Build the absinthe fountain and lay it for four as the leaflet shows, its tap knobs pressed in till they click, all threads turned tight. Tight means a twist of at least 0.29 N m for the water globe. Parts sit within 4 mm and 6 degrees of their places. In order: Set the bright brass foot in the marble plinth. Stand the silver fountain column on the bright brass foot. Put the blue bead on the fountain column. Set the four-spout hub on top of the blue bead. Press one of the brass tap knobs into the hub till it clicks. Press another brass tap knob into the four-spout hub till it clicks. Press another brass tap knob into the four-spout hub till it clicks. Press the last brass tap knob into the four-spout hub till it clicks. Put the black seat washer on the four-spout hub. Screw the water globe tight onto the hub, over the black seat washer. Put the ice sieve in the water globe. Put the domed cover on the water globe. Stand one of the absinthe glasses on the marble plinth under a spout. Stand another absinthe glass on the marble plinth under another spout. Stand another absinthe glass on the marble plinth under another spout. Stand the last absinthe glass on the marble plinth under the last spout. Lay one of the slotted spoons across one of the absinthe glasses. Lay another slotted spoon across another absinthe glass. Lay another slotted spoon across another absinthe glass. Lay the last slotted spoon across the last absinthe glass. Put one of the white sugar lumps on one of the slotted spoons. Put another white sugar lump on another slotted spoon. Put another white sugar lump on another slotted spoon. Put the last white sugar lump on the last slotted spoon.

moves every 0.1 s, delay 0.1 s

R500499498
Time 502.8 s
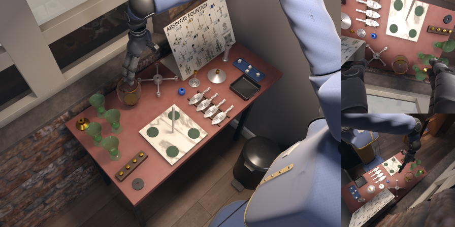C558 R471730449501600500439500421152t500408677i515590678m485590678e579620464

R500499498 B500503499
B499511495
B497522490
B496533485
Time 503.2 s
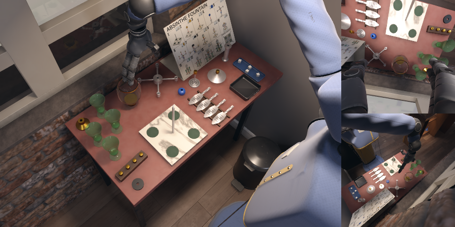C558 R471730448501600500438500421152t500408677i515590678m485590678e578620462

B495542481
B494551477
B494559474
B494565471
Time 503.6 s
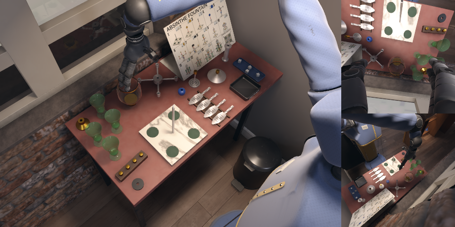C558 R469730441501600500435500424152t500408677i515590678m485590678e577620450

B493568470
B493570469
B493568470
B493567470
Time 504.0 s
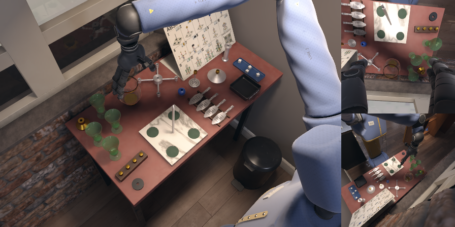C558 R464730429501600500428500431152t500408677i515590678m485590678e573620430

B493563472
B494557475
B495548479
B496539483
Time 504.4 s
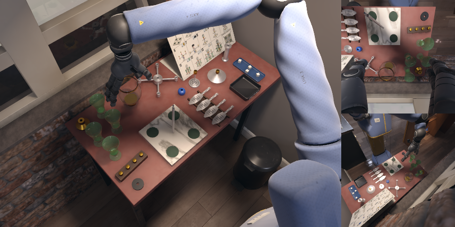C558 R460730419501600500422500437152t500408677i515590678m485590678e569620412

B497529487
B498518492
B499508497
hold
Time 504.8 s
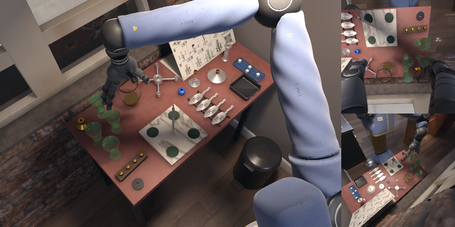C558 R457730416501600500420501440152t500408677i515590678m485590678e566620403

hold
hold
hold
hold
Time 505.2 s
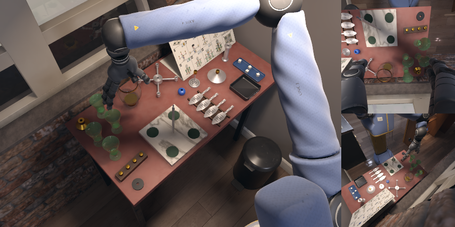C558 R458730416501600500420500440152t500408677i515590678m485590678e566620402

hold
hold
R499499499t500501500i500499500m500499500
R490501498t500509500i500491500m500491500
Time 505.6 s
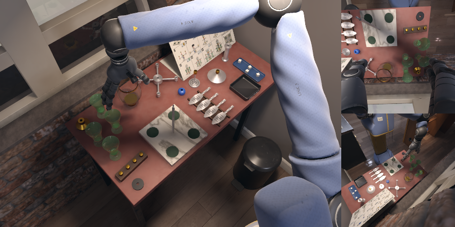C558 R458730416501600500420500440152t500408677i515590678m485590678e565620402

R479504496t500512500i500488500m500488500
R465508495t500511499i500489499m500489499
R455512492t500508499i500490499m500490499
R449517486t500507500i500489500m500489500e449517487
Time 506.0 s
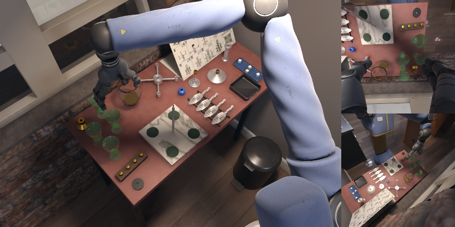C558 R447733415501600499420500440133t500421677i515577678m485577678e557622401

R450520480t500506500i500488500m500488500
R458519478t500506500i500488500m500488500
R467518481t500507500i500488500m500488500
R473515493501501501500t500508500i500488500m500488500
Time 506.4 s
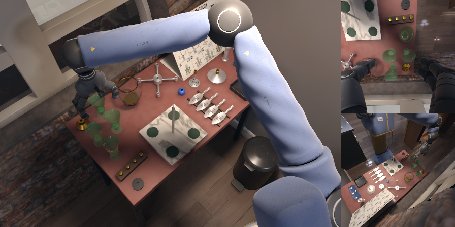C558 R428741407502600499420501440111t500429677i515563678m485563678e537629395

R474515504502504502500t500508500i500488500m500488500
R472517513505511504500t500509500i500488500m500488500e478521498
R470520517508519506500t500509500i500488500m500488500e479523500
R469524519511526507500t500510500i500488500m500488500e477527500
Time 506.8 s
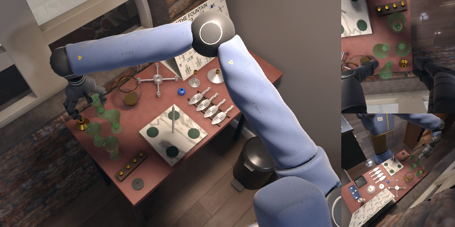C558 R418748409499600502416501446090t500438677i515550678m485550678e527637392

R468529521513530509500t500510500i500495500m500490500e473531498
R470534520515533509500t500510500i500495500m500495500
R473536518516534508500t500512500i500496500m500497500
R477540514517533507500t500512500
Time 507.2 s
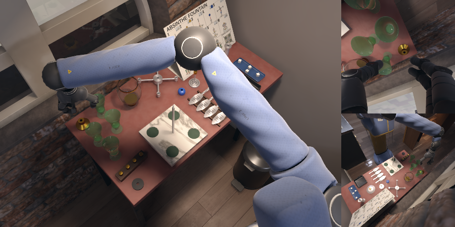C558 R403762420494597524401496490065t500451677i515540678m485538678e516648391

R481543512517531506500t500504499i500496499m500495499e454545475
R487542508515527505500t500516496i500485497m500485497e457545474
R492538504513522503500t500504500i500497500m500497500e462545474
R496528501509515502500t500515497i500491498m500492498e473535480
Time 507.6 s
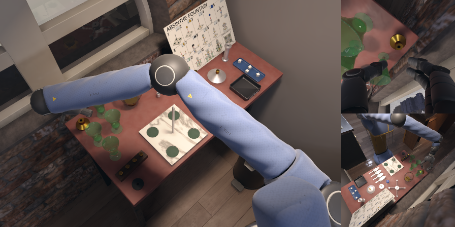C558 R396779425502590544406487530042t500465675i515530677m485529677e499665382

R499517500506508501500t500495502i500507502m500508502
R501508500503504501500m500507501
R501505499
R501501500501501500500
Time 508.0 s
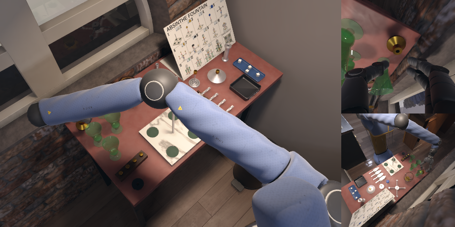C558 R395787426506587550410484540048t500464676i515534678m485534678e492674376

R501500499
hold
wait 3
R501498499
R501497498
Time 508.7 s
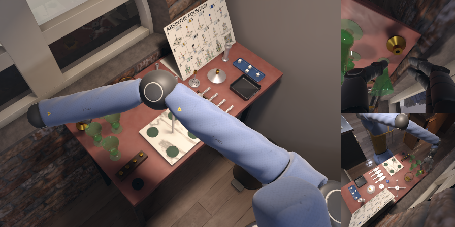C558 R395787426507586550410484540051t500462677i515536678m485536678e492675376

hold
hold
hold
R500508499t500508500i500491500m500492500
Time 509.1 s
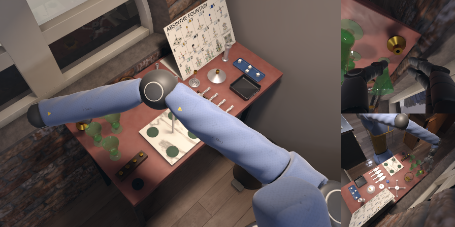C558 R396787426507586550410484540051t500462677i515536678m485536678e492674376

R499517498t500512500i500487500m500488500
R499522498t500512500i500487499m500488500
R499520499t500511500i500493499m500488500
R500516499t500505500i500494500m500495500
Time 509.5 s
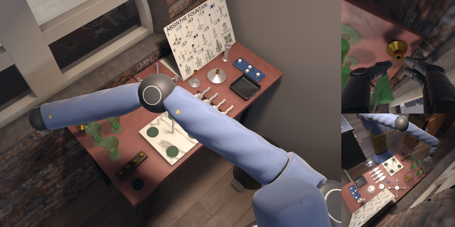C558 R395794426507586550410484540028t500474677i515524678m485525678e490679376

R501512499t500505500m500495500
R501505499t500504498i500496499m500498499
Rt500505498i500495498m500498499
Rt500508497i500492497m500495498
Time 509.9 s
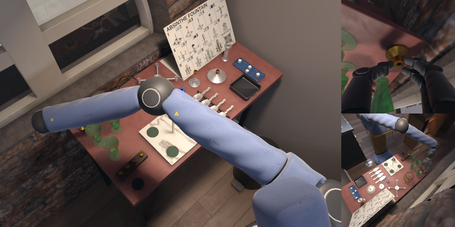C558 R395798426507586550410484540020t500478676i515523679m485519678e490683376

Ri500491498
Rt500509497i500491497m500496499
Ri500490497m500497499
Rt500509497i500489497
Rt500510497m500498500
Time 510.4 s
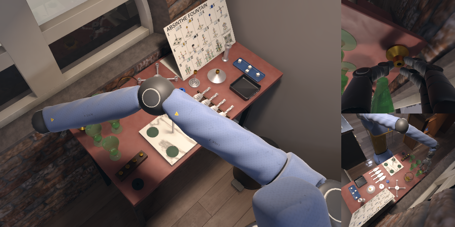C558 R395799426507586550410484540016t500480676i515523678m485514676e490683376

Rt500511496i500488496m500498499
hold
Rt500512496i500485495m500497499
R501497499
R501494499t500513495i500484495m500497500
R501489499t500512495i500485495m500499500e500496497
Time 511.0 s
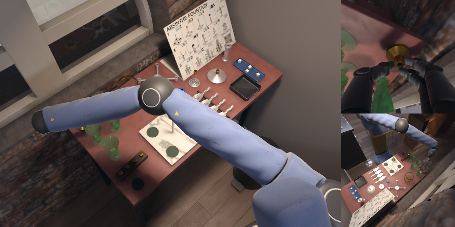C558 R395798426507586550410484540013t500481676i515523679m485511675e490683376

R501484498t500510497i500487496m500501501e501493497
R501475498500498500500t500507497i500488496m500503501e503486499
R502468499500496500500t500505498i500490496m500504501e507480502
R505456500500493500500t500504498i500491497m500505501e514470507
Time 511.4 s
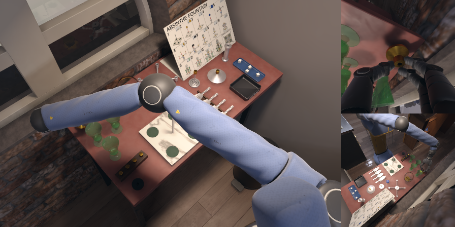C558 R395793425506586550409484539014t500481676i515523679m485511675e491678376

R508448499500490500500t500504499m500504501e522461511
R515442499500488500500t500507498i500490497m500501501e531453516
R523444499500487500500t500511496i500487496m500496499e539452520
R534449499500485500500t500512495i500486495m500495498e550451526
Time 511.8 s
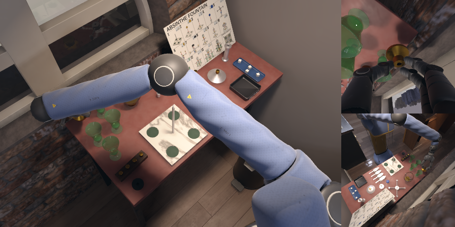C558 R398773425499586551405483526017t500479677i515523679m485515676e501660381

R544458497499484499500t500511496m500496499e558455529
R553466497499483499500t500509497i500487496m500499500e565459532
R557473495499483499500t500508497i500488496m500501500e569466532
R558478494499483500500t500507498i500489497m500502501e571472530
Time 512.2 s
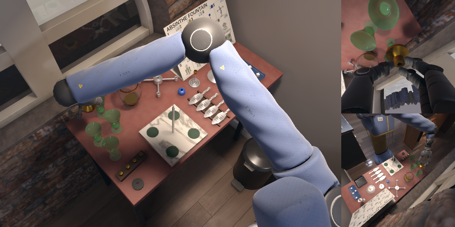C558 R415755425487586550401483504014t500481676i515523679m485511675e525639393

R558481494499483500500t500506498m500503501e572478527
R559481494500483499500i500490497e574482525
R560481494500483499500t500505498e576486523
R559482493499484499500i500491497m500502500e577490520
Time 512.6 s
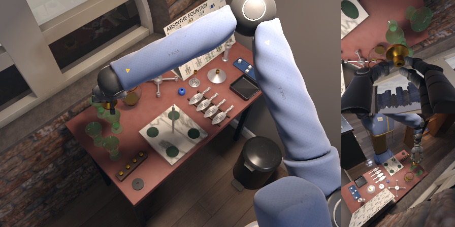C558 R439747423475586545404483479015t500480677i515523679m485513676e557627404

R560482494499484499500e580494517
R559482494499485499500i500490497m500501500e580498513
R559482495499486499500t500508497i500488496m500498500e580502510
R558483495499487499500t500510497i500487496m500497500e580506507
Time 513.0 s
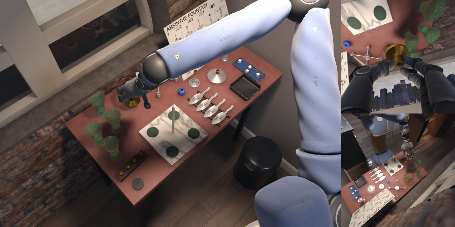C558 R464739420465586538411483457017t500479677i515523679m485515676e590623410

R557484495500489499500e577509504
R552487495500492499500t500509497i500488496e568511501
R545489496499495499500t500506498i500489497m500501500e557510498
R536493497t500504498i500491497m500503500
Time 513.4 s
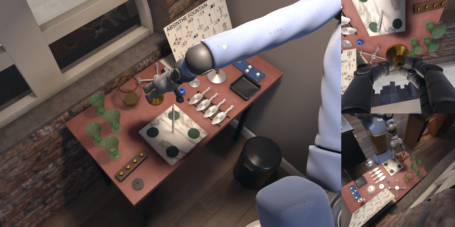C558 R487733419460586532419484443015t500480677i515523679m485512676e622625412

R527497497t500503499i500492497m500504501
R517501498t500503499i500493498m500504501
R509501499t500505499i500492498m500501501
R504501499t500508497i500490497m500498499
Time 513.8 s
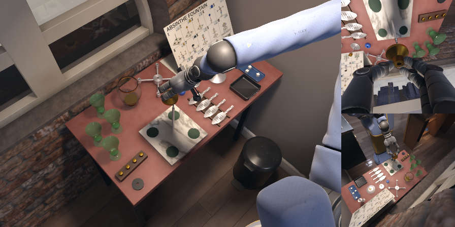C558 R499732418459586531421483442018t500479677i515522679m485515677e636627411

hold
hold
Rt500506498
hold
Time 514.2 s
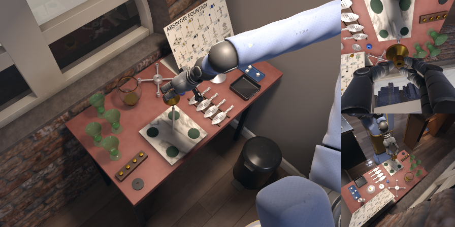C558 R501733418460586531420484442016t500480677i515522679m485514676e637628411

Rt500507498
hold
hold
R499498497
Rt500506498i500491497m500501501
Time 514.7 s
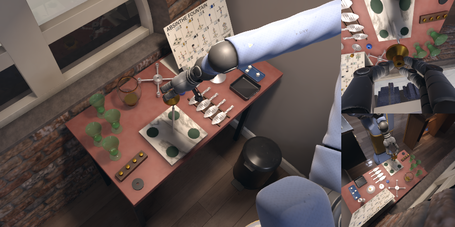C558 R501733418460586531420484442016t500479677i515522679m485514676e636628411

Rt500505498
hold
Ri500492497m500501500
hold
R501500494
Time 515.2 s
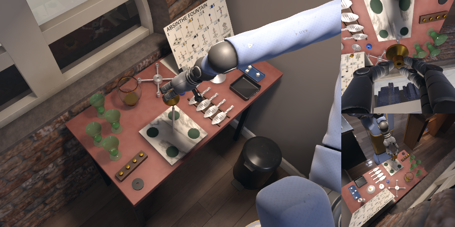C558 R500733418460586531420484442017t500479677i515522679m485515677e636628411

R505502488500500502500t500506498i500491497m500499500
R508505484500500503500t500508498i500489497m500498500
R508506486500500503500t500509497m500497499
R504508490t500508497
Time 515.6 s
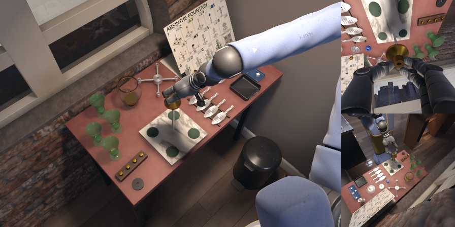C558 R503735413458585531421481442016t500479677i515522679m485514677e639629411

R501510495t500506498i500490497m500501500
R499513498t500504499i500491497m500502501e500520512
R500517499t500503499i500492498m500503501e500526516
R500523499i500493498m500503501e499524515
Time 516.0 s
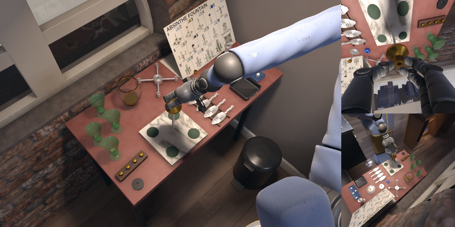C558 R503740412457585531421481442017t500479677i515523679m485514677e638633414

R500529499t500503499i500494498e495519513
R500536498m500502501e493521513
R500542498e491524515
R500547499e490528517
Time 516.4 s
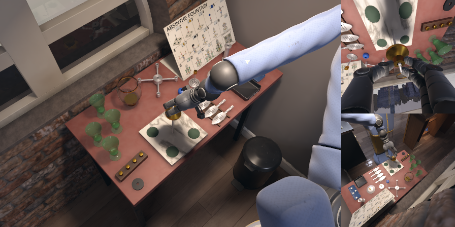C558 R503754412457585531421481442018t500479677i515523679m485517677e635641419

R500548499e490530517
R500547499e490532516
R500545499e491532515
R500541499e495538516
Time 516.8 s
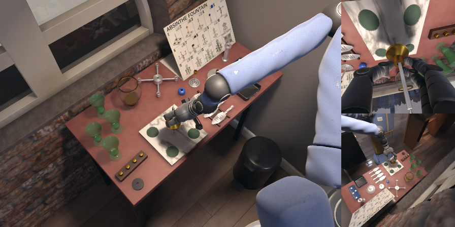C558 R503774412457585530421481442018t500479677i515523679m485517678e629652426

R501536499e502546516
R501528499
R501521499e504530508
R500516499e505526506
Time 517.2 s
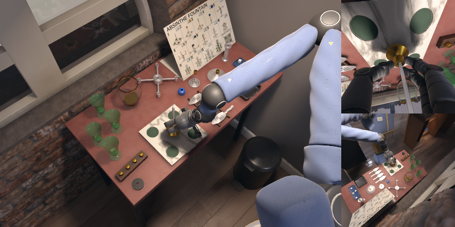C558 R503789412457585530421481442018t500480677i515524679m485517678e626667432

R500513499e506526505
R500508499e507522504
Re506512502
Ri500493498
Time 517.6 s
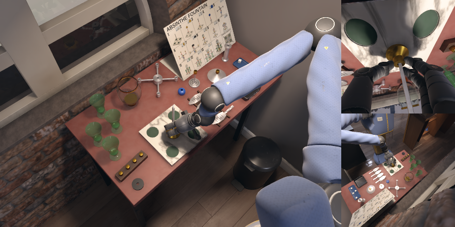C558 R503794412457585530421481442018t500480677i515524679m485517678e627675434

Ri500492498m500499500
Rt500503499
Rt500502500i500496499
Rt500499500i500500501m500501500
R499498499t500498500i500502500m500502500
Rt500497500i500503500m500504500
R499497499t500496500i500503499m500505500
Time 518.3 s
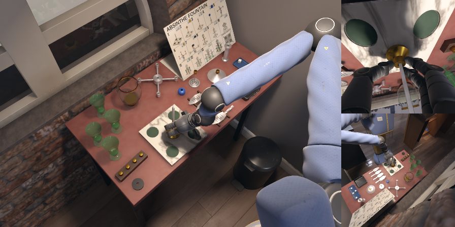C558 R503794412457585530421481442020t500479677i515525680m485517678e627676434

Rt500492500i500507499m500509500
R500498498t500489499i500508499m500512500
Ri500505499m500510500
hold
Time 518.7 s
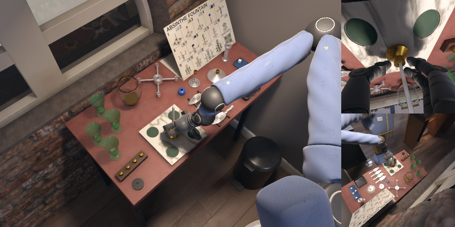C558 R503794412457585530421481442039t500469677i515532678m485528678e627676434

hold
R500495498t500492500i500507500m500509500
R500492497
R502487495i500506500
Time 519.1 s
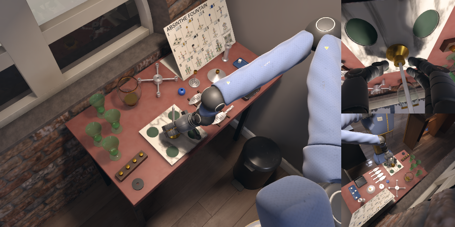C558 R503793412457585530421481442051t500462676i515536678m485536678e627676434

R503483493m500503500
R505476491500500499500
R508468488499499497500e506475491
R512457486498497494500e510466487
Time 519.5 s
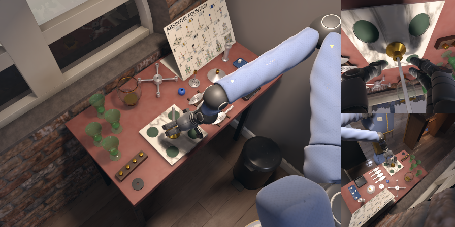C558 R505785410457585530421481442059t500459676i515540678m485540678e629671433

R516449486498496492500e517464485
R522449492497495491500e526469483
R527456502496495490500e534479483
R532469517496495490500e541494486
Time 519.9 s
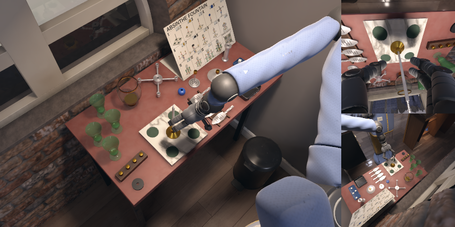C558 R513766406465590525423487437059t500459676i515540678m485540678e635657427

R535480530496495490500e541504488
R536491543495494489500e535508491
R534498551495493488500e525511495
R531503554495493488500e514510499
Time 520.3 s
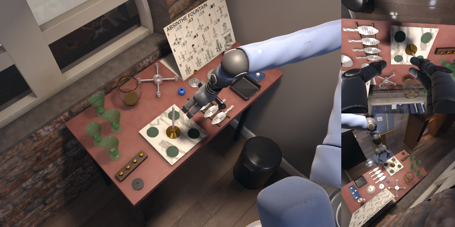C558 R528759420476596516428494431059t500459676i515540678m485540678e651656422

R528505556495493488500e504508502
R527505558495494489500e496503503
R525505558495494490500e490500504
R524505559496495491500e485499505
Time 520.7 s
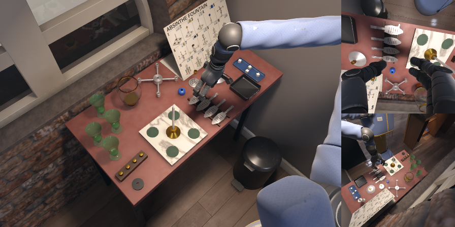C558 R540762444490599506434498425059t500459676i515540678m485540678e654658422

R523505559497496492500e482501507
R522504560498497494500e484500506
R522504560e487503506
R523504559e489505506
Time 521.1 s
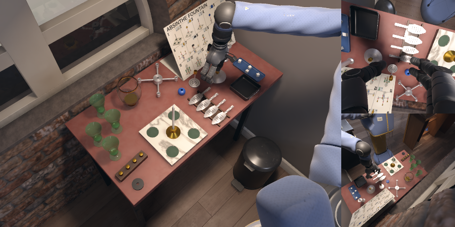C558 R549764469499600499439499421059t500459676i515540678m485540678e648658423

R523503559e488506506
R523503560502500499500e485506507
R523504560e481507508
R524505559e478508509
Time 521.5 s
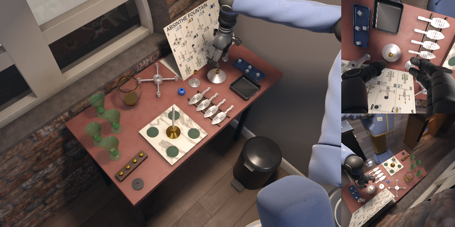C558 R558766494499600499439499421059t500459676i515540678m485540678e643659426

R525505558e475510510
R526505558e470511511
R526505555
R524506547
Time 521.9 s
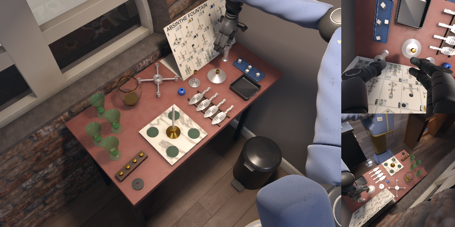C558 R568768518499600499439499421059t500459676i515540678m485540678e633662429

R519507536
R513508523
R508508512
R504504504
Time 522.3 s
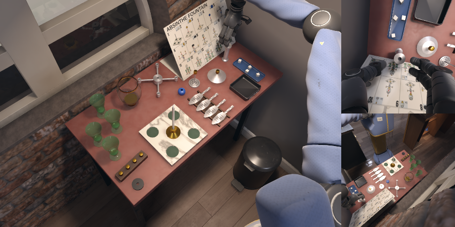C558 R575772532499600499438499421059t500459676i515540678m485540678e623667432

R501500500
hold
hold
R500499499
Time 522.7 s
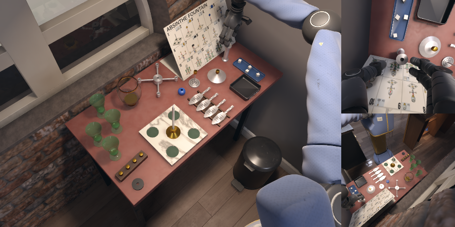C558 R576773533500600500439500421059t500459676i515540678m485540678e623668433

hold
R500500498t500504500i500496500m500496500
R499506494m500495500
R498514491t500504500i500496500
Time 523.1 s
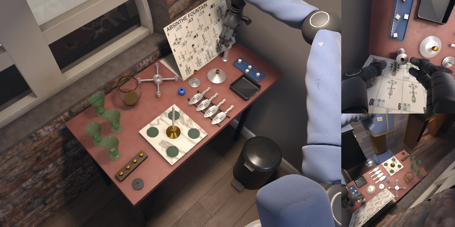C558 R576774533500600500439500421056t500460676i515538678m485539678e622668433

R498521491t500504500i500496500m500495500
R499522493t500504500i500496500m500495500
R499518496t500504500i500496500m500495500
R499511498t500504500i500496500m500495500
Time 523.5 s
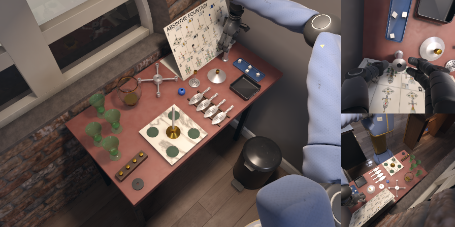C558 R575782530500600500438500421047t500464676i515534678m485533678e625672434

R500505498t500504500i500496500m500495500
Rt500504500i500496500m500495500
Rt500504500i500496500m500496500
R500498498t500504500i500496500m500496500
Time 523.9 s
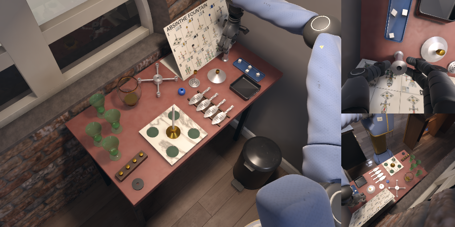C558 R575785530500600500439500421036t500470676i515529678m485527678e626674434

Rt500504500i500496500m500496500
Rt500504500i500496500m500496500
Rt500504500i500496500m500496500
Rt500504500i500496500m500496500
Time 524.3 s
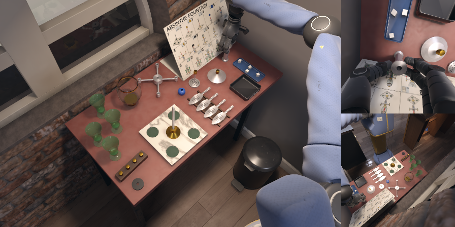C558 R575786530500600500439500421026t500475676i515525678m485522678e626674434

Rt500504500i500496500m500496500
Rt500504500i500496500m500496500
Rt500499500i500496500m500496500
Ri500501500m500495500
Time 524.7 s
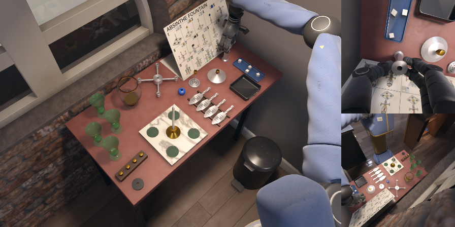C558 R575786530500600500439500421019t500478677i515521678m485518678e626674434

Rt500503499i500499499m500499499
Rt500509497i500496498m500498498
hold
Rt500505498i500497499
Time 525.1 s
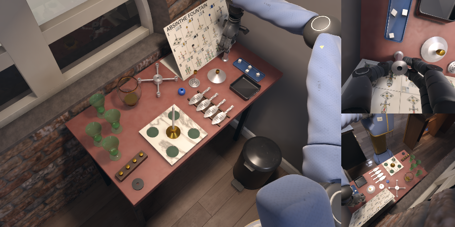C558 R575786530500600500439500421016t500480676i515520677m485517677e626674434

R500497498t500504499i500496499m500496499
hold
hold
R500497498i500496499
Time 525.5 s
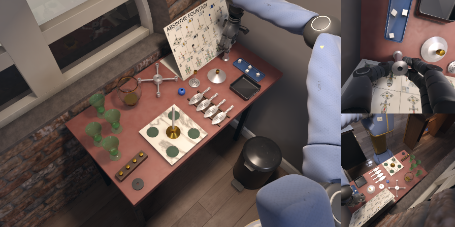C558 R575785530500600500439500421014t500481675i515519677m485517677e626674434

Rt500505499m500496499
Ri500495499
R500497498
R500495498t500506498i500494499m500495499e492500501
R500491498
R500485498i500494498m500494498
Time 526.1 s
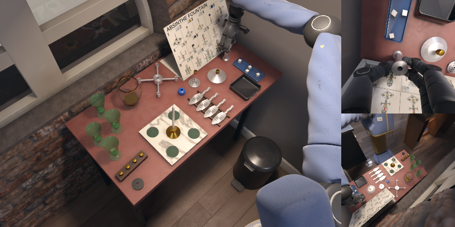C558 R575785530500600500439500421014t500481676i515519678m485516677e626673434

R497483494t500507498
R491482486t500508497i500494498
R484480475m500494498
R477476465i500494498
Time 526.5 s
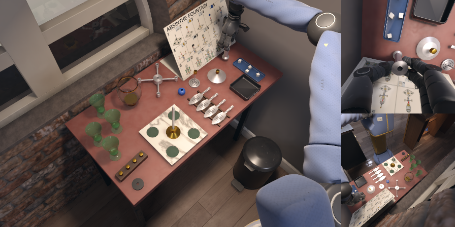C558 R573779527500600501438500421013t500481676i515518678m485516677e627669433

R471473457
R468472452e509484492
R466471449e506484493
R466471448499503500500e503486494
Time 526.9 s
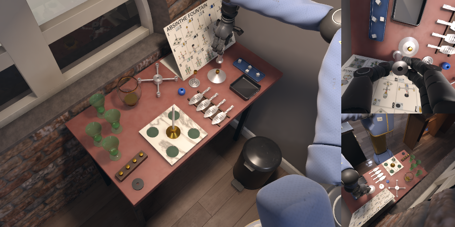C558 R561768509500600502439501421013t500482676i515518677m485516677e634662429

R466471448499505500500e501488495
R466472449499507501500e498488496
R466471448498507501500e493479493
R467471448498508500500e489475492
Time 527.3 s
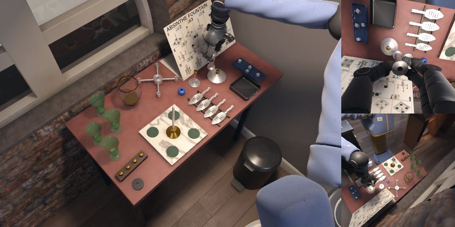C558 R547757488500600502433501426013t500482676i515518677m485516677e637656426

R467471448498508500500e488478493
R466471448499509500500e486477492
R467472449499509500500e484472489
R466471448499508501500e483474490
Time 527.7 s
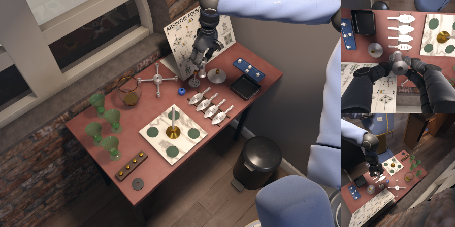C558 R534746467500600502424501435013t500482676i515518677m485516677e633645422

R466471447498508501500e482476490
R467471448498507500500e479471486
R466470448499506500500e477472486
R466471448499505500500e478478489
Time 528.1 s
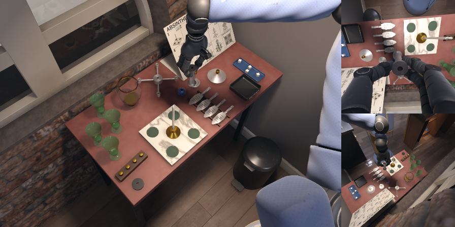C558 R520734446500600502418501443013t500482676i515518677m485516677e626632416

R467472449e479481490
R468473451e477472482
R473476457e479473481
R478481464e484483487
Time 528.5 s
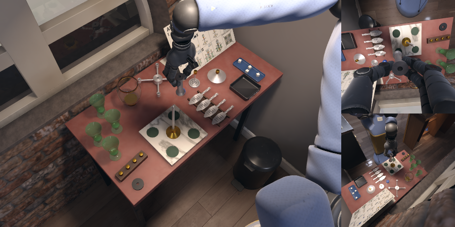C558 R507723426500600502416501446013t500482676i515518677m485516677e616621409

R485487475e490493495
R491492486e494498499
R495495492e497500501
R497498495e498502502
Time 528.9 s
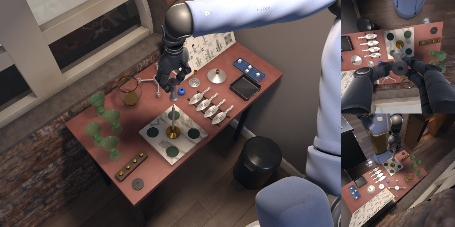C558 R502719417500600501416501446013t500482676i515518677m485516677e611615405

Re500502502
hold
hold
R500498498500501500500
hold
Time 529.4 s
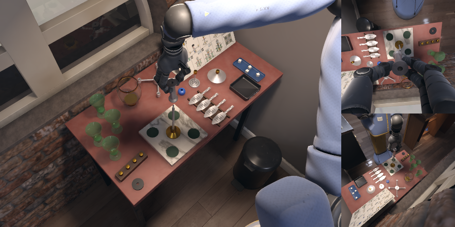C558 R501719416500600501416500446013t500482676i515518677m485516677e610615405

hold
R503502492499500503500
R507506486498500506500
R509509486497499506500
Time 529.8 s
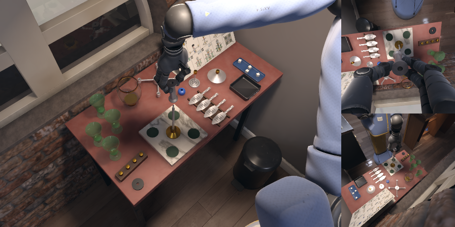C558 R502719416498600500415499447013t500482676i515518677m485516677e612616405

R507509490498500505500t500507498i500493497
R502510494
R499511497e503507505
R499516498e499508506
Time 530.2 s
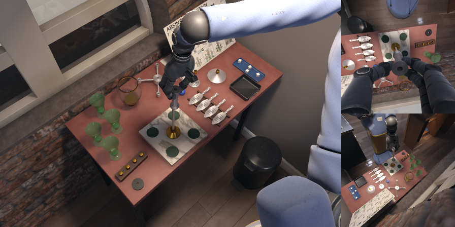C558 R505724412491600498416491447012t500482676i515517677m485515677e620621409

R500523498e498512509
R500531499e497516512
R500537500e496519514
R500544500e494522516
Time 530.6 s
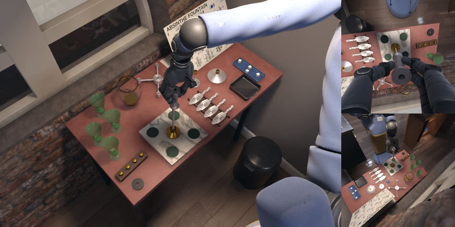C558 R504732411491600498416492447011t500482676i515517676m485515677e619624412

R500548499e493525517
R500549499t500508497i500496500e492525517
R501564500e487531520
R497501502500500500500
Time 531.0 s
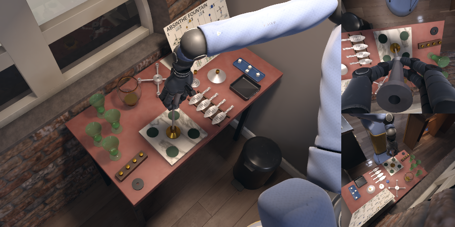C558 R504742411490599499416490447011t500478676i515513673m485510671e618630416

hold
hold
Rt500507497i500494498m500494498
hold
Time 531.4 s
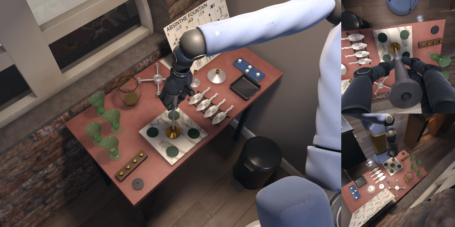C558 R503744413489599498416490447012t500481676i515517677m485514677e618631416

R502493496
R501493498
R499491500
R499487499
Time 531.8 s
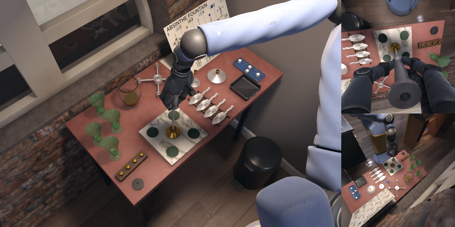C558 R504742412489599499416490447012t500481676i515516677m485513676e619630415

R499483498e502492495
R500479498t500506498i500493497m500493497e503490494
R500480498
R500485498
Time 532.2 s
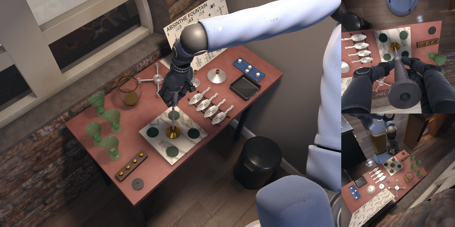C558 R503735412489599499416490447012t500480676i515516677m485513676e620626413

R500490499
hold
hold
hold
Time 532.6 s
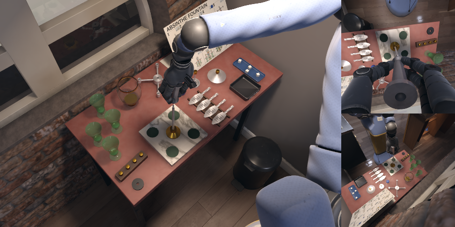C558 R503731412489599499416490447012t500480676i515516676m485512676e621625412

hold
hold
R500499498
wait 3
R496503492
R492508484500500499500
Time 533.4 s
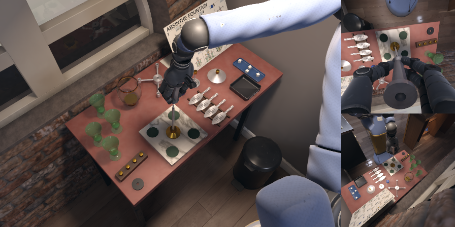C558 R503732412489599499416490447012t500480676i515516676m485512676e621625412

R488518477500499499500e481504505
R484527472500498498500e474507507
R483536469500498498500e468511509
R482541467499498498500e463513510
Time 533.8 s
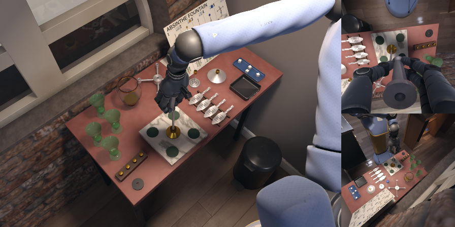C558 R499739404491600498416492446011t500480677i515515676m485512676e612626414

R483544467499498497500e459516511
R483545468500497497500e456518510
R484545468500497497500e456520509
R483546468499497498500e454522507
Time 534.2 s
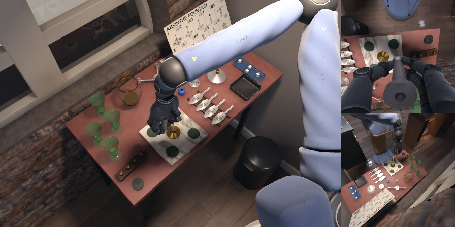C558 R492758391496600498418496443011t500480677i515515676m485512676e594631417

R483546469499498498500e454524506
R484547471500498498500e453527505
R485546473e457530505
R486546475500499499500e459531504
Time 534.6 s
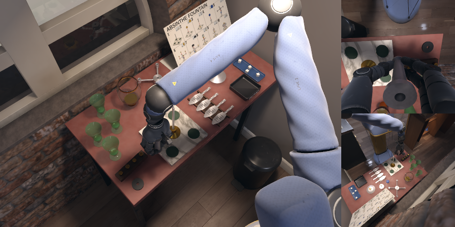C558 R485778379500600497420499440011t500480677i515515676m485512676e573640419

R489542480e467530504
R492534485e477526504
R496523491e488520505
R499514496e494513504
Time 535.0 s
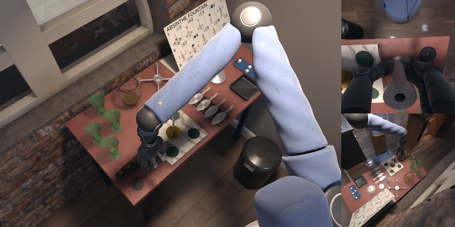C558 R480796371502600497420500439011t500480676i515515676m485512676e558651419

R500507498
hold
hold
R500498499
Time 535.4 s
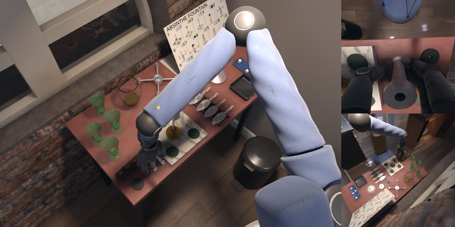C558 R480800370501600497421499439011t500480677i515515676m485512676e556655420

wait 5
R500499500
hold
hold
R500498498
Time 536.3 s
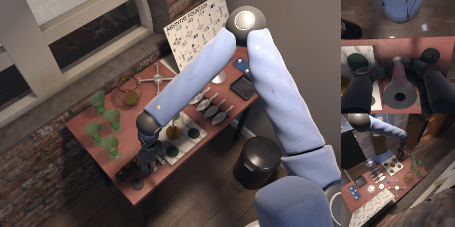C558 R480801370501600497421499439011t500480677i515515676m485512676e556655420

hold
R499501498
R499504499
R500504499
R500503499
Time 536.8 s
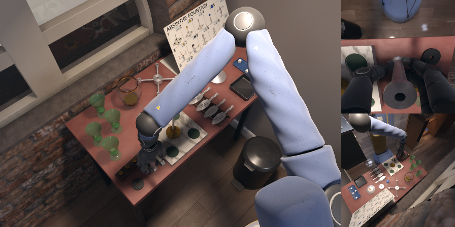C558 R480802370501600497421499439011t500480677i515515676m485512676e556656420

R500502498
R500502498
hold
hold
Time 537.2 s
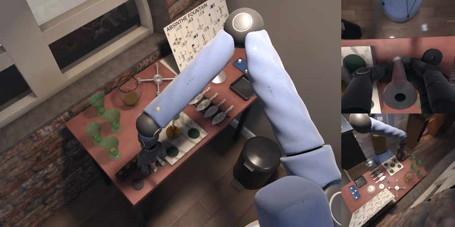C558 R480803370501600497421499439011t500480676i515515676m485512675e555657421

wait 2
Rt500506498i500495498m500496498
R500498499t500502499i500498499m500498499
Rt500499500i500501500m500501500
Rt500498500i500502500m500502500
Rt500497500i500503500m500503500
Rt500496500i500504500m500504500
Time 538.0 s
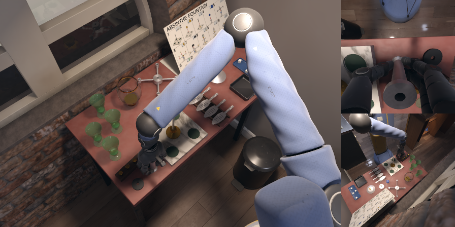C558 R480803370501600497421499439015t500478677i515517676m485514676e555657421

Rt500492500i500510501m500512501
Rm500512502
Rt500496500i500507501m500510502
R500498499i500504501
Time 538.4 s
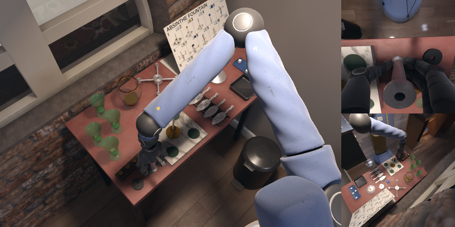C558 R480803370501600497421499439031t500471677i515525677m485523677e555657421

R500492498501500500500m500503501
R500484498
R500476498501500501500e508483495
R501471498501500501500
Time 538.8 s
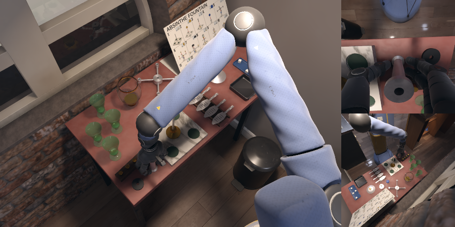C558 R480800370501600498421499439036t500470677i515528678m485528678e556655420

R501470498502500500500
R500473498
R499479498501500500500
R500484498
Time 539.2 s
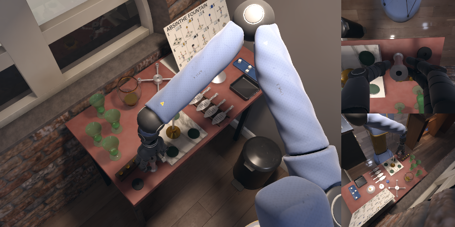C558 R480789370500600500420500439036t500470677i515528678m485529678e560646418

R501491498
hold
R499499499
hold
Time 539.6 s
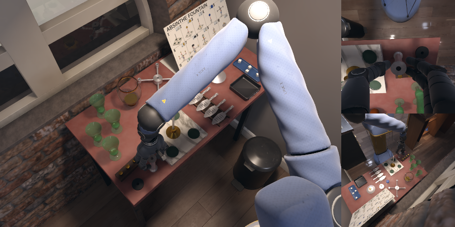C558 R481785370500600500420500439036t500470677i515528678m485529678e562644417

hold
hold
R500499499t500505500i500496500m500495500
R500499500
Rt500505500i500496500m500495500
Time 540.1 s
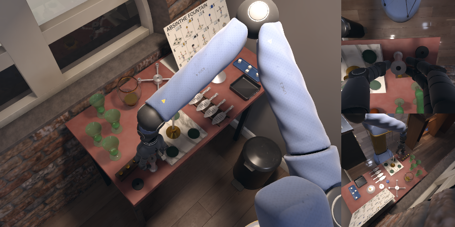C558 R480785370500600500420500439032t500472677i515527678m485527678e561644417

Rt500505500i500496500m500495500
R500499499t500505500i500496500m500495500
Rt500505500i500496500m500495500
Rt500501500i500496500m500495500
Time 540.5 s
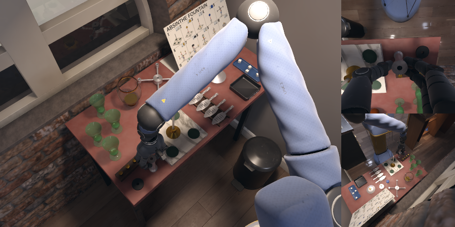C558 R480785370500600500420500439021t500478677i515522678m485521678e562644417

Rt500502499i500499500m500498499
Rt500506498i500497499m500497499
Rt500510496i500495498m500495498
Rt500510496i500494497m500494497
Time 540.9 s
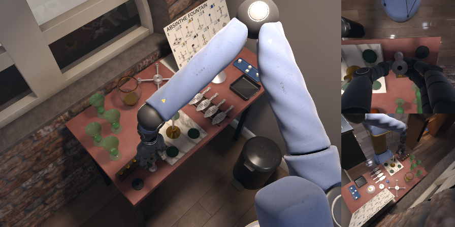C558 R480785370500600500420500439018t500480676i515521678m485519678e562644417

Rt500509497i500493498m500492497
Rt500507498
hold
R500496499t500506498i500494498
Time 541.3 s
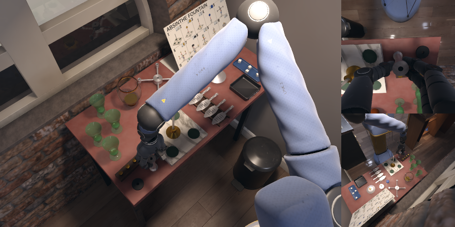C558 R480785370500600500420500439013t500483675i515519677m485517677e562644417

R500494499
R500489498e503493497
R500484498e505490496
R500476500e510487496
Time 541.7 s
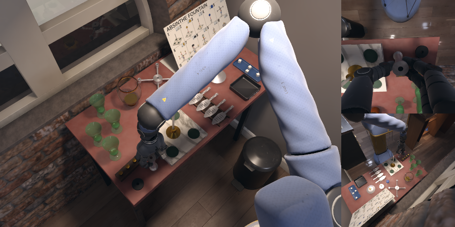C558 R480782370500600500420500439013t500483675i515519677m485517677e562642416

R502470503e515485496
R503460510e523479495
R505453515e529476494
R505447520e532475492
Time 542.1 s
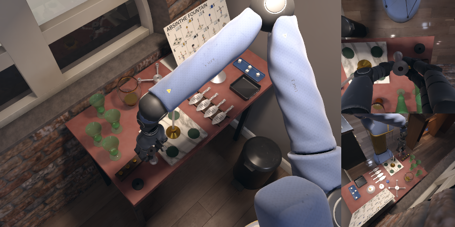C558 R481771372500600500420500439013t500483675i515519677m485517677e569635414

R505445524e533476491
R505446526e531478490
R506446529500500499500e529479489
R509448530499500499500e527481490
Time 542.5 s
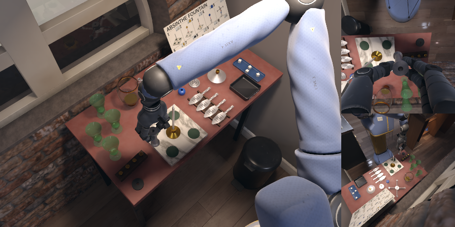C558 R484746384499600500420499439013t500483675i515519677m485517677e583624410

R512450533499500498500e527482490
R515454535e525485490
R518459537500500499500e525487491
R521467537500500499500e524490493
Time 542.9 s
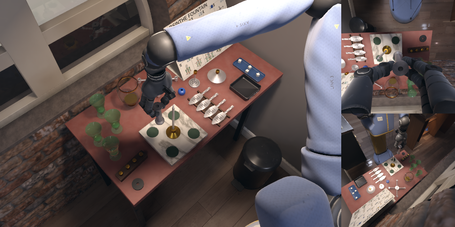C558 R489726399501600498421499439013t500483675i515519677m485517677e595616406

R523475536e522494495
R520486529e516499499
R515494521e511501501
R508500512e505502502
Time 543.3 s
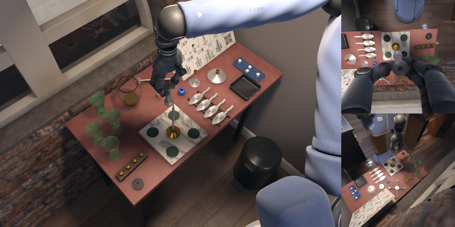C558 R498718413501600497420499439013t500483675i515519677m485517677e606613404

R504503505
R502502500
hold
R500499498
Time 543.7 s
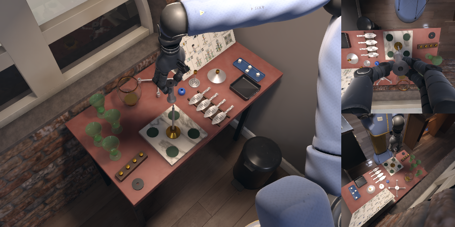C558 R500719416501600498421500439013t500483675i515519677m485517677e607614404

hold
hold
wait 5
R504501492499500502500
R508505488499500505500
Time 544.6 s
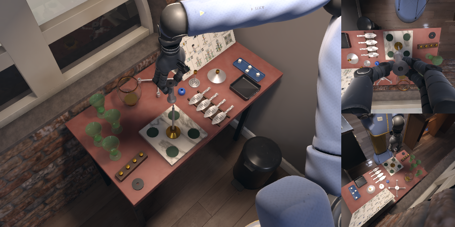C558 R500719416501600498421500439013t500483675i515519677m485517677e607614404

R509508489499500505500
R507508492499500503500
R502508494
R499508497500500501500
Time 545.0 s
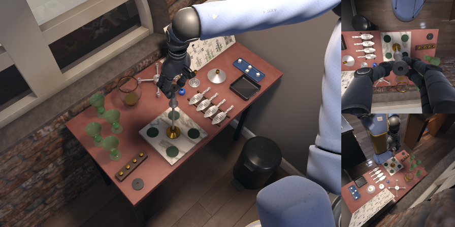C558 R503723412496600496421495439013t500483675i515519677m485517677e615618408

hold
hold
R501498498
hold
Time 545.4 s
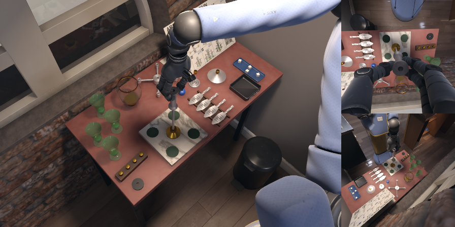C558 R503725412495600496421494439013t500483675i515519677m485517677e616620409

R499500498
R499507498e498503503
R500517499i500493497e497508506
R500527499e497514510
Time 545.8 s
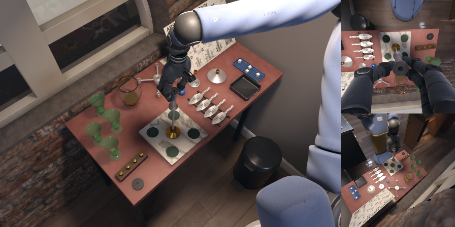C558 R503727412495600496421494439013t500483675i515519677m485517677e616620409

R500533499e496519514
R500539499e494521516
R499544498e493523517
R500546498e492524516
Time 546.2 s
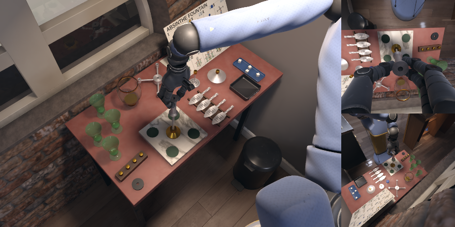C558 R503741412495600496421494439012t500483675i515518677m485517677e614626414

R500544498e493525516
R500539498e493523514
R500533498e496528516
R500525499e500531517
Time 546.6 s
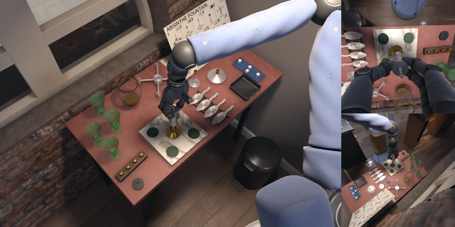C558 R503760412496600496421494439012t500482675i515518676m485517677e609635420

R500520499e502528515
R500514499e500518509
R500510498e498510505
R499504498
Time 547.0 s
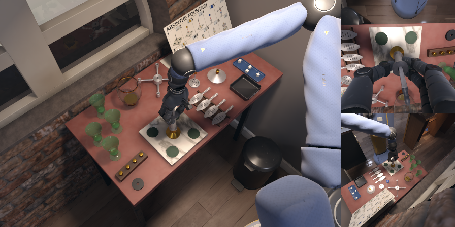C558 R503769412495600496421494439012t500482676i515518676m485517677e609645425

hold
R500499499
hold
hold
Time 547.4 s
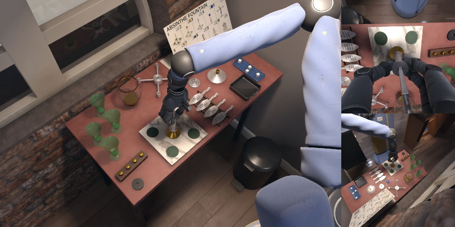C558 R503771412495600496421494439012t500482676i515518676m485517677e608645426

hold
Rt500503499i500497499m500497499
R500497498t500501500i500499500m500499500
Rt500499500i500502500m500502500
Rt500497500i500503500m500503500
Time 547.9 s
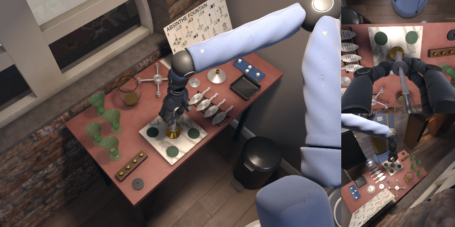C558 R503771412495600496421494439014t500481676i515519677m485517677e608645426

Rt500496500i500504500m500504500
Rt500490500i500509500m500509500
Rt500489500i500511501m500512500
Rm500509500
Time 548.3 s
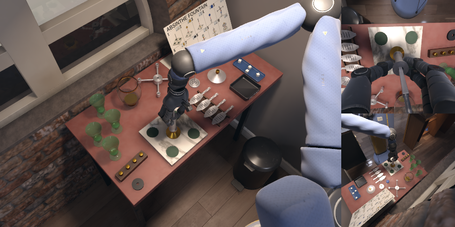C558 R503771412495600496421494439028t500474676i515525677m485524677e609645426

Ri500503501m500504501
R499499499t500495501i500504501m500505501
R498498501t500489500i500510500m500511500
R496498504t500489500i500510500
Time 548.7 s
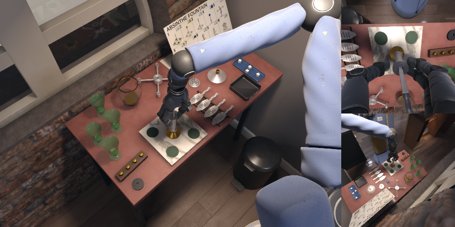C558 R503771412495600496421494439043t500466676i515532678m485532678e608645426

R493497508
R490497513t500497500m500503500
R489497523500502499500
R491499533501503499500e491503501
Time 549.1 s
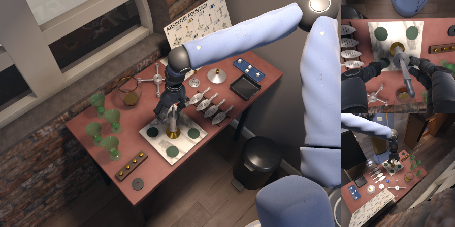C558 R500770417495600496421494439061t500457676i515541678m485541678e606646426

R499503546501505499500e497505502
R507508555502507499500e505520509
R515514560502509499500e511531514
R520522559502509499500e509529512
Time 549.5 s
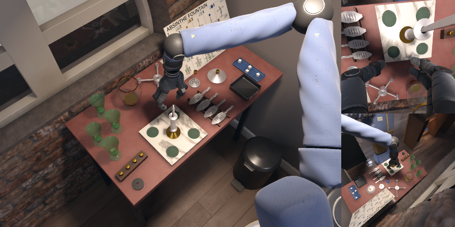C558 R500773438497600497416496446061t500457676i515541678m485541678e605649427

R523526558502509498500e506523509
R522527553503509498500e502522508
R520527545503508498500e500520507
R516524537502506499500e502525508
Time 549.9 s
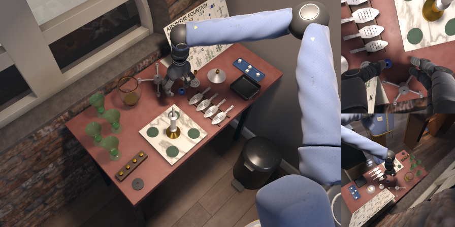C558 R509784462499600499409499458061t500457676i515541678m485541678e608659431

R511519524e504529509
R507513514502502500500e503523507
R502506505
R500502500
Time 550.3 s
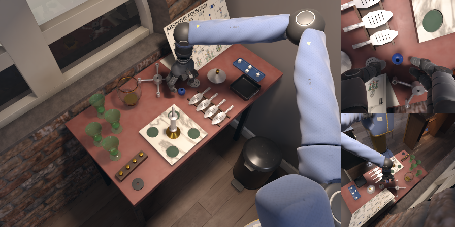C558 R513792472500600500408500462061t500457676i515541678m485541678e609668434

hold
hold
hold
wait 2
R500507498t500505500i500495500m500495500
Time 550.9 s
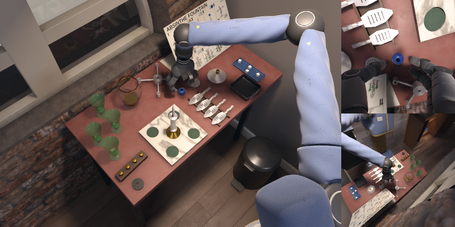C558 R513793472500600501408500462061t500457676i515541678m485541678e609669434

R501515498
R502521498i500495500
R501520499t500505500i500495500m500495500
R500516499i500495500m500495500
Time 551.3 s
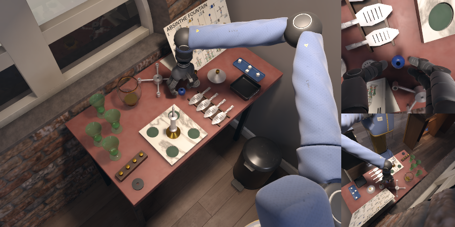C558 R514799472500600500408500462052t500462676i515536678m485537678e609672435

R500511498500500500500t500505500i500495500m500495500
Rt500504500i500495500m500495500
Rt500504500i500495500m500496500
Rt500504500i500495500m500496500
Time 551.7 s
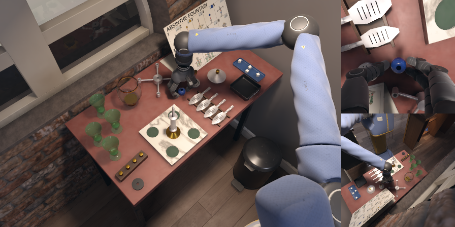C558 R514804472500600500408500462041t500467676i515530678m485531678e608675436

Rt500504500i500495500m500496500
R499499499t500504500i500495500m500496500
Rt500504500i500495500m500496500
Rt500499500i500500501m500496500
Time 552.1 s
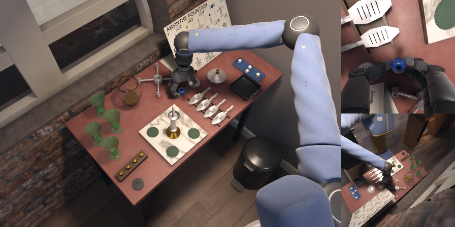C558 R513804472500600500408500462032t500471676i515525678m485526678e608675436

Rt500502500i500499500m500499500
Rt500506498i500496498m500497499
Rt500510497i500493497m500495498
Rt500507498i500495498m500496498
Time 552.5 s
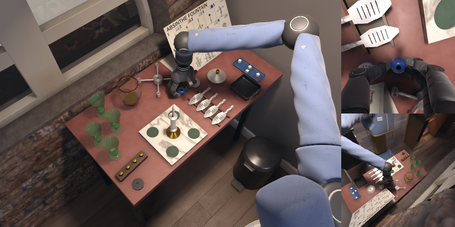C558 R513804472500600500408500462030t500472676i515524678m485525678e608675436

Ri500495499m500495499
Rt500507498
R500497499
hold
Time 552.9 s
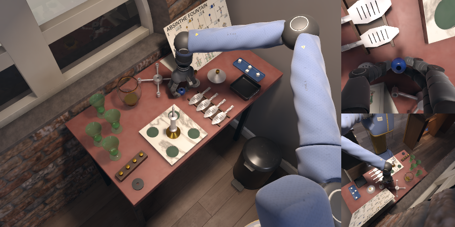C558 R513804472500600500408500462030t500472676i515524678m485525678e608675436

R500498499
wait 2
R500496499
R500493499
R500489498e498495499
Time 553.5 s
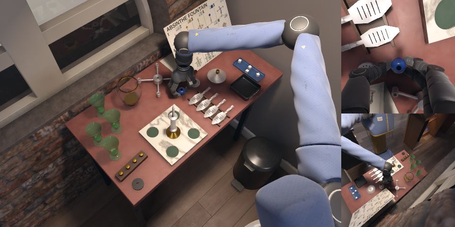C558 R514804472500600500408500462030t500472676i515524678m485525678e608675436

R500484498
R499476496
R498470492t500508498i500494498m500493498
R494461485t500509498i500493498
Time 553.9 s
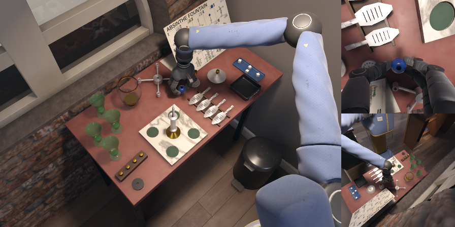C558 R513798471499600500408500462030t500472676i515524678m485525678e609672435

R491454478m500492498e499477493
R490451470t500509497e498474492
R489452463e498476492
R488454459e498478492
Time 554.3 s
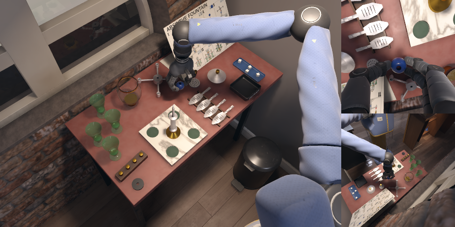C558 R510780463499600501408500462029t500473676i515524678m485525678e611662432

R488455457e497479492
R489457455e497479492
R489458454e496480492
R489460452e495480491
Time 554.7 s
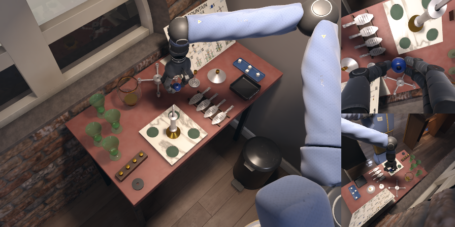C558 R506762446499600502408500462029t500473676i515524678m485525678e611652428

R490460452e494477489
R491463454e492464482
R492467459e492454475
R494474467e494464479
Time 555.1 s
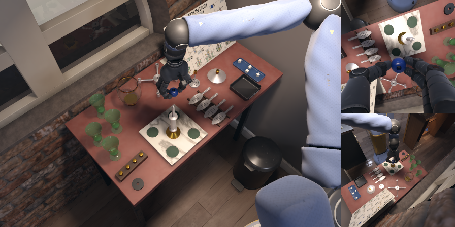C558 R502746428499600502408500462029t500473676i515524678m485525678e610640423

R497482475e497483489
R499490485
R499494490
R499496494
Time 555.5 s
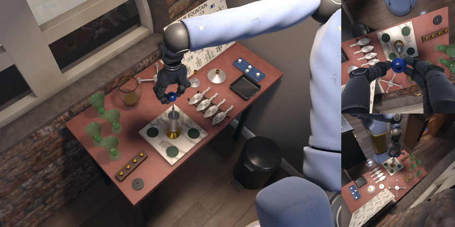C558 R501738417500600501408500462029t500473676i515524678m485525678e608629416

hold
hold
hold
hold
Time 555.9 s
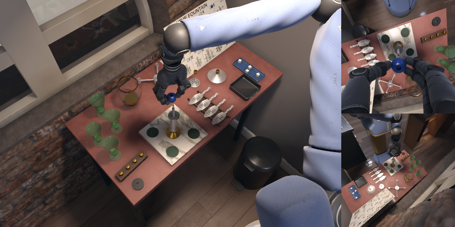C558 R501738416500600501408500462029t500473676i515524678m485525678e608629416

R503502492499500500500
R505506486498500500500
R505509487
R503510492
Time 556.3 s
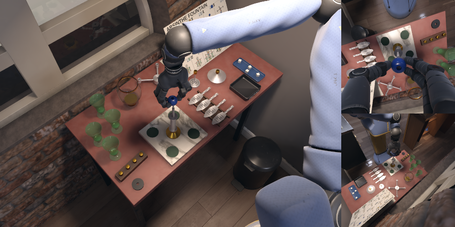C558 R502740413500600499408499462029t500473676i515524678m485525678e609630417

R501511496
R500512497499500500500
R499517498e498509506
R499521499e497510506
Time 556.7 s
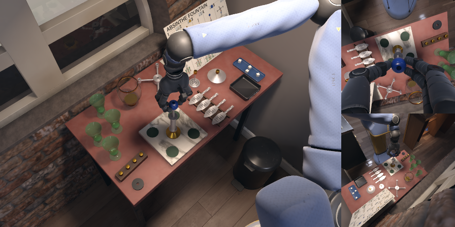C558 R503744411500600499407499462029t500473676i515524678m485525678e609633418

R500525498
R500526498
R500523498
R500518498
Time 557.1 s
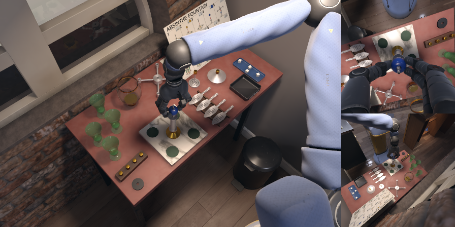C558 R502756412500600498408499462029t500473676i515524678m485525678e607637421

R500514498
R500510498
R500506498
Re500500500
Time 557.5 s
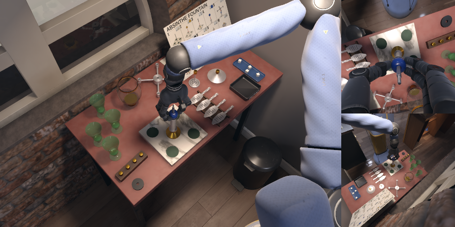C558 R502762412500600498407499462029t500473676i515524678m485525678e606641423

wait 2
Rt500507498i500495499m500494498
R500499498t500502500i500498500m500498500
Rt500499500i500501500m500501500
Rt500498500i500502500m500502500
R500499499t500497500i500504500m500503500
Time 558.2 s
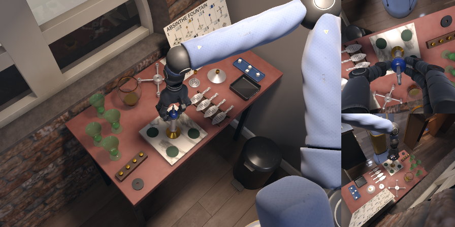C558 R503762412499600498407499462030t500472676i515525678m485526678e606641423

Rt500496500i500505500m500504500
Rt500494500i500508500m500507500
R499498498t500496500
hold
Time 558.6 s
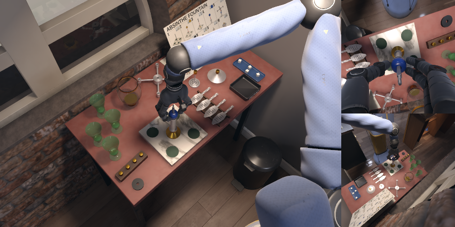C558 R503762412500600498408499462040t500467676i515530678m485530678e606641423

Rt500499500
R500496498t500492500i500508500m500508500
R500493498t500489500i500511500m500510500
R500487498i500509500m500509500
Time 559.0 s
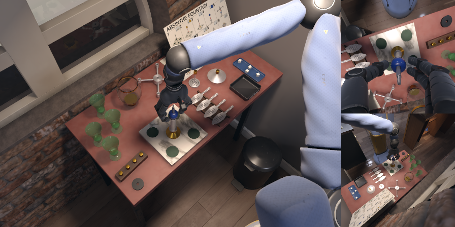C558 R502762412500600498408499462049t500464676i515535678m485535678e606641423

R500481498
R498481504
R495489515
R490500530501498500500e492503502
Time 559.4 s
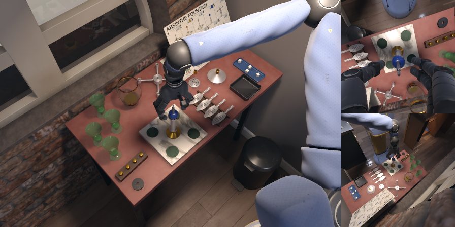C558 R502756412499600498408499462066t500455676i515544678m485544678e607638422

R486508544501494500500e486506504
R485513552501491500500e482509505
R485517558501489500500e479513506
R485521561502487500500e475516507
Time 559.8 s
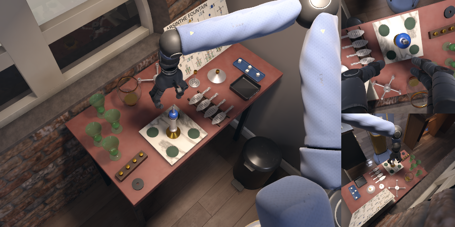C558 R497758429500600498411499455067t500454676i515544678m485544678e602640423

R485524562502486500500e472517507
R486526560502486500500e470519507
R486528560503486501500e472532512
R486529558503486501500e474541514
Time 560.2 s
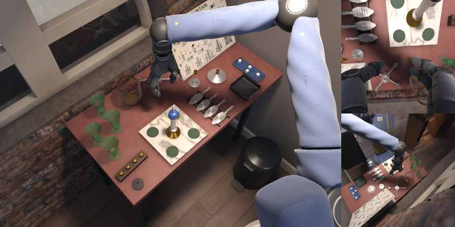C558 R491768455501600498421499439067t500454676i515544678m485544678e590646425

R487531557502488501500e472547514
R488529552502491500500e469540509
R490525543502494500500e469530504
R492519532
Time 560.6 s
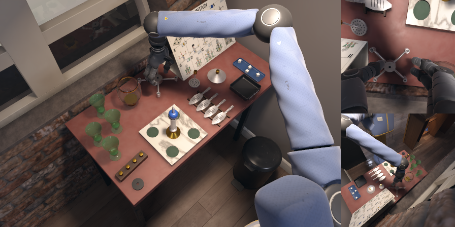C558 R485781479500600499432499426067t500454676i515544678m485544678e578662429

R494513521502499501500
R497507511e492520504
R499503504e497520505
R501501501501500500500
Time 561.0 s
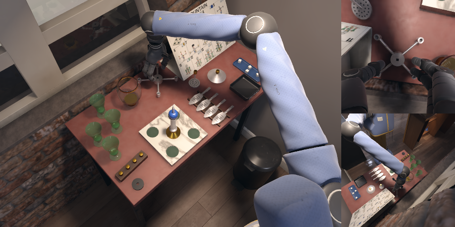C558 R482788490500600500435500424067t500454676i515544678m485544678e571669430

R500499499
hold
hold
hold
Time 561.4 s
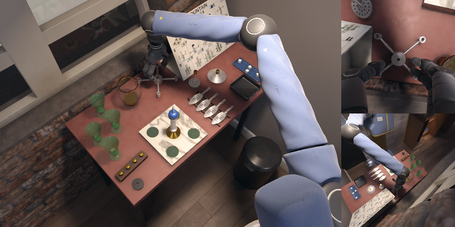C558 R483789490500600500435500424067t500454676i515544678m485544678e572671431

R500507498t500505500i500495500m500495500
R500515498
R500521498t500505500i500495500m500495500
R500519498t500505500i500495500m500495500
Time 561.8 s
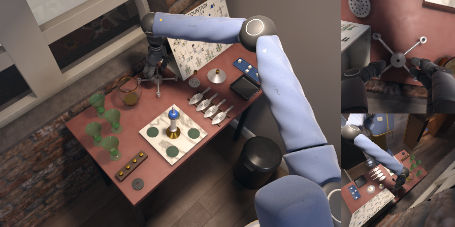C558 R483792490500600500435500424061t500458676i515541678m485541678e571673431

R500515498t500505500i500495500m500495500
R500510498t500505500i500494500m500495500
R500504498t500505500i500494500m500495500
Rt500505500i500494500m500495500
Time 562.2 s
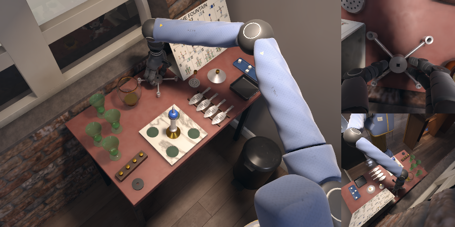C558 R482799490500600500435500424050t500463676i515535678m485536678e571678432

Rt500505500i500494500m500495500
R500498499t500499500i500499500m500495500
Rt500499500m500495500
Rt500504499i500497499m500498499
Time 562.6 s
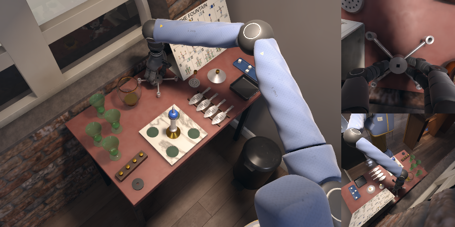C558 R482800490500600500435500424043t500465677i515531679m485530678e571678432

Rt500508499i500495499m500498499
Rt500508498
Rt500507498i500495499m500497499
R500497498t500508498i500494499m500495499
R500494498i500493499m500494499
R500489498t500509498
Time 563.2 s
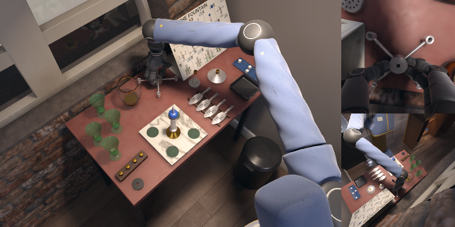C558 R483799490500600500435500424039t500468676i515530678m485530678e571678432

R500483498t500510497i500492498m500493498
R500474498500501500500
R500465496t500511497i500490497m500491498
R500455490500501500500e501476494
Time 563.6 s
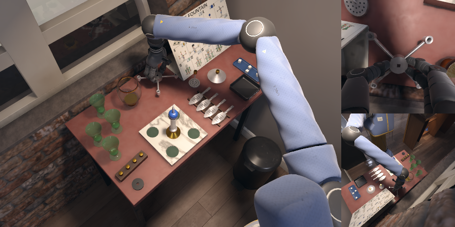C558 R483794490500600500434500425038t500469676i515529679m485530678e572675432

R501447482
R502444472500502500500
R504447463t500512497i500489497m500490497
R506453456500502499500
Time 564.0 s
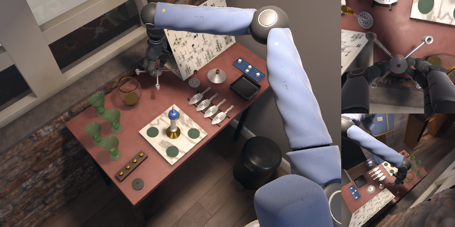C558 R483771481499600501432500426038t500469676i515529678m485529678e578662430

R508458451499502499500e521475493
R510461447499502499500e523478494
R512462446499502500500e524480494
R513465445499502500500e523482494
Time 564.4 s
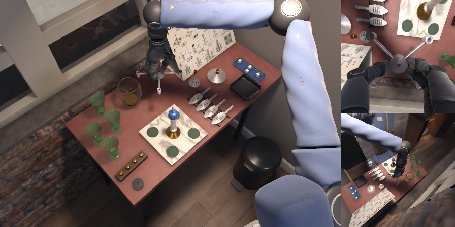C558 R487754462500600502431501428038t500469676i515529678m485529678e589651427

R513466444498502499500e521483493
R512467443e518484493
R510468443499501499500e516482492
R509471444e513470484
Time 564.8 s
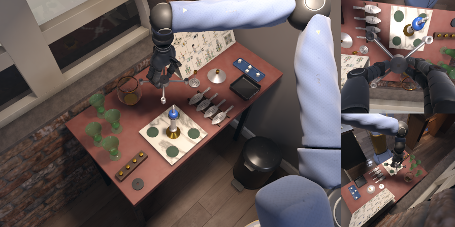C558 R493741439500600501429501430038t500469676i515529678m485529678e599642424

R508475447e509458475
R507484456e507462475
R507491466e506473482
R506499479e505489492
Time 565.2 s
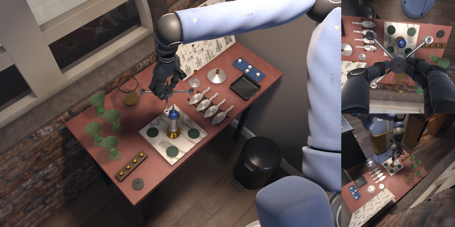C558 R497733420500600502429501430038t500469676i515529678m485529678e604627415

R503502490e503499499
R501503495e501503502
R499500497499500500500e501502502
hold
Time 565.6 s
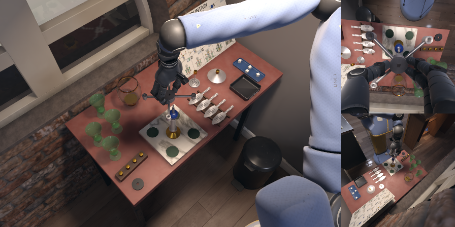C558 R498734416500600501429501430038t500469676i515529678m485529678e605624412

hold
R500498498
hold
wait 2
R506501493499500501500
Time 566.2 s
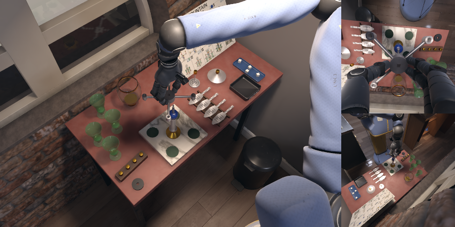C558 R498734416500600500429500430038t500469676i515529678m485529678e605624412

R512504488498500502500
R512506488498500502500
R508507492
R503510495499500500500
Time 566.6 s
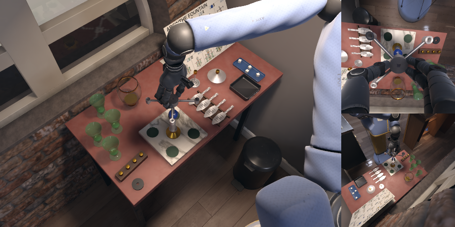C558 R502737412498600498429497430038t500469676i515529678m485529678e610626414

R499513497
R499517498e499510507
R500521499e498511508
R501521499e498512508
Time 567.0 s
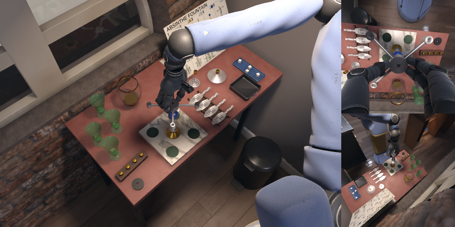C558 R502744412498600497429497430038t500469676i515529678m485529678e610629416

R500519498e498512508
R499516499e499511507
R499511499e500509506
R500505499e501505503
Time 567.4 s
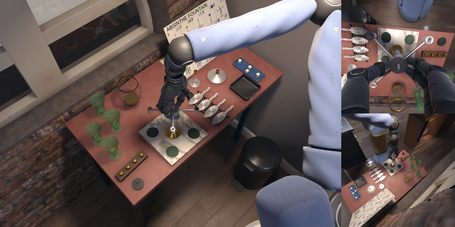C558 R502752412498600497429497430038t500469676i515529678m485529678e609634419

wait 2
Rt500509498i500492498m500492498
Rt500503499i500497499m500497499
R499500499t500499500i500501500m500501500
Rt500498500i500502500m500502500
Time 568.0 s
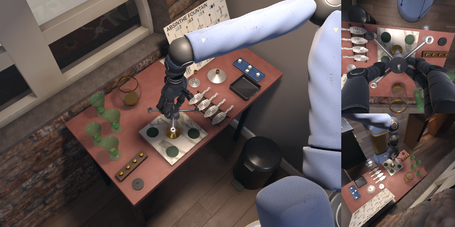C558 R502753412498600497429496430039t500468676i515529678m485529678e609634419

Rt500497500i500504500m500504500
Rt500496500i500504500m500505500
R500498498t500492500i500510500m500510500
Rt500494500i500507500m500508500
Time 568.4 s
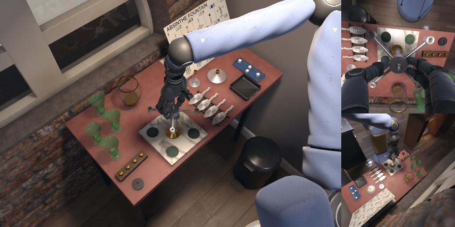C558 R502753412498600497429497430047t500464676i515534678m485534678e608634419

Rm500504500
Rt500499500i500501500
R500497499
R500493499
R500487498
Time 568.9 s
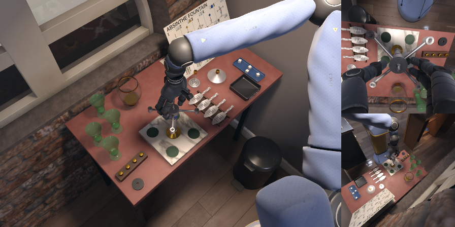C558 R502753412498600497429497430058t500459676i515539678m485540678e609634419

R500481498
R500477498
R499476498e505490494
R499479498e504491494
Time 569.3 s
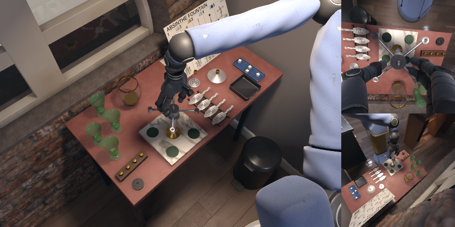C558 R502746412498600497429497430058t500459676i515539678m485540678e610631418

R500485498500500500500e503494496
R500492498
hold
hold
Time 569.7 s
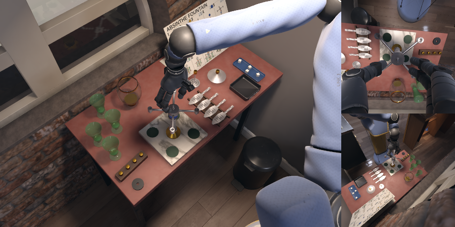C558 R502740412497600497429496430058t500459676i515539678m485540678e611628415

R493497493500502500500t500504500i500495500m500496500
R486496486500505500500t500512500i500488500m500488500
R477495476501509500500i500488500m500488500
R469497468501514499500t500502500i500498500m500498500e468497498
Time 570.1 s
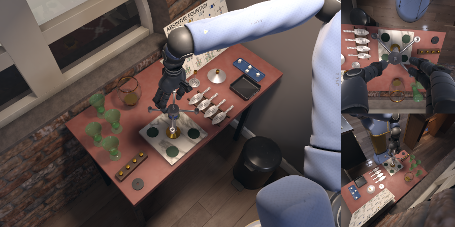C558 R500739410497600497426496432049t500464676i515535678m485536678e608627415

R461506463500521499500t500506499i500495499m500495499e457501499
R457517462500526500500t500502500i500498500m500499500e450509502
R458531467500530500500t500507499i500494499m500494499e448519507
R463541474500531500500t500501500i500499500m500498500e450526509
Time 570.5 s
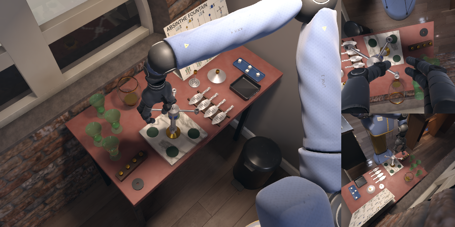C558 R485742396498600499410498456034t500471676i515528678m485528678e590627414

R471550480500531500500t500503500i500497500m500498500e457534512
R478556483500531500500t500498501i500501501m500500501e462538513
R485559487500530500500i500501500e469542515
R490560490500528500500e473544515
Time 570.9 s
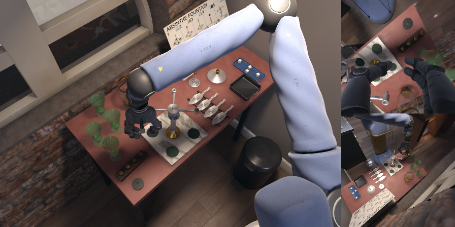C558 R472762387500600500400500499029t500474676i515525678m485526678e570639417

R494555493500523501500e480542513
R497545496500517501500e487535511
R499530497500511500500
R500518498500506500500
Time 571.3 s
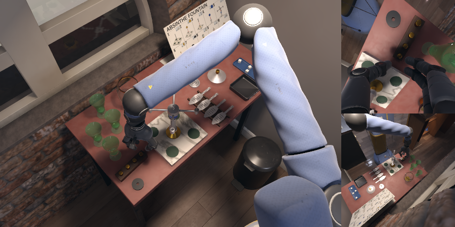C558 R469785384500600500406500533032t500472677i515527678m485526678e560655422

R500509499501503501500
R500503499
R500500499500500500500
hold
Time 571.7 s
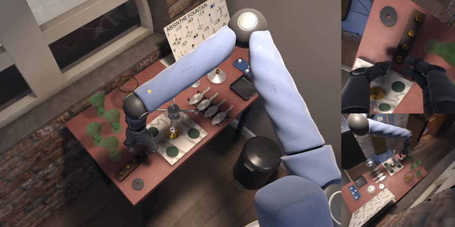C558 R469791384500600501408500539032t500472677i515527678m485526678e559659423

hold
hold
R499505499t500505500i500496500m500494500
R498512499
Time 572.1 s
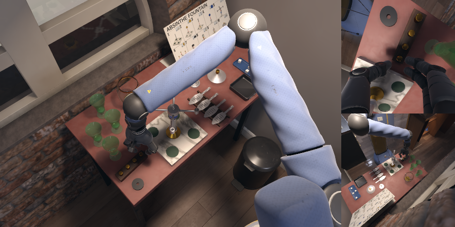C558 R468791384500600500408500538032t500472677i515527678m485526678e558659423

R498516499t500505500i500496500m500494500
R498515499t500505500i500496500m500494500e496510502
R499512499t500505500i500496500m500494500
R500508499t500505500i500496500m500494500
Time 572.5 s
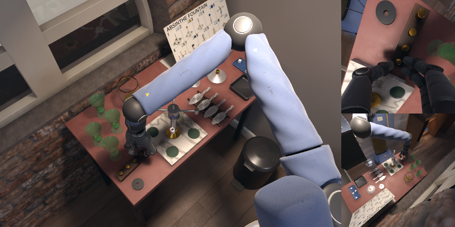C558 R468798384500600500408500538019t500479677i515522678m485519679e556663424

Rt500505500i500496500m500494500
R500501499t500505500i500496500m500494500
Rt500506499i500495500m500494499
Rt500506499i500500501m500494499
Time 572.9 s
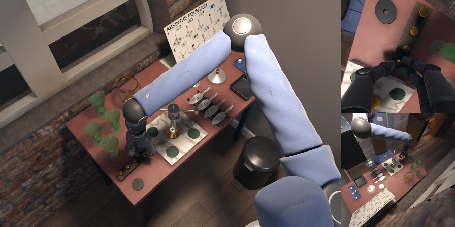C558 R468799384500600500408500538010t500482677i515518678m485512679e556665424

Rt500502499i500499499m500499499
Rt500505498i500496498m500498499
Rt500509496i500493497m500496498
R500499499t500511496i500492498m500494498
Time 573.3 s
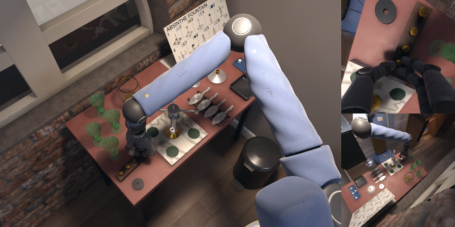C558 R468799384501600500408501538007t500483677i515517678m485508677e556665424

R500497499i500492497
R500492499t500508497i500491497
R500488499i500489496
R500484498
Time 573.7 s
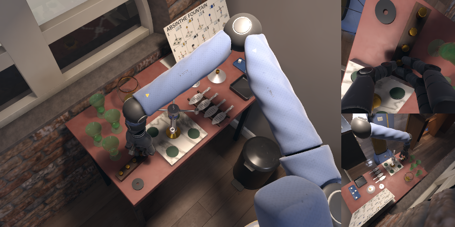C558 R468797384500600500408500538001t500487676i515518678m485503676e556664424

R500481498
R499474499500499500500e507484497
R499467500500498501500e509479495
R501455503500495501500e517473495
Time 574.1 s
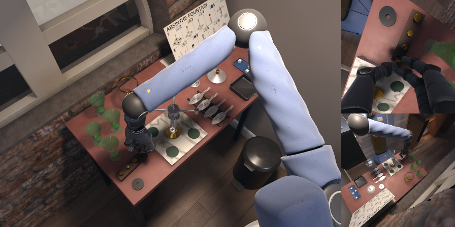C558 R468789385500600500407500538001t500487676i515518678m485503676e558659423

R503446508500492501500e522470494
R505441514500490501500e527468494
R507441518500489502500e531470494
R510444525500488502500e535473495
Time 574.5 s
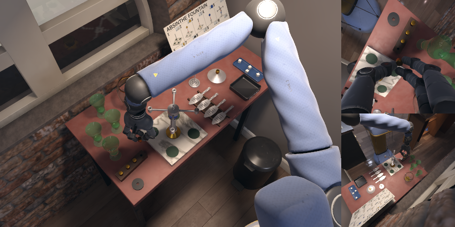C558 R469767389497600500404497527001t500487676i515518678m485503676e568646420

R513448531500488502500e537477495
R515457536500489501500e534483497
R515465538500491501500e531488498
R513477533500493501500
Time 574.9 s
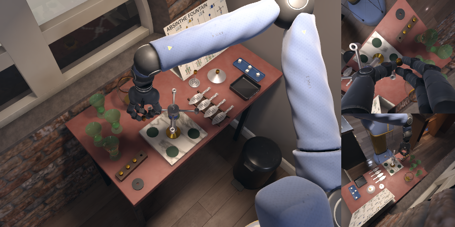C558 R475747403494600499401494510001t500487676i515518678m485503676e583636418

R511488526501496500500
R507497516501498500500
R503501508
R501502502
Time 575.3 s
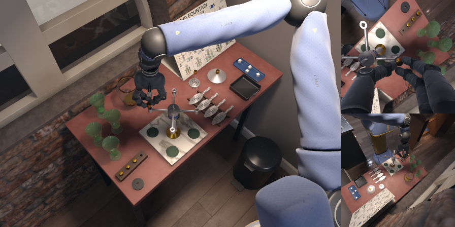C558 R479743413493600498400493504001t500487676i515518678m485503676e591634419

hold
Rt500506498i500488495
hold
R500499498
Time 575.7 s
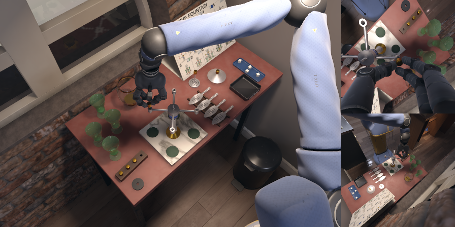C558 R479744414493600499400493505001t500486676i515518678m485503676e592635419

hold
hold
hold
R500502500
R501506501
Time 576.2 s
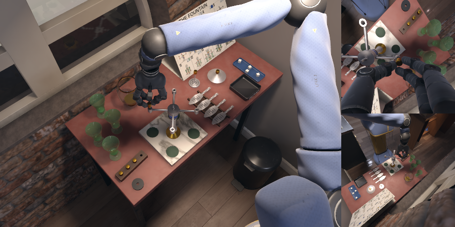C558 R479744414493600499400493505001t500486676i515517678m485503676e592635419

R501508501
R500507499
R500506498
R500505498
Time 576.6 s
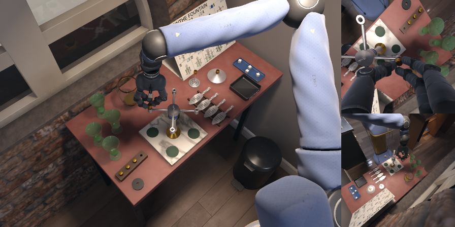C558 R479747415493600499400493505001t500486676i515517678m485503676e592637420

hold
R499500499
hold
R500499498
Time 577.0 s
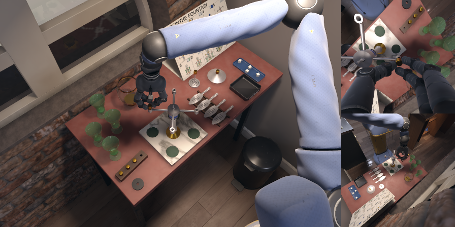C558 R479749415493600499400493505001t500486676i515517678m485503676e591638421

Rt500511496i500486495m500496499
R500501498t500523488i500476489m500487493
R500504499t500535479i500466483m500478487e498501501
R500506499t500535478i500464481m500479487
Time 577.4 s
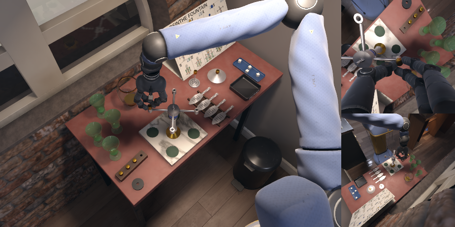C558 R479749415493600499400493505000t500488676i515518678m485499674e591638421

R499507498i500463481
R500509498
R500512499t500533480i500463480
R500514499
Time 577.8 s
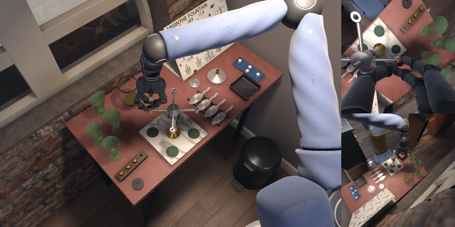C558 R479751415493600499400493504000t500489674i515518678m485497673e591638421

R500516500t500535478i500466484
R499515500
R499512499
R499504499
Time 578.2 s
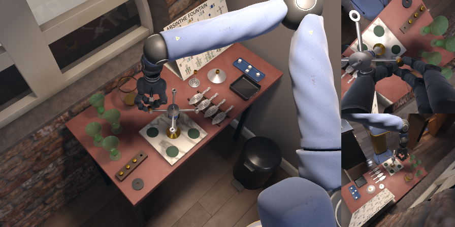C558 R479752415493600498400493504000t500490674i515519677m485497673e591639422

R499496499
R499492499
R499489498
R499489497
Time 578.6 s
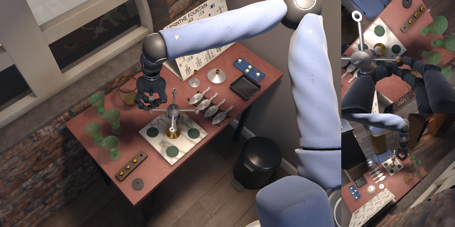C558 R479751415493600498400494504000t500489675i515518678m485497673e591639421

R499491497e499495497
R499494498
hold
Rt500536476
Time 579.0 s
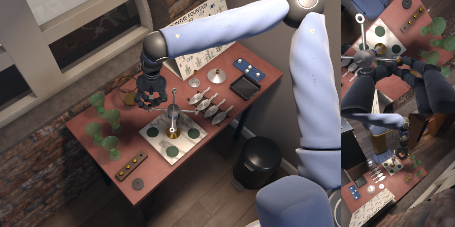C558 R480749415493600499400493504000t500489675i515518678m485496673e591637420

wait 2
R498500498t500520490i500482494m500491495
R498503498t500500501i500499500m500499500
Rt500498500i500501500m500501500
R499500499t500498500i500502500m500502500
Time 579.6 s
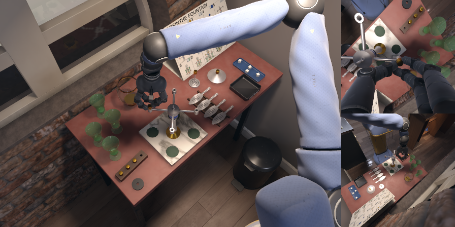C558 R479750415493600499400493504000t500488676i515519678m485497673e591637421

Rt500497499i500503499m500504499
Rt500493500i500507500m500515502
Rt500489501i500511500m500523504
Ri500507500m500521504
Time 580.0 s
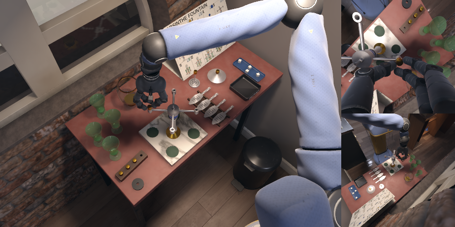C558 R479750415493600499400493504006t500483675i515522678m485502673e591638421

Rt500494501i500501500m500514503
Rt500497500i500497500m500508502
R500498498t500497500m500505501
R500494498i500499500
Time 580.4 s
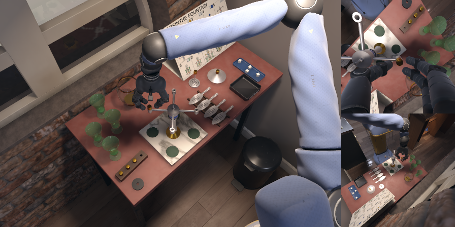C558 R479750415493600499400493505029t500474677i515528678m485523678e591638421

R500490498m500502500
R500484498
R499480497
R496481493500499500500
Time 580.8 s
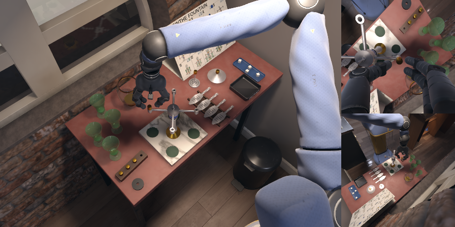C558 R479747415493600499400493505032t500472677i515527678m485526678e592636420

R492487487500497499500e491492494
R486495476500492499500e483493493
R481501465501486499500e475495493
R477508454501479499500e468497493
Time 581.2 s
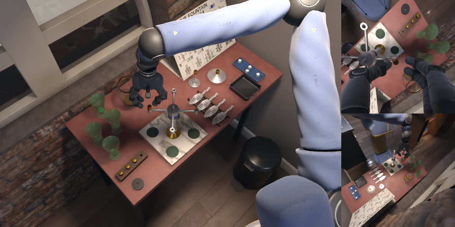C558 R476741410494600498400494499032t500472677i515527678m485526678e588632417

R474512448501473499500e461498491
R472518447500469499500e457500490
R471522448500467499500e453502488
R471526453501467499500
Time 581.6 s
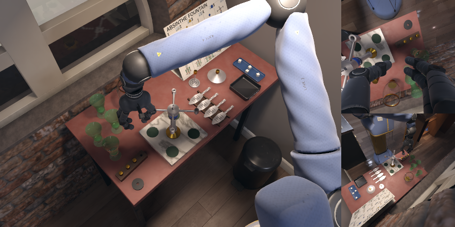C558 R466747390497600498407496463032t500472677i515527678m485526678e572630412

R471531456501466499500
R472535461501466500500
R473541465501466500500e452515486
R477547471501468500500e455518487
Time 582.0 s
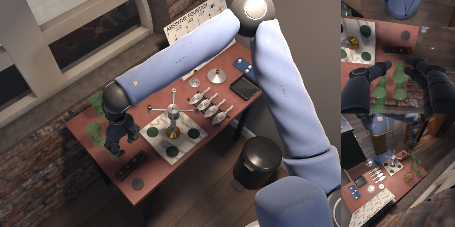C558 R455758374500600498431498427032t500472677i515527678m485526678e551633406

R481552476501470500500e458522489
R487550484501476501500e467525495
R493542491501482501500e477523499
R497531496501488501500e486518501
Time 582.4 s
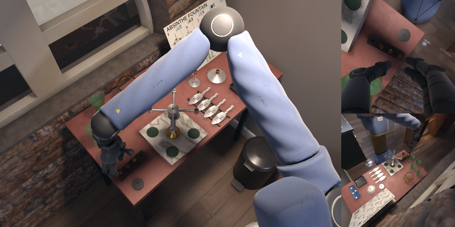C558 R446781362501600500474500404032t500472677i515527678m485526678e533641400

R499519498501493501500
R500509498500497501500
R500503498500499501500
hold
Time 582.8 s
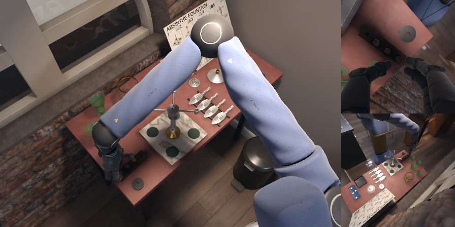C558 R445791361500600500486500401032t500472677i515527678m485526678e529646400

R500500499
hold
hold
R499509499t500504500i500495500m500496500
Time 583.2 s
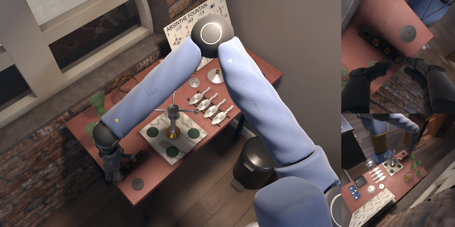C558 R445791361500600500487500401032t500472677i515527678m485526678e529646400

R499518500t500505500m500495500
R499521500t500505500i500495500m500495500
R499516500t500505500i500495500m500495500
R500508499t500505500i500495500m500495500
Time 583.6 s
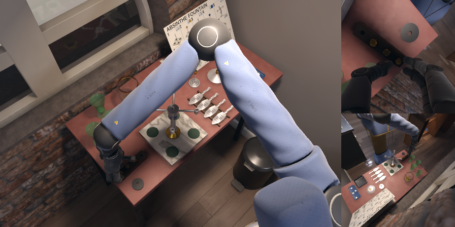C558 R444797361500600500486500401023t500476677i515522678m485522678e527651402

R500502498t500505500i500495500m500495500
R500501498t500505500i500495500m500495500
Rt500505500i500494500m500495500
Rt500506500i500499500m500495500
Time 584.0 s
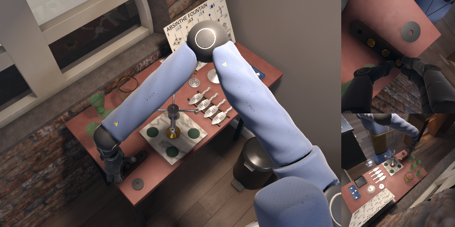C558 R444799361500600500486500401014t500481677i515518679m485517678e526652402

Rt500501500m500495500
Rm500495500
Ri500499499m500495500
Rt500504499i500497499m500499499
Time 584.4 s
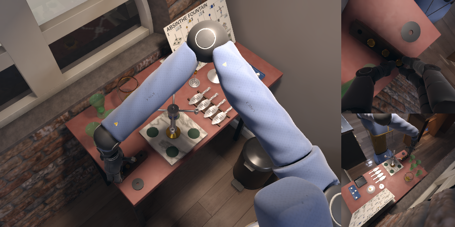C558 R444799361500600500486500401009t500483677i515518679m485511678e526652402

R500499499t500508497i500494498m500498498
R500497499t500511496i500491497m500496497e499497498
R500492499i500490497m500495498e501494498
R500487499
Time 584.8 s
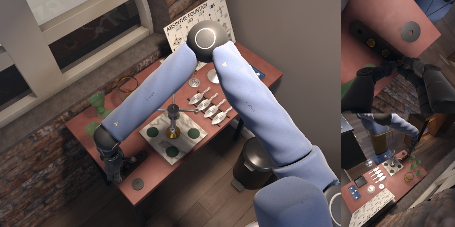C558 R444799361500600500486500401004t500486676i515518678m485507676e526651401

R501484499i500489496
R502482498
R506478497i500488496
R513472497
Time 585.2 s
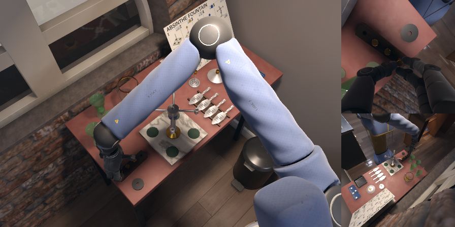C558 R445793362500600500486500401001t500487676i515519679m485504675e528647401

R524463500e528474503
R534456505e539468505
R539452510e547469507
R541452515499500499500e553471508
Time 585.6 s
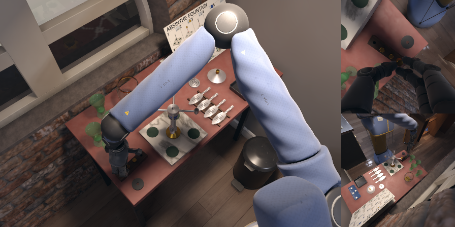C558 R454779362499600501486500401001t500487676i515518679m485504675e540637402

R540454520498500499500e556475508
R541455524497500498500e559478509
R542457527497500498500e562482509
R543459529497500498500e562485507
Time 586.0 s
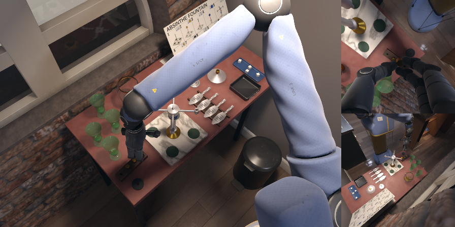C558 R471760370499600498487498401001t500487676i515518679m485504675e565625406

R543464529497500499500e560489505
R543470528498500499500e556492503
R537481522e545496502
R530490516e533499502
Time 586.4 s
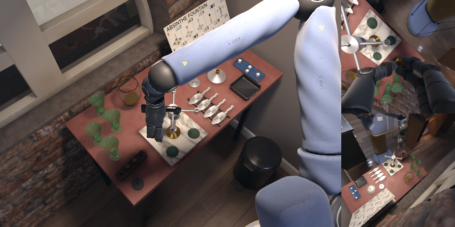C558 R489745383500600494487494401001t500487676i515518679m485504675e591619408

R520498509e519502502
R511500506
R504501502500500499500
R501500500
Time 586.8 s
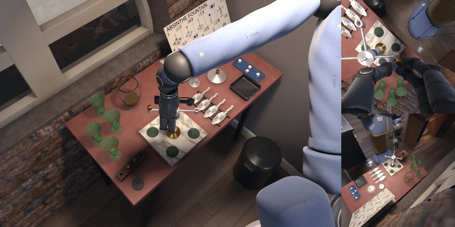C558 R498743388500600494487494401001t500487676i515518679m485504675e601619409

hold
hold
hold
R501502499
R502505499
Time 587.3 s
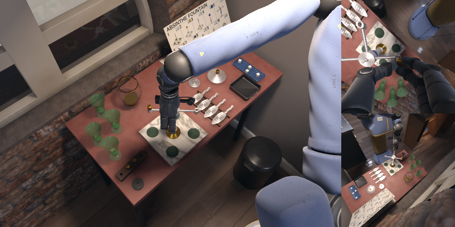C558 R499744388501600494487494401001t500487676i515518679m485504675e601619409

R502506499
R500505499
R500504499
R500504498
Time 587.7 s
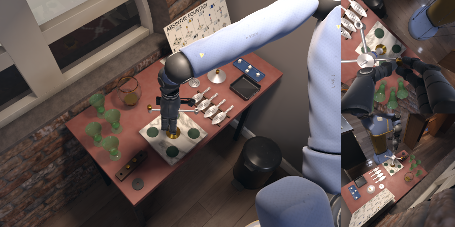C558 R499746389501600494486494401001t500487676i515518679m485504675e601621410

R500505498
R500505498t500506498i500487495
hold
hold
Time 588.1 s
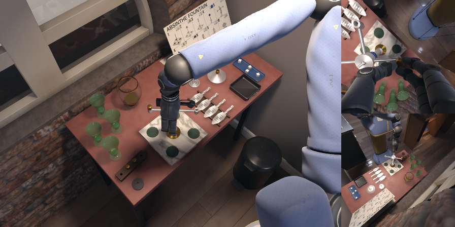C558 R499749389501600494487494401001t500487676i515518679m485504675e600622411

hold
R499501498t500517492i500481492m500493496
R499504499t500529484i500471486m500483491
R500507499t500536477i500464481m500478487
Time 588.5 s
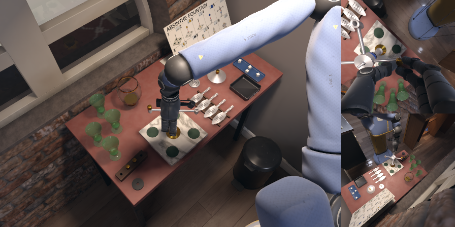C558 R499749389501600494487494401001t500487676i515518678m485503675e600623411

R500508499t500534478e497504503
R500509498i500462481
R500512498t500532480i500462480m500483490
R500515499t500534478i500465483
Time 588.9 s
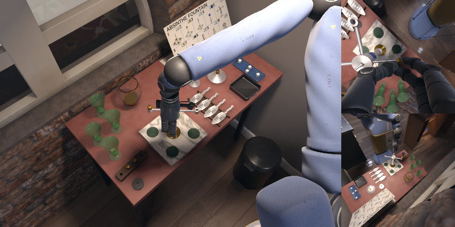C558 R499751389501600494487494401000t500490674i515519678m485497672e599623412

R500516499
R500515498
R501511497
R501503497
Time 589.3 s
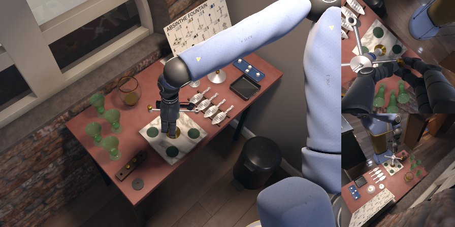C558 R499753389501600494487494401000t500492673i515520678m485498672e598624413

R501496497
R501491497
R500487497e505494496
R500488497
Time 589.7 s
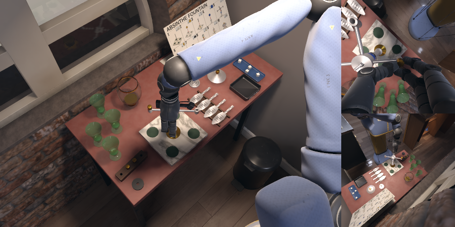C558 R499751389501600493487494401000t500491674i515520678m485497672e599624412

R500492497
R500495496
Rt500535476
hold
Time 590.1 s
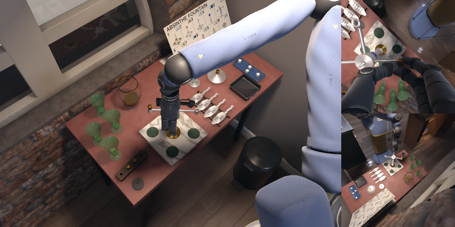C558 R499749389501600494487494401000t500490675i515519678m485497672e600622411

hold
R500500496t500519490i500482493m500492495
R500502496t500501500i500499500m500499500
R500502497t500499500i500501500m500501500
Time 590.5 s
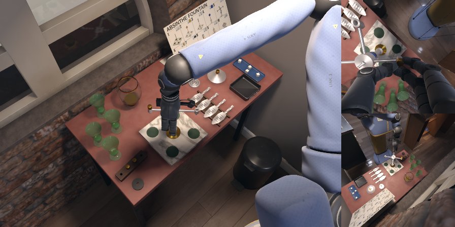C558 R500749389501600494487494401000t500489675i515519678m485497672e600622411

Rt500498500i500503500m500503500
Rt500497499i500503499m500504499
Rt500492500i500507499m500515502
Rt500489501i500509500m500522505
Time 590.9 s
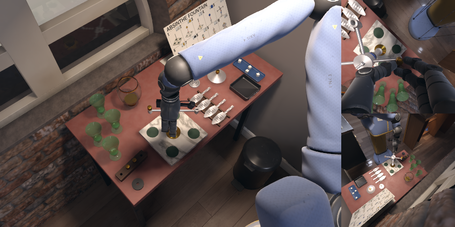C558 R500750389501600494487494401003t500485675i515522678m485500672e600622411

Rt500490501i500505500m500521505
Rt500494501i500499500m500514503
Rt500497501m500508502
R499498498t500497500i500499500m500505501
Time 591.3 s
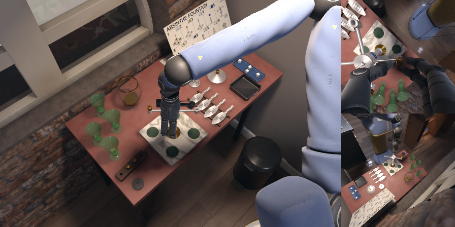C558 R500750389501600494487494401028t500474676i515527678m485522677e600622411

R499495498t500498500
R500490498
R500484498
R498481498
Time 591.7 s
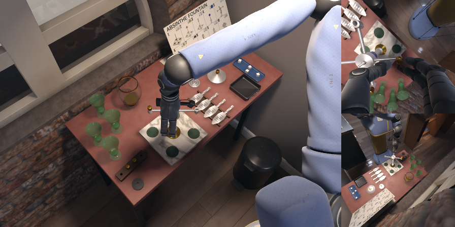C558 R499747389501600494487494401031t500472676i515527678m485526678e600622411

R490489495e492494495
R479500491
R465514486
R456523483501500500500
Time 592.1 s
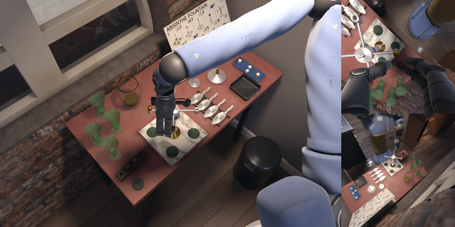C558 R494745387501600494487494401031t500472676i515527678m485526678e597619409

R451531481502500500500e441514500
R450536479502500501500e437517498
R450539477502500501500e437522498
R452541477503500501500e439526497
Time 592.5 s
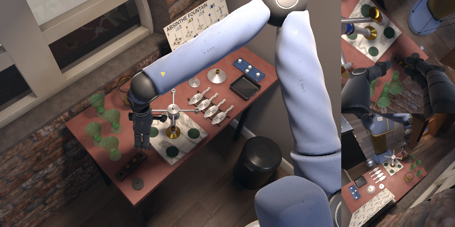C558 R473759379502600496487496401031t500472676i515527678m485526678e572624408

R454546477e440530495
R460547479502500502500e446532495
R470546485502500502500e457532498
R480542490502500502500e468530501
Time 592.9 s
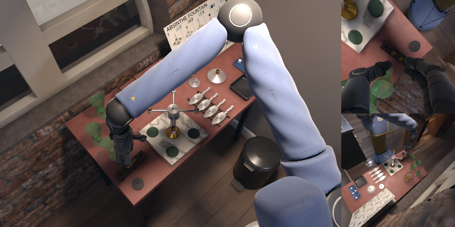C558 R455778370501600499487499401031t500472676i515527678m485526678e546635405

R490532494
R497520497
R500510499
R500503499
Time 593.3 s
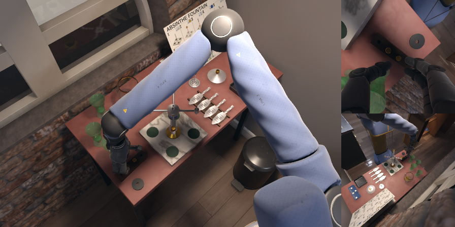C558 R451790369500600500487500401031t500472676i515527678m485526678e536645405

hold
hold
R500507498t500504500i500495500m500496500
R501514498
R501517499t500504500i500495500m500496500
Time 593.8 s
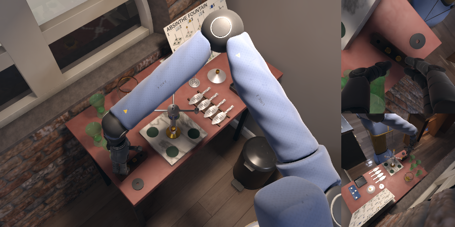C558 R451792369500600500487500401030t500473676i515526678m485525678e536646406

R500515499t500504500i500495500m500496500
R500512498t500504500i500495500m500496500e494509500
R500509498t500504500i500495500m500496500
R500504498t500504500i500495500m500496500
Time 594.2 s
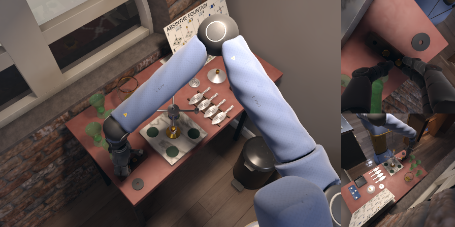C558 R451799369500600500487500401019t500478676i515519678m485520678e534651407

Rt500504500i500495500m500496500
Rt500505500i500495500m500496500
Rt500505500i500494500m500496500
Rt500506499m500496500
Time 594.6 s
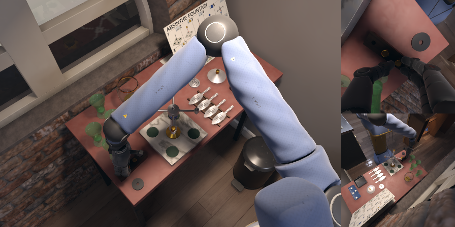C558 R451799368500600500487500401014t500480677i515518678m485516678e533651406

Rt500506499i500493499m500496500
Rt500501499i500498499m500496500
Rm500495500
Rm500495500
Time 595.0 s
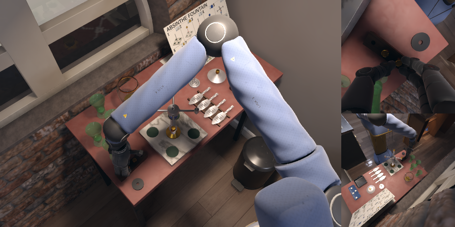C558 R451799368500600500487500401008t500483677i515517679m485511678e533651406

Rt500504499i500495499m500499499
Rt500507498i500492498m500498498
Rt500510496i500490497m500496497
Rt500509497
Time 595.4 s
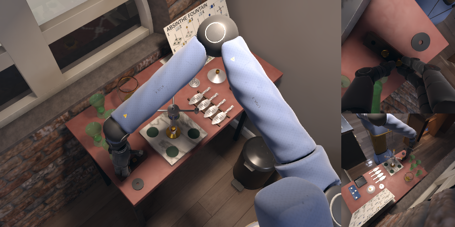C558 R451799368500600500487500401006t500484676i515517678m485507677e533651406

Rm500498499
R500501500
R500498500
R500494499
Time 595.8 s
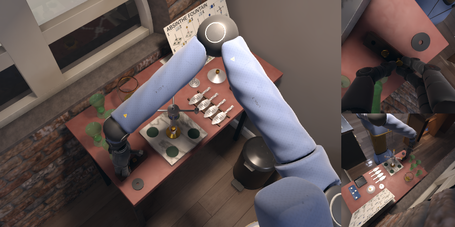C558 R451799368500600499487499401002t500486676i515517678m485504675e533651407

R501489499i500488496
R501484498
R501481499
R504475500
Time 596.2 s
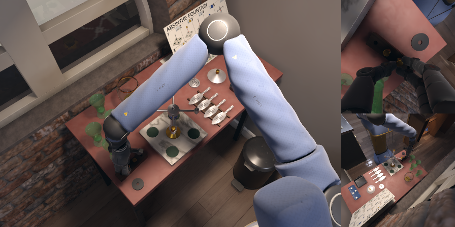C558 R452796369500600500487500401002t500486676i515517679m485504675e535649406

R509469503e516479498
R517459508e528472500
R525453513e538470502
R530450519e546471505
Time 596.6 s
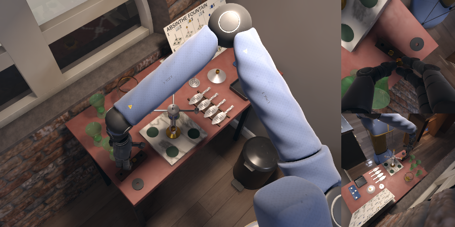C558 R455783371500600500487500401002t500486676i515517679m485504675e543640406

R532451524499500499500e549473505
R532453530e551476504
R533456534499500499500e551480503
R532459538499500499500e550484503
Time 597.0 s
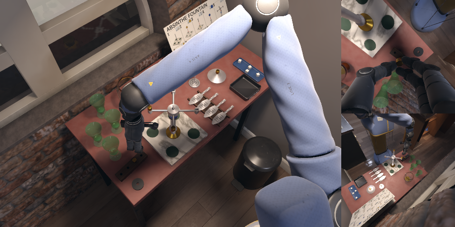C558 R469763381499600499487499401002t500486676i515517679m485504675e564627408

R531463542498500499500e546487502
R530468547e543490502
R529472550499500499500e538494502
R528478552499500499500e535508510
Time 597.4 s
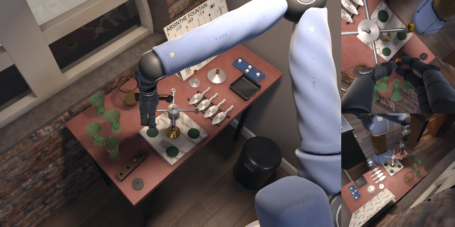C558 R482748399500600497487497401002t500486676i515517679m485504675e585621409

R528483553499500499500e531515514
R527490554e524513511
R524496550500500499500e516507506
R519501539500500499500e509506505
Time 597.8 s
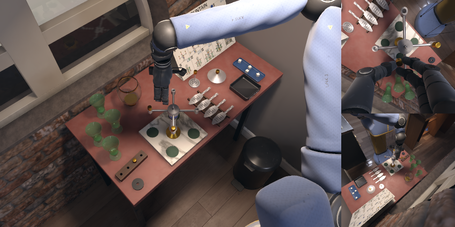C558 R494741421500600494487494401002t500486676i515517679m485504675e600624413

R513504529e504507505
R508506517e501507504
R505506509
R502503502
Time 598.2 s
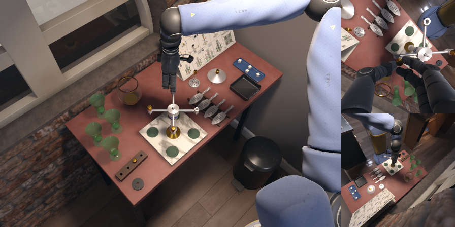C558 R500743435500600493487493401002t500486676i515517679m485504675e603626414

hold
hold
R499499499
hold
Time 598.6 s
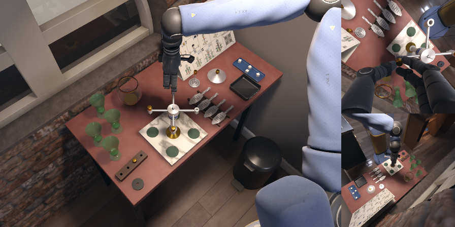C558 R501744436501600494487494401002t500486676i515517679m485504675e604627415

hold
hold
R500502498
R500505498
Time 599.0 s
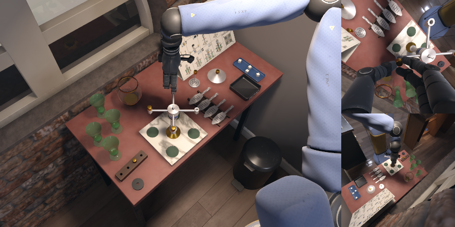C558 R500744436501600494487494401002t500486676i515517679m485504675e604627415

R500507498
R500507498e500513509
R500506498e501517511
R500505499t500506498i500487495e501516510
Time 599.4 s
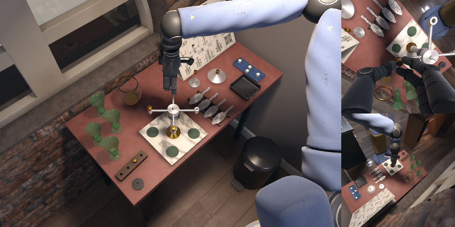C558 R500747436501600494487494401002t500486676i515517679m485504675e604630416

R500503499e500511507
Rt500503499i500490496m500502501
Rt500501500i500492498m500504502
hold
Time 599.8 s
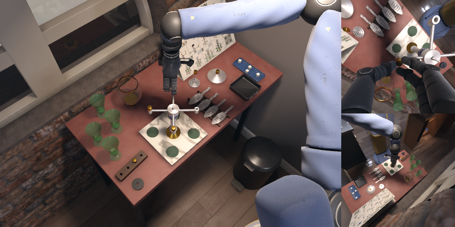C558 R500749436501600494487494401003t500485676i515517678m485505676e604633419

R500499498t500504498i500491497m500501500
R500501498t500511495i500488495m500495498
R500504499t500518491i500483492m500490495
R500506499t500518492i500482493m500490496
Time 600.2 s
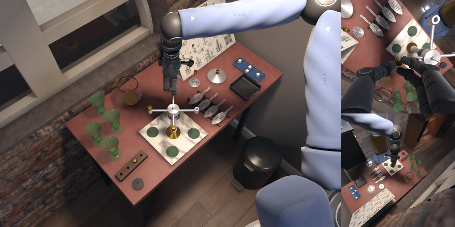C558 R500749436501600494487494401003t500485676i515516678m485505676e604634419

R500508498i500481492
R500509498t500518492i500479492m500495498
R499512498t500522489i500476490m500493496
R499514498t500527485i500475489m500490494
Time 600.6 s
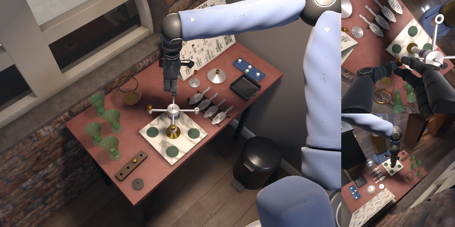C558 R501751436501600494487494401000t500486675i515516678m485499673e604635420

R498515498t500530483i500472488m500488493
Rt500533480i500469486m500486492
R498510497500500500500t500535478i500466484m500484490
R498503497
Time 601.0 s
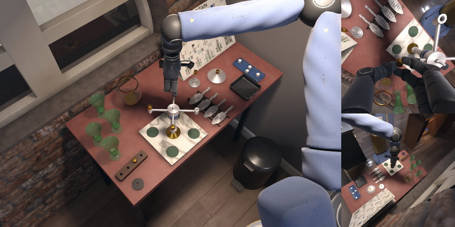C558 R501753437501600494487494401000t500488674i515517677m485497672e603636420

R498495497
R498490496e503495497
R499487496
R501488496
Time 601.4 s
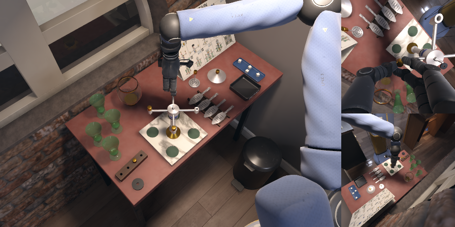C558 R500751437501600493487494401000t500489674i515518678m485496672e603635420

R501492497i500464482
R500494497
hold
hold
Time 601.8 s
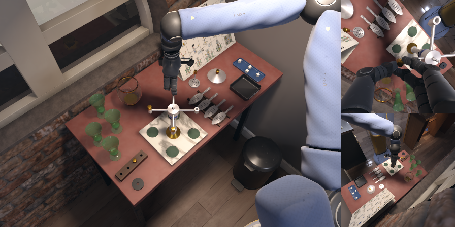C558 R501749436501600494487494401000t500489674i515518679m485496672e604633419

R499499498t500526485i500472487m500489493
R499503498t500509496i500490497m500496498
R499503498t500499500i500501500m500501500
R499502498t500498500i500502500m500502500
Rt500498500i500504500m500503500
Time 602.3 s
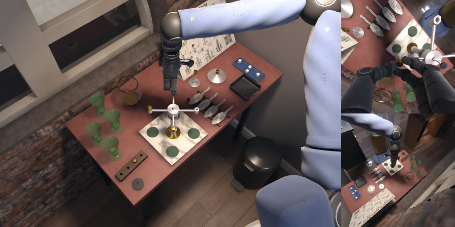C558 R501750436501600494487494401000t500487675i515518679m485497672e604634419

Rt500497499i500504499m500504500
R500498498t500488501i500509500m500520504
Rt500485501i500505499m500522505
Rt500491502i500502500m500520505
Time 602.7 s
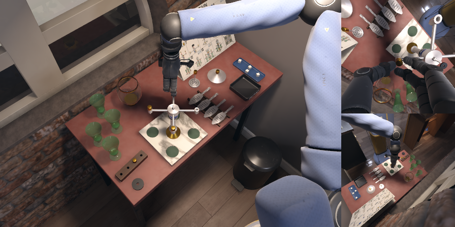C558 R500750436501600494487494401010t500481675i515524678m485504673e604634419

Rt500498501m500511503
Rt500500501i500501500m500507502
R500495498i500501500
R500490498m500503500
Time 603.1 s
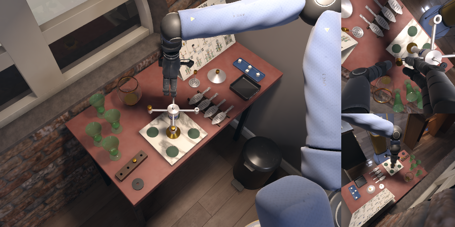C558 R500750436501600494487494401030t500473677i515526678m485523678e604634419

R500483498
R499479497
R495480490
R491484480e493492495
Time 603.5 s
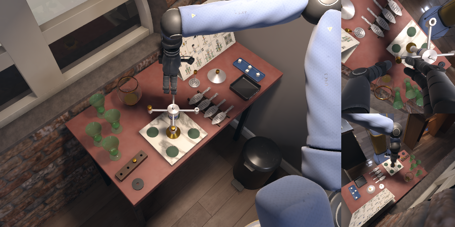C558 R501745436501600494487494401032t500472677i515527678m485526678e605632418

R486491468500502500500e490494496
R483496458500504500500e488497498
R479503448501507500500e483501500
R476509441501510500500e478504502
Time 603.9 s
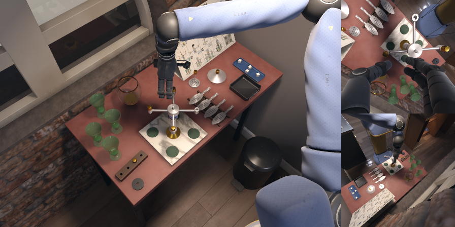C558 R495741424501600494484494401032t500472677i515527678m485526678e601628416

R473517441501513500500e471509504
R470524443501514500500e464513505
R467532448501515500500e457518505
R466537454501515500500e453521505
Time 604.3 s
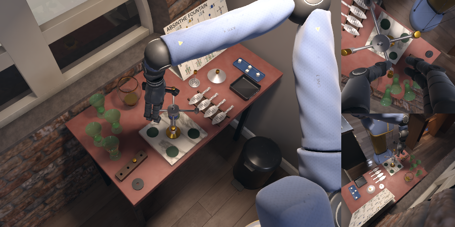C558 R485747401500600497467498406032t500472677i515527678m485526678e589630416

R465543461501515500500e450526505
R465547466501514501500e449530504
R466551472501513501500e450534503
R470551478501510500500e453535502
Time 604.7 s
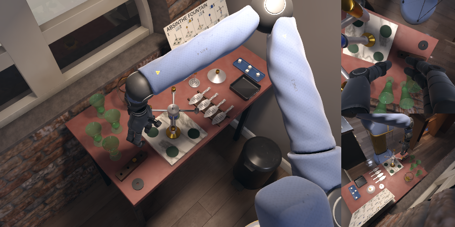C558 R470765384501600499448500415032t500472677i515527678m485526678e566639416

R476548484501507500500e461535502
R482542488e471531502
R490531494e484523503
R496519497500500501500e493515504
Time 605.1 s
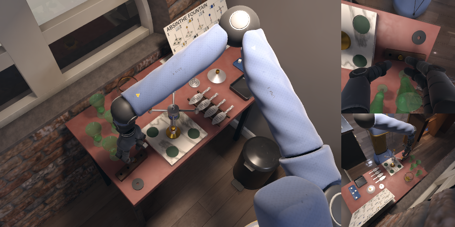C558 R460785377501600500439501421032t500472677i515527678m485526678e549652416

R499509499
R500503499
hold
hold
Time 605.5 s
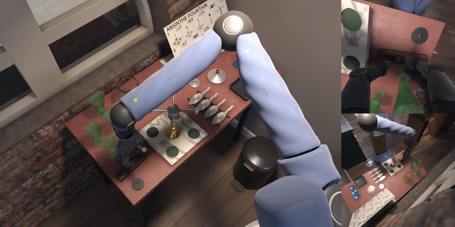C558 R459791377501600500439501421032t500472677i515527678m485526678e546656416

R499506499t500505500i500495500m500496500
R499513500t500506500
R500516500t500506500i500495500m500495500
R500515500t500506500i500495500m500495500
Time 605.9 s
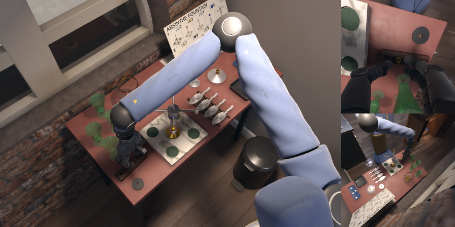C558 R459794377501600500439501421026t500476677i515524678m485524678e546658417

R500512498t500506500i500495500m500495500
R500508498t500506500i500495500m500495500
R499503499t500506500i500495500m500495500
Rt500506500i500494500m500495500
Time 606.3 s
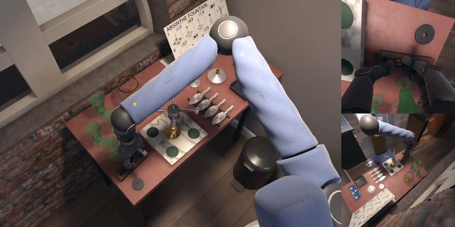C558 R459799377501600500439501421014t500482677i515519678m485518678e544662418

R499503498t500506499i500499499m500495500
Rt500502499i500499499m500495500
Rm500495500
Rm500495500
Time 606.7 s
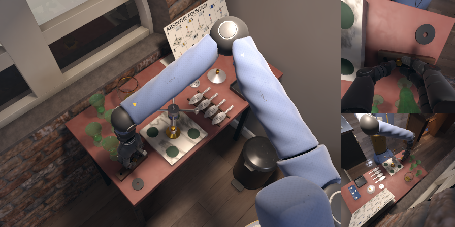C558 R459799377501600501439501421009t500484677i515518678m485513678e544662418

Rm500500499
R499501498t500505498i500497499m500499499
R499498498t500509497i500494498m500497498
R499494498t500511496i500492498m500494498e504496500
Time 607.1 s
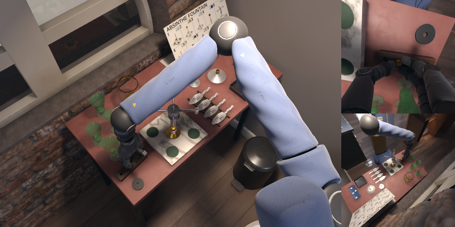C558 R459799377501600501439501421008t500483677i515518678m485510677e544662418

R500488498i500492497m500495498
R501483498i500490497
R501481498i500489496
R502476499m500499500
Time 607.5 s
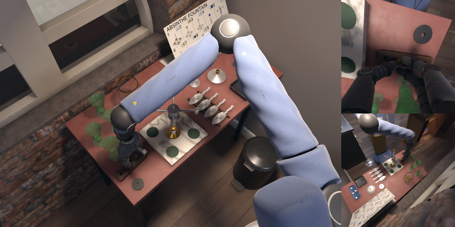C558 R458795377501600500439501421002t500487676i515519679m485504675e545659417

R505470501
R510466502500501500500e519479500
R515465503500503500500e524479501
R521461507499507500500e532480504
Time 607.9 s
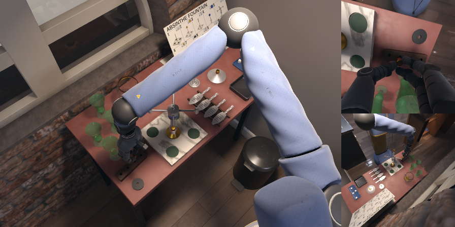C558 R461784378500600500439500421001t500487676i515518679m485504675e551652417

R526459511499511500500e540482506
R530457516499516500500e547482507
R534455518498519500500e553483506
R537456520498521501500e557486506
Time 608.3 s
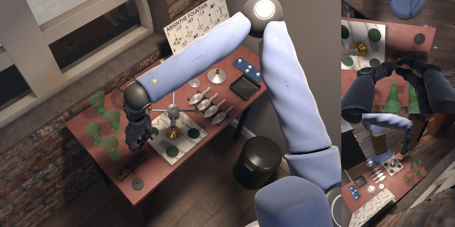C558 R471768383499600500427499431001t500487676i515518679m485504675e568643419

R540459521498521501500e560490506
R543463523498521500500e560493505
R544468523499520500500e560496503
R545474524499518500500e559500501
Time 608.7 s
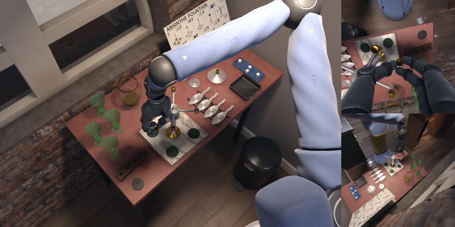C558 R488751392496600497410495456001t500487676i515518679m485504675e593637421

R545479523499515500500e557501499
R542484522500510500500e551492492
R539488520500506500500e545490489
R539493520t500506498i500488496e543499492
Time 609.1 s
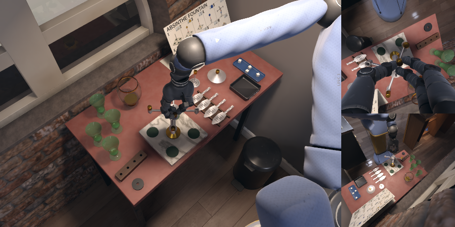C558 R506742402494600497403493477001t500487676i515518679m485504675e618636420

R540498522e542509497
R534503519e534512499
R524505514
R513506508
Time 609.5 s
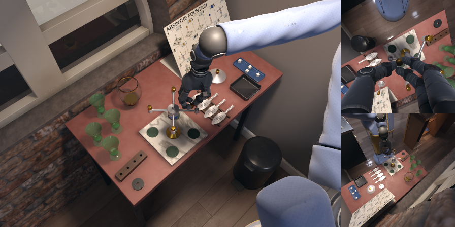C558 R522741411494600497403493479002t500486676i515518678m485504675e635637417

R506505503
R502503500
hold
R500499498
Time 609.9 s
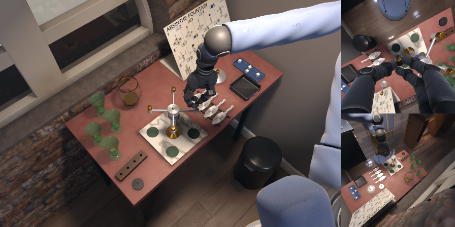C558 R526744414494600497403494479002t500486676i515518678m485504675e638640418

hold
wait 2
R500501497
R501504496
R501506496
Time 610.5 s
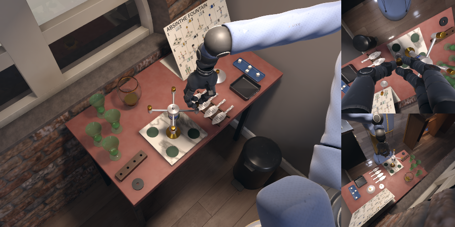C558 R526744414494600497402494479002t500486676i515518678m485504675e638640418

R500505497
R500504498
R500504498
R500505498
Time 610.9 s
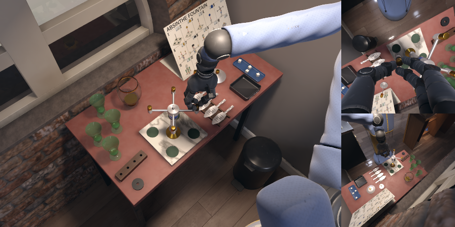C558 R527747413494600497403494479002t500486676i515518678m485504675e638641419

R500504499
R500502499
hold
hold
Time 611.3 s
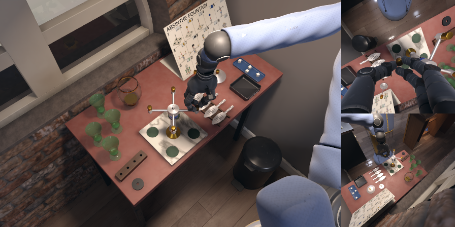C558 R527749413494600497402494479002t500486676i515518678m485504675e638642419

hold
R499501498t500516492i500480491m500492496
R499504498t500529484i500470485m500482490
R500507498t500536478i500464481m500478487
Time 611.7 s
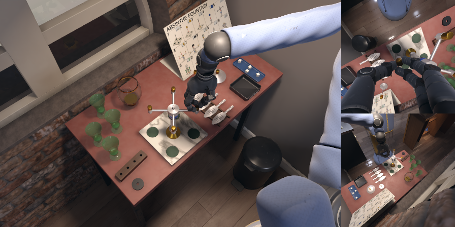C558 R527750413494600497403494479000t500487676i515517678m485501674e638642420

R500508499i500464481
R499509499e499504502
R499512499
R499514500t500536477i500467484
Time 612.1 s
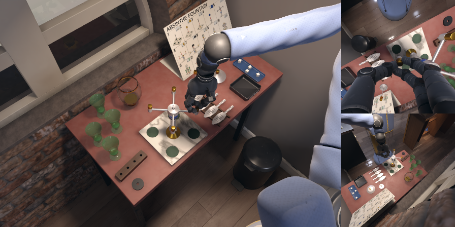C558 R527752413494600497403494479000t500489675i515517677m485497672e638643420

R498516500
R498515500
R498510500
R499502500
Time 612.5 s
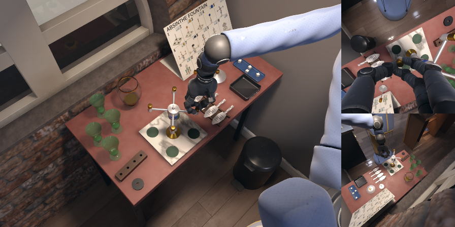C558 R527753413494600496403493478000t500490674i515518677m485497672e638644421

R499494499
R499490499
R498487498
R499488497
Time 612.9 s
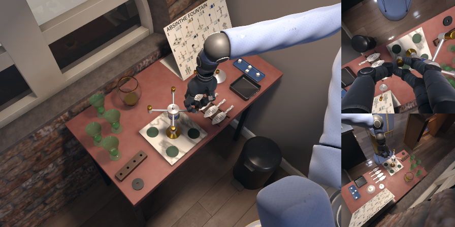C558 R527751414494600496403494478000t500490674i515519678m485497672e638644420

R499491497
Rt500534478i500464483
hold
hold
R500500499t500518491i500481493m500491496e501499499
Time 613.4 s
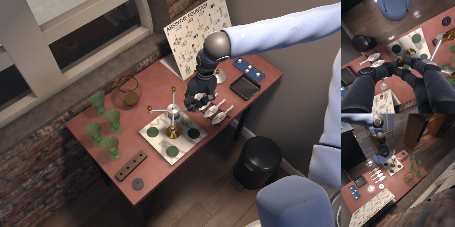C558 R527749413494600497403494479000t500490674i515519679m485497672e638643420

R500503499t500501500i500499500m500499500e501501500
R499503499t500499500i500501500m500501500
Rt500498499i500503499m500503499
Rt500498499i500503500m500504500
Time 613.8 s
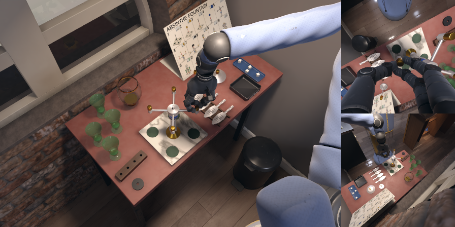C558 R527750413494600497403494479000t500487676i515521679m485498673e638642419

R500498498t500492500i500507499m500515502
Rt500488501i500509499m500522504
Ri500505499m500520504
Rt500493501i500499500m500514503
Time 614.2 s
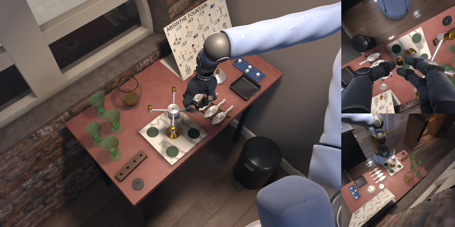C558 R527750413494600497403494479016t500480675i515527678m485510674e638642419

Rm500508502
hold
R500495498m500502501
R500490498
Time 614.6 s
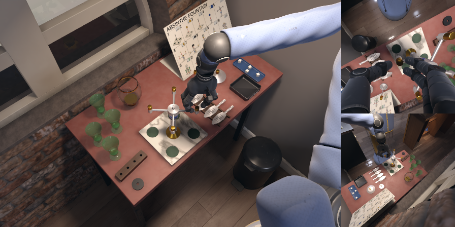C558 R527750413494600497403494479029t500474676i515526678m485524677e638642419

R500483498
R499479498
R499476498
R500477499
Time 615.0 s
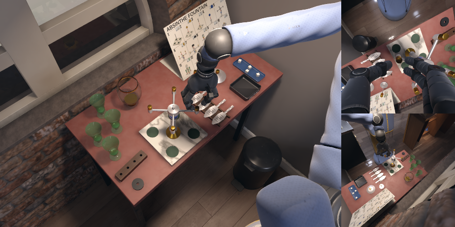C558 R527745413494600497403494479029t500473676i515526678m485525678e639640418

R500483499e502492495
R500489499e501494496
R499494498e500499499
hold
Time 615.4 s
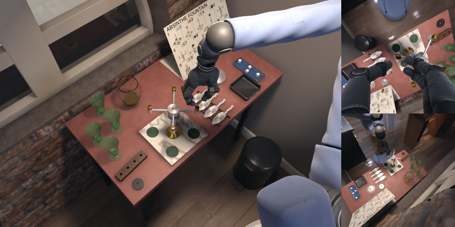C558 R527738413494600497403494479029t500473676i515526678m485525678e639636416

R500499498
hold
hold
hold
Rt500496502i500503501m500504501
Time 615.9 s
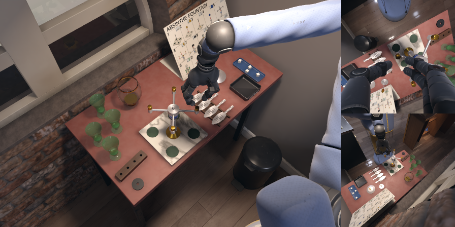C558 R527737413494600497402494479029t500473676i515526678m485525678e639636416

Rt500481506i500518505m500519505
Rt500462506i500536505m500536505
Rt500447500i500553500m500553500
Rt500454495i500548495m500548495
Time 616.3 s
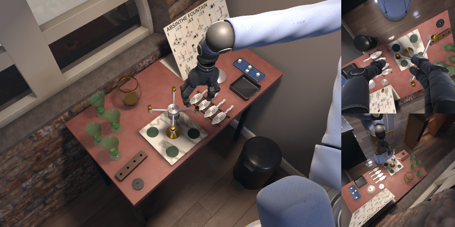C558 R527737413494600497402494479065t500455682i515543683m485543683e639636416

Rt500471494
Rt500486495
Rt500495498
hold
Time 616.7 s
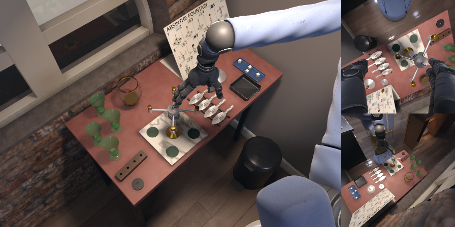C558 R527737413494600497402494479152t500408677i515590678m485590678e639636416

R497500495t500508500i500492500m500491500
R491502489t500513500i500488500m500488500
R482505480t500512500i500488500m500488500
R474509471t500509500i500489500m500489500e472496505
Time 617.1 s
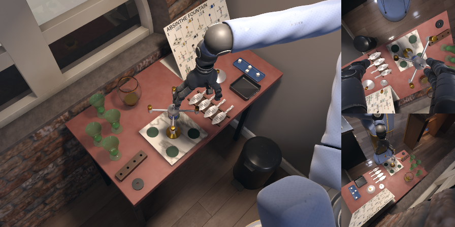C558 R524738411494600497402494479140t500418677i515580678m485580678e638636416

R468514463t500507500i500489500m500489500e464496506
R464518457t500506500i500489500m500489500e457499507
R463522454t500506500i500489500m500489500e452502507
R464525454t500507500i500489500m500489500e450505507
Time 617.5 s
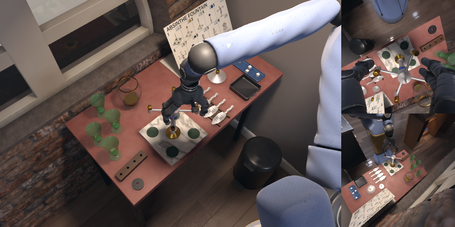C558 R511745395495600498402495479118t500427677i515567678m485567678e622634418

R468524458t500508500i500489500m500489500e454507506
R473522465t500508500i500489500m500489500e460508505
R478519472499497501500t500509500i500489500m500488500e467509504
R481518476500491500500t500509500i500488496m500488496e469509504
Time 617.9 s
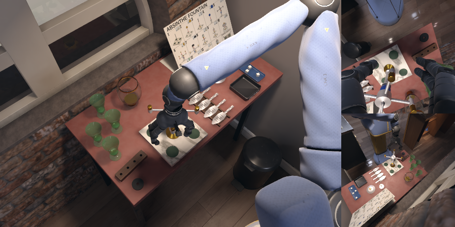C558 R498755380495600498403495478095t500436677i515554678m485554678e600634419

R480520476500484500500t500509500i500488491m500488490e465508501
R477524473500476499500t500509499i500491490m500493492
R475527472501470499500t500509500i500496493m500496493
R473530472501466499500t500511493i500498495m500498495e450511495
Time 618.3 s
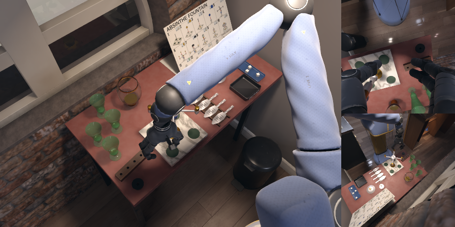C558 R490765369497600497412496453070t500447676i515540669m485540670e583637419

R474530475502464500500t500512488e450510492
R475530476502464500500t500512497i500493497m500493497e452512491
R474530478502465500500t500499500i500500499m500500499e452514490
R473532479502467500500t500500496i500501500m500501500e452516488
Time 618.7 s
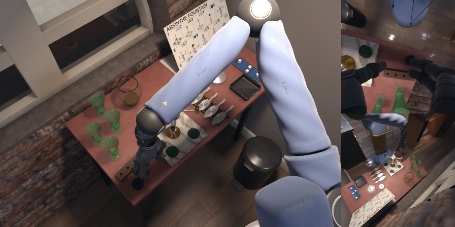C558 R478778359500600498447499415052t500461670i515536665m485536665e561640415

R473530482501472501500t500507496i500496499m500496499e458515488
R477527485501478501500t500500497i500501500m500502500
R482523491501485501500t500499497
R486522493501492501500t500497498
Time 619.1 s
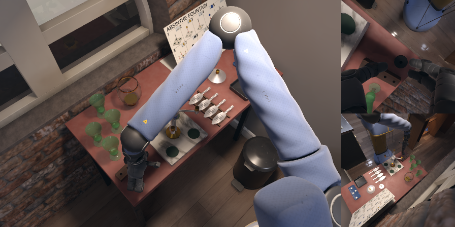C558 R468791353501600500483500402050t500463666i515535665m485536665e542646409

R490520495
R495516496
R498510498
R499505499
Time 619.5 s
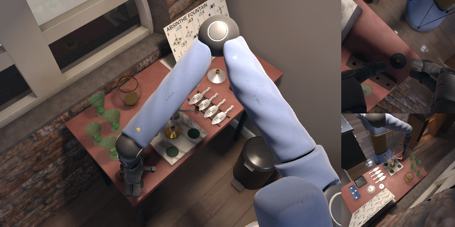C558 R465799351501600500487500401054t500461664i515537665m485538665e535653408

R500501499500500500500
hold
hold
R499506498
R499514497e494510501
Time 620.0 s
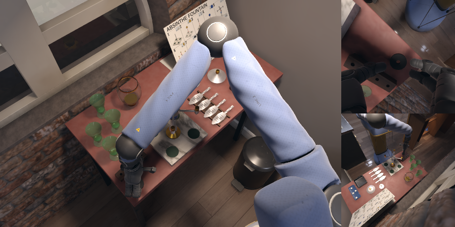C558 R465800351500600500487500401054t500461664i515537665m485538665e534654409

R499518497e492513501
R499517498e494513502
R500513498
R501510498
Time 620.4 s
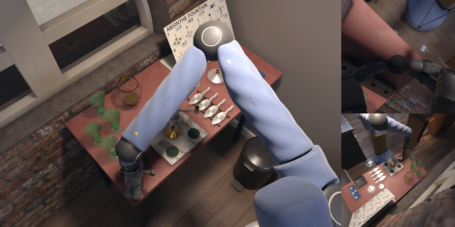C558 R464807351501600500487500401054t500461664i515537665m485538665e531658408

R501506498
Ri500501501m500500501
hold
hold
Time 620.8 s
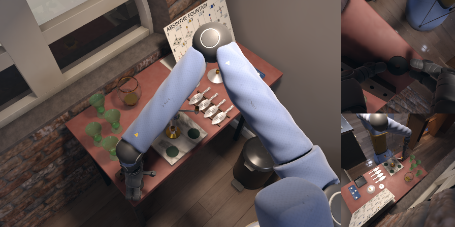C558 R464808351500600501487501401054t500461663i515537664m485538664e530659408

Rt500505496i500495496m500494496
hold
hold
Ri500497499m500496499
Ri500495500m500495500
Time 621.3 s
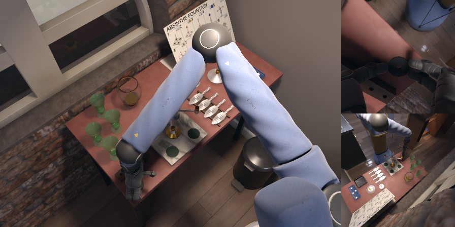C558 R464809351500600500487501401045t500465659i515533660m485533660e530660409

Rt500497503i500495500m500495500
Rt500498502i500499500m500499500
Rt500501500
Rt500503500i500499499m500499499
hold
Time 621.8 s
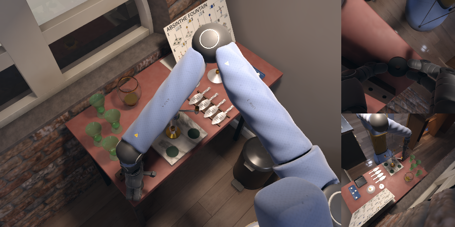C558 R464809351500600500487501401043t500465659i515531660m485530660e530660409

Rt500503498i500497499m500497499
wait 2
R500498499
R500495499
R500490499
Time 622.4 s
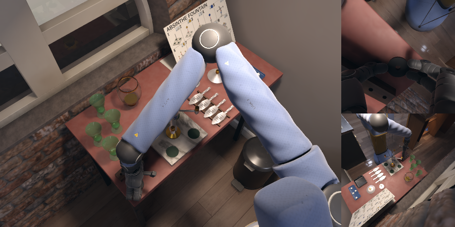C558 R464809351500600500487500401042t500465658i515530660m485530660e530660409

R500484499
R502477503
R505470509e519479503
R510460518e530472505
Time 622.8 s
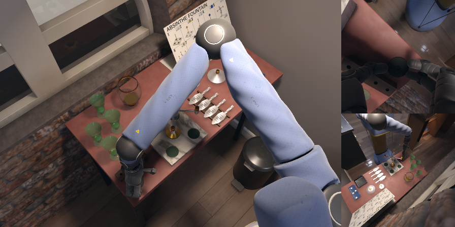C558 R465802352500600500487500401042t500465658i515530660m485530660e533657409

R514454527e540469507
R517451534e547469508
R518452538e550471507
R518453540e550473506
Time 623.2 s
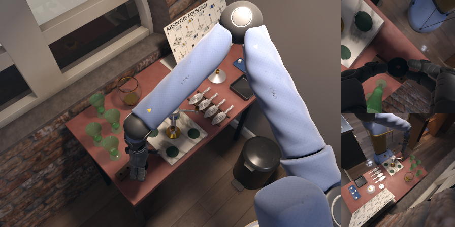C558 R471783365500600500487500401042t500465658i515530660m485530660e549643412

R519454540e549476504
R519453540e547477501
R520454540e546479499
R521455541e544480497
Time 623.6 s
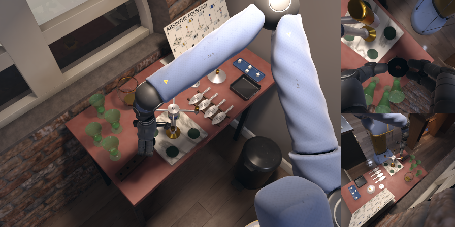C558 R479764382500600500487500401042t500465658i515530660m485530660e571632413

R522457542e542482496
R522461542e538486496
R522467541e534490497
R518478534e525495499
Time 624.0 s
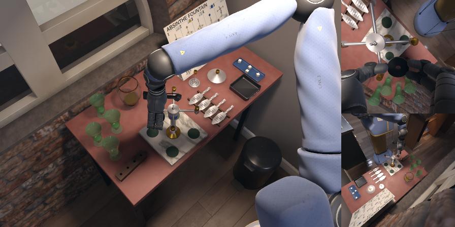C558 R488747400500600500487499401042t500465658i515530660m485530660e590624412

R515487527e518498500
R509494517
R506498510
R503500504
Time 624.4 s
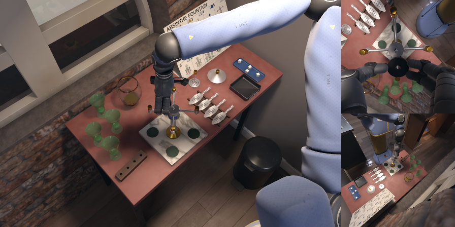C558 R494743411500600499487499401042t500465658i515530660m485530660e599623412

hold
R500499498501500500500
hold
hold
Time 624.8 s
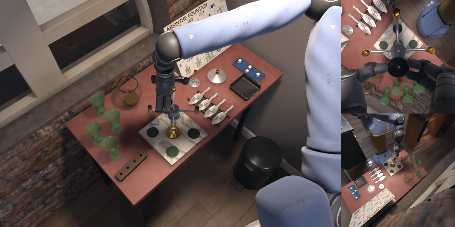C558 R495743412500600500487500401042t500465658i515530660m485530660e600623412

hold
R507501498
R515504497
R518506497
R516506497
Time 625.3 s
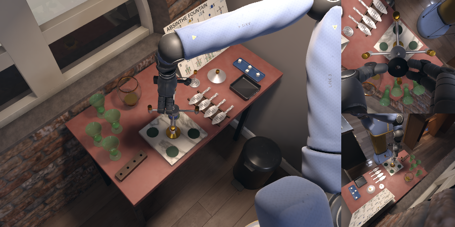C558 R498744412500600500487501401042t500465658i515530660m485530660e602624412

R509508497
R503510497
R500511498
R500511499e498505504
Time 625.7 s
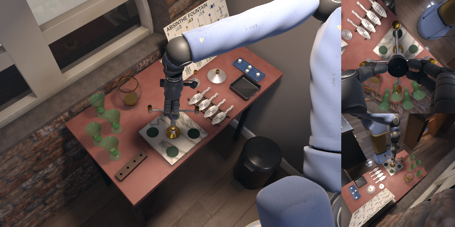C558 R502748411500600500487500401042t500465658i515530660m485530660e606626414

R500511499
R500509498
R500506498
hold
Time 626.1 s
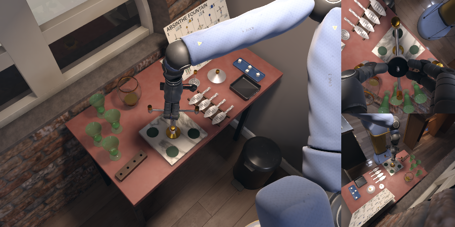C558 R502752411500600500487500401042t500465658i515530660m485530660e604628415

hold
R499498498t500502500i500499500m500498500
Rt500501500m500499500
R500497499t500499501i500501500m500501500
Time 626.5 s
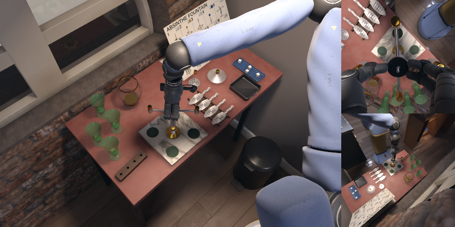C558 R502753411500600500487500401042t500465658i515530660m485530660e604628416

Rt500498503i500502500m500502500
R500498498t500497506i500504501m500504500
Ri500504501
hold
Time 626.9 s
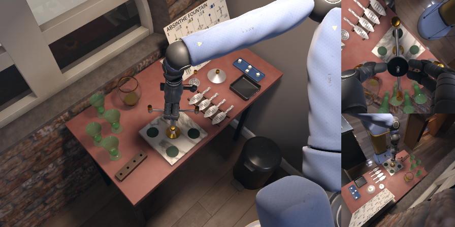C558 R502753411500600500487500401048t500462663i515533660m485533660e605628415

Rt500500499i500504504m500504504
Ri500504506m500505506
R500495499t500495508i500508515m500508516
R500490499t500482513i500518514m500518514
R500483498t500476511i500524510m500524510
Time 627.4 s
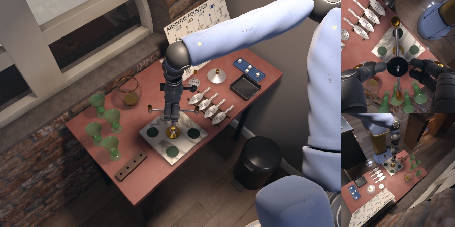C558 R502753411500600500487500401057t500461665i515540668m485540668e605628415

R499479498t500473505i500526503m500526503
R495479502t500472501i500527501m500527501
R490482506500498500500e493492494
R482486512500494500500
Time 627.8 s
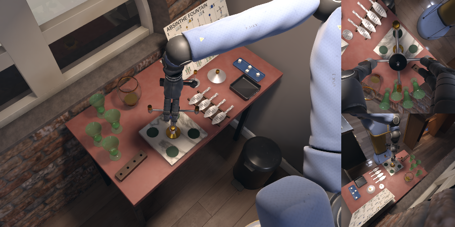C558 R502745412500600501487501401119t500429677i515571679m485570679e606625413

R475489518500489500500i500503499
R467493525500482499500
R461497531501476500500
R458502535501471500500e459512504
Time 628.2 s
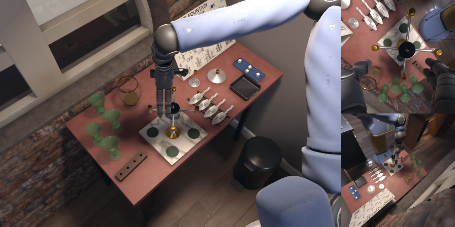C558 R492741420501600500502499400139t500418677i515580678m485580679e597622411

R460506536501468500500e458516505
R462511535501468501500e459521507
R462514534501467501500e458523507
R463519534502467501500e456524505
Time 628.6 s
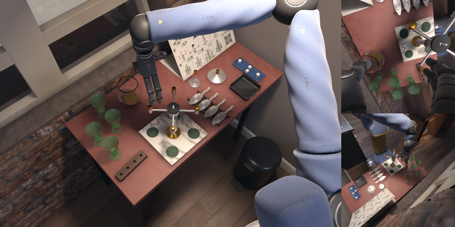C558 R475744435501600499545499411140t500418677i515581678m485580679e579627412

R463522533502468501500e456529505
R463525531502470501500e456533505
R466526528501473501500e459537506
R473525522501479501500e465533504
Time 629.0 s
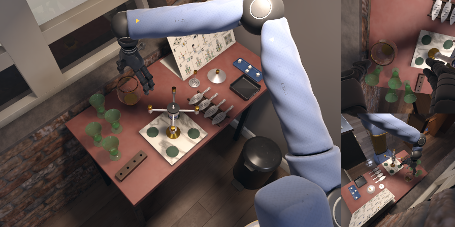C558 R459753449501600499580499440140t500418677i515581678m485580679e560638413

R480524516502485501500e472527502
R488518508502492501500
R494512503
R498505500
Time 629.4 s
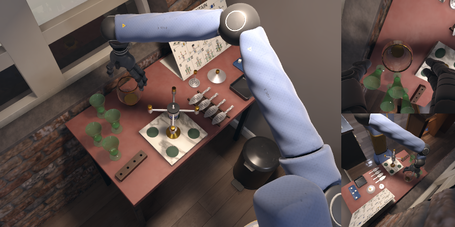C558 R450763457501600499592499461140t500418677i515581678m485580679e549648414

R500502498501500500500
R500500498
hold
hold
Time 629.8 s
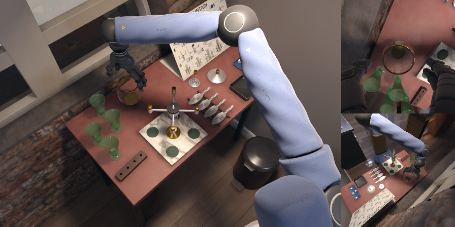C558 R449765457501600500592500461140t500418677i515581678m485580679e548649414

hold
Rt500499500
Rt500497501i500503501m500503500
Rt500494501i500506501m500507500
Rt500492500i500508500m500509500
Ri500506500m500507500
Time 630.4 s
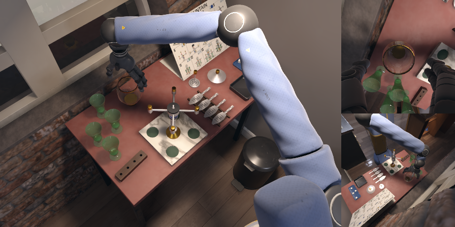C558 R449765457501600500592500461150t500413677i515586678m485586678e548649414

hold
Rt500499500i500501500
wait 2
R501508499t500505500i500495500m500495500
R502517499e499520509
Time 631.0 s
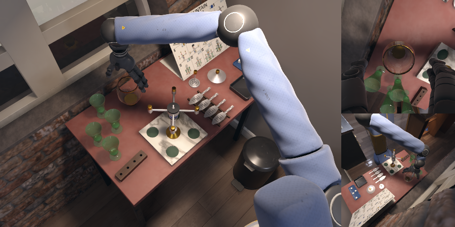C558 R449765457501600500592500461152t500408677i515590678m485591678e548649414

R503525499t500504500i500496500e501529514
R503527500t500504499i500496499m500497499
R502527499t500504500i500496500m500496500
R500523498i500496500m500496500
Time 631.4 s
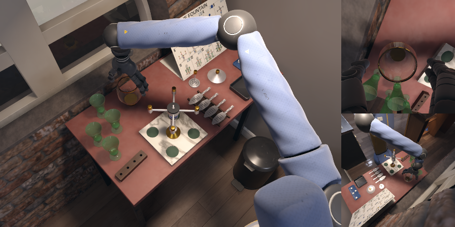C558 R450773458501600500592500461149t500413677i515585678m485586679e549657418

R500517498t500503500i500495500m500496500
R500511498t500503500m500496500
R500505498t500503500i500496500m500496500
Rt500503500i500496500m500496500
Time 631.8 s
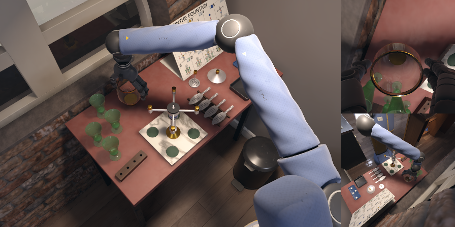C558 R450783458501600500592500461137t500419677i515578678m485579679e549662420

R500498499t500503500i500496500m500496500
Rt500503500i500496500m500496500
Rt500503500i500496500m500496500
Rt500503500i500496500m500496500
Rt500503500i500496500m500496500
Rt500503500i500495500m500496500
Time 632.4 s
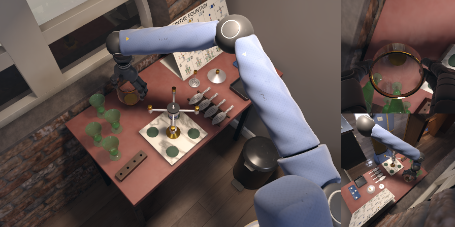C558 R450784458501600500592500461122t500426677i515570678m485571678e549662420

Rt500503500i500495500m500496500
Rt500503500i500495500m500496500
Rt500503500i500495500m500496500
Rt500504500i500495500m500496500
Rt500504500i500495500m500496500
Rt500499500i500501500m500496500
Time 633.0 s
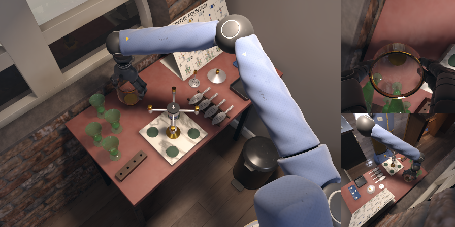C558 R450784458501600500592500461110t500431677i515563678m485564678e549662420

Rm500496500
Rt500503500i500498500m500499500
Rt500508500i500494500m500496500
R500496498t500512500i500491500m500493500
R500494498t500512501i500491501m500492501
R500488499t500512500i500489500m500490500
R500482498500499500500
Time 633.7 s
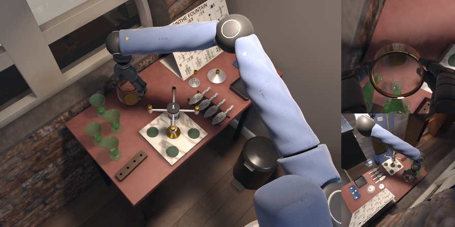C558 R450783458501600500592500461108t500432677i515563678m485563678e549662420

R502473497500495500500
R505466496500490500500t500512501
R512455493500483500500
R519450487500477500500
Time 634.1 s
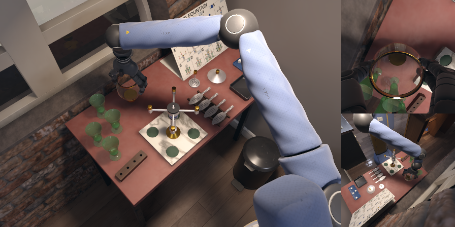C558 R452772457500600500596500471108t500432676i515562678m485562678e551656419

R525448483500472500500e524459489
R529451479500469499500e526459487
R531455477500468499500e531468492
R531459476500468499500e534477497
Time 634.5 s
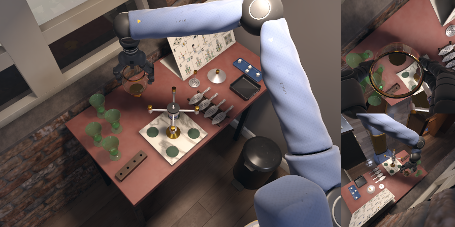C558 R463752450500600501599500512108t500432676i515562678m485562678e563638415

R532462476499467499500
R533463475499466499500
R534465474499466499500
R534466472500467499500
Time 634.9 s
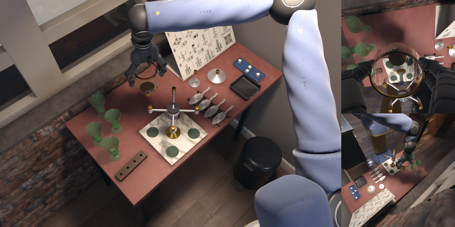C558 R476738441500600501582500557108t500432676i515562678m485562678e579626412

R535467471500467499500
R537469471499466499500e535474482
R539471470499467499500
R540472468499469499500
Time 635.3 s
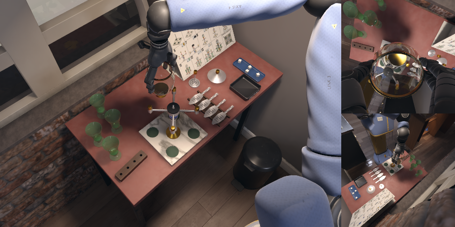C558 R490727431500600501551499586108t500432676i515562678m485562678e596614405

R541475467500471499500
R540480468500474499500
R533488472499480499500
R524495478499486499500e523503500
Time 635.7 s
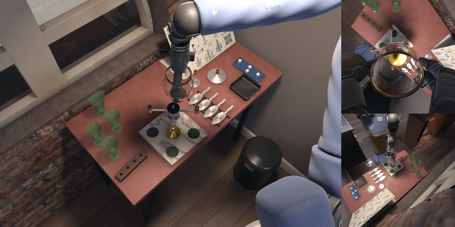C558 R509717417499600501507499600108t500432676i515562678m485562678e615607397

R514501486499492499500e514510508
R507503493499496499500e507512511
R503502496
R501500497
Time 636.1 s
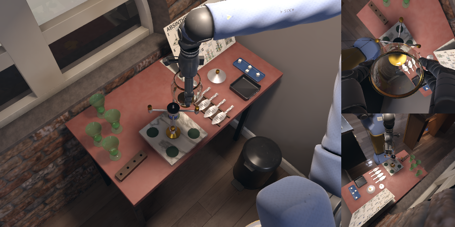C558 R514718412500600500496500600108t500432676i515562678m485562678e622609399

hold
hold
hold
hold
hold
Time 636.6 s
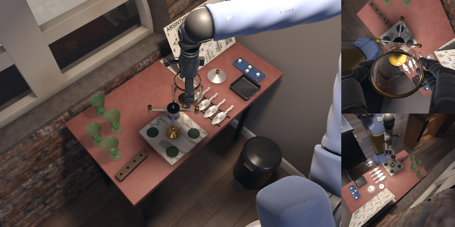C558 R515718412500600500496500600108t500432676i515562678m485562678e623610399

R491499499
R482501498
R476502498
R477502498
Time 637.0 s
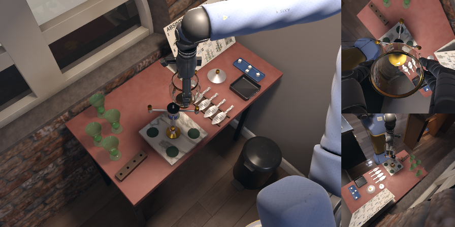C558 R511719412500600500496500600108t500432676i515562678m485562678e619610400

R482501499
R487500498
R493500498
R497502498
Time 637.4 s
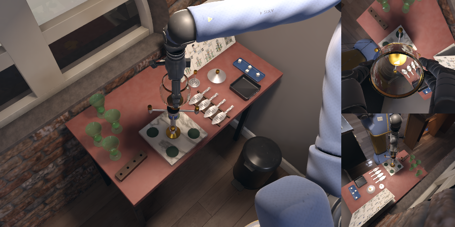C558 R503720412501600500496500600108t500432676i515562678m485562678e611610401

R499503498
R499502499
hold
R500502499
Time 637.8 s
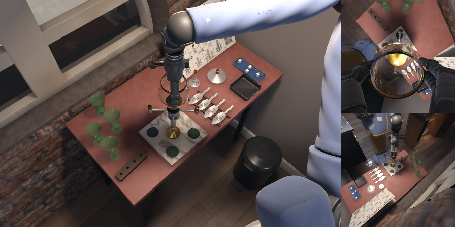C558 R502721412500600500496500600108t500432676i515562678m485562678e610610401

hold
hold
R500502498
R499501499
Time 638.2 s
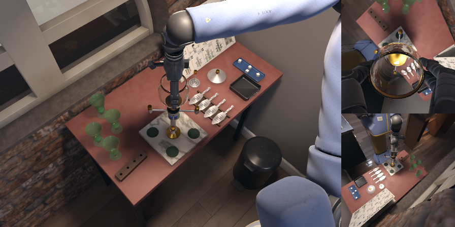C558 R502722412500600500496500600108t500432676i515562678m485562678e610611402

R499497498
R500496497
R500496496
R501496496
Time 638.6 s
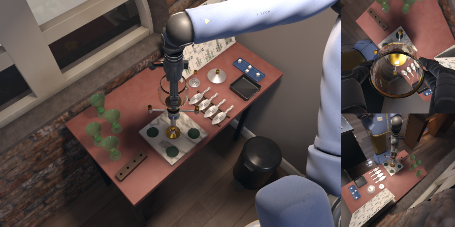C558 R502723412500600500496500600108t500431676i515562678m485562678e610611402

R501497498
hold
R501497499
R501497499
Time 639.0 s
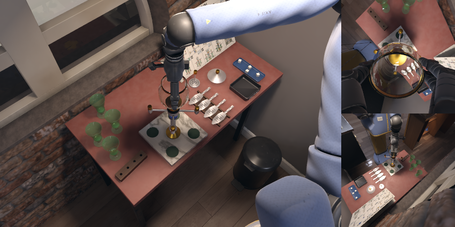C558 R502722412500600500496500600108t500432677i515562678m485562678e610611402

R500497500
hold
R498498499
R498498498
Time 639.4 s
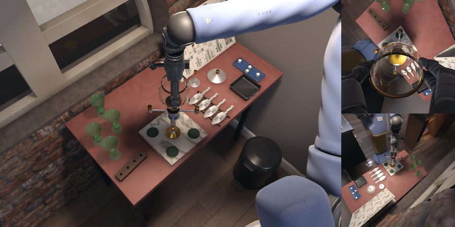C558 R503722412500600500496500600108t500432677i515562678m485562678e611611402

hold
R500497497
R501497497
hold
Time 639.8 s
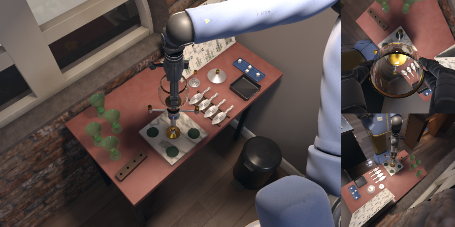C558 R502723412500600500496500600108t500432677i515562678m485562678e610611402

hold
hold
R499500499
R499504499
R500505499500501500500
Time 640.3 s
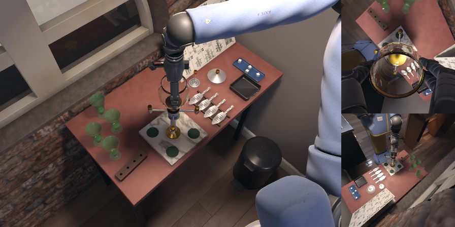C558 R502723412500600500496500600108t500432677i515562678m485562678e610611402

R500504498500504500500
R501501498500518500500e499504503
R501500498500533500500
R501500498501543500500
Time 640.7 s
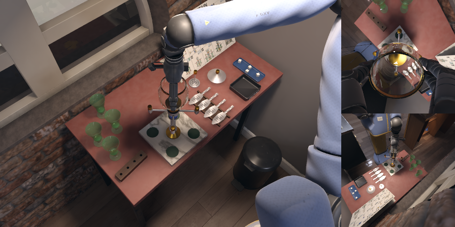C558 R502725412500600500507500600108t500432677i515562678m485562678e610612403

R501500498500548500500e501511509
R501500497500550500500
R501500497500550499500
R501500497500549499500e499511509
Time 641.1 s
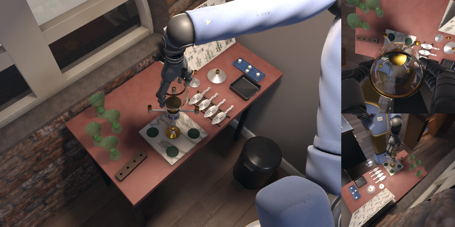C558 R503725412500600500568500574108t500432677i515562678m485562678e611616406

R500500497500549500500
R500500497500550500500e500510508
R500500497500549500500
R499500497500549500500e498509507
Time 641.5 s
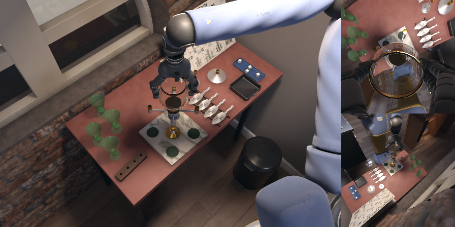C558 R503725412500600500599500511108t500432676i515562678m485562678e611620409

R499500497500549500500
R499500497500549500500e498509507
R499500498500549500500
R498500498500549500500e498509507
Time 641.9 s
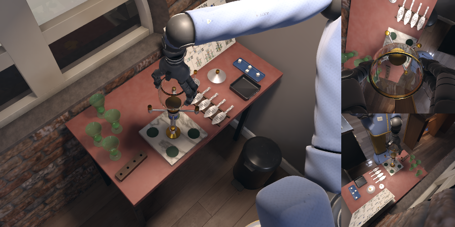C558 R503725411500600500582500443108t500432677i515562678m485562678e611623412

R498500498500548500500
R498500498500546500500e498508505
R498500499500546500500e499496496
R498500499500545500500e499493495
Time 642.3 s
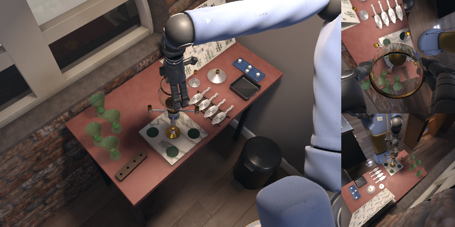C558 R502725411501600500526500403108t500432677i515562678m485562678e610626414

R498500499500545500500
R499500499500546500500e500508506
R499500499500548500500
R499500499500548500500e500506504
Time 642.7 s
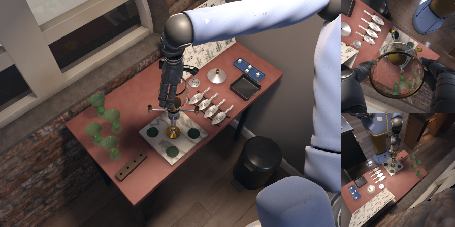C558 R502725411501600500460500408108t500432677i515562677m485563678e609625413

R499500500500547500500e501495496
R499500500500546500500e501495496
R499500500500547500500e502503502
R500500500500548501500
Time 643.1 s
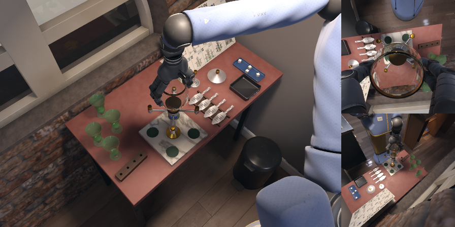C558 R502725411501600500411501455108t500432677i515562677m485563678e609624412

R500500500500547501500e502509507
R500500500500546500500e501502502
R500500500500546500500e502494496
R501500500500545500500e503498498
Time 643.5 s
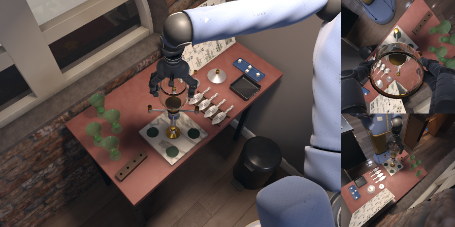C558 R502725412501600500402501522108t500432677i515562677m485562678e609625414

R501500500501545501500e503496496
R501500500501544501500e503493495
R501500499500536500500
R501500499500518500500
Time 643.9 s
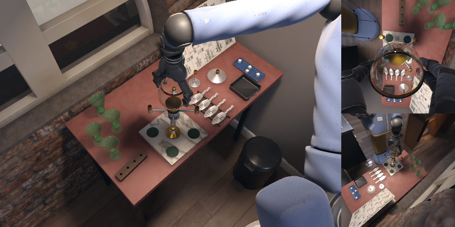C558 R502725412501600500436500577108t500432676i515562678m485562678e610622411

hold
hold
R501499497t500511501i500493501m500494501
R501501496t500504500i500497500m500498500
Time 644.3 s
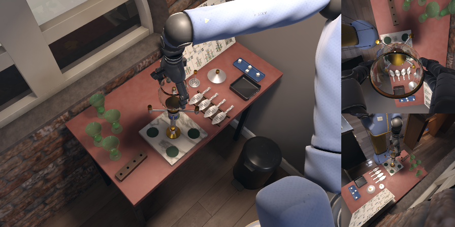C558 R502725412501600500450500586108t500432676i515562678m485562678e610622412

R501501496500498500500t500499500i500501500m500501500e501500499
R501500497500495500500t500497500i500501500m500501500
R500499497500482500500t500496500i500502500m500502500
R500499498500467500500t500495500i500503500m500503500e500496498
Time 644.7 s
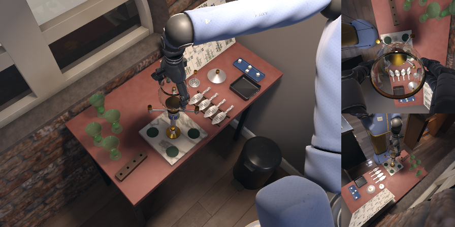C558 R502725412500600500447500585111t500431676i515565677m485565678e610622411

R500499498500456500500t500498500i500505500m500505500
R500498498501452500500t500501500m500504500e500493495
R500499499501451500500i500502500m500502500
R500498499500451500500e499493493
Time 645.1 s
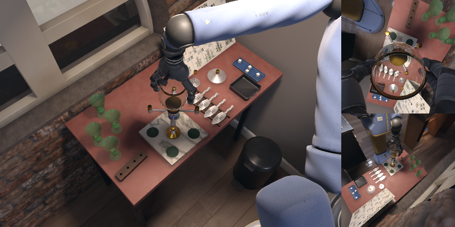C558 R502726412500600500409500542119t500428676i515569678m485569678e610619409

R500499499500451500500
R499498499500451500500e498492493
R499498499500451500500
R499498498500451500500e497491493
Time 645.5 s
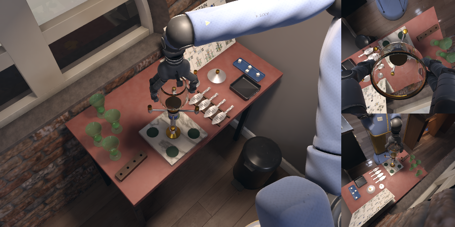C558 R502726412500600500402500481118t500429676i515569678m485569678e610616406

R500499498501451500500
R500498499501451500500e498491492
R500499499500451500500
R499499499500451500500e497492492
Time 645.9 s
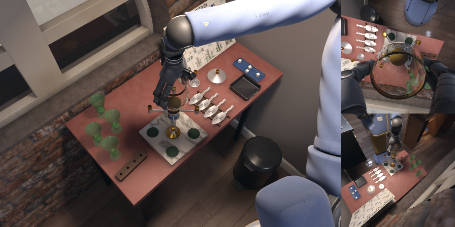C558 R502725412501600500446500416118t500429676i515569678m485569678e609611402

R499499498500450500500
R499498498501451500500e496490491
R499498498501451500500
R500498498500451500500e497491490
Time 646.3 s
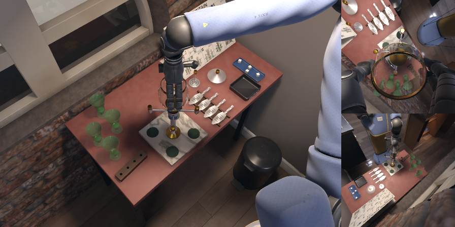C558 R502726412501600500515500401118t500429676i515569678m485569678e608607398

R500499498500449500500
R500499498500449500500e496490490
R499498498500448500500
R499498497501448500500
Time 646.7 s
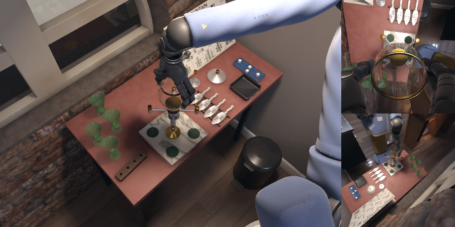C558 R502726412501600500578499437118t500429676i515569678m485569678e606603393

R500499498501448500500e496491488
R500499498500448500500
R500498498500449500500e495490487
R500498498500448500500
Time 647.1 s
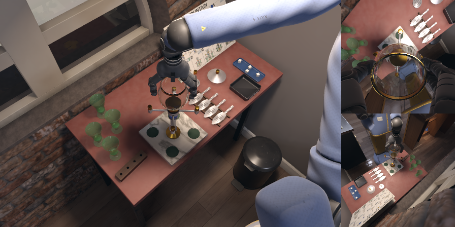C558 R502725412501600500600499508118t500429676i515569678m485569678e605598388

R500498498500448500500
R500499498500448500500e494490487
R500499498500450500500
R500498498500450500500e498497497
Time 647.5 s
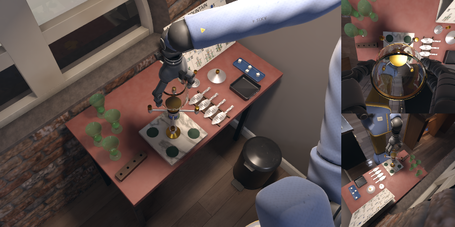C558 R502726412501600500568500574118t500429676i515569678m485569678e602593382

R500499498500453500500e507511516
R500499499500458500500e513522530
R501500500500473500500e509519524
R500499499500489500500
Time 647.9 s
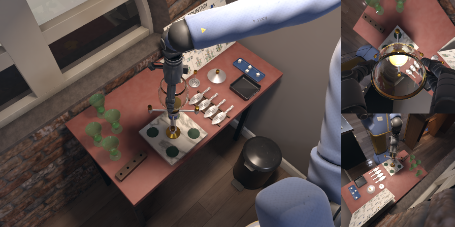C558 R502725411500600500506500600118t500429676i515569678m485569678e604596385

hold
hold
hold
hold
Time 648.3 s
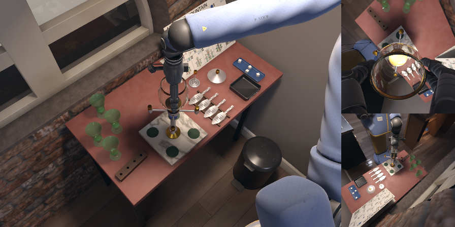C558 R502725411500600500496500600118t500429676i515569678m485569678e605597387

hold
R501500499
hold
hold
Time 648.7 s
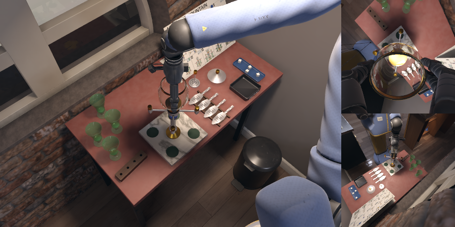C558 R502726412500600500496500600118t500429676i515569678m485569678e605598388

R499498498
hold
R500499499t500506500i500493500m500494500e500504505
R500499501e502508509
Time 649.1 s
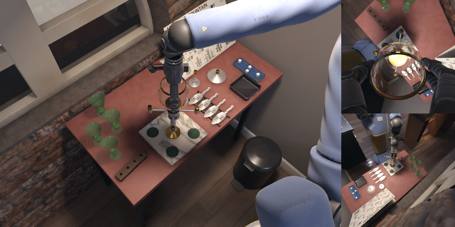C558 R502726412500600500496500600117t500429676i515569677m485569678e605597388

R500499501i500493500m500494500e503510512
R500499501500501500500t500499500i500493500m500494500e503511513
R500499500500502500500i500498501m500494501e503510512
Rt500503501i500498501m500499501e503510512
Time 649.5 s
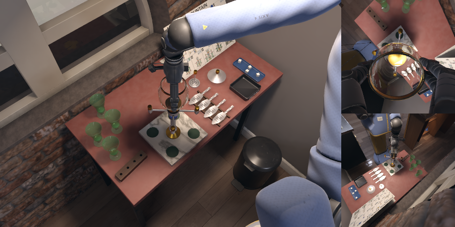C558 R502726413500600500497500600110t500429676i515562677m485562678e606600391

R500499498501508500500t500508501i500497500m500499500
R500500497501523500500t500512501i500493500m500497500
R500500497500537500500t500513501m500493500
R500499498500546500500t500513501i500491500m500491500
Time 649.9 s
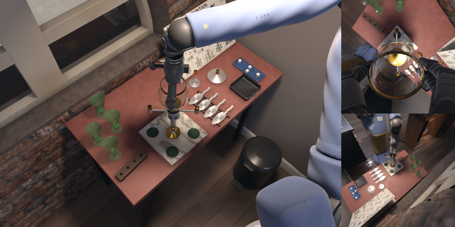C558 R503726412500600500519500598108t500431676i515562678m485562678e608603395

R500499499500549500500t500512501i500490500
R500500498500550500500e502512511
R500499498500550500500
R499499498500549500500
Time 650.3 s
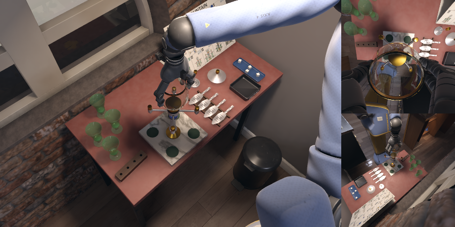C558 R503726412500600500578500562107t500431676i515561678m485561678e609608399

R499500498500550500500e501511511
R499499498500551500500
R499499498500550500500
R499500499500550500500e501511509
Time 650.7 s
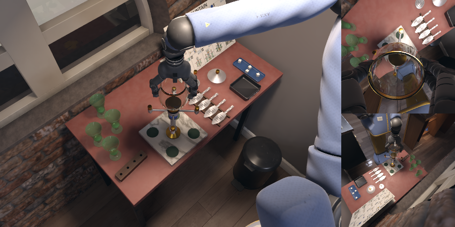C558 R503726411501600500600499495107t500431676i515562677m485561678e610612403

R499499499500550500500
R499499499500550500500
R499500499500550500500e500511509
R499499499500549500500
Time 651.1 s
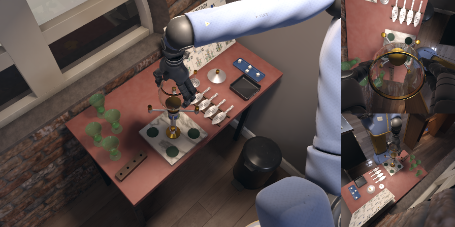C558 R502726411501600500572500430107t500432676i515562677m485562678e610617407

R499499499500549500500e499509508
R499500500500550500500
R499499500500550500500e499510508
R499499500500550500500
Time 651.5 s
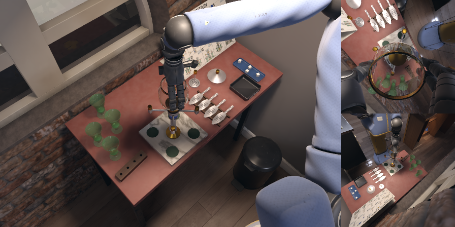C558 R502726411501600500508500400107t500432676i515563677m485562678e610620410

R499500499500550500500e500510507
R499500500500550500500
R499499500500550500500e500509506
R499500500500550500500
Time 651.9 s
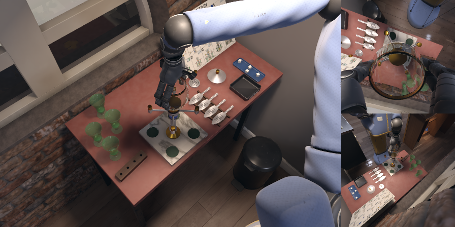C558 R502726411501600500441500420107t500433676i515563677m485562678e609623412

R499500500500550500500e500509507
R500499500500547500500
R500499500500546500500e501496497
R500500500500547500500e502493495
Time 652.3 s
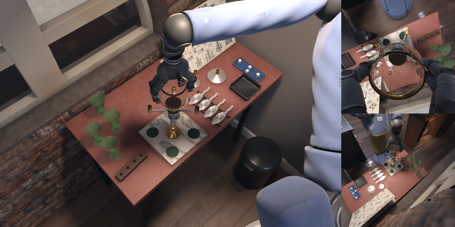C558 R502726412501600500403501477107t500433676i515563677m485562678e609626414

R500499500500549500500
R500499500500549500500e502508506
R500500499500549500500
R500499499501548500500e502496497
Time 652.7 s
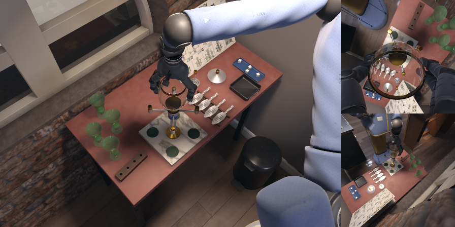C558 R502726412501600500411501546107t500432676i515562677m485561678e609626414

R500499499501546500500e503485489
R500499498501532500500
R500499499500515500500e502498498
hold
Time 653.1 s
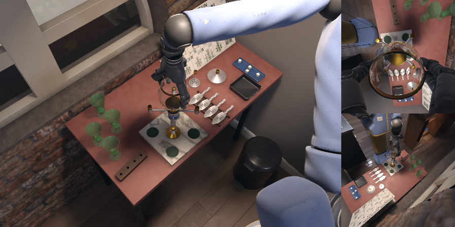C558 R502726412501600500449500586107t500431676i515561677m485561678e609622411

hold
R500499498t500511501i500491501
R500499497t500505500i500496500m500497500
R500499496t500499500i500499500m500501500
R501498496500498500500t500498500i500501500m500501500
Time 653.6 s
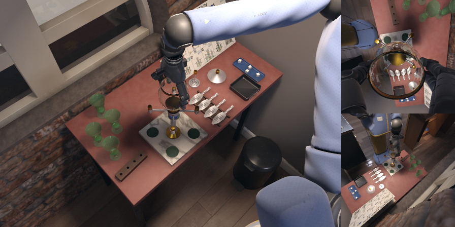C558 R502726412501600500450500586108t500431676i515562678m485561678e610622411

R500498497500495500500t500497500i500502500m500502500
R500499497500482500500t500496500i500503500m500503500
R500499497500467500500i500506500m500507500e501496497
R500498498500457500500t500500501i500506500m500507500
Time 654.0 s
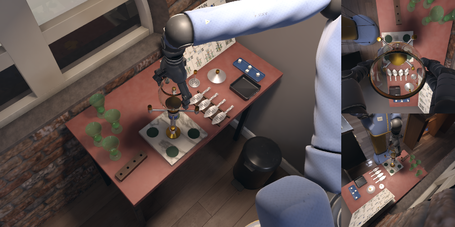C558 R502726412501600500435501576116t500427676i515566677m485565678e610622411

R500498499500453500500t500502500i500503500m500504500e501493495
R500499499500451500500m500501500
R500498499501450500500t500502500m500499500e500493494
R500499499500450500500
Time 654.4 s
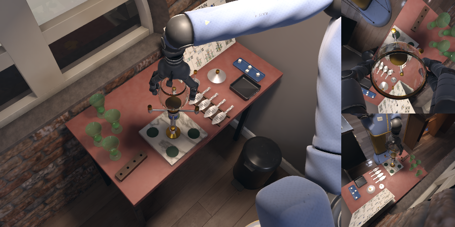C558 R503726412501600500402501517118t500429676i515570677m485570678e610618408

R499498499500451500500e499492494
R499498499500451500500
R499498498500451500500e499491493
R500499498500450500500
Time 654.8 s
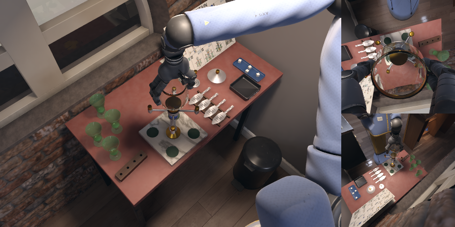C558 R502726412501600500415500448118t500429676i515570677m485569678e610615405

R500499499501451500500e498491492
R500499499501451500500
R499498498500451500500e497491492
R499498498500451500500
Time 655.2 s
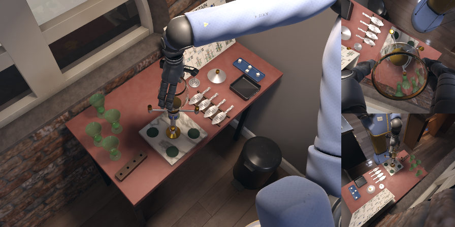C558 R502726412501600500471500404118t500429676i515570677m485569678e609611402

R499498498500451500500e497491491
R500499498500451500500
R499499499501450500500e496490490
R499499499501449500500
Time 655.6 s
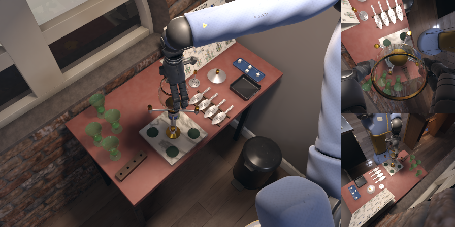C558 R502726412501600500541499409118t500429676i515570677m485569678e608606397

R499498498500448500500e496490489
R500498498500449500500
R500498497500448500500e496490488
R500499497500448500500
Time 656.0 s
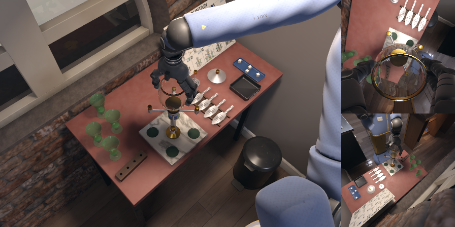C558 R502726412501600500592499461118t500429676i515570677m485569678e606601392

R499498498500448500500
R500499498500449500500e495490488
R500499498500449500500
R500498498501448500500
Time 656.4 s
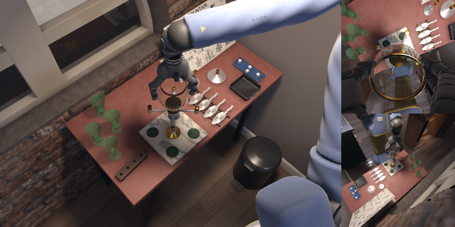C558 R502726412501600500594499535118t500429676i515570677m485569678e604597387

R500498498501449500500e494490487
R500499498500449500500
R500498498500451500500e499499499
R501499498500453500500e507512517
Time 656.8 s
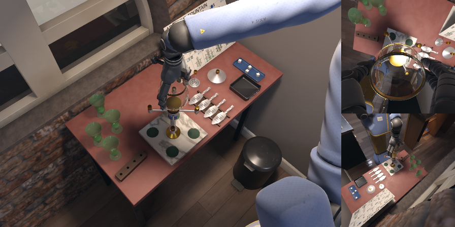C558 R502726412501600500545499589118t500429676i515570677m485569678e601592380

R501499499500457500500e513523530
R500499500500473500500e509519524
R500499499500489500500
hold
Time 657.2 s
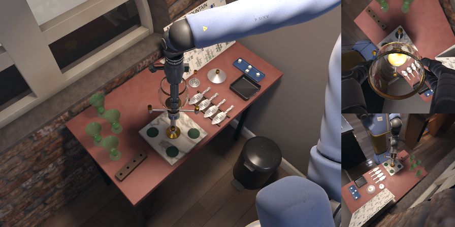C558 R502726412500600500496500600118t500429676i515570677m485569678e605598388

hold
hold
hold
R500500501t500504500i500493500m500494500e500506507
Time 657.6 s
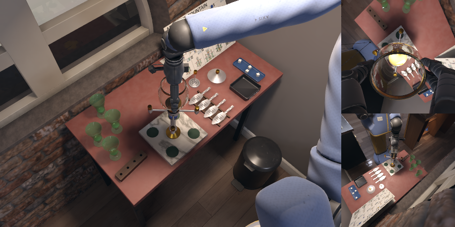C558 R502726412500600500496500600118t500429676i515570677m485569678e605598388

R500500501500501500500e502510511
Rt500499500i500493500m500494500e503511513
R500499500500502500500i500493500m500494500e503510512
Ri500493500m500494500e502510512
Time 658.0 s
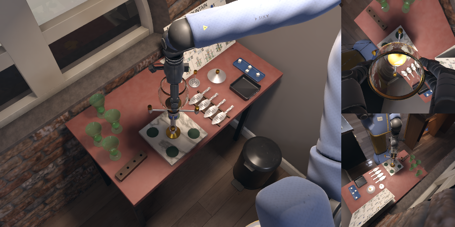C558 R502726412500600500497500600112t500428676i515563677m485563678e606600391

R499499498500504500500i500494500m500494500e502511512
R500499498500517500500i500499501m500494501
R500499497500532500500t500506501i500498501m500499501
R500498497500542500500t500510501i500495501m500497500
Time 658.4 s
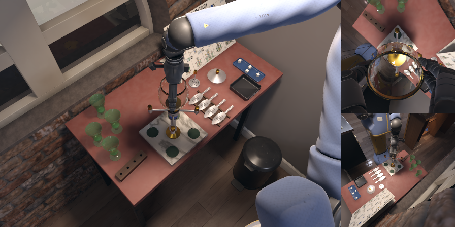C558 R503726413500600500514500599110t500426676i515560678m485558678e608604395

R500499497500547500500t500514501i500491500m500494500e501511511
R500499498500549500500t500514501i500490500m500491500
R500499498500550500500t500513501i500490500
R499499499500550500500t500512501e502512511
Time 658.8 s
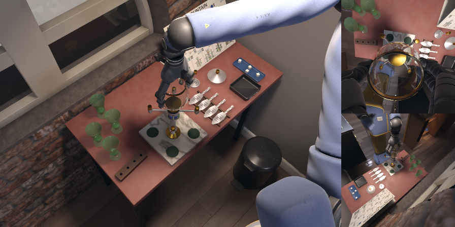C558 R503726412500600501573499568108t500429676i515560678m485559678e609608399

R499499499500550500500
R499499499500550500500e502511510
R499499499500549501500
R499499499500550501500e502511510
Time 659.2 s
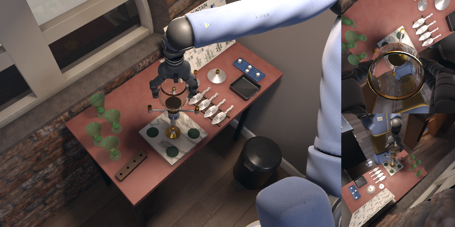C558 R503726411501600501600499502108t500430676i515560678m485560678e609612403

R499499500500549500500
R499499500500549500500e501510509
R499499500500549501500
R499499500500549501500i500488500m500489500e503511508
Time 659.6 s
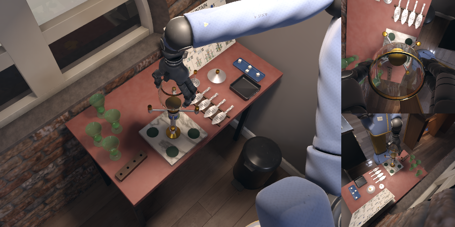C558 R502726411501600500577499436107t500431676i515561678m485561678e609616406

R499499500500549501500
R499499500501550500500e500510508
R499499500501550500500
R499499500500550500500e500509507
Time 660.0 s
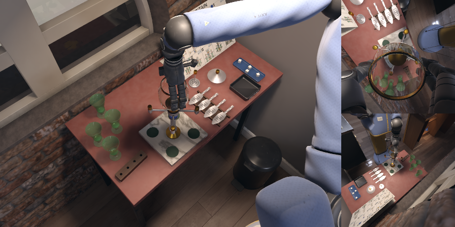C558 R502726411501600500515500401107t500431676i515561678m485561678e609620409

R499499501500549500500
R500499501501550500500e500509507
R500499500501550500500
R500499500500550500500e501509507
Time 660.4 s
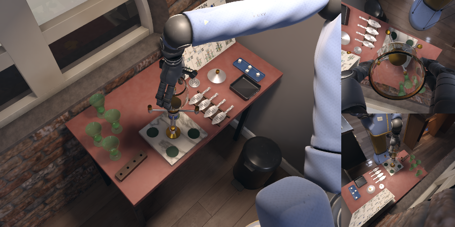C558 R502726411501600500446500416107t500431676i515562678m485561678e609623412

R500499501500549500500
R500499500501547500500e500508505
R500499500501546500500e500499499
R500499501500547500500e500493495
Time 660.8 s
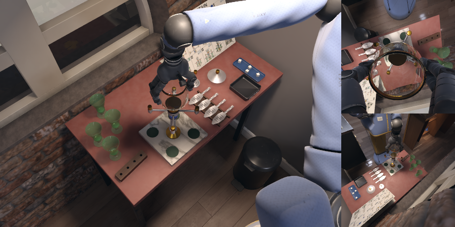C558 R502726412500600500404500471107t500431676i515562678m485561678e610627415

R500499501500548500500
R500499501500549500500e501505503
R501499501500550500500
R501499500500548500500e501502501
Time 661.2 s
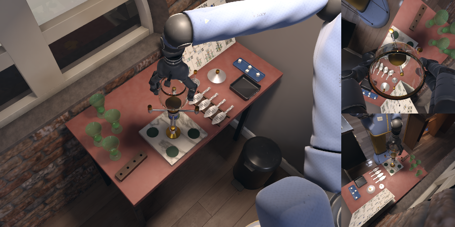C558 R502726412500600500408500540107t500430676i515560678m485560678e610626414

R501499500500546500500e501487491
R501499499500540500500e500486490
R501499499500523500500
hold
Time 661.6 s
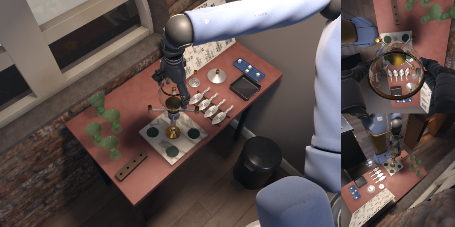C558 R502726412500600500448500585107t500429676i515560678m485559678e610623412

hold
R501498497t500511501i500491500m500492500
R501498496500499499500t500505501i500496500m500496500
R501498497500498499500t500499500i500500501m500500501
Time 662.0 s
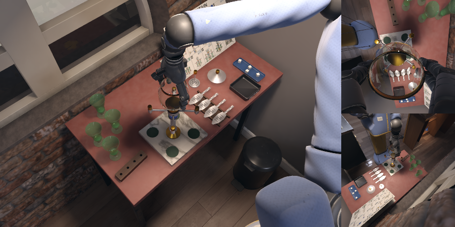C558 R502726412500600500450500586107t500429676i515560678m485559678e611623412

R501498497500495500500t500497500i500501500m500501500
R501498497500482500500t500496500i500502500m500502500
R500499497500467500500t500495500i500503500m500503500e499496497
R499499498500456500500t500497500i500507500m500508500
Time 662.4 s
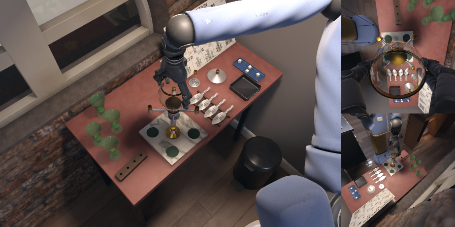C558 R503726412500600500435500576114t500426676i515564678m485563678e611622411

R499498498500452500500t500502500m500508500e499493494
R500498499500451500500t500504500i500505500m500507499
R500498499501451500500i500501500m500501500e499492494
R500499499501451500500t500502500i500499500m500499500
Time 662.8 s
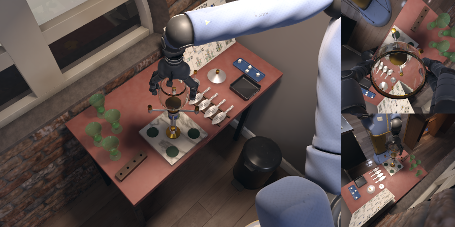C558 R502726412500600500402500518121t500427676i515571678m485571678e610619408

R500499499500450500500e498492494
R500499499500450500500
R499498499500450500500m500499500e498491492
R499498498501451500500
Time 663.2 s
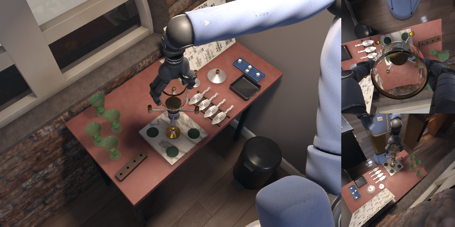C558 R502726412500600500415500447118t500429676i515570678m485570678e610615405

R499498498501452500500
R500499499500451500500e497492493
R500499499500450500500
R499498498501450500500e496490491
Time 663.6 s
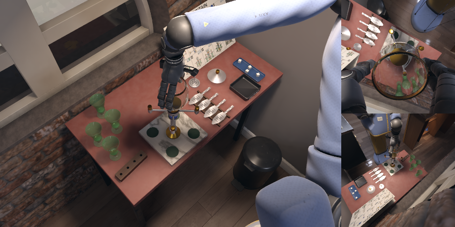C558 R502726413501600500470500405118t500429676i515570678m485570678e609611402

R499498498501450500500
R499499498500451500500e496491491
R500499498500450500500
R500498498501449500500
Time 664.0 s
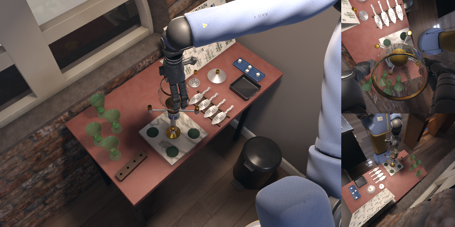C558 R502726412501600500540499409118t500429676i515570678m485570678e608606398

R500498498501448500500e495490489
R499499498500449500500
R499498498500449500500e494490488
R500499498500448500500
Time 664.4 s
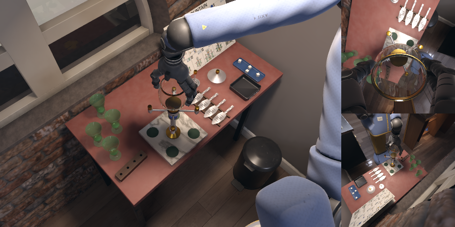C558 R502726412501600500592499461118t500429676i515570678m485570678e606602392

R500498498500448500500
R500498498501448500500e494490488
R500499498501448500500
R500498497500449500500e494490486
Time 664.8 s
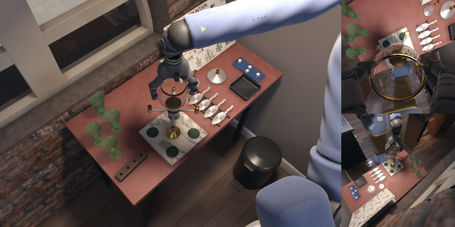C558 R502726412501600501594499535118t500429676i515570678m485569678e604597387

R500499498500449500500
R500498498500450500500
R500498498500450500500e498498499
R500499498500452500500e506511516
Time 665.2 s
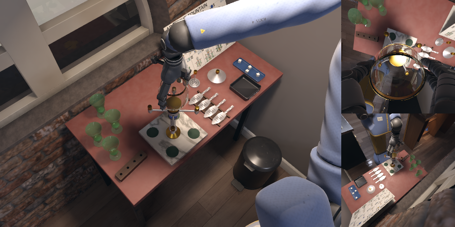C558 R502726412501600500545500589118t500429676i515570678m485569678e602592381

R500500499500457500500e512522530
R501499500500473500500e509520524
R500498499500490500500
hold
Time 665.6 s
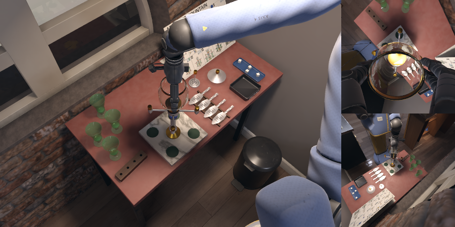C558 R502726413500600500496500600118t500428676i515570678m485569678e605598388

R499498496t500501501
hold
hold
R500500501t500505500i500494500m500495500e500506507
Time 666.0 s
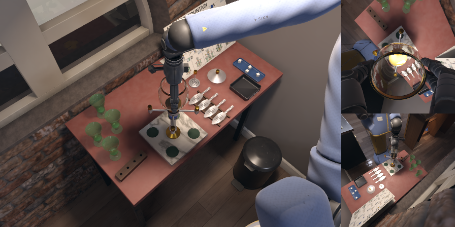C558 R502726412500600500496500600118t500429677i515570678m485569678e605598388

R500500502e502509512
R500499501500501500500t500499500i500494500m500495500e503511513
Ri500494500m500495500e503511512
R500499499500502500500i500494500m500495500e503510511
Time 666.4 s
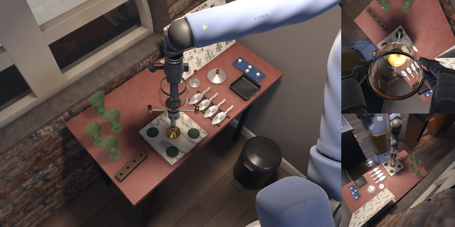C558 R502726413500600500497500600113t500428676i515563678m485564678e606600391

R500499498500504500500i500494500m500494500e502510511
R501499498501517499500i500499500m500494500e502510511
R501499497500532500500m500494500
R500499497500543500500t500508500i500497500m500498500
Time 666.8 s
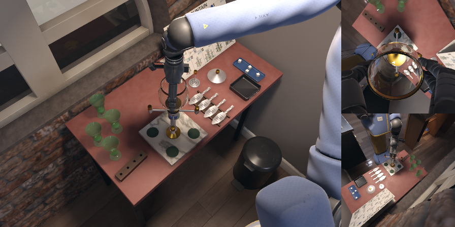C558 R503726413500600500514500599110t500427676i515560678m485560678e607604395

R500499498500548500500t500511501i500493501m500496501e501510511
R500499497500549500500t500514501i500490501m500493501
R499499498500549500500m500492500
R499499498500549500500i500490500m500491500e502512511
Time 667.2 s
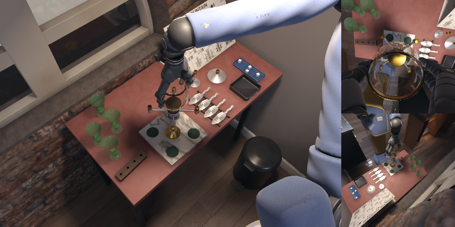C558 R503726412500600501574499568108t500430676i515561678m485560678e609608399

R499499499500549500500t500511501
R499499499500549500500e502511510
R499499499500549501500
R498499499500550501500e503511509
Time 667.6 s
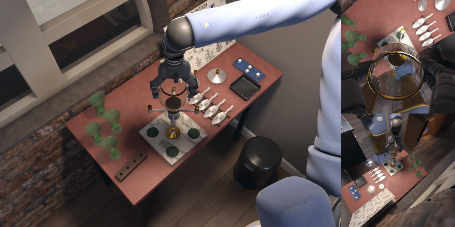C558 R503726412501600500600499503108t500430676i515561678m485561678e609612403

R498499499500550501500
R498499500500549500500
R498499500500550500500e501511509
R499499500500549501500
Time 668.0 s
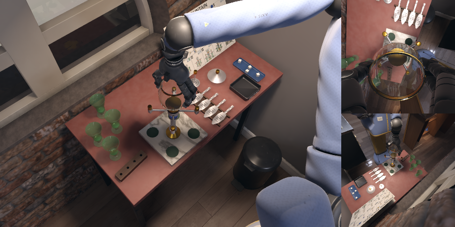C558 R503726411501600500577499436108t500432676i515562678m485562678e609617407

R499499500501550501500e502510508
R499499500500550500500
R498499500500549500500e499509507
R499499501501549500500
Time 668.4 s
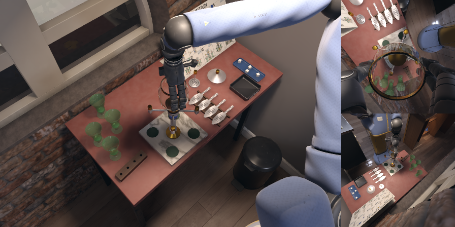C558 R502726411501600499515499401108t500432677i515563678m485562678e609620410

R499499500501549500500e500509507
R499499501500550500500
R499499501500550500500e501509507
R499499501501550500500
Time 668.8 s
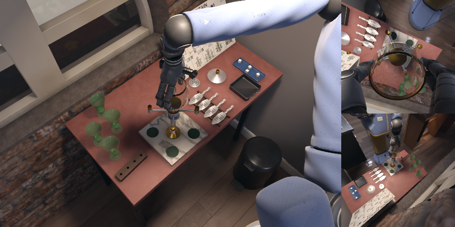C558 R502726411501600499446500416108t500432677i515563678m485562678e609624412

R499499501501549500500e500508506
R499499501500547500500
R500499501500546500500e500499499
R500499501500547500500e501492494
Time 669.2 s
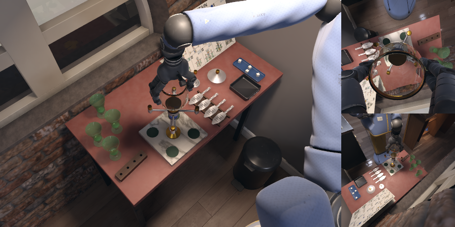C558 R502726412500600500404500471107t500432677i515562678m485562678e609627415

R500499500501548500500
R500499500501549500500t500508501i500487500m500489500e501505504
R501499500500549500500
R501499500500548500500e502502501
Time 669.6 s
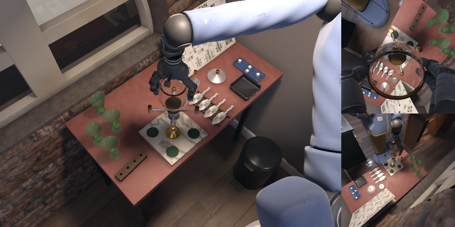C558 R502726412501600500408500540107t500431676i515561678m485560678e609626414

R501499500500546500500e502487490
R501499499500540500500t500511501i500490500m500492500e502486490
R501499498500522500500
R500499499500507500500
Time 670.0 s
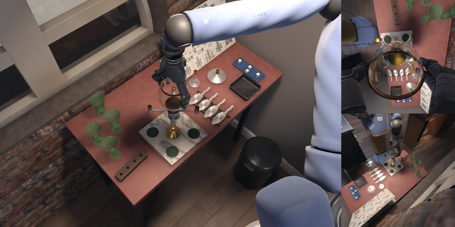C558 R502727413501600500448500585107t500430676i515560678m485559678e610623412

hold
hold
R500498497t500508501i500494500m500495500
R501498496500499500500t500502500i500499500m500499500
Rt500499500i500501500m500501500
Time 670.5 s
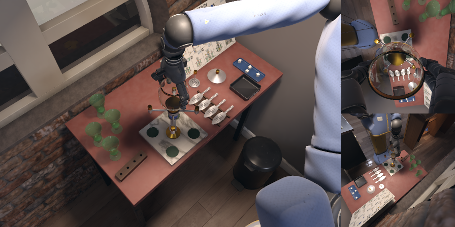C558 R502727413501600500449500586108t500430676i515561678m485560678e610623412

R501498497500496500500t500497500i500501500m500502500
R500498497500482500500t500495500i500502500m500502500
R500498498500467500500t500494500i500505500m500506500e500495496
R500498498501457500500t500499500i500507500m500508500
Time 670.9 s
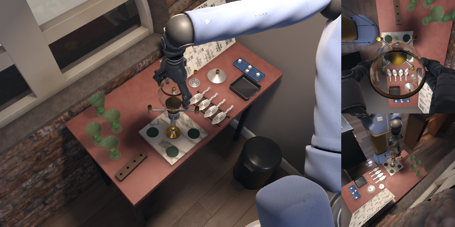C558 R502726412500600500435500576115t500426676i515565677m485563678e610622411

R500498498501452500500t500503500e500493494
R499499499500451500500t500505500i500502500m500503500
R500499500500450500500m500500501e499493495
R500499500500450500500m500499500
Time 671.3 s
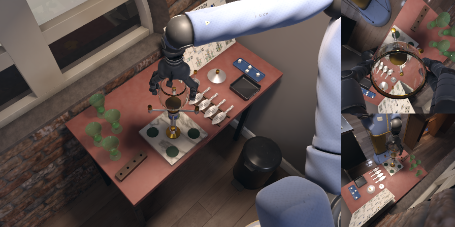C558 R502726412500600500402500518119t500428676i515570678m485570678e610619409

R500498498500450500500e499492493
R499498498500451500500
R499498498501451500500e498491493
R499499499501451500500
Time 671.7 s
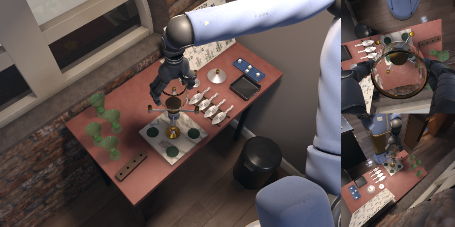C558 R502726412500600500415500448118t500429676i515570678m485569678e610615405

R500499499500451500500e497491492
R500499499500450500500
R499498498500450500500
R500498498501451500500e496491492
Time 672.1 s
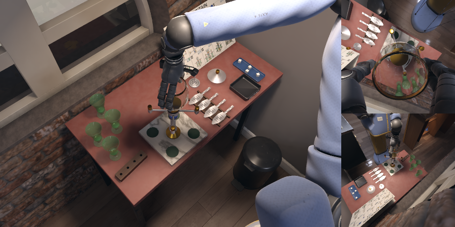C558 R502726413501600500471500404118t500429676i515570678m485569678e609611402

R499498498501451500500
R499498498500451500500e496490490
R500499498500450500500
R500498499501449500500
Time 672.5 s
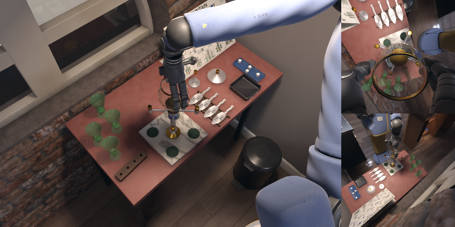C558 R502726413501600500541499409118t500429676i515570678m485570678e607606398

R500499498501448500500e495490490
R499499498500448500500
R499498498500448500500e495490488
R500499498500448500500
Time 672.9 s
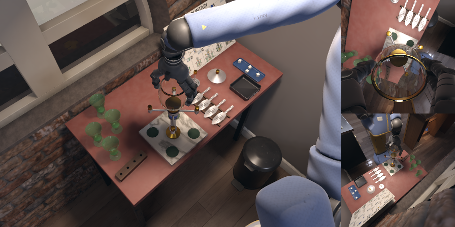C558 R502726413501600500592499461118t500429676i515570678m485569678e606602393

R500498497500449500500
R500498498500449500500e494490488
R500499498501449500500
R500499498501448500500
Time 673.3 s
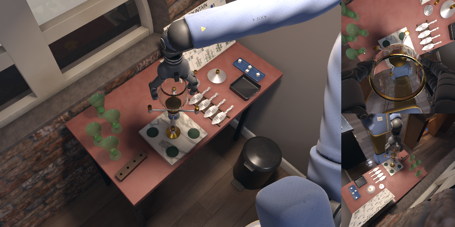C558 R502726412501600500594499535118t500429676i515570678m485569678e604597387

R500498498500448500500e494490487
R500498498500449500500
R500498498500451500500e499499498
R500499498500453500500e506512517
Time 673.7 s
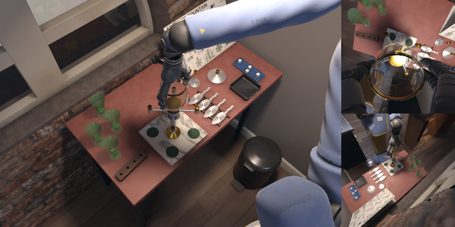C558 R502726412501600500545499589118t500429676i515570678m485569678e601592381

R500500499500457500500e512523530
R501499500500472500500e509519524
hold
R499497497
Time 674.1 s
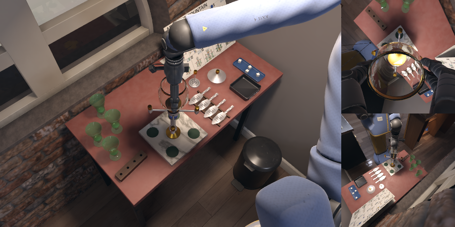C558 R503727413500600500496500600119t500428676i515570678m485569678e605598388

Rt500502501i500499501
hold
hold
R500500501t500504500i500495500m500494500e501506507
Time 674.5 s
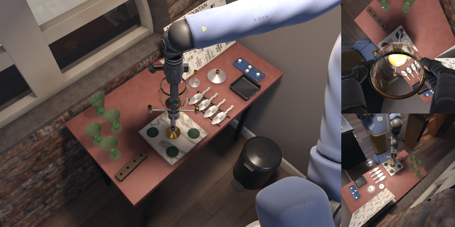C558 R502726412500600500496500600117t500429677i515569678m485569678e605598388

R500500501500501500500t500499500i500496500e502510512
Ri500496500m500494501e503511513
R500499500500501500500i500495500m500494500e503511512
Rm500494500e503510511
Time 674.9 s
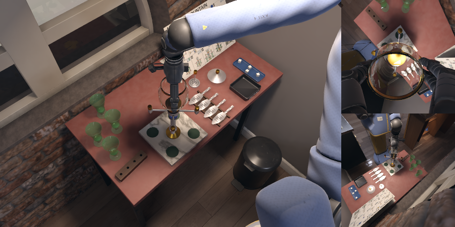C558 R502726413500600500497500600114t500427677i515565678m485563678e606601391

R500499498500504500500t500502500i500496500e502510511
R500499498501518500500i500495500m500495500e502510511
R500499498500533500500m500499500
R500499498500543500500i500495500
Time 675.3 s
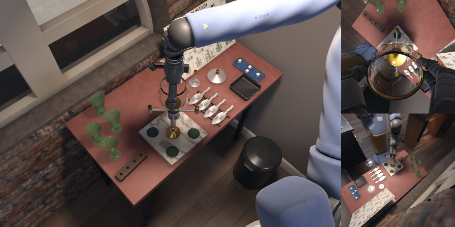C558 R502726413500600500514500599110t500427676i515560678m485559678e608604395

R500499497500547500500t500507501i500499500m500498500e502511511
R500499497500549500500t500511501i500497500m500494500
R500499497500551500500t500514501i500494500m500491500
R500499498500551500500t500513501i500492500m500490500e502512511
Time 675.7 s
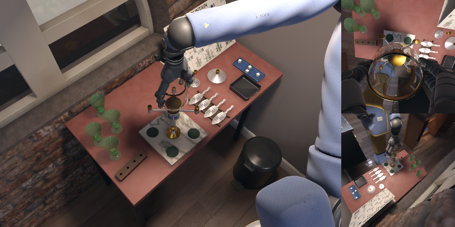C558 R503727412500600500574500567108t500429676i515560678m485560678e609608400

R500499498500550500500m500489500
R499499498500550500500e501511510
R499499498500550500500
R499499499500550500500e501511509
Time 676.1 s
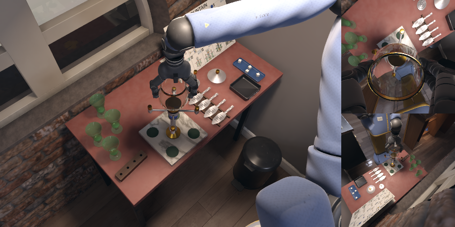C558 R503727412501600500600499501107t500430676i515560678m485561678e609613403

R498499499500550501500
R498499499500550501500e501510509
R498499499500550500500
R498499499500550500500
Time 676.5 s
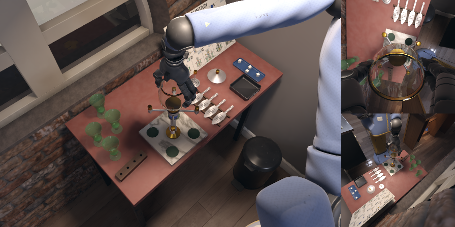C558 R503727411501600500575499433107t500432676i515561678m485562677e610617407

R498499500500550500500e501511508
R498499500500550500500
R498499500501549500500e500509507
R498499501501550500500
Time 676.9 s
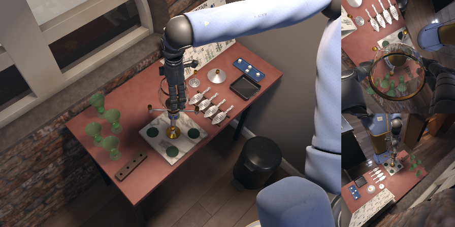C558 R502727411501600500511500401107t500432677i515562678m485562677e609620410

R498499501500550500500e500510507
R498499501500550500500
R498499501501550500500t500508501i500488501m500487501e501509507
R498499502501551500500
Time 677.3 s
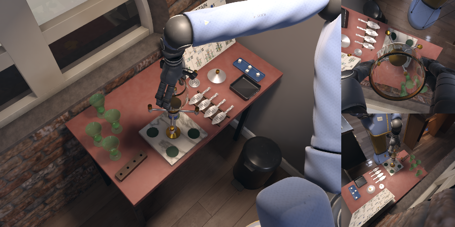C558 R502727411501600500443500418107t500433677i515562678m485563677e609624413

R498499502500550500500m500485501e501508506
R498499502500548500500
R499499503501547500500e501495496
R500499503501548500500e501492494
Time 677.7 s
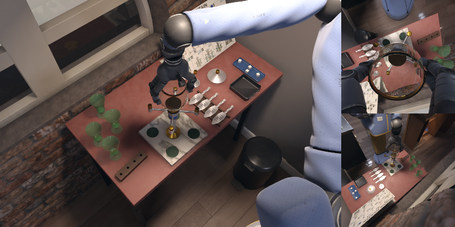C558 R502727411501600499403500476107t500431677i515561678m485561678e609627415

R501499502501549500500
R501499502500549500500e502498499
R501499502500547500500e501485489
R502499501500537500500e501487491
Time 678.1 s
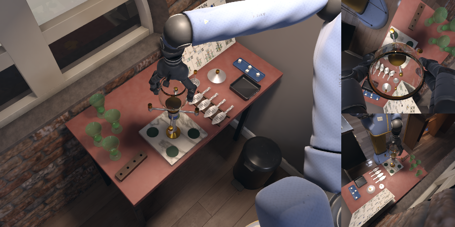C558 R501727412500600500407500536108t500430677i515561678m485561678e610625413

R501499500500520500500i500491500m500489500
R500499499500507500500
hold
R499499497
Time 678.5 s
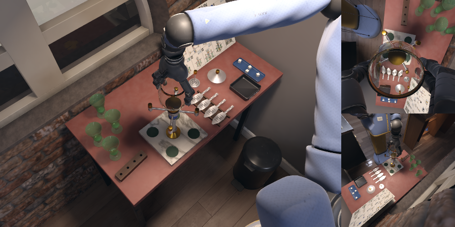C558 R502727413500600500424500565107t500430676i515560678m485558678e610622411

hold
hold
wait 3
R500499498500519500500
R500499499500534500500e501507505
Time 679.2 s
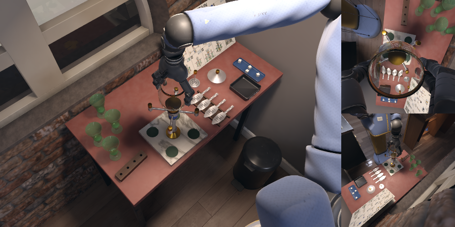C558 R502727413500600500424500565107t500430676i515560678m485558678e610621411

R500499499500527500500
R499499499501512500500
Rt500512501i500491500m500493500
hold
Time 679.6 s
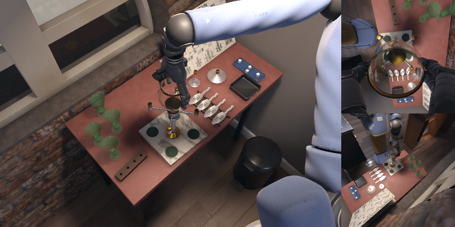C558 R502727413500600500448500585107t500429676i515560678m485558678e610623412

hold
hold
hold
R499499499500502500500
hold
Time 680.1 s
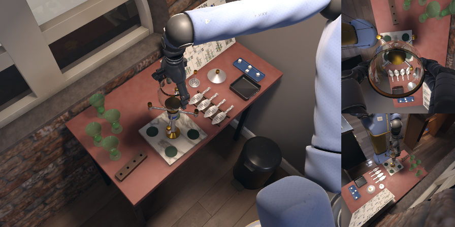C558 R502727413500600500448500585107t500430676i515560678m485558678e610623412

hold
Rt500506501i500495500m500496500e499498498
R500498498t500499500i500499500m500499500e499493495
Rt500499500i500502500m500502500e499491493
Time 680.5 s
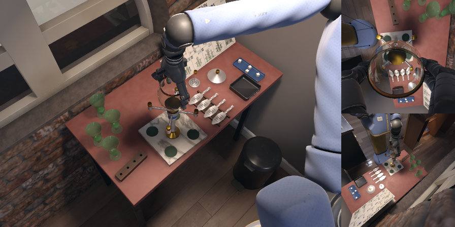C558 R502727413500600500449500586107t500429676i515560678m485558678e610622411

R500498498t500497500i500503500m500503500
Rt500497500i500504500m500504500e499496497
R500498499t500494500i500509500m500511500
Rt500498500
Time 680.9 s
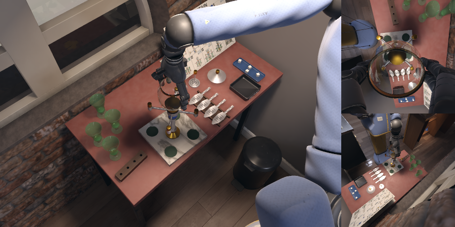C558 R502726413500600500449500586115t500426676i515564678m485562678e610619409

Rt500501501
Rt500503501
Rt500503500
R499498498m500501500
R499498497
hold
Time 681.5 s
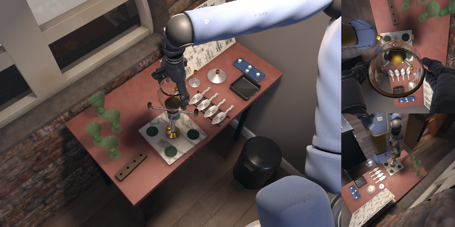C558 R502726413500600500449500586121t500427677i515571678m485571678e610619409

hold
hold
R500494498
R500489498
R500482498e500492493
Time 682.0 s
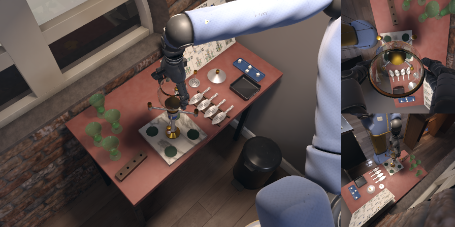C558 R502726413500600500449500586121t500427676i515571678m485571678e610619409

R500476498
R499469498
R499467498
R499474498
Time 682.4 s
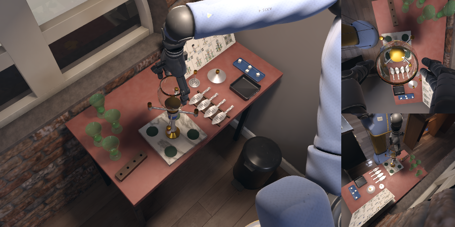C558 R502716413500600500449500586121t500427676i515571678m485571678e611615405

R500483498e498492493
R500491499
R499494499
R500497498
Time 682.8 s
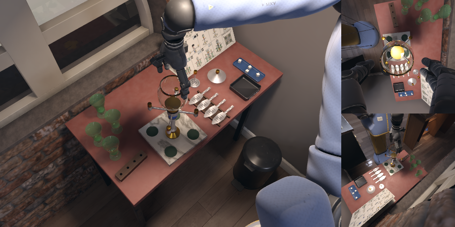C558 R502709413500600500449500586121t500427676i515571678m485571678e611611402

R500498498
hold
hold
R496493494501497498500t500509500i500492500m500492500e491488489
R492489489502493497500t500512500i500489500m500489500e482476477
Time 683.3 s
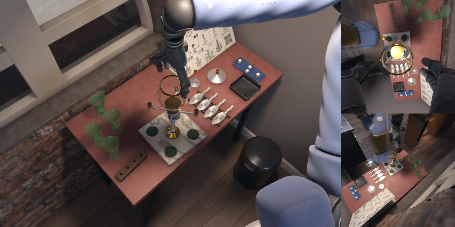C558 R502708413500600500449500586121t500427676i515571678m485571678e611611401

R484492478504488495500t500511500i500489500m500489500e470474474
R480502470506483493500t500507500i500489500m500489500e461481478
R478514465508476491500t500504500i500488500m500489500e453484479
R481524464510472490500t500504500i500488500m500488500e453486478
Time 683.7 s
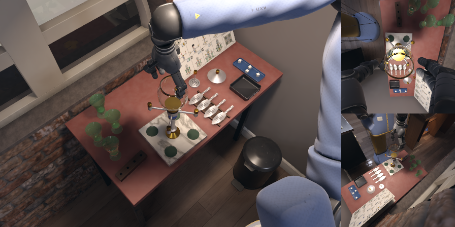C558 R497706406507600506436500577097t500439676i515559678m485559678e600601391

R491532465512470491500t500506500i500488500m500488500e460489479
R501537468513471492500t500508500i500488500m500488500e470493484
R508539473513473494500t500509500i500488500m500488500e477497490
R510537478511476496500t500512500i500488500m500488500e482500495
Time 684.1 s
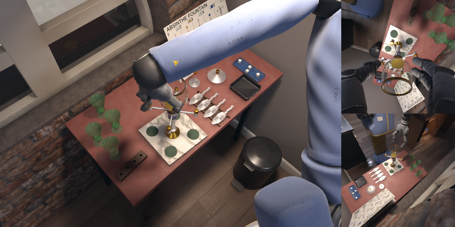C558 R493719392514595527410501544076t500445676i515544678m485545678e582595381

R509532483507483498500t500512500i500488500m500488500e486502499
R507527486505489499500t500512500i500494500m500494500e488506505
R506525489502495500500t500512500i500494500m500494500e489515517
R506526491t500512500m500496500e489518520
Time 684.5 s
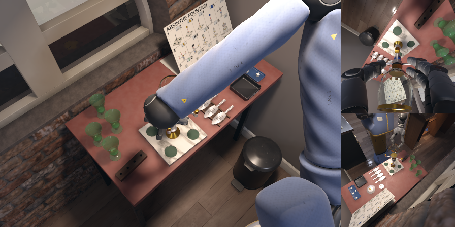C558 R496733386508591541402501518049t500459676i515531678m485532678e575595380

R505521495t500501499i500496499m500496499e491514514
R503514497t500502500i500499500m500498500
R501506497t500502500i500498500m500498500
Rt500507499i500496499m500496499
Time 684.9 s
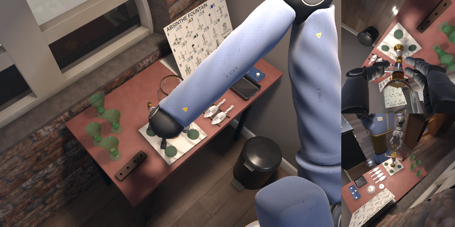C558 R498743384508591542401500517038t500467676i515527678m485528678e571600385

R500499499t500499500i500500499m500500499
R500499499t500501500i500501500m500501500
Rt500500501
hold
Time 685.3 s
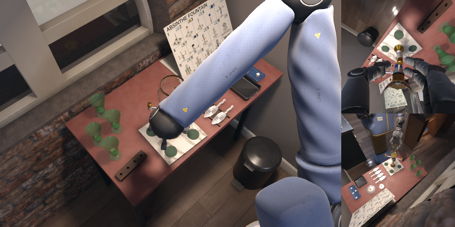C558 R498743384508591542401500517034t500470676i515526677m485526677e571601385

R500500499
R501507500i500501500
R502515502
R502520504500499500500
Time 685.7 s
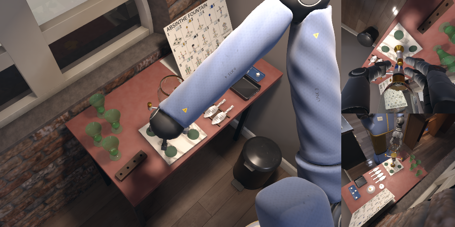C558 R499746384508591542401500517034t500471677i515527678m485527678e570602386

R503520504
R503515502501499500500e494509508
R504510500501498500500e497506505
R505505498500497500500e503503505
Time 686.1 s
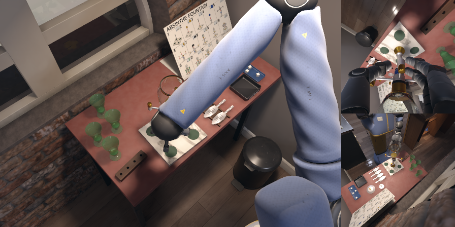C558 R500753387507590542401501516034t500471677i515528678m485527678e567606390

R507501498500496500500
R507499499500495500500
R507499498500496500500
R505499498500497500500
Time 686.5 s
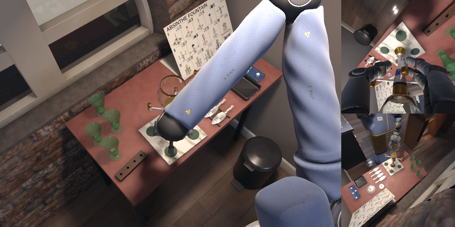C558 R502754386504591542400500509035t500471677i515528678m485530678e569607391

Ri500499500
Rm500496499
Ri500498500m500495499
hold
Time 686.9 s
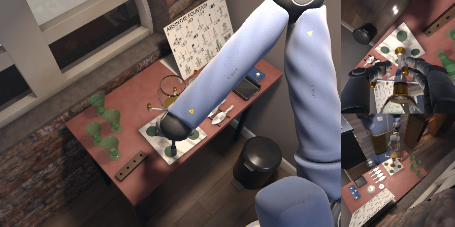C558 R503754386504591542400500507035t500471677i515528678m485530678e571607392

Rm500495499
hold
hold
hold
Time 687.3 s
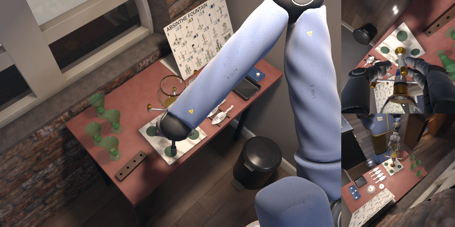C558 R503754386504591542400500508034t500471677i515527678m485528678e571607392

R497498498t500499500i500501500m500498499
R495497498i500502500
R496492497
R498485496m500501500
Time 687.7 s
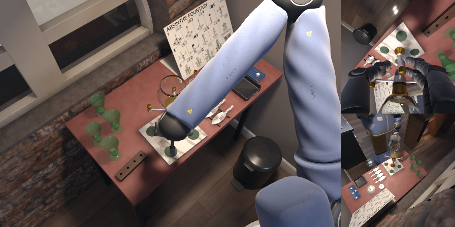C558 R502754386504591542400501508034t500470677i515528678m485526677e570607392

R499478493m500502501
R501473491m500503501e515486489
R507472493e521485489
R516473496m500501500e530488493
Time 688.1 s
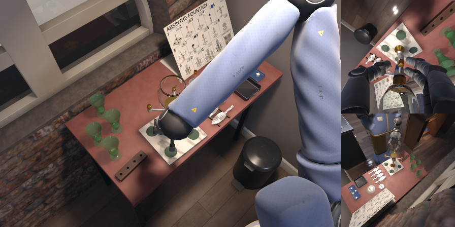C558 R502745384503591542400500508035t500470677i515529678m485528678e574602388

R528471501499501500500e547490499
R537467507497501500500e564492501
R544464515495501500500e578498505
R546466523494501500500e584507508
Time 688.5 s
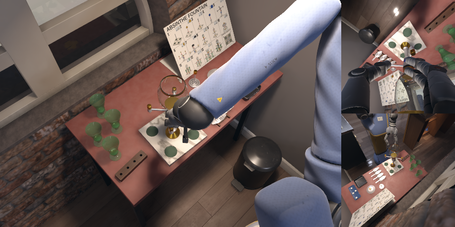C558 R515732386503592540400500508036t500470677i515529678m485528678e594597386

R543474535493501500500e581517512
R537482545493501500500e571525515
R528493553493501500500e554530520
R520502558492501500500e538531522
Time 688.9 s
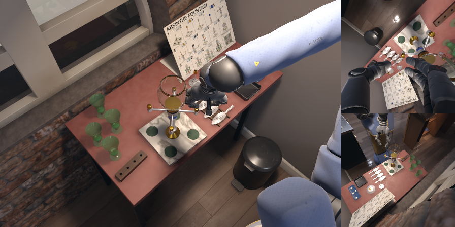C558 R532723402502595530400500509036t500470677i515529678m485528678e628603390

R511512561492502500500e523531524
R506518561493502500500e511530525
R501523560493501500500e501529525
R498525558493501501500e494527525
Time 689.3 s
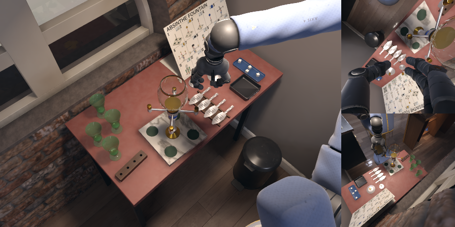C558 R537729427502599517401500511036t500470677i515529678m485528678e639615400

R496529556494501501500e488526525
R494531556494501501500e483526525
R493534554495501501500e478527525
R493536553496501501500e477526524
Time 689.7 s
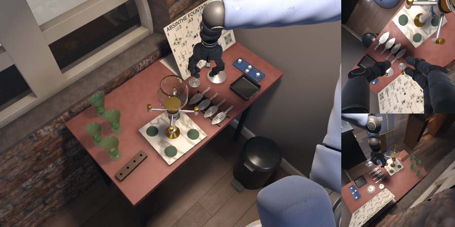C558 R535741450501600505401501512036t500470677i515529678m485528678e635625410

R494538552497501501500e474526523
R494539549
R495540546500500500500
R495539544
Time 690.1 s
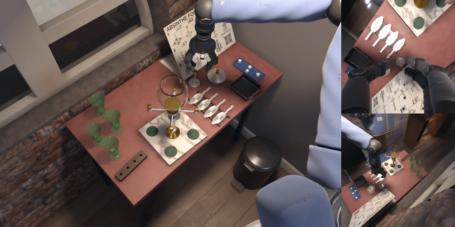C558 R532758471501600499401501514036t500470677i515529678m485528678e624635418

R497536537e483535520
R498531528e493540520
R500522517e499534516
R500514509e499525511
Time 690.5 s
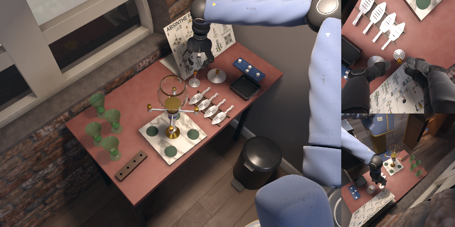C558 R531772486501600499401501513036t500470677i515529678m485528678e617648426

R499506502e499517507
Re501513505
hold
hold
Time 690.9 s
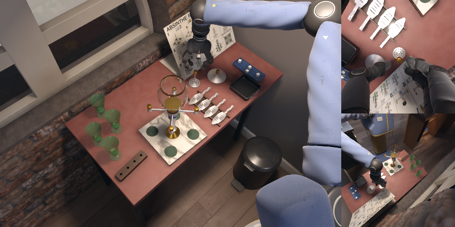C558 R531775487501600500401501513036t500470677i515529678m485528678e618655429

R500499499
hold
R500500499t500505500i500496500m500496500
R499505499i500495500m500495500e501514505
R499512499t500505500m500495500e503524508
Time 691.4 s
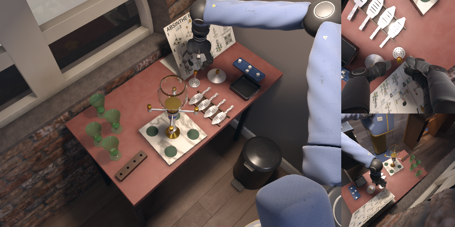C558 R531776488501600500401501513032t500472677i515527678m485527678e618655429

R500516498t500505500i500495500m500495500
R499515498t500505500i500495500m500495500
R499511498t500505500i500495500m500495500
R499507498t500505500i500495500m500495500
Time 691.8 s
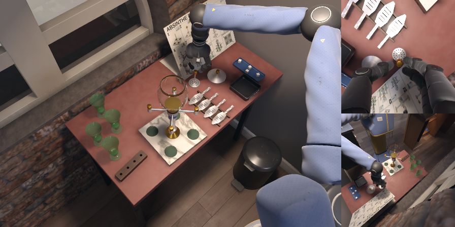C558 R531782488501600500401501513020t500479677i515521678m485521678e619662432

R500503498t500505500i500495500m500495500
Rt500505500i500495500m500495500
Rt500505500i500495500m500495500
Rt500505500i500495500m500495500
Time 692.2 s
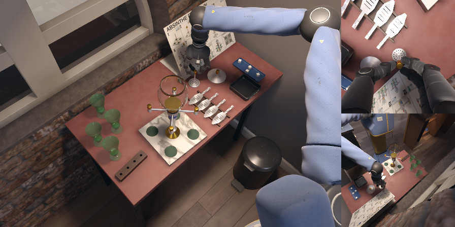C558 R531784488501600500401501513008t500484677i515516678m485515678e619664432

Rt500500499i500500499m500495500
Rt500503499i500498499m500499499
Rt500506497i500496498m500498498
Rt500505498m500499499
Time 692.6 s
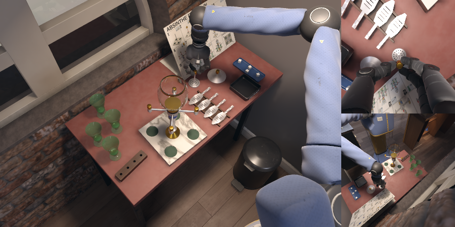C558 R531784488501600500401501513006t500485677i515515678m485512678e619664432

hold
hold
R499496499
R499494499
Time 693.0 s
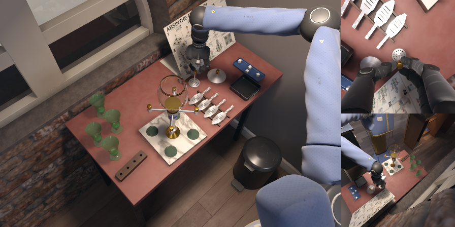C558 R531784488501600500401501513005t500486676i515515678m485513678e619664432

R499489498
R500483497m500497499
R498475494
R496467490t500504499e500484494
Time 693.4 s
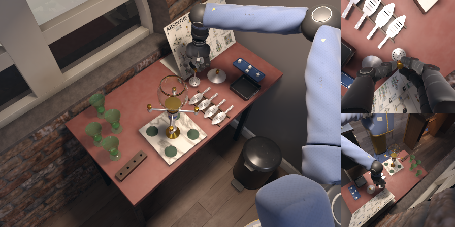C558 R531780487501600500401501513005t500486676i515515678m485513678e619662432

R493456483i500495499
R490447477
R488443472t500505498e499476490
R488442470e498473488
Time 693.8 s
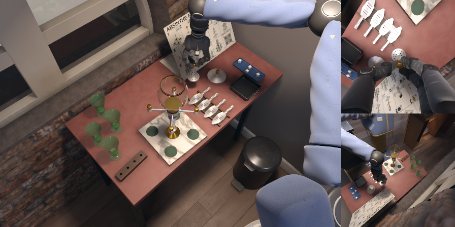C558 R528761480500600500401500513005t500486677i515515678m485513678e621653428

R487441469e496472487
R487441468e495473487
R487442468e493473487
R486442468e491471484
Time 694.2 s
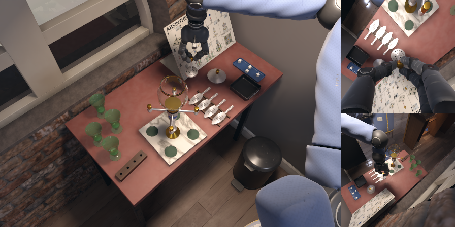C558 R523737468500600501401500513005t500486677i515515678m485513678e621641422

R485442467e488464479
R485443466e487460475
R484442465e485458472
R483444465e484458468
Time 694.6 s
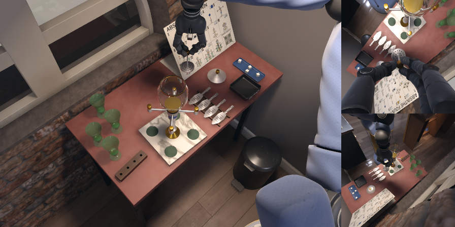C558 R517714455500600501401500513005t500486677i515515678m485513678e618625413

R482446464e481450458
R482448462e480447450
R482451457e482451449
R482458452e488466461
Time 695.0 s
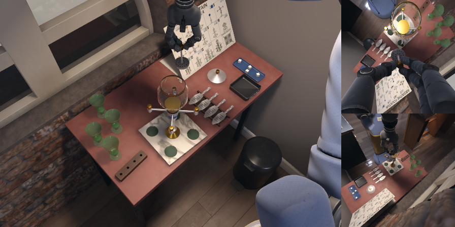C558 R510692440501600500401501514005t500486677i515515679m485513678e611604395

R484471448e495481476
R486484448e501491488
R490496455e503498497
R494504465e504502503
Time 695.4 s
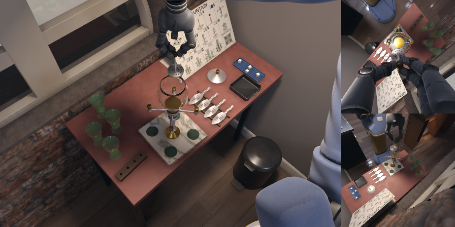C558 R503681419501600501401501514005t500486677i515515678m485513678e609593382

R497509478
R498508489
R499505495
R499502498
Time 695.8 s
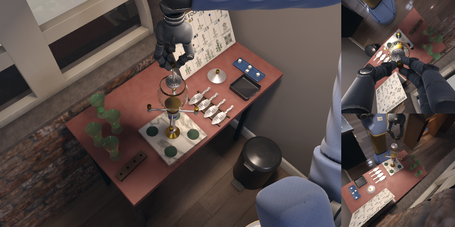C558 R502685411501600500401501514005t500486677i515515679m485513678e610594383

hold
hold
hold
R502504498500500503500
R503511498500500505500
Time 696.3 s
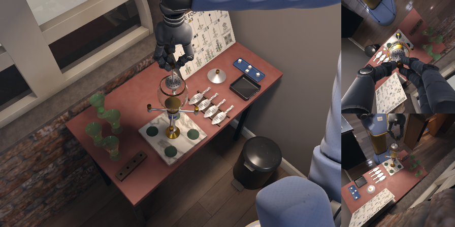C558 R502685411501600500401501514005t500486677i515515679m485513678e610594383

R504519499500500504500
R501524499e508514516
R498530497e503514516
R498534497e502516517
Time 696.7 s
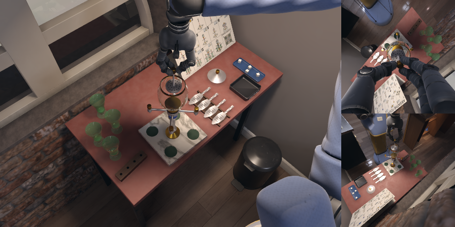C558 R503691412496600500401496514005t500486677i515515679m485513678e616600390

R500533498e503517518
R501531498e502516517
R501526498t500504499i500494498e502514514
R501522498e501512512
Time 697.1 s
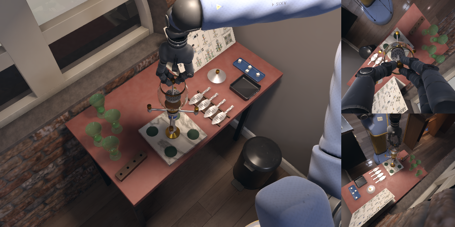C558 R503707411496600500401496514005t500486677i515515679m485513678e616605396

R501515498e502509509
R501510498
hold
hold
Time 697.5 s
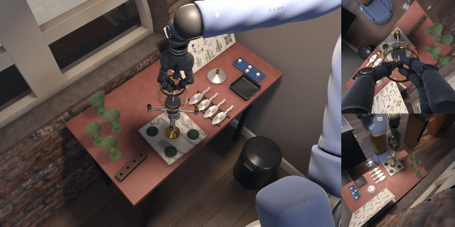C558 R504715411496600500401496514005t500486677i515514678m485512678e616609399

hold
Rt500502499i500497499m500499499
R500498499t500500499i500499500m500499500
R500496499t500498500i500502500m500502500
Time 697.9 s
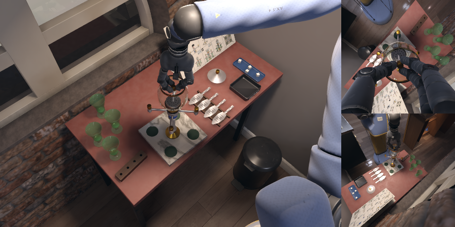C558 R503715411496600500401496513004t500487677i515515679m485513678e616609399

R500493498t500497500i500503500m500503500
R500490498t500496500i500504500m500505500
R499487498t500492500i500507500m500508500
R499487498i500504499m500506500
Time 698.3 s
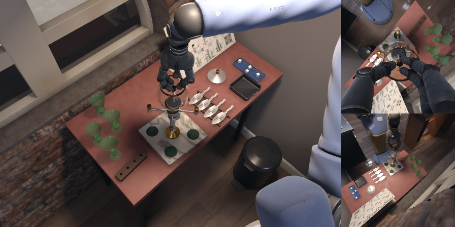C558 R504713412496600500401496514011t500483677i515518679m485515678e616608399

R499488498t500496500
R500491498
R500494498
hold
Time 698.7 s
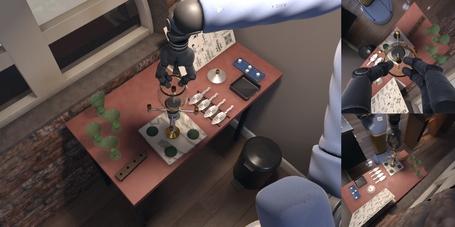C558 R503709412496600500401496514022t500477677i515521678m485521678e617607397

hold
hold
R499506498500500498500
R499513499500500497500e487500502
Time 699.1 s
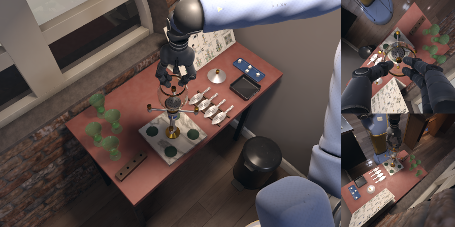C558 R504709412496600500401496514022t500477677i515522678m485521678e616607397

R499515499500500497500e488501503
R500511498500500498500e492503504
R501507498e496504504
Re498503503
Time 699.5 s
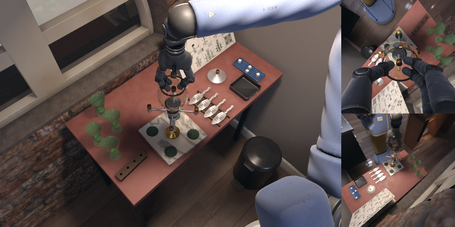C558 R503714412500600500401500513019t500480676i515521678m485521678e612607398

Rt500497501
Rt500495501
Rt500501501i500497500m500497500
R500503498t500502501i500496500m500496500
R500505498t500503501i500496500m500496500
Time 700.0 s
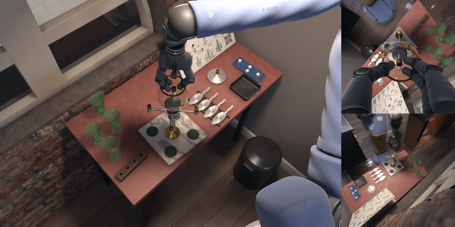C558 R503714412500600500401500513017t500481676i515521678m485520678e612607398

R500504498t500504501i500496501m500496501
R500503498t500504501i500496501m500497501
Rt500504500i500495500m500496500
R500502498t500500499i500498499m500499499
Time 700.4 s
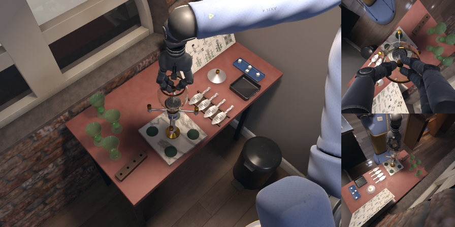C558 R503716412500600500401500513006t500487676i515516679m485515678e612607398

R500501498501500500500t500503498i500497498m500497498
Rt500504498i500496498m500497498
Rm500497499
R500500499500500500500t500503499
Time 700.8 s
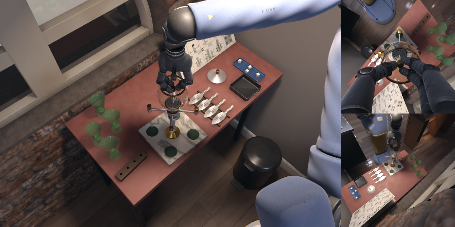C558 R503716412501600500401500513004t500487676i515515678m485514677e611607398

hold
hold
R500499498
R500497498
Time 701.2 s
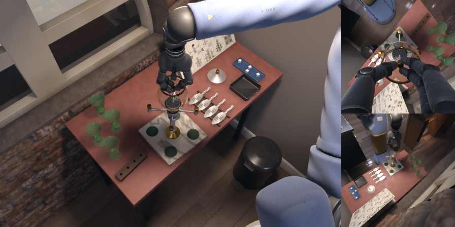C558 R503716412501600500401501513004t500488676i515515678m485514678e611607398

R499497498
R498496498
hold
R498497497
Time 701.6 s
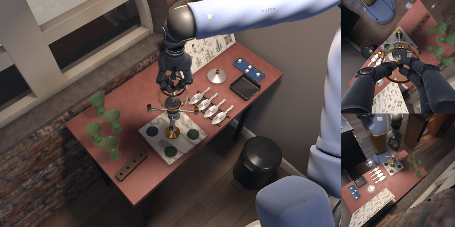C558 R503716412501600500401501513004t500487676i515515678m485514678e611607398

hold
hold
hold
R499498498t500502499i500499499m500499499
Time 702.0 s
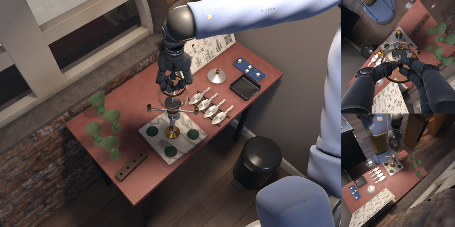C558 R503715411501600500401500513004t500487676i515515678m485514678e611607398

R499497498t500499500i500501500m500499500
R499495498t500498500i500502500m500502500
R499493498t500497500i500503500m500503500
R500490498t500497500i500504500m500505500
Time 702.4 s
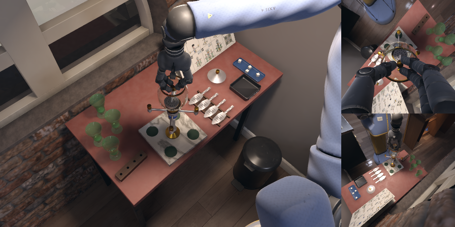C558 R503714411500600500401500513007t500485676i515516678m485514678e611607398

R500487499t500493500i500505500m500506500
R500487499
R500488498t500495500
R500491498
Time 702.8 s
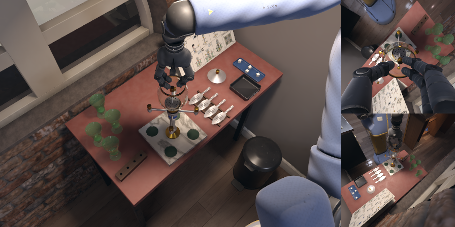C558 R503710412500600500401500513019t500479676i515521678m485520678e611605396

hold
hold
R500498498
hold
hold
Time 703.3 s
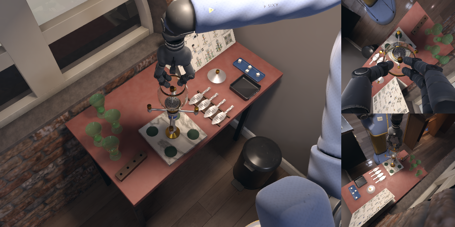C558 R503708412501600500401501513021t500477676i515521678m485521678e611604395

hold
R499496498t500493500i500507500m500508500
R500492499
R503489506i500506500
R507488514e505498497
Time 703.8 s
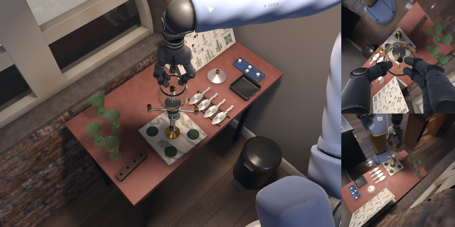C558 R503707412501600500401500513031t500472676i515526678m485526678e611604395

R515492528e508500499
R522499540e512505504
R529509547e516511510
R533519548e518516514
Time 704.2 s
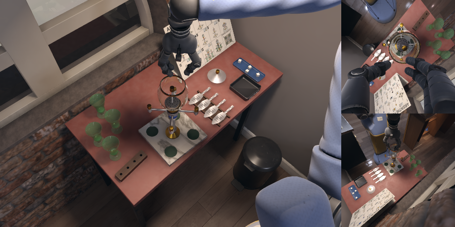C558 R508704423500600500401500513036t500470676i515528678m485529678e615604394

R534528545e520520517
R534535540e520523518
R533541537e519525519
R532544535e521535526
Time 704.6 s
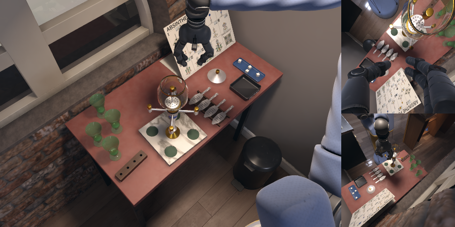C558 R522716443500600499401500513036t500470676i515528678m485529678e624611401

R530545534e521541529
R530548534
R528547534e516538523
R527546534e516543524
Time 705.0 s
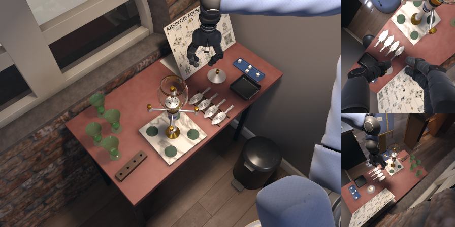C558 R535735458500600499401501513036t500470676i515528678m485529678e632626411

R526547535
R526547536
R525547536
R524546536e501527514
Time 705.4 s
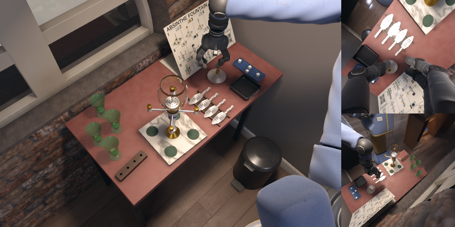C558 R547756474501600499401501513036t500470676i515528678m485529678e637641419

R524546537e497525513
R522544536e496528514
R518539531e500536515
R514533526e503541515
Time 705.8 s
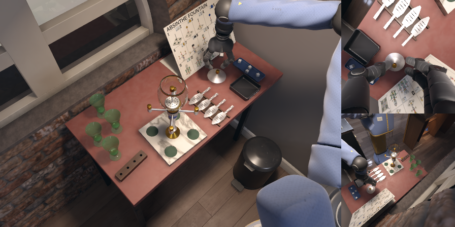C558 R557776489501600499401501513036t500470676i515528678m485529678e637652424

R509522518e505537512
R505513509e504529509
R501505503e504520505
R500502500e501515504
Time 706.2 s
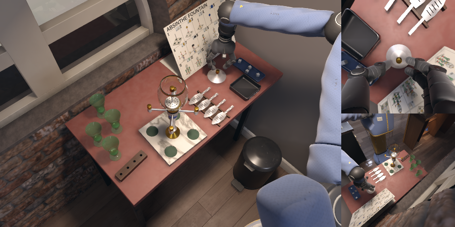C558 R561787498500600499401501513036t500470676i515528678m485529678e639666429

hold
hold
hold
R500505498t500504500i500495500m500496500
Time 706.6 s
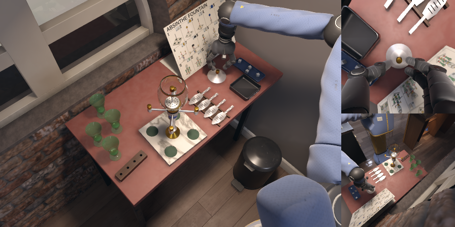C558 R561788499500600500401500513036t500470676i515528678m485529678e640669430

R499512498
R499517499t500504500i500495500m500496500e496518506
R499515499t500504500i500495500m500496500e500523506
R500513498t500504500i500495500m500496500
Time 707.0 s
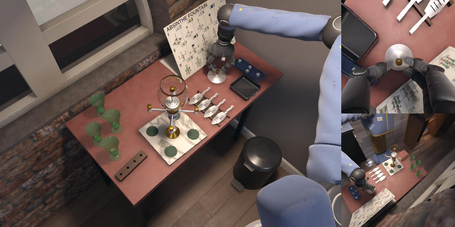C558 R561792499501600500401501513028t500474676i515524678m485525678e639672431

R500508498t500504500i500495500m500496500
R499503498t500504500i500495500m500496500
Rt500504500i500495500m500496500
Rt500504500i500495500m500496500
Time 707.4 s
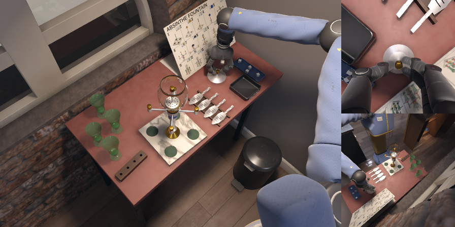C558 R561797499501600500401501513018t500479676i515518678m485521678e640676432

Rt500504500i500495500m500496500
Rt500499500i500495500m500496500
Ri500500499m500496500
Ri500501499m500496500
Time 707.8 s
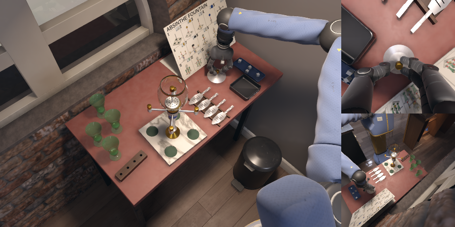C558 R561797499500600500401500513011t500481677i515513679m485516678e640676432

Rm500496500
Rt500501500i500499500m500501500
Rt500504499i500497499m500499499
Rt500503499
hold
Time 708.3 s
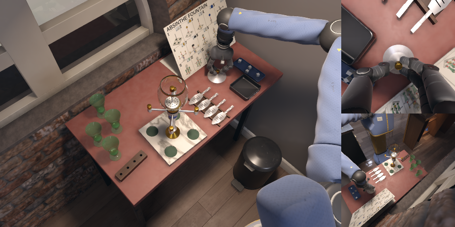C558 R561797499500600500401500513010t500481676i515513677m485514678e640676432

Rt500502499
Rt500503499i500497500m500498500
hold
Rm500498499
Rt500504499m500497499
hold
Ri500497499
Rt500504499
hold
Rm500497499
Rt500505498i500496498
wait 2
R500496499m500496499
R500493499
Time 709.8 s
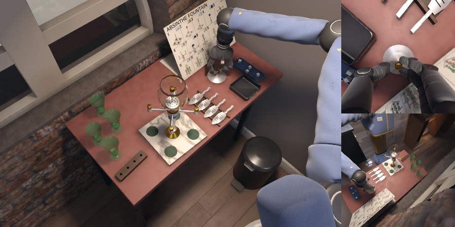C558 R561797499500600500401500513008t500482676i515512678m485513678e640676432

R500488498i500496499
R499483498
R497475496
R493467493
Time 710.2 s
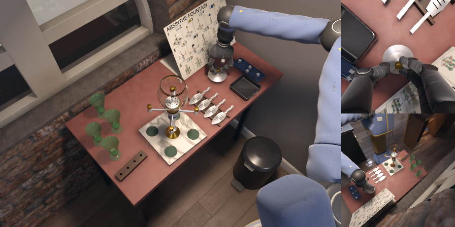C558 R561794498500600500401500513007t500482676i515512678m485513678e641675431

R486457486e494482497
R479451480e491478496
R474447474e489476496
R472448471e488478496
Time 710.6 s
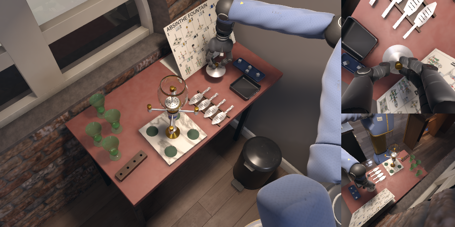C558 R556778494500600500401500513007t500482676i515512678m485512678e641667429

R470448470e485477496
R469449469e485477495
R470449468e482475495
R470449467e480469492
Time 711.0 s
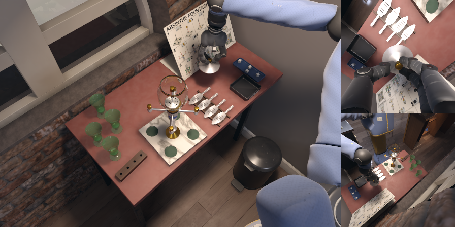C558 R544757482500600501401500513007t500482676i515512678m485512678e637657427

R470448468e479463488
R471447467e477460485
R472448467e478461483
R473449466e477455477
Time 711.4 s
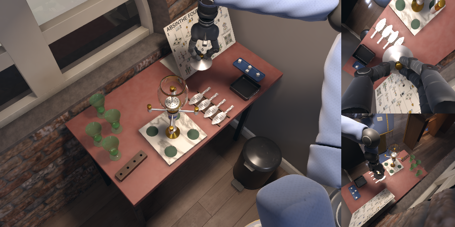C558 R532736469500600501401500513007t500482676i515512678m485512678e629641421

R474450464e475444467
R474450462e475440460
R475452459e480453465
R476455457e485469475
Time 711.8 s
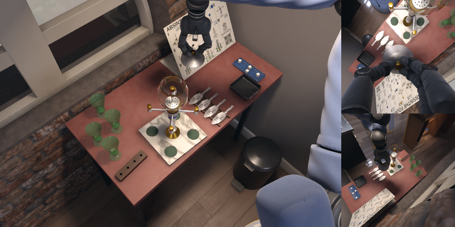C558 R521715455501600501401501514007t500482676i515512678m485512678e620618407

R476461454e487475478
R476467451e486472473
R476474447e487477477
R478482447e491487487
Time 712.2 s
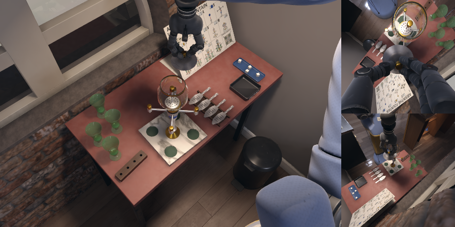C558 R512701439501600501401500514007t500482676i515512678m485512678e614604395

R483494456e494497497
R488504468e496502502
R493508483
R497508491
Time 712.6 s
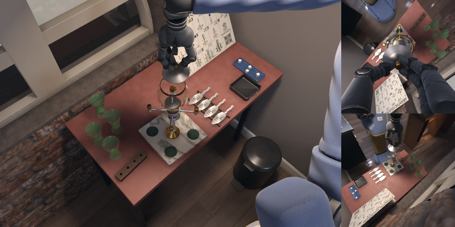C558 R504696418501600501401501514007t500482676i515512678m485512678e611600390

R499504496
R499501497
Ri500495498
hold
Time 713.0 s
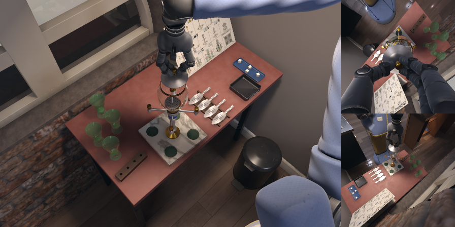C558 R503698416501600500401501514007t500482676i515512678m485513678e611601392

hold
hold
R499501494500500501500
R498503489
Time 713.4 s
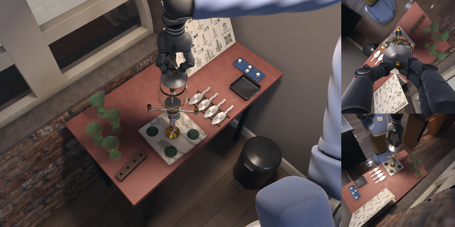C558 R503699416500600500401500514007t500482676i515512678m485512678e611601392

R497505486500500502500
R496506487501500502500
R498507491
R499507496
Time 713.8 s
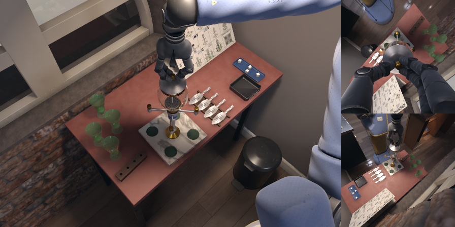C558 R502702412498600501401498513007t500482676i515512678m485512678e613603394

R500504498
hold
hold
hold
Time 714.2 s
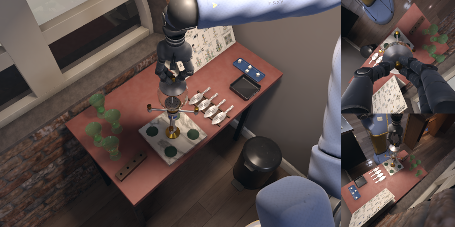C558 R502703411498600501401498513007t500481676i515511677m485512678e613604395

Rt500504499i500498499m500498499
R500498498t500501500i500499500m500499500
Rt500499500i500501500m500501500
R499497498t500498500i500502500m500502500
Rt500496500i500503500m500503500
Rt500496500i500504500m500504500
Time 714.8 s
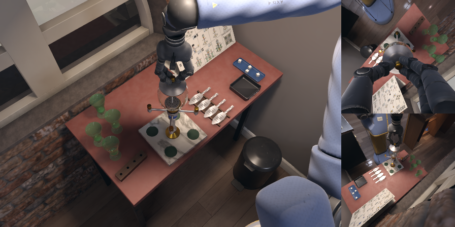C558 R502703411498600501401498513010t500480677i515512678m485513678e613604395

Rt500494500i500510500m500509500
Rt500497500
Rt500499500m500506500
Rt500498500i500506500m500505500
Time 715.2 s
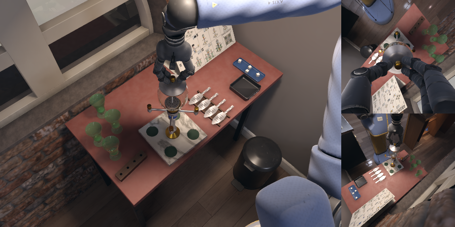C558 R502703411498600501401498513023t500474677i515520678m485521678e613604395

R500495498t500490500i500512500m500512500
R500490498t500482500i500520500m500520500
R500484498t500476500i500525500m500525500e501494493
R499480497t500478500i500523500m500523500e499492491
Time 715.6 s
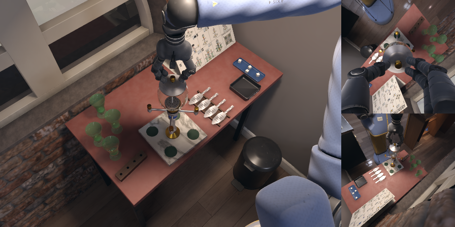C558 R502701411498600501401498513044t500465677i515533678m485532678e613604394

R495482492e496493493
R491490486e493496497
R483502477e486500501
R476512471e480503505
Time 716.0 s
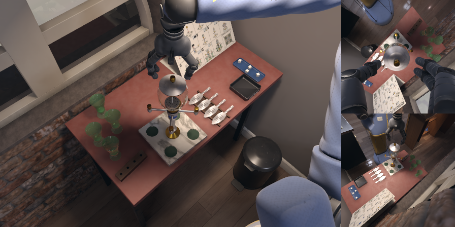C558 R500695409498600501401498513087t500444677i515554678m485554678e612600391

R472521470501499500500e475505506
R471525471503498500500e471505506
R469532471506497499500e462505503
R465537472510496499500e452503498
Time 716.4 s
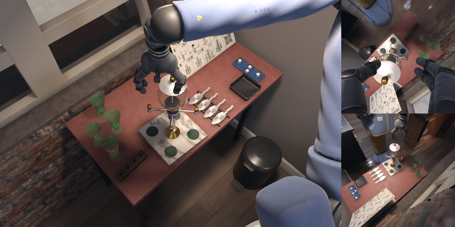C558 R489703398499600503401498512089t500444677i515555678m485555678e601601391

R462543473513495499500e443502493
R461544475514494499500e438502489
R462546477515493499500e434505485
R463547480516493500500e432508481
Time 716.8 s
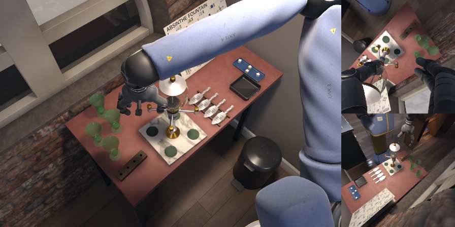C558 R474720387500598520400499505089t500444677i515555678m485555678e577601387

R463549481516493500500e429512477
R464549482516493501500e428516474
R464549483515494501500e428521473
R466548484514494501500e430526473
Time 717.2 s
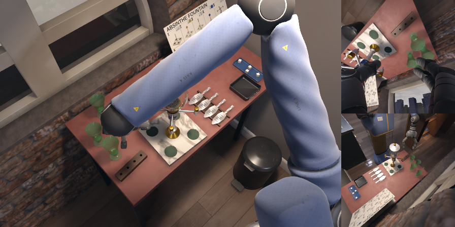C558 R458741380498591541400500495089t500444677i515555678m485555678e547605377

R467548486512495501500e435530474
R470545488510495501500e443531477
R475539491e456530485
R481531493e469527493
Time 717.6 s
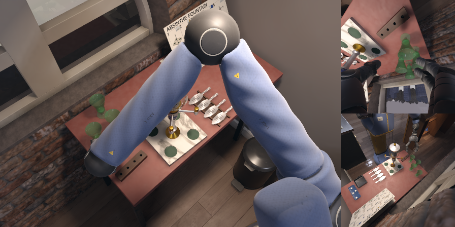C558 R444761375495583555401501488089t500444677i515555678m485555678e520616365

R487522496
R493514498
R497506500
hold
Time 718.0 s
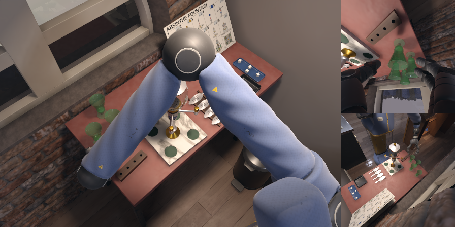C558 R438772373494582557401501487089t500444677i515555678m485555678e510625363

hold
hold
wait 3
R500499500
hold
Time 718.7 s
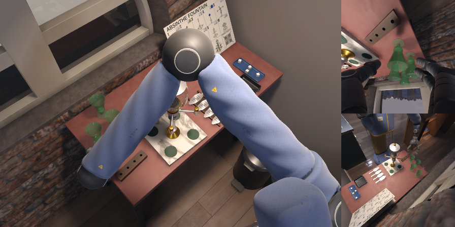C558 R438772374493582557401501487089t500444677i515555678m485555678e510625363

hold
hold
R500506507t500505500i500495500m500495500e499513515
R500513515e500525529
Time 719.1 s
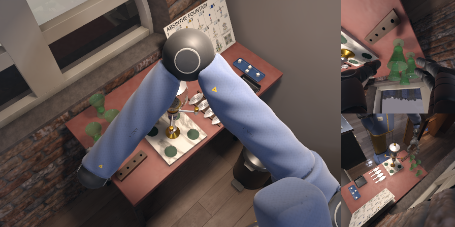C558 R438772374493582557401501487089t500444677i515555678m485555678e510625363

R500520521i500495500m500495500e499528529
R499521520t500505500i500495500m500495500
R499516515501500501500i500495500m500495500
R499511509t500505500i500495500m500495500
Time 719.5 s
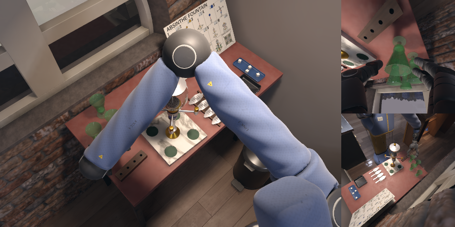C558 R437780382494582556401501487078t500449677i515550678m485550678e510634373

R499505504t500505500i500495500m500495500
Rt500505500i500495500m500495500
Rt500505500i500495500m500495500
Rt500505500i500495500m500495500
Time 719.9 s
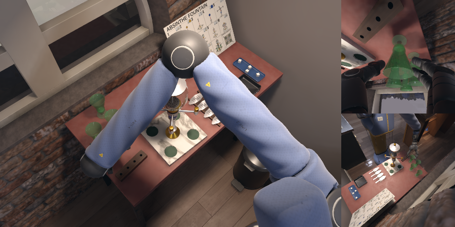C558 R437783385493582557401501487065t500456677i515543678m485543678e509637375

Rt500505500i500495500m500495500
Rt500505500i500495500m500495500
Rt500505500i500495500m500495500
Rt500501500i500495500m500499500
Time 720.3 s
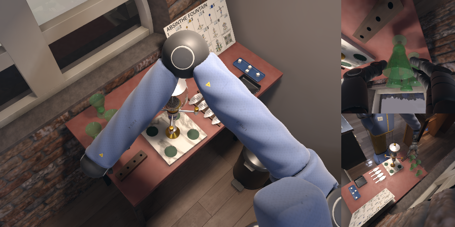C558 R437783385493582557401501487055t500461677i515538678m485539678e509637375

Ri500495500
Rt500503499i500499500m500498499
Rt500507498i500498499m500495499
Rt500509498i500497499m500494499
hold
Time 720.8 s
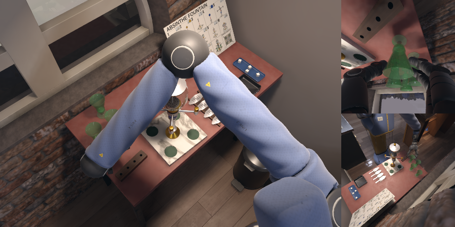C558 R437783385493582557401501487053t500462677i515536678m485538678e509637375

Rt500507499
Rt500506499
R500496499
R500494499
R500489498
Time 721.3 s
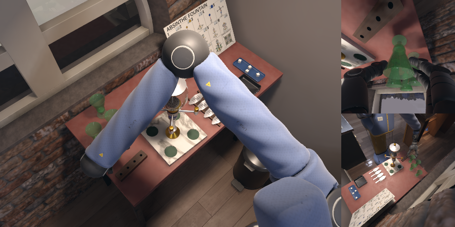C558 R437783385493582557401501487052t500463676i515536678m485538678e509637375

R501485498
R508482496
R517482494e512486500
R529483491500502500500e515483501
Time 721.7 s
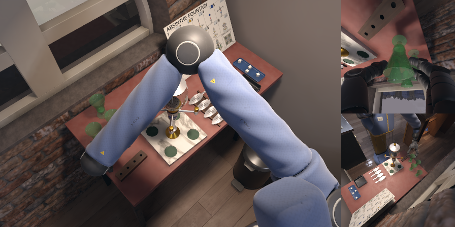C558 R439777384493582557401500487052t500463676i515536678m485538678e512633375

R538485488500503500500e516484503
R548489485500506499500e516486504
R555492483500508499500e515488503
R559497484500510499500e514491504
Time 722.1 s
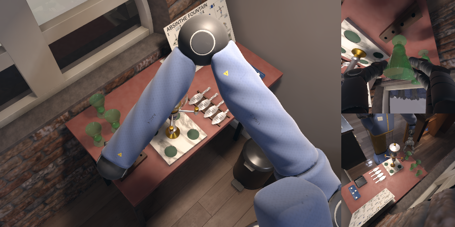C558 R457772379496582557400500493052t500463676i515536678m485538678e519626376

R559500485500510499500e511491501
R556503485500509499500e506482487
R551503486500508499500e504482485
R541503488e504490493
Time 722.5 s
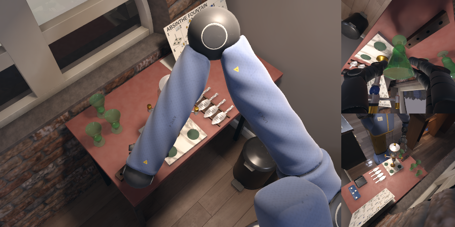C558 R481773374502582558400500505052t500463676i515536678m485538678e524619374

R530503491e504499503
R519502496e503501505
R511502498e502502504
R505501499e501502503
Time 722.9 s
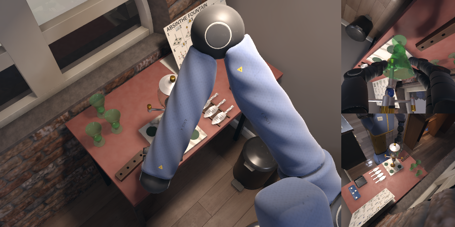C558 R492774371504582558400500507052t500463676i515536678m485538678e526616372

R501499499500501499500
hold
hold
hold
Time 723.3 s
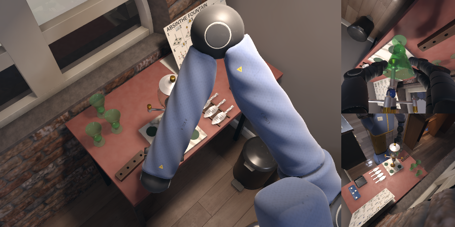C558 R493774372506582557400501508052t500463676i515536678m485538678e526617373

R505499508500500501500
R509500517
R512502524499500501500
R512502526499500501500e523503524
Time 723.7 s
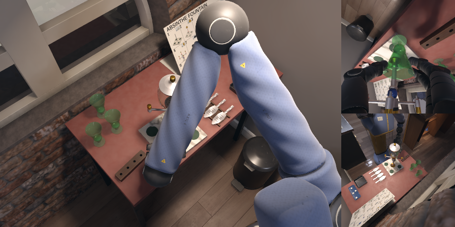C558 R496775377505582557400500508052t500463676i515536678m485538678e529617376

R511501523e522502520
R508500517e517502516
R506501511500500500500e511504513
R503503506e504505509
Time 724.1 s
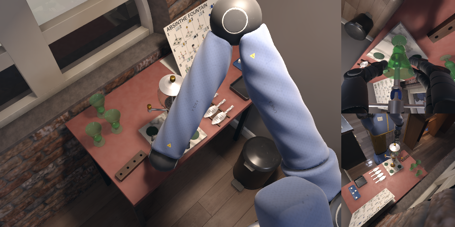C558 R500776386504583556400499508052t500463676i515536678m485538678e537618384

R501505502e500506506
R500505499
R500502499
hold
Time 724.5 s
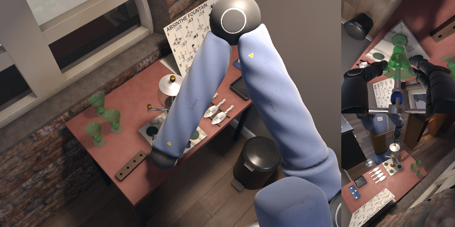C558 R500778387504583556400500508052t500463676i515536678m485538678e538619386

R500498498500500501500
R500498498
hold
R500499499t500504499m500496499
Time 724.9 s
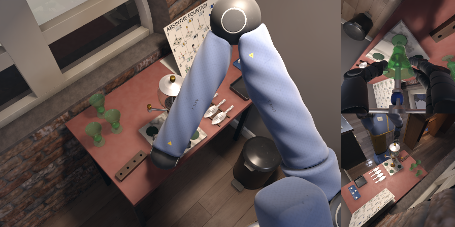C558 R500778387504583556400499508052t500463676i515536678m485538678e538620387

R500499498t500501500i500499500m500498500
R500499497t500499500i500501500m500501500
Rt500498500i500502500m500502500
Rt500497500i500504500m500504500
Rt500496500i500505500m500505500
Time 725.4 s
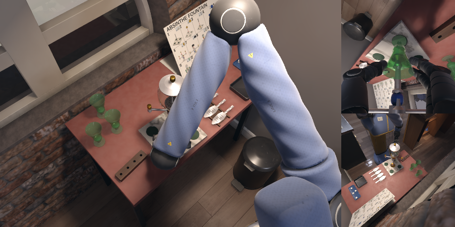C558 R500779387504583556400499508056t500460677i515537678m485540678e538620387

Rt500488500i500512500m500511500
Ri500511500
Rm500506500
hold
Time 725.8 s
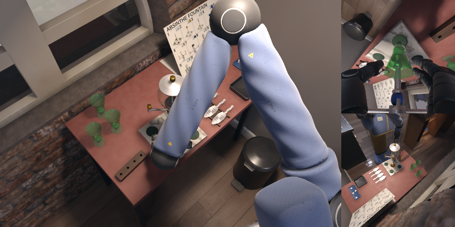C558 R500779387504583556400499508077t500450677i515548678m485550678e538620387

R499499498t500496500i500504500m500503500
R499499496t500495500i500506500m500505500
R499498493
R499497488t500497500
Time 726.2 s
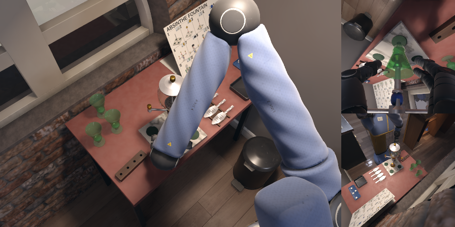C558 R500779386504583556400499508086t500445677i515553678m485554678e537620386

R499497484
R498496479
R497494475
R491489477e489492483
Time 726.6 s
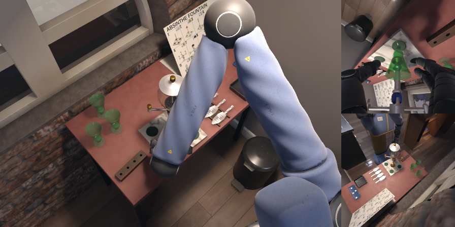C558 R500778380503583556400499508089t500443677i515555678m485555678e534619383

R483484481e493490483
R472478487500502499500e497489484
R462475493500505499500e497491485
R451474501500508500500e492494485
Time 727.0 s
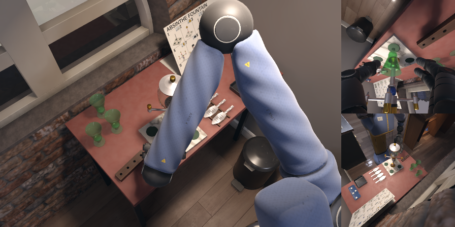C558 R491770373505583556401499510089t500443677i515555678m485555678e530615375

R444476508500510500500
R440480516501512500500
R440485522501513500500e474514488
R441489527501514500500e469519487
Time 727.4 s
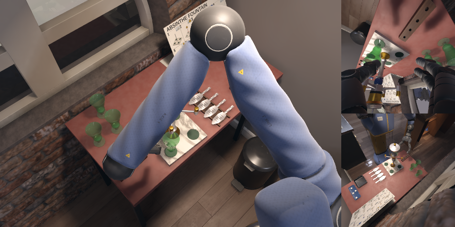C558 R468762378515583554403500526089t500443677i515555678m485555678e525614369

R442493530501514500500e466525488
R444497533501514500500e462531488
R445502535501513500500e459537488
R449508538502512501500e458543489
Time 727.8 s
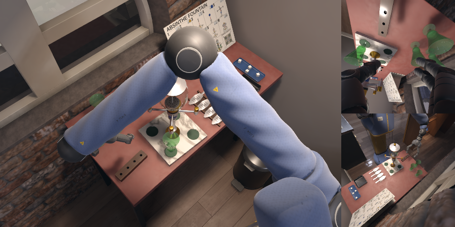C558 R444760391527583550411501546089t500443677i515555678m485555678e511624363

R456515540502511501500e460548491
R470521537502508500500
R485523531502506500500
R497519521
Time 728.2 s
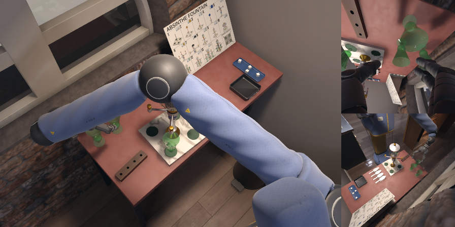C558 R428767406535582545420502559089t500443677i515555678m485555678e496641359

R503512512501501501500
R505506505501500501500
R503502502
hold
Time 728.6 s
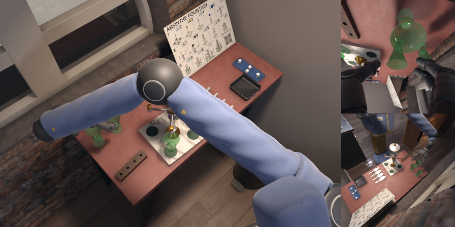C558 R428772411536582545421501561089t500443677i515555678m485555678e494648362

hold
hold
R501499499
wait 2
R502499499
hold
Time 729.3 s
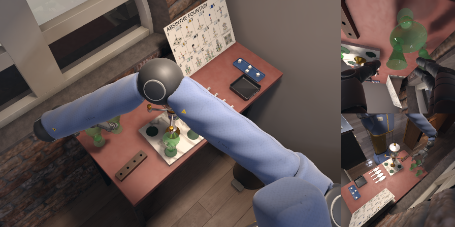C558 R428772411535582545421500561089t500443677i515555678m485555678e494648362

hold
hold
R505507503t500505500i500495500m500495500
R510515508
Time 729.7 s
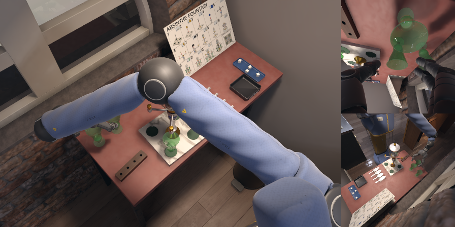C558 R429772411535582545421500561089t500443677i515555678m485555678e494648363

R513521512t500505500i500495500
R513520513t500505500i500495500m500495500e502512513
R511516510t500505500i500495500m500495500e500510509
R508510506t500505500i500495500m500495500
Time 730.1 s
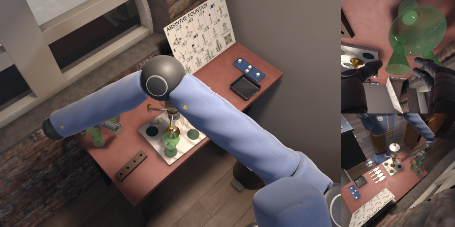C558 R433780416536582545421501561079t500449677i515550678m485550678e496651368

R504504503t500505500i500495500m500495500
Rt500505500i500495500m500495500
R500499499t500505500i500495500m500495500
Rt500505500i500495500m500495500
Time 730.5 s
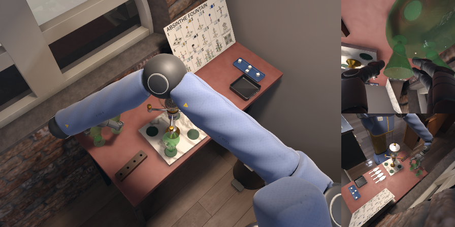C558 R435783418535582546421500561067t500455677i515544678m485544678e496652370

Rt500505500i500495500m500495500
Rt500505500i500495500m500495500
Rt500505500i500495500m500495500
Rt500501500i500495500m500499500
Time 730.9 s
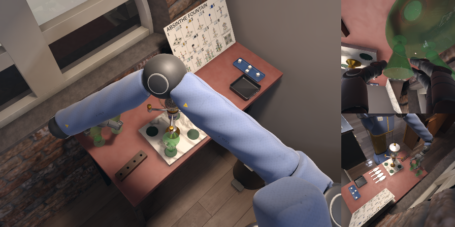C558 R435783418535582545421500561055t500461677i515538678m485539678e496652370

Ri500495500
Rt500503499i500499499m500497499
Rt500507499i500498499m500495499
Rt500508498i500497499m500494499
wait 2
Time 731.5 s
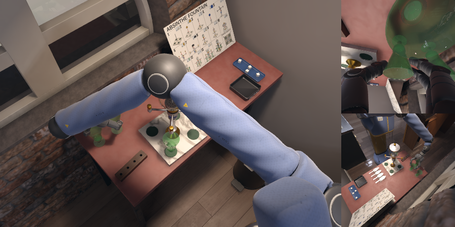C558 R435783418535582545421500561052t500463676i515536678m485538678e496652370

Rt500506499i500496499
hold
R500498499
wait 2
R500498498
hold
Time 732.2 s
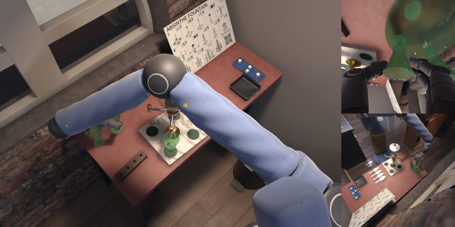C558 R435783418535582545421500561052t500463676i515536678m485538678e496652370

hold
R500496499
R500494499
R500489499
R502485498
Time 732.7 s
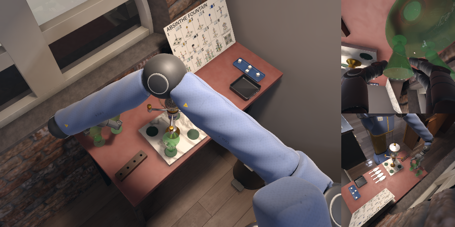C558 R435782418535582545421500561052t500463676i515536678m485538678e496652370

R507484495
R514486491500501500500
R522487487500503500500e511486504
R530488483500505500500e513485506
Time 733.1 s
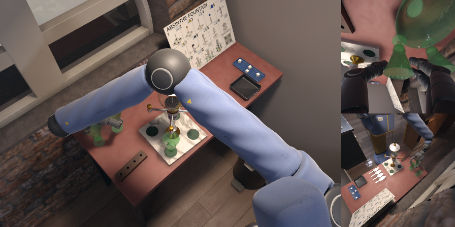C558 R437777417535582545421500561052t500463676i515536678m485538678e500647370

R537489479500508499500e516486510
R541492476500510499500e517489513
R537496481500509500500e516492513
R529500488499506500500e512497512
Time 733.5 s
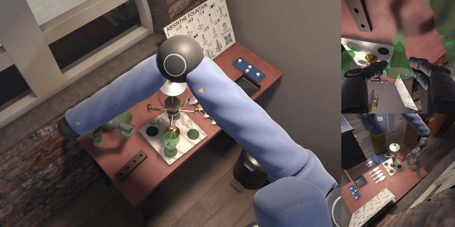C558 R450773410539582543426500567052t500463676i515536678m485538678e507639374

R520502496499504499500
R511502499
R505500500
R502499499
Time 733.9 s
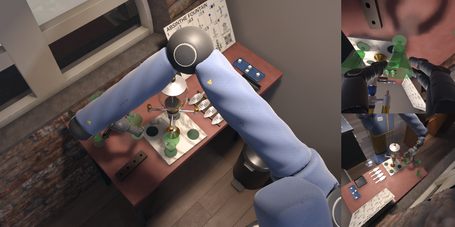C558 R461774406542582540431500573052t500463676i515536678m485538678e512637378

hold
hold
hold
R509500502
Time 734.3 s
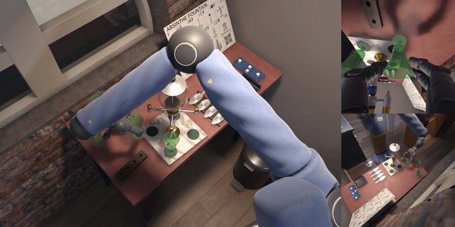C558 R462774407542582539432500573052t500463676i515536678m485538678e512637379

R519501506
R526501510
R527501510500500501500e518496516
R525501509e516496513
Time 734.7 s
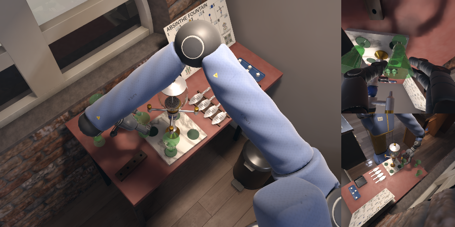C558 R470775410542582539431500573052t500463676i515536678m485538678e517636383

R520501506
R512502503
R507503501
R503505500
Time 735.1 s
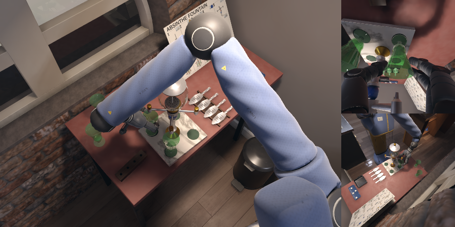C558 R477777413541582539431500573052t500463676i515536678m485538678e523634388

R501505499
R500502499
hold
hold
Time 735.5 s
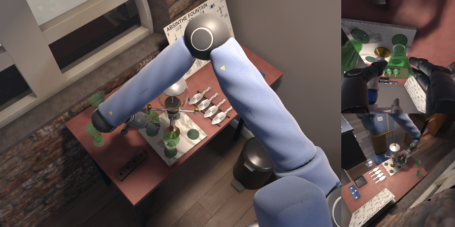C558 R478779413542582539431500573052t500463676i515536678m485538678e523636389

hold
R499499498t500503500i500498500m500497500
Rt500501500i500499500m500499500
Rt500499500i500502500m500502500
R499498498t500497500i500503500m500503500
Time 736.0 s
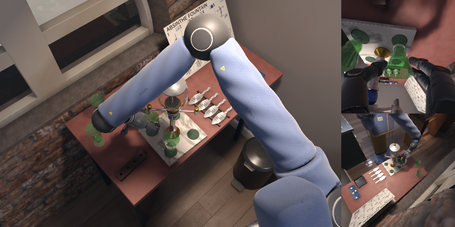C558 R478779413542582539431500573053t500462677i515536678m485539678e523636389

Rt500496500i500504500m500504500
Rt500492500i500508500m500507500
Rt500489500i500512500m500510500
hold
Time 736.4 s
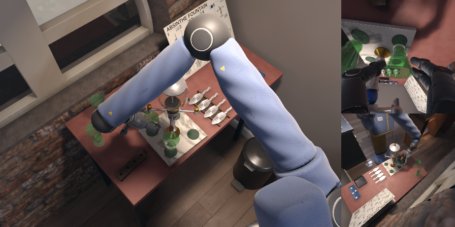C558 R477779413542582539431500573065t500456677i515542678m485544678e523636389

hold
hold
R498499496t500494500i500506500m500506500
R496498494
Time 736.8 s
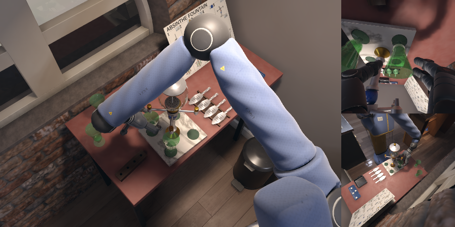C558 R477779413542582539431500573079t500449677i515550678m485551678e523636389

R493497492
R490497489
R485496485e486503489
R482495483500499500500e484502486
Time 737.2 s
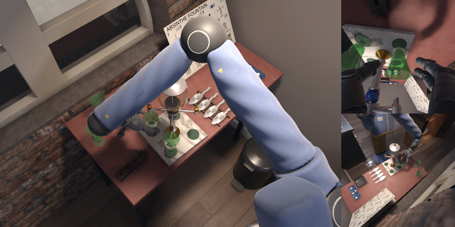C558 R474778409542582539431500573089t500444677i515555678m485555678e521636387

R476492486500494500500e484500484
R471489491500488500500e486497483
R463486497500480500500e488492480
R458484503500473500500e492489480
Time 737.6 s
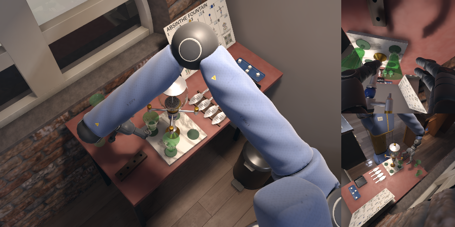C558 R463775405537582544423500564089t500443677i515555678m485556678e515635380

R455484509501468500500e497488485
R456485514501466501500
R459488520500465501500e515499516
R461492526500465501500e524511536
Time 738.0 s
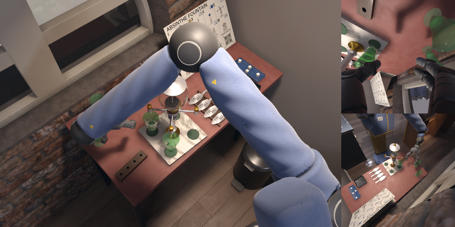C558 R444769410515582556403501524089t500443677i515555678m485556678e514629373

R462498532500466501500e528520546
R464502533500468501500e530529552
R469504529501473501500e527536551
R474504524501480502500e523538545
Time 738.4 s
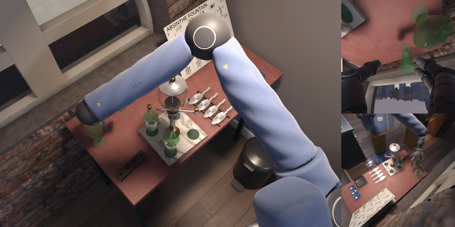C558 R427769422489583555403502478089t500443677i515555678m485556678e524636389

R481505517501487501500e516533533
R489504511501493501500e509524521
R495502504
R499500501
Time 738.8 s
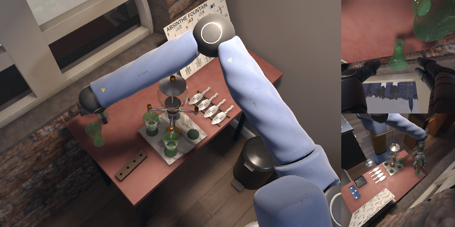C558 R420771429479582553407501462089t500443677i515555678m485556678e530647402

hold
hold
hold
hold
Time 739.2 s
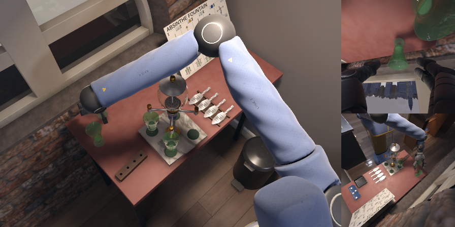C558 R420772430479582553408501462089t500443677i515555678m485556678e531648403

R500499499
hold
R499503502t500505500i500495500m500496500
R496511509
R493518514i500495500m500496500
R492521516t500505500i500495500m500495500e497532513
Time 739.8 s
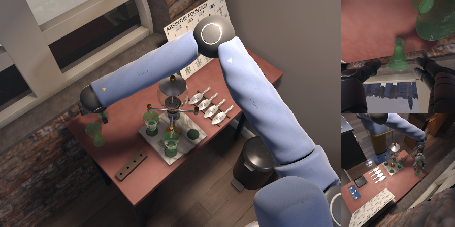C558 R419774432479582553407501462083t500447677i515552678m485553678e530650404

R493520515t500505500i500495500e500535516
R496515512t500505500i500495500m500495500e500526511
R497507506t500505500i500495500m500495500
Rt500505500i500495500m500495500
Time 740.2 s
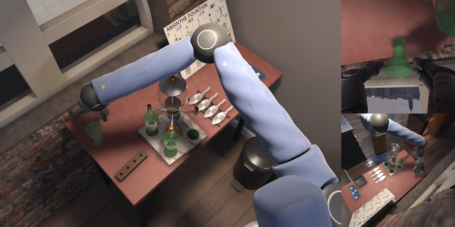C558 R417783438479582553407501462073t500452677i515547678m485549678e529661408

R499498498t500505500i500495500m500495500
Rt500505500i500495500m500495500
Rt500505500i500495500m500495500
Rt500505500i500495500m500494500
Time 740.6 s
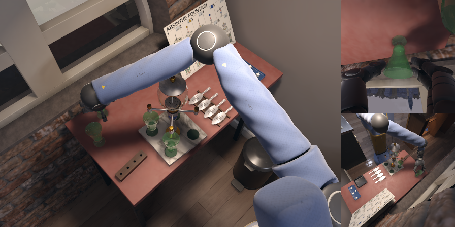C558 R416783439479582553407501462063t500457677i515542678m485544678e529662409

R500499499t500505500i500495500m500494500
Rt500501500i500495500m500499500
Ri500495500
Rt500503499i500499500m500497499
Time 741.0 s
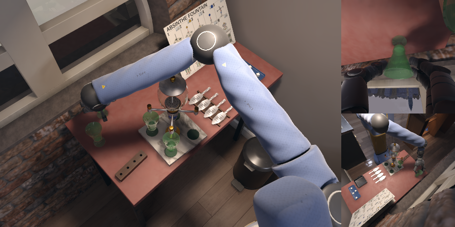C558 R416783439479582553408501462054t500461677i515536678m485540679e529662409

Rt500507499i500498500m500495499
Rt500508498i500497499m500494499
hold
Ri500496499m500494499
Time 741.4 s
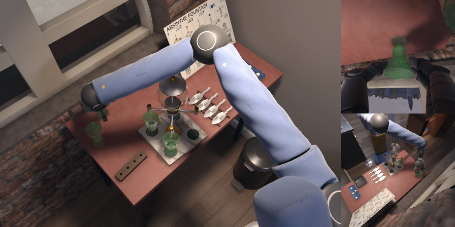C558 R416783439479582553408501462052t500462677i515535678m485540678e529662409

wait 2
R500496498
R500494498
R500489499
R500484499500499500500
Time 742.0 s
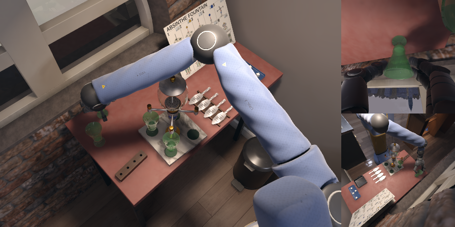C558 R416783439479582553408501462052t500463676i515535678m485540678e529662409

R503476500500494500500
R508470501500487500500e529481510
R519466505500480500500
R530466509500474500500e569477525
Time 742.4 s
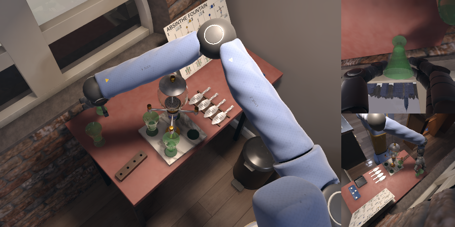C558 R417774439474582551411501454052t500463676i515535678m485540678e536656411

R537472512499471500500e578479525
R539480511499470500500e578487522
R540486511499468500500e580499523
R542491512500466500500e581508522
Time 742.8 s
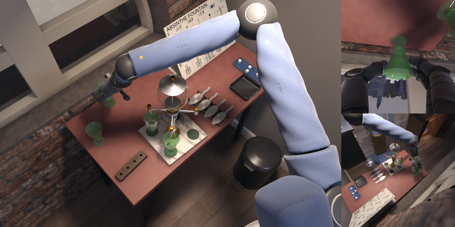C558 R431763443457582537436501424052t500463676i515535678m485540678e566646419

R543493512500465500500e575512518
R543496511499464500500
R541498510499464500500e561531517
R541501510499464500500e553543518
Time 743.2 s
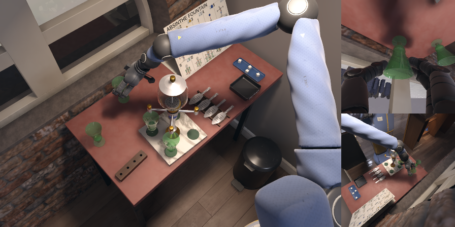C558 R448761448445582512480501402052t500463676i515535678m485540678e596648427

R541504510499464500500e539537513
R540505509499464500500e523523507
R540505507500465500500e511517505
R541508505500464499500e500511504
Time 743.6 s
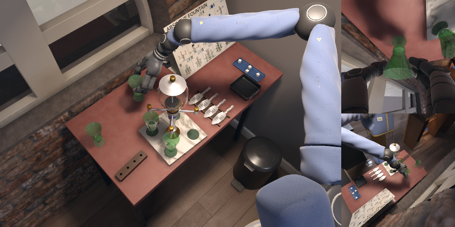C558 R465762452446582483531500405052t500463676i515535678m485540678e614661432

R542511504499465499500e489507503
R543512504499465499500e479496500
R544513503500466499500e473493499
R542513501500468499500e470496500
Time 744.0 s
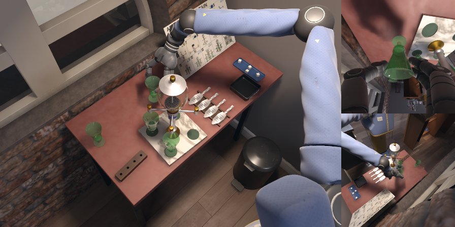C558 R483767454461582458573500432052t500463676i515535678m485540678e613663432

R538513499500474499500e472500501
R530511498500480499500e476502501
R522507497500487499500e481500500
R514504496500492499500e485503501
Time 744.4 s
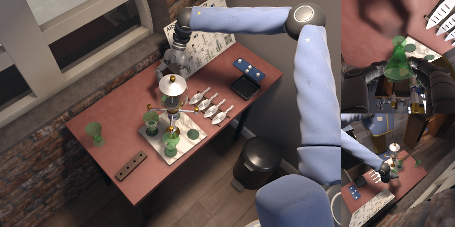C558 R499772454478582447593501463052t500463676i515535678m485540678e606661432

R507501496500496498500e489506502
R503501497500498499500e491506502
Re493506502
hold
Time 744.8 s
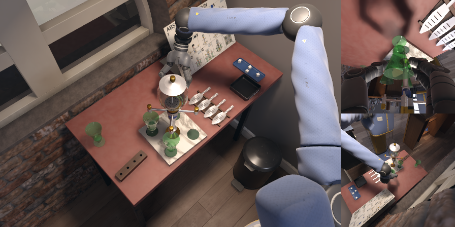C558 R503774453483582445595500470052t500463676i515535678m485540678e604662432

R500498498500500499500
hold
hold
hold
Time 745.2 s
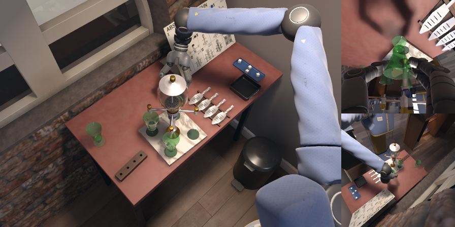C558 R503774453484582445596499471052t500463676i515535678m485540678e603663433

R501500489e505510503
R501501478e514517505
R502502471
R502501471
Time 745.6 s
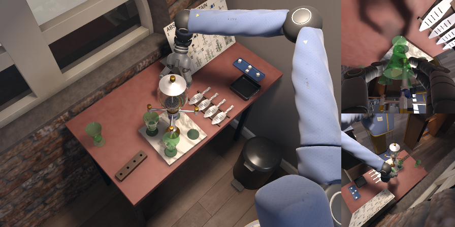C558 R503775449484582445596499471052t500463676i515535678m485540678e607666433

R501502473
R501502478500500500500
R501502485
R501504491
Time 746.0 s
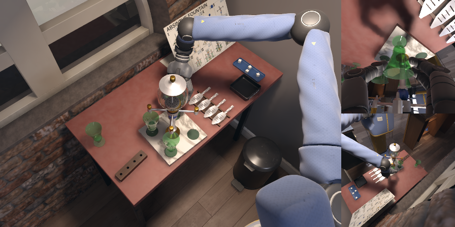C558 R504776439484583446596499471052t500463676i515535678m485540678e614669434

R500505495
R499504498
R500501499
hold
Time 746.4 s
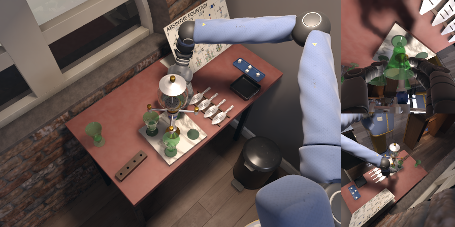C558 R504779437484582445596499471052t500463676i515535678m485539678e615670434

R500500498
hold
Rt500504499m500496499
R501500499t500501500i500499500m500499500
Rt500499500i500501500m500501500
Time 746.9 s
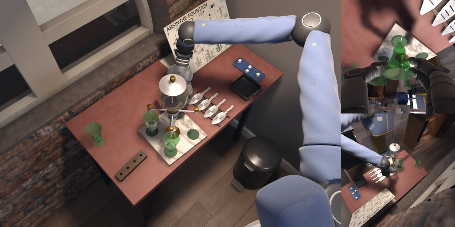C558 R504779437484582445596499471052t500463676i515535678m485539678e615671434

Rt500498500i500503500m500503500
R500499499t500497500i500504500m500504500
Rt500496500i500505500m500505500
Rt500487500i500513500m500512500
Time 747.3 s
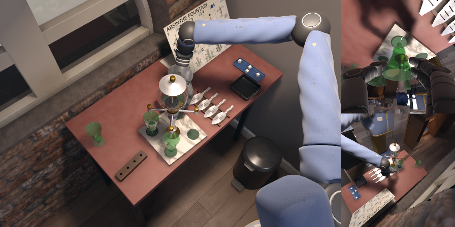C558 R504779437484582445596499471056t500460676i515537678m485541678e615671435

Rt500485500m500508500
Rt500487500
Rt500495500i500504500
R500498499t500498500i500506500m500504500
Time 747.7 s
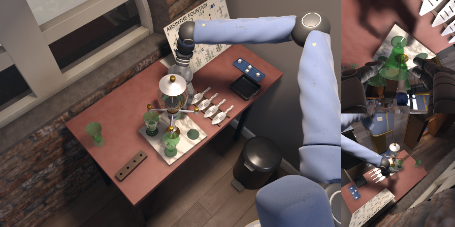C558 R504779437484582445596499471079t500447676i515548678m485550678e615671435

R500498501t500499500i500506500m500505500
R501498504m500505500
R503497508
R504497512
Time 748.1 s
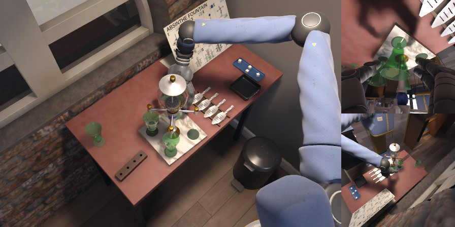C558 R505779438484582445596499471088t500444676i515555678m485554678e614670434

R506495517
R506493521
R503488523501499500500
R496482522501498500500
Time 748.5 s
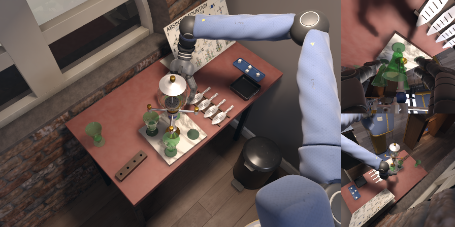C558 R507778446484582445596499471089t500444676i515555678m485555678e613669434

R479475517500496500500
R463471511500495499500
R448473502501493499500
R443479493501492500500
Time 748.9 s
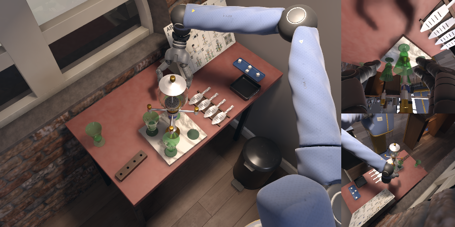C558 R499769454486582444597500475089t500444676i515555678m485555678e597662432

R440486483500491500500
R441493476500491500500
R442499469500490500500
R443503466500490500500
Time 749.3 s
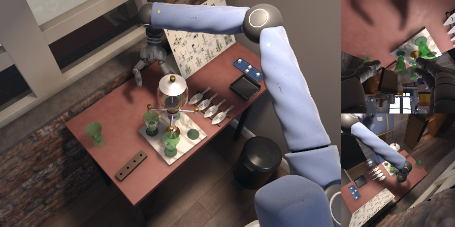C558 R475763449493582443599499488089t500444676i515555678m485555678e567657425

R444505464500490500500
R445507463500491500500
R446508463500492500500
R446508465500492501500
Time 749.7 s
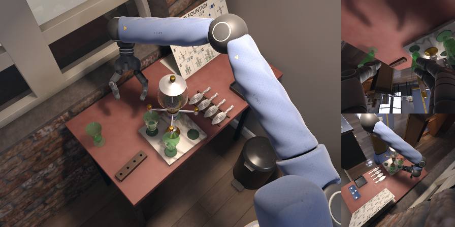C558 R452765435502582442600499502089t500444676i515555678m485555678e540658414

R445508467501494501500
R445509468501495501500e442526464
R452508472
R460507477
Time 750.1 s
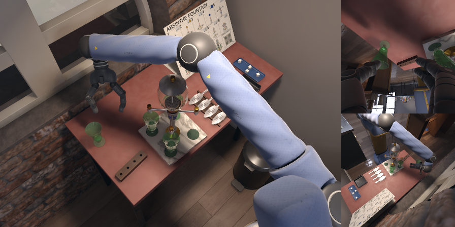C558 R429769421508582443599499512089t500444676i515555678m485555678e516664400

R474505484
R485504489
R493501494
R498501497500500500500
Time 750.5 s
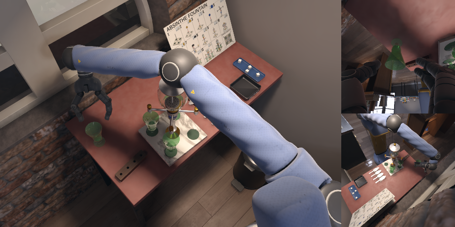C558 R416772414508582443599499513089t500444676i515555678m485555678e506670392

R500499498
hold
R500499498
hold
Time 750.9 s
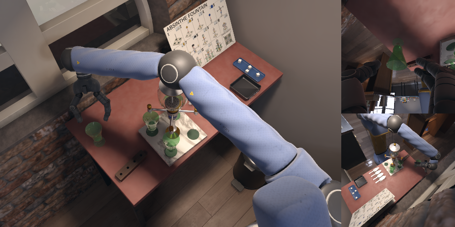C558 R415772414508582443599499513089t500444676i515555678m485555678e505671392

hold
hold
hold
R501499498
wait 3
R501507490t500505500i500495500m500495500
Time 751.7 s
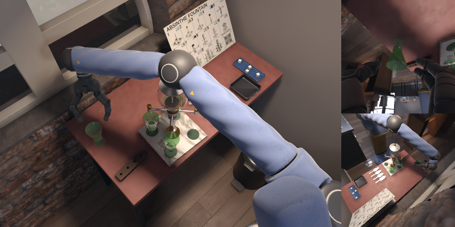C558 R415772414508582443599499513089t500444676i515555678m485555678e505671392

R501515483
R502521479t500505500i500495500m500495500
R502520480t500505500i500495500m500495500e502518509
R502516483t500505500i500495500m500495500
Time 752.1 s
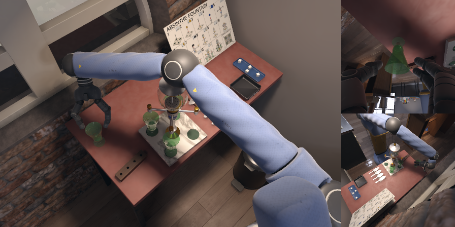C558 R416779407508582443599499513079t500448676i515551678m485551678e507673395

R501512487t500505500i500495500m500495500
R501505492t500505500i500495500m500495500
R501501496t500505500i500495500m500495500
Rt500505500i500495500m500495500
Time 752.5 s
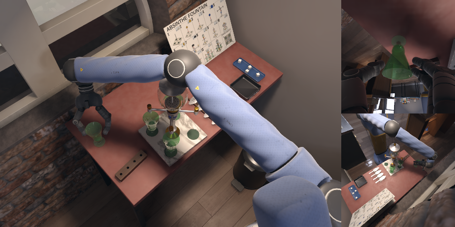C558 R416784403508582443599499513068t500455676i515545678m485545678e509677398

Rt500505500i500495500m500495500
Rt500505500i500495500m500495500
Rt500505500i500495500m500495500
Rt500499500i500495500m500495500
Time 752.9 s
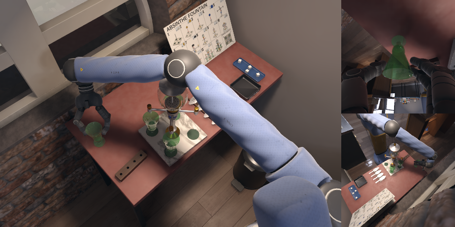C558 R416784403508582443599499513057t500460677i515539678m485539678e509677398

Ri500495500m500499500
Ri500495500
Ri500495500m500501500
Ri500495500
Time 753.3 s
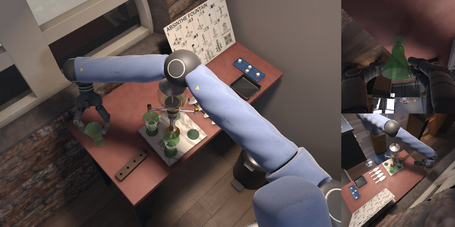C558 R416784403508582443599499513055t500458677i515533678m485538678e509677398

Ri500495500
Rt500503500i500499500m500498500
Rt500506499i500498499m500495499
Rt500508499i500498499m500494499
R501497498i500495499
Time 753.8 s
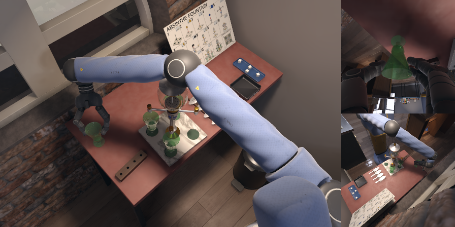C558 R416784403508582443599499513052t500459677i515532678m485537678e509677398

R501494498m500495499
R500489498
R501485499
R506483505
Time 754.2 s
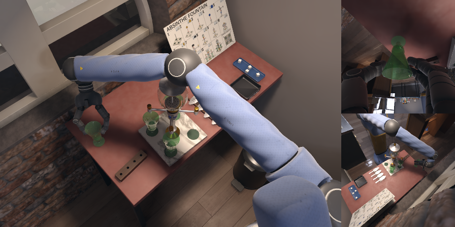C558 R416781403508582443599499513052t500460677i515531678m485537678e510675398

R512484513
R521488524
R530491534500501500500
R537493539500504500500
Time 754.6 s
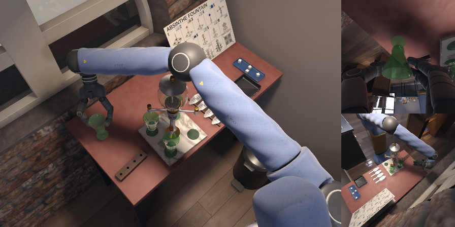C558 R422776411508582443599499513052t500460677i515531678m485536678e513670399

R541495540500508500500e533502527
R545496539500511500500
R547496538500514500500
R548495534500515499500
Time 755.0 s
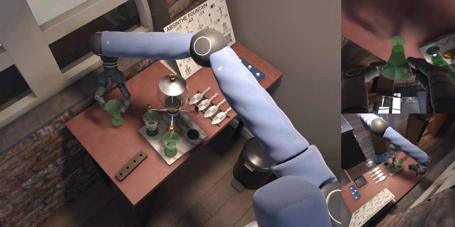C558 R440774429501582443600500500052t500460677i515531678m485536678e530668411

R547495530500515499500
R544494526500515500500
R544494524500515500500
R546493522500515500500
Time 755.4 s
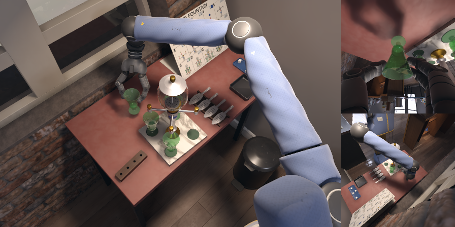C558 R459772442488582444598499478052t500460677i515531678m485536678e559670427

R546492518499516500500e568508517
R546491516499516500500e569509513
R546491514500516500500
R547492511500516500500
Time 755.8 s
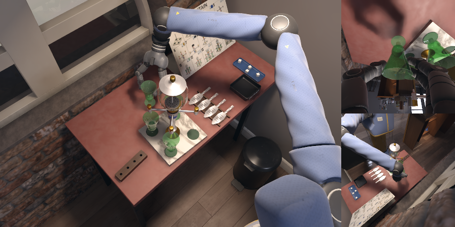C558 R478770451476582448590499456052t500460677i515531678m485536678e590673435

R549491508500517500500
R550491503500517500500
R551491500500517500500
R551492494499517500500
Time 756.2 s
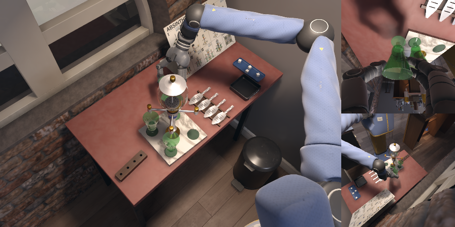C558 R498767454464582457576500435052t500460677i515531678m485536678e622679436

R550494489499517500500e575514483
R550497482499517500500
R547498475500517500500
R546501467500518500500
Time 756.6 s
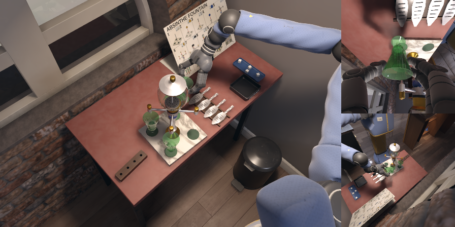C558 R519766449454582467557500418052t500460677i515531678m485536678e654685429

R543504458499518500500
R538506451499517500500e561520465
R531508447499516500500e553518466
R525508445500515500500e546515467
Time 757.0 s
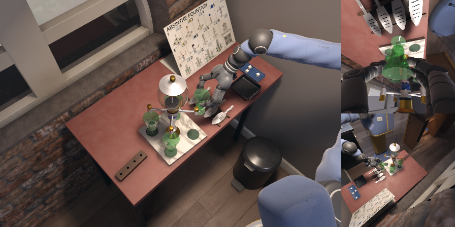C558 R536768432447582481534500406052t500460677i515531678m485536678e683694415

R519509446499513500500
R512508452499510500500
R507506462499507500500
R502504473499505500500
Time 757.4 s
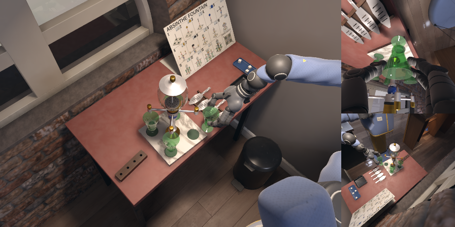C558 R544772412444582491516500401052t500460677i515531678m485536678e698700404

R499503483
R498501490
R498500495
R499499498500500500500
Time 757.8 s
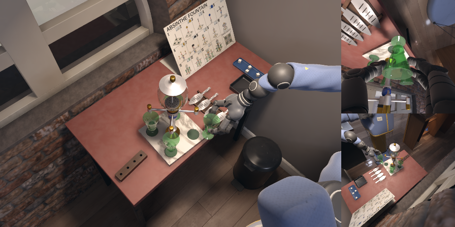C558 R544774406443582492513500401052t500460677i515531678m485536678e700701403

hold
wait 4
R498498499
hold
hold
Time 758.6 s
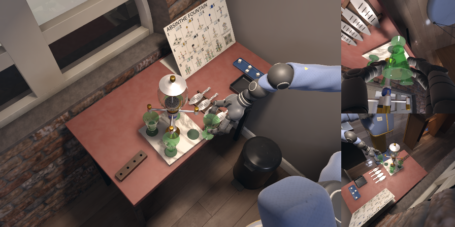C558 R543774406443582492513499401052t500460677i515531678m485536678e699701403

hold
R490499500501500499500
R479502502
R471504503500500499500
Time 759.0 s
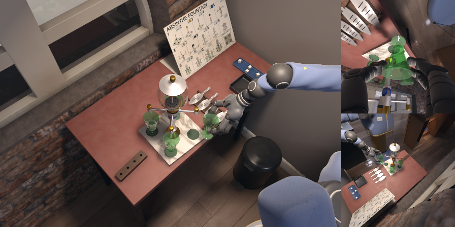C558 R542774406444582493513500401052t500460677i515531678m485536678e697700405

R470504503
R474503503500500499500
R480502502
R487502500
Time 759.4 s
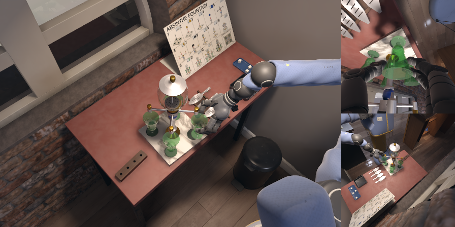C558 R531776408445583492513499401052t500460677i515531678m485536678e685697414

R492503500
R496505499e497499501
R499505499
hold
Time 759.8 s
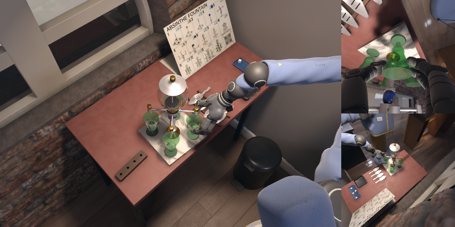C558 R526779409445583492513499401051t500460677i515531678m485536678e680696417

R500501498
Rt500506499i500494499m500496500
R499500498500501499500
hold
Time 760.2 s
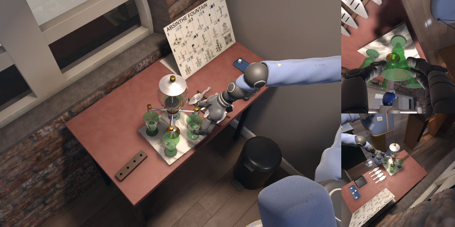C558 R526780409445583492513499401050t500460677i515530678m485536678e680696417

hold
R500499499t500505499i500497499m500497500
R501499499t500502500i500499500m500499500
Rt500499500i500501500m500501500
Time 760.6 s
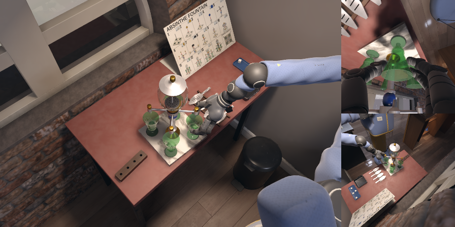C558 R526780409446584493512499401050t500460677i515530678m485535678e680696418

Rt500497500i500502500m500502500
Rt500496500i500503500m500504500
Rt500496500i500504500m500505500
Rt500489500i500518500m500512500
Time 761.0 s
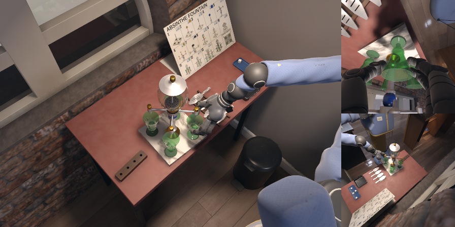C558 R526780409446584493512499401055t500458677i515532678m485537678e680696417

Ri500519500m500512500
Rt500494500i500514500
Ri500505500
Rt500505500i500495500m500495500
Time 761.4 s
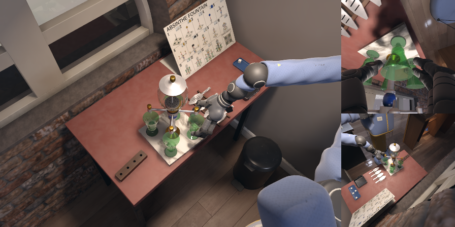C558 R526780409446584493512499401079t500448677i515550678m485549678e680696417

R501498499i500495500m500495500
R502497499t500505500i500495500
R502497499t500505500i500495500m500495500
R502497499t500505500i500495500m500495500
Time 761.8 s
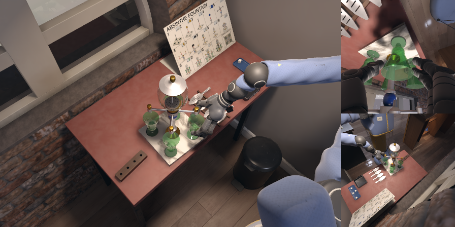C558 R527779409446584493512499401071t500452677i515546678m485546678e681696417

R502497500t500505500i500495500m500495500
R502497500t500505500i500495500m500495500
Rt500505500i500495500m500494500
R501498499t500505500i500494500m500494500
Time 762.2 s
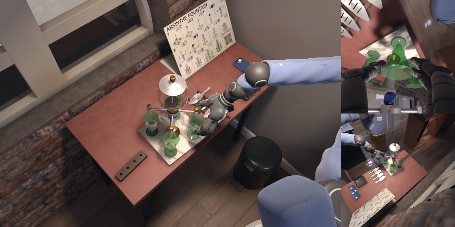C558 R528779409446584493512499401061t500457677i515541678m485541679e682696416

Rt500501500i500494500m500494500
Ri500494500m500499500
Ri500494499m500500499
Ri500499499
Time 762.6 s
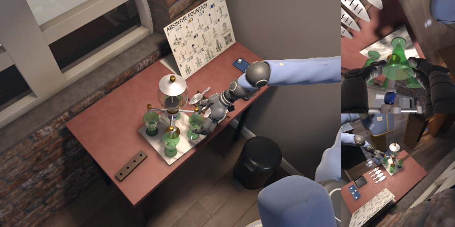C558 R528779409446584493512499401054t500459677i515534679m485537679e682696416

Rt500504499i500498499m500495499
Rt500507498i500496499m500493499
hold
Rt500507499i500495499
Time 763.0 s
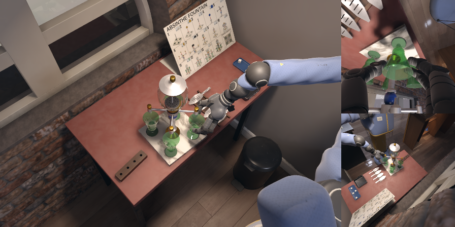C558 R528779409446584493512499401053t500460677i515533678m485537678e682696416

hold
R499496498
R499494498
R500493499
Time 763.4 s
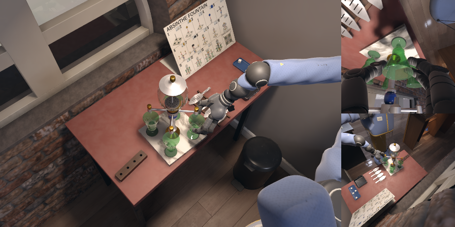C558 R528778409446584493512499401052t500460677i515533678m485537678e682696416

R500493499
R500493499
R500494498
hold
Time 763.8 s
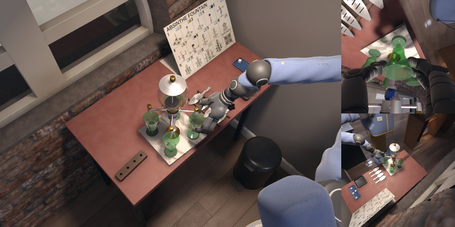C558 R528776409446584493512499401052t500460677i515533678m485537678e682696416

hold
hold
R496500498501499495500
R493502497502499491500
R493504497501500493500
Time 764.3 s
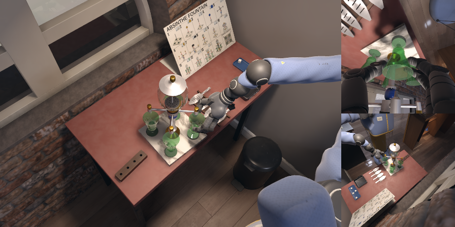C558 R528776409448585493512499401052t500460677i515533678m485537678e680695417

R497504498
R500504498
R501503498
hold
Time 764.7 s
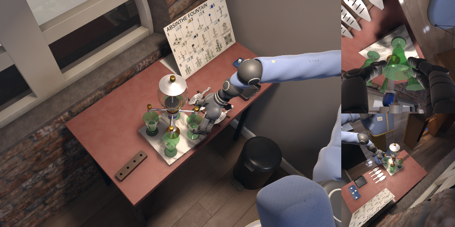C558 R526778409453588494512499401052t500460677i515533678m485537678e674693421

hold
hold
Rt500503500i500498500m500497500
R500500499t500499500i500501500m500501500
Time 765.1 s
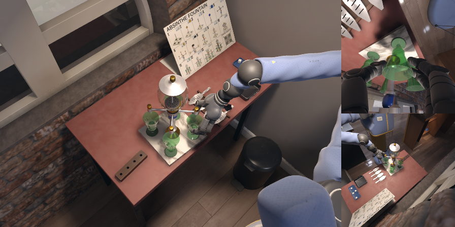C558 R526779409453588494512500401051t500460677i515532678m485536678e673693421

R501500499t500498500i500502500m500502500
Rt500497500i500503500m500503500
Rt500496500i500504500m500504500
Rt500492500i500511500m500508500
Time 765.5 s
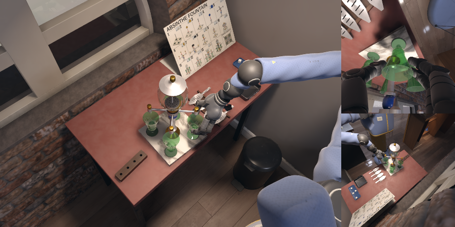C558 R527779409453588494512499401055t500458677i515534678m485538678e674693421

Rt500490500i500515500m500512500
Rt500493500
Rm500506500
Rt500505500i500495500m500495500
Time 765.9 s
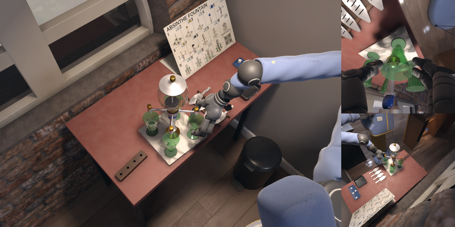C558 R527779409453588494512499401076t500449677i515547678m485548678e674693421

Rt500505500i500495500m500495500
R501498499t500505500i500495500m500495500
Rt500505500i500495500m500495500
R501498500t500505500i500495500m500495500
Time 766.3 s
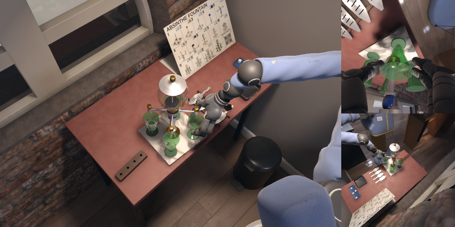C558 R527779409453588494512499401069t500453677i515544678m485545678e674693421

R501498500t500505500i500495500m500495500
R501498500t500505500i500495500m500495500
R501498499t500505500i500495500m500495500
Rt500505500i500495500m500495500
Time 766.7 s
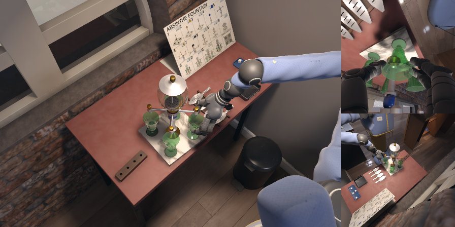C558 R527779410453588494512499401058t500458677i515539678m485540678e675693420

Rt500501500i500495500m500499500
Ri500495500
Rt500503499i500499500m500497499
Rt500507499i500498500m500495499
Rt500509498i500497499m500495499
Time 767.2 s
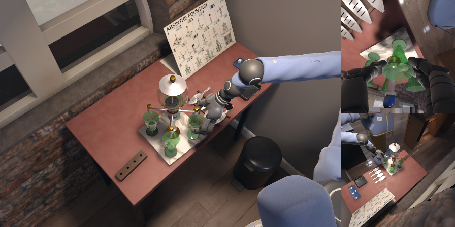C558 R528779410453588494512499401053t500460677i515534678m485538678e675693420

Rm500495499
Ri500496499m500494499
hold
Rt500506499
R500496499
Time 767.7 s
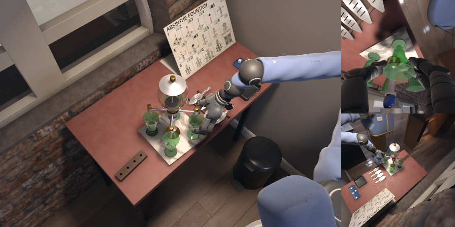C558 R528779410453588494512499401052t500462676i515535678m485538678e675693420

R500494499
R500493498
R500493498
R500494498
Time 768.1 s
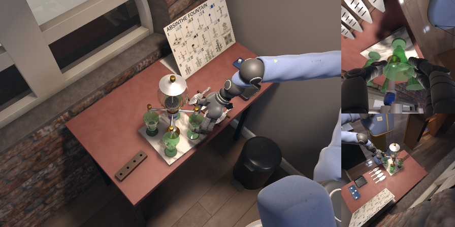C558 R528777410453588494512500401052t500462677i515535678m485538678e675693420

R500495499
R500496498
hold
hold
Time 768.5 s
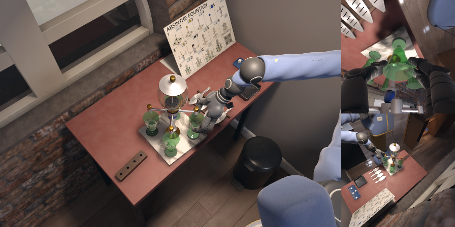C558 R528776410453588494512499401052t500462677i515535678m485538678e675693420

R499498499
hold
hold
R497500498501500495500e487492507
R495502497502500492500
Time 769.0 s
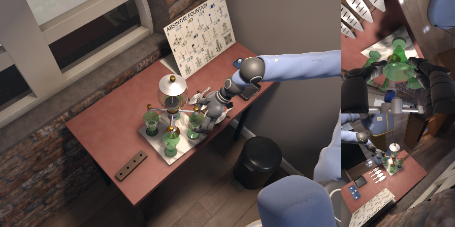C558 R528776410453588494512499401052t500462677i515535678m485538678e675693420

R494503498502500493500
R497504498
R500503498
R501503498
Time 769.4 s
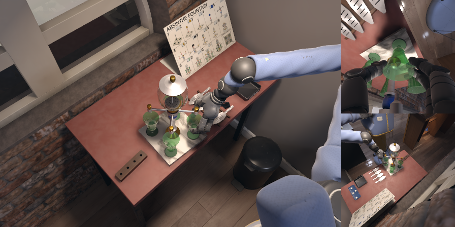C558 R526778410461592495512500401052t500462677i515535678m485538678e666689424

R500501499
hold
hold
hold
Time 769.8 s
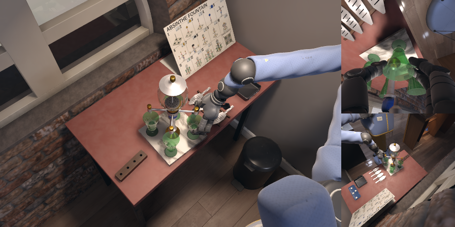C558 R526779409460592495512500401052t500462677i515535678m485538678e666689424

Rt500505499m500495499
R501499499t500502500i500499500m500498500
Rt500499500i500501500m500501500
Rt500498500i500502500m500502500
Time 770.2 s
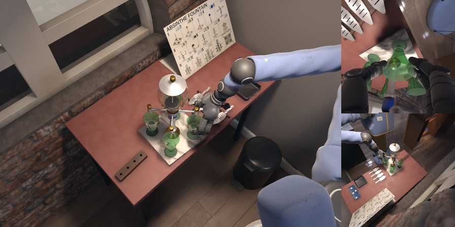C558 R526779410460592495512500401053t500461677i515535678m485538678e666689424

R500499498t500497500i500504500m500504500
Rt500496500i500505500m500505500
Rt500489500i500513500m500511500
Ri500512500
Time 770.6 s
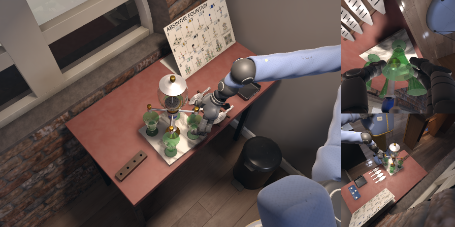C558 R526779409460592495512500401061t500457677i515540678m485542678e666690424

hold
Rt500497500
R500498499t500496500i500504500m500503500
R502498499t500494500i500506500m500505500
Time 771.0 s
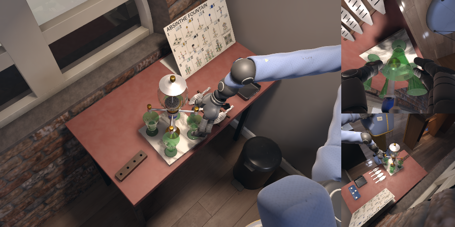C558 R526779409460592495512500401079t500449677i515550678m485550678e666690424

R505498499
R510498499
R514497500
R519495501
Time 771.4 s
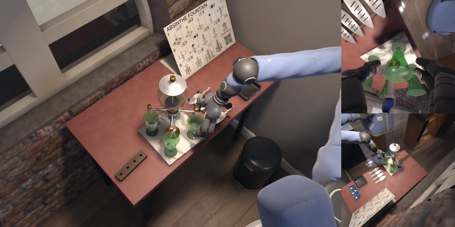C558 R530779410460592496512500401089t500443677i515555678m485555678e669690423

R523493502500499500500
R522492504500497500500
R519490509500493501500
R512485519499486502500e519500488
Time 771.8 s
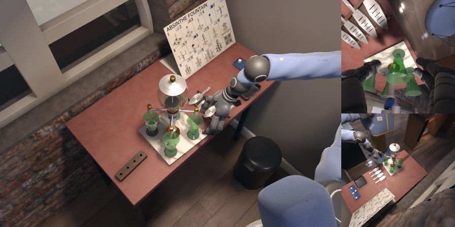C558 R539777412460592494515501401089t500443677i515555678m485555678e679692418

R506480530499480503500
R494479537498473504500
R483481539498469504500
R472486537497467504500
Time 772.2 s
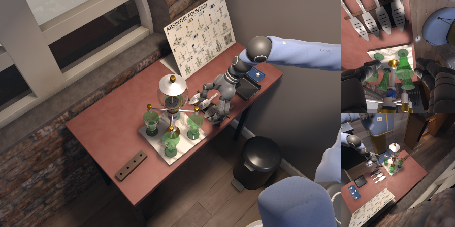C558 R539769424460589478546500411089t500443677i515555678m485555678e681691416

R466489533497467504500
R465493526497470503500
R466496521498474503500
R467498517498477502500
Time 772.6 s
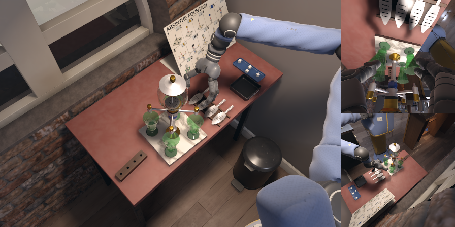C558 R526766438470585457580499441089t500443677i515555678m485555678e656684428

R466500516498478502500
R467501514498481501500
R471502511499487501500e439481506
R476501508500493500500e454479501
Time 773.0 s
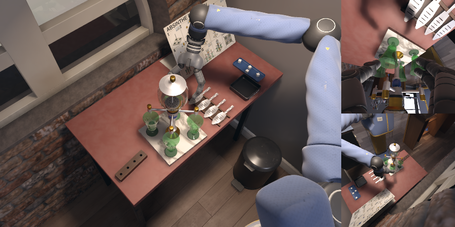C558 R512766445482582446594499467089t500443677i515555678m485555678e626677435

R484502504501497500500e468486500
R490502501e481493500
R495502500e490494499
R498500499e494495499
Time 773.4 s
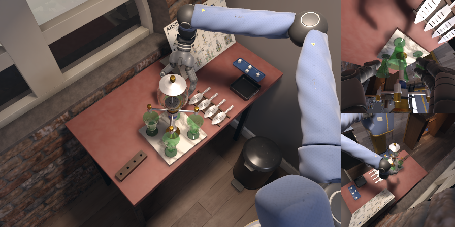C558 R506767447484582445596499471089t500443677i515555678m485555678e613670435

hold
hold
hold
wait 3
R501499498
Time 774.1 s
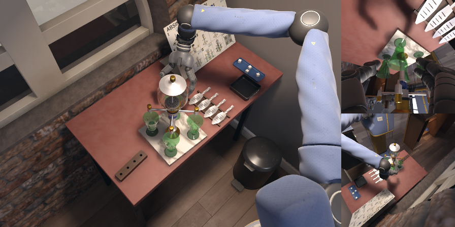C558 R506768447484582445596499471089t500443677i515555678m485555678e612669434

hold
hold
R499499497i500499500
R498506491t500505500i500495500m500495500
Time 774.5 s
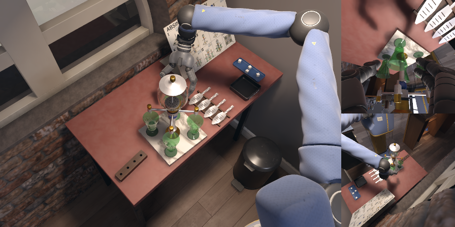C558 R506768447484582445596499471089t500443677i515555678m485555678e613669434

R497514485
R496519480i500495500
R495520480t500504500i500495500m500495500
R495516483t500505500i500495500m500495500
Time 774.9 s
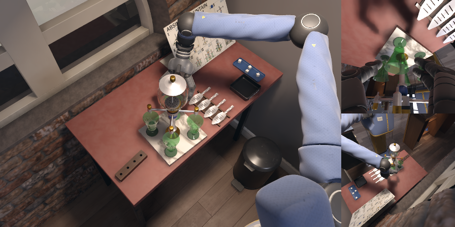C558 R505774441484582445596499471080t500448677i515551678m485550678e614673435

R496511488i500495500m500495500
R498505493t500505500i500495500m500495500
Rt500505500i500495500m500495500
Rt500505500i500495500m500495500
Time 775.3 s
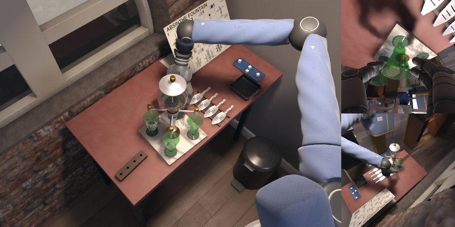C558 R503779437484582445596499471069t500453677i515545678m485545678e615677436

Rt500505500i500495500m500495500
Rt500505500i500495500m500495500
Rt500500499i500495500m500495500
Rt500499500i500495500m500494500
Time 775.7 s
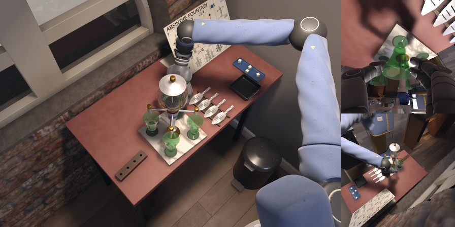C558 R503779437484582445596499471058t500459677i515539678m485539678e615677436

Ri500495500m500494500
Ri500495500m500494500
Ri500495500m500499500
Ri500495500
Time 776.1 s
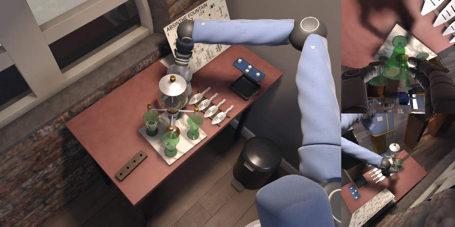C558 R503779437484582445596499471055t500456677i515533678m485534679e615677436

Ri500495500
Rt500503499i500498499m500496499
Rt500506499i500497499m500494499
Rt500507499i500496499m500493499
Rt500507499
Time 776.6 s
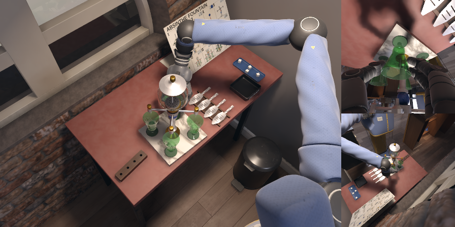C558 R503779437484582445596499471053t500457677i515531678m485534678e615677436

Ri500495499
R500496498
R500494498m500494498
R500492498
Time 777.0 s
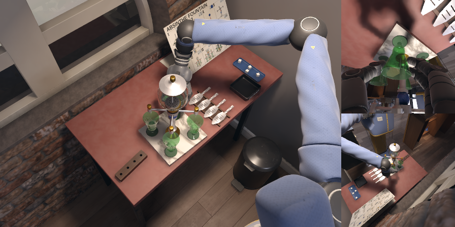C558 R503779437484582445596499471052t500458676i515531678m485533679e615677436

R499493499
R499494499
R500495499
hold
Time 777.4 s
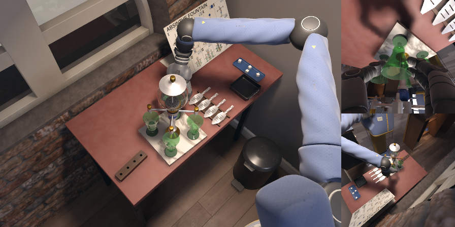C558 R503777437484582445596499471052t500458676i515531678m485533678e615676436

R500497498
hold
hold
hold
R502499497501500502500
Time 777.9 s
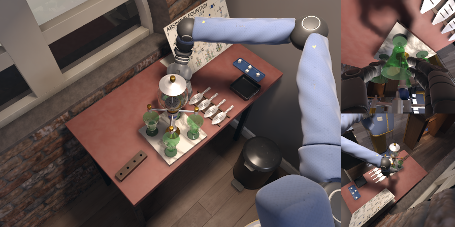C558 R503776437484582445596499471052t500458676i515531678m485533678e615675436

R503500495503500503500
R504500495504500504500
R503499495503500503500
R502498496502500502500
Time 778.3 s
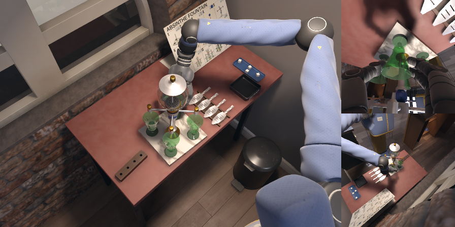C558 R505777436481584449596505471052t500458676i515531678m485533678e620677435

hold
R499498498
hold
hold
hold
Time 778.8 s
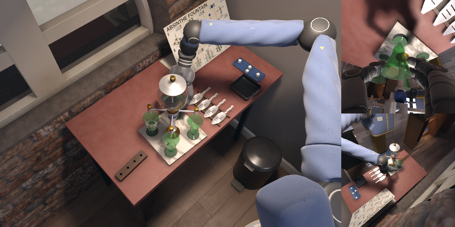C558 R505777435480584450596506471052t500458676i515531678m485533678e623677435

R500501499
R500503500
R500505500
R500504499
R500502498
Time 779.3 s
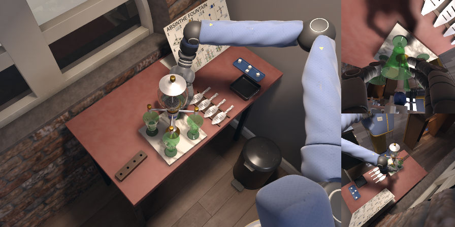C558 R505779436480584449596506471052t500458676i515531678m485533678e623678435

R500500498
hold
hold
R500499499t500503500i500497500m500497500
R500499500t500501500i500500501m500500501
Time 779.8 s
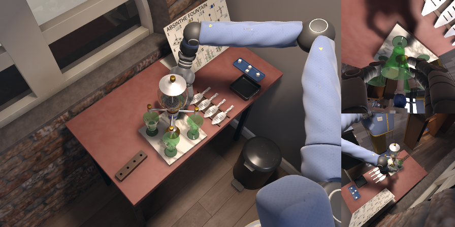C558 R505780436480584449596506471052t500458676i515531678m485533678e622678436

Rt500498500i500502500m500502500
Rt500497500i500503500m500503500
Rt500496500i500504499m500504499
Rt500492500i500512500m500511500
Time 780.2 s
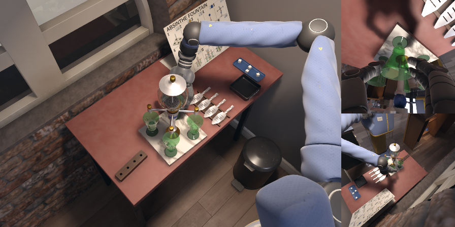C558 R505780436480584449596506471057t500455677i515533679m485536679e622678436

Rt500490500i500517500m500514500
Rt500494500i500514500
Rt500499500
hold
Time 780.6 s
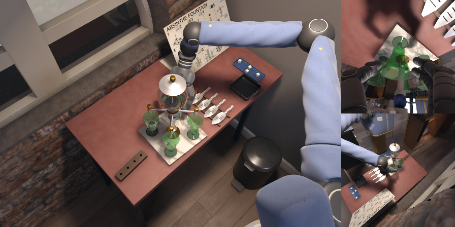C558 R505780436480584449596506471080t500446677i515549679m485549679e622678436

R501498501
R502498504
R503498508
R503497512
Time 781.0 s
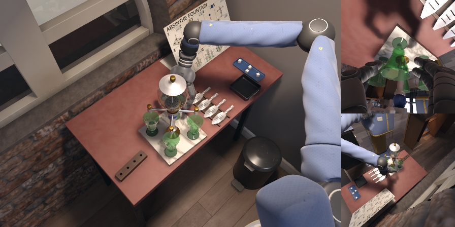C558 R505780438480584449596506471080t500448677i515550678m485550678e622678436

R505495517e494492499
R506494521e492491499
R507493522e491495500
R507495520
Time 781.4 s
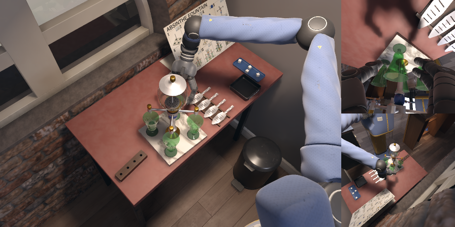C558 R508778446479584449596506471080t500448677i515550678m485550678e621675435

R505496514
R503496508
hold
hold
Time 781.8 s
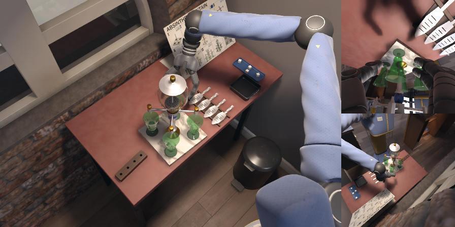C558 R510777452479584449596506471080t500448677i515550678m485550678e619674435

hold
hold
R507499503503502499500t500508500i500492500m500492500
R515499508505505498500t500512500i500488500m500488500
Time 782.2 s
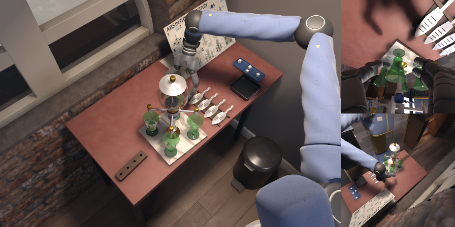C558 R510777452480584450596506471080t500448677i515550678m485550678e619674435

R526500513508509496500t500512500i500488500m500488500
R534503517512513493500t500512500i500488500m500488500
R539508521516517490500t500512500i500487500m500487500e533498493
R541513522518520488500t500504500i500497500m500498500e529498493
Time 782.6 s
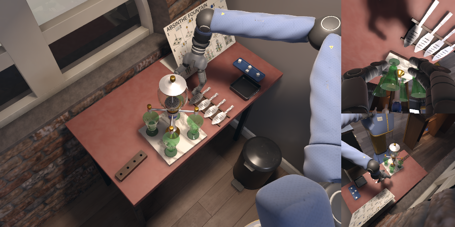C558 R521779459480591465591504458050t500463677i515536679m485536679e630674433

R541517522518521486500t500504499i500496499m500496499e519499495
R539519521516520485500t500504500i500496500m500496500e509498497
R534517519513516487500t500503499i500497499m500497499
R528514516509511489500t500505499i500496499m500496499
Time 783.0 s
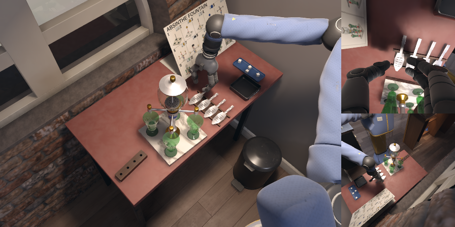C558 R538787469492599492576501435038t500469676i515529678m485529678e640673431

R520511511506507492500t500502500i500498500m500498500
R511507505504504496500
R505503501502502498500t500504499i500497499m500497499
Rt500501500i500499500m500499500
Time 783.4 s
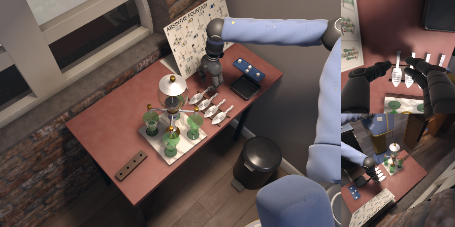C558 R546791474500600500569500428033t500472676i515527678m485527678e640673431

R499499498
Rt500498501
hold
hold
R500508498t500504500i500496500m500495500
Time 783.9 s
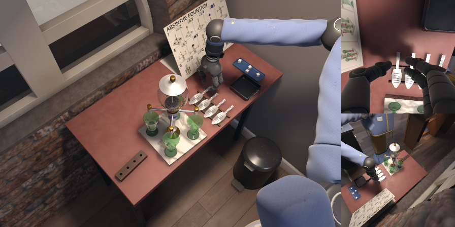C558 R546792474500600500569500428031t500472676i515526678m485526678e640673431

R499519497500501500500t500505500
R499526497t500501500i500499500m500499500
R498525498t500503499i500498499m500498499
R499520498t500501500i500498500m500499500e496508503
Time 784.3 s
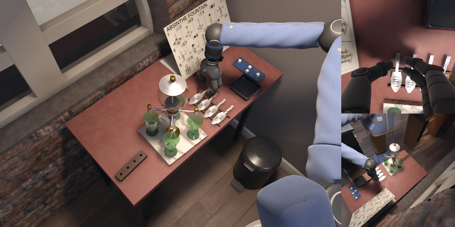C558 R546798474501600500568499427024t500476676i515523678m485523678e639677432

R500513498t500503500m500498500e497505502
R500506498t500505499i500497500m500496500e497506502
Rt500505498i500497499m500496499
Rt500505499i500497499m500496499
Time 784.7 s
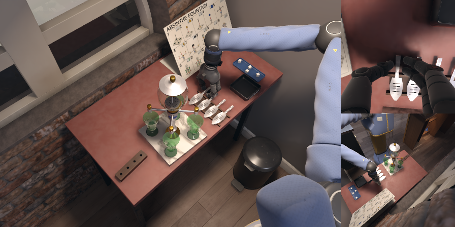C558 R545805473500600500568500427020t500478676i515521678m485521678e638679433

Rt500502500
Rt500495502i500502502m500503502
Rt500499502i500499502m500500502
Rt500501501i500498501m500498501
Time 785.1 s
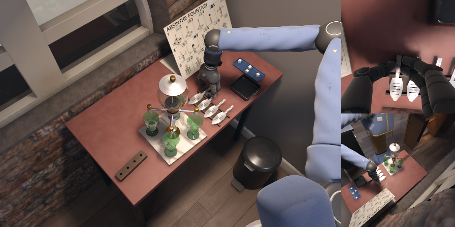C558 R546805473501600500568499427014t500482675i515519677m485518677e638679433

Rt500503501i500496501m500496501
Rt500504500i500495500m500495500
Rt500504500i500495500m500495500
Rt500505500i500495500m500495500
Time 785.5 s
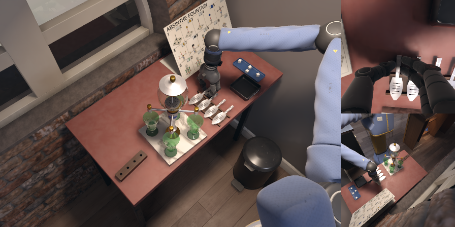C558 R546805473501600500568499427011t500483676i515517678m485516678e638679433

Rt500502499i500498499m500498499
Rt500507496i500494497m500494497
Rt500513494i500490496m500490496
Rt500514494i500490496m500490496
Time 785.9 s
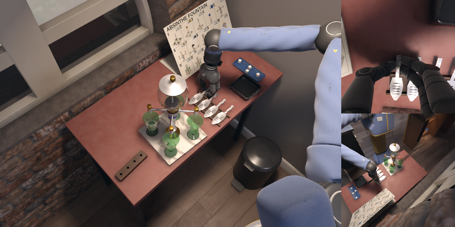C558 R545805474500600500568500427007t500484676i515515678m485514678e638679433

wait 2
R501499498
R501497498
R500494499
R500491499
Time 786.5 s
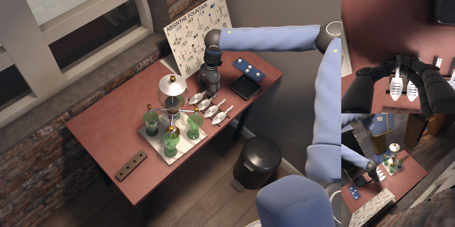C558 R546805473500600500568500427006t500485676i515515677m485513677e638679433

R500487498
R500484498
R498479499500498500500
R495473500500494499500
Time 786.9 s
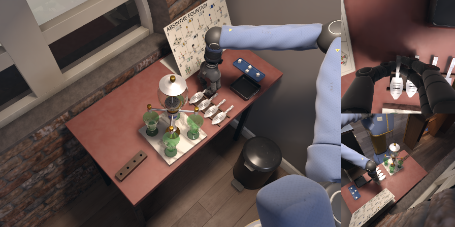C558 R546801473500600500568500427006t500485676i515515677m485513678e639677432

R488465501500489499500e490481498
R480458502500484500500e482476498
R472455503500479500500
R466457503500475499500
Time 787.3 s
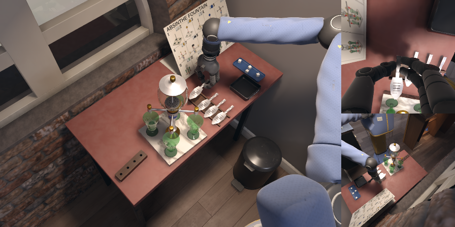C558 R541787474500600500578500438006t500485676i515515677m485513678e635669431

R458461502500473499500
R453467501500474500500
R452475497500477500500
R456484494500481500500
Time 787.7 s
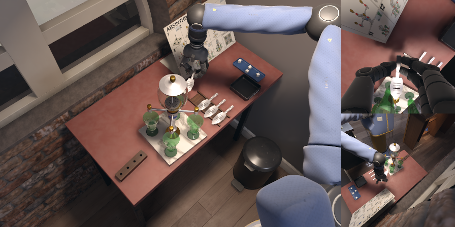C558 R525772476501600500596499471006t500485676i515515677m485513678e620660431

R465490492500487500500e467493499
R475495492500493501500e477496499
R484497493501497501500e486499500
R491499493e492502501
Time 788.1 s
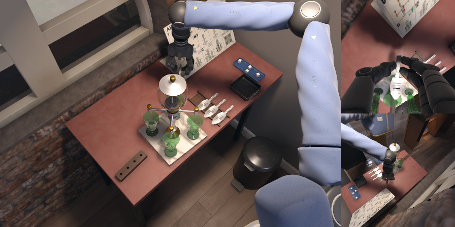C558 R509767474501600500600499491006t500485676i515515677m485513678e606655430

R496499495e496504502
hold
hold
hold
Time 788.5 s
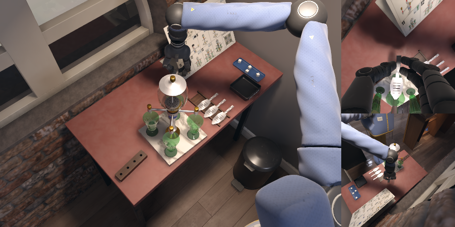C558 R507768472501600500600499492006t500485676i515515677m485513678e604655430

hold
R499500488499500500500
R498501478
R497502471499500500500
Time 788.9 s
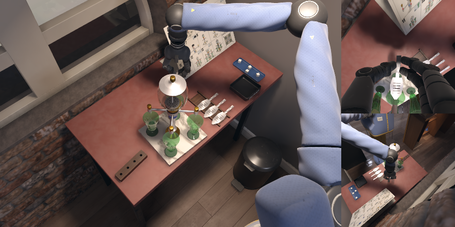C558 R507768470501600500600499492006t500485676i515515677m485513678e604655430

R497502469
R497502472499499501500
R498502477
R499503484499500500500
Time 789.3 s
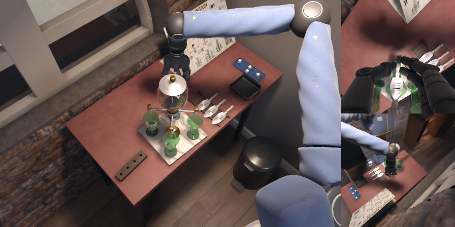C558 R506769458500600499600500493006t500485676i515515677m485513678e607656430

R499504490
R499504495499500500500t500512495m500489496
R500504497
R500502498
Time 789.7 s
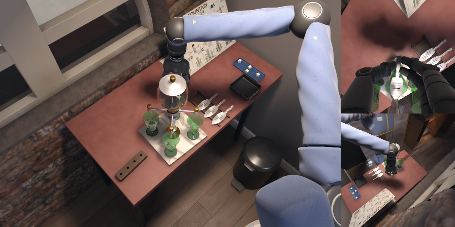C558 R505772455500600498600500492006t500485676i515515677m485513678e607657431

hold
hold
Rt500509497i500493498m500492497
R500497499t500503499i500498499m500497499
Rt500499500i500501500m500501500
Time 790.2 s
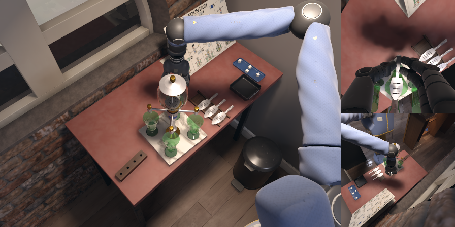C558 R505772455500600498600500492007t500485676i515515678m485513678e608658431

Rt500498500i500502500m500502500
Rt500497500i500503500m500503500
Rt500496500i500504500m500504500
Rt500492500i500508500m500510500
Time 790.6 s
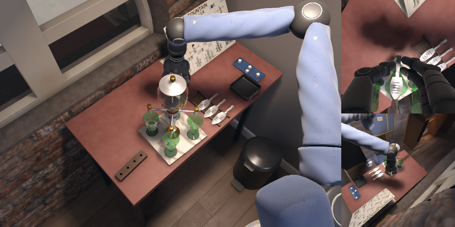C558 R505772455500600498600500492012t500482676i515517678m485516678e608658431

Rt500492500
hold
hold
R500494498t500498500i500502500m500502500
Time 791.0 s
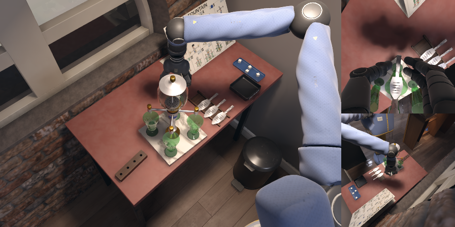C558 R505772455500600498600500492028t500474676i515524678m485525678e608657431

R500490498
R500483498
R501480498e500490496
R509483497
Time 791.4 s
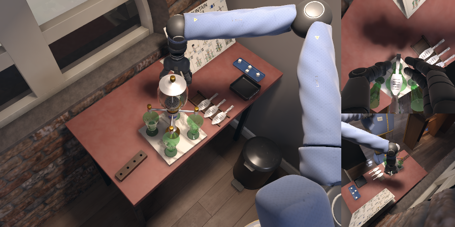C558 R506767455500600498600500492031t500472676i515526678m485526678e608656430

R519490496
R532498495
R539502494
R542504493500504500500
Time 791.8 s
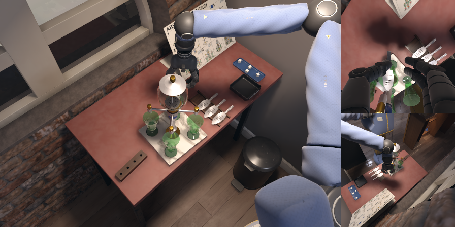C558 R515765454500600498600500492031t500472676i515526678m485526678e616654429

R540505493500508499500
R546510492500515499500e543513496
R553515491500520499500e551518494
R558520491501525499500e555524493
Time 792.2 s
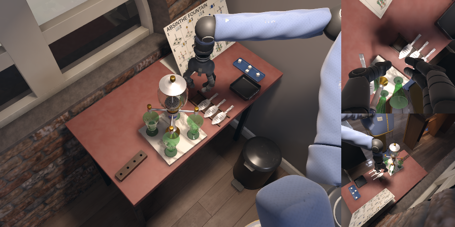C558 R534769451500600499597500477031t500472676i515526678m485526678e634657427

R558525491501527499500e553528492
R555529491500527499500e550528490
R550531491500525499500
R543529491500520499500
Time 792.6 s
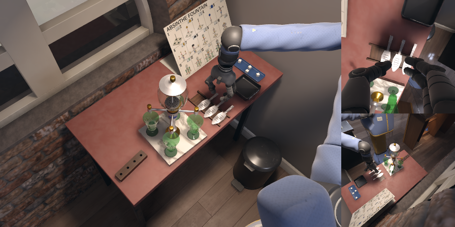C558 R558780448500600500582500442031t500472676i515526678m485526678e657668424

R534525492500514499500
R523518494500508499500
R514512496500504499500
R506506498
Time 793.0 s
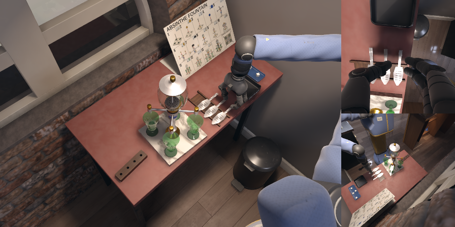C558 R571790446500600500570499428031t500472676i515526678m485526678e670677420

hold
R500499498501500500500
hold
hold
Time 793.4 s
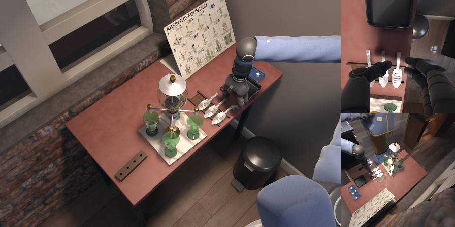C558 R572792446501600500569500428031t500472676i515526678m485526678e672679419

hold
hold
hold
R499498499
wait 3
R499509498t500504500i500496500m500495500
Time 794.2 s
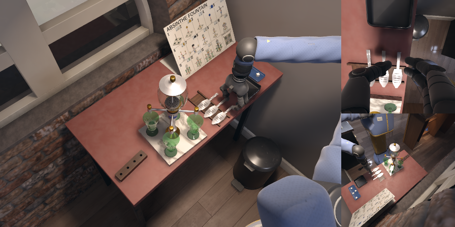C558 R572791446501600500569500428031t500472676i515526678m485526678e672679419

R499519497500501500500e497506503
R500525497t500504500i500496500e495508504
R500524497t500503499m500498499e498508503
R500520497t500501500m500499500
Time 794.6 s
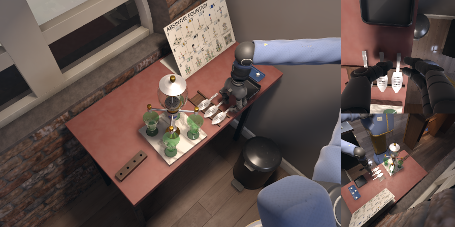C558 R572798445501600500568499427024t500476676i515523678m485522678e670680421

R500514498t500504499i500497499m500496499
R500507498t500509497i500493498m500492498
Rt500499501i500501501m500501501
Rt500501500i500499500m500499500
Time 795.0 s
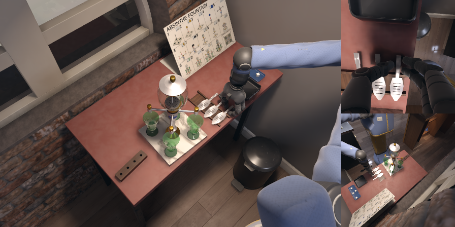C558 R572805445501600500568499427016t500480675i515519677m485518677e669682421

Rt500503500i500497500m500499500
Rt500504499m500497499
Rt500508497i500493498m500493498
R500500499t500509497i500492498m500492498
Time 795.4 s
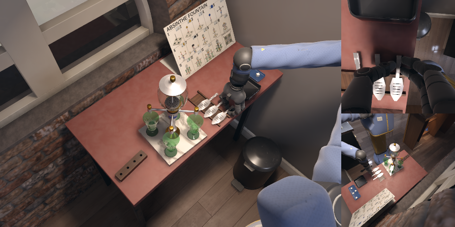C558 R572805445501600500568500427010t500484674i515517677m485516676e669683421

Ri500492498
Rt500508497i500492498m500493498
Rt500509497
Rm500493498
Ri500492498
R500498499
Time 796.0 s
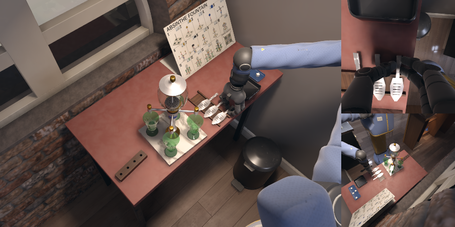C558 R572805445501600500568499427007t500486674i515515677m485514676e669683422

R500497499
R500494499t500510496i500491497m500491497
R500490499
R499486498
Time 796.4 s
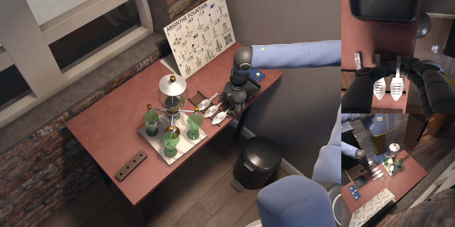C558 R572804445501600500568500427006t500485675i515515677m485514677e670682421

R499484498
R498482496
R498479494500501500500
R496475491500505500500
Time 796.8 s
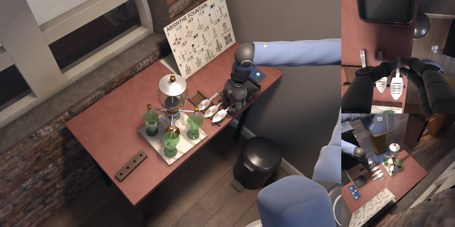C558 R571798444501600500568500427006t500485675i515515677m485514677e671681420

R493472487500510500500e499489498
R491467479499517500500e497487498
R489462473500523500500e498486497
R491461468500528500500e500487496
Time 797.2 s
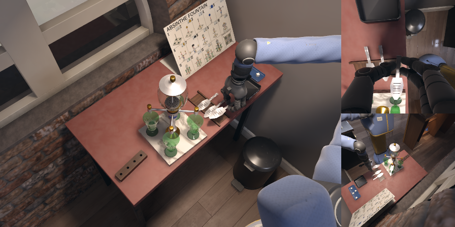C558 R569786438500600500553500416006t500485675i515515677m485514677e671676419

R493462465499530500500
R495466460499530500500
R496472456499528500500e500490496
R496481458499523500500e498481494
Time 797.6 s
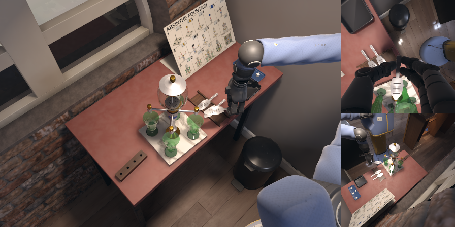C558 R566771423500600501514501401006t500485675i515515677m485514677e671671418

R494488463499517500500e496480495
R493494470499510500500e495487498
R494498477498505500500
R495500484
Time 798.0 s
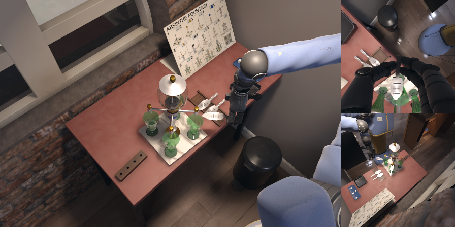C558 R564767409501600501493501400006t500485675i515515677m485514677e669663416

R496500490
R497499494
R498498496500500500500
hold
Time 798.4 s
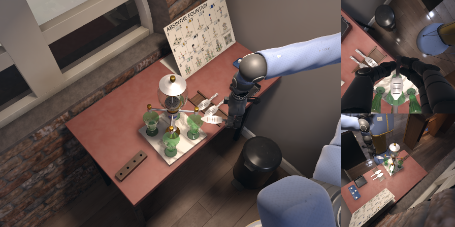C558 R563767406501600500492500400006t500485675i515515677m485514677e667662417

hold
R500499499
hold
hold
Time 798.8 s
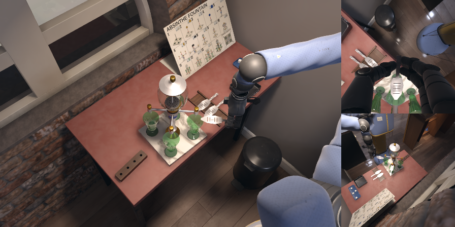C558 R563767406501600500492500400006t500485675i515515677m485514677e667661417

hold
R489500499
R479501500
R471503501
R470503501501499501500
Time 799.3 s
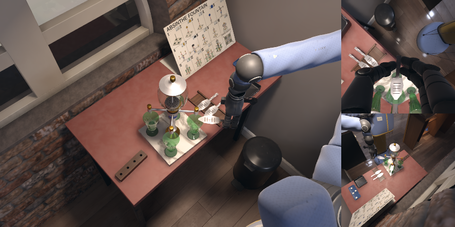C558 R559768406501600500492500400006t500485675i515515677m485514677e662660419

R473502501e478494507
R479502500
R485502500
R490503499500500501500
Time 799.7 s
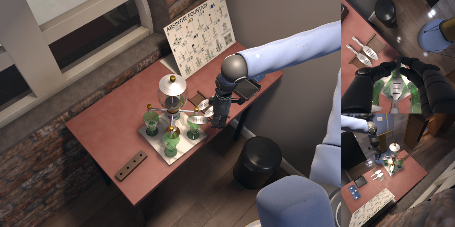C558 R548770407501600501492501400006t500485675i515515677m485514677e650656422

R495505499
R499505499
hold
R500500498
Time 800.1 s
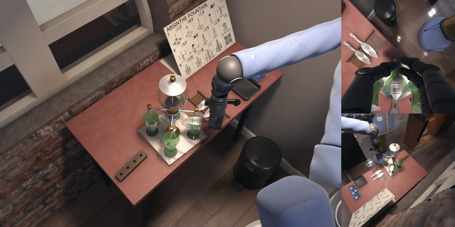C558 R545772408500600500492500400006t500485675i515515677m485514677e647657424

hold
hold
R499498499t500507498i500493498m500493498
R499497499t500502499i500498499m500498499
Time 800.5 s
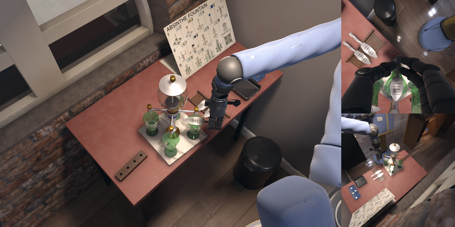C558 R545772407500600500492500400006t500485675i515515677m485514677e647657424

Rt500499500i500501500m500501500
Rt500498500i500502500m500502500
R500498498t500497500i500503500m500503500
Rt500496500i500504500m500504500
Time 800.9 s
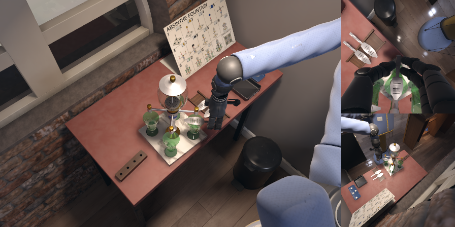C558 R545772408500600500492500400010t500483675i515516677m485515677e647657424

Rt500493500i500507500m500508500
Rt500493501i500507501m500508501
hold
R500498499t500496501i500504501m500504501
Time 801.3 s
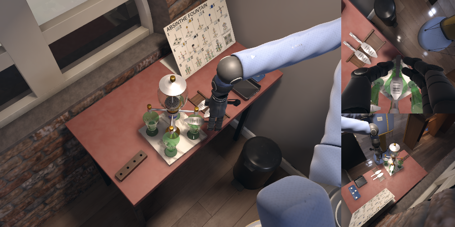C558 R545772407500600500492500400023t500477676i515522677m485522677e647657424

R500495499
R500490498m500502500
R500484498t500499500i500501500
R500480499t500499500e506492495
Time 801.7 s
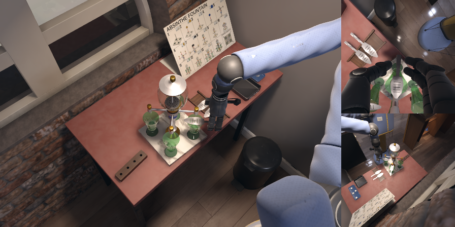C558 R545770408500600500492500400030t500473676i515526678m485526678e648657423

R502482505500498500500
R505487513500496500500
R511497524500491500500
R515503535500487500500
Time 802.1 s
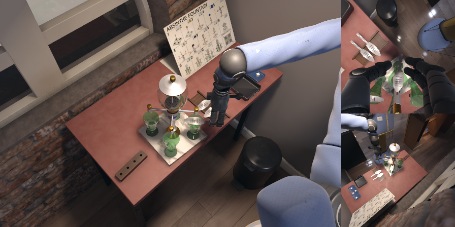C558 R546764410499600500495500400032t500472676i515526678m485527678e651654421

R517511544500481499500e517515499
R516517548501476499500e512514500
R515523548501473499500e509516502
R515528547501472500500e508517503
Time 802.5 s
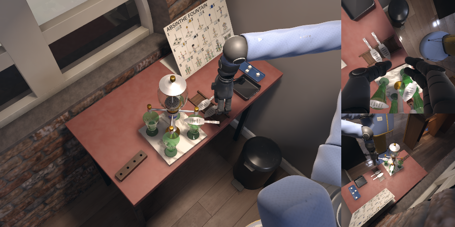C558 R552768428500600499521499402032t500472676i515526678m485527678e657660421

R516532544502473500500
R516533539502476500500
R514531530502481499500
R511527523502486500500
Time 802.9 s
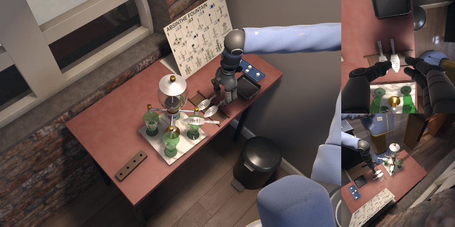C558 R559781447500600499556499417032t500472676i515526678m485527678e659666422

R507519513502491500500
R504512505501495500500
R501505501
hold
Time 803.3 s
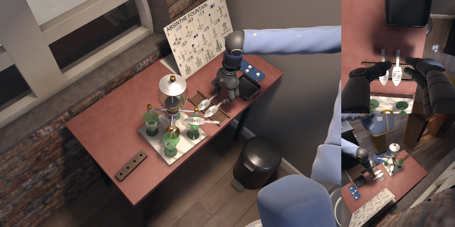C558 R562791454501600499568499427032t500472676i515526678m485527678e660671423

R500499499
hold
hold
R500509499t500505500i500495500m500495500e497503502
R501519500
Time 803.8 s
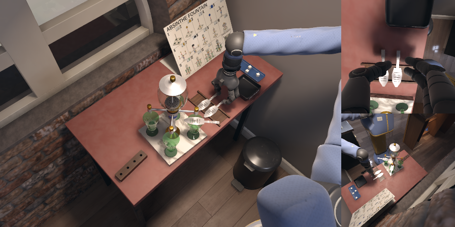C558 R563792454501600500568499427032t500472676i515526678m485527678e660671423

R502525500t500501500i500499500m500499500e499518505
R502525499t500504499i500496499m500496499e503525505
R501521499t500501500i500499500m500499500e503522504
R500514499t500506499i500495499m500496499
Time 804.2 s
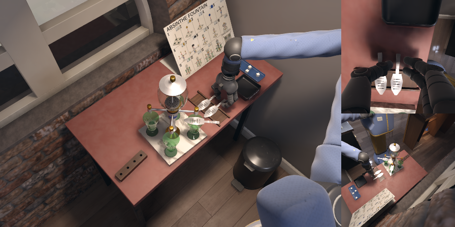C558 R563801455501600500568499427024t500476676i515523678m485523678e659677425

R499505498t500509497i500492498m500493498
Rt500499501i500501501m500500501
R500501498t500495502i500503501
Ri500506502m500505502
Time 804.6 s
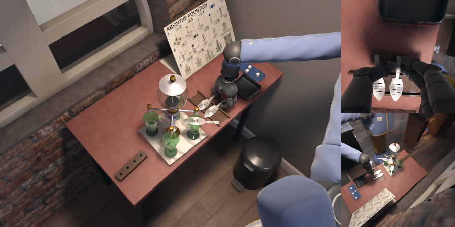C558 R563805454501600500568499427012t500483675i515517677m485518677e659679426

R500501499t500500501i500499501m500499501
Rt500502501i500497501m500497501
Rt500503501
Rt500504500i500495500m500495500
Rt500505500i500495500m500495500
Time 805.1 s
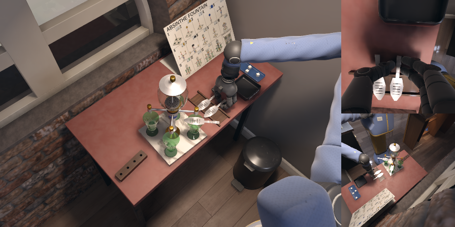C558 R563805455501600500568500427013t500481677i515518678m485517678e659679426

Rt500505500i500495500m500495500
Rt500501500i500499500m500499500
Rt500505497i500496498m500496498
Rt500511495i500492496m500492496
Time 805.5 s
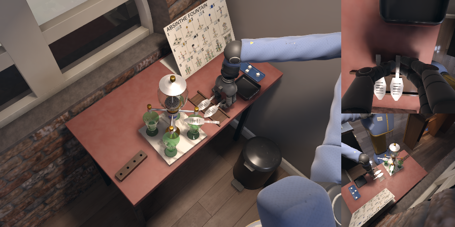C558 R563805455500600500568500427009t500483677i515514679m485514678e659679426

Rt500515493i500489495m500489495
Rt500514494i500490496m500490496
hold
hold
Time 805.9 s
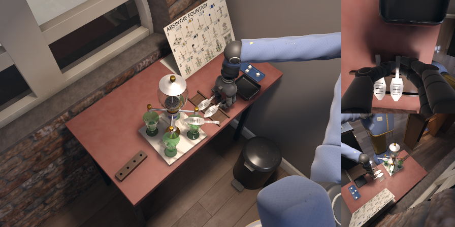C558 R563805455500600500568500427006t500484676i515513677m485513677e659679426

R501499498
R500498498
R500495498
R500491498
R500487498
R499483498
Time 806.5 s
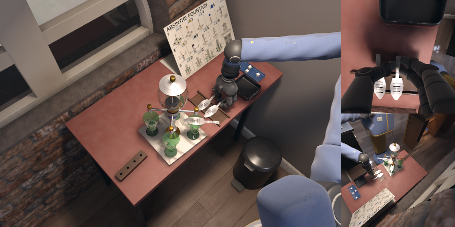C558 R563803455501600500568500427006t500484676i515513677m485513677e659679426

R499477498500501500500
R499469498500504500500e503489496
R498459495500511500500e503486495
R496450492500517500500e504484494
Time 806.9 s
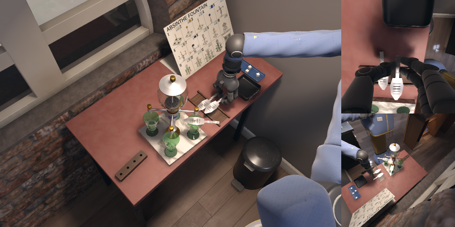C558 R563793454501600500565500424006t500484676i515513677m485513677e661676424

R494444487500522500500e502483494
R492443483500526499500e501480494
R489446477499528499500e498480495
R486449472499529500500e495479495
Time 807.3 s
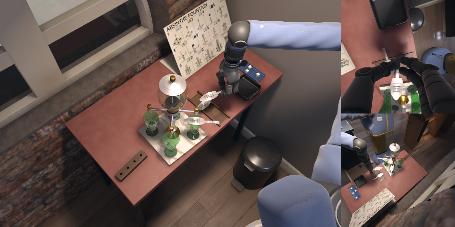C558 R561770449500600501536501407006t500484676i515513677m485513677e663668421

R484455467499530500500e492474494
R482459463499531500500e489469493
R481464459499532499500e486460489
R480470458499531499500e485453485
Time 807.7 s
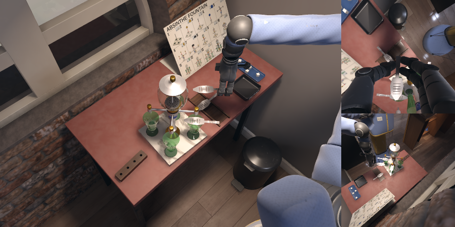C558 R554752436500600501493501400006t500484676i515513677m485513677e660656418

R478475455499532500500e484462488
R477479453499532500500e484476494
R477485452499532500500e482482497
R476489452499532500500e479474493
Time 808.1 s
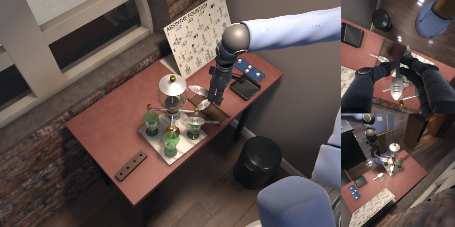C558 R546743417501600501450501414006t500484676i515513677m485513677e652640413

R475492451499532501500e476474493
R474495449499532501500e474481496
R473499449499530501500e471489501
R472503448499530500500e465491504
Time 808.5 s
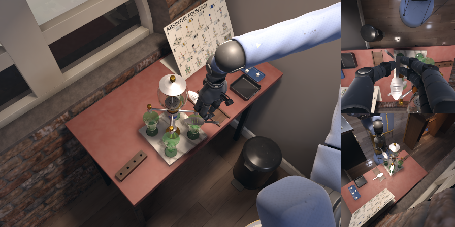C558 R536741398501600501416502445006t500484676i515513677m485513677e641629410

R470507449499529501500e460493505
R469511449499529501500e456494505
R469514451499526501500e452497505
R469516453498523501500
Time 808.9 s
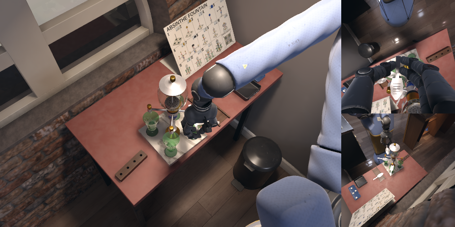C558 R524744377501600502401502484006t500484676i515513677m485513677e623623411

R472517460498518501500e454510510
R475517467499513501500e458512509
R475519468e455510505
R472522467499502501500e450509502
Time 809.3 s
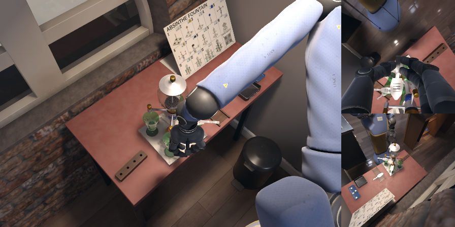C558 R512751362501600501400501508006t500484676i515513677m485513677e601624413

R470525467
R469528470
R475525479
R482520489
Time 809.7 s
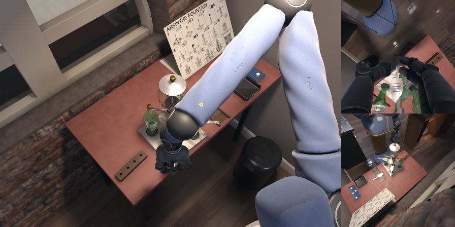C558 R500762350501600500400501509006t500484676i515513677m485513677e577628412

R491512498
R497506503
Re503502501
R499500500
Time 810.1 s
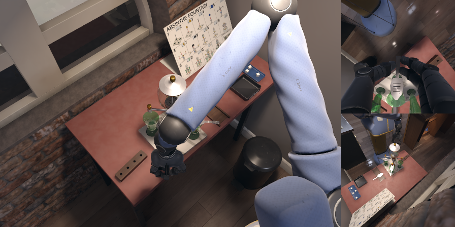C558 R497768350501600500400501508006t500484676i515513677m485513677e569632413

R499499499
hold
hold
hold
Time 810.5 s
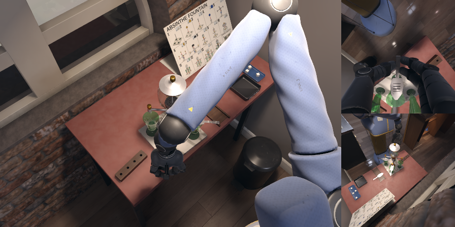C558 R496768350500600500400500508006t500484676i515513677m485513677e570632413

hold
R501499499
hold
hold
hold
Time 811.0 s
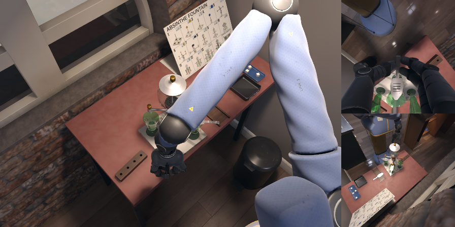C558 R497768350500600500400500508006t500484676i515513677m485513677e570632413

R500501508
R501502519
R502502527501501500500
R501502529e517505507
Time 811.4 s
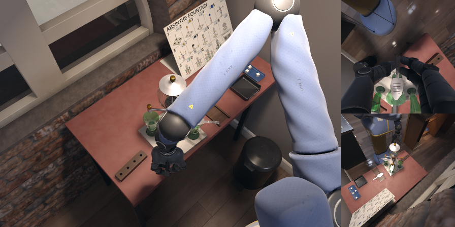C558 R497768354501600500400501508006t500484676i515513677m485513677e573633414

R501502526
R501502521
R501503514
R500504508
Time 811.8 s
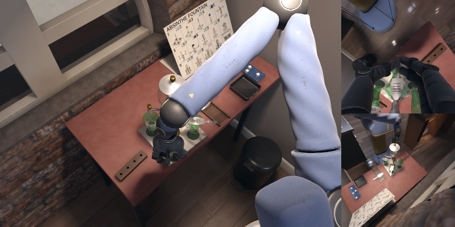C558 R498770365500600500400500509006t500484676i515513677m485513677e579635417

R499504503
R500504500
R500503498
hold
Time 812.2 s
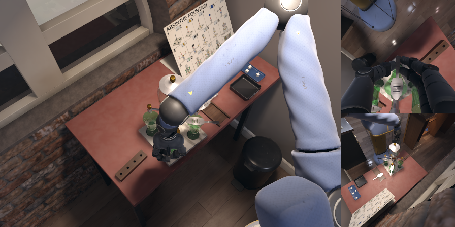C558 R498772368501600500400500509006t500484676i515513677m485513677e580637419

hold
hold
R500498499t500506498i500495498m500495498
Rt500499500i500499500m500499500
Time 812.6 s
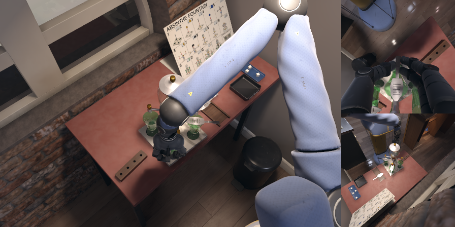C558 R498772368500600501400500509006t500484676i515513677m485513677e579637419

Rt500499500i500502500m500502500
R500498498t500498500i500503500m500503500
Rt500497500i500504500m500504500
Rt500492500i500509500m500509500
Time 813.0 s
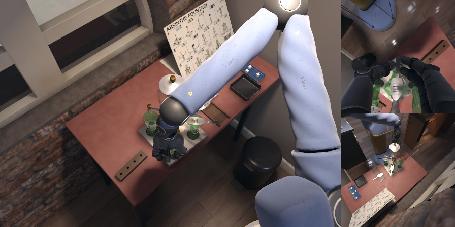C558 R498772368500600501400500509011t500482676i515516678m485515678e580637419

Ri500509500m500509500
hold
Rt500497500m500504500
Rt500498500i500502500m500503500
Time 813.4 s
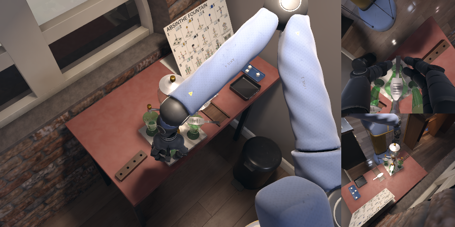C558 R498772368500600501400500509028t500474676i515525678m485524678e580637419

R499495499
R499490499
R500484498t500499500e506490495
R501478498
R505472501501495500500
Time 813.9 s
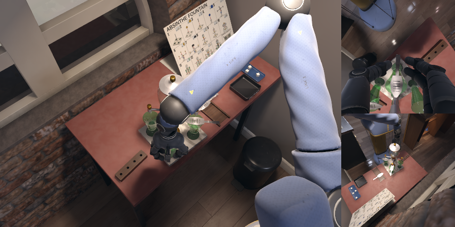C558 R498769368501600501400500509031t500473676i515526678m485526678e581635417

R513469505500489499500
R528472513500482499500e546488498
R542479521500477500500e561494500
R550486528500473500500e570502503
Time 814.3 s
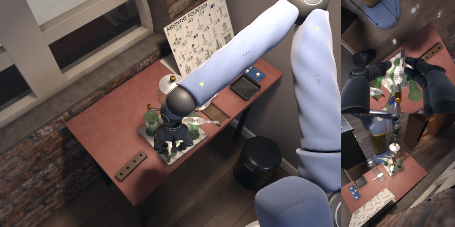C558 R501758370501600501400501499031t500472676i515526678m485526678e593628415

R551490532500470499500e569508503
R547494537500468499500e565512501
R542498538500468499500e558515500
R536503541501467499500e551518501
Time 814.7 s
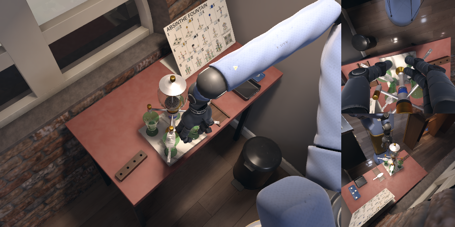C558 R524753385500600500411500454032t500472676i515526678m485526678e622630416

R532506543501467499500e543519501
R527510546501466499500e535520502
R523513547501466499500e527520503
R518517548502467499500e519519504
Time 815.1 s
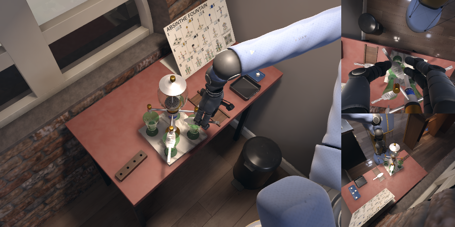C558 R538756403500600499443499418032t500472676i515526678m485526678e642638416

R515519549502467499500e514518505
R514521550502466499500e510517505
R513522552502465500500e507516505
R512524553502466500500e503515506
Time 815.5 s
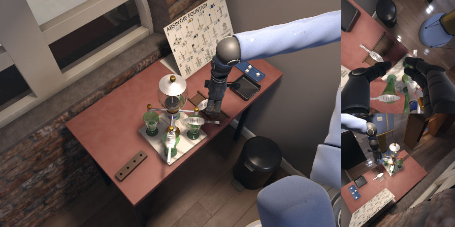C558 R545764424500600499489499401032t500472676i515526678m485526678e648645418

R511525554502467500500e497515508
R511528555502467499500e495514509
R511529554502469500500e492514509
R510531547502473500500e494521511
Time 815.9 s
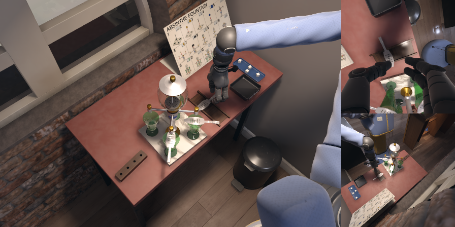C558 R550775446501600499538499407032t500472676i515526678m485526678e648651420

R509531538502479500500e499534514
R507527525502485500500e502539514
R503521513501491500500e504534511
R500512504501495500500e503524507
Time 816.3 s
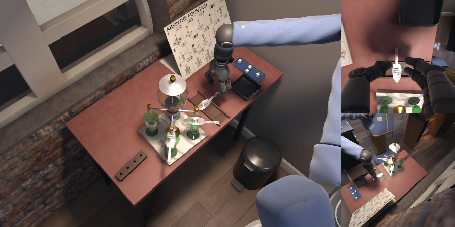C558 R554788463501600499565499424032t500472676i515526678m485526678e648662425

R500505499e504517504
R499500498e502513503
R499499498501500500500e501507502
hold
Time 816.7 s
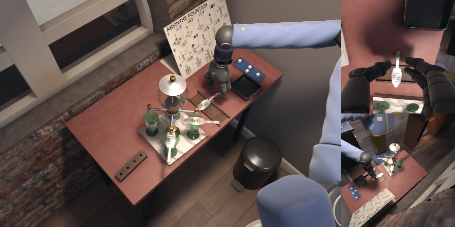C558 R554791464501600500568499427032t500472676i515526678m485526678e649669427

hold
R500500499
R500508499t500504500i500496500m500496500
R500518499
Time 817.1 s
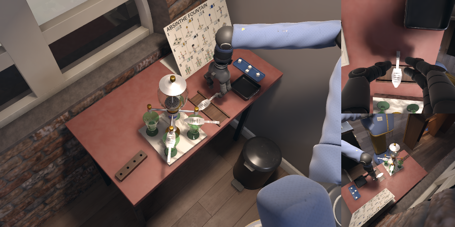C558 R554792464501600500568500427032t500472676i515526678m485526678e649669427

R500524499t500504500m500496500
R500525499i500499500m500499500e499518505
R500520499t500506498i500495499m500495499e499520505
R500514499t500502500i500499500m500499500e501519504
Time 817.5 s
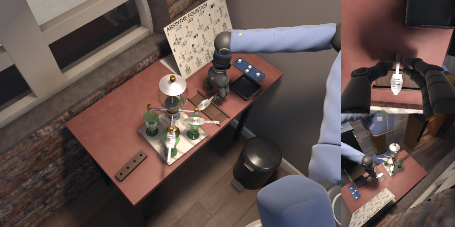C558 R554801464501600500568499427023t500476676i515522678m485522678e648674429

R500506499t500506498i500495499m500495499e502512502
Rt500498502i500501501m500501501
Rt500497502i500502501
Rm500503501
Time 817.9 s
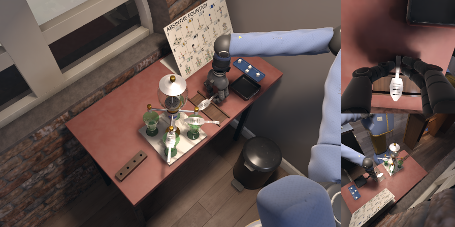C558 R554805464501600500568499427016t500481675i515519677m485519677e648679430

Rt500502501i500498501m500498501
Rt500503501i500496501m500496501
Rt500504500
Rt500505500i500494500m500495500
Rt500505500i500494500m500494500
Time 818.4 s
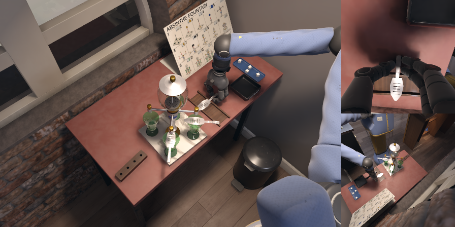C558 R554805464501600500568500427013t500482677i515518678m485518678e648679430

Rt500500501i500498500m500494500
Rt500501499i500498499m500499499
Rt500507497i500494498m500495498
Rt500512495i500490496m500491496
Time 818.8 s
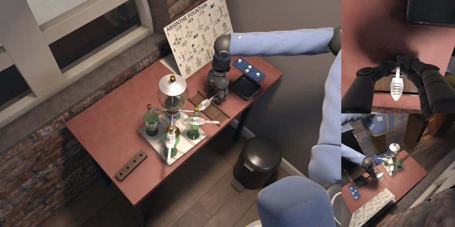C558 R554805464501600500568499427009t500484677i515516678m485515678e648678430

Rt500515493i500488495m500489495
R500501498t500514494
Rm500489496
hold
hold
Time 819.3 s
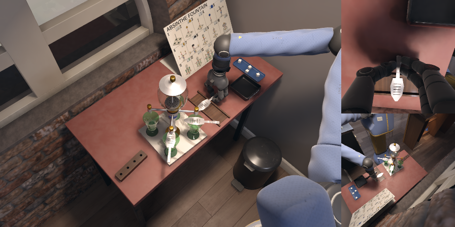C558 R554805464501600500568500427006t500486676i515515678m485514678e648679430

R500499498
R500497498
R500494498
R500491499
R500487499
R498485499
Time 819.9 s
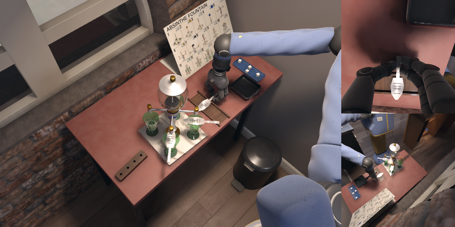C558 R554803464501600500568499427006t500486676i515515678m485514678e649678429

R491485501500498500500
R482486505500495500500
R469488510500490500500
R458490513500485500500e455490510
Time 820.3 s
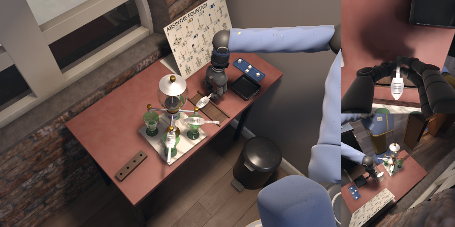C558 R551798466500600500571500429006t500486676i515515678m485514678e646676430

R449492515500481499500e445488510
R444492516501477500500e440491509
R442492514501475500500e440494507
R443492512500474500500e440494504
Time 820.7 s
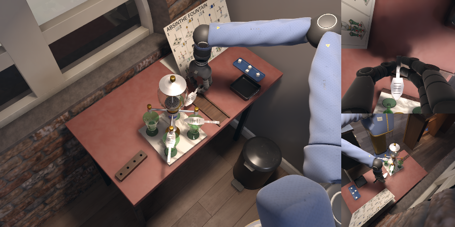C558 R531795472501600500587499451006t500486676i515515678m485514678e624671433

R443492508500472501500e441496502
R442491505501471501500e442496499
R444489499501471501500e444494496
R445487494501470500500e448499495
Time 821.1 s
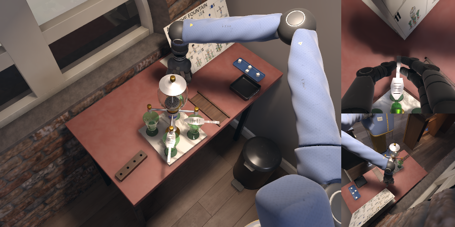C558 R507793477501600499599499489006t500486676i515515678m485514678e599667434

R446486488501470500500e453504495
R448486482500470500500
R450485477500470501500
R452483474500470501500
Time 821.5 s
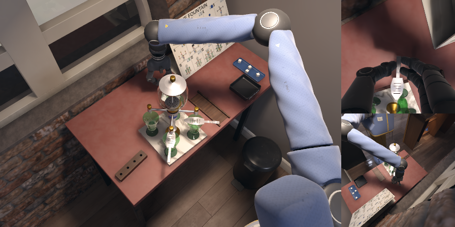C558 R484788472502600500595499532006t500486676i515515678m485514678e578666431

R454482469500470500500
R456482466500470500500
R457482462500470501500
R460482460500472501500
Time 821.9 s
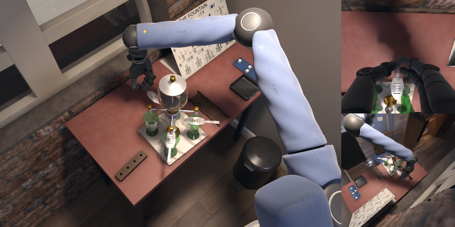C558 R464781460501600500572499569006t500486676i515515678m485514678e562659424

R462482457500473500500
R464481454500474500500
R467482451500475500500
R471483450500477500500
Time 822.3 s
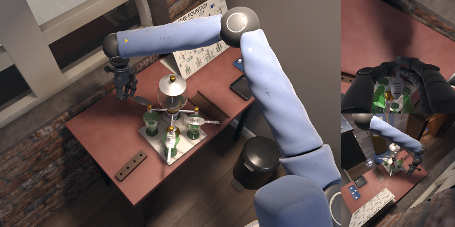C558 R448774443501600500539499592006t500486676i515515678m485514678e549652416

R478485453500482500500e480485482
R487489459499487500500
R496493466499492500500
R502495474
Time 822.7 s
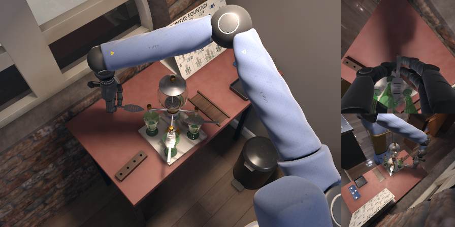C558 R439768424501600501512499599006t500486676i515515678m485514678e542644408

R505498483500499500500
R506499491
R504500496
R502499498499500500500
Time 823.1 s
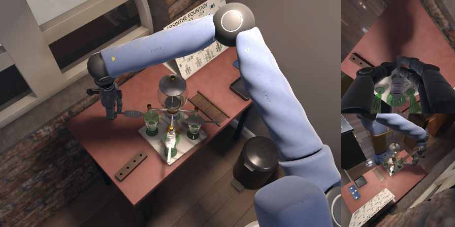C558 R440768417501600501508499600006t500486676i515515678m485514678e544643408

hold
hold
R500499498
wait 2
R510500497
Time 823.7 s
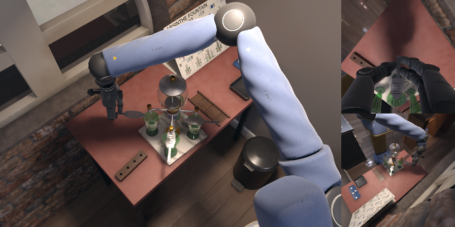C558 R441768416501600500508500600006t500486676i515515678m485514678e544643409

R520501497501500499500
R527502497
R529502496501501499500
R526502496i500489496m500488495
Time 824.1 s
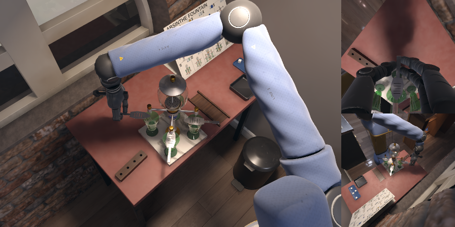C558 R448769416501600501508499600006t500486676i515515678m485514678e550642411

R521501497
R514503497500500498500
R508504497
R503505497
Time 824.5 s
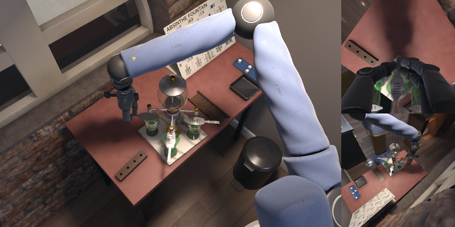C558 R457770415502600501509498600006t500486676i515515678m485514678e557641414

R501504498
R501502499
R500500499
hold
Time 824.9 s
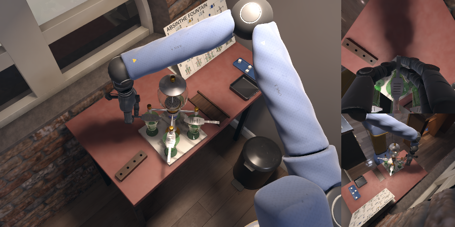C558 R458773415503600501509498600006t500486676i515515678m485514678e557642414

hold
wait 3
R499498498
hold
hold
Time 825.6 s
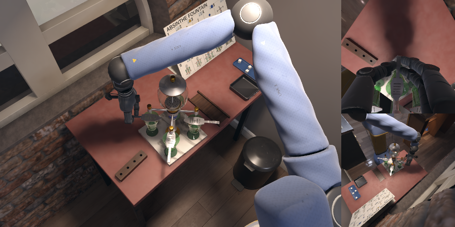C558 R458772415503600501509498600006t500486676i515515678m485514678e557642414

hold
Rt500507498i500495499m500494498
R500498499t500501500i500499500m500499500
Rt500499500i500501500m500502500
Rt500498500i500503500m500503500
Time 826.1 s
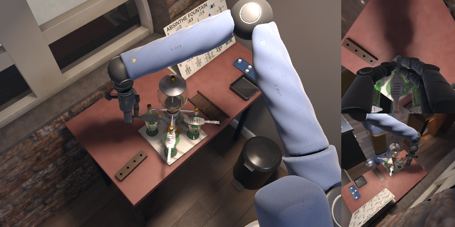C558 R458772415503600501509498600007t500485677i515516678m485515678e557642414

R500498498t500497499i500504499m500504499
Rt500491500i500508500m500507500
Rt500490500m500508500
hold
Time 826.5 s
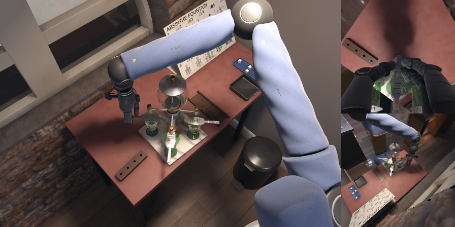C558 R458772415503600501509498600016t500481676i515520678m485519678e557642414

Ri500503500
hold
R500495498m500501500
R500490498
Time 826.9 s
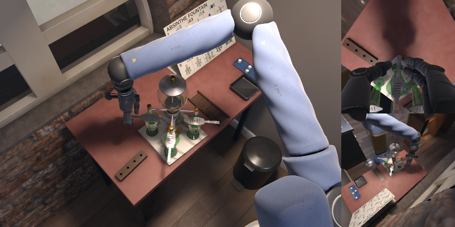C558 R458772415503600501509498600029t500473676i515526678m485525678e557642414

R500483499
R500479499
R500476498
R499477498500500500500
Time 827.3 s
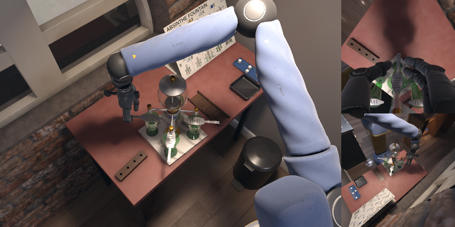C558 R458765415503600501509498600030t500473676i515526678m485526678e558639413

R499482499
R500489499
R500494498
hold
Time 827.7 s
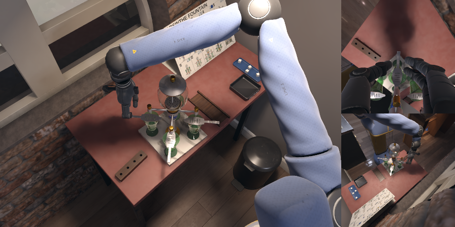C558 R458759415503600501509499600030t500473676i515526678m485526678e559635411

hold
hold
R507497504t500501500i500499500m500499500
R516495512500502500500t500506499i500495499m500496499
R525495524500507500500t500501500i500498500m500499500e521500507
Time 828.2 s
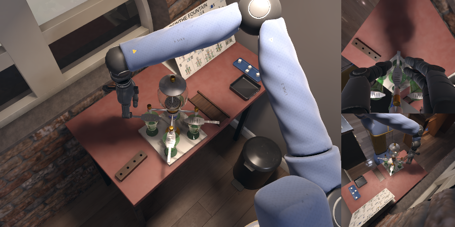C558 R458759415503600501509499600030t500473676i515526678m485525678e560635411

R531496533500513499500t500506498i500494498m500495498
R538499540500518498500t500501500i500499500m500498500
R544502542500521498500t500504499i500497499
R549506540500524498500t500507498i500494499m500495499
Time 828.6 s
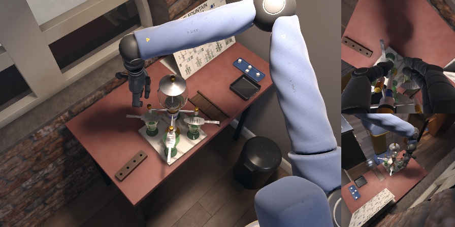C558 R471758429504600500526499597020t500478675i515521677m485521677e572635415

R552507536499526497500t500499501i500500501m500500501
R554507532499528497500i500502501e536513513
R555507530499529497500t500495502e537512511
R555506529499529497500
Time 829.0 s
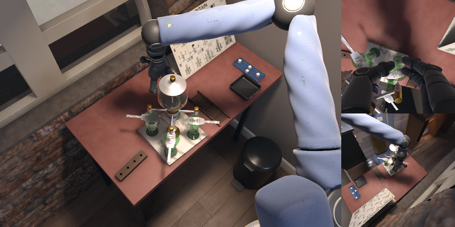C558 R493761445507600497559499581018t500479676i515520678m485520678e589640422

R555507528499530497500
R555508528499531497500
R555508527499531497500
R555508527498531497500e537518506
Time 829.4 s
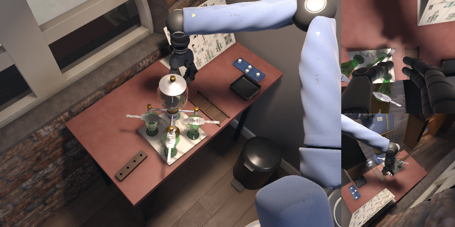C558 R513764456508599492585498553021t500477676i515521678m485521678e607646426

R554509527498531497500e536519505
R553510528498531497500e535520504
R554512528498531498500e535521503
R553513529498531498500
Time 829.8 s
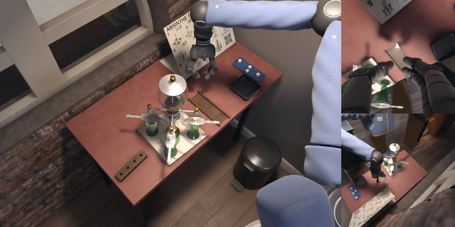C558 R539769470506599485600495504021t500477676i515521678m485521678e625654428

R554514529498530498500
R554515530497530499500
R553516529498529499500
R552518530498527499500e523522500
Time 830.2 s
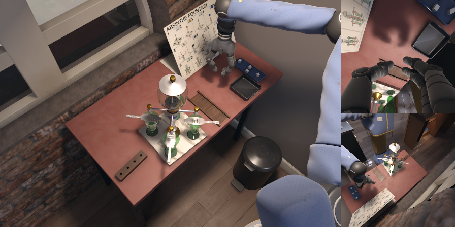C558 R561776482500598480592492461021t500477676i515521678m485521678e640663428

R552518530498526499500e519520500
R551520530498524499500e516521500
R551522529499522499500
R545520525499518500500
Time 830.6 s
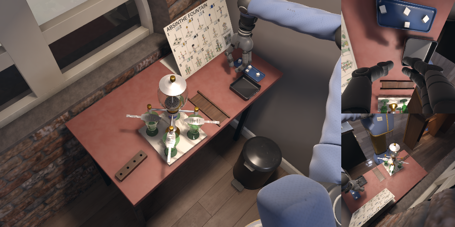C558 R583784496492597477570489429021t500477676i515521678m485521678e651672427

R535517520499514500500
R523512513500509499500
R513508507501505499500
R505504502
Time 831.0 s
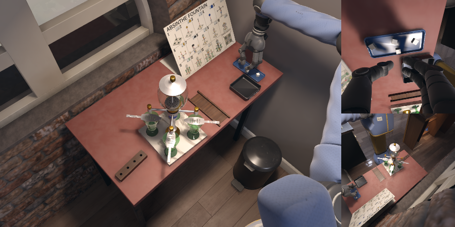C558 R598793505487596477553487416021t500477676i515521678m485521678e654679428

R502501499
hold
hold
hold
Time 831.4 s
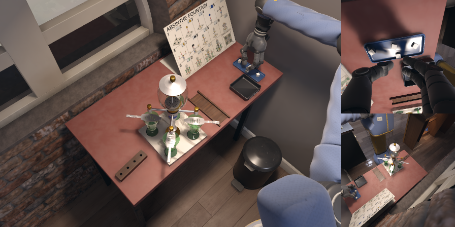C558 R600794506487597478552487415021t500477676i515521678m485521678e655680427

R500506497500502500500
R501513496500504500500
R502518496500504500500
R501516497
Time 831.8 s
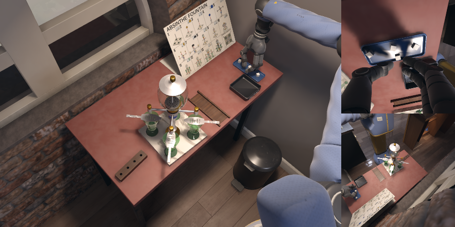C558 R600798506487597478549487414021t500477676i515521678m485521678e656682427

R499513497500501500500
R499508498
R499503498
hold
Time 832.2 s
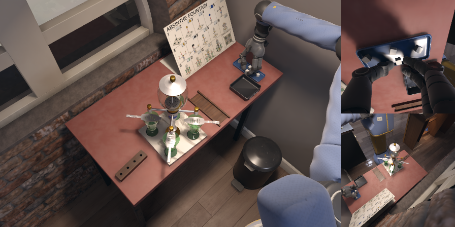C558 R600803506486597478547487413020t500478676i515521678m485521678e657685428

R501502498500500500500t500498501
hold
R501501497t500502501i500496500m500496500
R500500497t500503501i500495500m500495500
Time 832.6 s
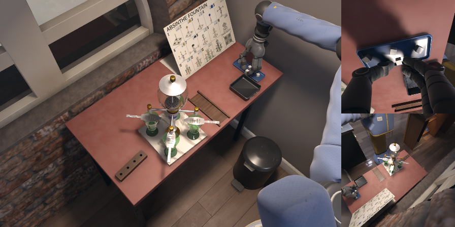C558 R600803506486597479547488413020t500479676i515521678m485521678e657685428

R500499497m500495500
R500499497t500504500i500495500m500495500
Rt500505500i500495500m500495500
Ri500495500m500495500
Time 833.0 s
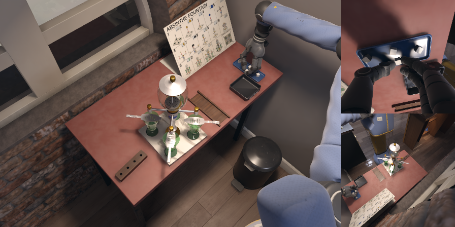C558 R600803506486597479547488413010t500483676i515516678m485515678e657685428

Rt500499500i500501500m500494500
Rm500494500
Rt500502499i500497499m500499499
Rt500505499i500494499m500499499
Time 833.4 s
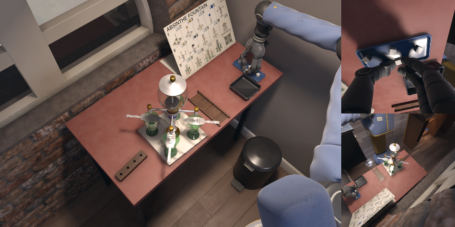C558 R600803505486597479547488413007t500483676i515516678m485509678e657685428

Rt500507498i500493498m500498498
R500498498m500498499
R500497498t500502499i500497499m500501500
R500494498e494498502
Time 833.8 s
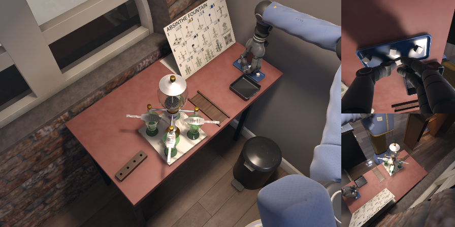C558 R600803505486597479547487413003t500485676i515515678m485507677e657685428

R500489498t500501500e495495501
R498483498
R492480494
R483479490
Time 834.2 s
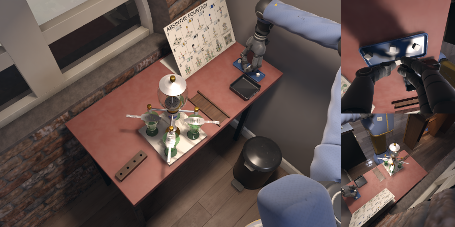C558 R600799505486597479547488413005t500484677i515515679m485509677e657682427

R470477483500497500500
R460476477500493500500
R452476472500491500500
R449477470499490500500e476486506
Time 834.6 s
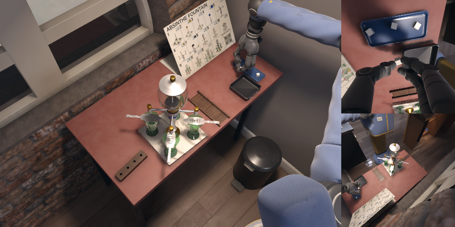C558 R586790498488597478553488416005t500484677i515515679m485509677e656678427

R447478468499488500500e473484506
R447478468499487500500e471484506
R448478467499486500500e470486506
R448479466499486500500e467486506
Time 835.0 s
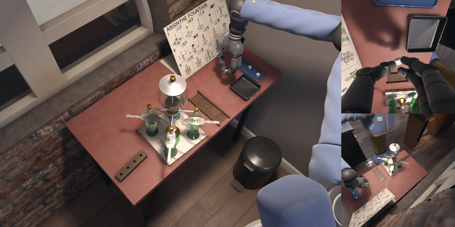C558 R565781485492597476566487426005t500484677i515515679m485509677e648671428

R448479466499486501500e467486505
R449479466499486501500e465485504
R449480466500487500500e463486504
R448480466500488500500e458477500
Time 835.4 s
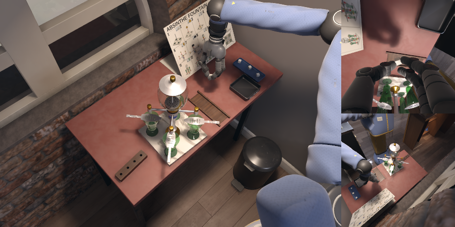C558 R543773471497597475580487442005t500484677i515515679m485509677e635664430

R450481466499490500500e458475498
R451482465499491501500e461481498
R455486465500494501500
R461490467500497501500
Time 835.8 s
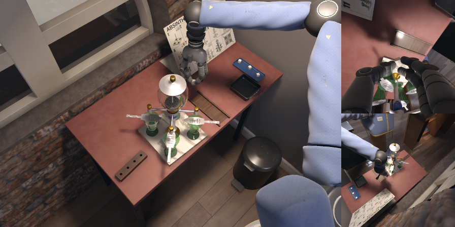C558 R523766457501597474588487454005t500484677i515515679m485509677e618654429

R470494472
R478499476
R486501483
R492501489
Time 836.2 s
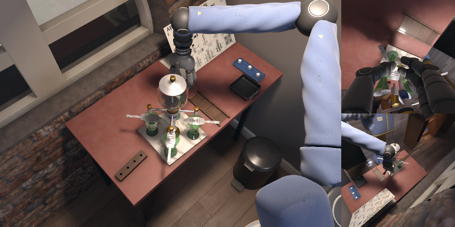C558 R511765446501597475588487455005t500484677i515515679m485509677e611653429

R496499494
R499499497
R500499498
hold
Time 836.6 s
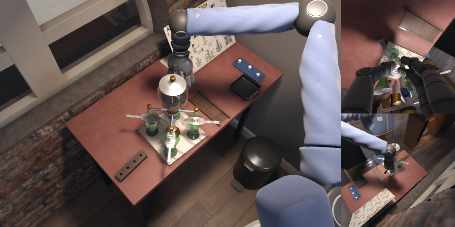C558 R510765445501597474588487455005t500484677i515515679m485509677e610654429

hold
R495499491500499500500
R490499483500498500500
R487500479500497500500e487499500
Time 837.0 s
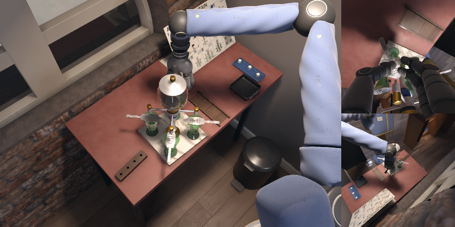C558 R508765443501597474589487456005t500484677i515515679m485509677e609654429

R488500480500497500500
R490500483500497500500
R493501487
R496502492
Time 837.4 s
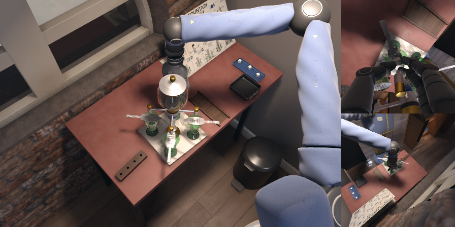C558 R504766435502597474591487460005t500484677i515515679m485509677e605653429

R498503496
R499502498
hold
hold
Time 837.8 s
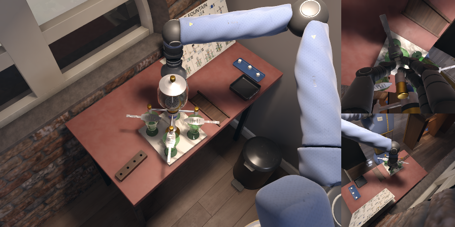C558 R503768434502597474591487460005t500484677i515515679m485509677e604654429

Ri500498499
R500498498t500501500i500499500
R500497499t500499500i500501500m500501500
Rt500498500i500502500m500503500
Rt500496500i500503500m500504500
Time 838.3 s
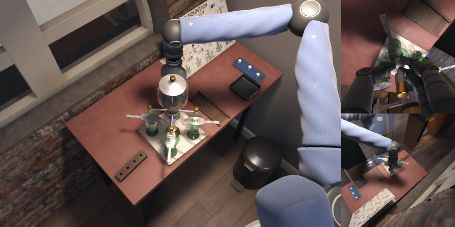C558 R503767434502597474591487460007t500483677i515516679m485510677e605654429

Rt500495500i500504500m500505500
Rt500495500i500505500m500509501
Rm500508501
hold
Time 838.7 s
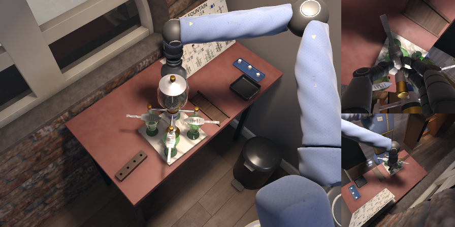C558 R503767435502597474591487460018t500478677i515520679m485517678e605654429

R500498498i500501499m500503500
R500496499
R501493500
R503492504
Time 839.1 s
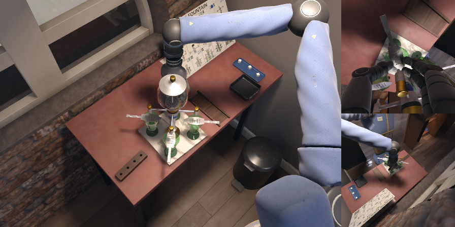C558 R503766435502597474591487460022t500477677i515522678m485521678e605654429

R507493508
R511494515
R515495522
R522495529500504500500e513501500
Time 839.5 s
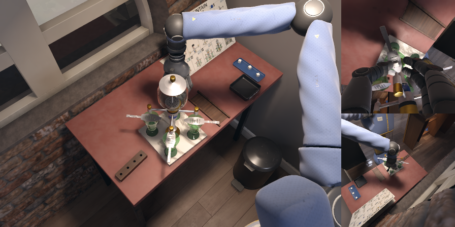C558 R507764440502597474591487460022t500477677i515522678m485521678e607653429

R531496532501509500500e522503500
R543498535501514500500e536509501
R550502533500517500500e543513501
R555507532500520500500e549518500
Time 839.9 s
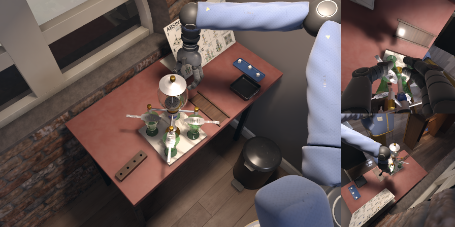C558 R518764452499597474585488450022t500477677i515522678m485521678e617654429

R554511528501521499500e549520498
R554515526501522499500e550523496
R554516525501523499500e550524494
R555517524500524500500e549524492
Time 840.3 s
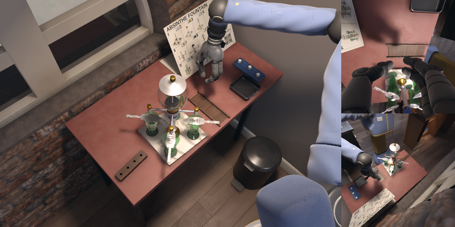C558 R544769467490597476563487423022t500477677i515522678m485521678e639661428

R555516524500524500500
R555515524501524500500
R555515523501524499500
R555514523501523499500e539522486
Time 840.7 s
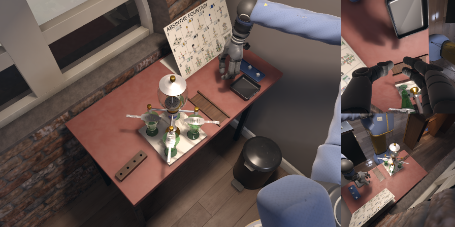C558 R567777478482597481533488406022t500477677i515522678m485521678e661672423

R556514524501523499500e536519485
R556514524501522500500
R556515523500520500500
R553516522500517500500
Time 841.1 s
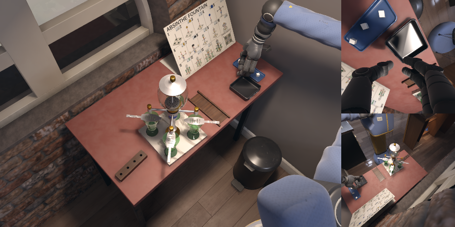C558 R590784489477597488501488401022t500477677i515522678m485521678e677681417

R548515521501515499500
R540515517501510499500e511509494
R532513513501506499500
R521509509
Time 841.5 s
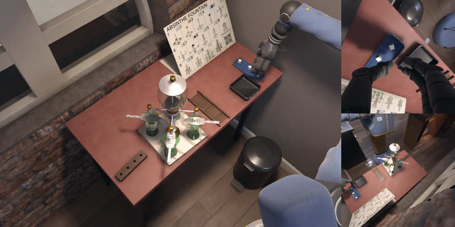C558 R609791498475597492482487402022t500477677i515522678m485521678e686688412

R513507505
R505504502e496508504
Re498510503
R500499498
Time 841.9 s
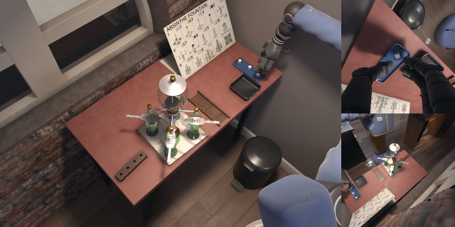C558 R614794500476597493481488403022t500477677i515522678m485521678e687690412

hold
hold
hold
hold
R499505499500502500500
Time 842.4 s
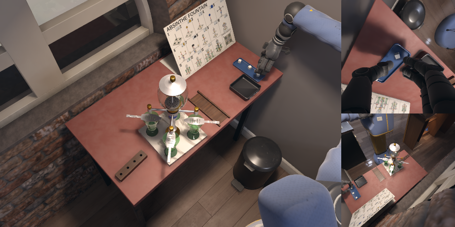C558 R614794500476597493481488403022t500477677i515522678m485521678e688691412

R498511498500505500500
R498515498
R498514498500502500500
R499511498
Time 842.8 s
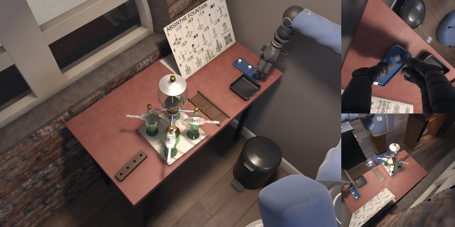C558 R614799500476597494477488403022t500477677i515522678m485521678e688693412

R499507498
R500503498
hold
hold
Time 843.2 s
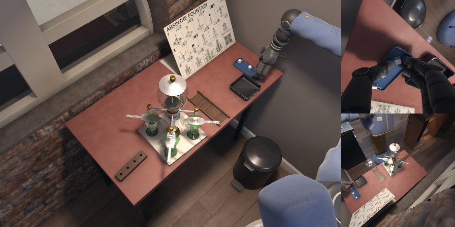C558 R613803500476597494476488404022t500477677i515522678m485521678e687694412

Rt500505500i500496500m500496500
R500498499m500495500
Rt500505500i500496500
Rt500505500i500496500m500495500
Rt500505500i500496500m500495500
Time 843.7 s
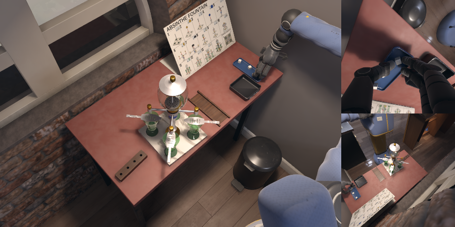C558 R614803500476597494476488404013t500482677i515518678m485517678e687694412

Rt500505500i500496500m500495500
Rt500501500i500501500m500495500
Rm500495500
Rt500499499i500500499m500495500
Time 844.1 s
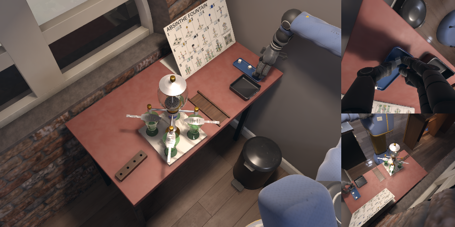C558 R614803500476597494476488404006t500485677i515517679m485512678e687694412

Rt500504498i500496499m500499499
Rt500507498i500494499m500499499
R500496498i500495499
R500493498t500504499i500496499
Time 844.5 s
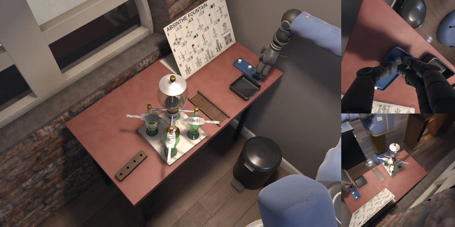C558 R614803500476597494476488404003t500487676i515517678m485508677e687694412

R499489498t500502499m500501500
R498485497
R493481492t500501499
R487479484500501500500m500501500
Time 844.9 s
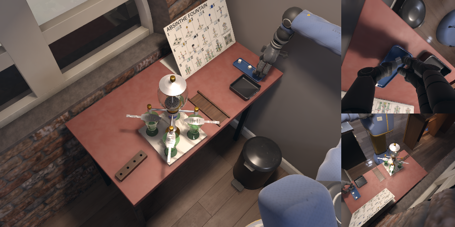C558 R613799500476597494476488404003t500487676i515517679m485509677e688693412

R478478474500502500500
R469477465500502500500t500502500i500497499
R463477459500502500500
R459477456500503501500
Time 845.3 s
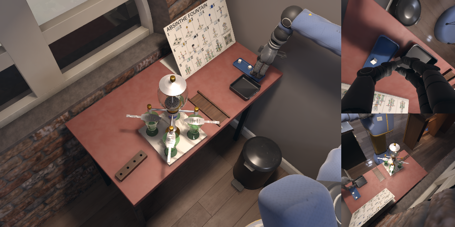C558 R605791490476597495474489404004t500486676i515517679m485509677e692693409

R458477454499503501500e501495498
R459478453499503500500
R458477453499503500500
R459478452498504501500
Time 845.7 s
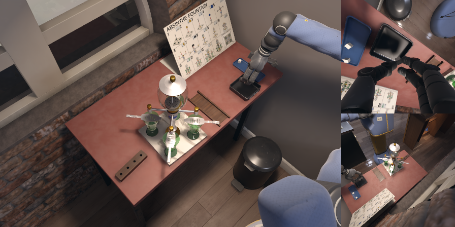C558 R588782472476597497470490405004t500486677i515517679m485509677e693692407

R460479451498504501500e494492504
R461479451499504501500e491489505
R461479450499503501500e490488506
R462480449499503501500e488488507
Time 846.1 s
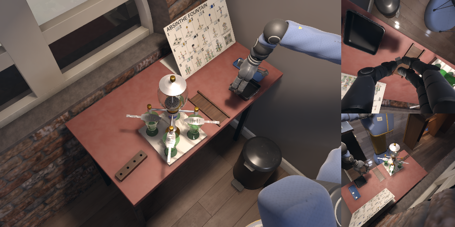C558 R572774452475597498464489407004t500487677i515517679m485509677e691688409

R463481448499503500500e485486509
R464483447499503500500e482484510
R463485446498503501500
R463487447498503501500
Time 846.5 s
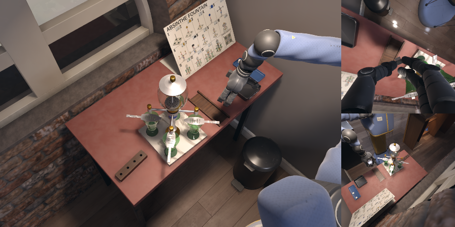C558 R557766431476597500459490409004t500487677i515517679m485509677e683681413

R464492448499503500500e472481514
R465496452499502500500e468480514
R470500462
R477503474
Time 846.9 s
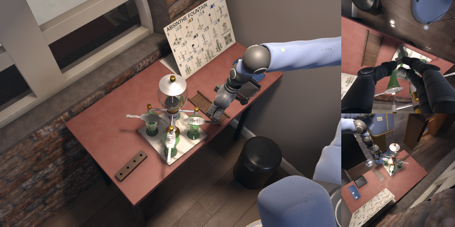C558 R543763411475597501455490411004t500487677i515517679m485509677e670672419

R484504484499500501500
R490502492
R495500496
R497499498
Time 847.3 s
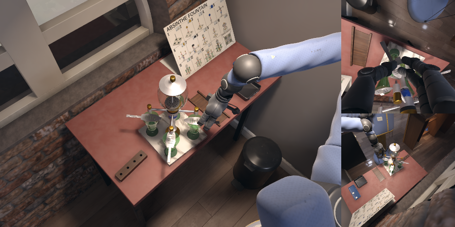C558 R535765403475597500455489411004t500487677i515517679m485509677e661670422

hold
hold
hold
R492500504
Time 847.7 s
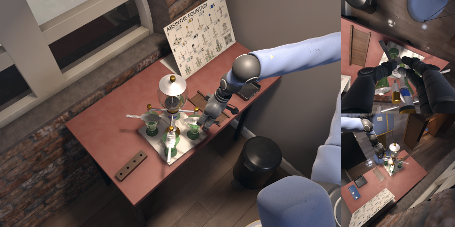C558 R535765403475597500455488411004t500487677i515517679m485509677e661670422

R485501509500499500500
R480501512e485497506
R481501511500499500500e486497505
R485501508e490499504
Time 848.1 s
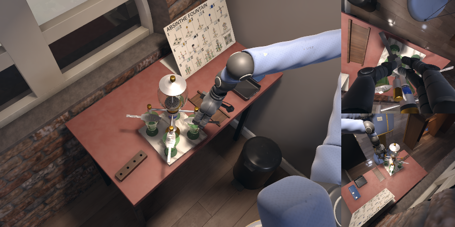C558 R530766407475597499456488411004t500487677i515517679m485509677e656669424

R489501506
R494502503501499501500
R497503501
R499502499
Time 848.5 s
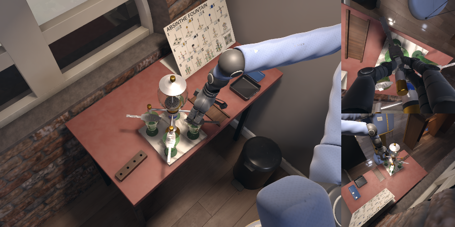C558 R525767410475597499457488410004t500487677i515517679m485509677e651668426

hold
hold
hold
Rt500501499i500498499
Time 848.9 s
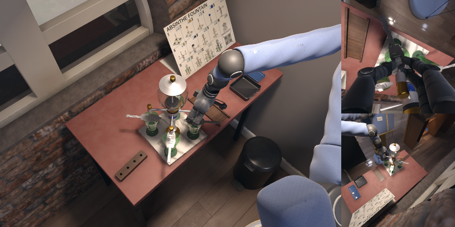C558 R524768410474597499458488410004t500487677i515517679m485509677e651668426

R500497499t500500499i500499500
Rt500498500i500502500m500502500
Rt500497500i500503500m500503500
Rt500496500i500504500m500505500
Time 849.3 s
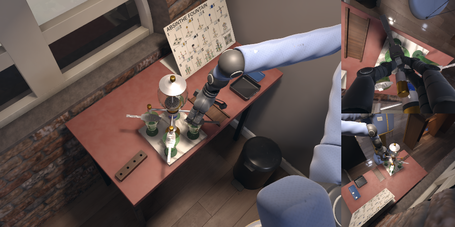C558 R524767410474597499458488410006t500486677i515518679m485510677e652668426

Rt500492500i500507499m500509500
Ri500503500m500509501
Ri500500499
R500498498i500498500
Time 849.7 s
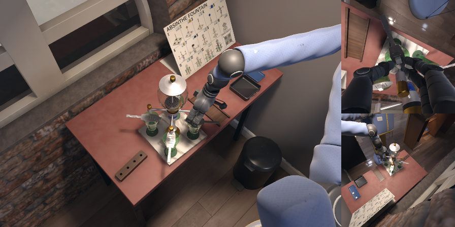C558 R524767410474597499458488410020t500478677i515524678m485518677e651668426

R500496498
R501493497m500501500
R505492494
R510493491
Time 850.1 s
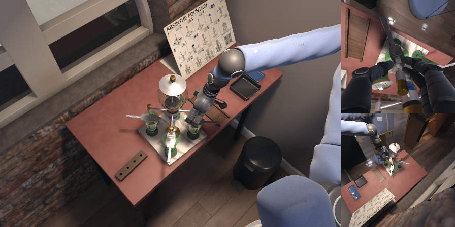C558 R525766410474597499458488410022t500477677i515522678m485521678e652668426

R517495487
R522496486
R525496493e527507489
R527497503
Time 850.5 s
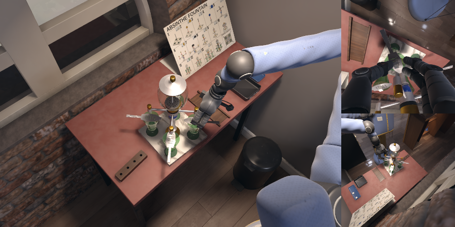C558 R531764406474597500458488410022t500477677i515522678m485521678e659669423

R532498517
R537499529
R540501539e540524481
R540504546500500499500e538521481
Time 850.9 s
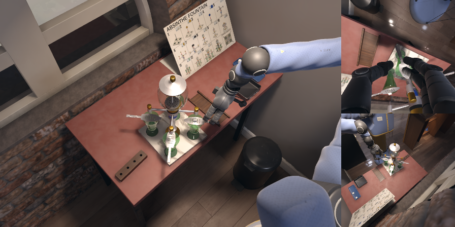C558 R545764413474597499458488410022t500477677i515522678m485521678e674676418

R537507548500498499500
R535509549501496499500
R533511551501493499500
R533513553501490499500e511513494
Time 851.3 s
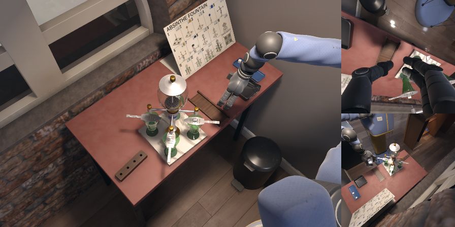C558 R560767433474597497461487409022t500477677i515522678m485521678e687684411

R531515553501488499500e504507498
R530515554502487499500e499502501
R530516554502486499500
R529515554502486499500
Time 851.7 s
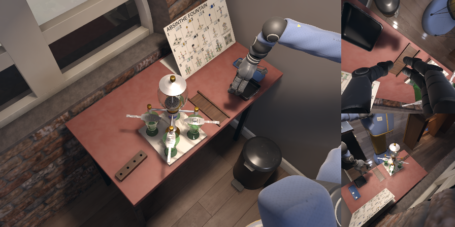C558 R574773455475597493476487404022t500477677i515522678m485521678e690688410

R529517554502486499500
R528517553502486499500e481496513
R529518554501486499500e475493516
R528517553501487499500e471494518
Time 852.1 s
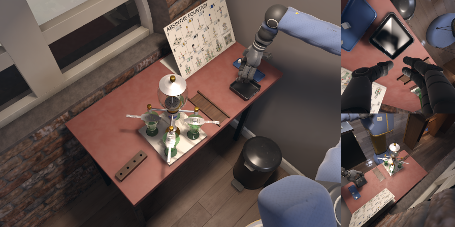C558 R586781478477597488497487401022t500477677i515522678m485521678e684687413

R528518552502488499500e465495521
R527518551502489499500e464496520
R523514544502493499500e465499519
R518512535502496499500e468502517
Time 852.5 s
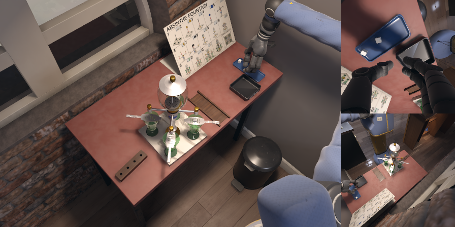C558 R598789500479596484514487402022t500477677i515522678m485521678e671685421

R512508523
R507505514
R502501506
R500500501
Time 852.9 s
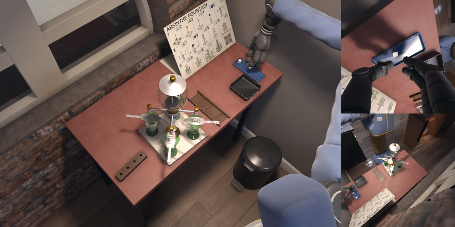C558 R604794512480597484518487402022t500477677i515522678m485521678e663685425

hold
hold
hold
R500508500
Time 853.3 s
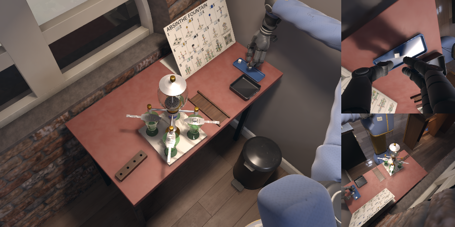C558 R604794512480597484518488402022t500477677i515522678m485521678e663685425

R501518501
R501520500
R500515499
R500507498
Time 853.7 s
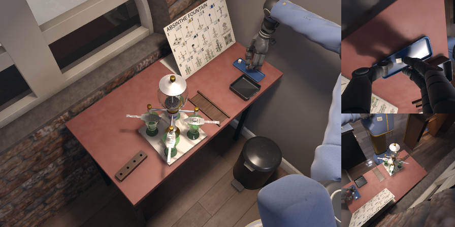C558 R605801513480597484518488402022t500477677i515522678m485521678e661688426

hold
hold
Rt500505500i500495500m500495500
hold
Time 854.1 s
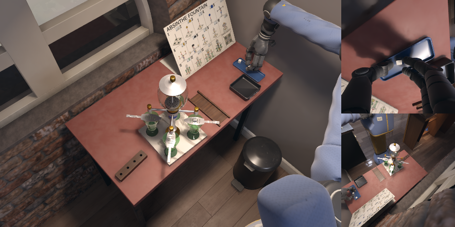C558 R605803513480597485518488402022t500477677i515522678m485521678e662689426

Rt500505500i500495500m500495500
Rt500505500i500495500m500495500
Rt500505500i500495500m500495500
Rt500505500i500494500m500495500
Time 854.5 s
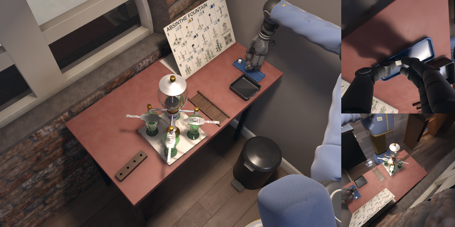C558 R605803513480597485518488402009t500483677i515516678m485515678e662689426

Rt500499500i500500499m500495500
Ri500500499m500495500
Rt500503499i500496499m500499500
Rt500506498i500494499m500499499
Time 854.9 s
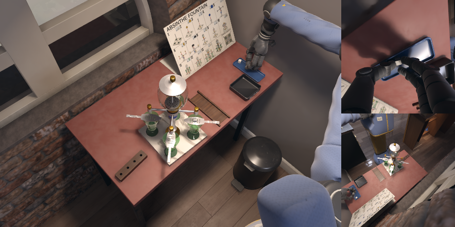C558 R605803513480597485517488402006t500483677i515516678m485509678e662689426

Rt500509497i500492498m500498498
hold
Rt500506498i500492497
hold
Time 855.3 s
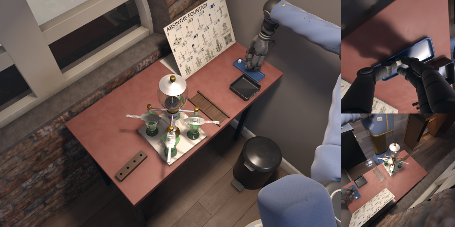C558 R605803513480597485517488402003t500486676i515515679m485508677e662689426

hold
R500496498t500504498i500493497
R500493498t500504499i500494498m500501501
R499489498t500503499
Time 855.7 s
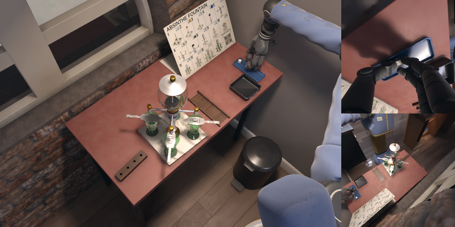C558 R605802513480597484517488402003t500486676i515515679m485507676e662689426

R498485497
R492485493500497500500t500503499m500501500
R483485489500494500500i500495498
R471484482500490500500t500502499e485489505
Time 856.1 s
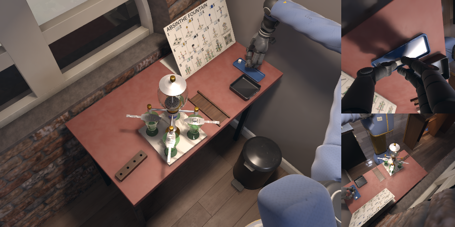C558 R603797511481597484520488403004t500486677i515515679m485509677e662687426

R462481477499486500500
R455477473499482500500
R452475471500479500500
R450474470500477500500
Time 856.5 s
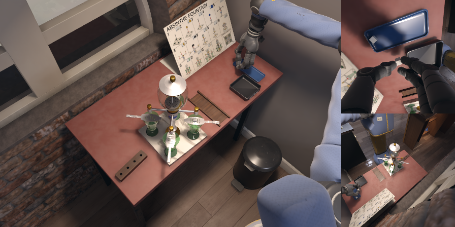C558 R586790502485597480541488410004t500485677i515515679m485509677e657681427

R451474470499475500500e463481509
R450475470499474500500e458478509
R450476470499474500500m500501500e456476507
R450477469499473500500e452469504
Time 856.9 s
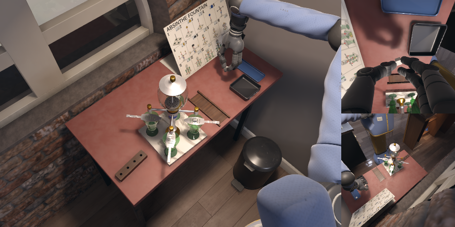C558 R566780490493597476570488430005t500485677i515515679m485509677e645672429

R451478469500472500500e450469502
R451479469500471500500e450474501
R452482469500472500500e450480501
R451484469499472500500
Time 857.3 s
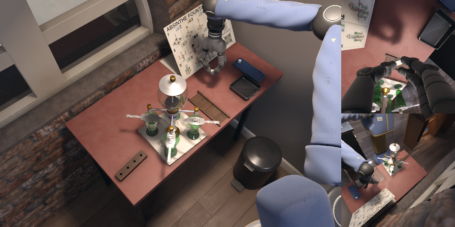C558 R546772477503597475593487464005t500485677i515515679m485510677e627659430

R450485468499472500500e444475495
R449486467500471500500e441469489
R450486467500471500500e442474488
R451489466500472500500e446483489
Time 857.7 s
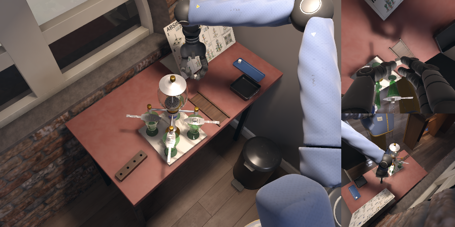C558 R525766465514597478599487505005t500485677i515515679m485510677e604647427

R450491467500472500500
R450493466500473500500
R449494465499473500500
R449495465499474501500
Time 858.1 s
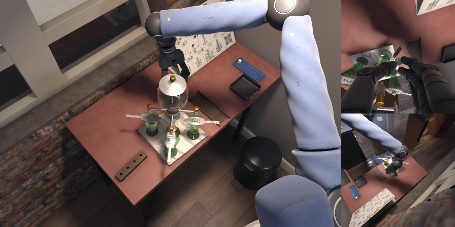C558 R505763451522596485589486544005t500485677i515515679m485510677e583640421

R449496463500475501500
R450498463500476501500e450493479
R451500462500477500500
R454501462500480500500
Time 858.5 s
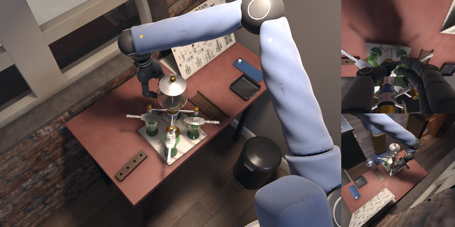C558 R483762437526596493567487573005t500485677i515515679m485510677e562635412

R459503464500483500500
R470504469500487501500
R482504475500491501500
R494503483500495501500
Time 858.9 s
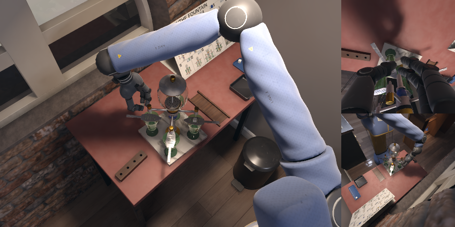C558 R468764423527596499549487586005t500485677i515515679m485510677e546634404

R500502489500497500500
R502500494
hold
hold
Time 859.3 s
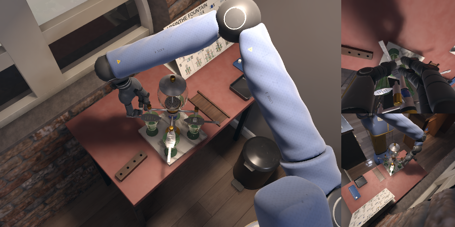C558 R468765419527596500545487588005t500485677i515515679m485510677e544634403

R500499498
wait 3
R508499494500497500500
R515500488500495500500
R519500486500494500500
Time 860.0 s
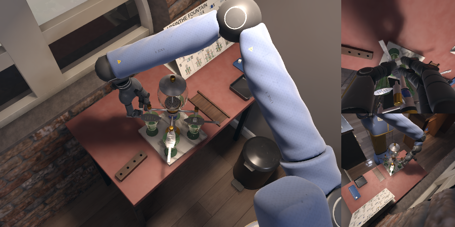C558 R469766419527596501544487589005t500485677i515515679m485510677e546633403

R519500486500494500500
R515500489500495500500
R511501491499497500500
R506503495
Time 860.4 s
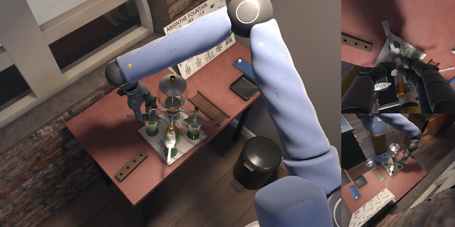C558 R476766414527596503537487592005t500485677i515515679m485510677e552631405

R503504497500499500500
hold
hold
hold
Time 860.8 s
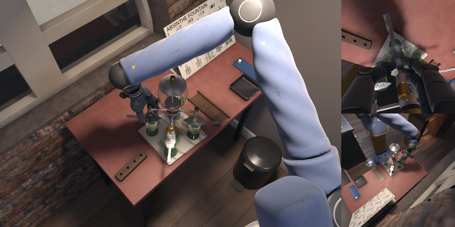C558 R478768413526596503534488593005t500485677i515515679m485510677e553631406

hold
Rt500502499i500496499
R500498499t500501500i500499500
Rt500499500i500501500m500501500
Rt500498500i500502500m500503500
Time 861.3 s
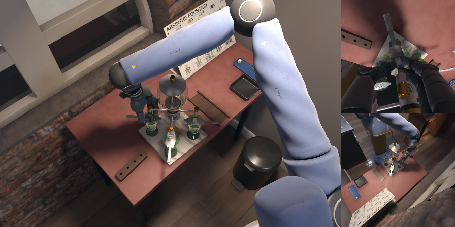C558 R479768413526596503535488593005t500485677i515515679m485510677e553631406

R500498498t500496500i500503500m500504500
Rt500495500i500504500m500505500
Rt500494500i500505500m500508501
Ri500503499m500507501
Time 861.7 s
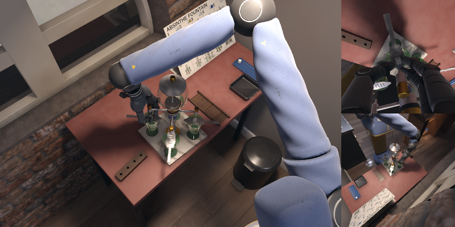C558 R479767413526596503535488593013t500481677i515519679m485514677e554631406

hold
Rm500503500
R499496499
R498493499
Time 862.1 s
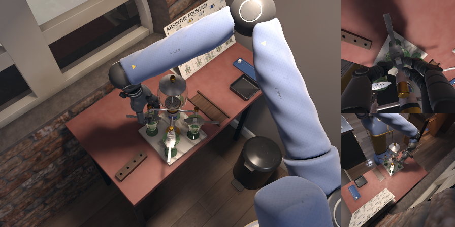C558 R479767413526596503535488593021t500477677i515521678m485520678e554631406

R494492501
R489494504
R482495509
R478496512500501500500
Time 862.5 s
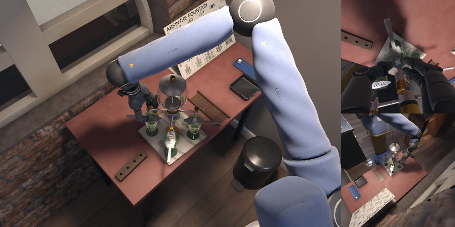C558 R476765414526596503534488593022t500477677i515522678m485521678e552630404

R484495515500504500500
R496493519501507500500
R513492527501512500500e509504508
R527492533501518500500e522504514
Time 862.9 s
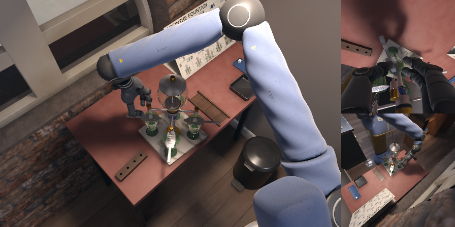C558 R470763421527596501539488591022t500477677i515522678m485521678e547632403

R539494539500524500500e533508521
R544497541500527500500
R546500541501530500500
R546501539501531500500
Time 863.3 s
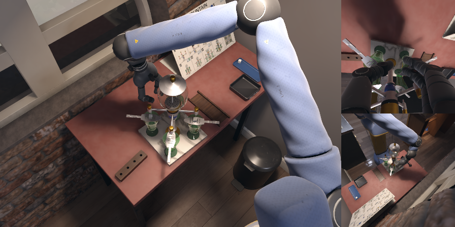C558 R482761434526596494562488577022t500477677i515522678m485521678e561634411

R546501537500532500500
R546502537500533500500
R546503536500534499500
R545503534501534499500e542518515
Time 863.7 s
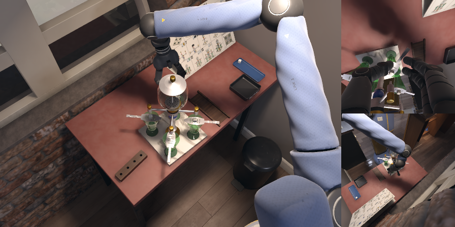C558 R504763453519597482593488535022t500477677i515522678m485521678e581641421

R544503533501535500500
R544502533501535500500
R544503533500535500500
R544504532500535500500
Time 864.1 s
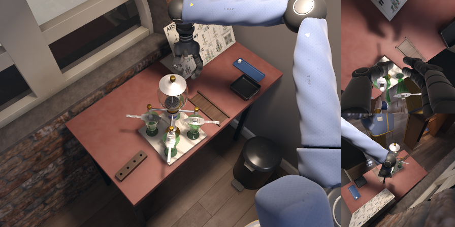C558 R522765468509597476598487485022t500477677i515522678m485521678e602649427

R544504532500535500500
R544504532501534500500e543520503
R544505532501534499500
R544504531501535500500
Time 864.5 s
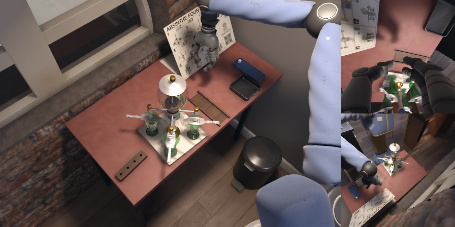C558 R541767483495597474578487439022t500477677i515522678m485521678e623658430

R545506532501535500500
R546507532500534500500
R546509533500534500500e533521497
R545510533501533500500
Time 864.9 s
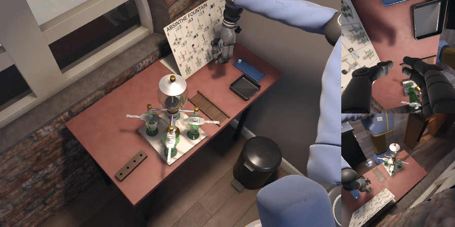C558 R559770497484597480539487409022t500477677i515522678m485521678e641667429

R546513533501533500500
R545517533501532500500
R543523533501530500500
R540527533501528499500e511522500
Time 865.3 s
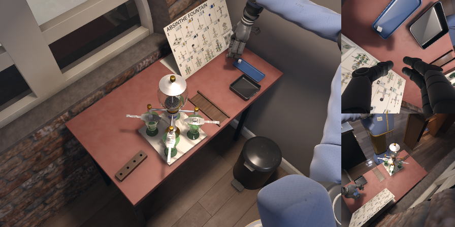C558 R578777512476597489492487401022t500477677i515522678m485521678e655676427

R532530526501523499500e507521501
R521528518502517500500e504519502
R511522509502511500500
R505515503501507500500
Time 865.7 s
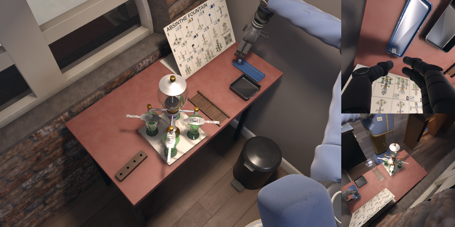C558 R592789524475597498459487409022t500477677i515522678m485521678e660684426

R501507500
R499502498501501500500e497509503
R499499498e497509503
Re495504503
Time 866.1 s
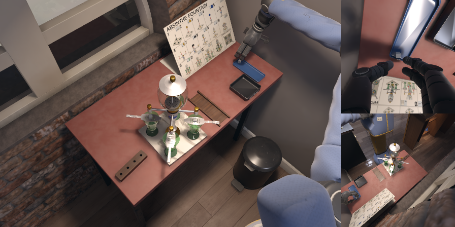C558 R593794525475597500454488412022t500477677i515522678m485521678e661687426

hold
hold
hold
hold
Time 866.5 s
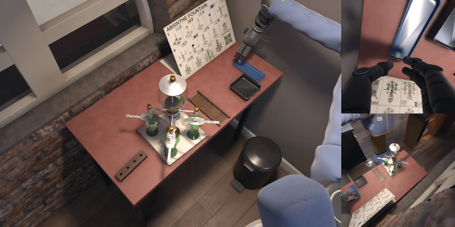C558 R593794525475597500454488412022t500477677i515522678m485521678e661687426

hold
R500497498
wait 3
R498504496
R497510495
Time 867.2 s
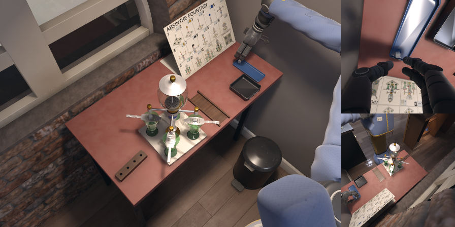C558 R593794525475597501454488412022t500477677i515522678m485521678e662687426

R497513495
R498512496
R500510497
R500507497
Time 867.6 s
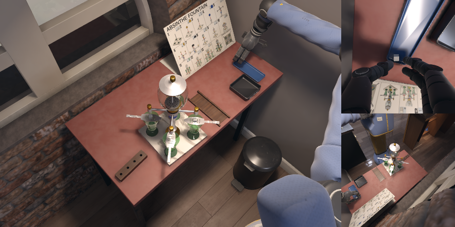C558 R592800524475597500454488412022t500477677i515522678m485521678e662689426

R500503495
R499500492
R499500490
R498499490
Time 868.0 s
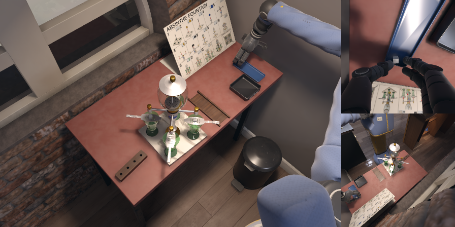C558 R592801522475597501454489412022t500477677i515522678m485521678e663691426

R499499491
R498498492
R499495495
R500491499
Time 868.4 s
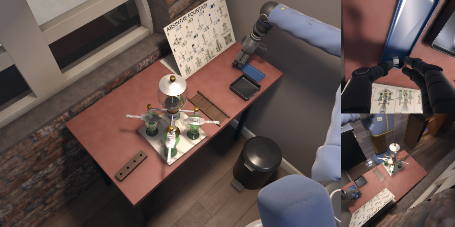C558 R591802519475597501454489412022t500477677i515522678m485521678e666691425

R501491502
R502493502
hold
hold
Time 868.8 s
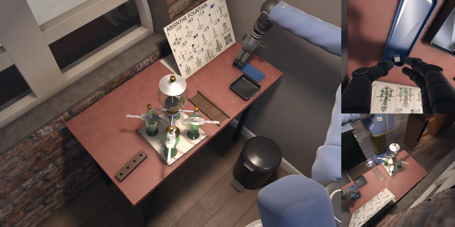C558 R592799520475597501454488412022t500477677i515522678m485521678e666690425

R500498499
hold
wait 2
R500502499500503500500
R500506500500506500500
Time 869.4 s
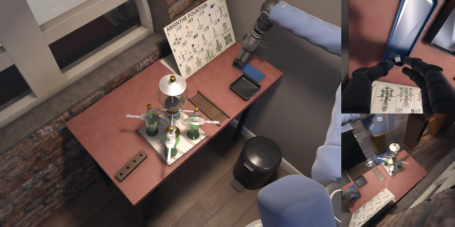C558 R592799520475597501453488412022t500477677i515522678m485521678e666690425

R500507499
R500506499
hold
hold
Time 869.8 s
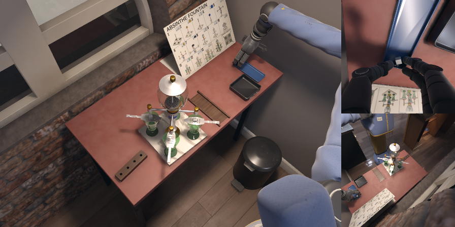C558 R592803521475597502449488415022t500477677i515522678m485521678e666692425

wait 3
R500499498
hold
hold
Rt500505500i500495500m500495500
hold
Rt500505500i500495500
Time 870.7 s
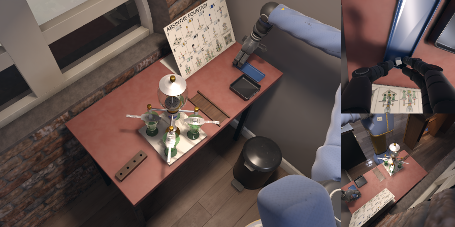C558 R592803521475597502449489415020t500478677i515521678m485521678e666692425

Rt500505500i500494500m500495500
Rt500505500i500495500m500495500
Rt500505500i500498500m500495500
Rt500499500i500500499m500495500
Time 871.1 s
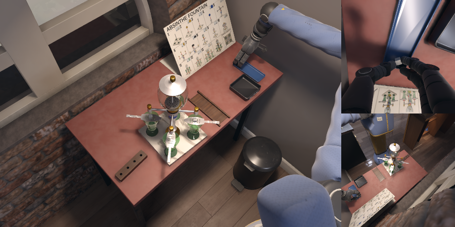C558 R592803521475597502449488415008t500484677i515515679m485514678e666692425

R500499499m500495500
Rm500495500
Rt500504499i500496499m500500499
Rt500507498i500494498m500499498
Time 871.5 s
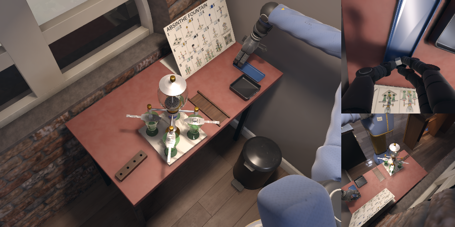C558 R592803521475597502449488415006t500484677i515516678m485509678e666692425

Rm500499498
Rt500506498i500494498
Ri500493498m500499500
hold
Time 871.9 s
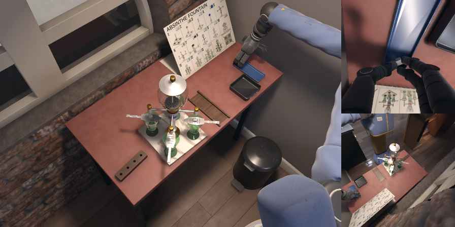C558 R592803521475597502449488415003t500487676i515516678m485507676e666692425

hold
R499496498t500503499i500494499m500501501
R499494498i500495498
R500489498t500501500i500496499m500502501
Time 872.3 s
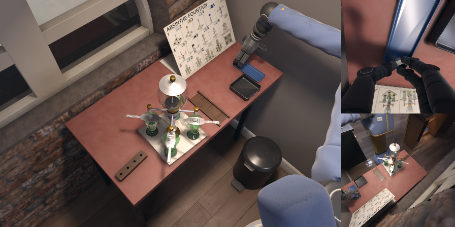C558 R592803521475597502449488415002t500487676i515516679m485507677e666692425

R498484498
R489482494500501500500
R478481490500502500500
R466477485500504500500m500501500e491490503
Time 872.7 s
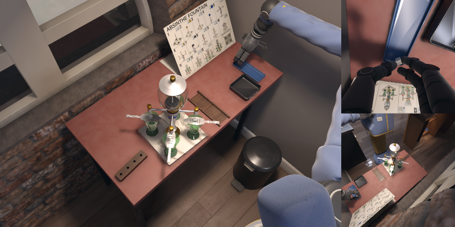C558 R591798520475597502449488415004t500486677i515516679m485509677e666690424

R457473480500506500500
R451471476500508500500
R448470475499510500500
R448471474499511500500
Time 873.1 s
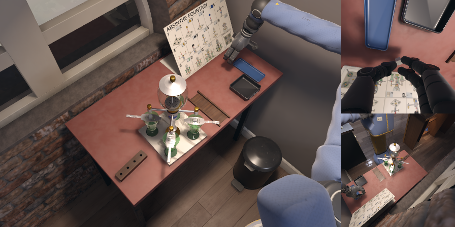C558 R577790514475597504443489419004t500486677i515516679m485509677e664686425

R447471473499511500500e482489506
R449472472500512500500e480487506
R449471471500512501500e477487507
R449472470500513501500e475487507
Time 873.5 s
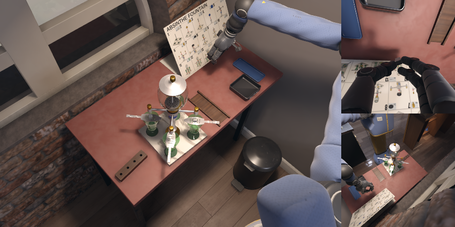C558 R553777502477597509429489431005t500486677i515516679m485510677e657681427

R448472470499513500500
R450473469499513500500
R450473468500514501500e468484506
R450474467500515501500e464473503
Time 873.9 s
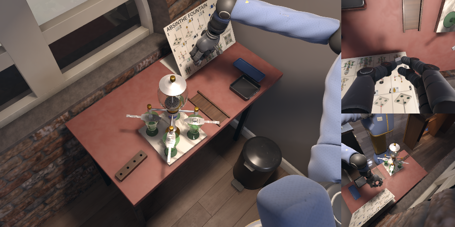C558 R531766490479597513417489446005t500486677i515516679m485510677e646675430

R450474466499514500500e459471502
R451475464499514500500e456466499
R452478463500515500500e456469498
R452477463500515500500e453470496
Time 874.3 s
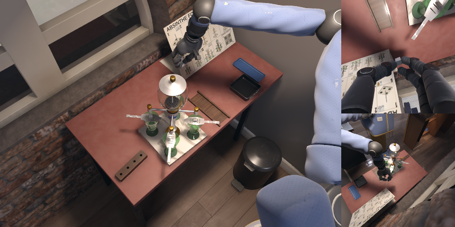C558 R511756476482597517407489464005t500486677i515516679m485510677e629662430

R452479460500515500500e451468492
R454480459500515500500e451472491
R455481456500514501500e450470488
R457485454499514501500e450471485
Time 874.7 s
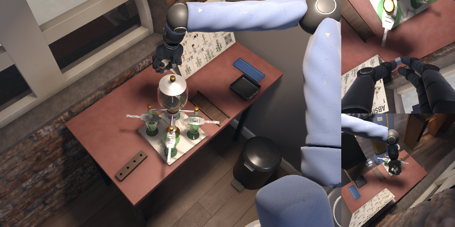C558 R491747461486597522402489486005t500486677i515516679m485510677e609648426

R459486452500514500500e450477485
R462490448500514500500e450476481
R466494446499514500500e453476479
R473499441499513500500e458484483
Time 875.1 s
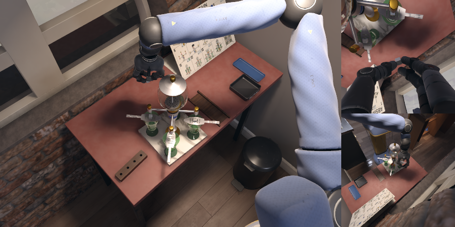C558 R474742441491597524401489506005t500486677i515516679m485510677e588636419

R480505439500513500500e462486482
R490510439500513500500e468484481
R500515438500512500500e475490486
R511520440499511500500e484500495
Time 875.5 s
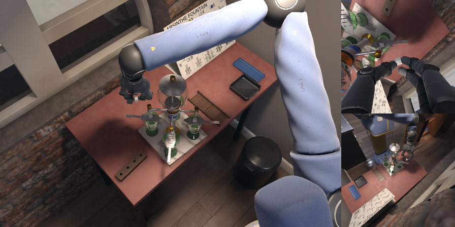C558 R466744417495596526404489525005t500486677i515516679m485510677e571627410

R520523446499510500500e489506501
R528524450499510500500e494508504
R533525453499509500500e497508505
R536524458499506500500e501509506
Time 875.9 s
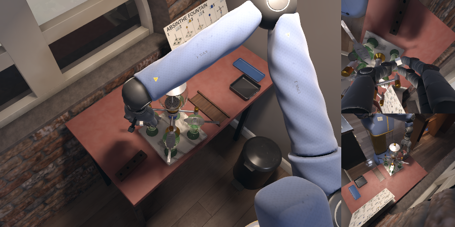C558 R473754394499596527409488540005t500486677i515516679m485510677e566627408

R536521465e504508507
R532517474499501499500
R525512483
R517508490
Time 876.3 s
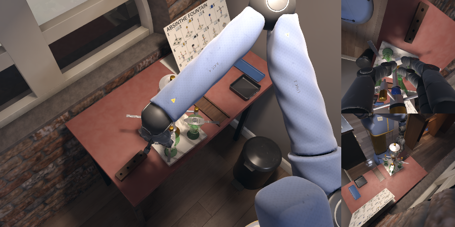C558 R488763380500596527411488545005t500486677i515516679m485510677e566629410

R510504495
R505501498
R502500499
hold
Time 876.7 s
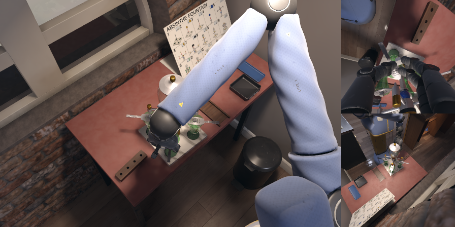C558 R493765378501597526411488545005t500486677i515516679m485510677e568630411

hold
hold
R505499507500498500500
R511499515500497500500
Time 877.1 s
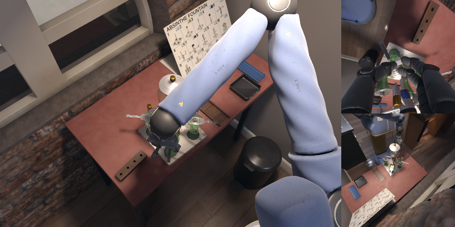C558 R494766378501597526411489545005t500486677i515516679m485510677e568630411

R514499519500496500500e528504510
R514499518500496500500e526503508
R511500514501497500500
R508501510501498500500
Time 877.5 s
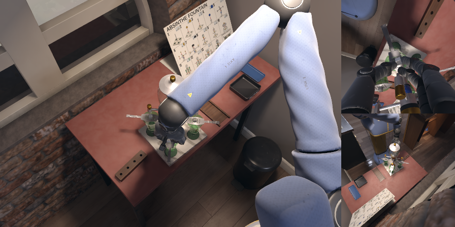C558 R499766386499597525409489540005t500486677i515516679m485510677e578631415

R504502505
R501503502
hold
R500500499
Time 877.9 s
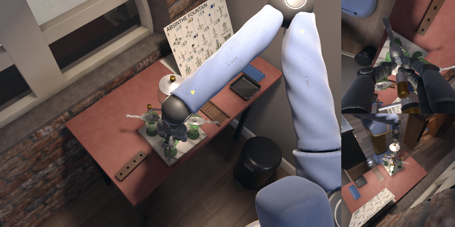C558 R501767389499597526408489539005t500486677i515516679m485510677e581633416

hold
R500499498
R500499498
hold
Rt500501500i500498499
R500498498t500501500i500499500
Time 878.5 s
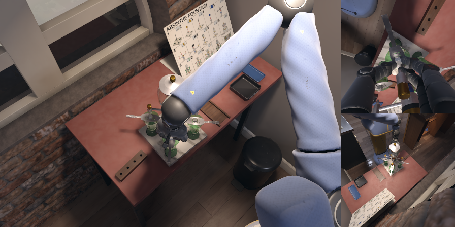C558 R501768389499597526408489539005t500486677i515516679m485510677e581633417

R500497498t500498500i500502500m500502500
Rt500497500i500503500m500503500
Rt500496500i500504500m500505500
Rt500493499i500506499m500509500
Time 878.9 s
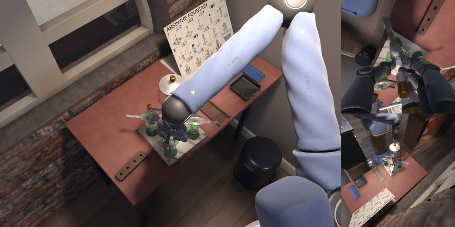C558 R501767389499597526408489539009t500483677i515518679m485512677e581633416

Ri500503499m500509500
Rm500507501
hold
R499497498t500492500i500507500m500509500
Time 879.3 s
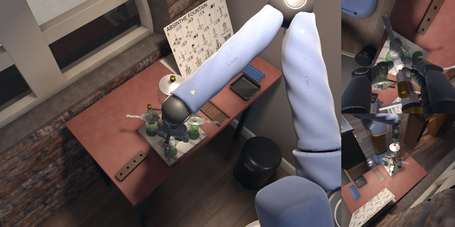C558 R501767389499597526408489539022t500477676i515522678m485521678e581633416

R499494498t500486500i500514500m500515500
R497493495m500513500
R495493490i500508500
R492494484
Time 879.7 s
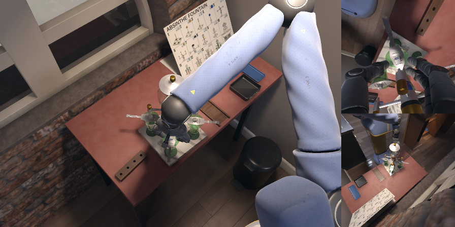C558 R500765388499597526408489539047t500464676i515534678m485534678e581632416

R488496478e483494493
R484495479
R481492484
R476489489
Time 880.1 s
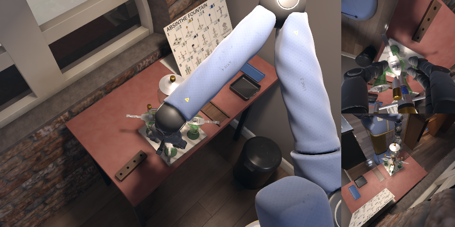C558 R496764381499596526408488539050t500463676i515536678m485535678e574629412

R468486490e479495490
R463485488e474494487
R462485487e474494486
R467487489e478496489
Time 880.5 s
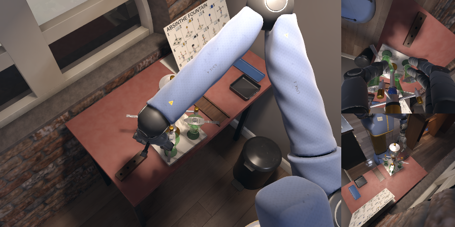C558 R481758376499597526409489539050t500463676i515536678m485535678e564626407

R475490492e485498493
R486493494e492500497
R494496497e497501499
R498498498
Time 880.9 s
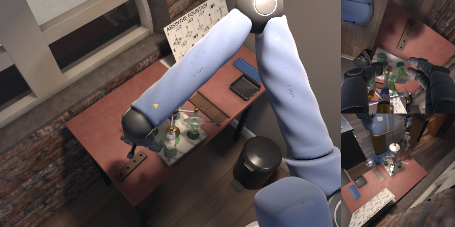C558 R473755373499597526409489539050t500463676i515536678m485535678e556625402

R499499498
hold
hold
hold
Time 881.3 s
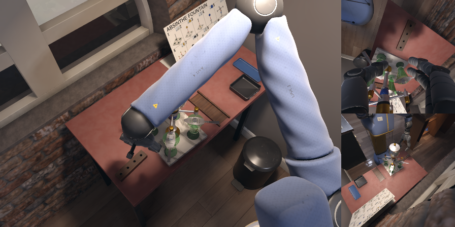C558 R472755373499597526409489539050t500463676i515536678m485535678e555625402

hold
hold
hold
hold
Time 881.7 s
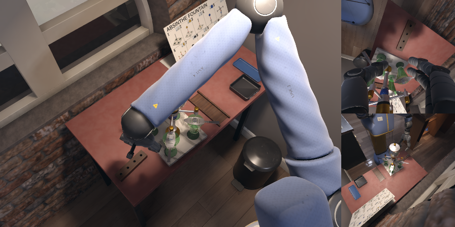C558 R472755373499597526409489539050t500463676i515536678m485535678e556625402

hold
hold
hold
hold
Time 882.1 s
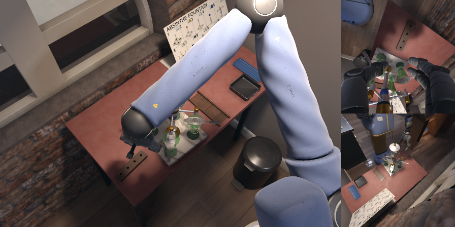C558 R472755373499597526409489539050t500463676i515536678m485535678e556625402

done
